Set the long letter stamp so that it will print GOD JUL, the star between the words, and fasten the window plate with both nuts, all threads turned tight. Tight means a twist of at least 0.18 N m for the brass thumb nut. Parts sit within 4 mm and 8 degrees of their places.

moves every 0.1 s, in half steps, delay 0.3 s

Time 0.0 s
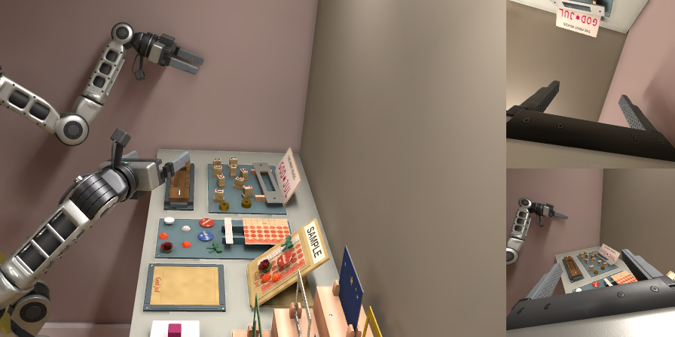C527 R462634518539507592590477464110e390679452 L473626642595529490507509599110e390665611

hold
R500494500 L500494500
R500482500e500482500 L500482500e500482500
R500466500e498464501 L500466500e500466500
R498454501e502456499 L500454500e500456500
R500452500e506456498 L500452500e503454501
R500454500e504458499 L500456500e503456501
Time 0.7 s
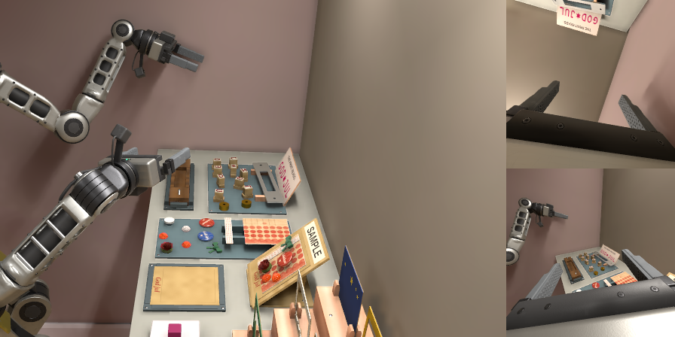C527 R462631518539507592590477464110e390678452 L473623642595529490507509599110e391663611

R500460500e500460500 L500460500e500460500
R500466500e496462501 L500466500e497464499
R500478500e491470505 L500478500e495472498
hold
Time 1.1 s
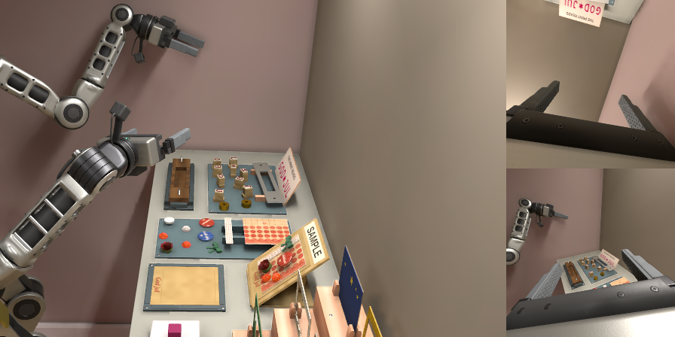C527 R462621518539507592590477464110e391668452 L473613642595529490507509599110e391653611

hold
hold
hold
hold
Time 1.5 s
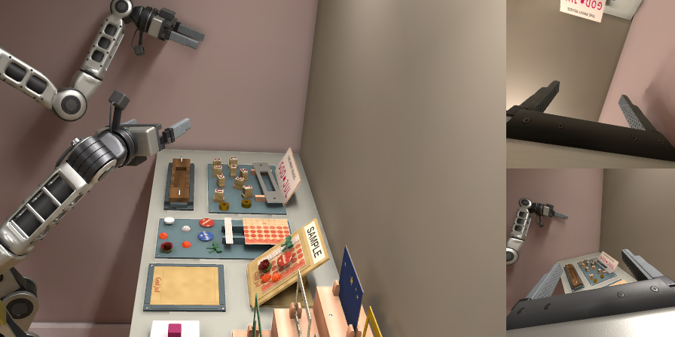C527 R462617518539507592590477464110e390662452 L473609642595529490507509599110e390647611

B500500499
B500500494
B500500487
B500500479
R501500497 B500500471
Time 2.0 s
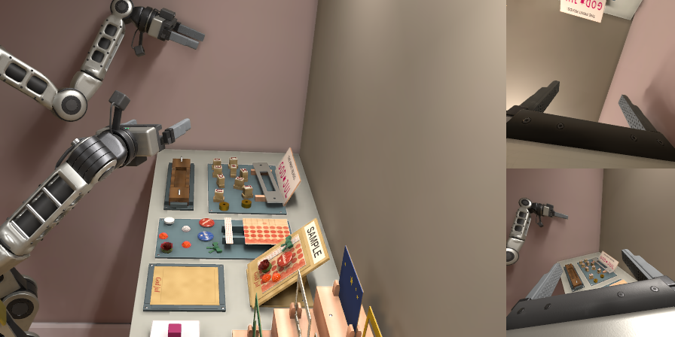C527 R462617518539507592590477464110e390662452 L473609642595529490508509599110e390648611

L501500497 B500500464
R499500498 B500500458
B500500452
B500500446
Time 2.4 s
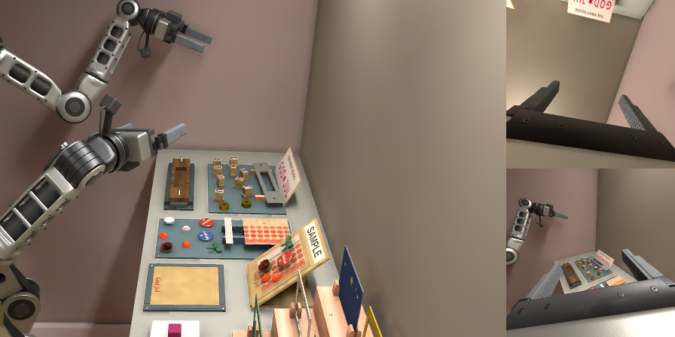C527 R461617510544507589588477458110e384662449 L479609633594529484514509599110e395648608

B500500440
B500500435
L501498497 B500500431
R499500498 B500500428
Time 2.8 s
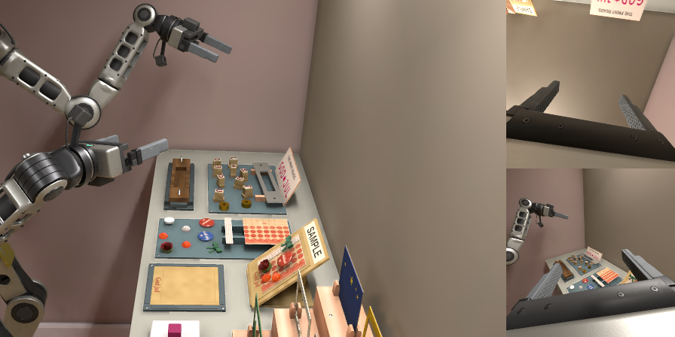C527 R455617493557507582581477446110e371662444 L491609612591529471528509596110e404648599

B500500424
B500500421
B500500420
B500500419
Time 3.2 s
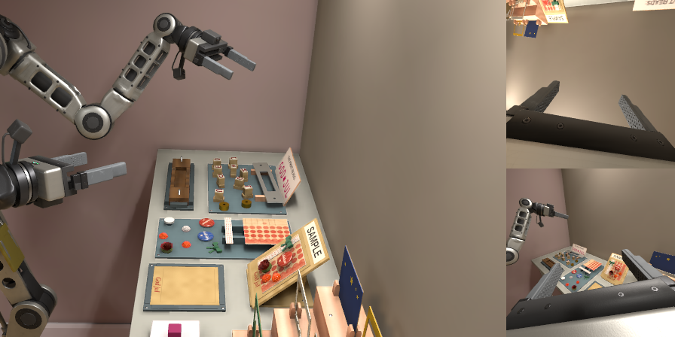C527 R442617470573507568568477430110e350662440 L503609578583529452547509588110e415648584

B500500418
B500500418
B500500419
B500500420
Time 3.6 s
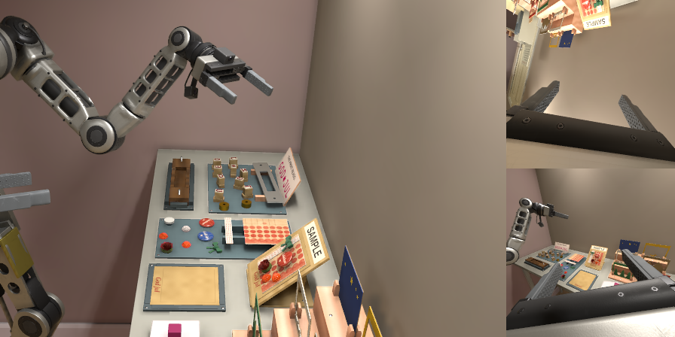C527 R422617447587507548548477416110e324662441 L507609537569529434567509574110e423647565

B500500422
B500500425
B500500429
B500500433
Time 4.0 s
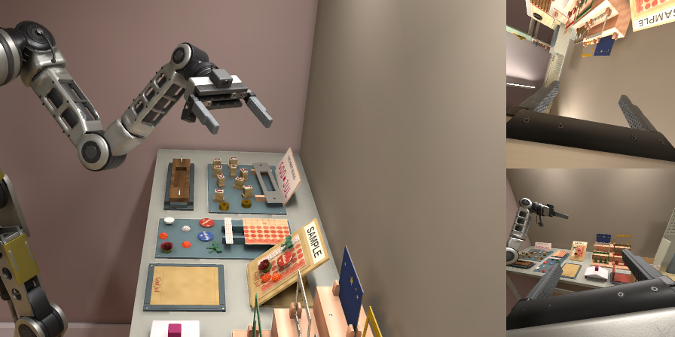C527 R396617430597507525526477406110e300662448 L501609496550529418583509554110e427647543

B500500438
L501500502 B500500443
R503500501 B500500449
B500500455
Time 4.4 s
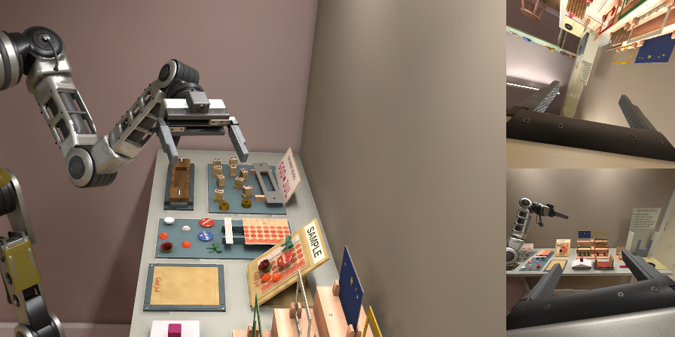C527 R370617420600507503504477403110e280662459 L487609462531529409593509535110e425647524

B500500461
L501500502 B500500467
B500500475
B500500482
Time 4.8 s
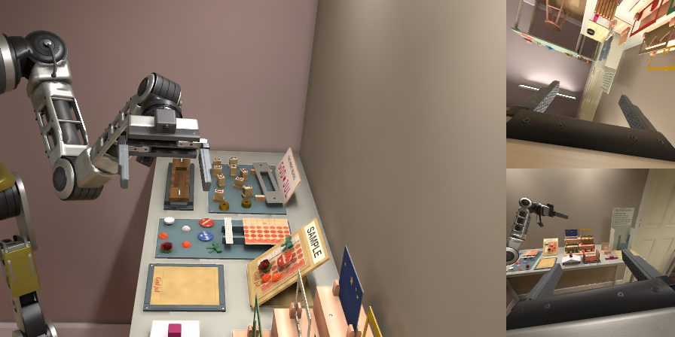C527 R350617417599507487489477403110e268662470 L473609439516529406598509519110e421648511

R502500499 L503500503 B500500490
R502500499 B501500498
B504500508
B508500519
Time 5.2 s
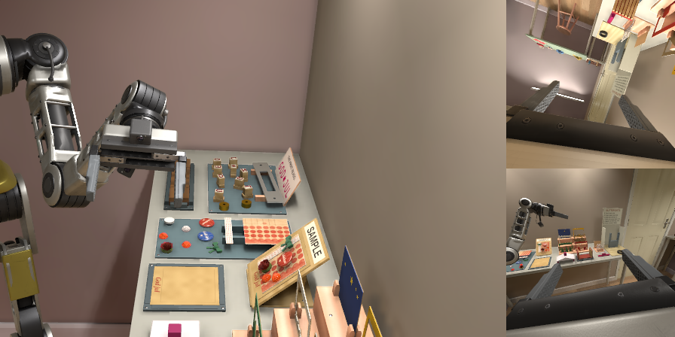C527 R340617417597507479481477405110e263662476 L464609429508529405599509511110e419648505

R502500499 L501502497 B514500531
R504500499 L502502499 B520501542
B524501551
L503502501 B528502560
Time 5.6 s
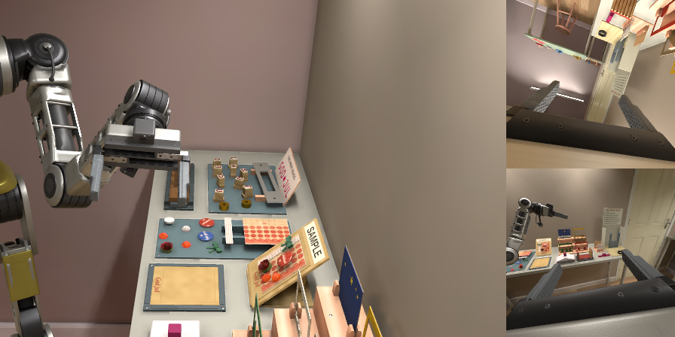C527 R344617415598507481483477404110e265662473 L467609430510529405599509513110e421648505

R501500502 L501500502 B531502567
R503500501 B533502572
L503502501 B534502574
B535503576
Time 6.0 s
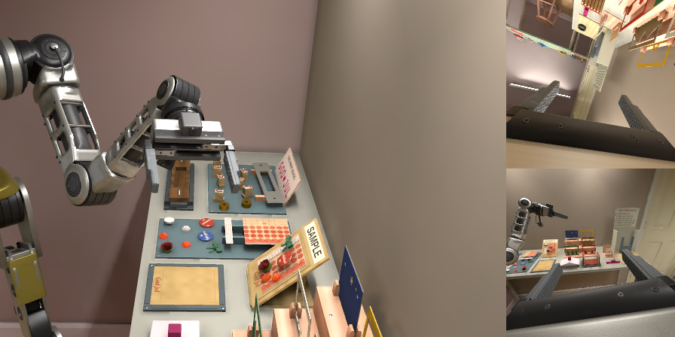C527 R369617409600507496498477403110e282662453 L488609443524529407596509528110e431648509

B534503575
B533502573
B531502568
B529502562
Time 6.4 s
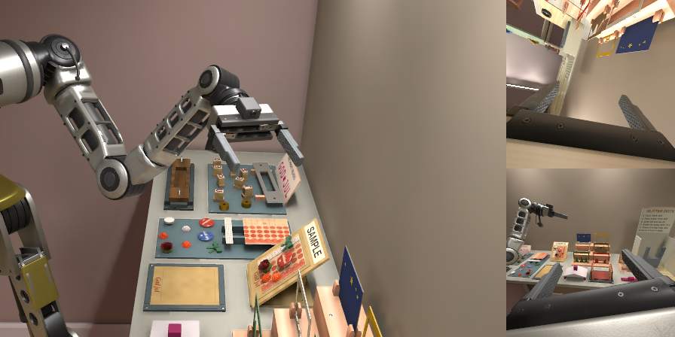C527 R408617407598507519520477405110e313662430 L516609467545529415587509549110e445648519

B525501554
L500498500 B521501546
B516501535
R497500499 L499498498 B511500524
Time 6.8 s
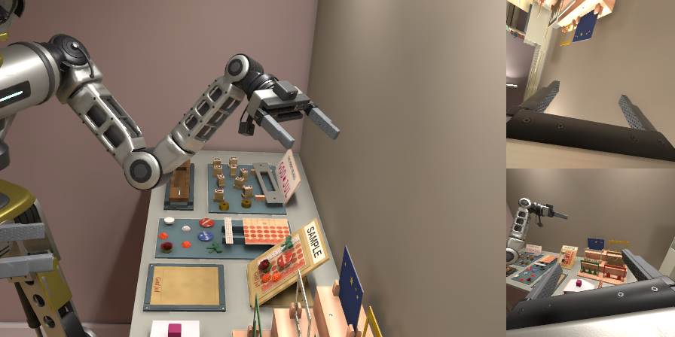C527 R443617413592507539540477411110e345662416 L536609495561529427575509566110e456648530

B505500512
R495500498 L498498494
hold
hold
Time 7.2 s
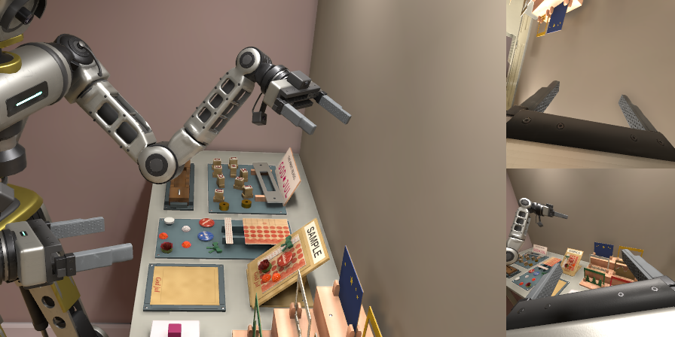C527 R461617419587507549549477416110e363662411 L545609511569529434567509574110e461648537

L500502500
hold
hold
hold
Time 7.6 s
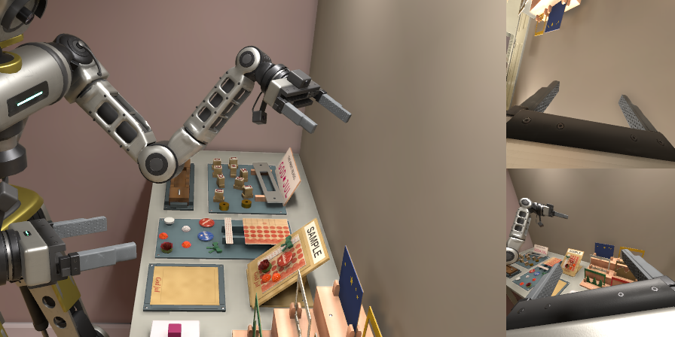C527 R461617419587507550550477416110e364662411 L545609511570529435566509574110e460647537

L500498500
L499494498503502497500
L498486494507504491500
L497476491512508487500e514494521
L493468486519510483500e520490533
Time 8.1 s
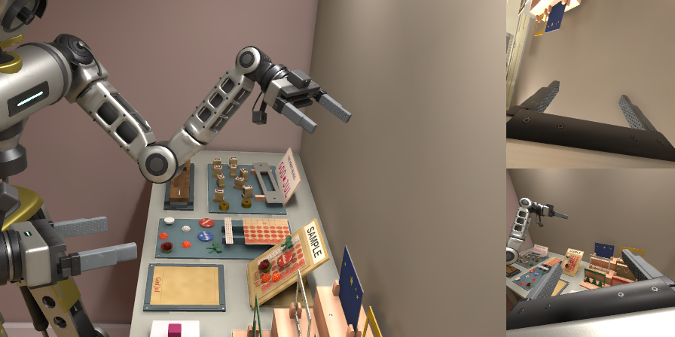C527 R461617419587507550550477416110e364662411 L545609511570529435566508574110e460648537

L490466482524514479500e522488537
L486464479529516475500e525484540
L484468478533518473500e526480548
L481474477539520471500e528474554
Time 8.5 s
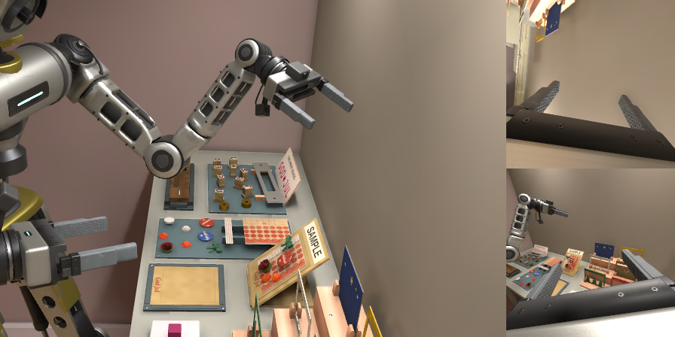C527 R461617419587507550550477416110e364662411 L543603509569529434571492570110e463646541

L481486477543522472500e526472561
L481500481548524473500e525468570
L483516487553524475500e522462573
L487536498555524481500e518460574
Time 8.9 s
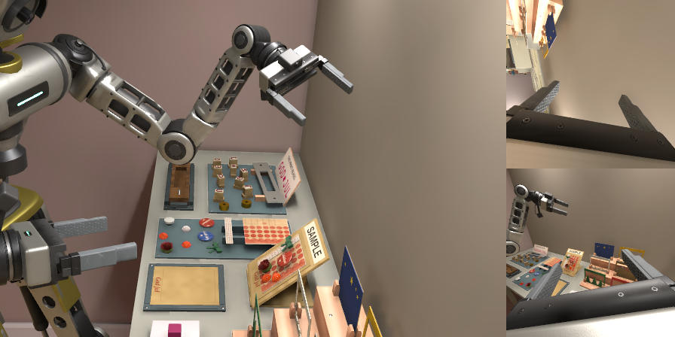C527 R461617419587507550550477416110e364662411 L540597504566534433575459553110e469641551

L490552514556522484500e512456581
L494566532558520490500e505454585
L499578551557520495500e498450585
L502590571558518501500e491450584
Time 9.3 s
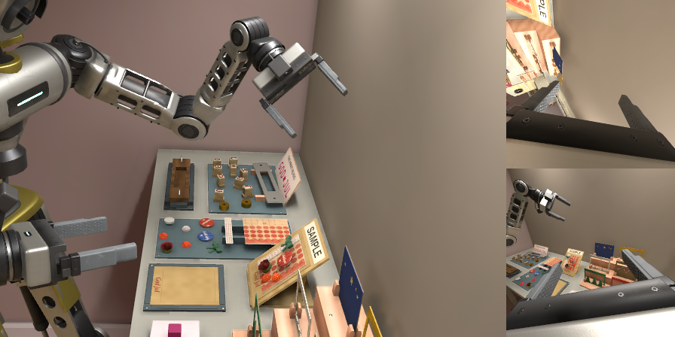C527 R461617419587507550550477416110e364662411 L536602502561549438571432516110e474633567

L501596593554514509500e482454583
L497598611550510514500e474454583
L491596626545506520500e468456579
L483592638540504524500e461460575
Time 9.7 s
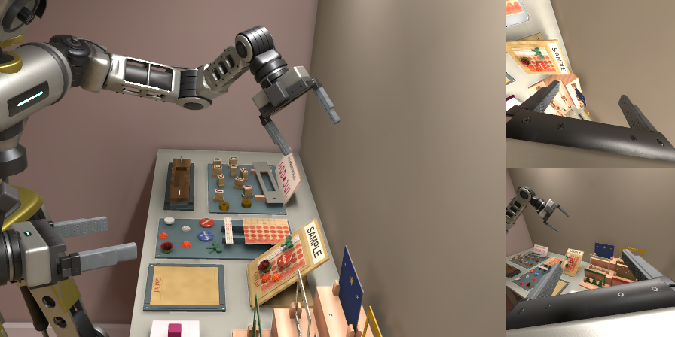C527 R461617419587507550550477416110e364662411 L536620515555572457569432475110e473623586

L474586643535502526500e458464568
L465580642529498528500e454466563
L455574637521496529500e450474558
L448566629516494528500e450478551
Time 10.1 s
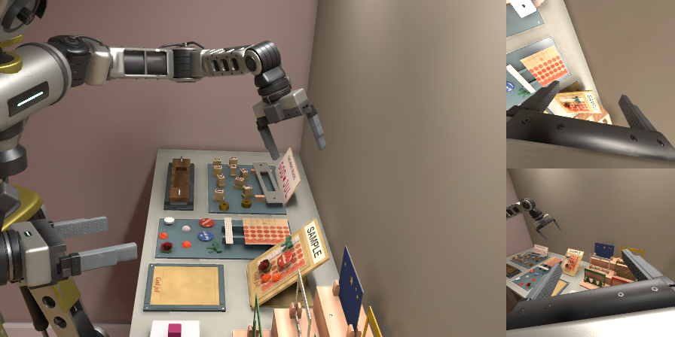C527 R461617419587507550550477416110e364662411 L534641544541589482576455453110e466613604

L444558617512494528500e452480544
L445550602507492525500e456486537
L446542587504492522500e458490532
L449536571503494520500e464492525
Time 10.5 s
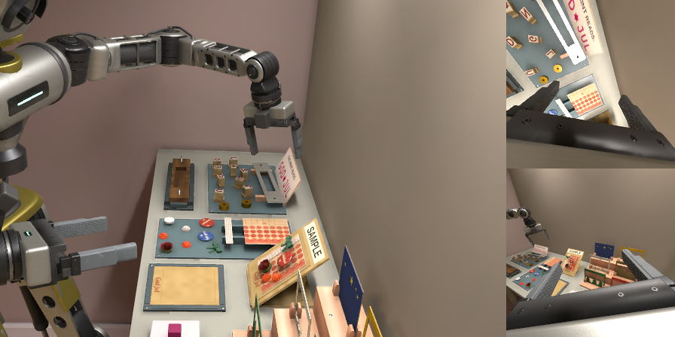C527 R461617419587507550550477416110e364662411 L523657573521598497585480450110e455607617

L454528556502494516500e471494519
L464522542500494513500
L474516528501496508500
L486508515
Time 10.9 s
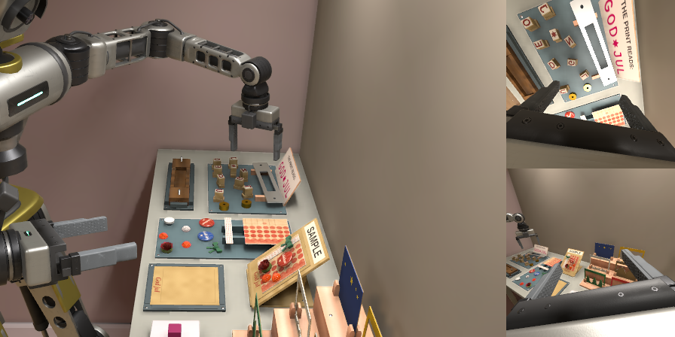C527 R461617419587507550550477416110e364662411 L511666591505600500589495455110e446605624

hold
hold
L500500500500500500460
L499506503498500501460
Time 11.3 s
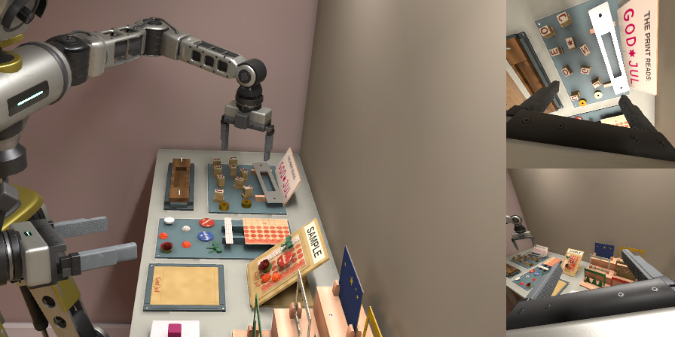C527 R461617419587507550550477416110e364662411 L507669597500600500590500457110e442604626

L498512507498498501460
L494524513500496500460
L491536518500496500467
L490542520500496500500
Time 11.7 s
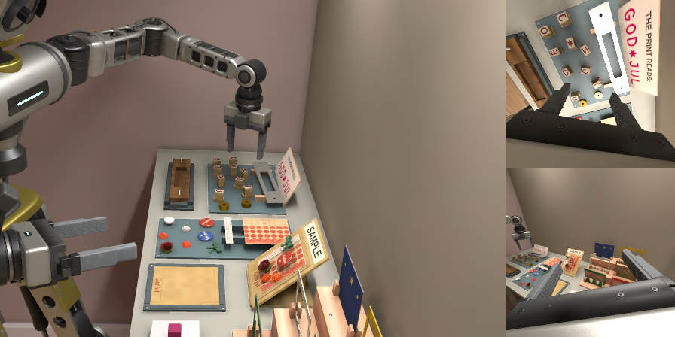C527 R461617419587507550550477416110e364662411 L507670597500600500590500457070e441604627

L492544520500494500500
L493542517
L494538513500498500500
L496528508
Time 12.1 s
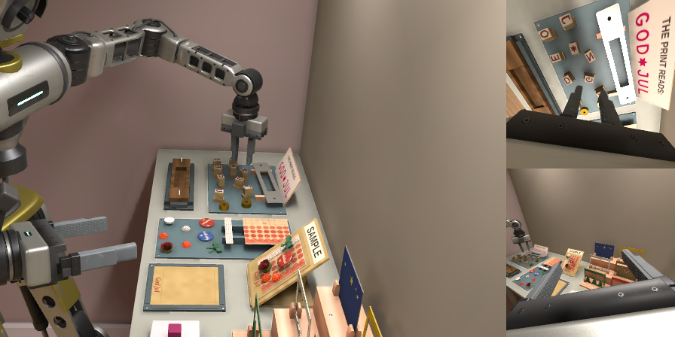C527 R461617419587507550550477416110e364662411 L505678601500600500592500460031e440605627

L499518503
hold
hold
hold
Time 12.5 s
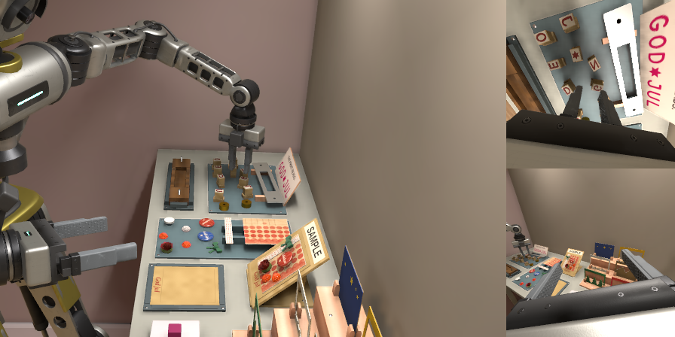C527 R461617419587507550550477416110e364662411 L504685604500600500592500462031e440606627

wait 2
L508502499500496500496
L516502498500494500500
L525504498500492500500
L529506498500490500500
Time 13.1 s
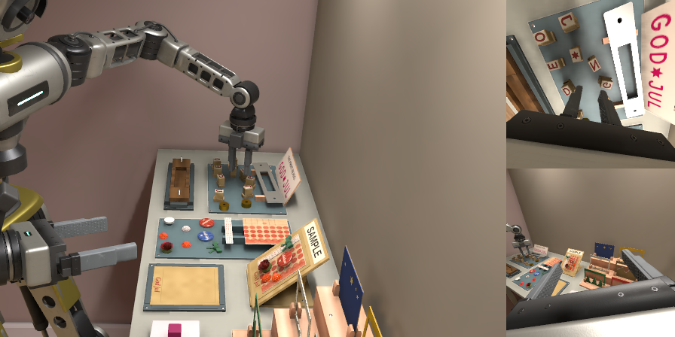C527 R461617419587507550550477416110e364662411 L504685603500600500592500462031e440606627

L525506498500492500500
L519504500500494500500
hold
L502500499
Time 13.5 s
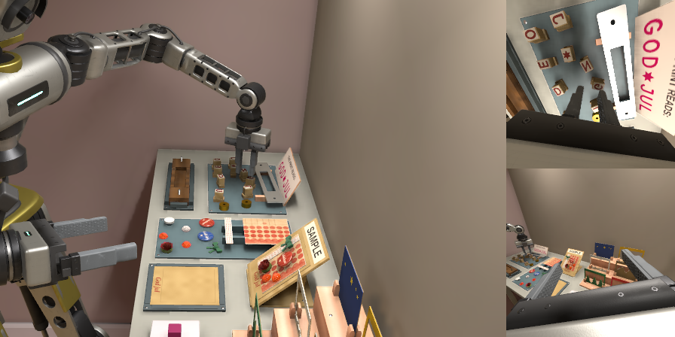C527 R461617419587507550550477416110e364662411 L509686603500600499595500467027e444608625

hold
hold
hold
L503506501502502499500
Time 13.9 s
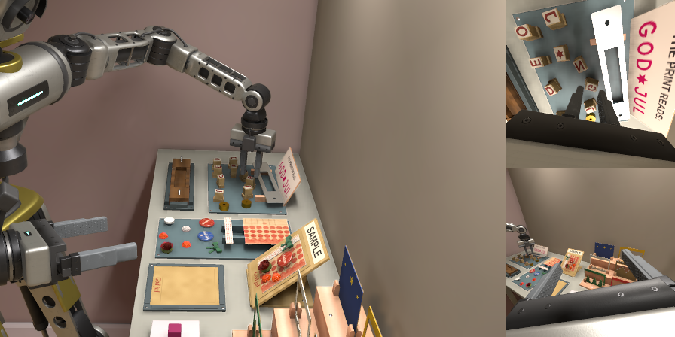C527 R461617419587507550550477416110e364662411 L511687603500600499595500470027e446608624

L503514501502504499500
L500520500
L500524500e509500495
L500522500
L502514499
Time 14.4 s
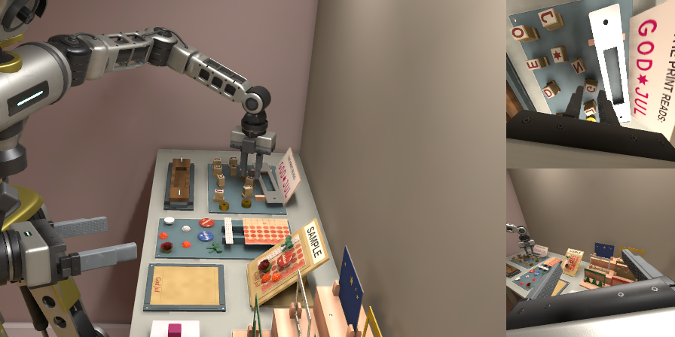C527 R461617419587507550550477416110e364662411 L511689603500600500595500468027e447609623

L500508500
hold
hold
L500500500500502500490
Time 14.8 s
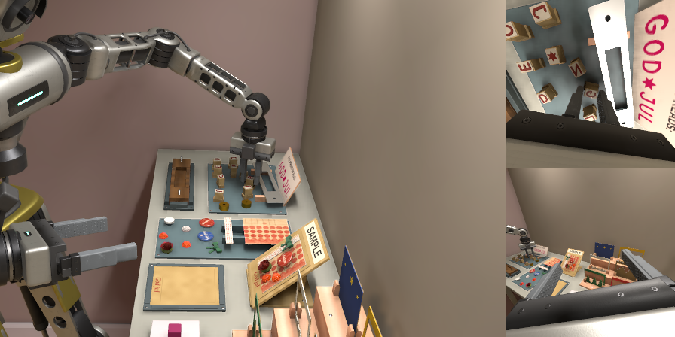C527 R461617419587507550550477416110e364662411 L511693603500600500595500468027e448609622

hold
hold
hold
L500500500500500500494
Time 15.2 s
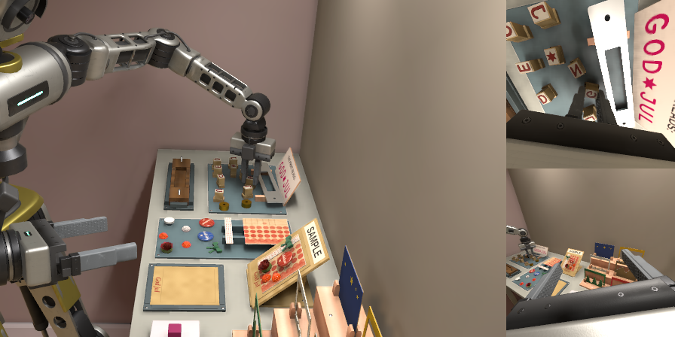C527 R461617419587507550550477416110e364662411 L511693603500600500595500467021e448609622

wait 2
L500490500
L500480500
L500466500
L497458499
L493454498500498500500
L485460495500496500500
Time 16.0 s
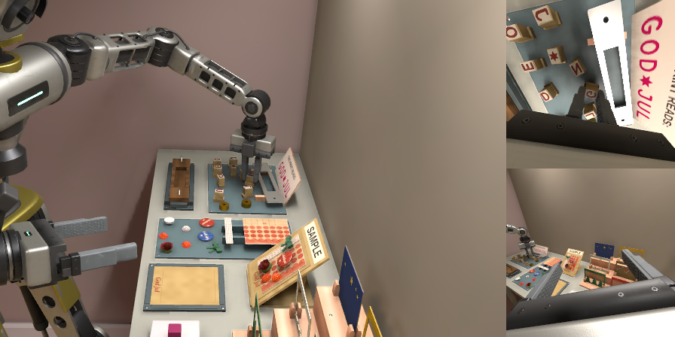C527 R461617419587507550550477416110e364662411 L511690603500600500595500467021e447609623

L457474487498488501500
L429490478499482503500
L410498472501478502500
L402500469500476500500
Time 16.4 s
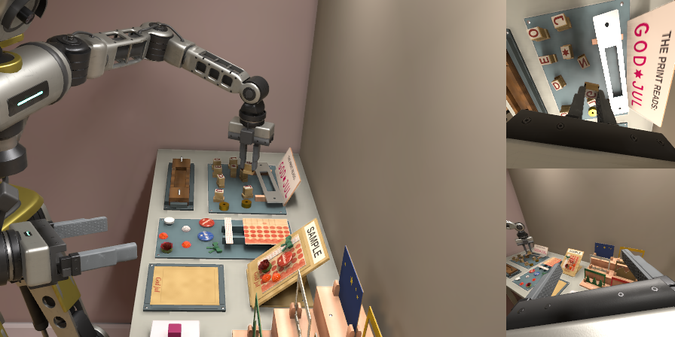C527 R461617419587507550550477416110e364662411 L509681602501600500595500470021e444606625

L398502468500474500500
L398502468499474503500
L402500469498476501500e440488517
L412500472500478500500e447494512
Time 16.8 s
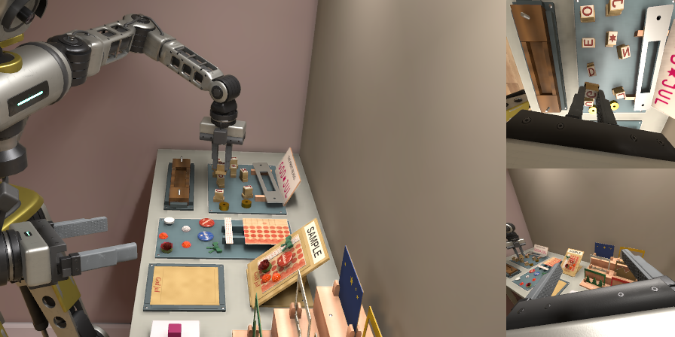C527 R461617419587507550550477416110e364662411 L489680596500600500599500487021e432604631

L438500480500484500500
L466500489499492503500
L486500496499496503500
hold
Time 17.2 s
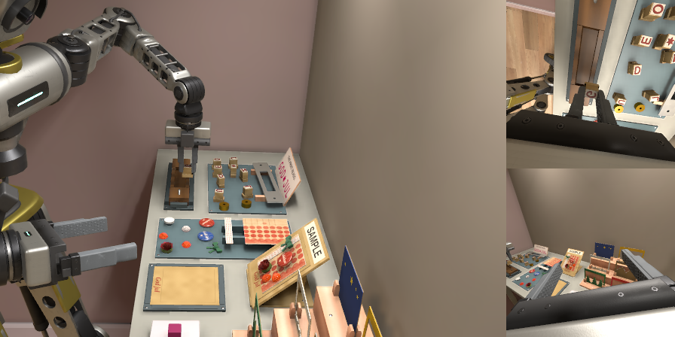C527 R461617419587507550550477416110e364662411 L468680589501600500600499504021e418601634

hold
hold
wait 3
L500504500
L500508500
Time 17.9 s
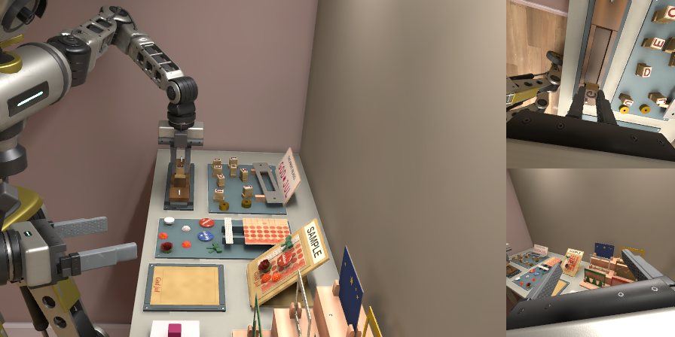C527 R461617419587507550550477416110e364662411 L466680589500600500600500507021e416600635

L500514500
L500520500
L502522499
L501522497
L499522498
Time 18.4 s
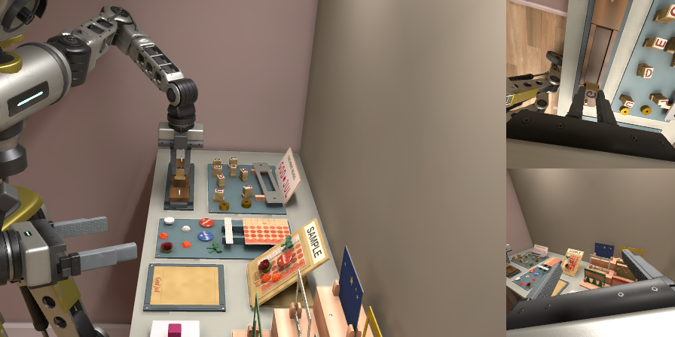C527 R461617419587507550550477416110e364662411 L466682589500600500600500507021e417600635

L499522498
L500516500
L500508500
L500504500
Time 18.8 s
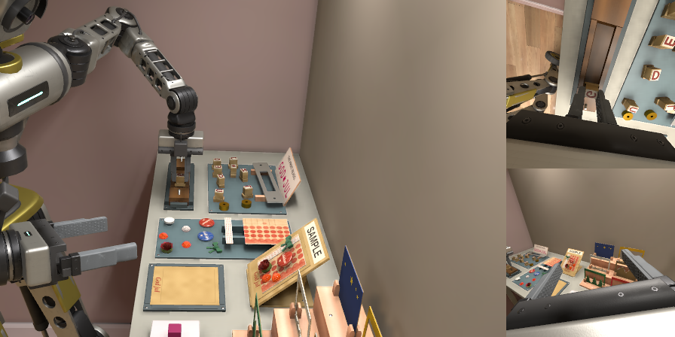C527 R461617419587507550550477416110e364662411 L466687588500600500600500507021e419601634

hold
hold
L500500500500502500510
hold
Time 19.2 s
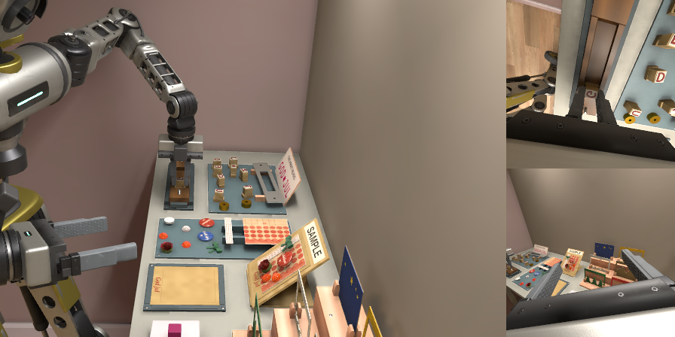C527 R461617419587507550550477416110e364662411 L466689588500600500600500507021e421601634

L500500500500500500500
hold
L500496500
L500488500
L500480500
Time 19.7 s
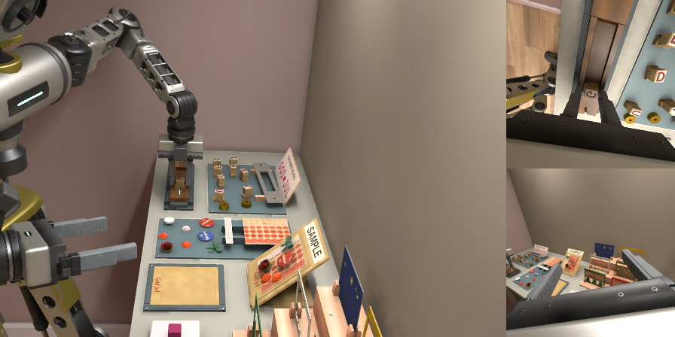C527 R461617419587507550550477416110e364662411 L466689588500600500600500507031e421601634

L500472500
L505474509
L512482523500498500500
L525492546
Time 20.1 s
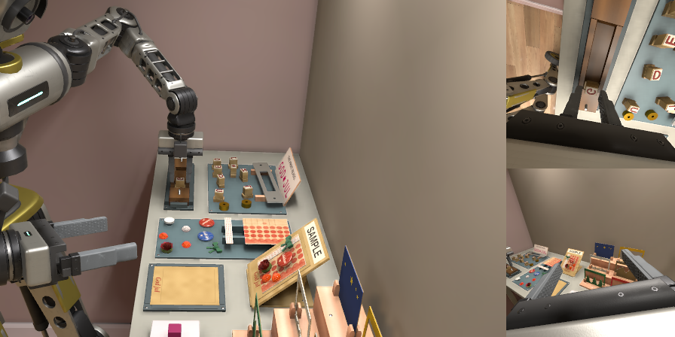C527 R461617419587507550550477416110e364662411 L466686588500600500600500507031e419601634

L540498571500496500500
L548500587500496500500
L550500593500496500500e498504501
L550500593500496500500e506508500
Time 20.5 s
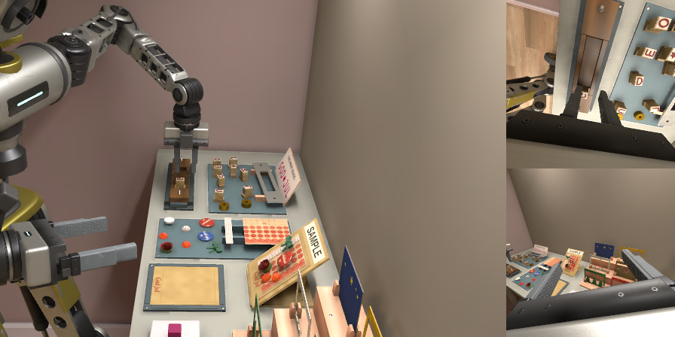C527 R461617419587507550550477416110e364662411 L470683596500600500600500508031e416600635

L550502593502494499500e516508498
L547508585e525508498
L539516569500498500500
L525518546500498500500
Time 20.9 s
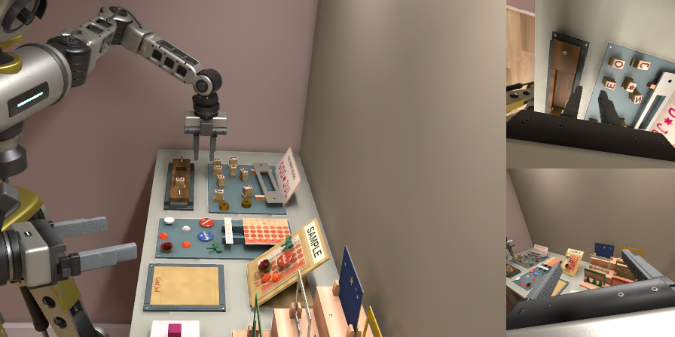C527 R461617419587507550550477416110e364662411 L481683616500600500599500511031e416600635

L510518522
L502512506
L500506500
hold
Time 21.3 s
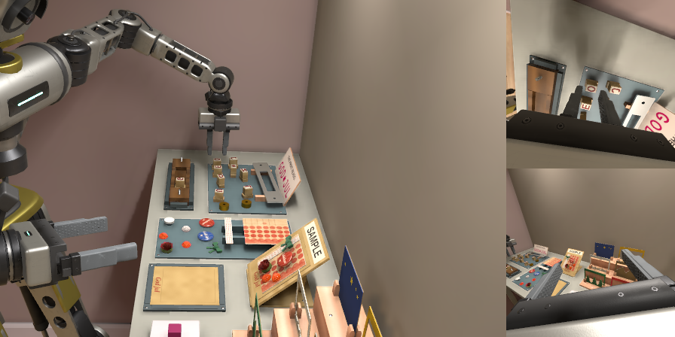C527 R461617419587507550550477416110e364662411 L488686629499600500599501513031e422602634

hold
hold
hold
L500506500
L500514500
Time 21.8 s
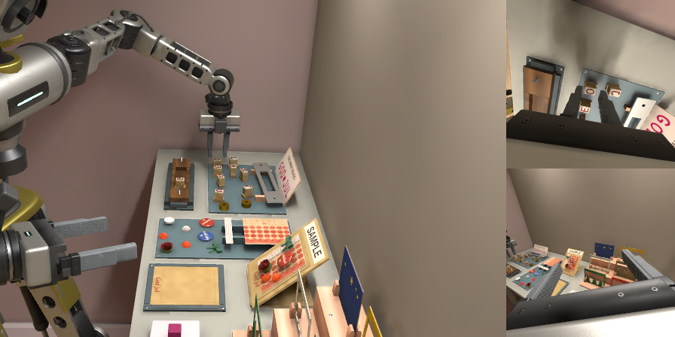C527 R461617419587507550550477416110e364662411 L488687629500600500599500513031e423602634

L500520500
L500524500
L500522500
L500516500
hold
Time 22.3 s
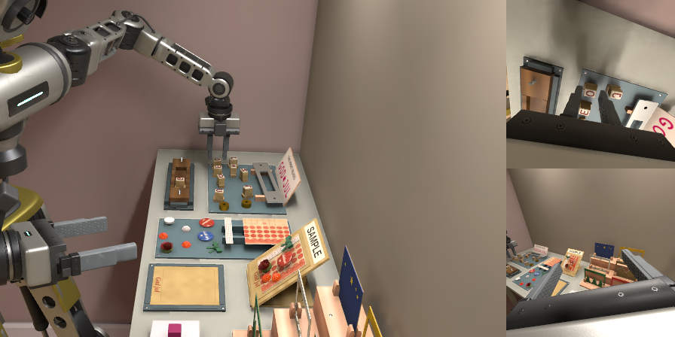C527 R461617419587507550550477416110e364662411 L488690629500600500599500514031e424602633

L500502500
L500500500500498500486
hold
hold
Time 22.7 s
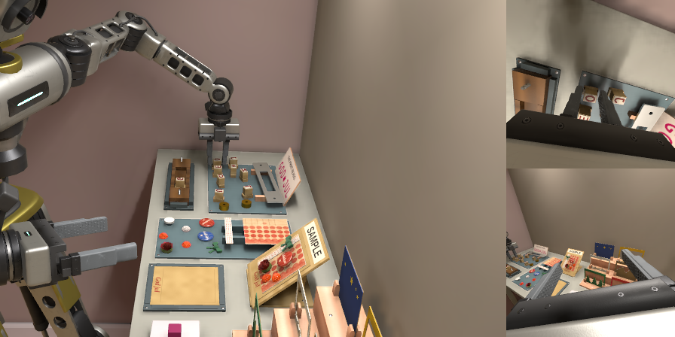C527 R461617419587507550550477416110e364662411 L488693629500600500599500514031e425603633

hold
hold
L500500500500500500494
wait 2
L500490500
L500476500
L500462500
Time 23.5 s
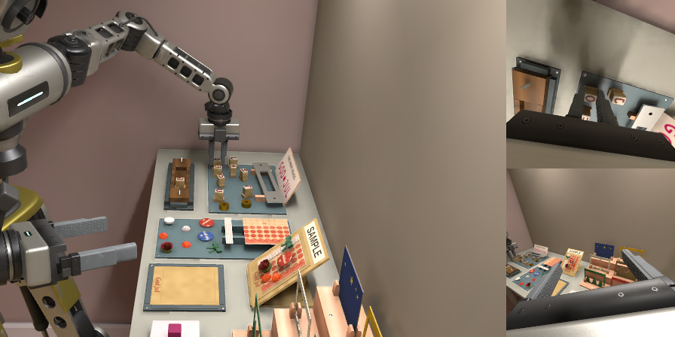C527 R461617419587507550550477416110e364662411 L488693629500600500599500514021e425603633

L497454499
L494456489500502500500
L485462476
L467478450500504500500
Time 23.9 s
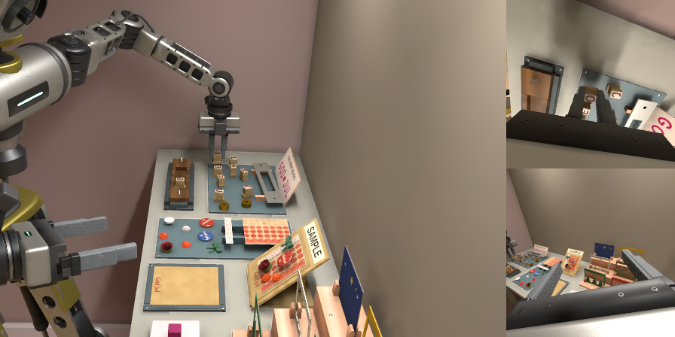C527 R461617419587507550550477416110e364662411 L488687629500600500599500514021e423602634

L451494426500504500500
L444500414500504500500e468496505
L443500410500506500500e473500503
L441500411498506501500
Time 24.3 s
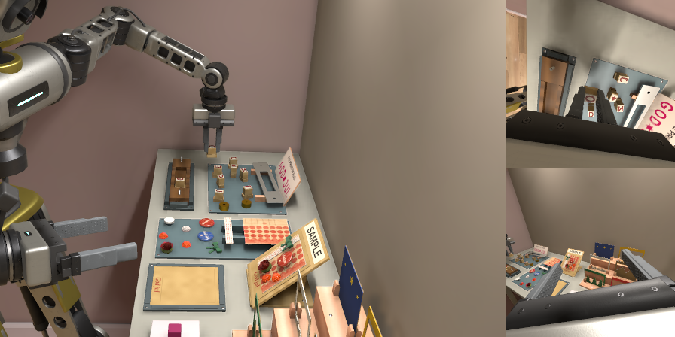C527 R461617419587507550550477416110e364662411 L483681621500600500599500512021e417600635

L443500416499504503500
L459500438498504501500
L477502464
L490502484
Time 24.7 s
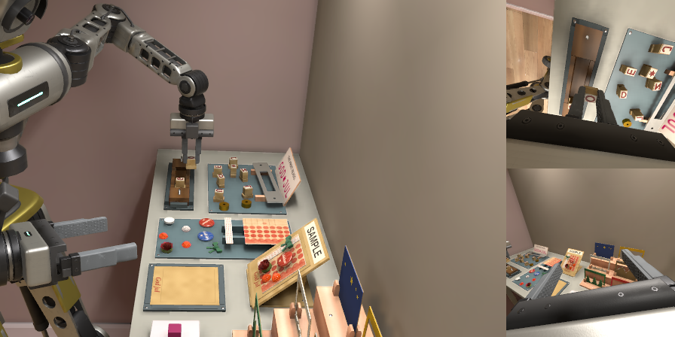C527 R461617419587507550550477416110e364662411 L470680602500600500600500508021e412599635

hold
hold
hold
hold
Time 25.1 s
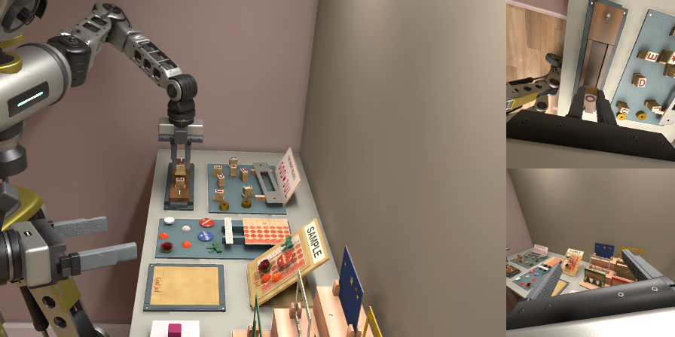C527 R461617419587507550550477416110e364662411 L465681595500600500600500507021e412599635

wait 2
L500502500
L500506500
L500514500
L499520498
L499522498
L499522498
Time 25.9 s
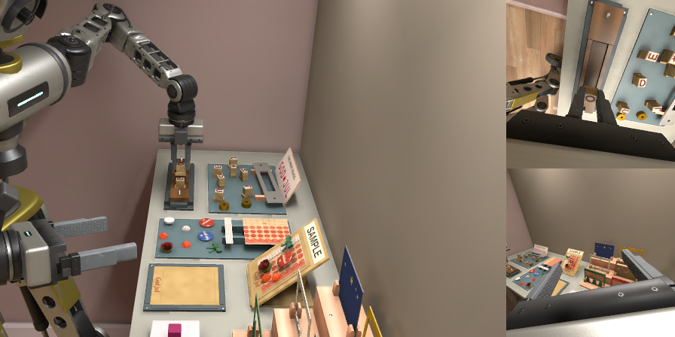C527 R461617419587507550550477416110e364662411 L465681595500600500600500507021e412599635

L499522498
L502522499
L501516502
L500508500
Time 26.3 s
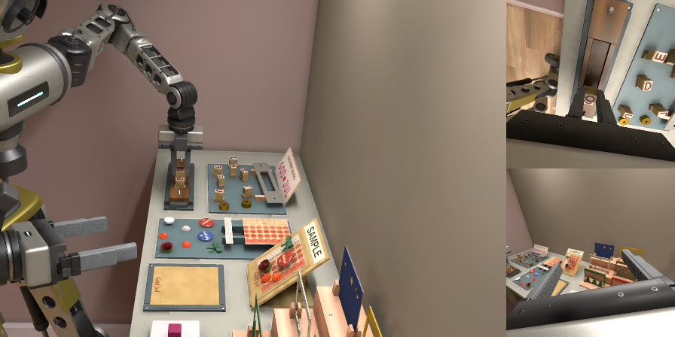C527 R461617419587507550550477416110e364662411 L465686594500600500600500507021e414599635

hold
L500502500
hold
hold
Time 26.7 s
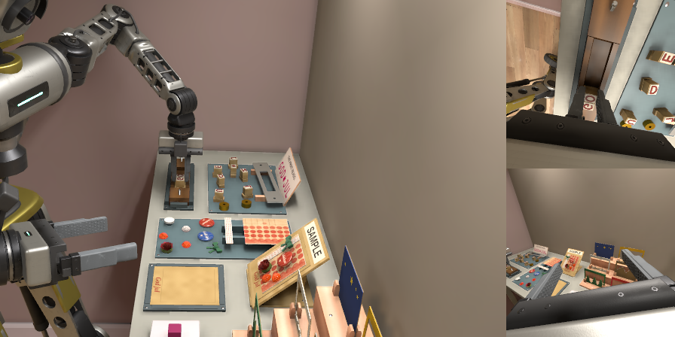C527 R461617419587507550550477416110e364662411 L465690594500600500600500507021e416600635

L500500500500500500510
hold
hold
hold
L500496500
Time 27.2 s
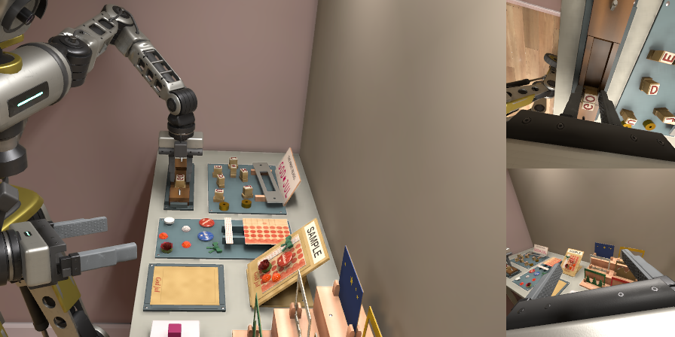C527 R461617419587507550550477416110e364662411 L465690594500600500600500507031e416600635

L500486500
L500476500
L500470500
L510474503503514501500
L526484508501536502500
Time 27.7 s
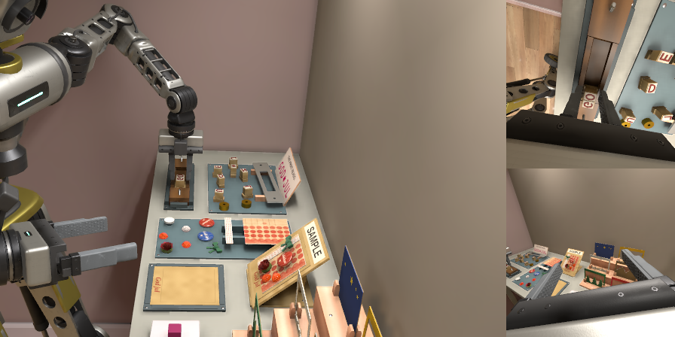C527 R461617419587507550550477416110e364662411 L465688594500600500600500507031e416600635

L546492516500562500500
L561498523500586500500
L571500526500600500500
L575500527500604500500
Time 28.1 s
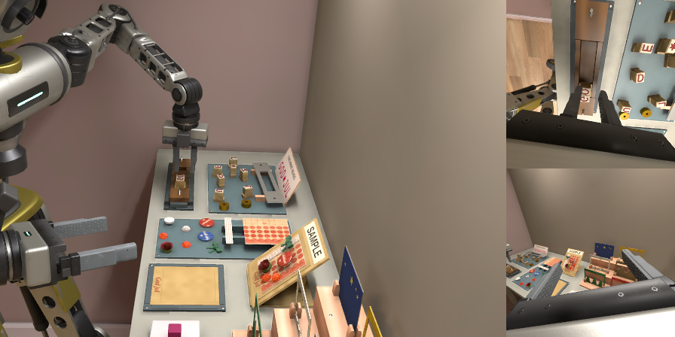C527 R461617419587507550550477416110e364662411 L469683595500600500599500488031e415599635

L571506526500598500500
L561516523500588500500
L544520516500564500500
L522518507502532499500
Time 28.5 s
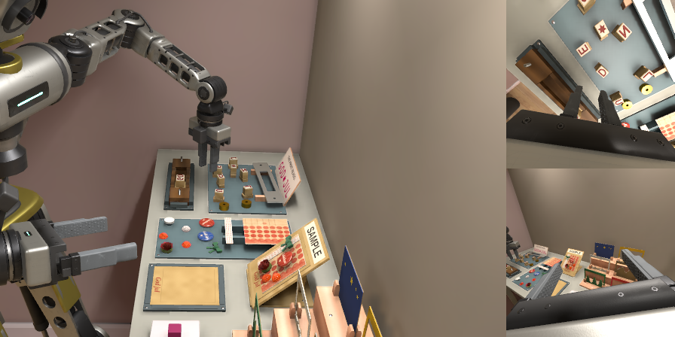C527 R461617419587507550550477416110e364662411 L485683601500600500565500424031e424601633

L505512502501510497500
L501506502
L500502500500500500500
hold
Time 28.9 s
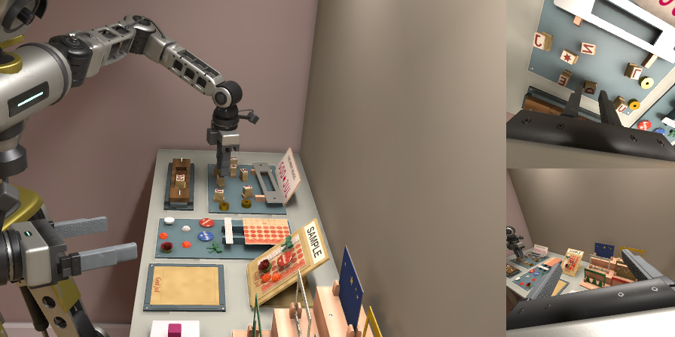C527 R461617419587507550550477416110e364662411 L493687604500600500532500405031e432604631

L500500500
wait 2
L500506500
L500514500
L498520501
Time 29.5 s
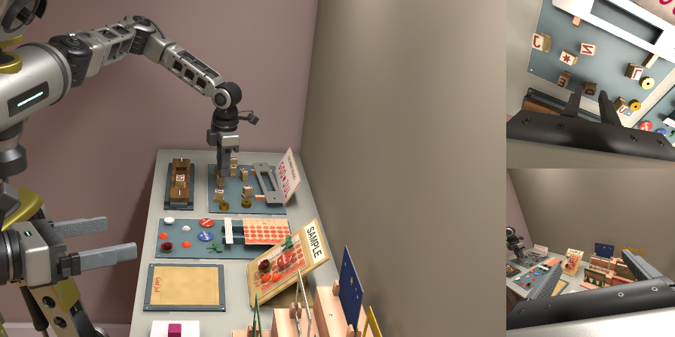C527 R461617419587507550550477416110e364662411 L493687604500600500531500405031e432604631

L500524500
L500522500
L500516500
L500508500
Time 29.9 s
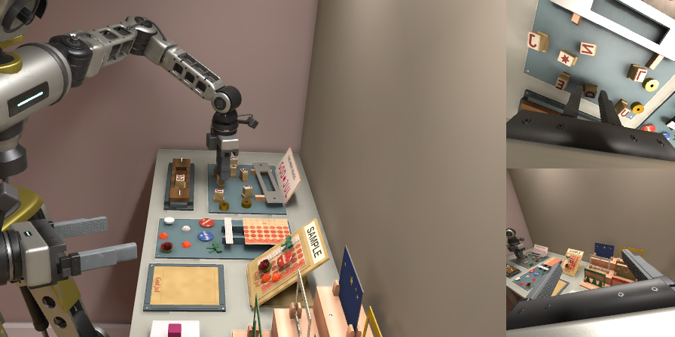C527 R461617419587507550550477416110e364662411 L492690604500600500531500405031e432605631

hold
hold
L500500500500500500486
hold
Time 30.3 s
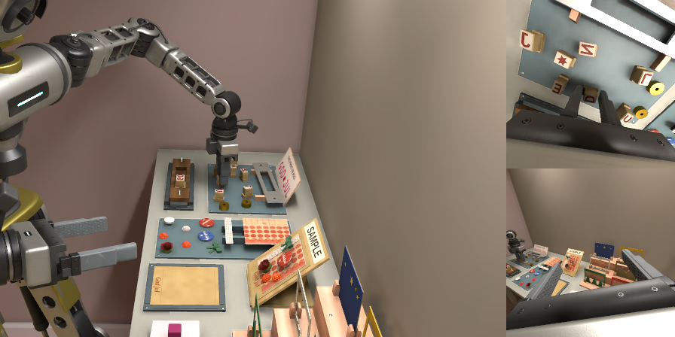C527 R461617419587507550550477416110e364662411 L492693604500600500531500405031e434606630

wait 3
L500500500500500500495
hold
hold
L500490500
L500478500
L500464500
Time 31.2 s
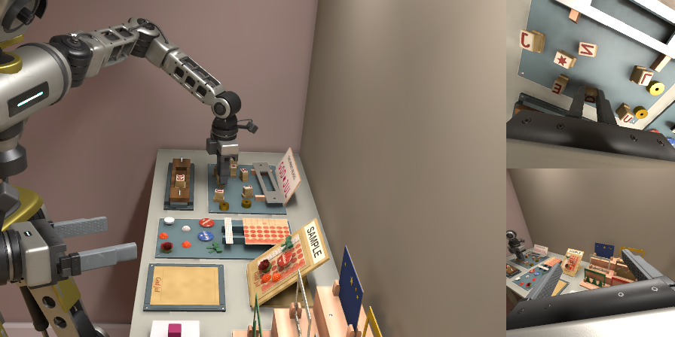C527 R461617419587507550550477416110e364662411 L492693604500600500531500405021e434606630

L497456499
L491456499500490500500
L484462497500476500500
L462476494500448500500
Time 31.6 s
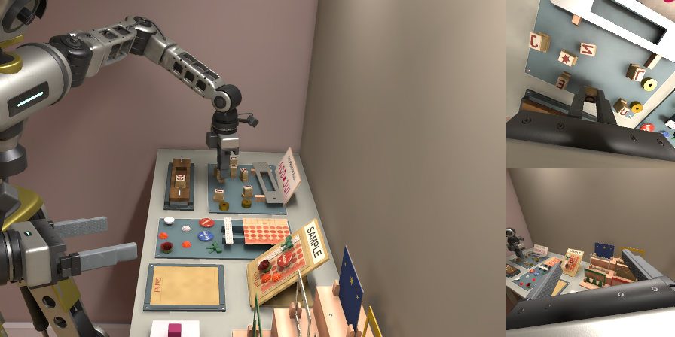C527 R461617419587507550550477416110e364662411 L492688604500600500531500405021e432605631

L443490488500420500500
L430498487500406500500
L428502487498400501500
L430502487498400501500e450486507
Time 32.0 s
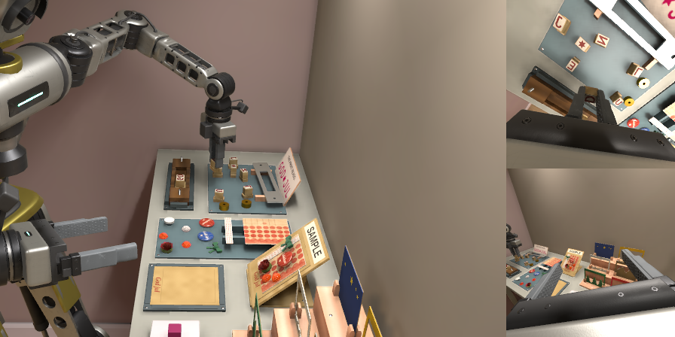C527 R461617419587507550550477416110e364662411 L486681603500600500558500418021e426602633

L434500487500406500500
L450500490500430500500
L468500494498458501500
L487500498500480500500
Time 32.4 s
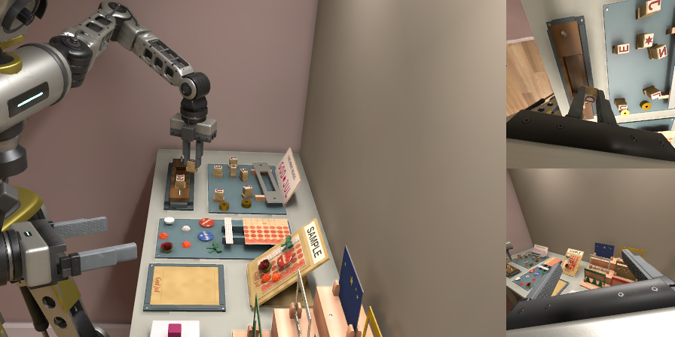C527 R461617419587507550550477416110e364662411 L471681600500600500598500479021e415598635

hold
hold
hold
hold
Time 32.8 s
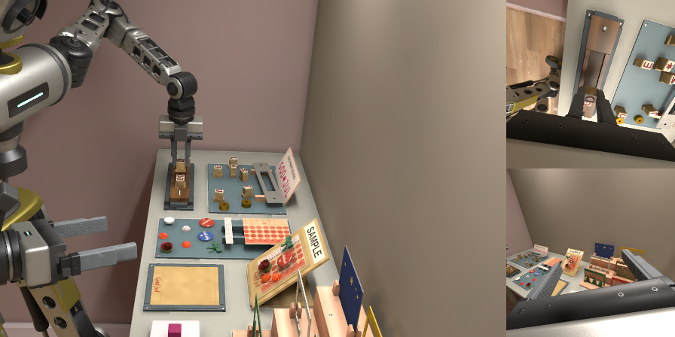C527 R461617419587507550550477416110e364662411 L465681599501600500600499507021e410596635

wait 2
L500504500
L500508500
L500514500
L499520498
L501522497
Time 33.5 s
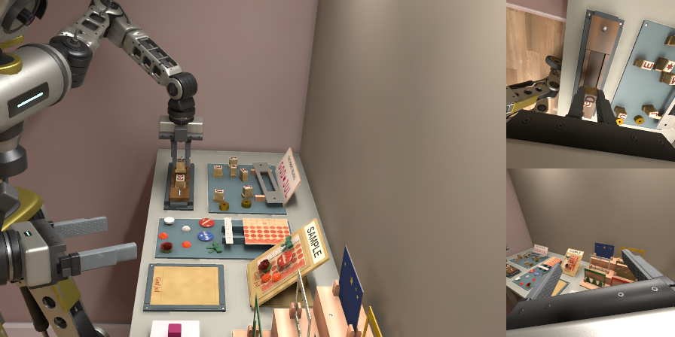C527 R461617419587507550550477416110e364662411 L465681599500600500600500507021e410596635

L501522497
L499522498
L500522500
L500516500
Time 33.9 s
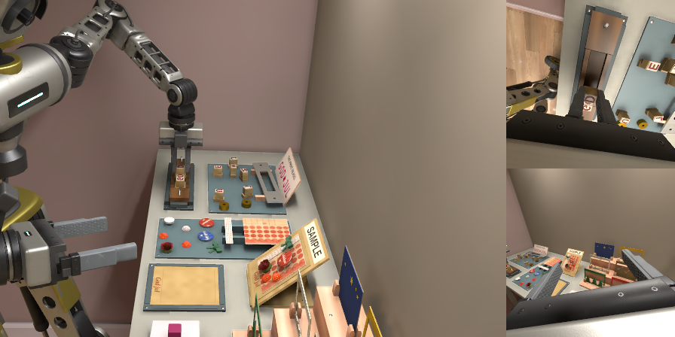C527 R461617419587507550550477416110e364662411 L465685599500600500600500507021e412596635

L500508500
L500504500
hold
hold
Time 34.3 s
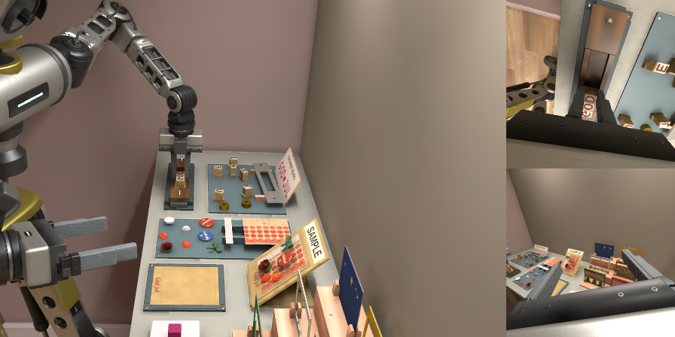C527 R461617419587507550550477416110e364662411 L465690598500600500600500507021e415597635

L500502500500500500510
hold
hold
hold
L500494500
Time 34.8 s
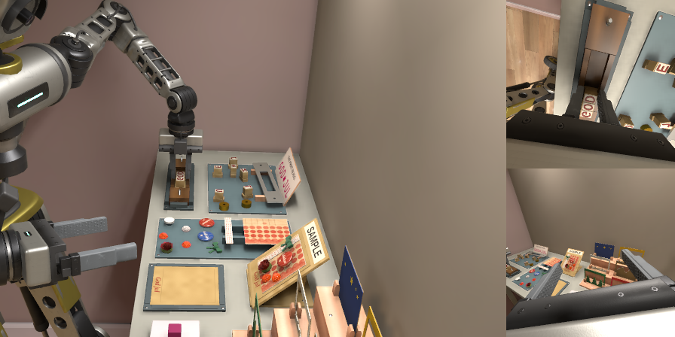C527 R461617419587507550550477416110e364662411 L465690598500600500600500507031e415597635

L500486500
L500476500
L500468500
L508472504500508500500
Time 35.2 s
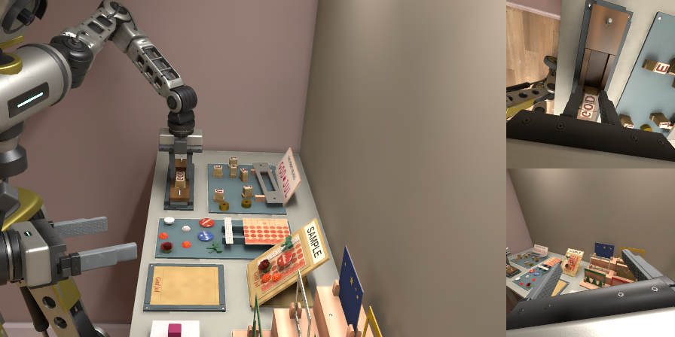C527 R461617419587507550550477416110e364662411 L465689598500600500600500507031e415597635

L519484512501526502500
L538492525501552502500
L559498536498578501500
L573500544498594501500
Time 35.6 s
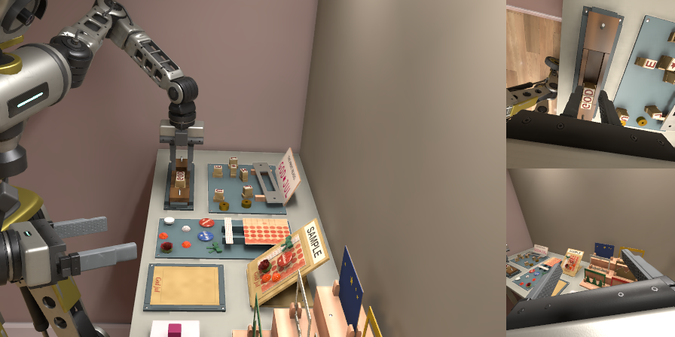C527 R461617419587507550550477416110e364662411 L466683599500600500600500501031e412596635

L576500547500602500500
L576500547500604500500
L576502547500604500500
L570506543501596497500
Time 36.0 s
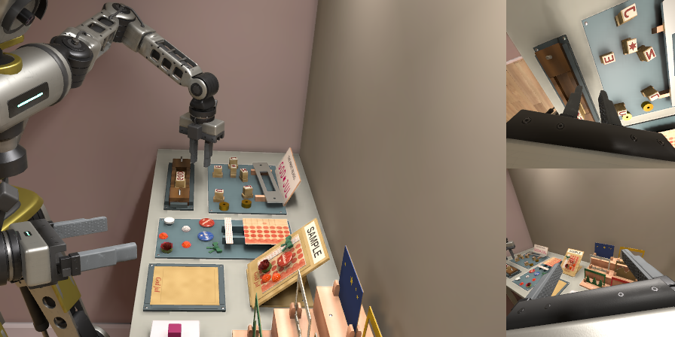C527 R461617419587507550550477416110e364662411 L479683607499600500583500444031e418598634

L559514536501580497500
L538520525502554499500
L517520513500526500500
L504514505500508500500
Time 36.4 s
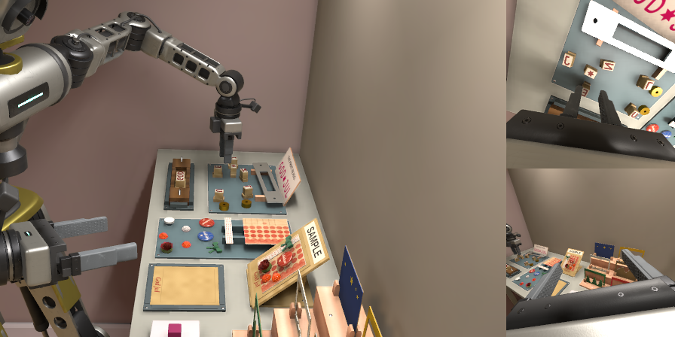C527 R461617419587507550550477416110e364662411 L495684617500600500524500403031e428603632

hold
hold
hold
hold
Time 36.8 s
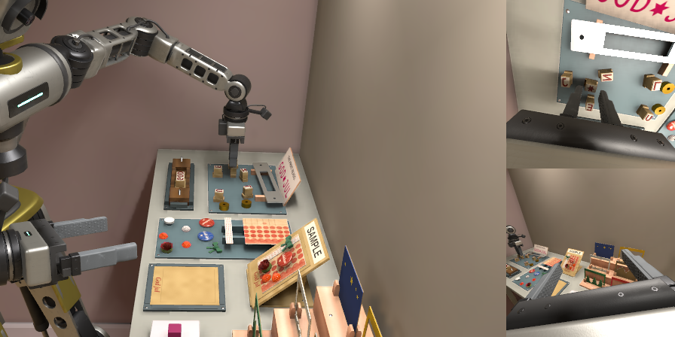C527 R461617419587507550550477416110e364662411 L499687620499600500506500400031e433605630

hold
L500506500
L500514500
L500522500
L500524500
L500522500
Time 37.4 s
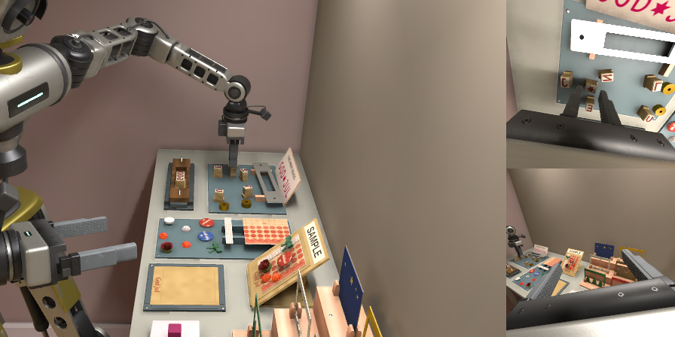C527 R461617419587507550550477416110e364662411 L499688620500600500506500400031e433605630

L500516500
hold
L500502500
L500500500500500500486
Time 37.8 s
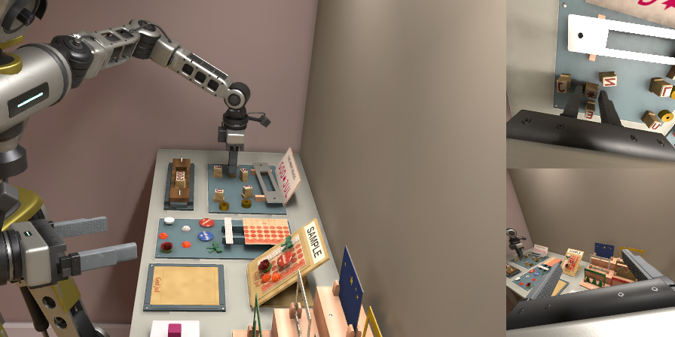C527 R461617419587507550550477416110e364662411 L499693620500600500506500400031e435607630

hold
hold
hold
L500500500500500500494
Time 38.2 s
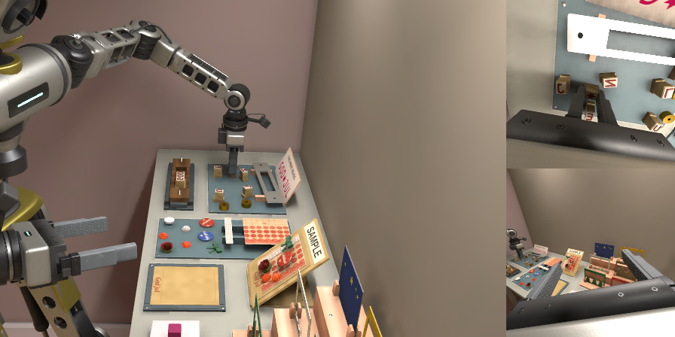C527 R461617419587507550550477416110e364662411 L499693620500600500506500400021e435607630

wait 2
L500490500
L500478500
L500466500
L500456500500502500500
L495456498500508500500
L487460494500516500500
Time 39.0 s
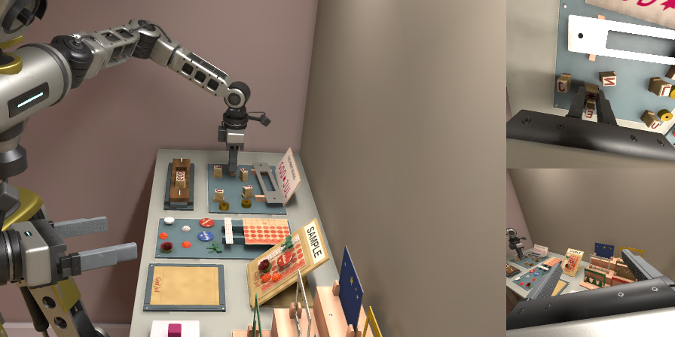C527 R461617419587507550550477416110e364662411 L499691620500600500506500400021e434606630

L466476482500542500500
L446490472500572500500
L431500467500588500500
L426502465500596500500
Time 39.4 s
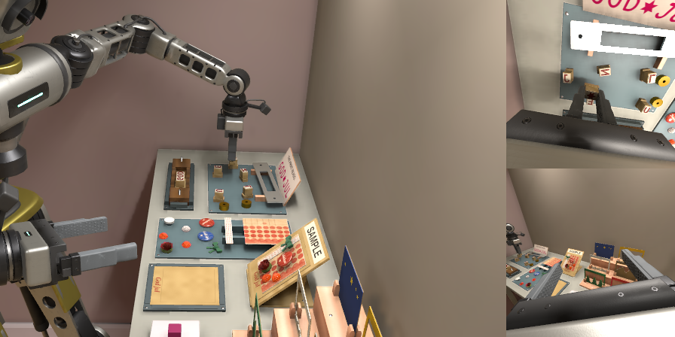C527 R461617419587507550550477416110e364662411 L498682619500600500500500400021e431604631

L423500463501598502500
L425500463499598503500e453480506
L428500464498594501500e455482503
L436500468500586500500e462480501
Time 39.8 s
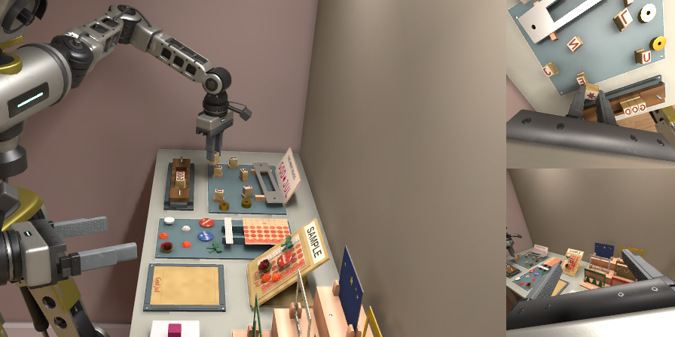C527 R461617419587507550550477416110e364662411 L484681612501600500441501419021e421598634

L454500478500562500500e475484500
L474500488501534502500
L492500494500514500500
L497502499
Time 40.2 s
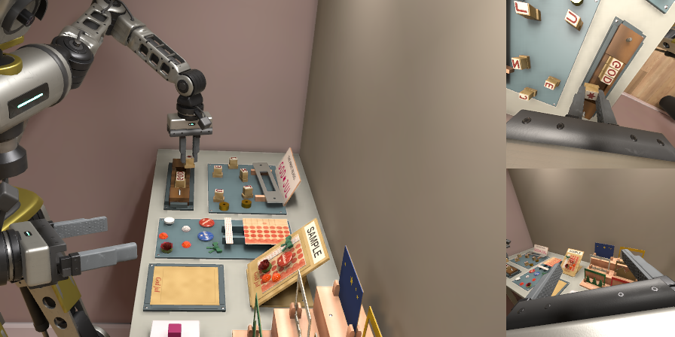C527 R461617419587507550550477416110e364663410 L468681604500600500403501477021e411593635

hold
hold
hold
hold
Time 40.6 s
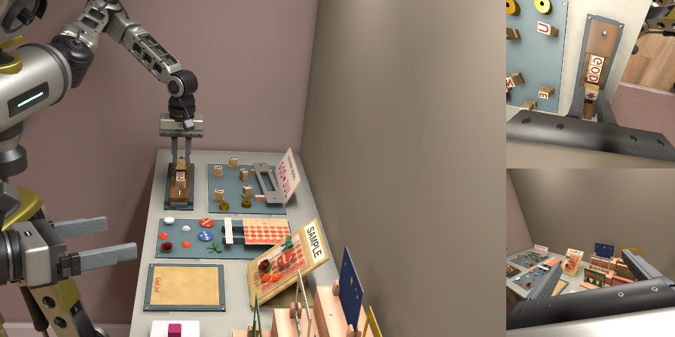C527 R461617419587507550550477416110e364662411 L465681603500600500400500493021e409592635

hold
L500502500
L500506500
L499514498
L499520498
L499522498
L500524500
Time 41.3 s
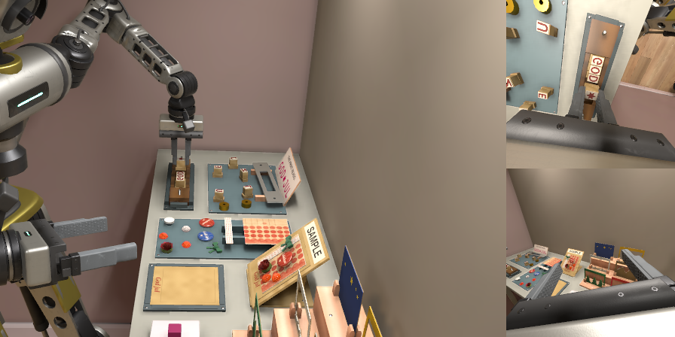C527 R461617419587507550550477416110e364662411 L465682603500600500400500493021e410592635

L500524500
L499520498
L500514500
L500508500
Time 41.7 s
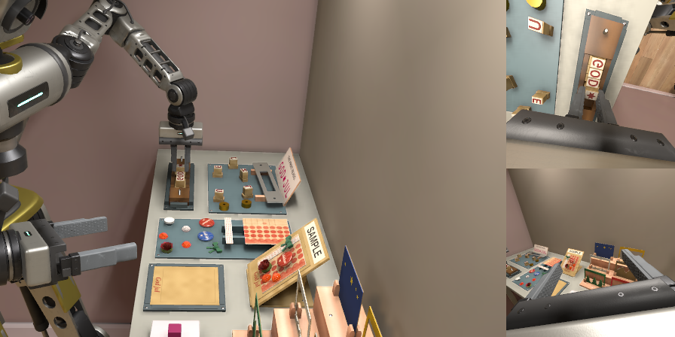C527 R461617419587507550550477416110e364662411 L464687603500600500400500493021e412593635

L500504500
hold
hold
L502502499498500501510
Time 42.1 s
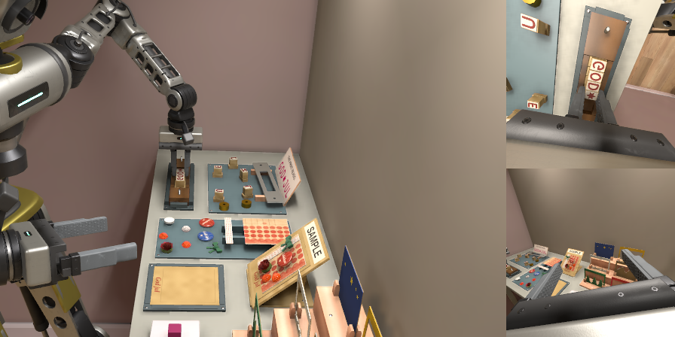C527 R461617419587507550550477416110e364662411 L464690602500600500400500493021e414594635

hold
L500502500500500500500
hold
L500494500
L500486500
L500478500
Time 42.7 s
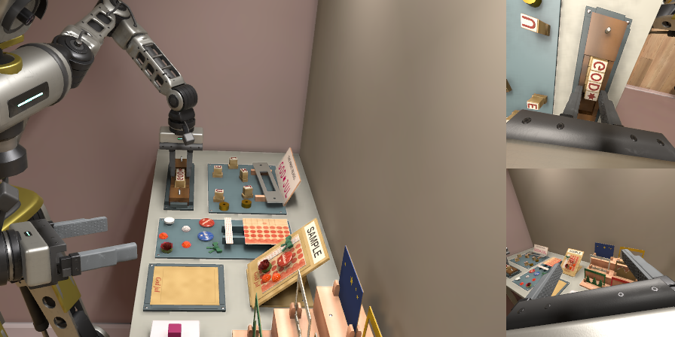C527 R461617419587507550550477416110e364662411 L465690602500600500400500493031e414594635

L500472500
L506472506
L518480515500498500500
L537490532500496500500
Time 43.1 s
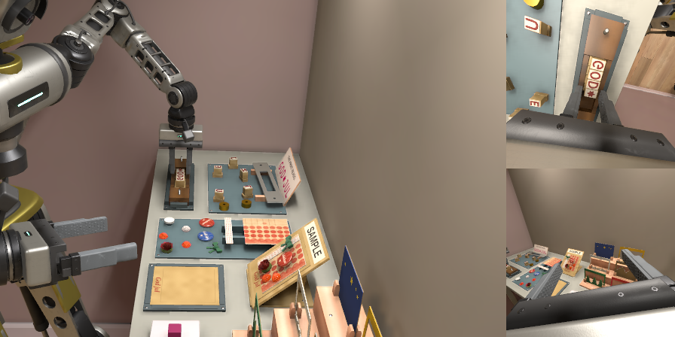C527 R461617419587507550550477416110e364662411 L464687602500600500400500493031e413593635

L560498551500496500500
L576500564500494500500
L580500569500492500500
L580500569500492500500
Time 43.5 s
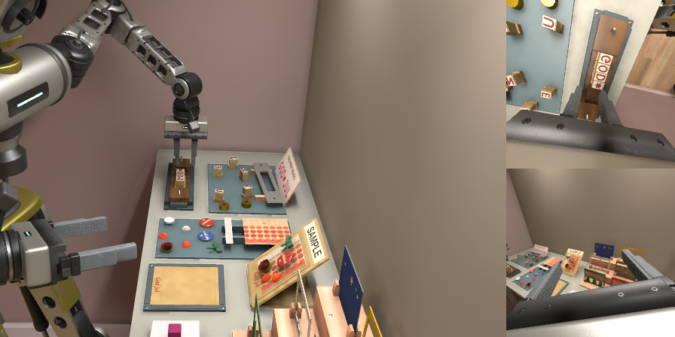C527 R461617419587507550550477416110e364662411 L469683606500600500400500491031e412593635

L580502569502494499500
L573506563502494499500
L559516553
L540520537502496499500
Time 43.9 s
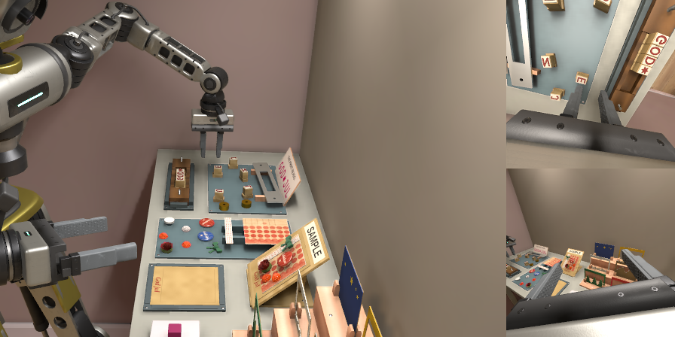C527 R461617419587507550550477416110e364662411 L486683621500600499401499486031e421598634

L519520519
L505512507
hold
hold
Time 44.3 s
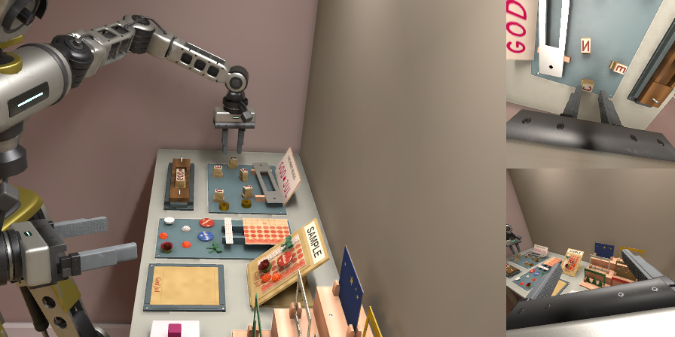C527 R461617419587507550550477416110e364662411 L499686632499600500401499483031e432604631

L500502500
hold
hold
hold
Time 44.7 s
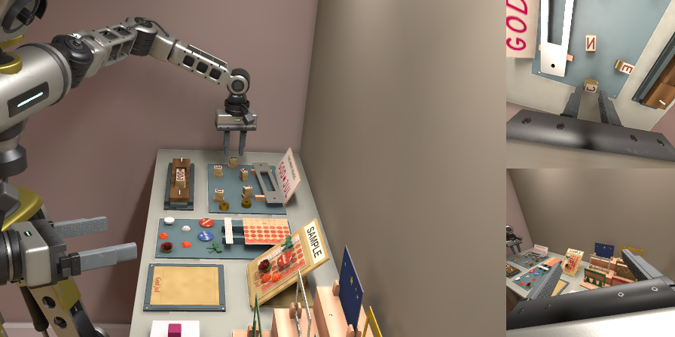C527 R461617419587507550550477416110e364662411 L499687633500600500402500482031e433605631

L500506500
L500512500
L500520500
L500524500
L500522500
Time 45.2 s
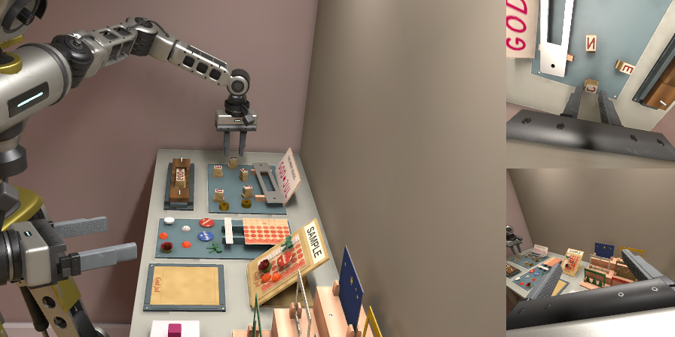C527 R461617419587507550550477416110e364662411 L500688633500600500402500482031e433605630

L500516500
L500508500
hold
hold
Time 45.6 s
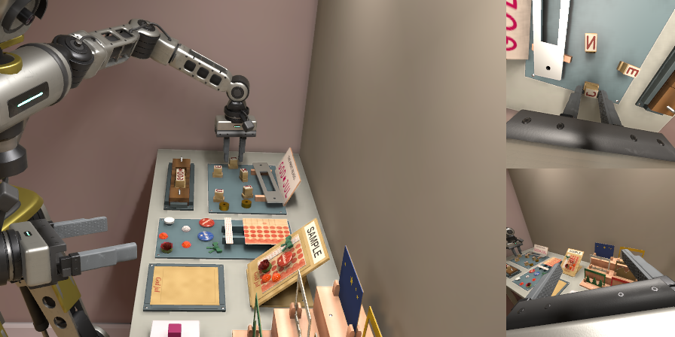C527 R461617419587507550550477416110e364662411 L500692633500600500402500482031e434607630

L498500501500500500486
hold
L500500500
hold
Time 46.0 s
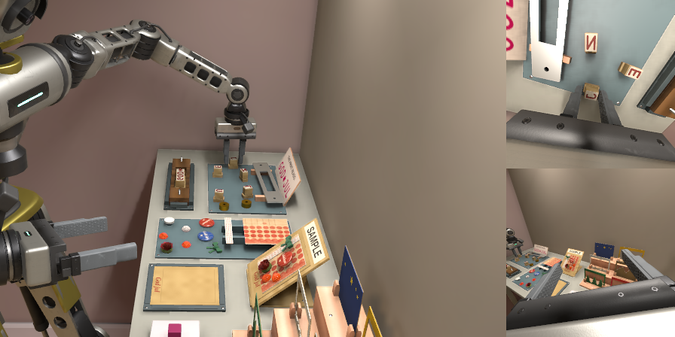C527 R461617419587507550550477416110e364662411 L500693633500600500402500482031e435607630

L500500500500500500494
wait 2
L500488500
L500476500
L500462500
L499454498
L488454491
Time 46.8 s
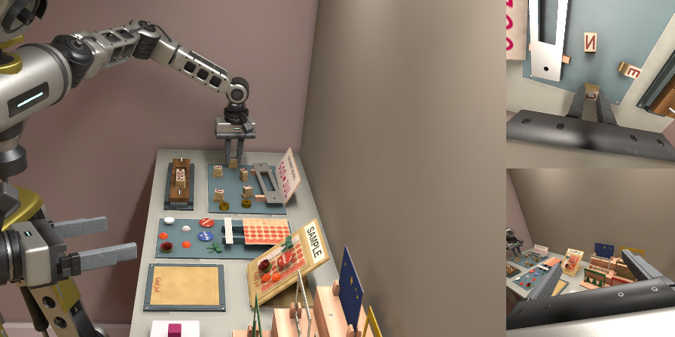C527 R461617419587507550550477416110e364662411 L499693633500600500402500482021e434607630

L474464480500502500500
L448480461500506500500
L425494444498508501500e440476517
L412500436498508501500e436476512
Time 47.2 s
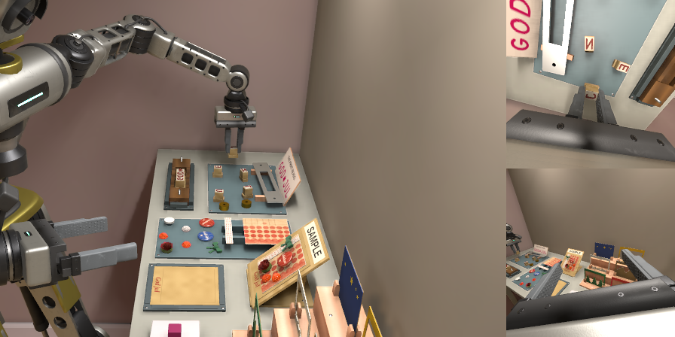C527 R461617419587507550550477416110e364662411 L498683632500600500402500482021e431603631

L410500432498506501500
L408502433499508503500
L414502437498508501500
L439500454
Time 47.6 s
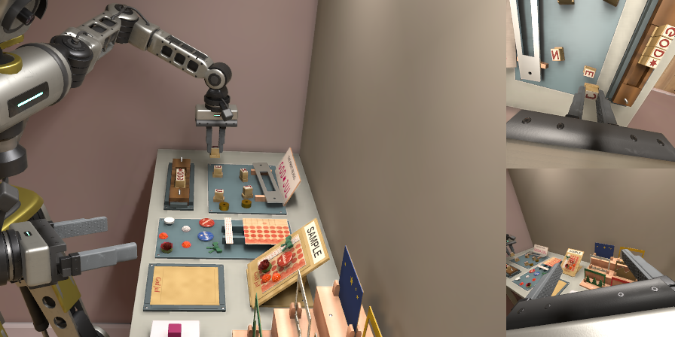C527 R461617419587507550550477416110e364662411 L484681621501600500401501487021e418598634

L465500474500502500500
L483502489501502502500
hold
hold
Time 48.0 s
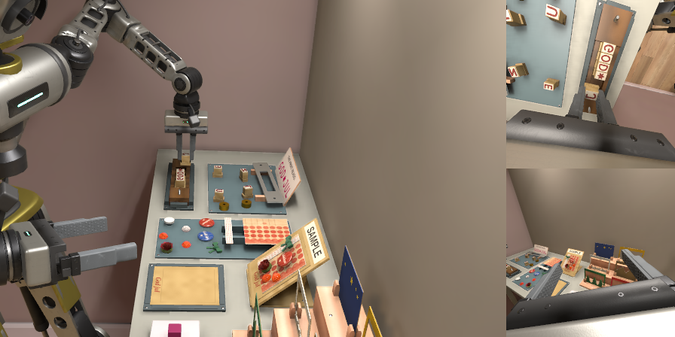C527 R461617419587507550550477416110e364662411 L466681608501600500400501492021e408592635

hold
hold
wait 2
L502502499
L502506499
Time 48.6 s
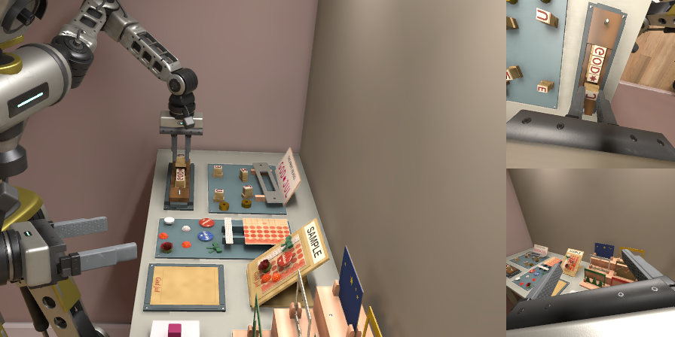C527 R461617419587507550550477416110e364662411 L464681607500600500400500493021e407591634

L500514500
L499520498
L499522498
L499522498
L499522498
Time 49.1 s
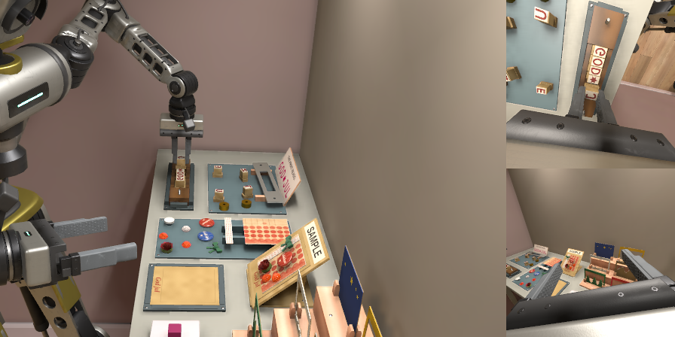C527 R461617419587507550550477416110e364662411 L464683607500600500400500493021e408591635

L500522500
L500516500
L500508500
hold
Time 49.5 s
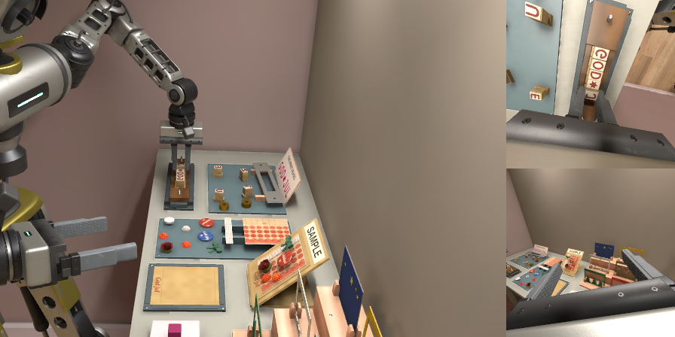C527 R461617419587507550550477416110e364662411 L464688606500600500400500493021e411593635

hold
L500500500500500500510
hold
hold
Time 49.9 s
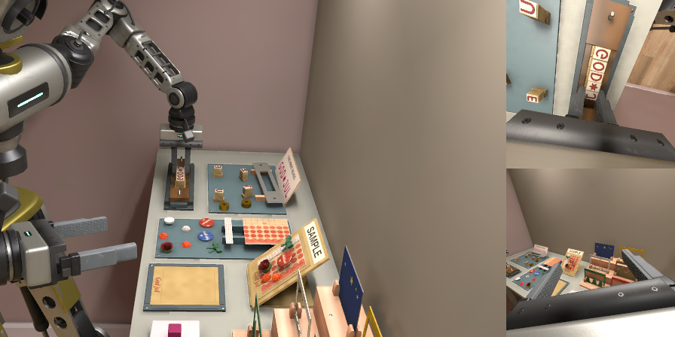C527 R461617419587507550550477416110e364662411 L464690606500600500400500493021e412593635

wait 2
L500492500
L500482500
L502474499
L504470499
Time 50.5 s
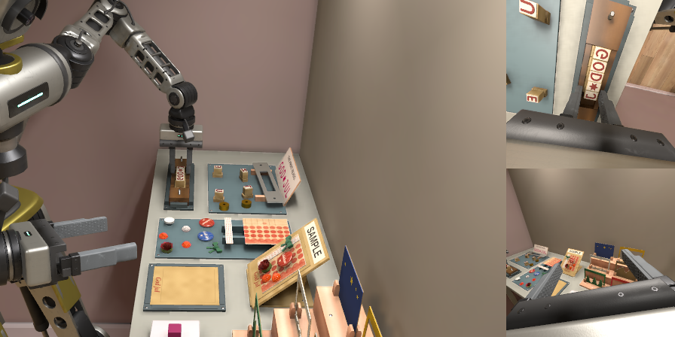C527 R461617419587507550550477416110e364662411 L464690606500600500400500493031e412593635

L515476488500502500500
L531486474
L553494458500504500500
L567500444500506500500
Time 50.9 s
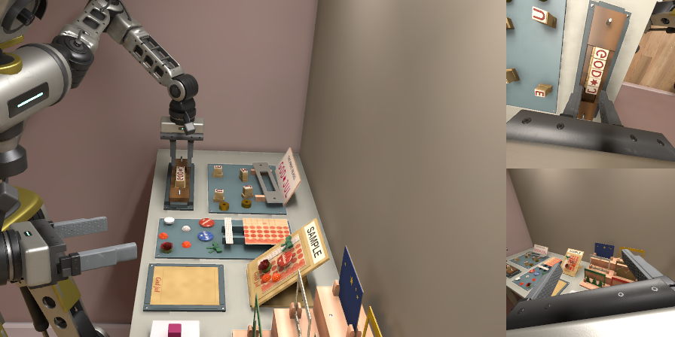C527 R461617419587507550550477416110e364662411 L465684606500600500400500493031e410592635

L574502440500506500500
L574504440500506500500
L567510444500506500500
L556518455499506498500
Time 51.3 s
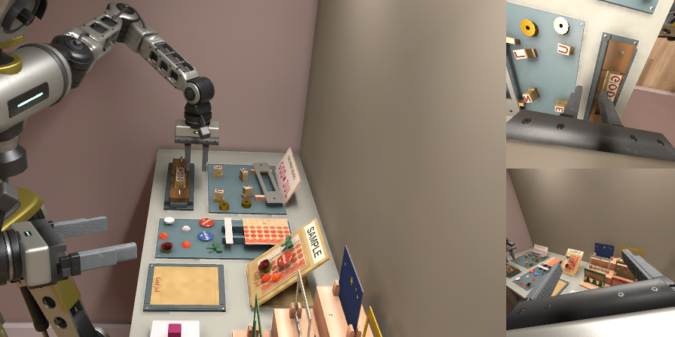C527 R461617419587507550550477416110e364662411 L477683596500600500400500497031e421598634

L533520473
L511516490
L502510499500500500500
hold
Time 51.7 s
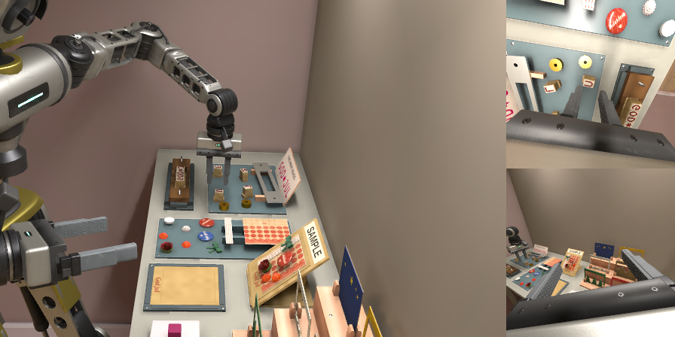C527 R461617419587507550550477416110e364662411 L491685585500600500400500501031e437607629

L500500500
hold
hold
L500506500
L500514500
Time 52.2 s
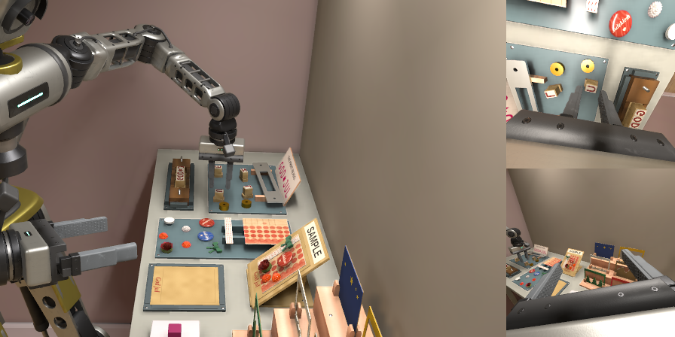C527 R461617419587507550550477416110e364662411 L491687584500600500400500501031e439609628

L500520500
L500524500
L499522498
L500516500
L500508500
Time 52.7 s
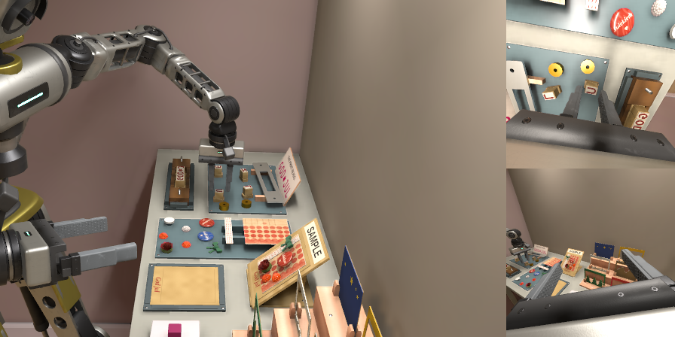C527 R461617419587507550550477416110e364662411 L491690584500600500400500501031e439610627

hold
hold
L500500500500500500486
hold
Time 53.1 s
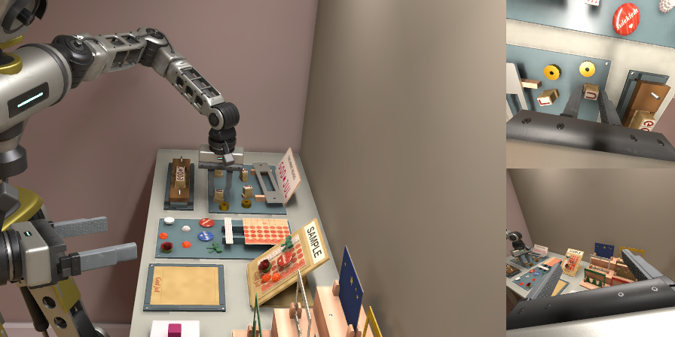C527 R461617419587507550550477416110e364662411 L491693584500600500400500501031e440611627

hold
hold
hold
L500500500500500500495
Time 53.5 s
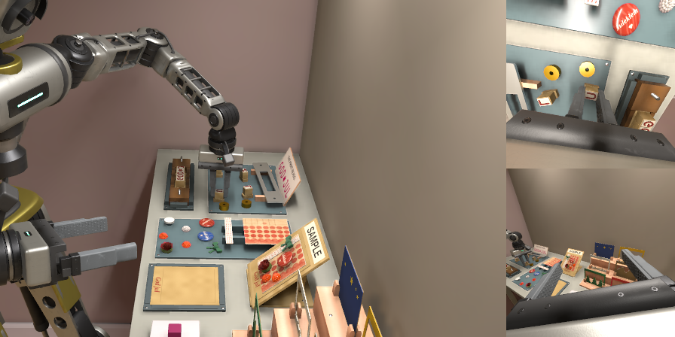C527 R461617419587507550550477416110e364662411 L491693584500600500400500501021e440611627

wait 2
L500490500
L500478500
L500464500
L499456503
L494456506
L484462516
L462476537500496500500
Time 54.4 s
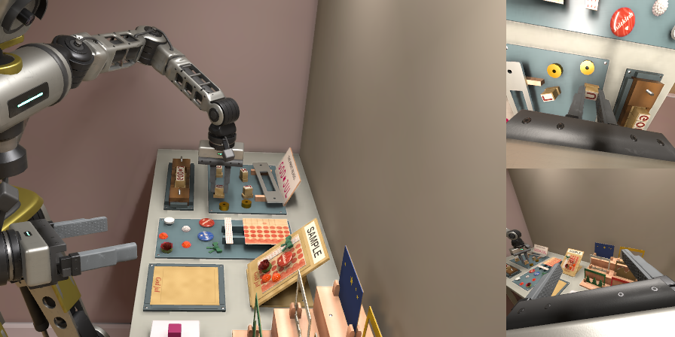C527 R461617419587507550550477416110e364662411 L491689584500600500400500501021e439609628

L442492557500494500500
L430498567500494500500e421458524
L428500568500494500500e417460517
L428500568498494501500e415458511
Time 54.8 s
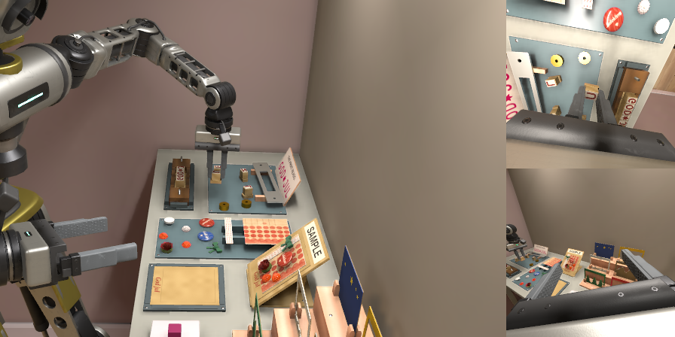C527 R461617419587507550550477416110e364662411 L487681588500600500400500500021e432605631

L432500564501494502500e423460504
L452500549
L471502527501498502500
L488500513
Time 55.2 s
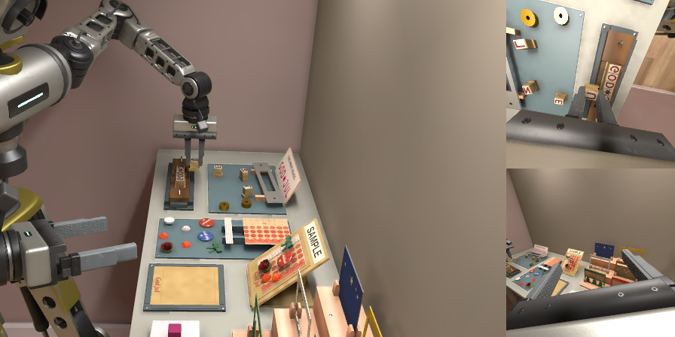C527 R461617419587507550550477416110e364662411 L472681603500600500400500495021e414595635

hold
hold
hold
hold
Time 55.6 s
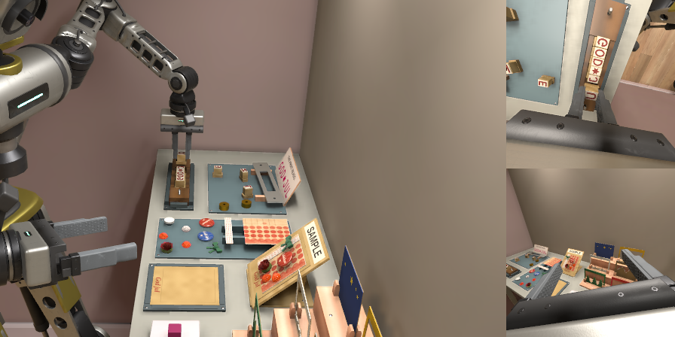C527 R461617419587507550550477416110e364662410 L464681611500600500400500493021e406591634

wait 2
L500504500
L500508500
L500514500
L499520498
L499522498
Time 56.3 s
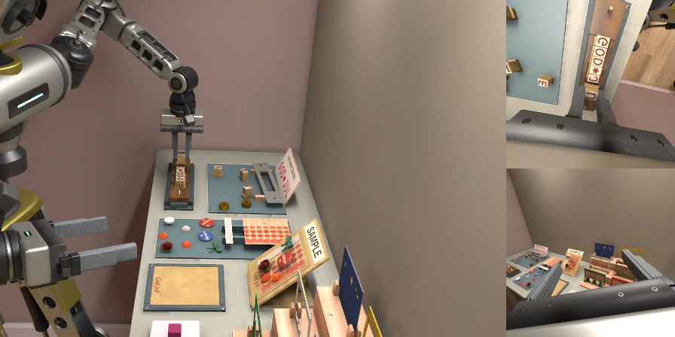C527 R461617419587507550550477416110e364662410 L464681611500600500400500493021e406591634

L499522498499500498500
L499522498
L500522500
L500516500
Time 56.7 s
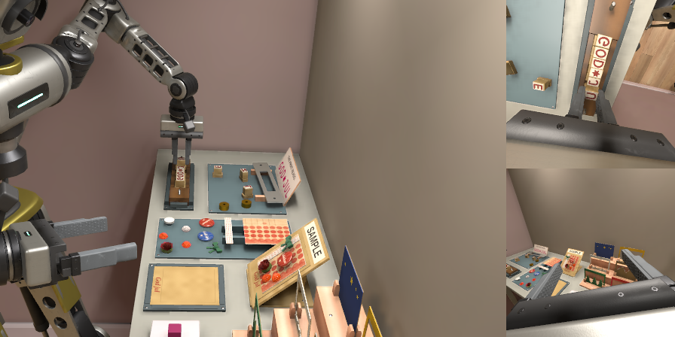C527 R461617419587507550550477416110e364662410 L464686610500600500400500493021e408591634

L500508500
L500504500
hold
hold
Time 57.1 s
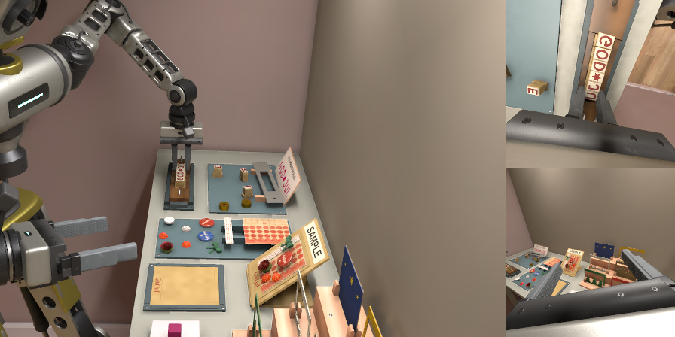C527 R461617419587507550550477416110e364662410 L464690610500600500400500493021e410592635

L500502500500500500510
hold
hold
hold
L500494500
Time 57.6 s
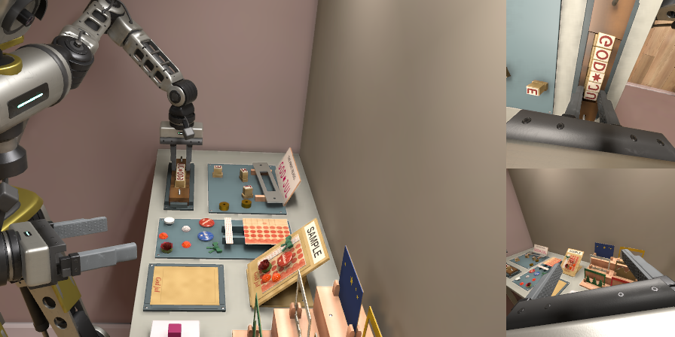C527 R461617419587507550550477416110e364662410 L464690610500600500400500493031e411593635

L500486500
L500476500
L500470500
L509472497500498500500
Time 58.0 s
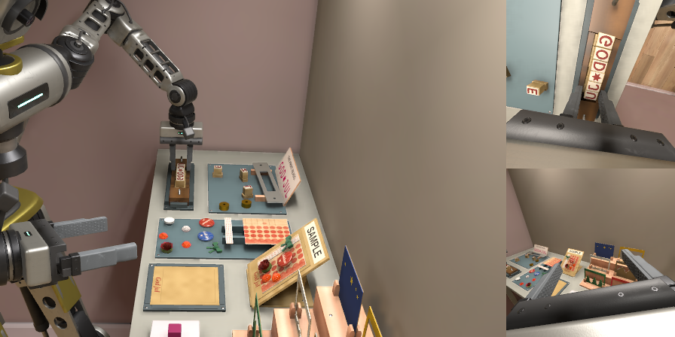C527 R461617419587507550550477416110e364662410 L464689610500600500400500493031e410592635

L528482488500496500500
L553492477500490500500
L580498463500484500500
L597500457500482500500
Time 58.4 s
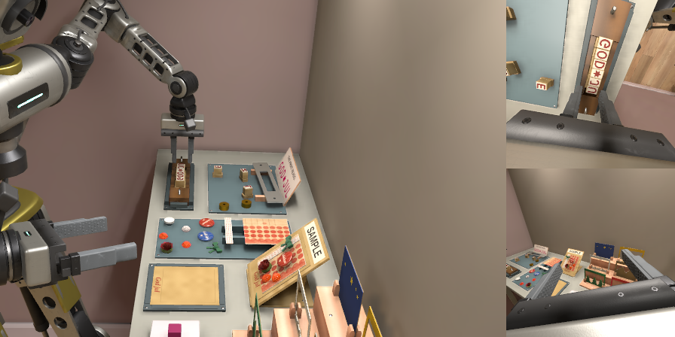C527 R461617419587507550550477416110e364662410 L465683610500600500400500492031e408591634

L605500455500480500500
L604500453500480500500
L604500453500480500500
L594506459500482500500e583534460
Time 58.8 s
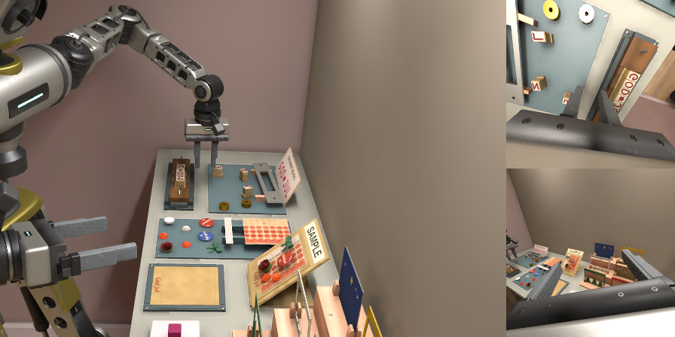C527 R461617419587507550550477416110e364662410 L484683602500600500402500480031e422599634

L577516466499486498500e570528458
L553518477501490497500e546520469
L522522490
L508514499
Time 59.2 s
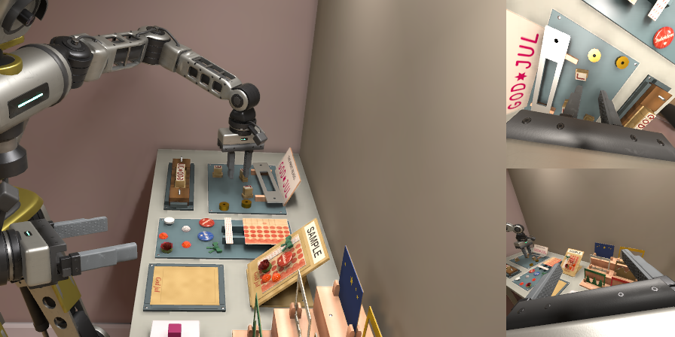C527 R461617419587507550550477416110e364662410 L505684592500600500406499466031e442609626

hold
L498502501500500500500
hold
hold
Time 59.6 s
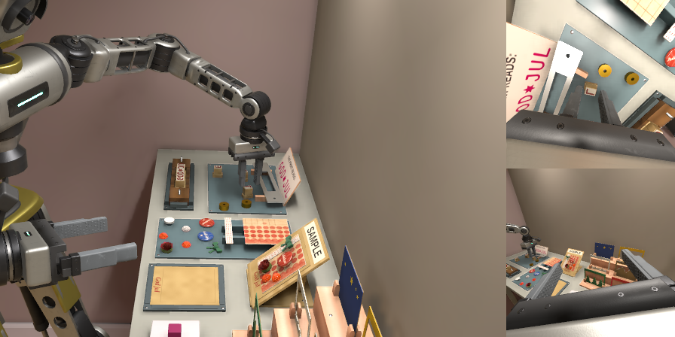C527 R461617419587507550550477416110e364662411 L511687590500600500407500463031e449612621

hold
L500506500
L500512500
L500520500
L500524500
L500522500
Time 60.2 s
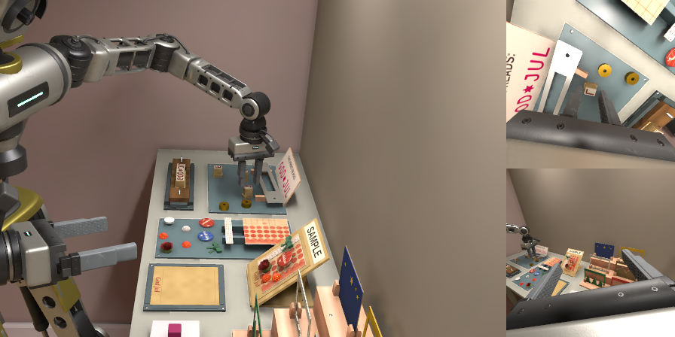C527 R461617419587507550550477416110e364662411 L510688590500600500407500463031e449613621

L500516500
L500508500
hold
hold
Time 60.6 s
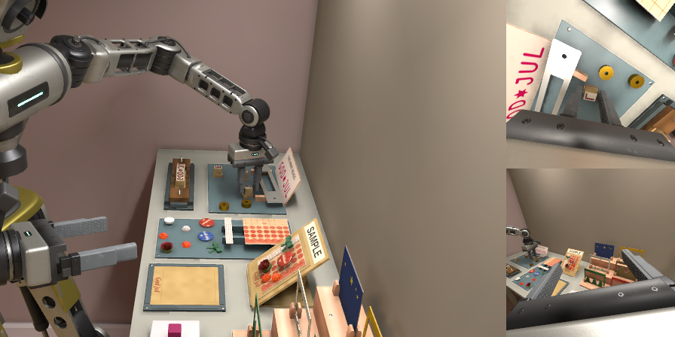C527 R461617419587507550550477416110e364662411 L510692590500600500407500463031e449614621

L500500500500498500486
hold
L500500500500500500500
hold
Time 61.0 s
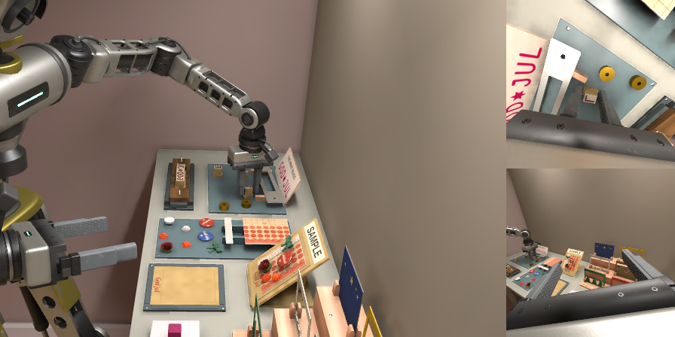C527 R461617419587507550550477416110e364662411 L510694590500600500407500463031e449614620

L500500500500500500494
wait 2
L500488500
L500476500
L500462500
L500454500
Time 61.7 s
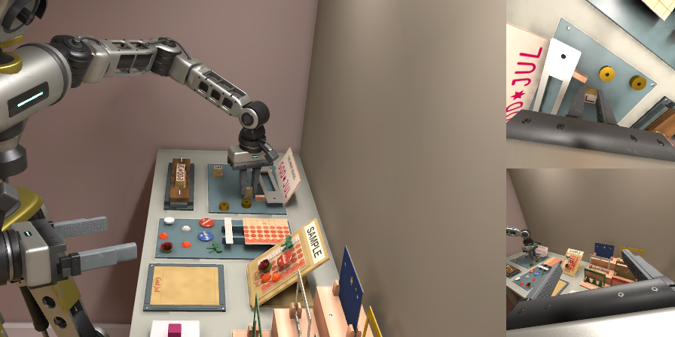C527 R461617419587507550550477416110e364662411 L510693590500600500407500462021e449614620

L498456501500496500500
L494464502500490500500
L484480510500472500500
L473492514500454500500
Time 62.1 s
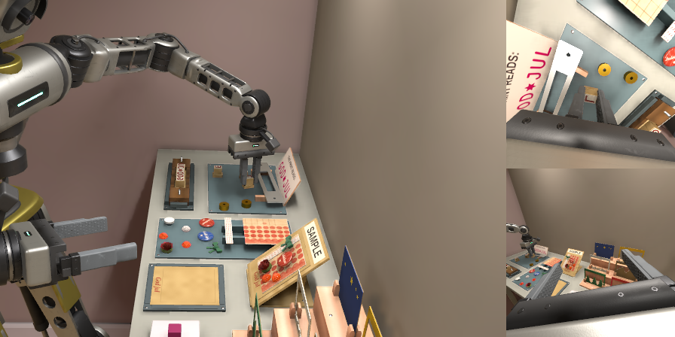C527 R461617419587507550550477416110e364662411 L510685590500600500407500462021e448612622

L459500523500430500500
L449502529498412501500
L443500531498402501500
L441500531500396500500
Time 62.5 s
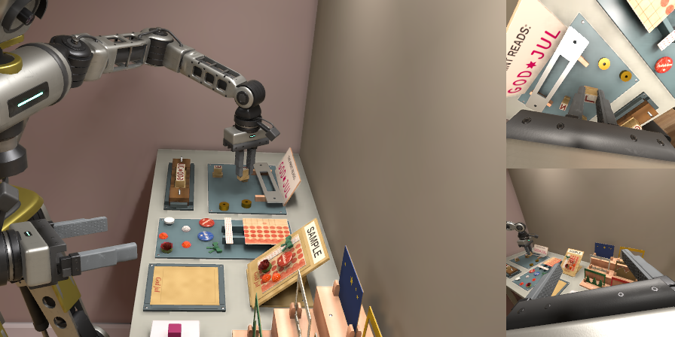C527 R461617419587507550550477416110e364662411 L506681592500600500421501439021e444610625

L439500532501394502500
L439500532499394503500
L441500531498394501500e443474518
L441500531500394500500e441480514
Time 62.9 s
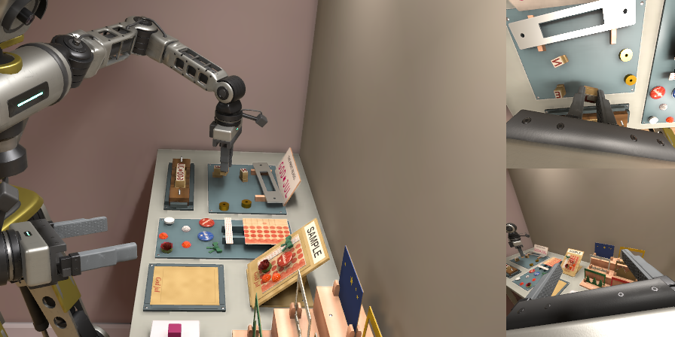C527 R461617419587507550550477416110e364662411 L493681599501600500485500401021e433605630

L439500532500394500500e440476511
L440500534500394500500
L442502533500398500500
L447500529500404500500
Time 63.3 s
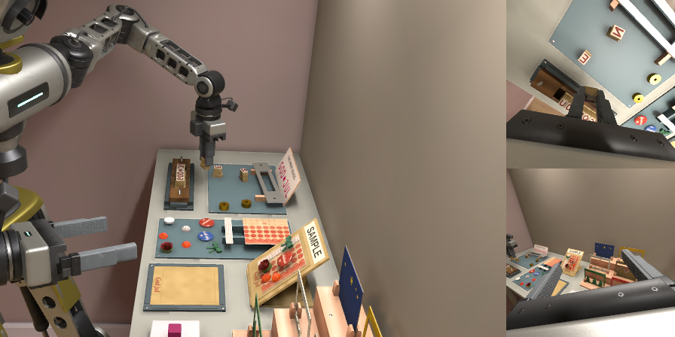C527 R461617419587507550550477416110e364662411 L480681606500600500561500421021e421599634

L456500524501420502500
L468500518499442503500
L481500511500466500500
L491500505500482500500
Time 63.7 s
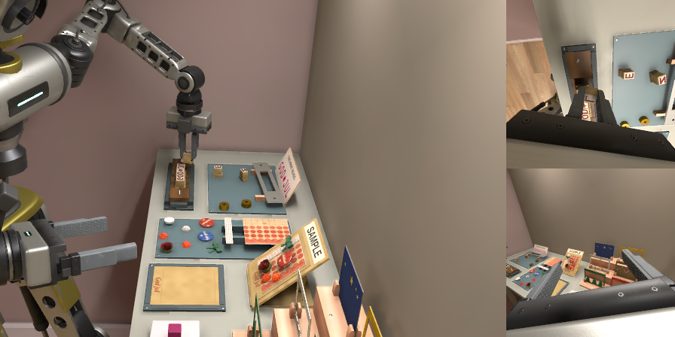C527 R461617419587507550550477416110e364662411 L467681613500600500599500483021e408592635

hold
L500500500
hold
hold
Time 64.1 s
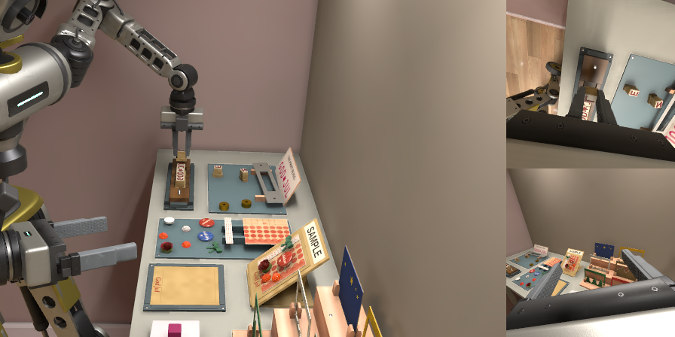C527 R461617419587507550550477416110e364662411 L464681615500600500600500507021e404590634

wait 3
L500504500
L499508498
L499514498
L500518500
L500522500
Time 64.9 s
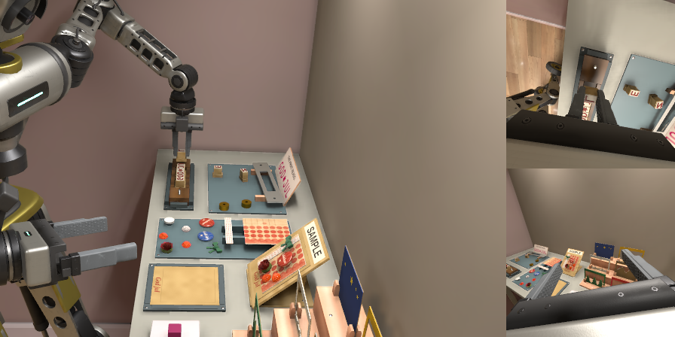C527 R461617419587507550550477416110e364662411 L464681615500600500600500507021e404590634

L501524497
L501522497
L500520500
L500516500
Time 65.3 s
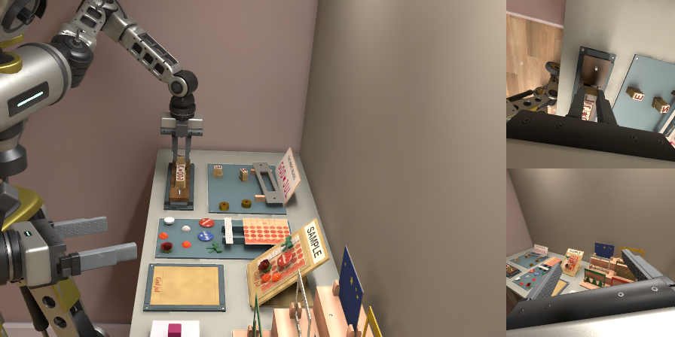C527 R461617419587507550550477416110e364662411 L464686615500600500600500507021e406591635

L500510500
hold
hold
L500502500500500500510
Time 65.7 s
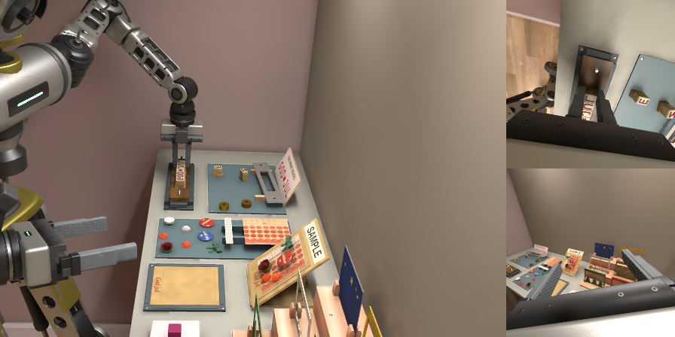C527 R461617419587507550550477416110e364662411 L464690615500600500600500507021e409592635

hold
L500500500
hold
L500494500
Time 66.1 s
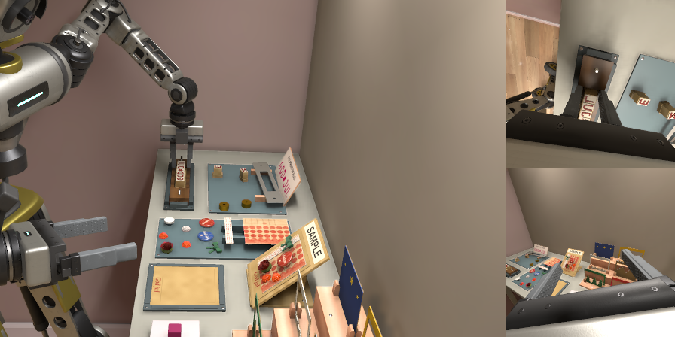C527 R461617419587507550550477416110e364662411 L464690615500600500600500507031e409592635

L500486500
L500478500e481500500
L500472500
L508472499
L520480497500498500500
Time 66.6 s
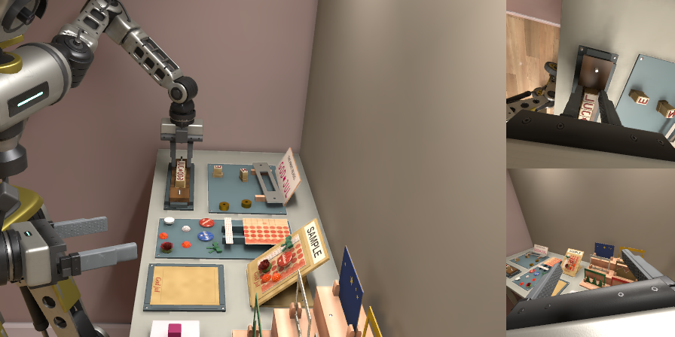C527 R461617419587507550550477416110e364662411 L464689615500600500600500507031e409592635

L547490494500498500520
L577498490500496500500
L601500486500496500500
L613500483500496500500
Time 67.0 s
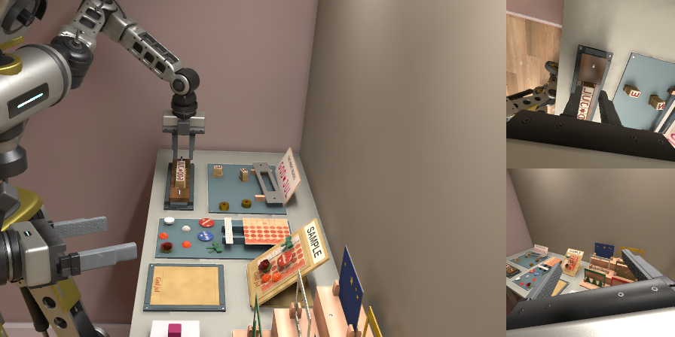C527 R461617419587507550550477416110e364662410 L466683614500600500600500507031e407592635

L617500482500494500500
L615500483501494497500
L615500485501494497500
L615500485e593536450
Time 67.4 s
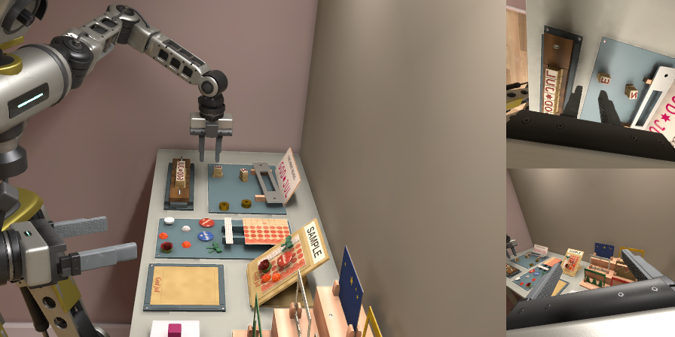C527 R461617419587507550550477416110e364662410 L486683612500600500599500510031e423600633

L601506486500496500500e587524446
L577516490502496499500e566522451
L549520495
L519520500
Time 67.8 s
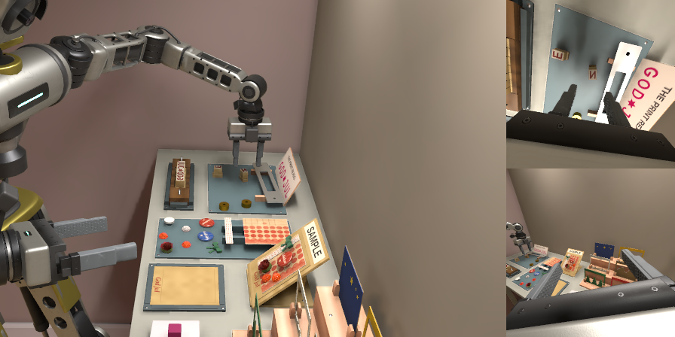C527 R461617419587507550550477416110e364662411 L512683608500600499599500514051e444610625

L504512501
L500506500
hold
hold
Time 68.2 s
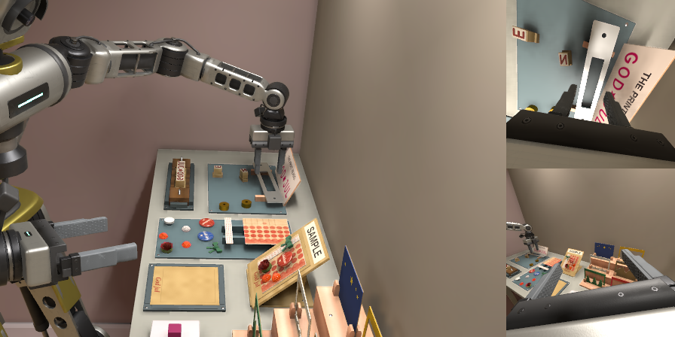C527 R461617419587507550550477416110e364662411 L523686606500600500599500516051e454614617

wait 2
L501504502
L501508502
L500514500
L500518500
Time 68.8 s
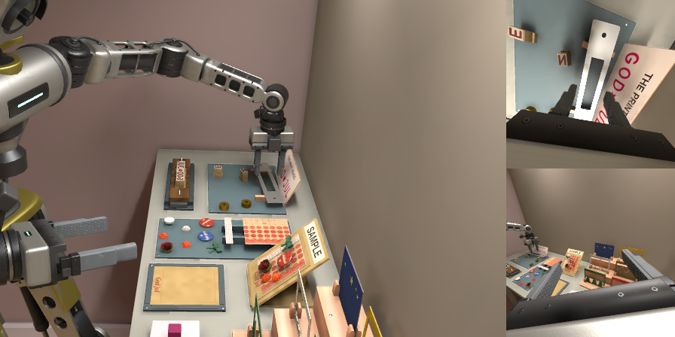C527 R461617419587507550550477416110e364662411 L523687606500600500599500516051e454614617

L500520500
L500520500
L500516500
L500510500500498500500
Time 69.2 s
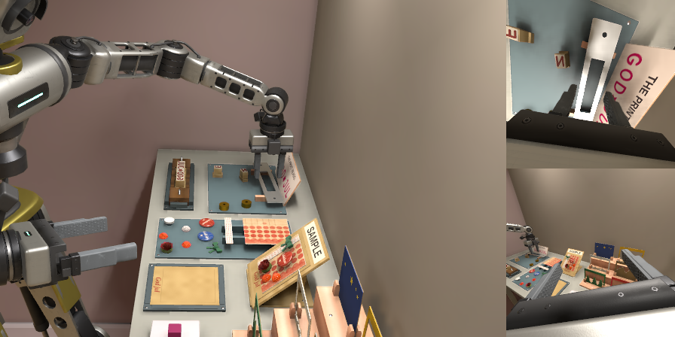C527 R461617419587507550550477416110e364662411 L523690606500600500599500516051e455615616

hold
hold
L500500500500500500489
hold
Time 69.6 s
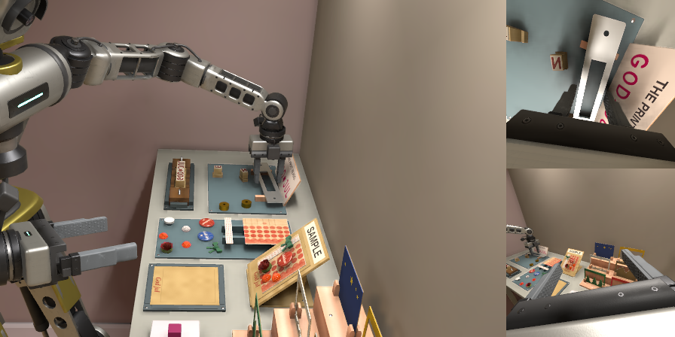C527 R461617419587507550550477416110e364662411 L523693606500600500599500517051e455616615

hold
hold
L500500500500500500495
hold
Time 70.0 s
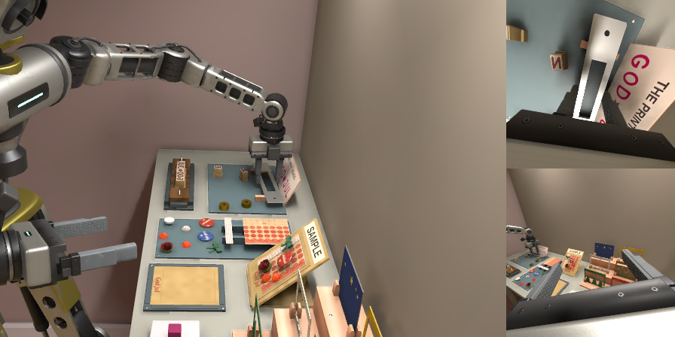C527 R461617419587507550550477416110e364662411 L523694606500600500599500517043e455616615

hold
L500490500
L500478500
L498464501
L490458501
L462464501500502500500
L432474499500504500500
L404486500498506501500
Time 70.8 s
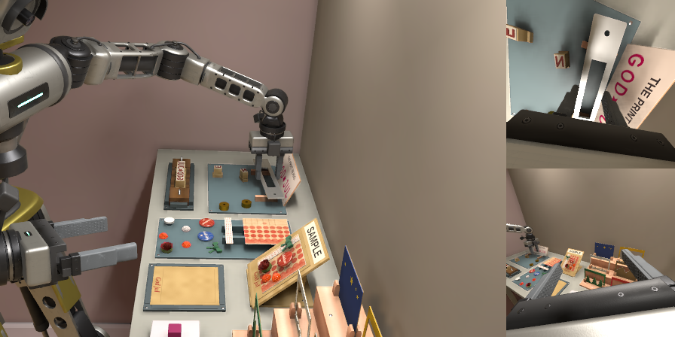C527 R461617419587507550550477416110e364662411 L523689606500600500599500517043e454615616

L390496501498506501500
L382502501500506500500
L381502500501506502500
L385500498499506503500
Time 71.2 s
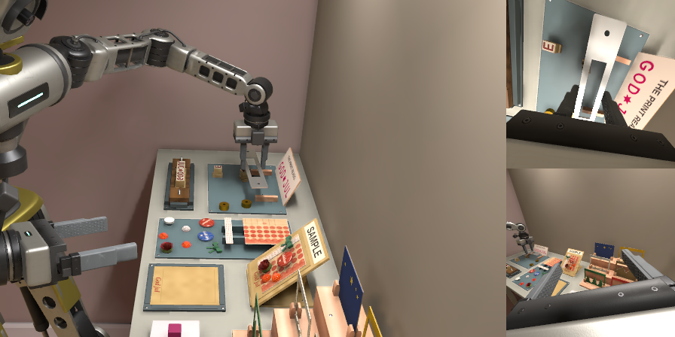C527 R461617419587507550550477416110e364662411 L510683606501600500599499514043e443609626

L396500499499506503500e425460516
L426502501498504501500e444476509
L458502500
L483500500
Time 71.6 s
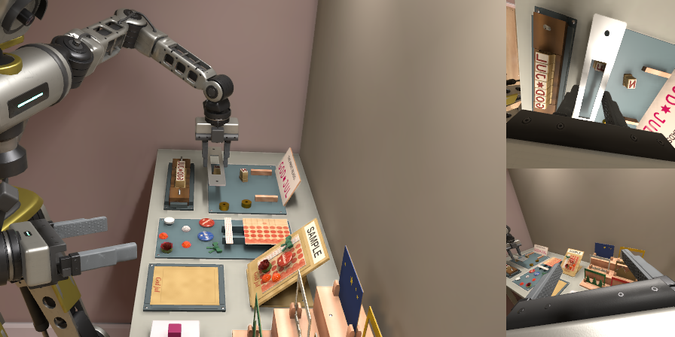C527 R461617419587507550550477416110e364662411 L484683606501600500600499509043e424600633

L494500502501502502500
L500500500
hold
hold
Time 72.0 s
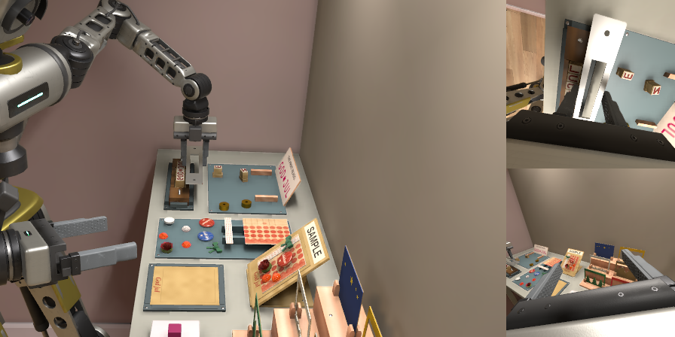C527 R461617419587507550550477416110e364662411 L473683606501600500600500508043e415596635

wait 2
L492498496
L482498491
L471500485500498500500
L466500482
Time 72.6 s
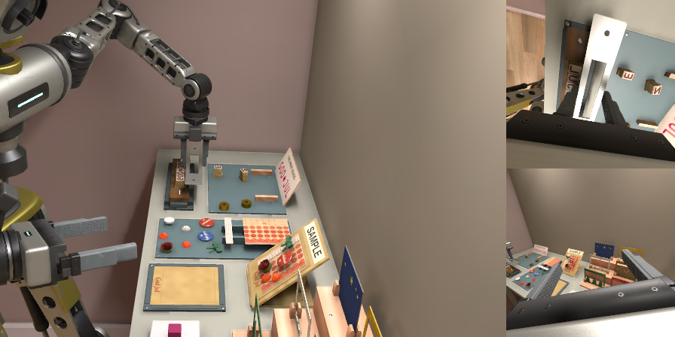C527 R461617419587507550550477416110e364662411 L473684606500600500600500507043e415596635

L471502483
L479504488
L489508493
L495512498
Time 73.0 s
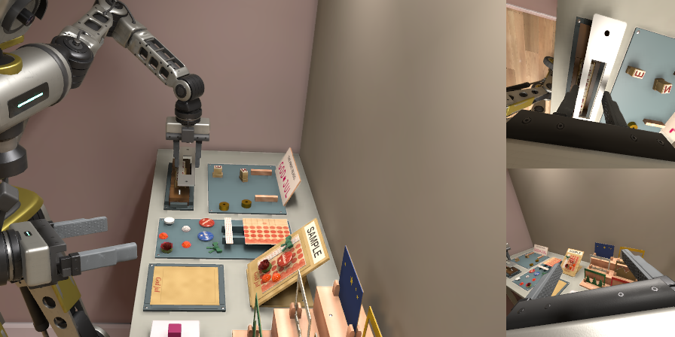C527 R461617419587507550550477416110e364662411 L468683603500600500600500508043e412594635

L500514500
L501516502
L500516500
L500520500
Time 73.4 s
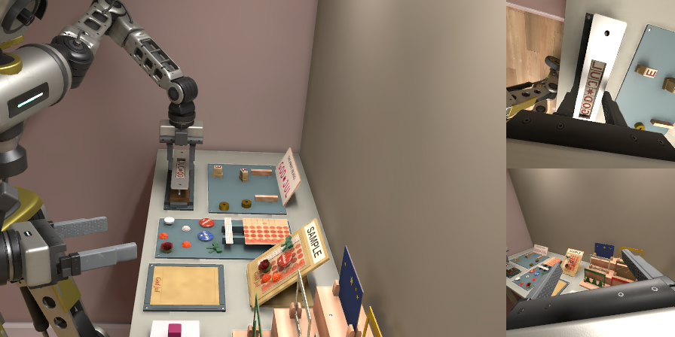C527 R461617419587507550550477416110e364662411 L465685602500600500600500508043e412594635

L500526500
L500530500
L501528502
L501518502
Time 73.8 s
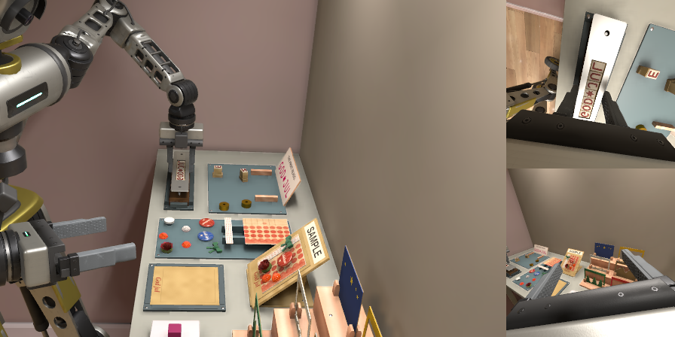C527 R461617419587507550550477416110e364662411 L465687602500600500600500508043e413594635

hold
hold
hold
L499508503
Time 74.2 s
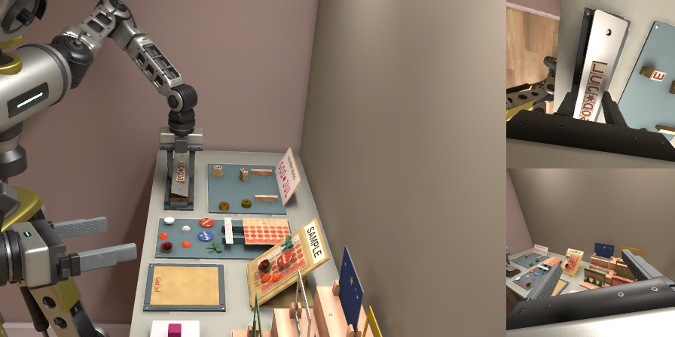C527 R461617419587507550550477416110e364662411 L465690601500600500600500507042e415595635

hold
hold
hold
hold
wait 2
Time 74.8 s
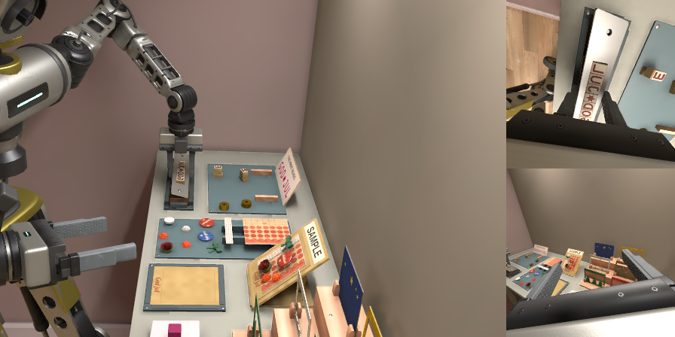C527 R461617419587507550550477416110e364662411 L465690601501600500600499507042e415595635

hold
hold
hold
hold
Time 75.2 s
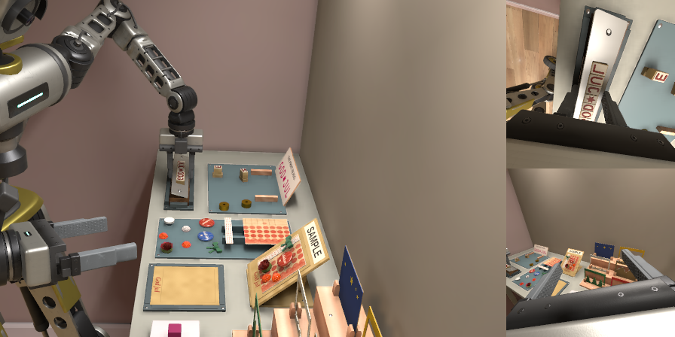C527 R461617419587507550550477416110e364662411 L465691601500600499600500508042e415595635

hold
hold
hold
hold
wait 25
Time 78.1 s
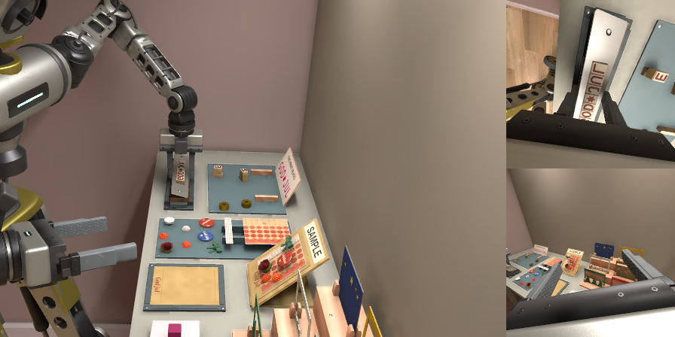C527 R461617419587507550550477416110e364662411 L465691601500600499600500507042e415595635

hold
hold
hold
hold
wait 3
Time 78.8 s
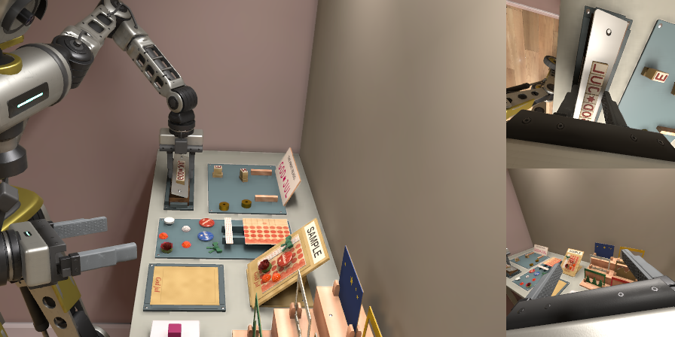C527 R461617419587507550550477416110e364662411 L465691601500600499600500507042e415595635

hold
hold
hold
hold
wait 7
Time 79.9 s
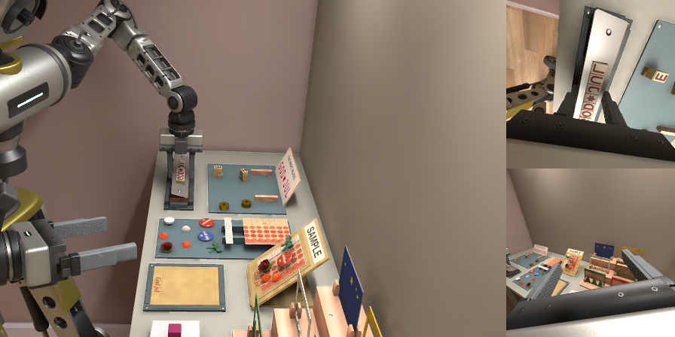C527 R461617419587507550550477416110e364662411 L465691601500600499600500507042e415595635

hold
hold
hold
hold
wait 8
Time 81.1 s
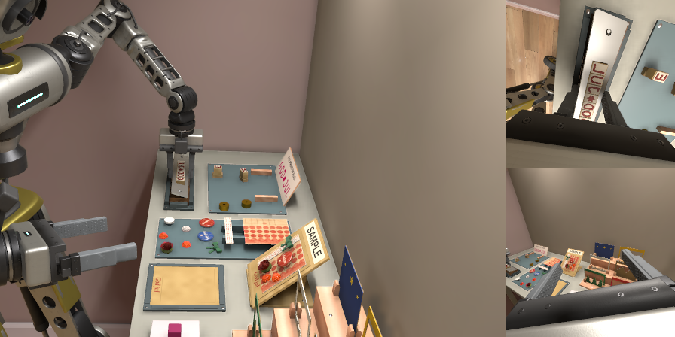C527 R461617419587507550550477416110e364662411 L465691601500600499600500507042e415595635

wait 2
L501502502502500499510
L501500502
L498500501
hold
L500498500
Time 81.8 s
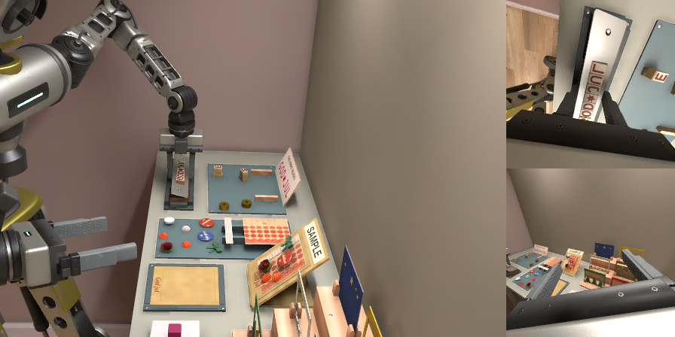C527 R461617419587507550550477416110e364662411 L465691602501600499600500507052e415595635

hold
hold
L500500500500500500495
hold
hold
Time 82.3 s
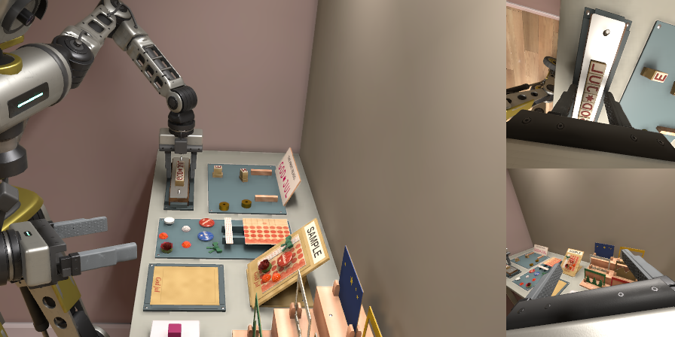C527 R461617419587507550550477416110e364662411 L465691602500600500600500507052e415595635

L500500500500500500506
hold
hold
hold
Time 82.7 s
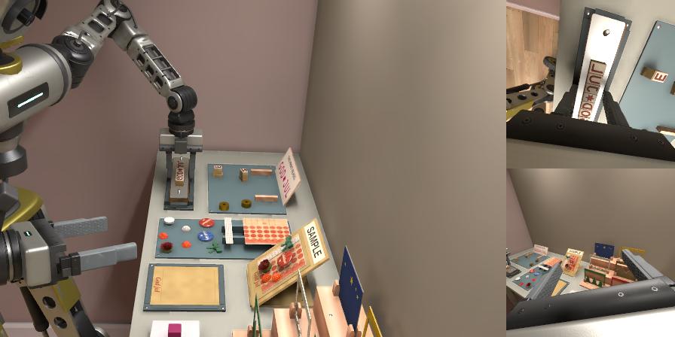C527 R461617419587507550550477416110e364662411 L465691602500600500600500507047e415595635

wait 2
L500492500
L500482500
L500474500
L502470499
L507474495
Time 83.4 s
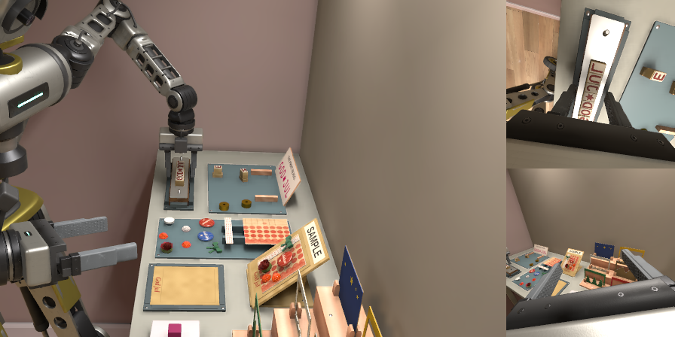C527 R461617419587507550550477416110e364662411 L465690602500600500600500507053e414595635

L516482486
L535492466
L557498450500502500480
L570502439
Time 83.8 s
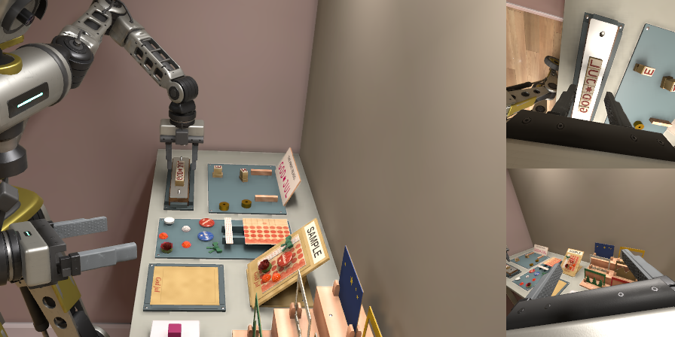C527 R461617419587507550550477416110e364662411 L466684601500600500600500507053e412593635

L573502436500502500500
L574506434
L572514434500502500500
L561524445
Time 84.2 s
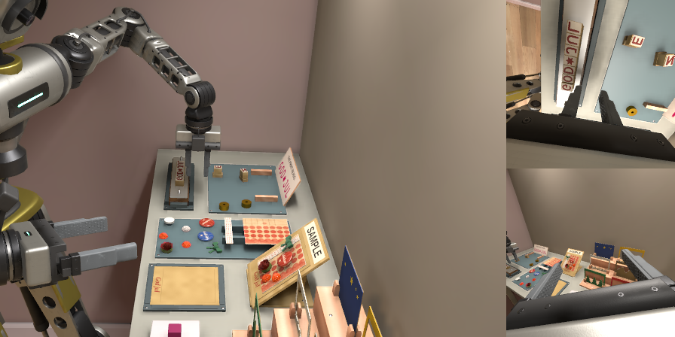C527 R461617419587507550550477416110e364662411 L478683590500600500600500506033e424600633

L547530458e558526465
L527528475
L512520492499502498500
L500512500
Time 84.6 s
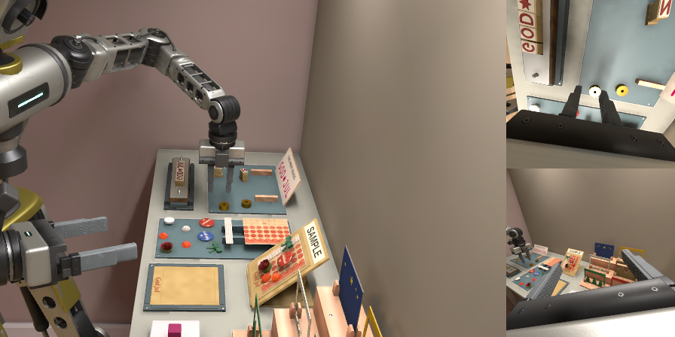C527 R461617419587507550550477416110e364662411 L493687576499600500600501505033e442611626

hold
hold
hold
hold
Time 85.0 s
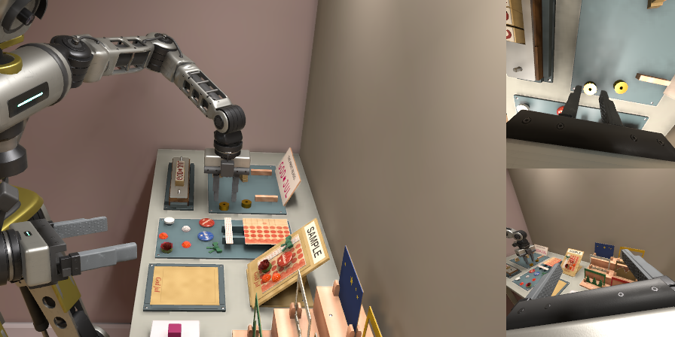C527 R461617419587507550550477416110e364662411 L495691574500600500600500504033e447613623

L498504501
L498508501
L500512500
L500516500
L500518500
L500516500
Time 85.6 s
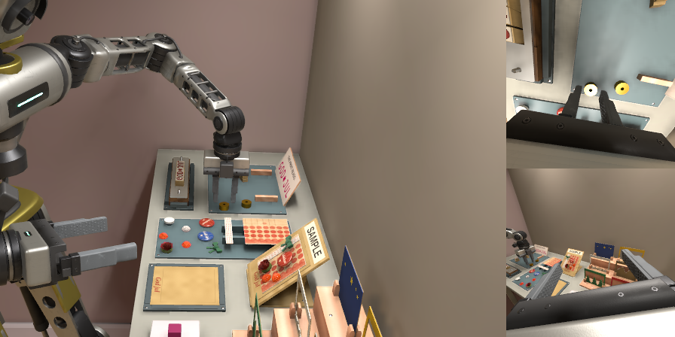C527 R461617419587507550550477416110e364662411 L495692574500600500600500504033e447613623

L500512500
L500508500
L500504500
L500502500
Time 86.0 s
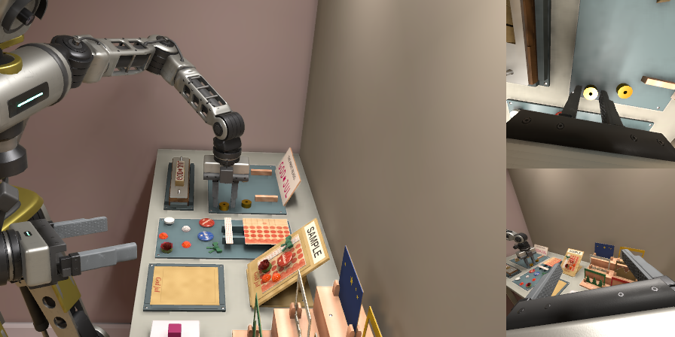C527 R461617419587507550550477416110e364662411 L495696574500600500600500504033e447614622

L500500500500498500487
L500500500
hold
L500500500500500500494
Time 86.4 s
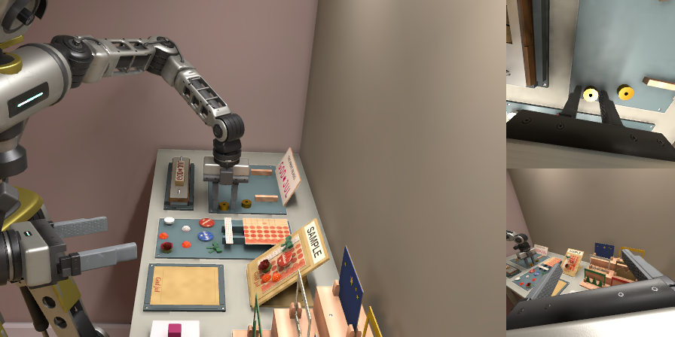C527 R461617419587507550550477416110e364662411 L495697574500600500600500504033e448614622

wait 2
L500488500
L500476500
L500462500
L498452501
L482452504500498500500
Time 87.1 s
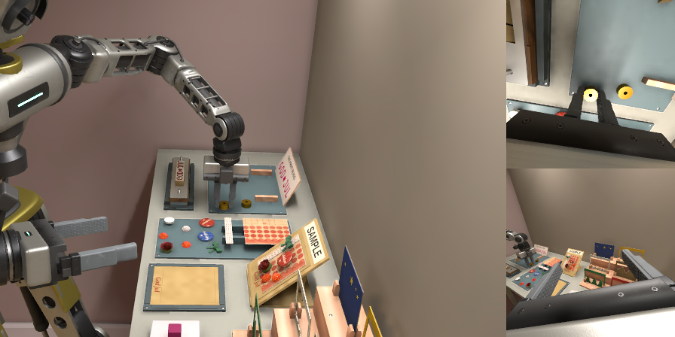C527 R461617419587507550550477416110e364662411 L495695574500600500600500505024e447614622

L463460509500494500500
L436478516500488500500
L414494520501484502500
L404500523501482502500
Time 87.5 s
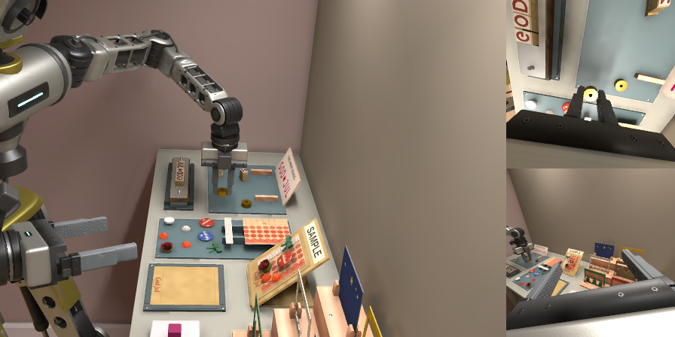C527 R461617419587507550550477416110e364662411 L492685575500600500600500506024e445611624

L408500522500482500500
L429500516500486500500
L455500510501492502500
L478500504
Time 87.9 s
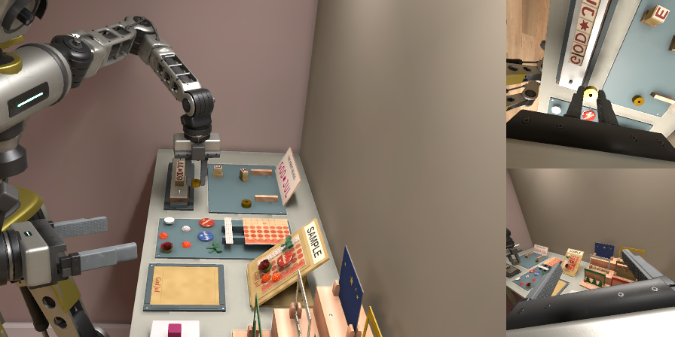C527 R461617419587507550550477416110e364662411 L474683580500600500598500519024e432605631

hold
hold
hold
L500500500
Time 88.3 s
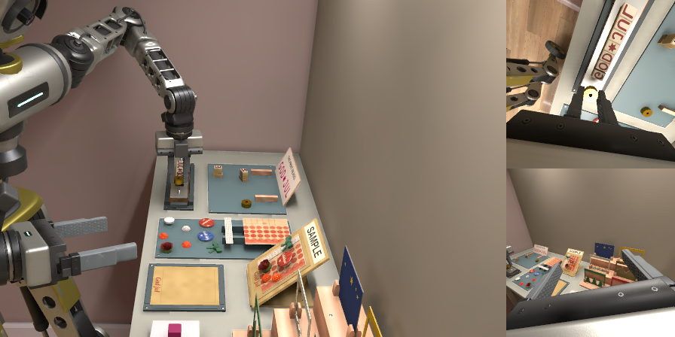C527 R461617419587507550550477416110e364662411 L465683581500600500597500524024e424600633

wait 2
L502500495
L505500490
L505502485
L505504483
L503508490
L501512497
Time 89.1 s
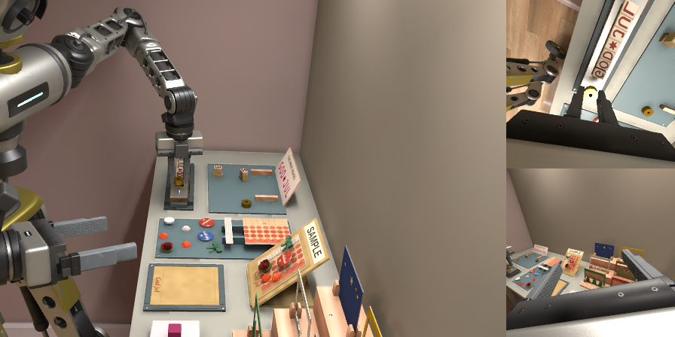C527 R461617419587507550550477416110e364662411 L465683580500600500597500524024e425601633

L500514500
L500514500
L500514500
L500512500
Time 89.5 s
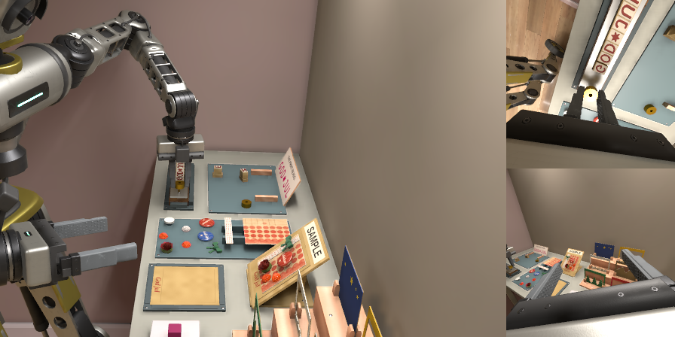C527 R461617419587507550550477416110e364662411 L466685578500600501597500524024e428602632

L500510500
hold
L500504500
hold
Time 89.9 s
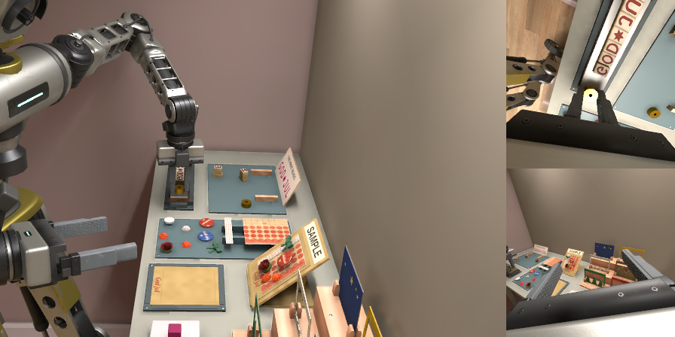C527 R461617419587507550550477416110e364662411 L466688578500600500597500524024e429603632

hold
L500504500497510499500
L500504500498526501500
L500504500500556500500
L500504500500588500500
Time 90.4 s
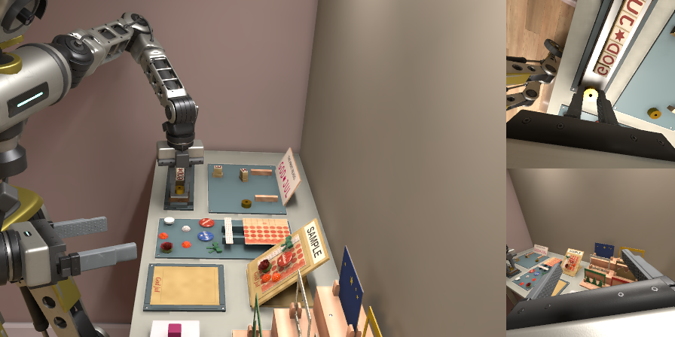C527 R461617419587507550550477416110e364662411 L466688578500600500597500523024e429603632

L500504500500606500500
L500504500500614500500
L500504500500616500500
L500504500500616500500
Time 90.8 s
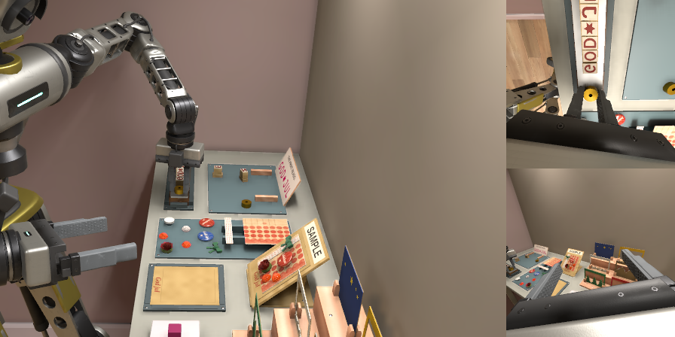C527 R461617419587507550550477416110e364662411 L466689578500600500596500473024e429603632

L500504500500618500500
L500504500500618500500
L500504500500618500500
L500504500500618500500
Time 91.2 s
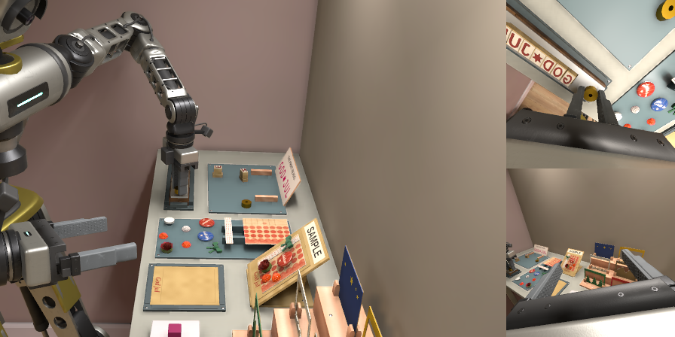C527 R461617419587507550550477416110e364662411 L466689578500600500542500409024e429603632

L500504500500616500500
L500504500500616500500
L500504500500618500500
L500504500500618500500
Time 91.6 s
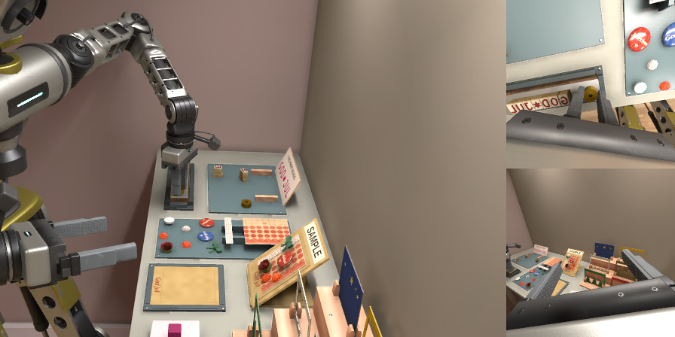C527 R461617419587507550550477416110e364662411 L466689578500600500456500410024e429603632

L500504500500618500500
L500504500500616500500
L500504500500616500500
L500504500500618500500
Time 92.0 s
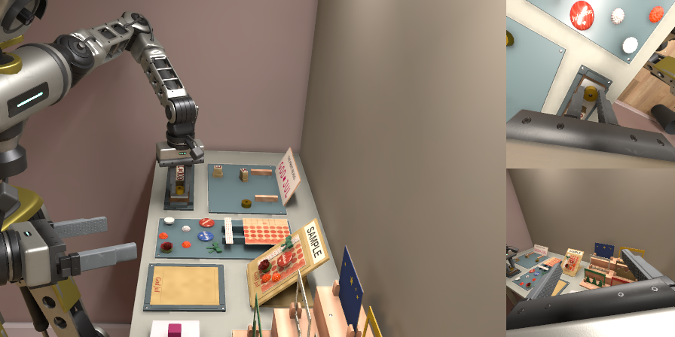C527 R461617419587507550550477416110e364662411 L466689578500600500403500477024e429603632

L500504500500618500500
L500504500500618500500
L500504500500618500500
L500502500500616500500
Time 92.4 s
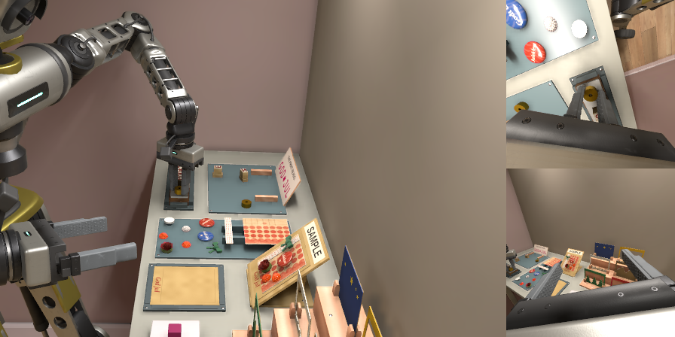C527 R461617419587507550550477416110e364662411 L466689578500600500420500560024e429603632

L500502500500616500500
L500502500500616500500e498504501
L500502500500612500500
L500502500500602500500
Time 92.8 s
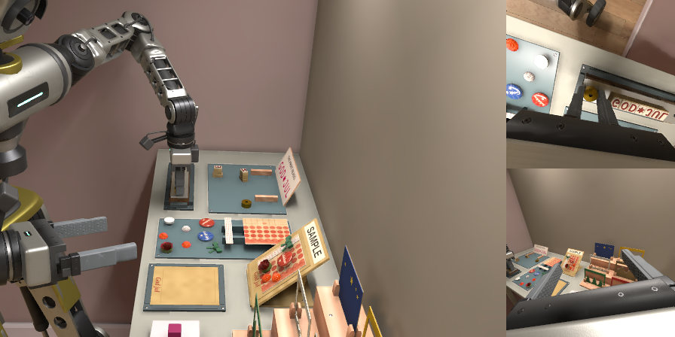C527 R461617419587507550550477416110e364662411 L466689578500600500495500600024e429603632

L500502500500572500500
L500502500500540500510
L500502500500518500508
L500502500
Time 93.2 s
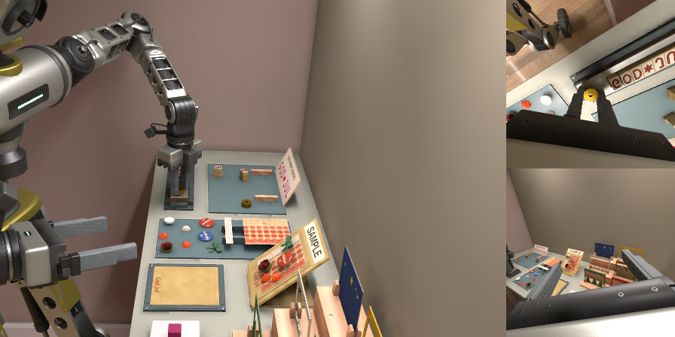C527 R461617419587507550550477416110e364663410 L466689578500600500567500574024e429603632

hold
L500500500500498500500
L500500500500490500500
L500500500500478500500
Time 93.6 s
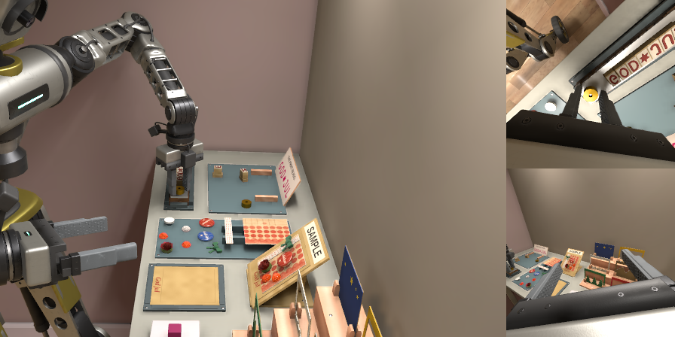C527 R461617419587507550550477416110e364663410 L466689578500600500575500566032e429603632

L500500500500450500500
L500500500500420500500
L500500500500402500500
L500500500500394500500
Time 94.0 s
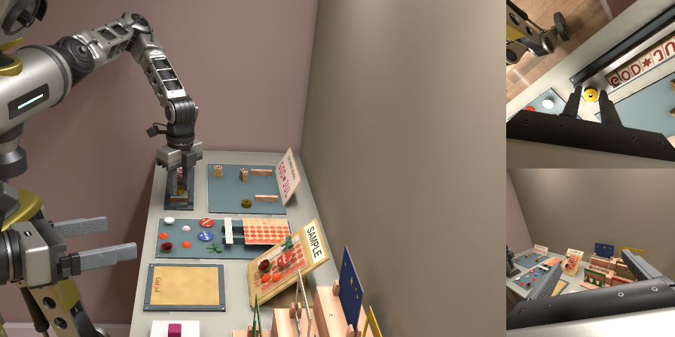C527 R461617419587507550550477416110e364663410 L466689578500600500566500575032e429603632

L500500500500390500500
L500500500500388500500
L500500500500388500500
L500500500500390500500
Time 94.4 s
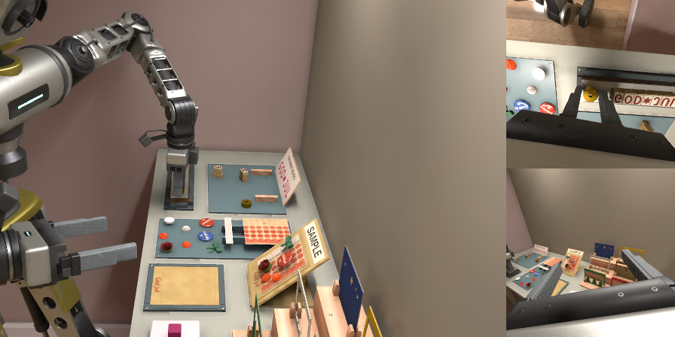C527 R461617419587507550550477416110e364663410 L466689578500600500497500600032e429603632

L500500500500390500500
L500500500500390500500
L500500500500390500500
L500500500500390500500
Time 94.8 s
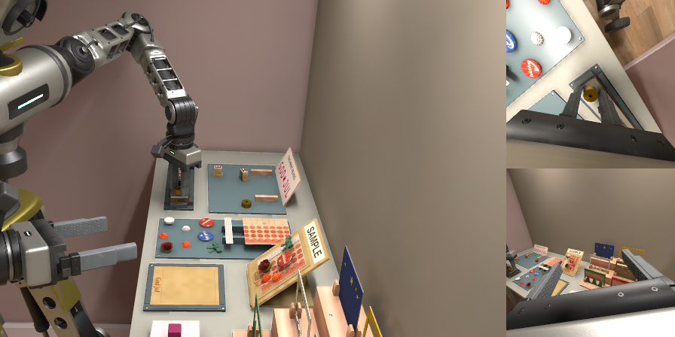C527 R461617419587507550550477416110e364663410 L466689578500600500423500564032e429603632

L500500500500388500500
L500500500500388500500
L500500500500390500500
L500500500500390500500
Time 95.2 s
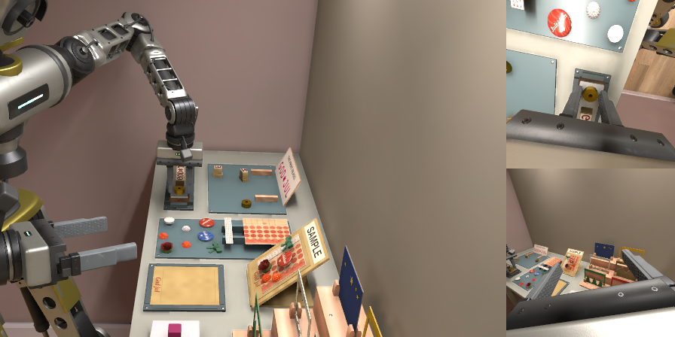C527 R461617419587507550550477416110e364663410 L466689578500600500401500486032e429603632

L500500500500390500500
L500500500500390500500
L500500500500390500500
L500500500500390500500
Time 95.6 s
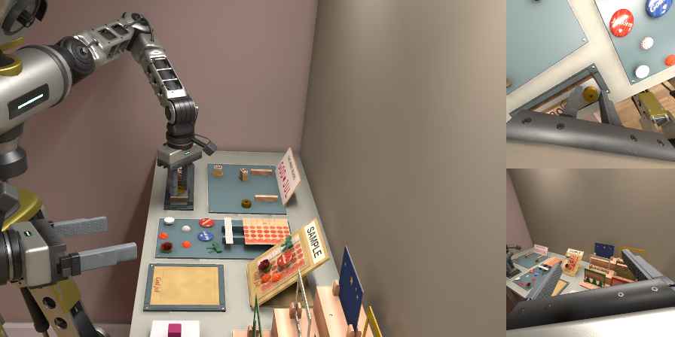C527 R461617419587507550550477416110e364663410 L466689578500600500445500417032e429603632

L500500500500388500500
L500500500500388500500
Re501500502 L500500500499390498500e494504502
L500500500499390498500
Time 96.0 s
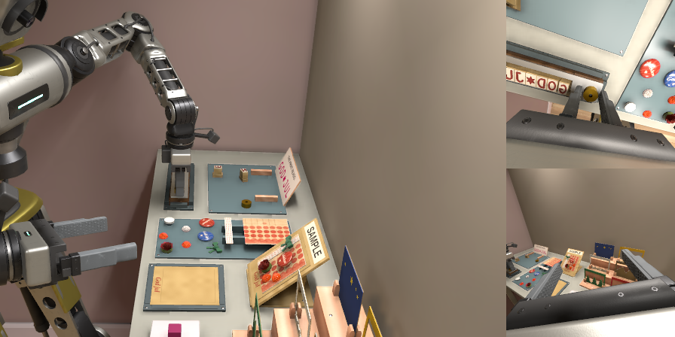C527 R461617419587507550550477416110e364663410 L466689578500600500525500403032e429603632

L500500500499382498500
L498502501498388501500
L500500500498396501500
L500500500500408500500
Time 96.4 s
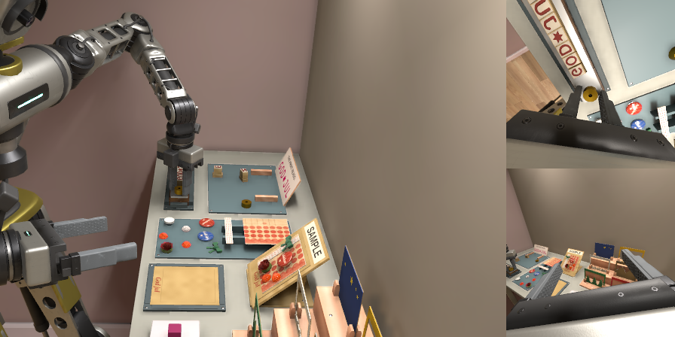C527 R461617419587507550550477416110e364663410 L466689578501600500589500454032e429603632

L500500500500436500500
L500500500500466500488
L500500500500486500500
hold
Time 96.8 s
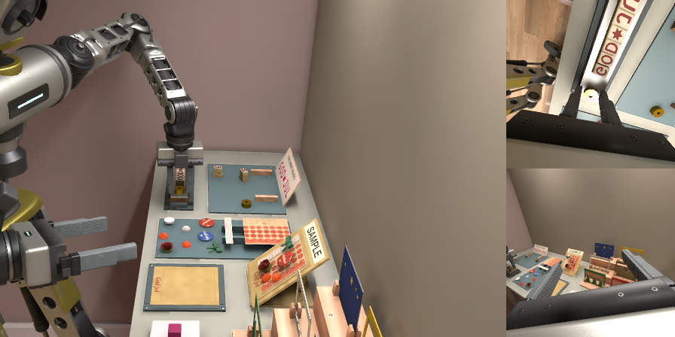C527 R461617419587507550550477416110e364663410 L466689578500600500597500525032e429603632

hold
L500500500500500500493
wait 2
L500500500500510500500
L500500500500524500500
L500500500500552500500
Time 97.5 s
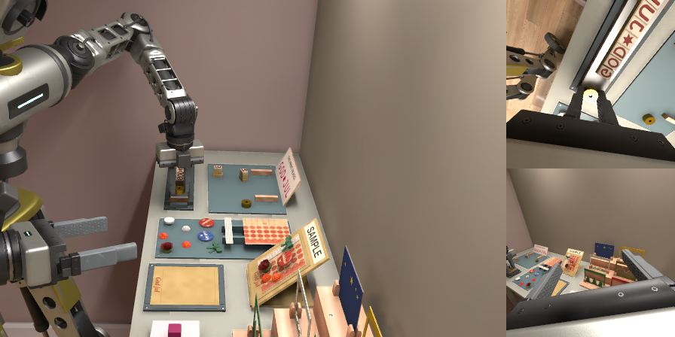C527 R461617419587507550550477416110e364663410 L466689578500600500594500535025e429603632

L500500500500580500500
L500500500500598500500
L500500500500606500500
L500500500500610500500
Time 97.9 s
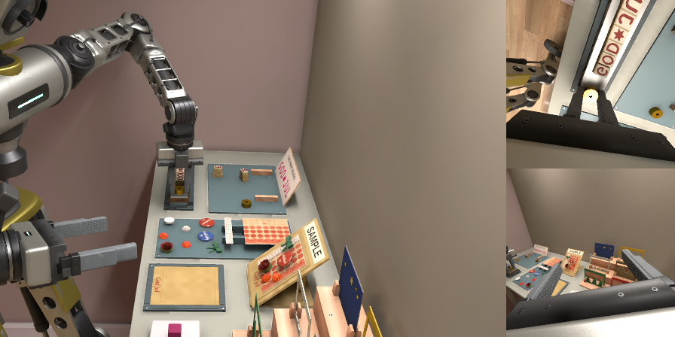C527 R461617419587507550550477416110e364663410 L466689578500600500599500514025e429603632

L500500500500610500500
L500500500500610500500
L500500500500610500500
L500500500500610500500
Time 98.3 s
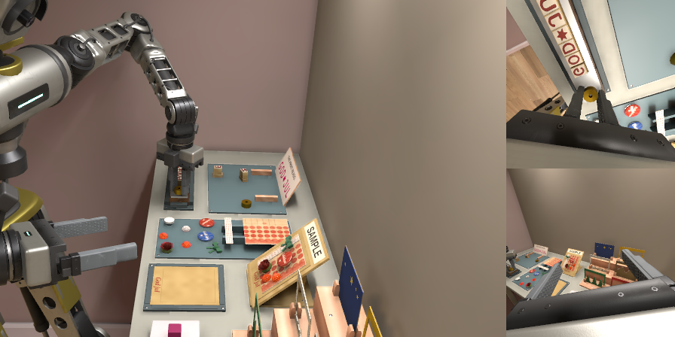C527 R461617419587507550550477416110e364663410 L466689578500600500580500440025e429603632

L500500500500612500500
L500500500500612500500
L500500500500610500500
L500500500499610498500
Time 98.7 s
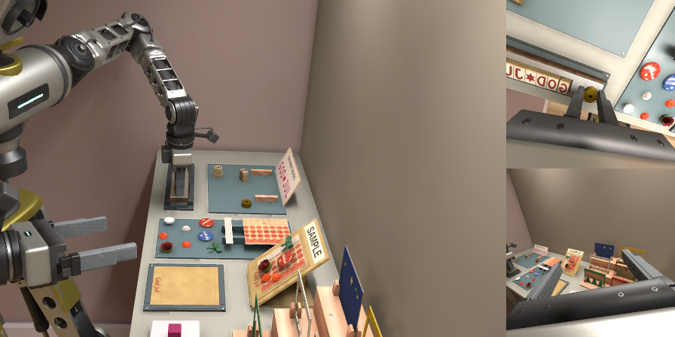C527 R461617419587507550550477416110e364663410 L466689578500600500509500400025e429603632

L500500500499610498500
L500500500500610500500
L500500500500612500500
L500500500500612500500
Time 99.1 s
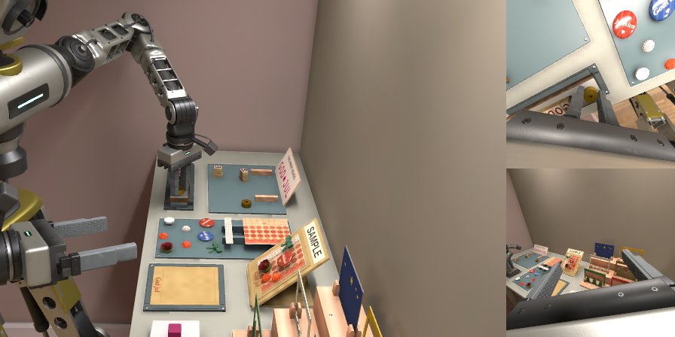C527 R461617419587507550550477416110e364663410 L466689578500600500432500427025e429603632

L500500500500610500500
L500500500500610500500
L500500500500612500500
L500500500500612500500
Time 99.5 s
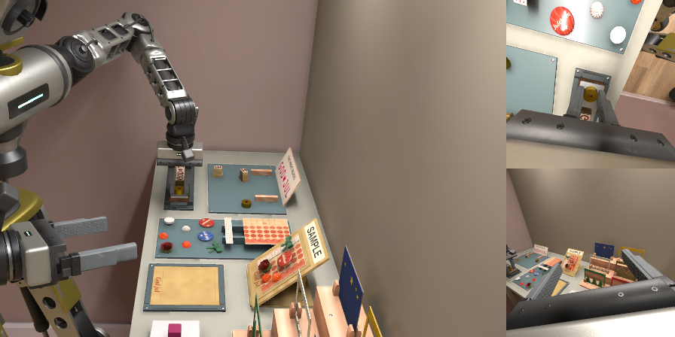C527 R461617419587507550550477416110e364663410 L466689578500600500400500502025e429603632

L500500500500610500500
L500500500500610500500
L500500500500610500500
L500500500500610500500
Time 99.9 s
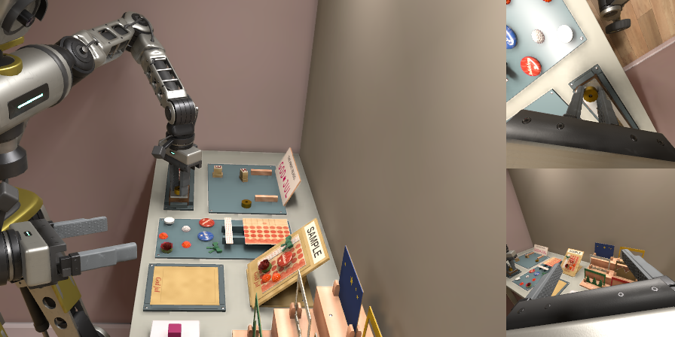C527 R461617419587507550550477416110e364663410 L466689578500600500435500576025e429603632

L500500500500610500500
L500500500500604500500
L500500500500592500500
L500500500500564500500
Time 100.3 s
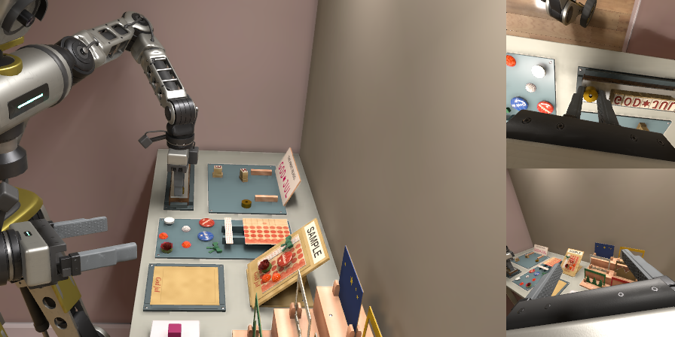C527 R461617419587507550550477416110e364663410 L466689578500600500513500599025e429603632

L500500500500534500510
L500500500500514500507
hold
L500500500500492500500
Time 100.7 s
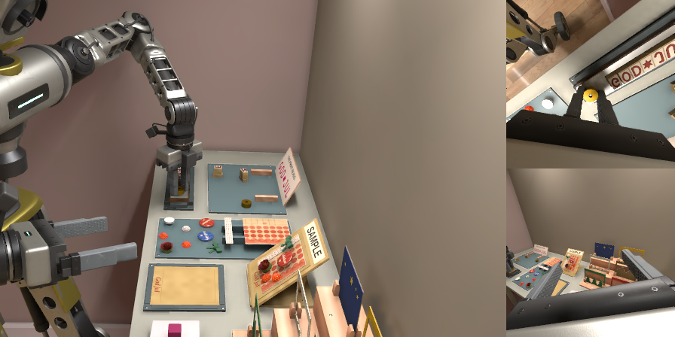C527 R461617419587507550550477416110e364663410 L466689578500600500571500570025e429603632

L500500500500476500500
L500500500500448500500
L500500500500420500500
L500500500500402500500
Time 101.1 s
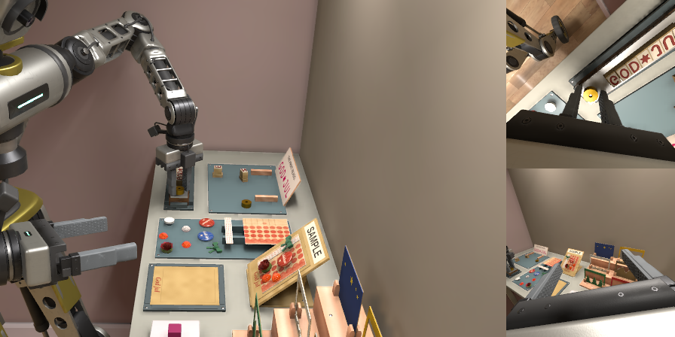C527 R461617419587507550550477416110e364663410 L466689578500600500574500567032e429603632

L502500499500394500500
L502500499500390500500
L500500500500390500500
L498500501500390500500
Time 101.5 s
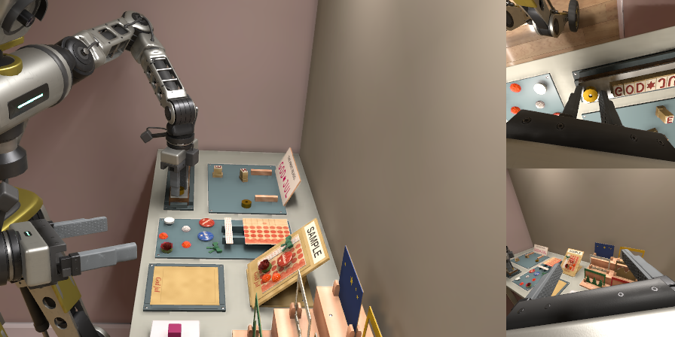C527 R461617419587507550550477416110e364663410 L466689578500600500528500596032e429603632

L500500500500388500500
L500500500500388500500
L500500500500390500500
Re500500500 L500500500500390500500e496506501
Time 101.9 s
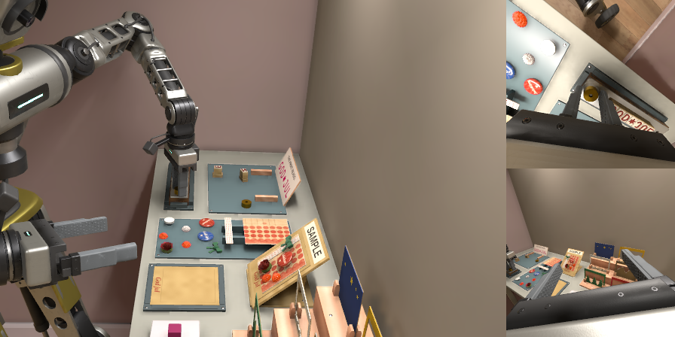C527 R461617419587507550550477416110e364663410 L466689578500600500448500585032e430603632

L500500500500390500500
L502500499500384500500
L498502501500388500500
L500500500500390500500
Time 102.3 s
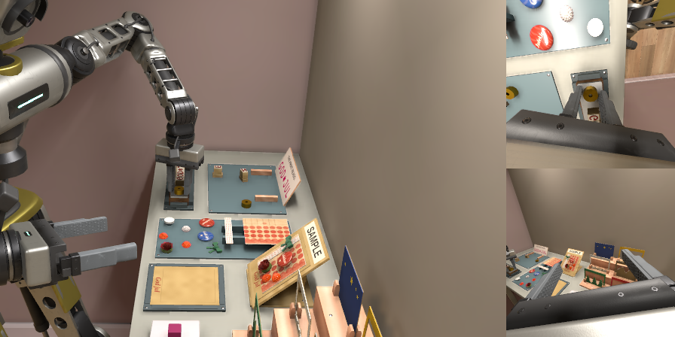C527 R461617419587507550550477416110e364663410 L466689578500600500402500519032e429603632

L500498500500390500500
L500500500500390500500
L500500500500388500500
L500500500500388500500
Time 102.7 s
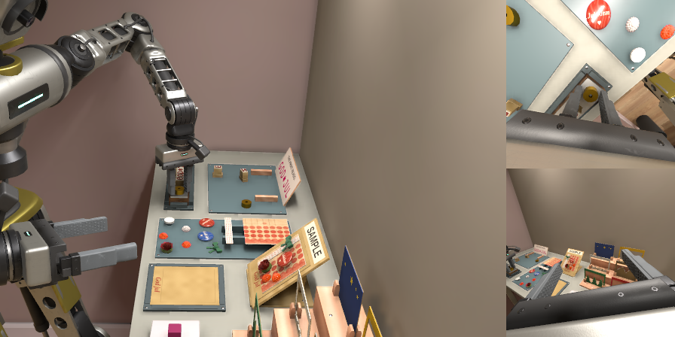C527 R461617419587507550550477416110e364663410 L466689578500600500421500438032e429603632

L500500500500390500500
L500500500500390500500
L500500500500390500500
L500500500499390498500
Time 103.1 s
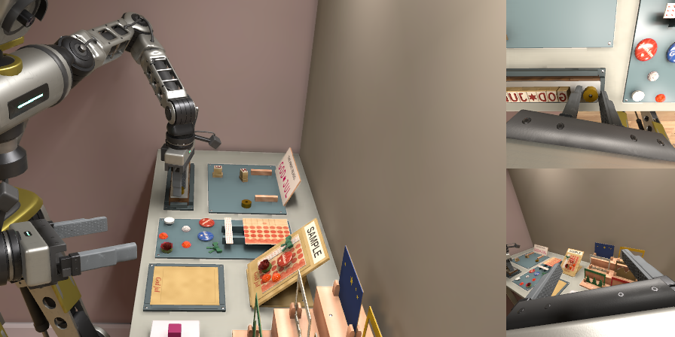C527 R461617419587507550550477416110e364663410 L466689578500600500494500400032e429603632

L500500500499390498500
L500500500500388500500
L500500500498390501500
L500500500498398501500
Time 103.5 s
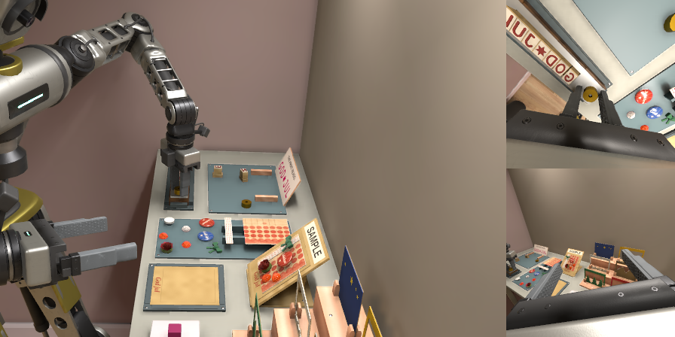C527 R461617419587507550550477416110e364663410 L466689578500600500570500428032e429603632

L500500500500408500500
L500500500500436500500
L500500500500466500488
L500500500500486500500
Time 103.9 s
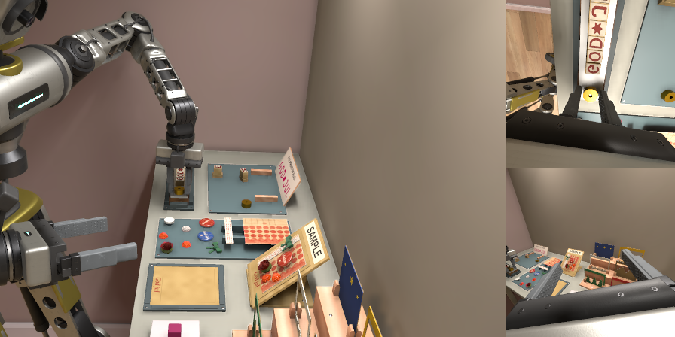C527 R461617419587507550550477416110e364663410 L466689578500600500600500502032e429603632

L500500500500496500500
hold
L500500500500500500495
hold
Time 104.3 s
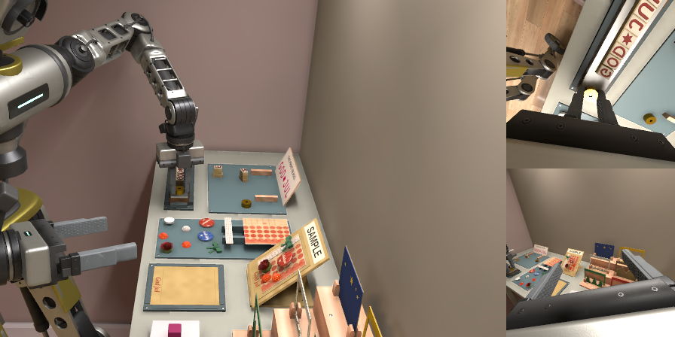C527 R461617419587507550550477416110e364663410 L466689578500600500594500534023e429603632

hold
L500500500500510500500
L500500500500524500500
L500500500500552500500
L500500500500580500500
L500500500500598500500
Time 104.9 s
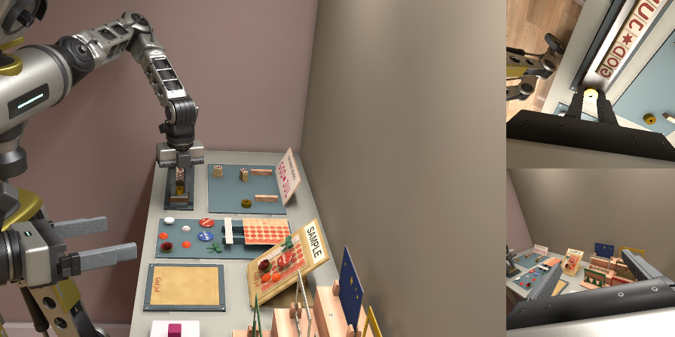C527 R461617419587507550550477416110e364663410 L466689578500600500595500532023e429603632

L500500500500606500500
L500500500500610500500
L500500500500610500500
L500500500500610500500
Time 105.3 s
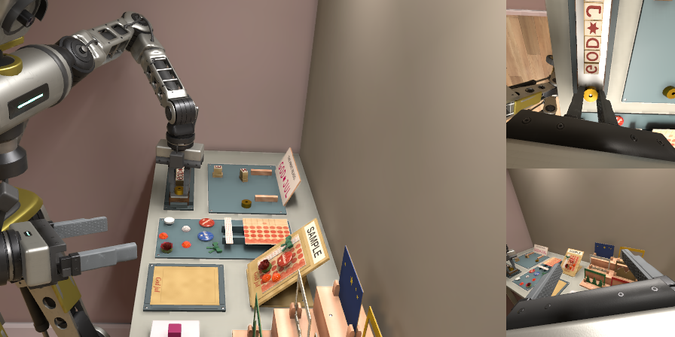C527 R461617419587507550550477416110e364663410 L466689578500600500597500478023e429603632

L500500500500612500500
L500500500500612500500
L500500500500610500500
L500500500499610498500
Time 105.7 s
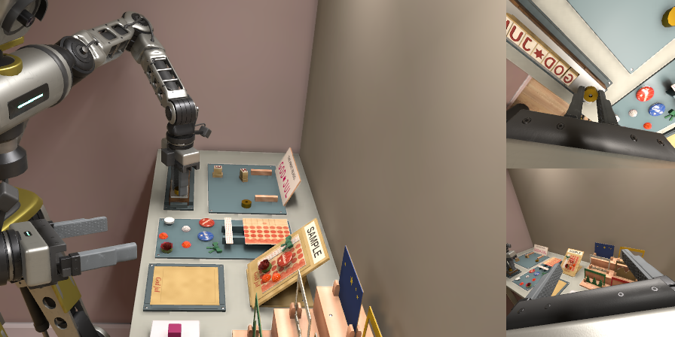C527 R461617419587507550550477416110e364663410 L466689578500600500549500413023e429603632

L500500500499610498500
L500500500500610500500
L500500500500612500500
L500500500500612500500
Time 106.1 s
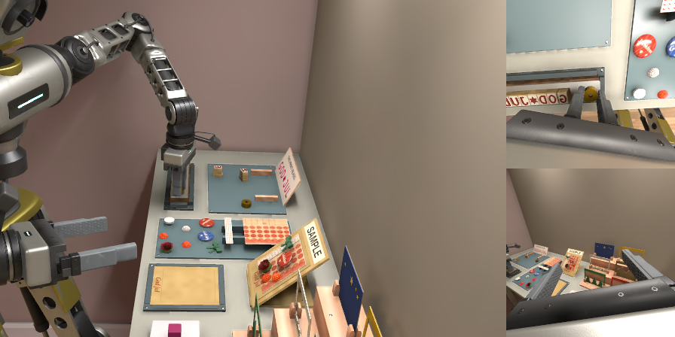C527 R461617419587507550550477416110e364663410 L466689578500600500467500405023e429603632

L500500500500610500500
L500500500500610500500
L500500500500610500500
L500500500500610500500
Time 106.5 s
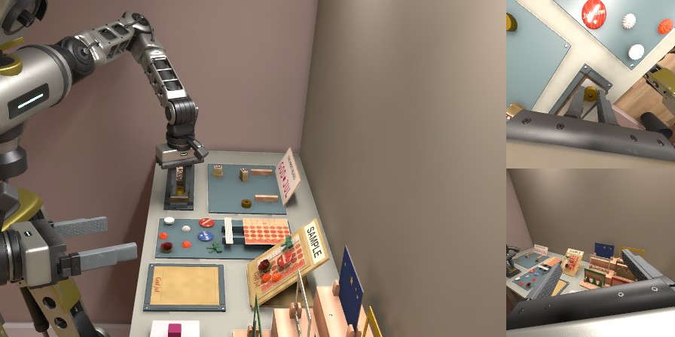C527 R461617419587507550550477416110e364663410 L466689578500600500408500462023e430603632

L500500500500612500500
L500500500500612500500
L500500500500610500500
L500500500500610500500
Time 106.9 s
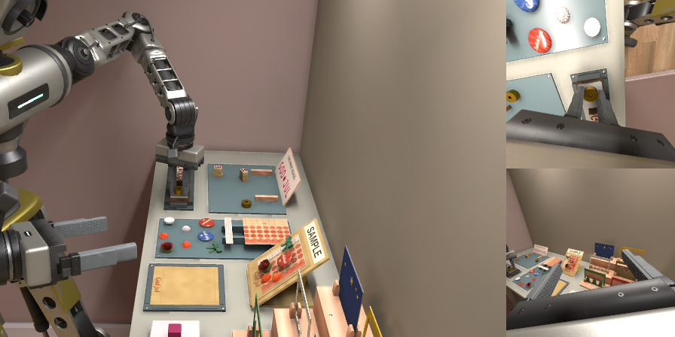C527 R461617419587507550550477416110e364663410 L466689578500600500410500543023e430603632

L500500500500610500500
L500500500500610500500
L500500500500610500500
L500500500500604500500
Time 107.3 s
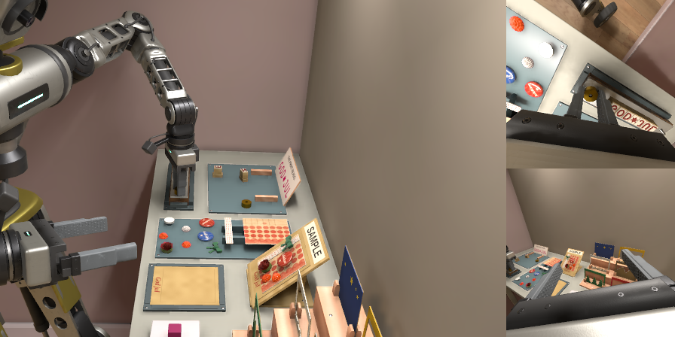C527 R461617419587507550550477416110e364663410 L466689578500600500472500596023e430602632

L500500500500592500500
L500500500500564500500
L500500500500534500510
L500500500500514500509
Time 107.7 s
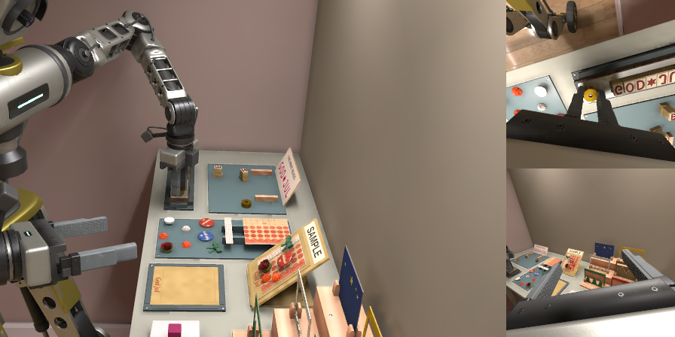C527 R461617419587507550550477416110e364663410 L466689578500600500551500586023e430602632

hold
hold
hold
L500500500500492500500
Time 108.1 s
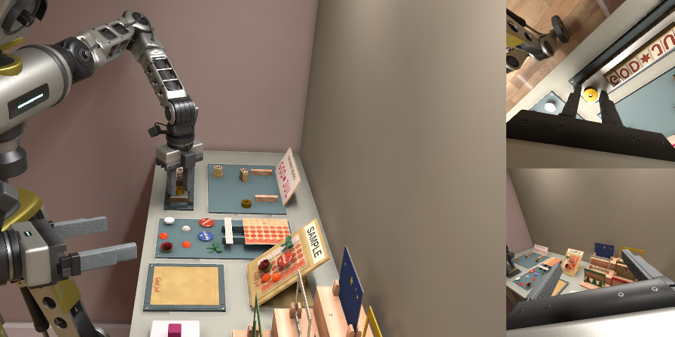C527 R461617419587507550550477416110e364663410 L466689578500600500575500566032e430602632

L500500500500478500500
L500500500500448500500
L500500500500420500500
L500500500500402500500
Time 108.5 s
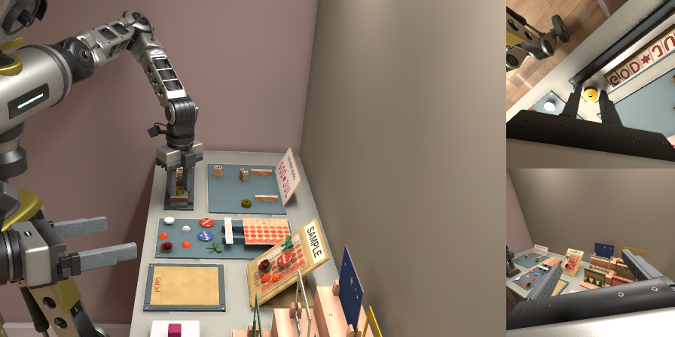C527 R461617419587507550550477416110e364663410 L466689578500600500572500569032e430602632

L500500500500392500500
L500500500500390500500
L500500500500390500500
L500500500500390500500
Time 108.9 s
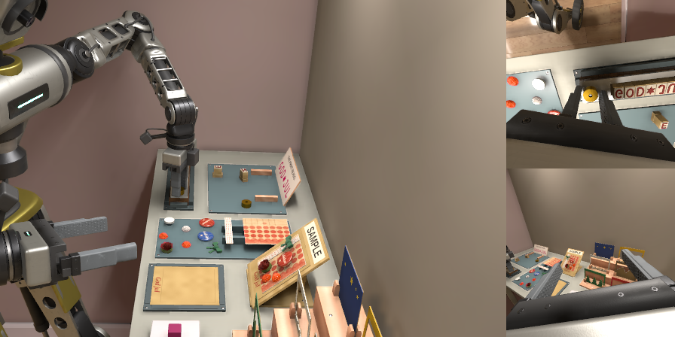C527 R461617419587507550550477416110e364663410 L466689578500600500518500598032e430602632

L500500500500390500500
L500500500500390500500
L500500500500388500500
L500500500500388500500
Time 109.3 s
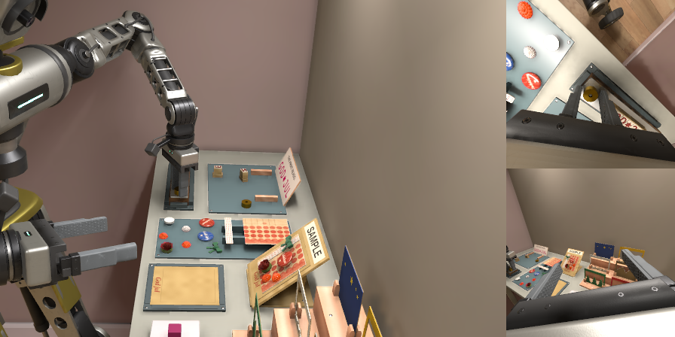C527 R461617419587507550550477416110e364663410 L466689578500600500439500579032e430602632

L500500500500390500500
L500500500500390500500
L500500500500390500500
L500500500500390500500
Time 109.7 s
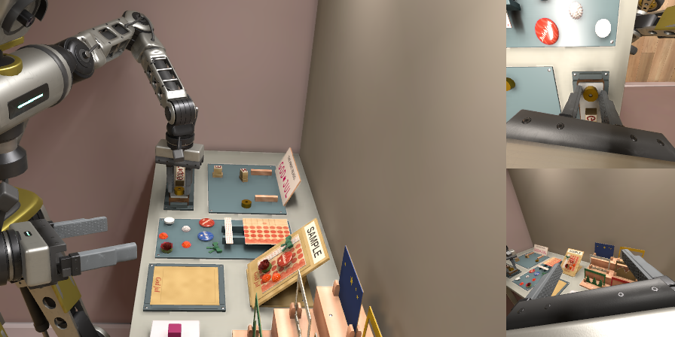C527 R461617419587507550550477416110e364663410 L466689578500600500400500507032e430602632

L500500500498390501500
L500500500498388501500
L500500500500388500500
Re500500500 L500500500500390500500e498508501
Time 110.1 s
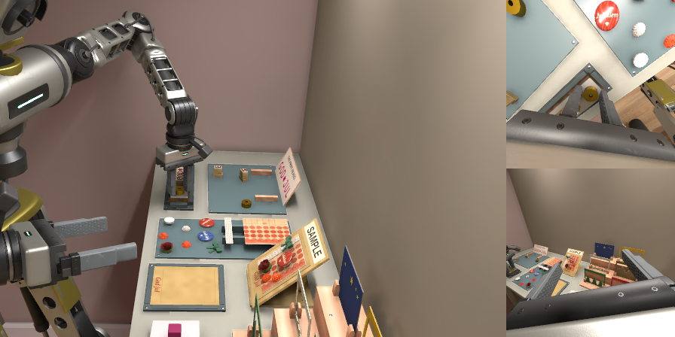C527 R461617419587507550550477416110e364663410 L466689578500600500428500431032e430602632

L500500500500390500500
L502500499500388500500
L498502501500388500500
L500500500500390500500
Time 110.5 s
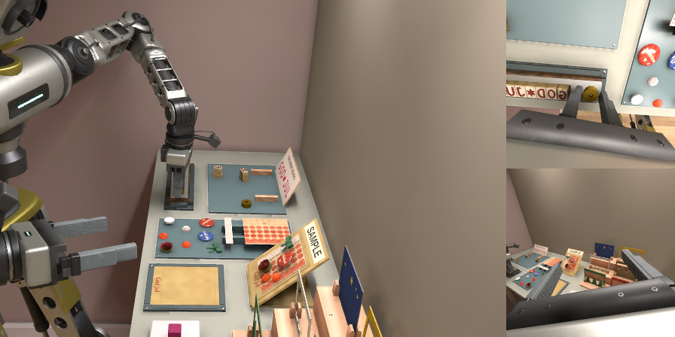C527 R461617419587507550550477416110e364663410 L466689578500600500503500400032e429603632

L500500500500390500500
L500500500500390500500
L500500500500390500500
L500500500500396500500
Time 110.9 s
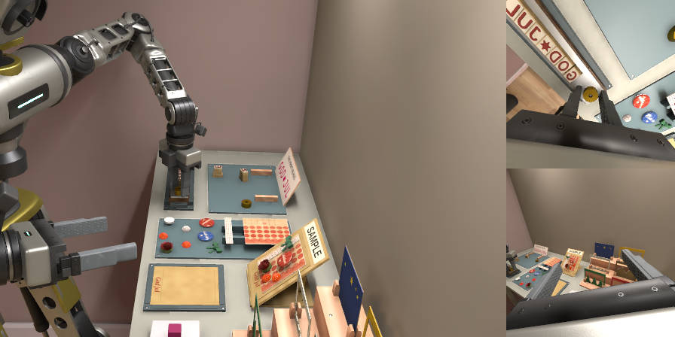C527 R461617419587507550550477416110e364663410 L466689578500600500577500436032e429603632

L500500500500408500500
L500500500500436500500
L500500500500466500468
L500500500500486500500
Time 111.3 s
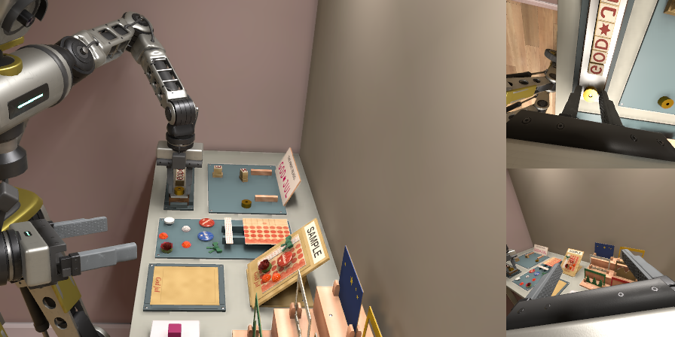C527 R461617419587507550550477416110e364663410 L466690578500600500599500511032e430603632

hold
hold
hold
hold
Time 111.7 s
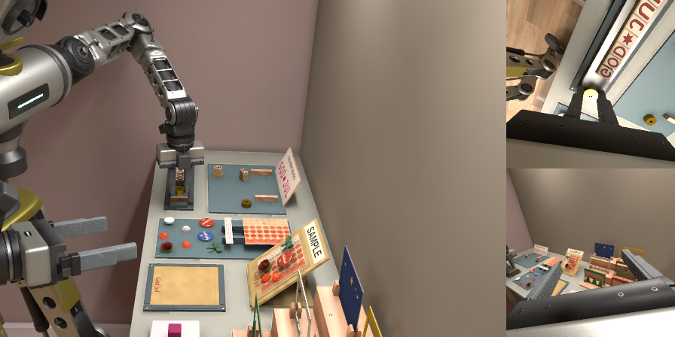C527 R461617419587507550550477416110e364663410 L466690578500600500594500534025e430603632

L500500500500514500500
L500500500500532500500
L500500500500564500500
L500500500500594500500
L500500500500610500500
L500500500500616500500
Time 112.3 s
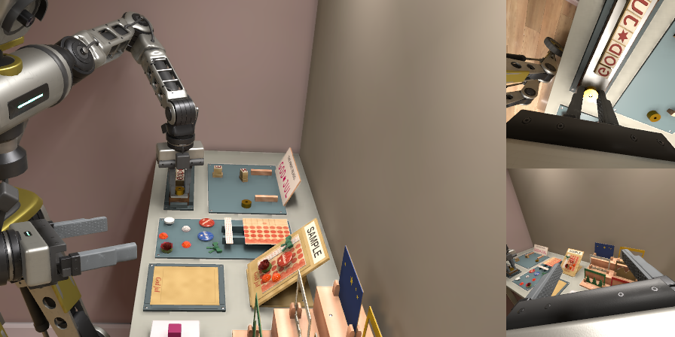C527 R461617419587507550550477416110e364663410 L466690578500600500597500523024e430603632

L500500500500616500500
L500500500500616500500
L500500500500616500500
L500500500500616500500
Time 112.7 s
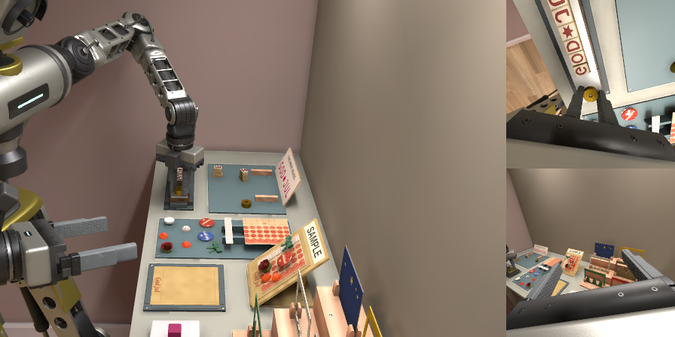C527 R461617419587507550550477416110e364663410 L466690578500600500585500447024e430603632

L500500500500618500500
L500500500500618500500
L500500500500616500500
L500500500500616500500
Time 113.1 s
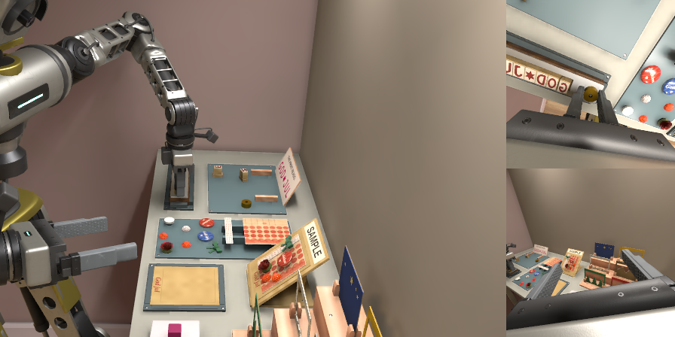C527 R461617419587507550550477416110e364663410 L466690578500600500513500401024e430603632

L500500500500616500500
L500500500500616500500
L500500500500618500500
L500500500500618500500
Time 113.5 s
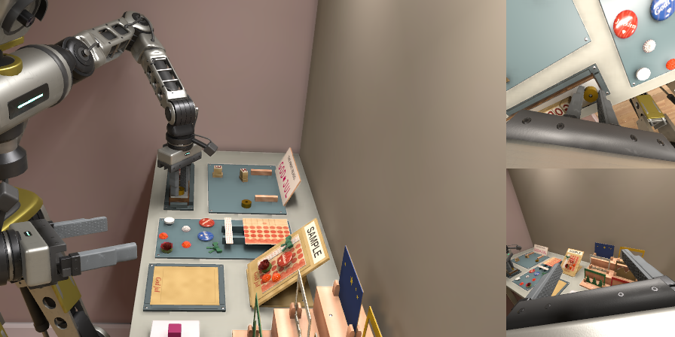C527 R461617419587507550550477416110e364663410 L466690578500600500431500427024e430603632

L500500500500616500500
L500500500500618500500
L503500501500620500500
L502500499500620500500
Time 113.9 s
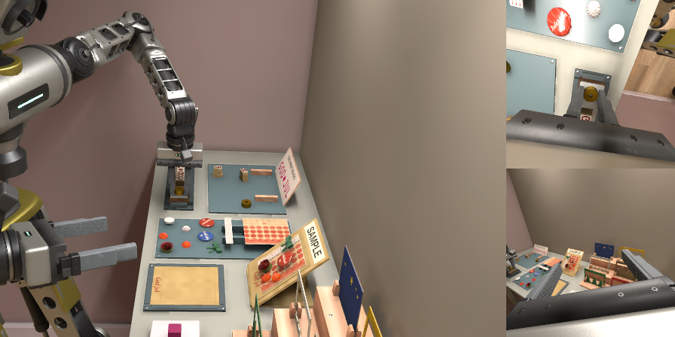C527 R461617419587507550550477416110e364663410 L466690578500600500400500507024e430602632

L500500500499616498500
L502500499499610498500
L499500498500584500500
L497500499500554500500
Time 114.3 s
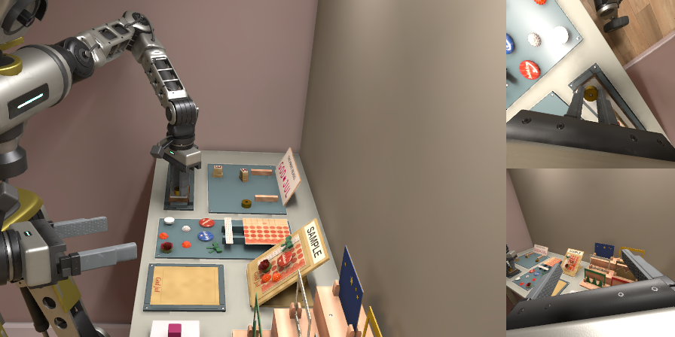C527 R461617419587507550550477416110e364663410 L466690578500600500441500580023e430602632

L498500501500528500500
hold
hold
L500500500500522500500
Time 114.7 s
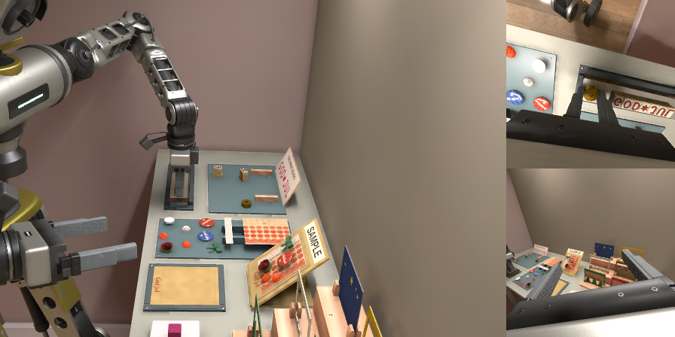C527 R461617419587507550550477416110e364663410 L466690578500600500496500600025e430602632

L500500500500542500500
L500500500500548500500
L500500500500544500500
L500500500500528500500
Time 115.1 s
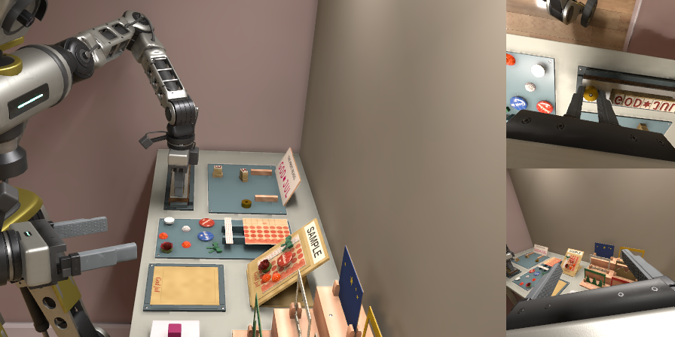C527 R461617419587507550550477416110e364663410 L466690578500600500506500600024e430602632

hold
hold
L500500500500510500510
hold
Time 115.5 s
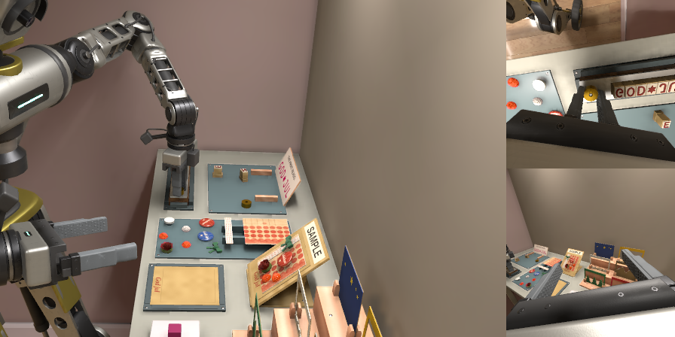C527 R461617419587507550550477416110e364663410 L466690578500600500531500595023e430602632

hold
hold
hold
hold
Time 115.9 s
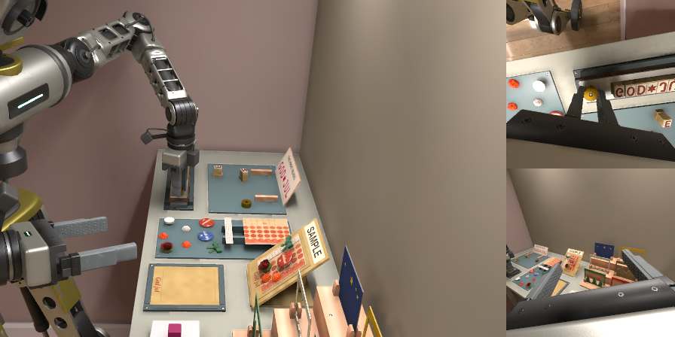C527 R461617419587507550550477416110e364663410 L466690578500600500532500595023e430602632

hold
L500492500
L500482500
L500474500
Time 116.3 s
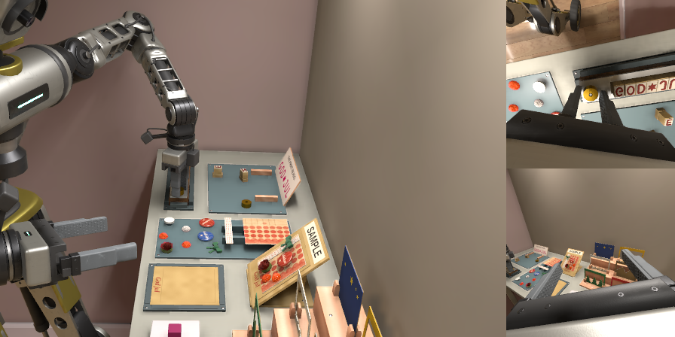C527 R461617419587507550550477416110e364663410 L466690578500600500535500594033e430602632

L500472500500498500500
L502478499500494500500
L506490500500488500500
L513498500500472500500
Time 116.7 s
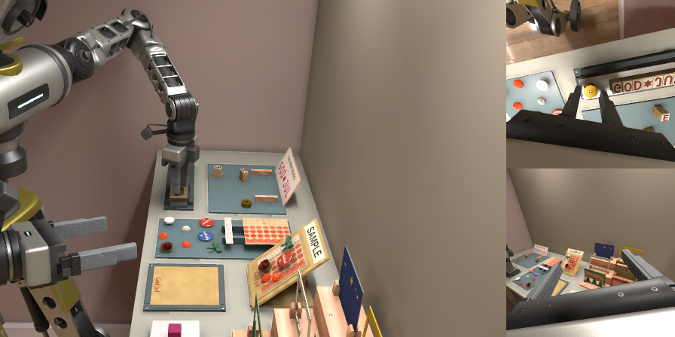C527 R461617419587507550550477416110e364663410 L466686578500600500535500594033e429600632

L520500502500454500500
L530500502500434500500
L539500501500418500500
L542500500500406500500
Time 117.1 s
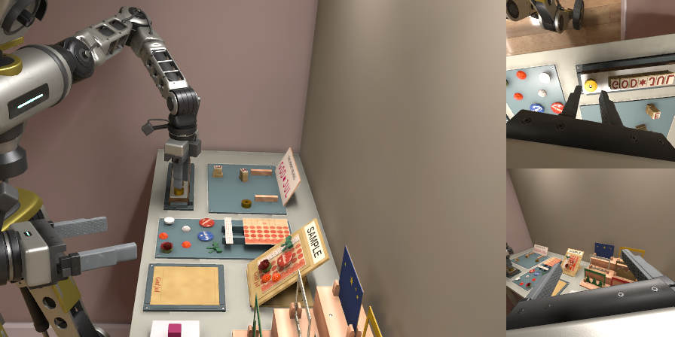C527 R461617419587507550550477416110e364663410 L468683578500600500524500597033e429600632

L547500500500398500500
L547500502500396500500
L547500502500396500500
L547500500500394500500
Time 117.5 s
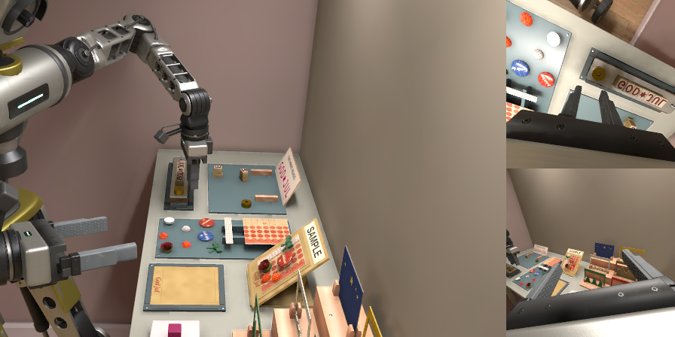C527 R461617419587507550550477416110e364663410 L476683578500600500465500594033e432605631

L547500500500394500500
L547500502500396500500
L547500502500396500500
L547500500500394500500
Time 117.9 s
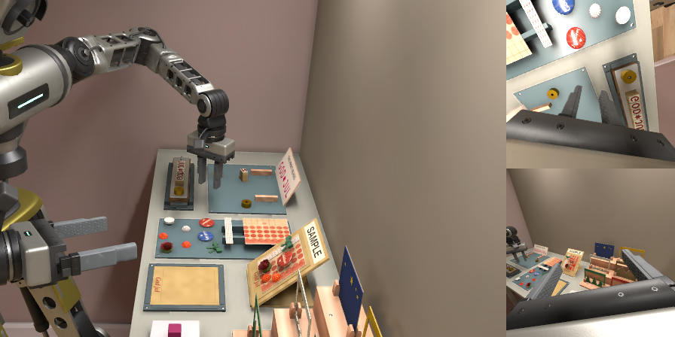C527 R461617419587507550550477416110e364663410 L486683579500600500408500540033e436612629

L547500500502396499500e527522480
L547500502502398499500
L545500501500402500500
L537504502500416500500
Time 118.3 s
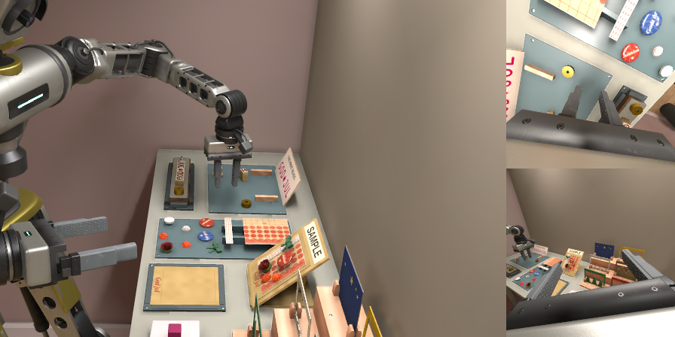C527 R461617419587507550550477416110e364663410 L497683579500600499407500462033e441619625

L530510500500434500500
L519522500500454500500
L513532500499472498500
L505532502499488498500
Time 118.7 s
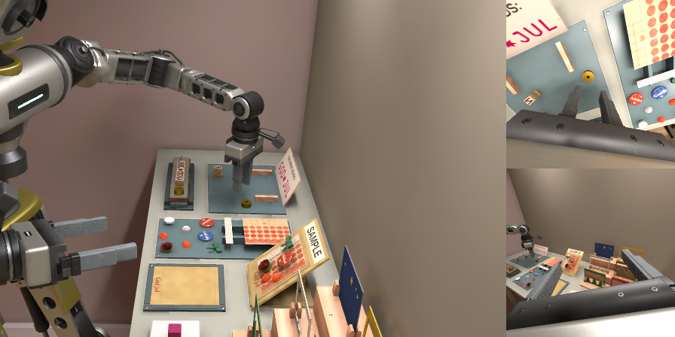C527 R461617419587507550550477416110e364663410 L506684579500600500455500411033e447624620

L500524500500496500500
L500512500
hold
hold
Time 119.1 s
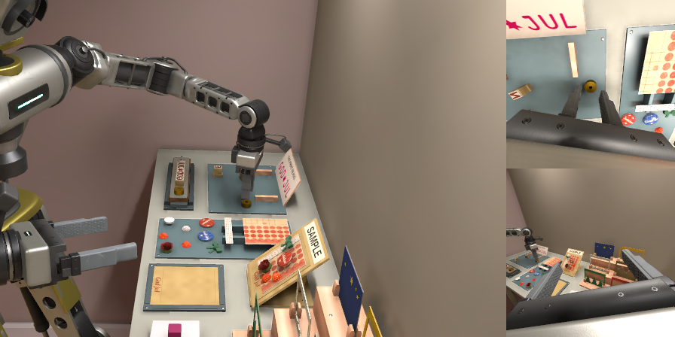C527 R461617419587507550550477416110e364663410 L509689579500600499478499402033e448627618

hold
L500500500
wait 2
L500502500
L500506500500502500500
L500512500
L500518500
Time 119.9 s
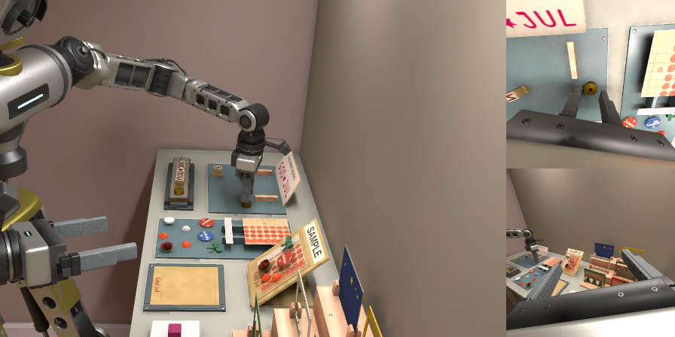C527 R461617419587507550550477416110e364663410 L509691579500600500479500402033e448628617

L500518500
L499518498
L499514498
L500508500
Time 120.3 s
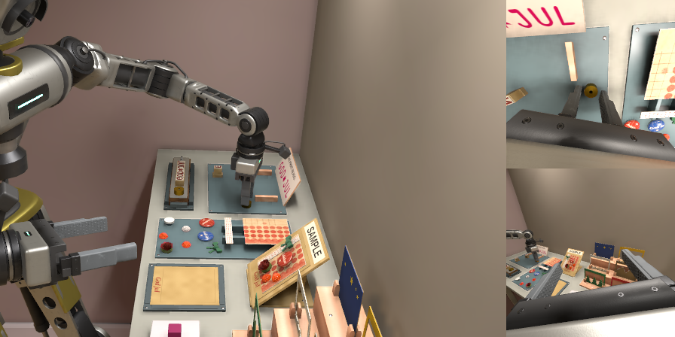C527 R461617419587507550550477416110e364663410 L509694579500600500478500402033e448629617

L501504502
hold
hold
L500500500500500500487
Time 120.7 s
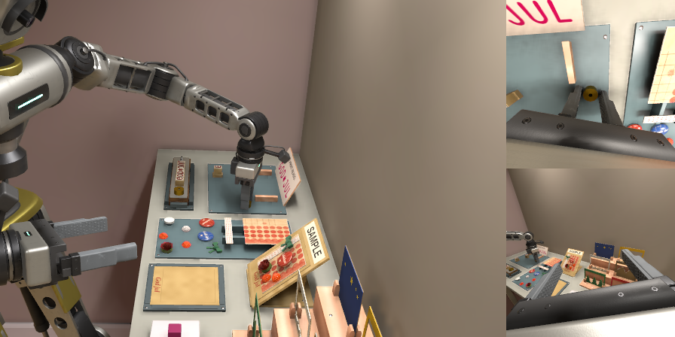C527 R461617419587507550550477416110e364663410 L509696579500600500478500402033e448630616

hold
hold
L500500500500500500492
hold
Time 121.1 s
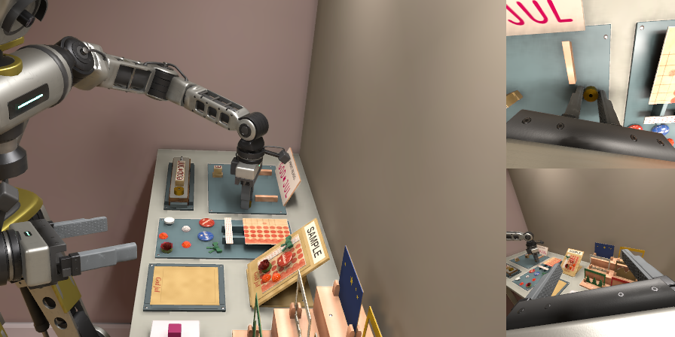C527 R461617419587507550550477416110e364663410 L509697579500600500478500402025e448630616

hold
L500490500
L500476500
L500462500
L500456500
L498454501500498500500
L497458503500494500500
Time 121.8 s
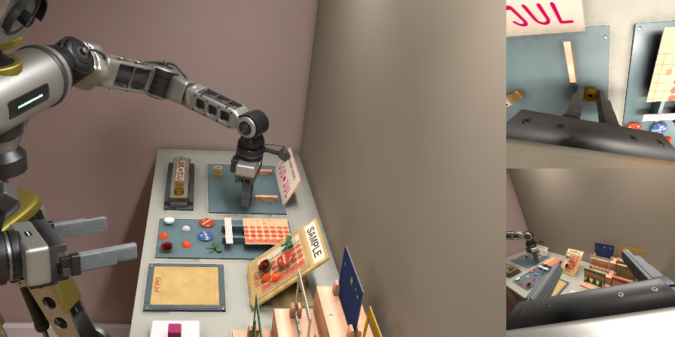C527 R461617419587507550550477416110e364663410 L509694579500600500478500402025e448629617

L489474510500480500500
L478490521500464500500
L465500534500442500500
L456500543500424500500
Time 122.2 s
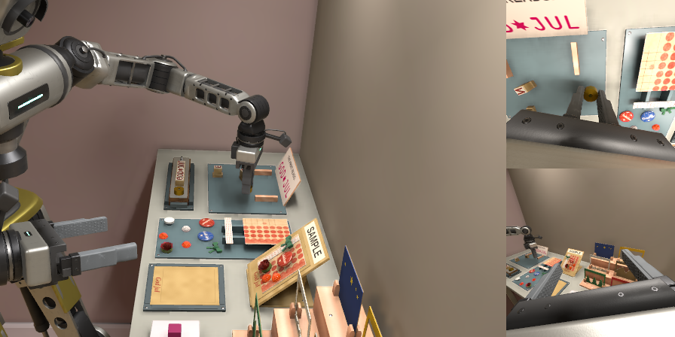C527 R461617419587507550550477416110e364663410 L509685580500600500480500402025e448626618

L448500550500412500500
L441500555498404501500
L441500555498400501500
L441500555501400502500
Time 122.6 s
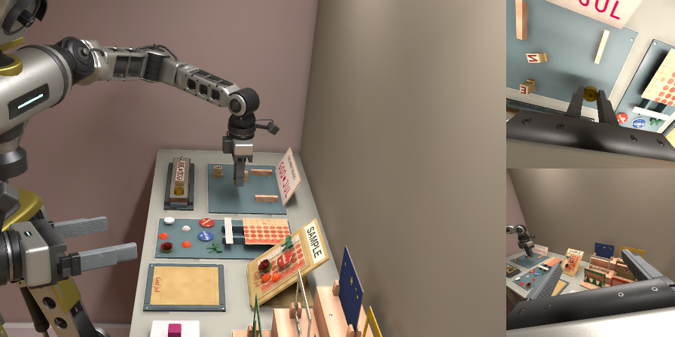C527 R461617419587507550550477416110e364663410 L502683586501600500522500402025e441620625

L442500557501400502500
L442498557500398500500e461416503
L440498557500398500500e460428499
L439500555500400500500
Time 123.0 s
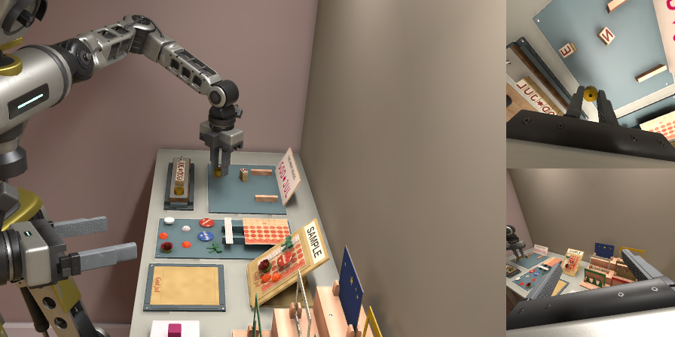C527 R461617419587507550550477416110e364663410 L489684599500600500582500443025e431601631

L441500555500400500500
L442500557500400500500
L445500553500406500500
L449500548500416500500
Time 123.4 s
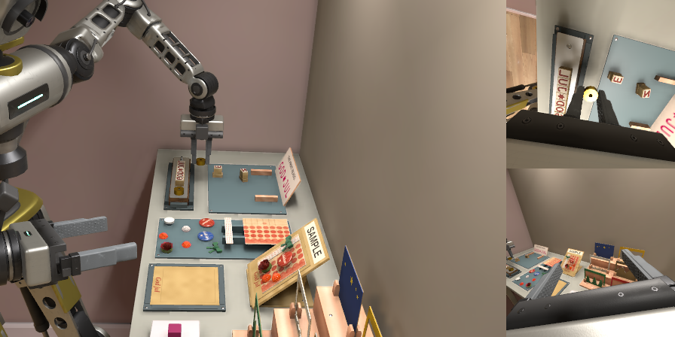C527 R461617419587507550550477416110e364663410 L476684611500600500599500516025e422585631

L460500537500432500500
L471500527501450502500
L483500517501472502500
L492500507500488500500
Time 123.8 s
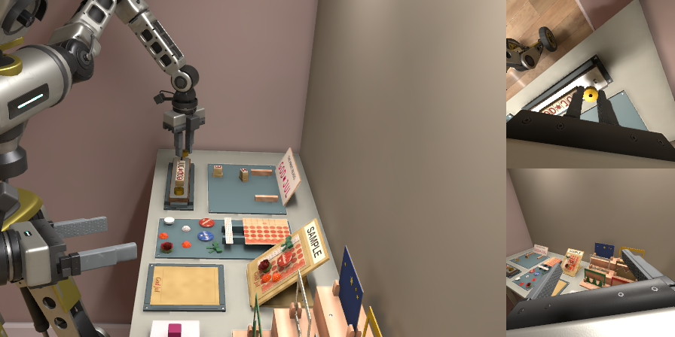C527 R461617419587507550550477416110e364663410 L463684623500600500564500577025e416574629

hold
L500500500
L500500500500500500500
hold
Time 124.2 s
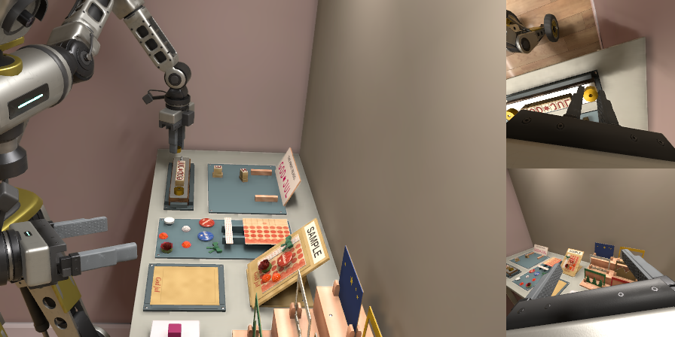C527 R461617419587507550550477416110e364663410 L459684627500600500542500591025e414572628

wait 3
L506498498
L513500495
L517502494
L519504493
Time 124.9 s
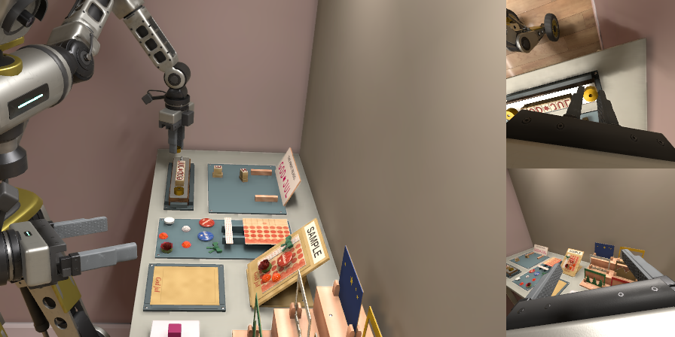C527 R461617419587507550550477416110e364663410 L459684627500600500542500591025e414572628

L511508496
L504512499
L503514501
L500514500
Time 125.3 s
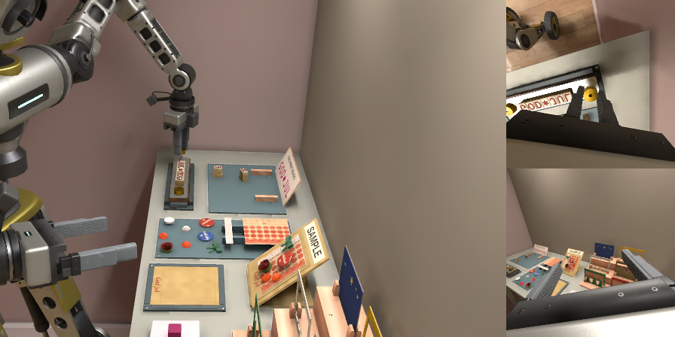C527 R461617419587507550550477416110e364663410 L463684625500600500542500591025e416574628

L500514500
L500512500
L500510500
hold
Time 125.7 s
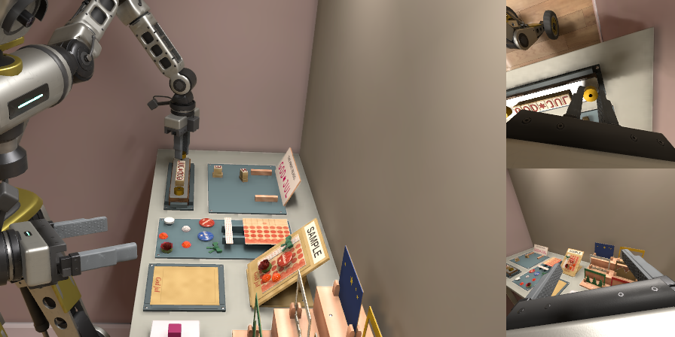C527 R461617419587507550550477416110e364663410 L463687625500600500542500591025e418576629

L500504500
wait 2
L500504500500508500500
L500504500500522500500
L500504500500552500500
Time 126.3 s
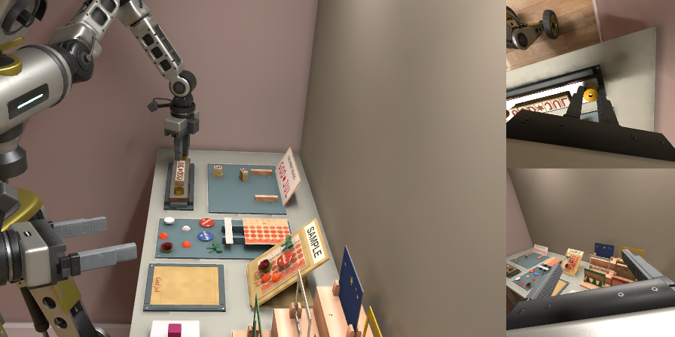C527 R461617419587507550550477416110e364663410 L463689625500600500542500591025e418577629

L500504500500580500500
L500504500500598500500
L500504500500608500500
L500504500500612500500
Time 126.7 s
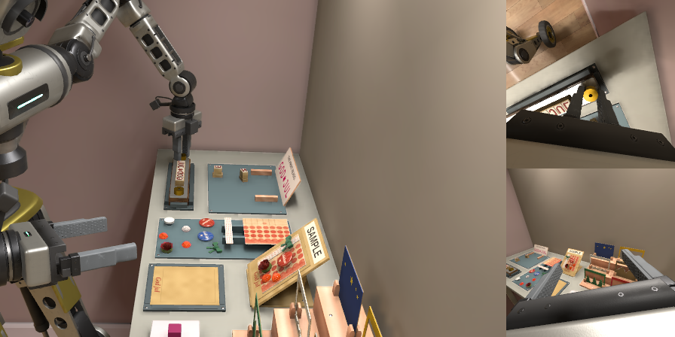C527 R461617419587507550550477416110e364663410 L463689625500600500565500576025e418577630

L500504500500612500500
L500504500500610500500
L500504500500610500500
L500504500500612500500
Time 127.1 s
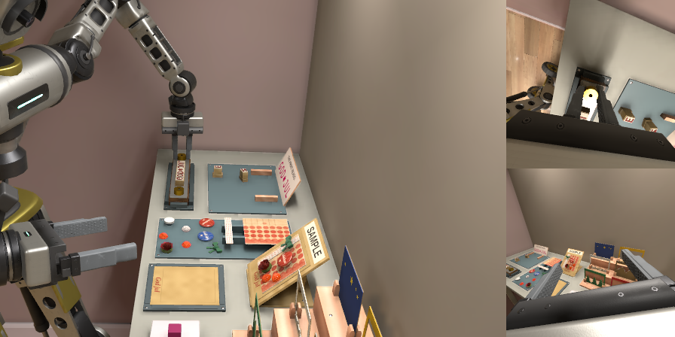C527 R461617419587507550550477416110e364663410 L463689625500600500600500505025e417578630

L500504500500612500500
L500504500500610500500
L500504500500610500500
L500504500500612500500
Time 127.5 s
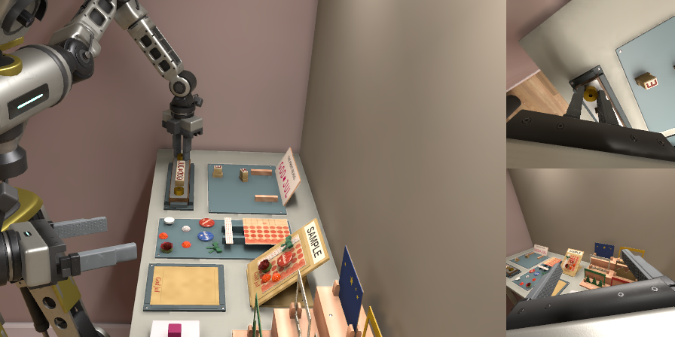C527 R461617419587507550550477416110e364663410 L463689625500600500571500430025e416579631

L500504500500612500500
L500504500500612500500
L500504500500612500500
L500504500500610500500
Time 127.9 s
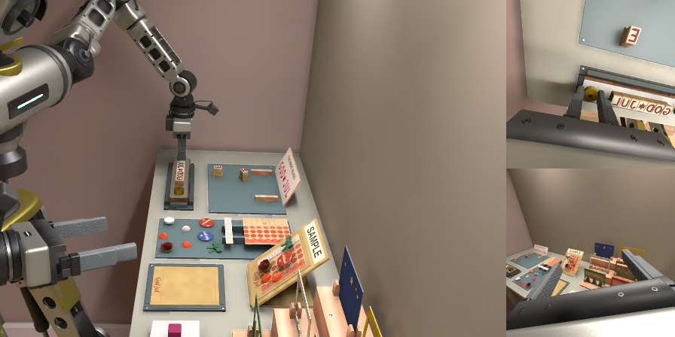C527 R461617419587507550550477416110e364663410 L463689625500600500496500400025e415580631

L500504500500610500500
L500504500500612500500
L500504500500612500500e489506504
L500504500500612500500
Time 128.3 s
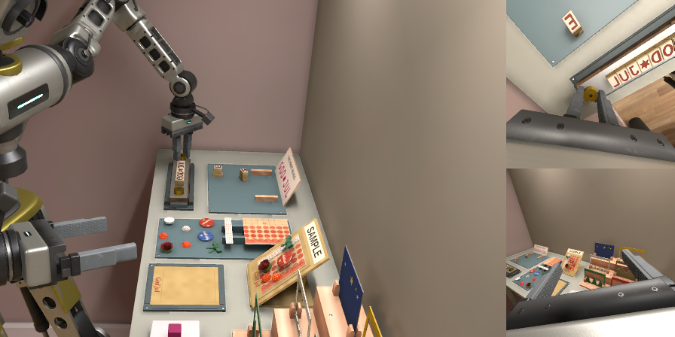C527 R461617419587507550550477416110e364663410 L463689625500600500424500435025e414581631

L500504500500612500500
L500502500500612500500
L500502500500610500500
L500502500500610500500
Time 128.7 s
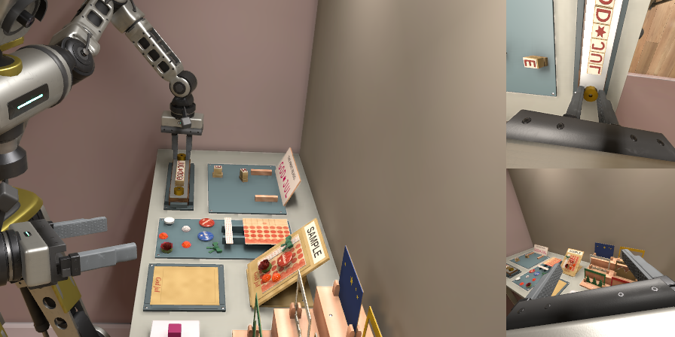C527 R461617419587507550550477416110e364663410 L463689625500600500401500514025e413582632

L500502500500610500500
L500502500500604500500
L500502500500592500500
L500502500500562500500
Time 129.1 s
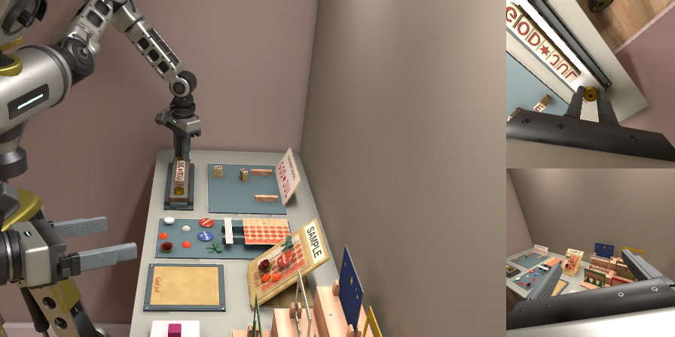C527 R461617419587507550550477416110e364663410 L463689625500600500444500583025e413583632

L500502500500534500510
L500502500500514500507
L500502500
L500500500500492500500
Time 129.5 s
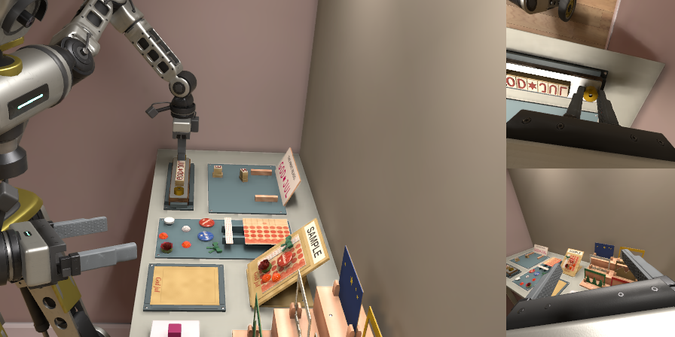C527 R461617419587507550550477416110e364663410 L463689625500600500498500600028e412583632

L500500500500476500500
L500500500500448500500
L500500500500420500500
L500500500500402500500e496500501
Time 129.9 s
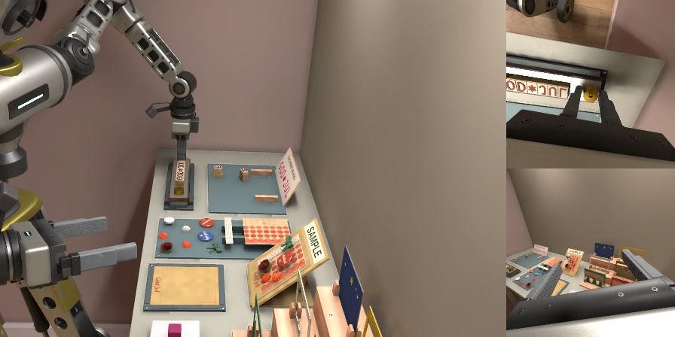C527 R461617419587507550550477416110e364663410 L463689625500600500497500600032e413583632

L500500500500394500500
L500500500500390500500
L500500500500388500500
L500500500500390500500
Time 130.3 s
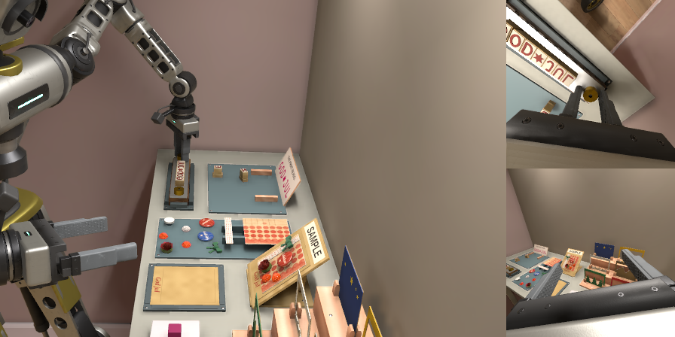C527 R461617419587507550550477416110e364663410 L463689625500600500439500579032e413583632

L500500500500390500500
L501500502500390500500
L500500500500390500500
L500500500500388500500
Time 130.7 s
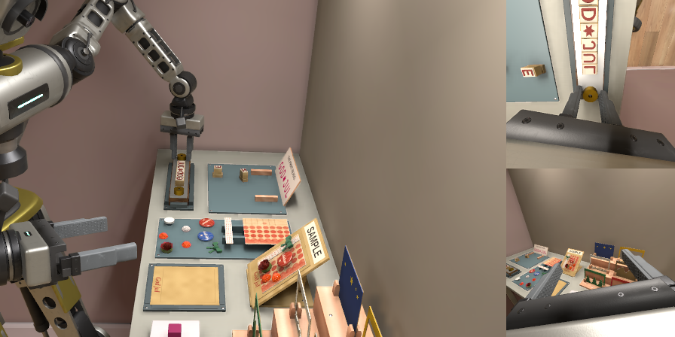C527 R461617419587507550550477416110e364663410 L463689625500600500400500508032e413582632

L500500500500388500500
L500500500500390500500e498500501
L500500500500390500500
L500500500500390500500
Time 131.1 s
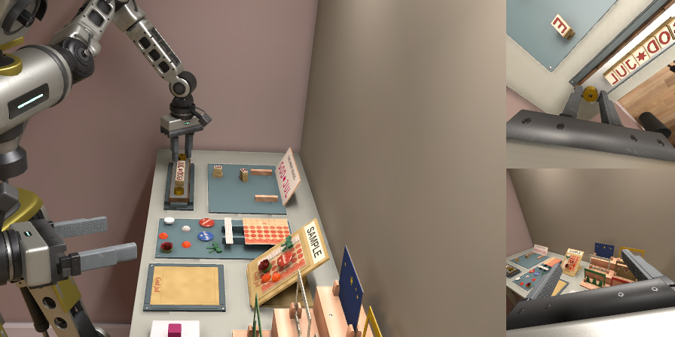C527 R461617419587507550550477416110e364663410 L463689625500600500428500430032e414581632

L500500500500390500500
L500500500500390500500
L500500500500388500500
L500500500500388500500
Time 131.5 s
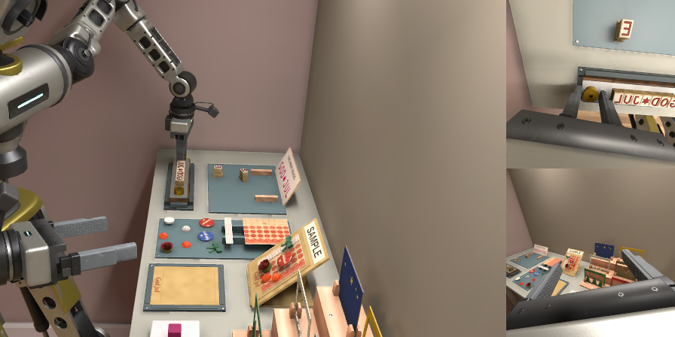C527 R461617419587507550550477416110e364663410 L463689626500600500503500400032e415581631

L500500500500390500500
L500500500500390500500
L500500500500390500500
L500500500500390500500
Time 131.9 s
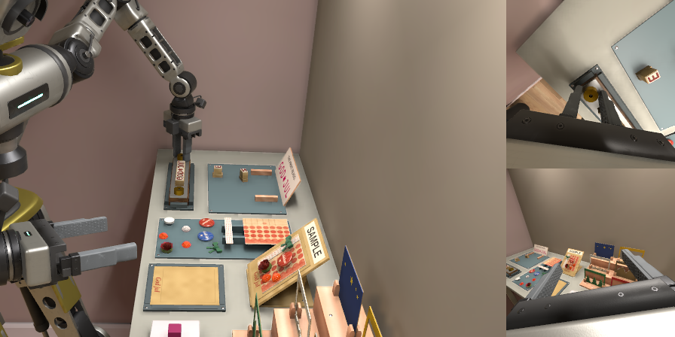C527 R461617419587507550550477416110e364663410 L463689625500600500577500436032e416580631

L500500500500390500500e500498500
L500500500500390500500
L500500500500390500500
L500500500500396500500
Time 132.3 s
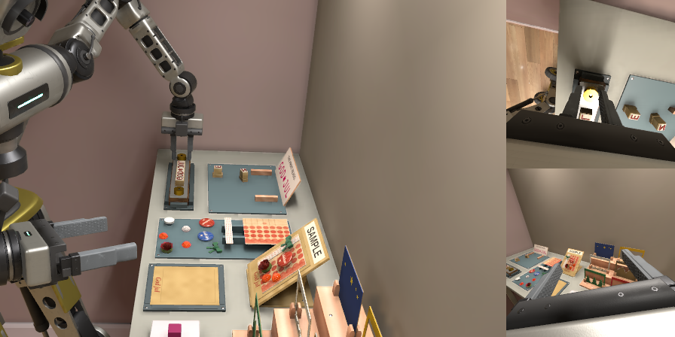C527 R461617419587507550550477416110e364663410 L463689625500600500599500514032e417579630

L500500500500408500500
L500500500500436500500
L500500500500466500488
L500500500500486500500
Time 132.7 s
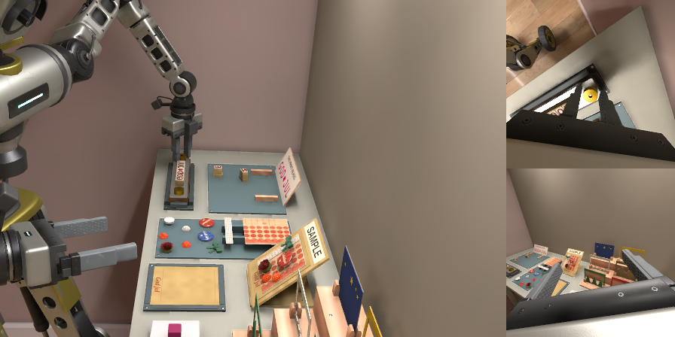C527 R461617419587507550550477416110e364663411 L463689625500600500559500581032e418578630

hold
hold
hold
L500500500500500500495
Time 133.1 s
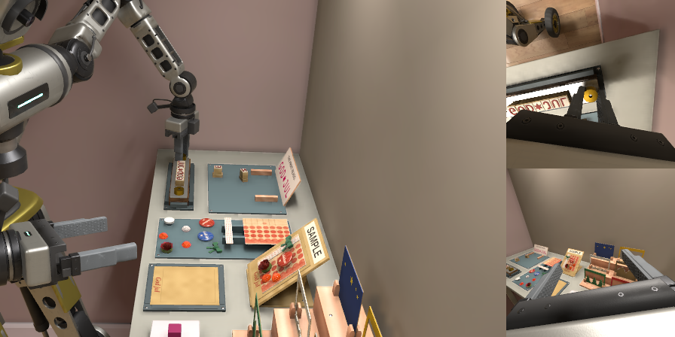C527 R461617419587507550550477416110e364663411 L463689625500600500537500593023e419577630

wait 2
L500500500500510500500
L500500500500524500500
L500500500500552500500
L500500500500580500500
L500500500500598500500
L500500500500606500500
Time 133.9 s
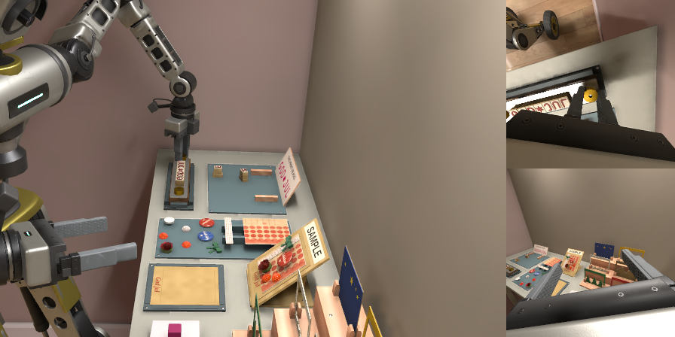C527 R461617419587507550550477416110e364663410 L463689625500600500545500589023e418577630

L500500500500608500500
L500500500500610500500
L500500500499612498500
L500500500499610498500
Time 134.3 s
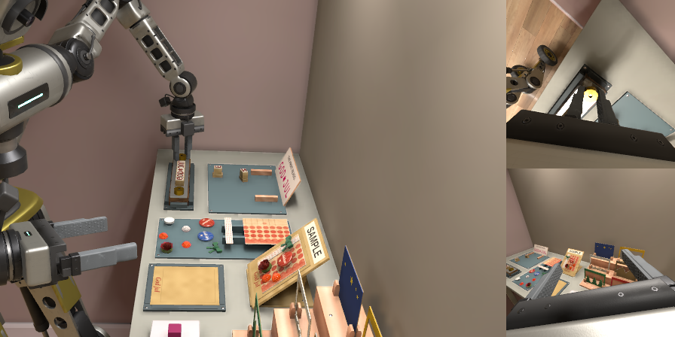C527 R461617419587507550550477416110e364663410 L463689626500600500592500539023e417578630

L500500500500610500500
L500500500500610500500
L500500500500610500500
L500500500500610500500
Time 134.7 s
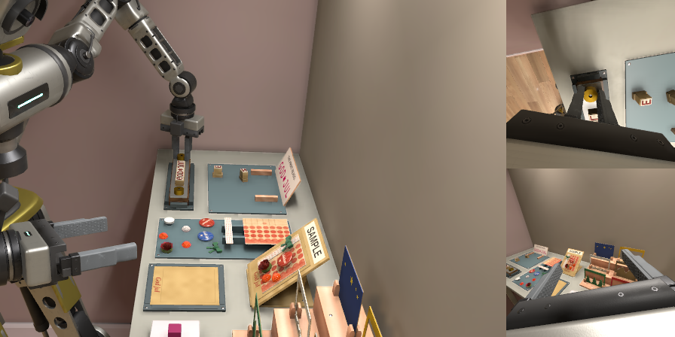C527 R461617419587507550550477416110e364663410 L463689626500600500591500458023e416579631

L500500500500610500500
L500500500500612500500e491508503
L500500500500612500500
L500500500500610500500
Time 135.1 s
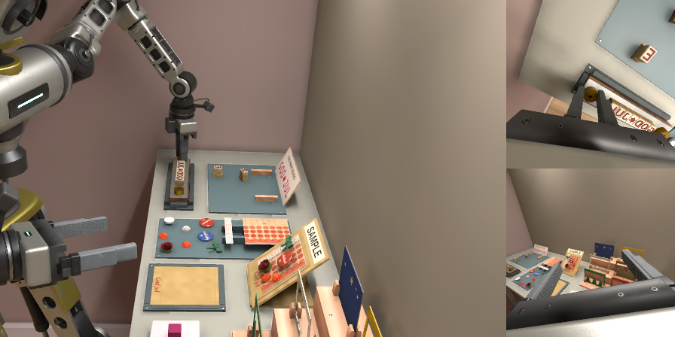C527 R461617419587507550550477416110e364663410 L463689625500600500530500404023e416580631

L500500500500610500500
L500500500500610500500
L500500500500610500500
L500500500500610500500
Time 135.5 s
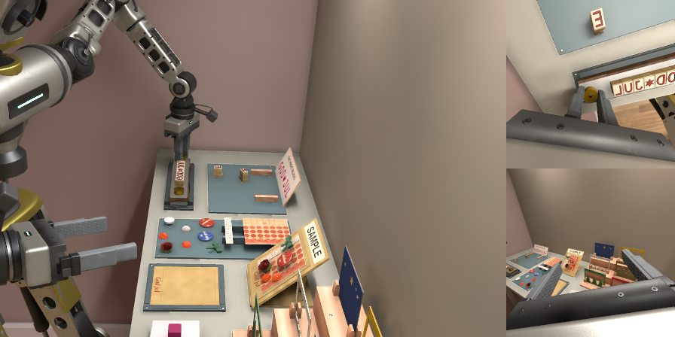C527 R461617419587507550550477416110e364663410 L463689625500600500448500414023e414581632

L500500500500610500500
L500500500500612500500
L500500500500612500500
L500500500500610500500
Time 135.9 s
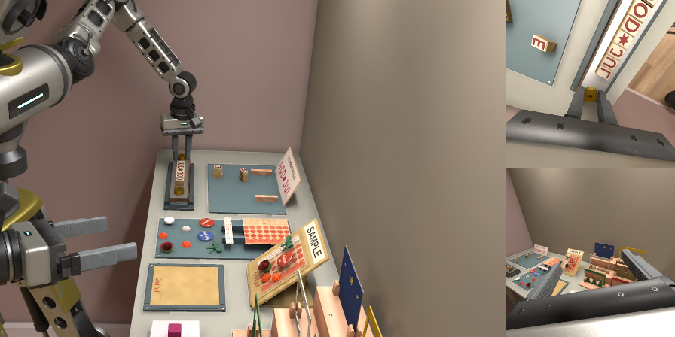C527 R461617419587507550550477416110e364663410 L463689625500600500402500481023e414582632

L500500500500610500500
L500500500500610500500e492508503
L500500500500604500500
L500500500500592500500
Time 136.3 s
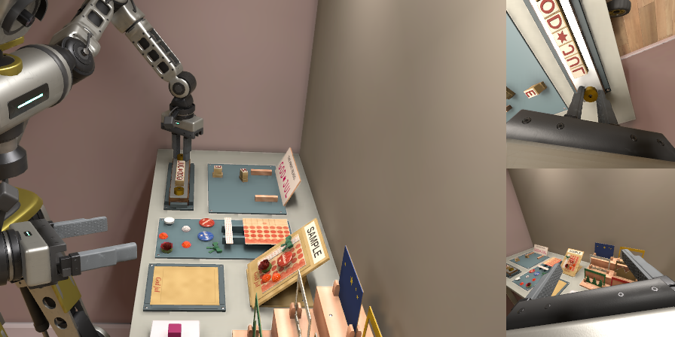C527 R461617419587507550550477416110e364663410 L463689625500600500420500561023e413582632

L500500500500562500500
L500500500500534500510
L500500500500514500509
L500500500500504500500
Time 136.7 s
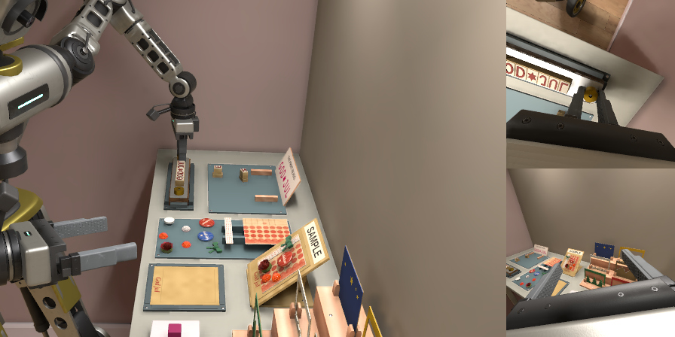C527 R461617419587507550550477416110e364663410 L463689625500600500485500599023e412583632

hold
L500500500500498500500
L500500500500490500500
L500500500500478500500
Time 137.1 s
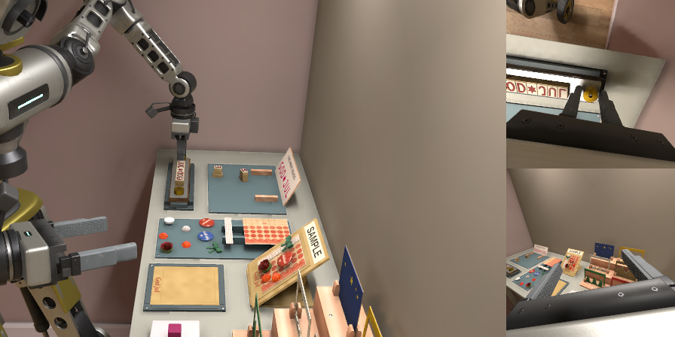C527 R461617419587507550550477416110e364663410 L463689625500600500501500600032e412583632

L500500500500448500500
L500500500500420500500
L500500500500402500500
L500500500500394500500
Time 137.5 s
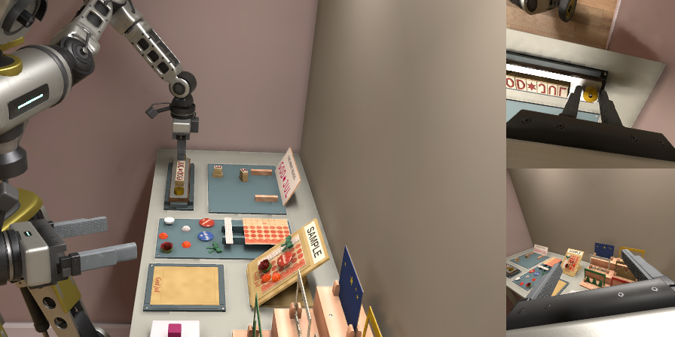C527 R461617419587507550550477416110e364663410 L463689625500600500493500600032e412583632

L500500500500390500500
L500500500500390500500
L500500500500390500500e498500501
L500500500500390500500
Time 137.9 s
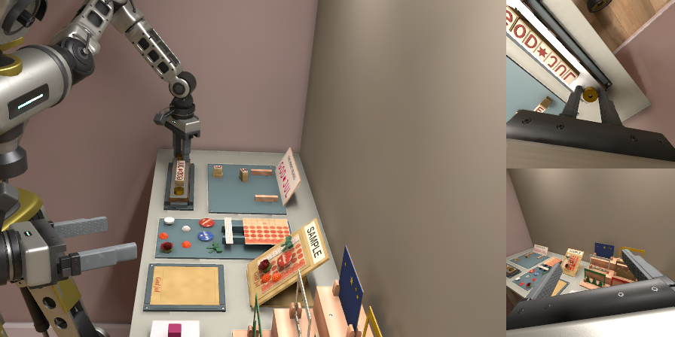C527 R461617419587507550550477416110e364663410 L463689625500600500430500572032e413583632

L500500500500388500500
L500500500500388500500
L500500500498390501500
L500500500498390501500
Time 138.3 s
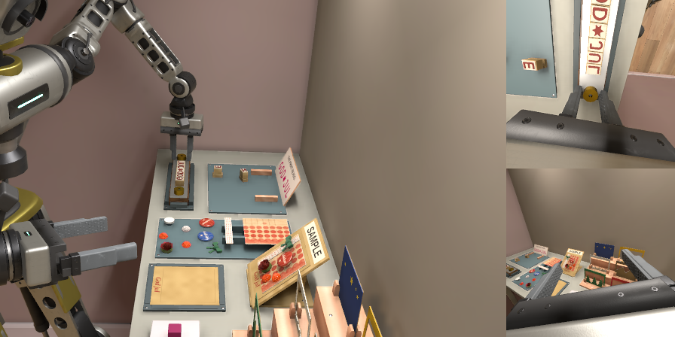C527 R461617419587507550550477416110e364663410 L463689625501600500400501496032e413582632

L501500502500390500500
L500500500500390500500
L500500500500390500500
L500500500500388500500
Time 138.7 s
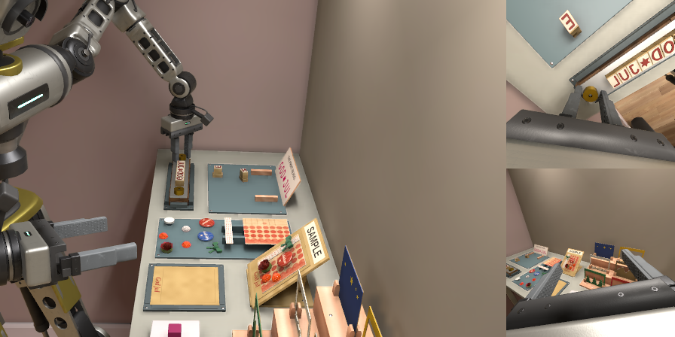C527 R461617419587507550550477416110e364663410 L463689625500600500436500423032e414581632

L500500500500388500500e500502500
L500500500498390501500
L500500500498390501500
L500500500500390500500
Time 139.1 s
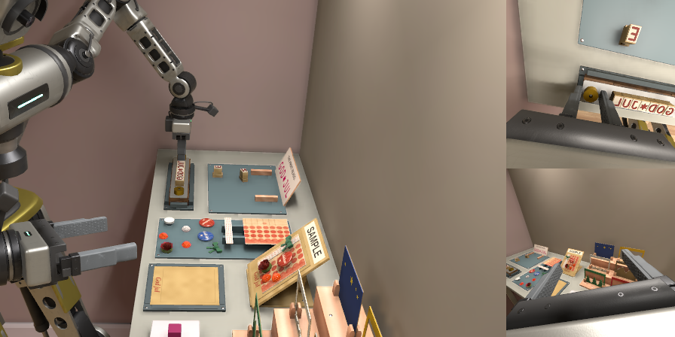C527 R461617419587507550550477416110e364663410 L463689626500600500515500401032e415580631

L500500500500390500500
L500500500500390500500
L500500500500388500500
L500500500500388500500
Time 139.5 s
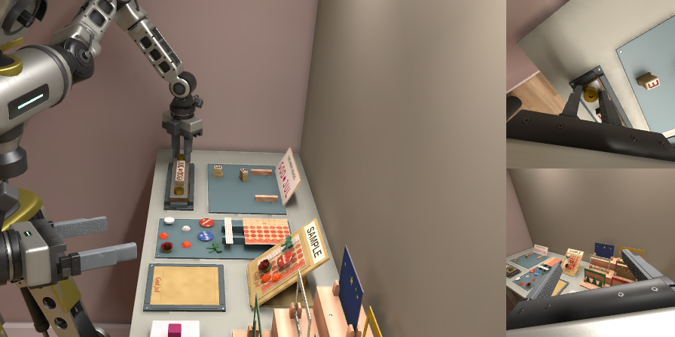C527 R461617419587507550550477416110e364663410 L463689626500600500584500445032e416580631

L500500500500390500500
L500500500500392500500
L500500500500396500500
L500500500500408500500e500500500
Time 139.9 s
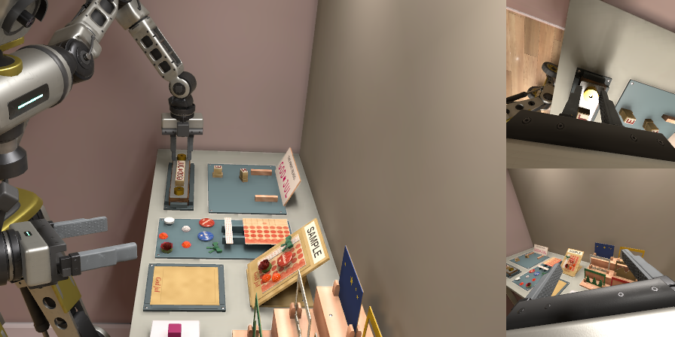C527 R461617419587507550550477416110e364663410 L463689625500600500597500526032e417579630

L500500500500436500500
L500500500500466500488
L502500499500486500500
hold
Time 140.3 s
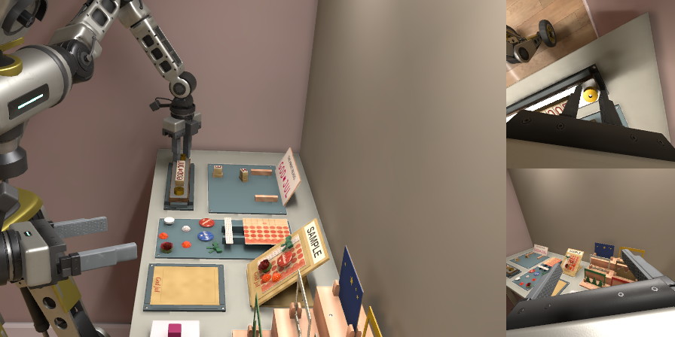C527 R461617419587507550550477416110e364663410 L463689626500600500551500586032e418578630

L500500500500500500492
hold
hold
L500500500500510500500
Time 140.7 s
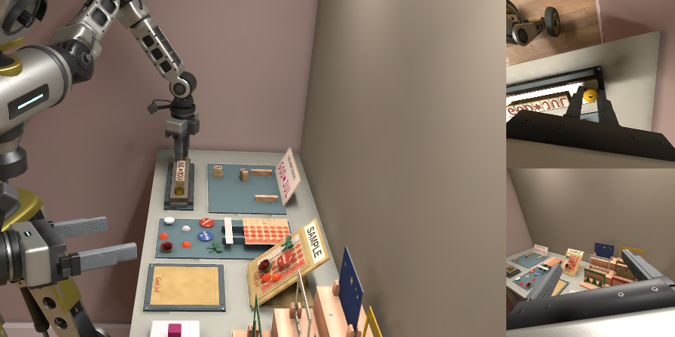C527 R461617419587507550550477416110e364663410 L463689625500600500537500593025e418578630

L500500500500524500500
L500500500500552500500
L500500500500580500500
L500500500500598500500
L500500500500606500500
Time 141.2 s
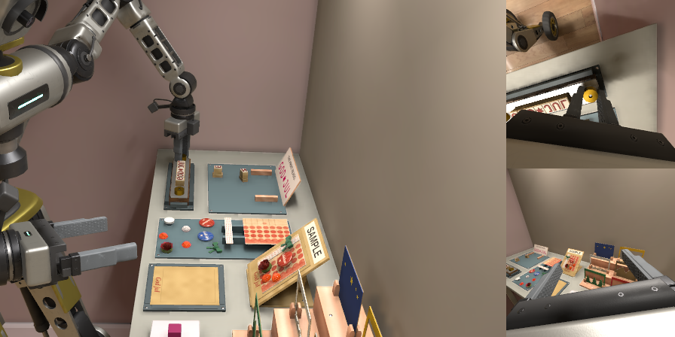C527 R461617419587507550550477416110e364663410 L463689625500600500549500587025e418578630

L500500500500610500500
L500500500500612500500
L500500500500612500500
L500500500500610500500
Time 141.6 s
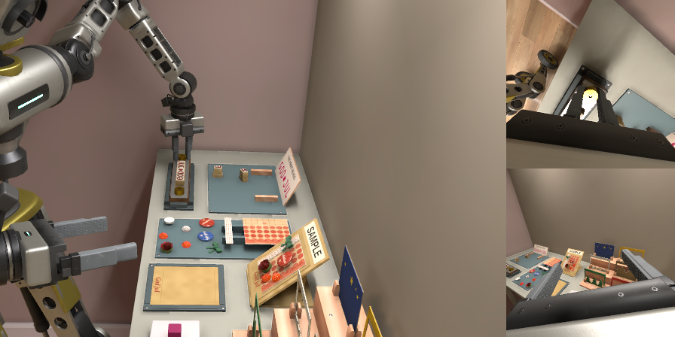C527 R461617419587507550550477416110e364663410 L463690626500600500595500530025e417579630

L500500500500610500500
L500500500500610500500
L500500500500612500500
L500500500500612500500
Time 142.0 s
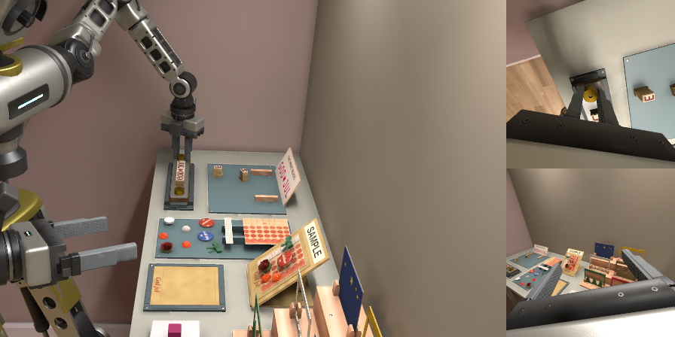C527 R461617419587507550550477416110e364663410 L463690626500600500586500449025e416580631

L500500500500610500500
L500500500500610500500
L500500500500612500500
L500500500500612500500
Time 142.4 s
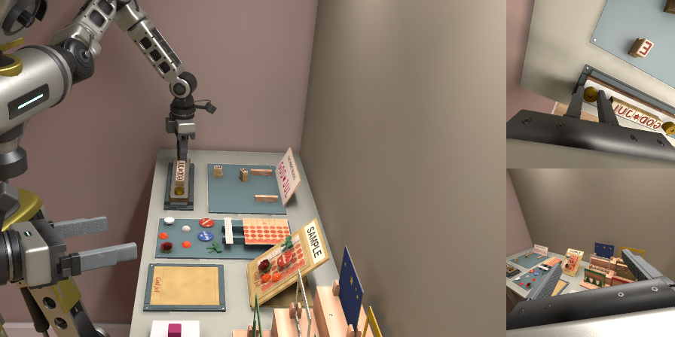C527 R461617419587507550550477416110e364663410 L463690625500600500519500402025e415581631

L500500500500610500500
L500500500500610500500
L500500500500610500500
L500500500500610500500
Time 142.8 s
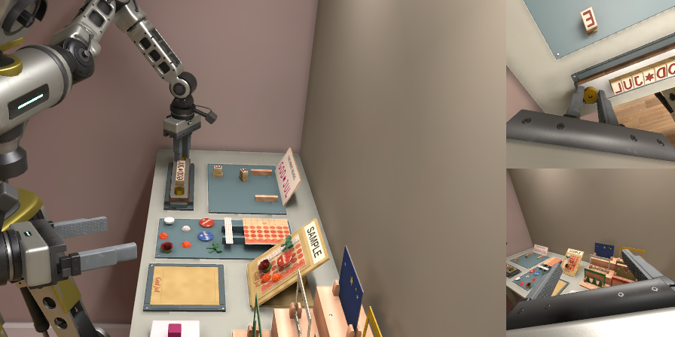C527 R461617419587507550550477416110e364663410 L463690625500600500439500421025e415581632

L500500500500612500500e489506504
L500500500500612500500
L500500500500610500500
L500500500500610500500
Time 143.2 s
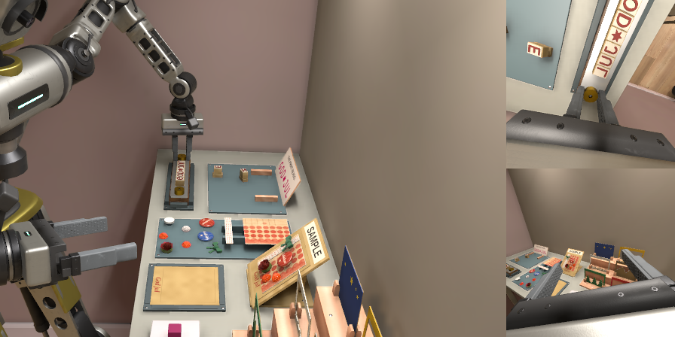C527 R461617419587507550550477416110e364663410 L463690625500600500400500492025e414582632

L500500500500612500500
L500500500500610500500
L500500500500604500500
L500500500500592500500
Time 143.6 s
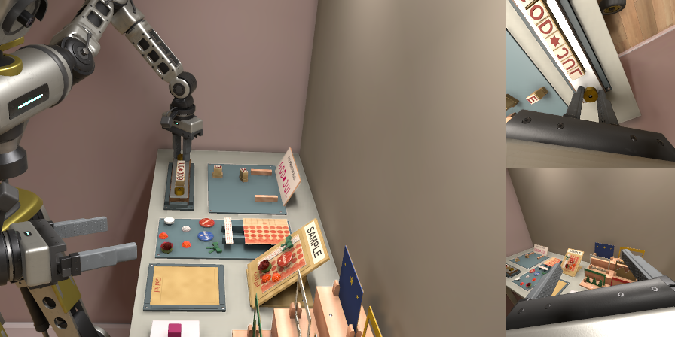C527 R461617419587507550550477416110e364663410 L463690625500600500428500569025e413583632

L500500500500564500500
L500500500500534500510
L500500500500514500507
hold
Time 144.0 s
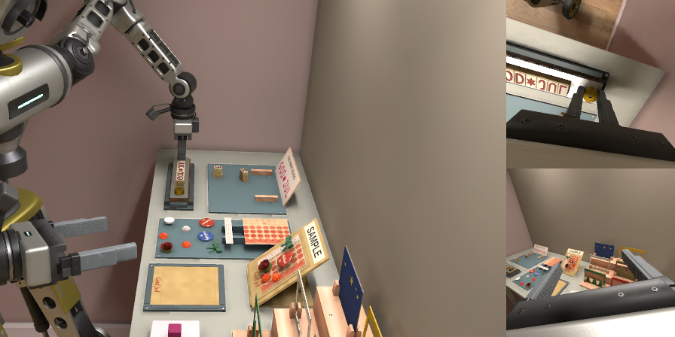C527 R461617419587507550550477416110e364663410 L463690625500600500492500600025e413583632

hold
L500500500500498500500
L500500500500488500500
L500500500500474500500
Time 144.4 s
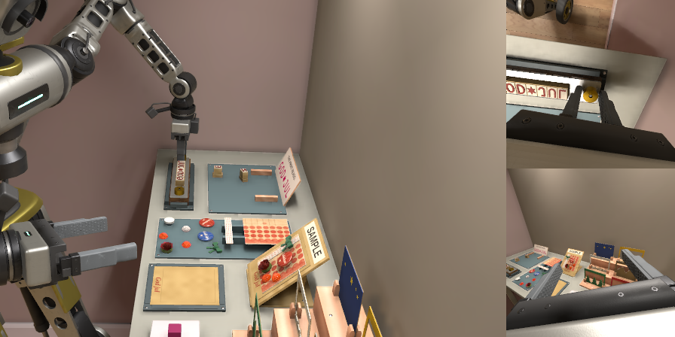C527 R461617419587507550550477416110e364663410 L463690625500600500502500600032e413583632

L500500500500444500500
L500500500500414500500
L500500500500398500500
L500500500500392500500e498502501
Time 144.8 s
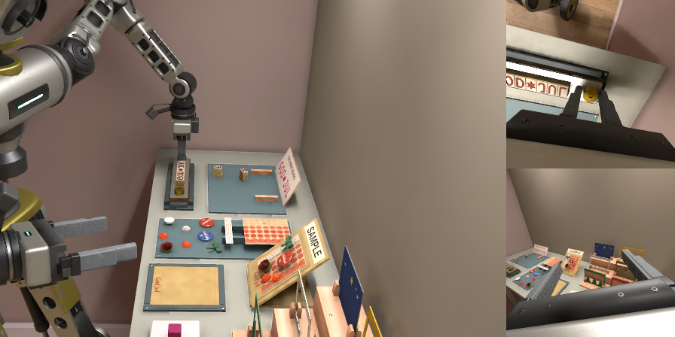C527 R461617419587507550550477416110e364663410 L463690625500600500487500599032e413583632

L500500500500392500500
L500500500500392500500
L500500500500390500500
L500500500500390500500
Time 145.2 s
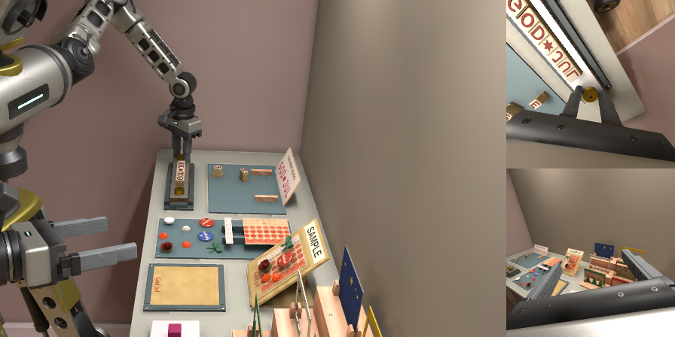C527 R461617419587507550550477416110e364663410 L463690625500600500421500562032e413583632

L500500500500390500500
L500500500500390500500
L500500500500392500500
L500500500500392500500
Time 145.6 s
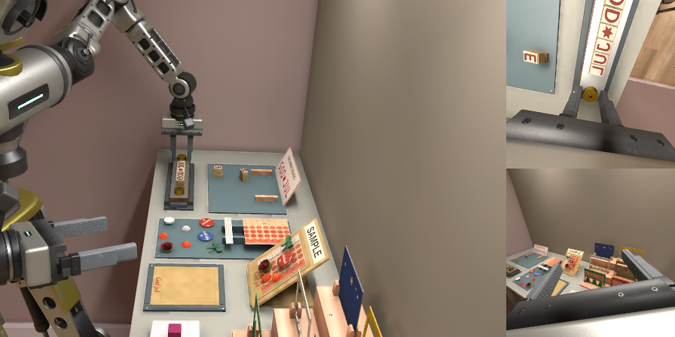C527 R461617419587507550550477416110e364663410 L463690625500600500401500484032e414582632

L500500500500390500500
L500500500500390500500e498502501
L500498500500390500500
L500500500498390501500
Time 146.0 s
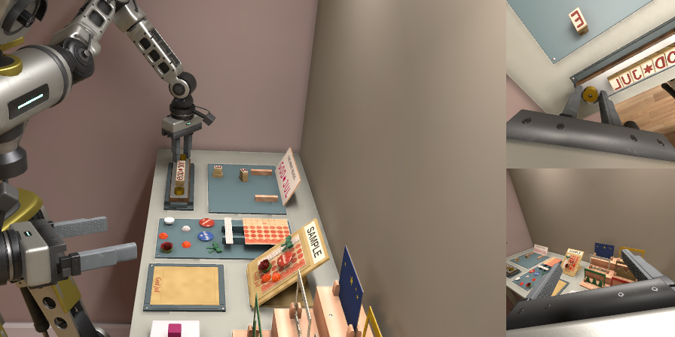C527 R461617419587507550550477416110e364663410 L463690625500600500445500416032e415581632

L500500500498390501500
L502500499500392500500
L500500500500392500500
L498500501500390500500
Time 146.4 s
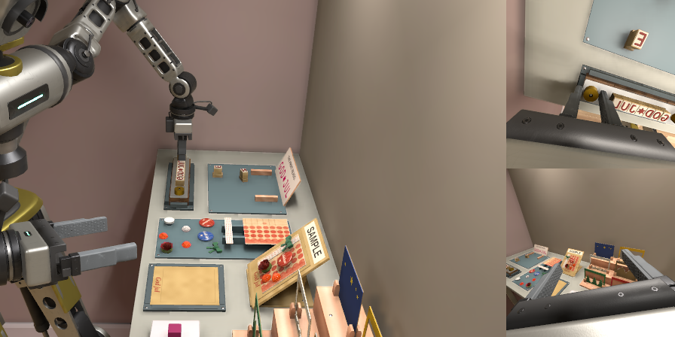C527 R461617419587507550550477416110e364663410 L463690626500600500526500403032e415581631

L500500500500390500500
L500500500500392500500
L500500500500394500500
L500500500500402500500
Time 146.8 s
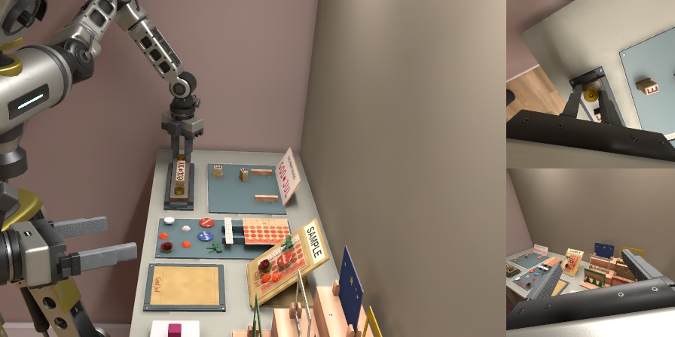C527 R461617419587507550550477416110e364663410 L463690625500600500589500454032e416580631

L500500500500430500500
L500500500500460500468
L500500500500484500500
L500500500500496500500
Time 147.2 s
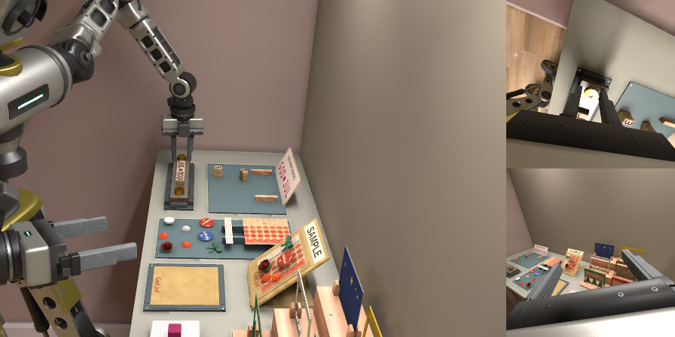C527 R461617419587507550550477416110e364663410 L463690625500600500596500527032e417579630

hold
hold
hold
L500500500500516500500
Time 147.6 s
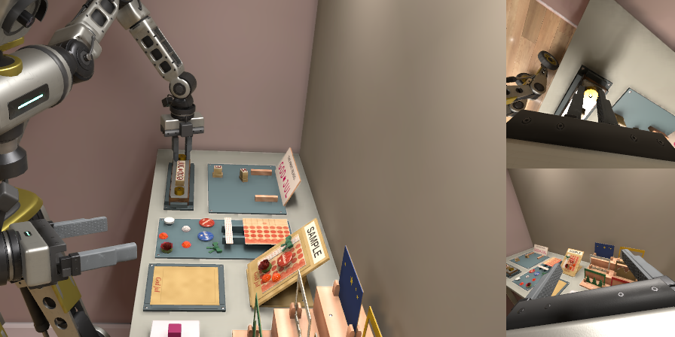C527 R461617419587507550550477416110e364663410 L463690625500600500592500538023e418579630

L500500500500536500500
L500500500500566500500
L500500500500596500500
L500500500500610500500
L500500500500614500500
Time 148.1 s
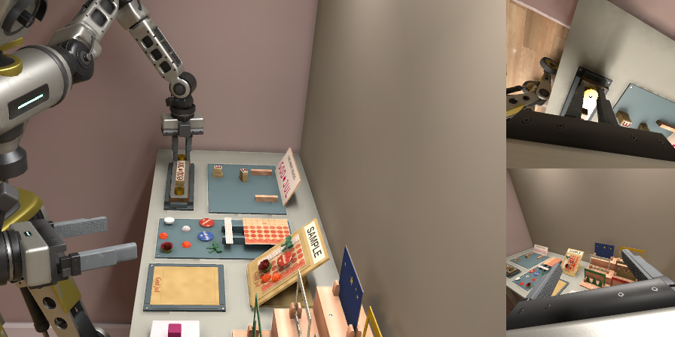C527 R461617419587507550550477416110e364663410 L463690625500600500598500519023e417579630

L500500500500614500500
L500500500500614500500
L500500500500614500500
L500500500500616500500e489510506
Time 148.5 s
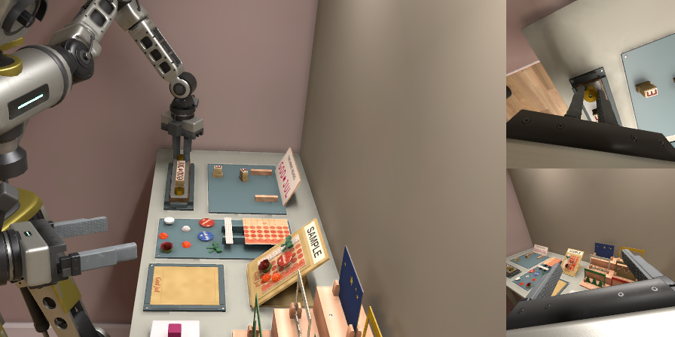C527 R461617419587507550550477416110e364663410 L463690625500600500580500441023e416580631

L500500500500616500500
L500500500500614500500
L500500500500614500500
L500500500500614500500
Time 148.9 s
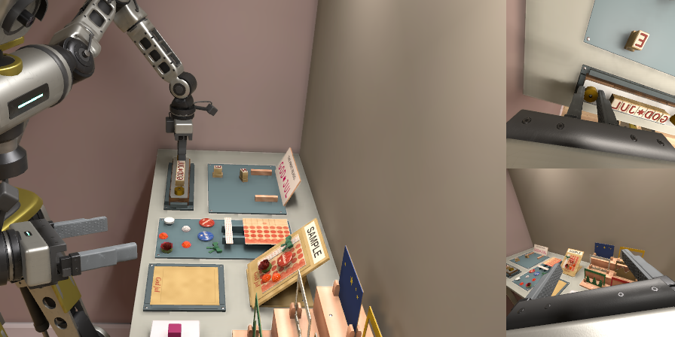C527 R461617419587507550550477416110e364663410 L463690625500600500506500400023e415581631

L500500500500614500500
L500500500500616500500
L500500500500616500500
L500500500500614500500
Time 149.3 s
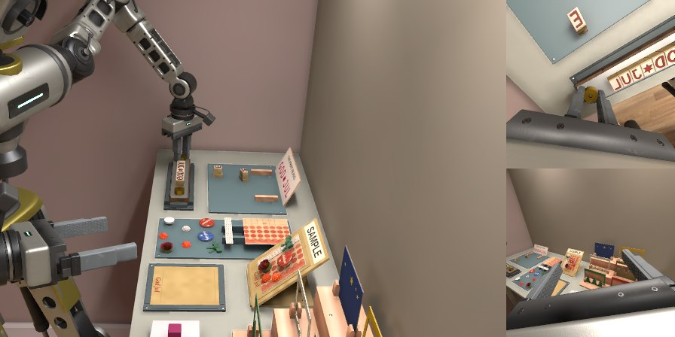C527 R461617419587507550550477416110e364663411 L463690625500600500428500431023e414582632

L500500500500614500500
L498500501500618500500
L498500501500618500500
L498500501500614500500e492508503
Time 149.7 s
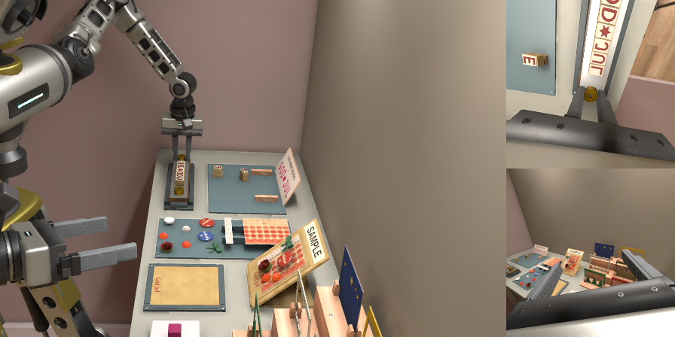C527 R461617419587507550550477416110e364663411 L463690625500600500400500509023e414582632

L498500501500588500500
L498500501500556500500
L498500501500530500500
hold
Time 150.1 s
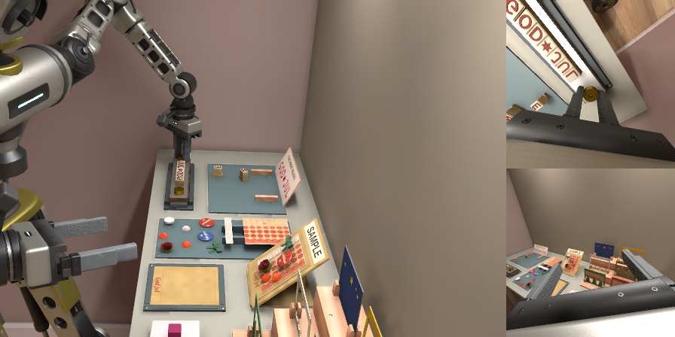C527 R461617419587507550550477416110e364663410 L463690625500600500437500577025e413583632

hold
L498500501500516500500
L500500500500530500500
L500500500500534500500
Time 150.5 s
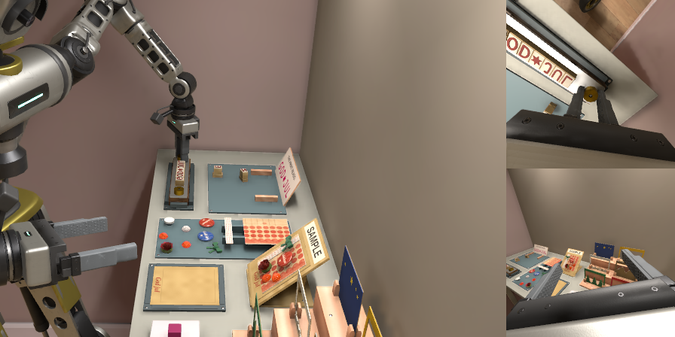C527 R461617419587507550550477416110e364663410 L463690625501600500452500588024e413583632

L500500500500532500500
L500500500500524500500
hold
hold
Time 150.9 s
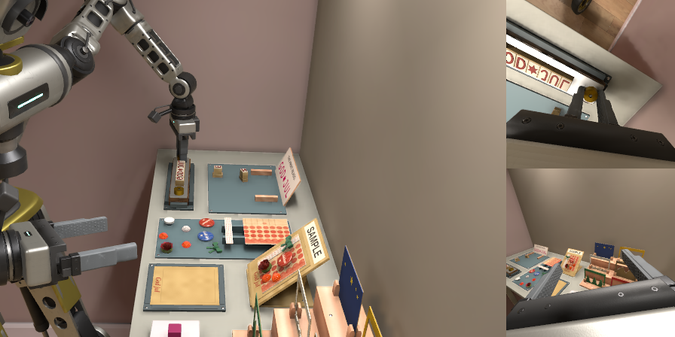C527 R461617419587507550550477416110e364663410 L463690625500600500469500595023e413583632

L500500500500508500510
hold
hold
hold
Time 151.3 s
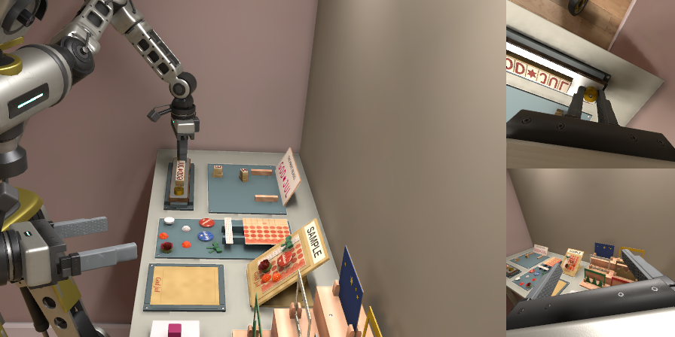C527 R461617419587507550550477416110e364663410 L463690625500600500473500596023e413584632

L500498500
L500490500
L500476500
L499454498
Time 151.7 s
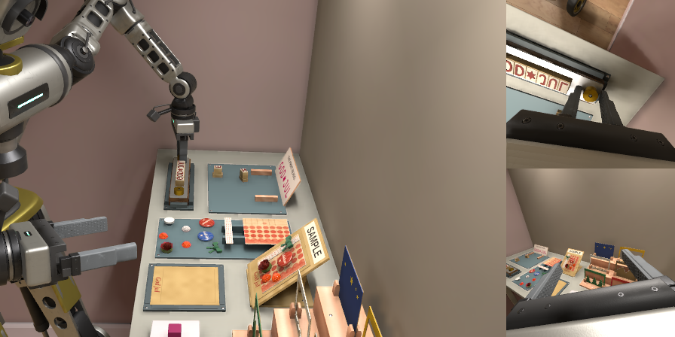C527 R461617419587507550550477416110e364663410 L463690625500600500476500597033e413584632

L501432496500500500540
L500422487500500500540
L502420480500500500540
L500422477
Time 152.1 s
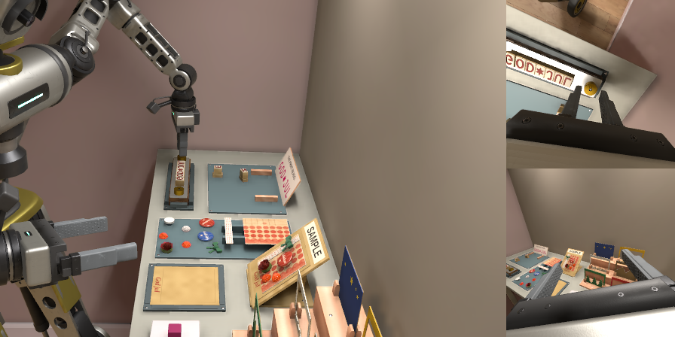C527 R461617419587507550550477416110e364663410 L463682625500600500476500597034e410581632

L500428477
L502448480
L501470485
L502486493
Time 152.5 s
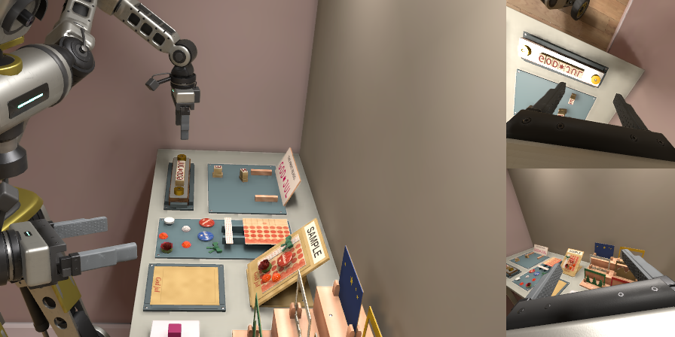C527 R461617419587507550550477416110e364663410 L463665621500600500476500597088e402574629

L499496498
hold
hold
hold
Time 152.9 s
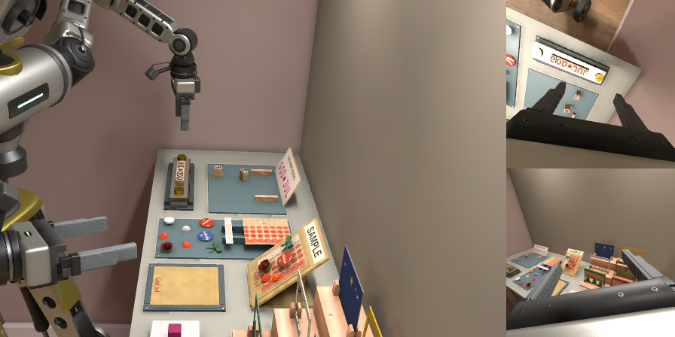C527 R461617419587507550550477416110e364663410 L463658618500600500476500597088e399571628

hold
hold
hold
hold
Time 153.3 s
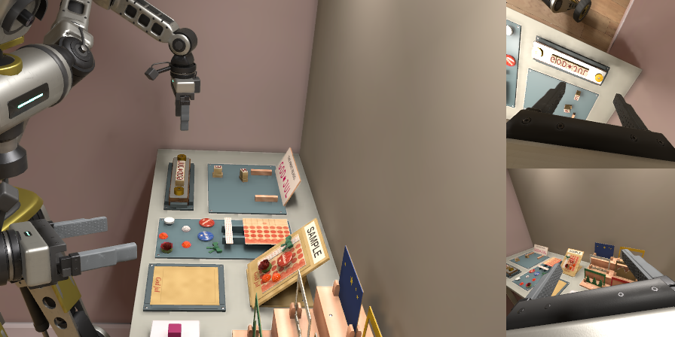C527 R461617419587507550550477416110e364663410 L463659618500600500476500597088e399571628

hold
hold
hold
hold
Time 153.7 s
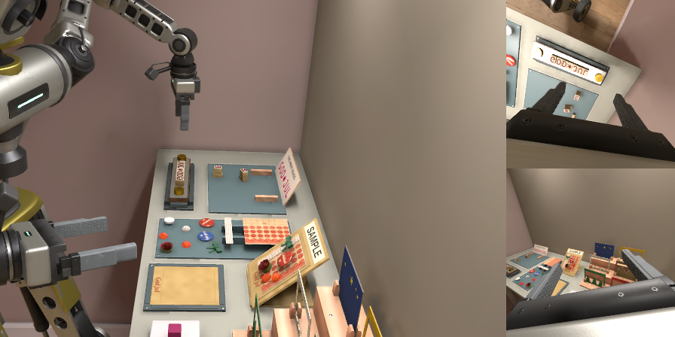C527 R461617419587507550550477416110e364663410 L463659618500600500476500597088e399571628

done
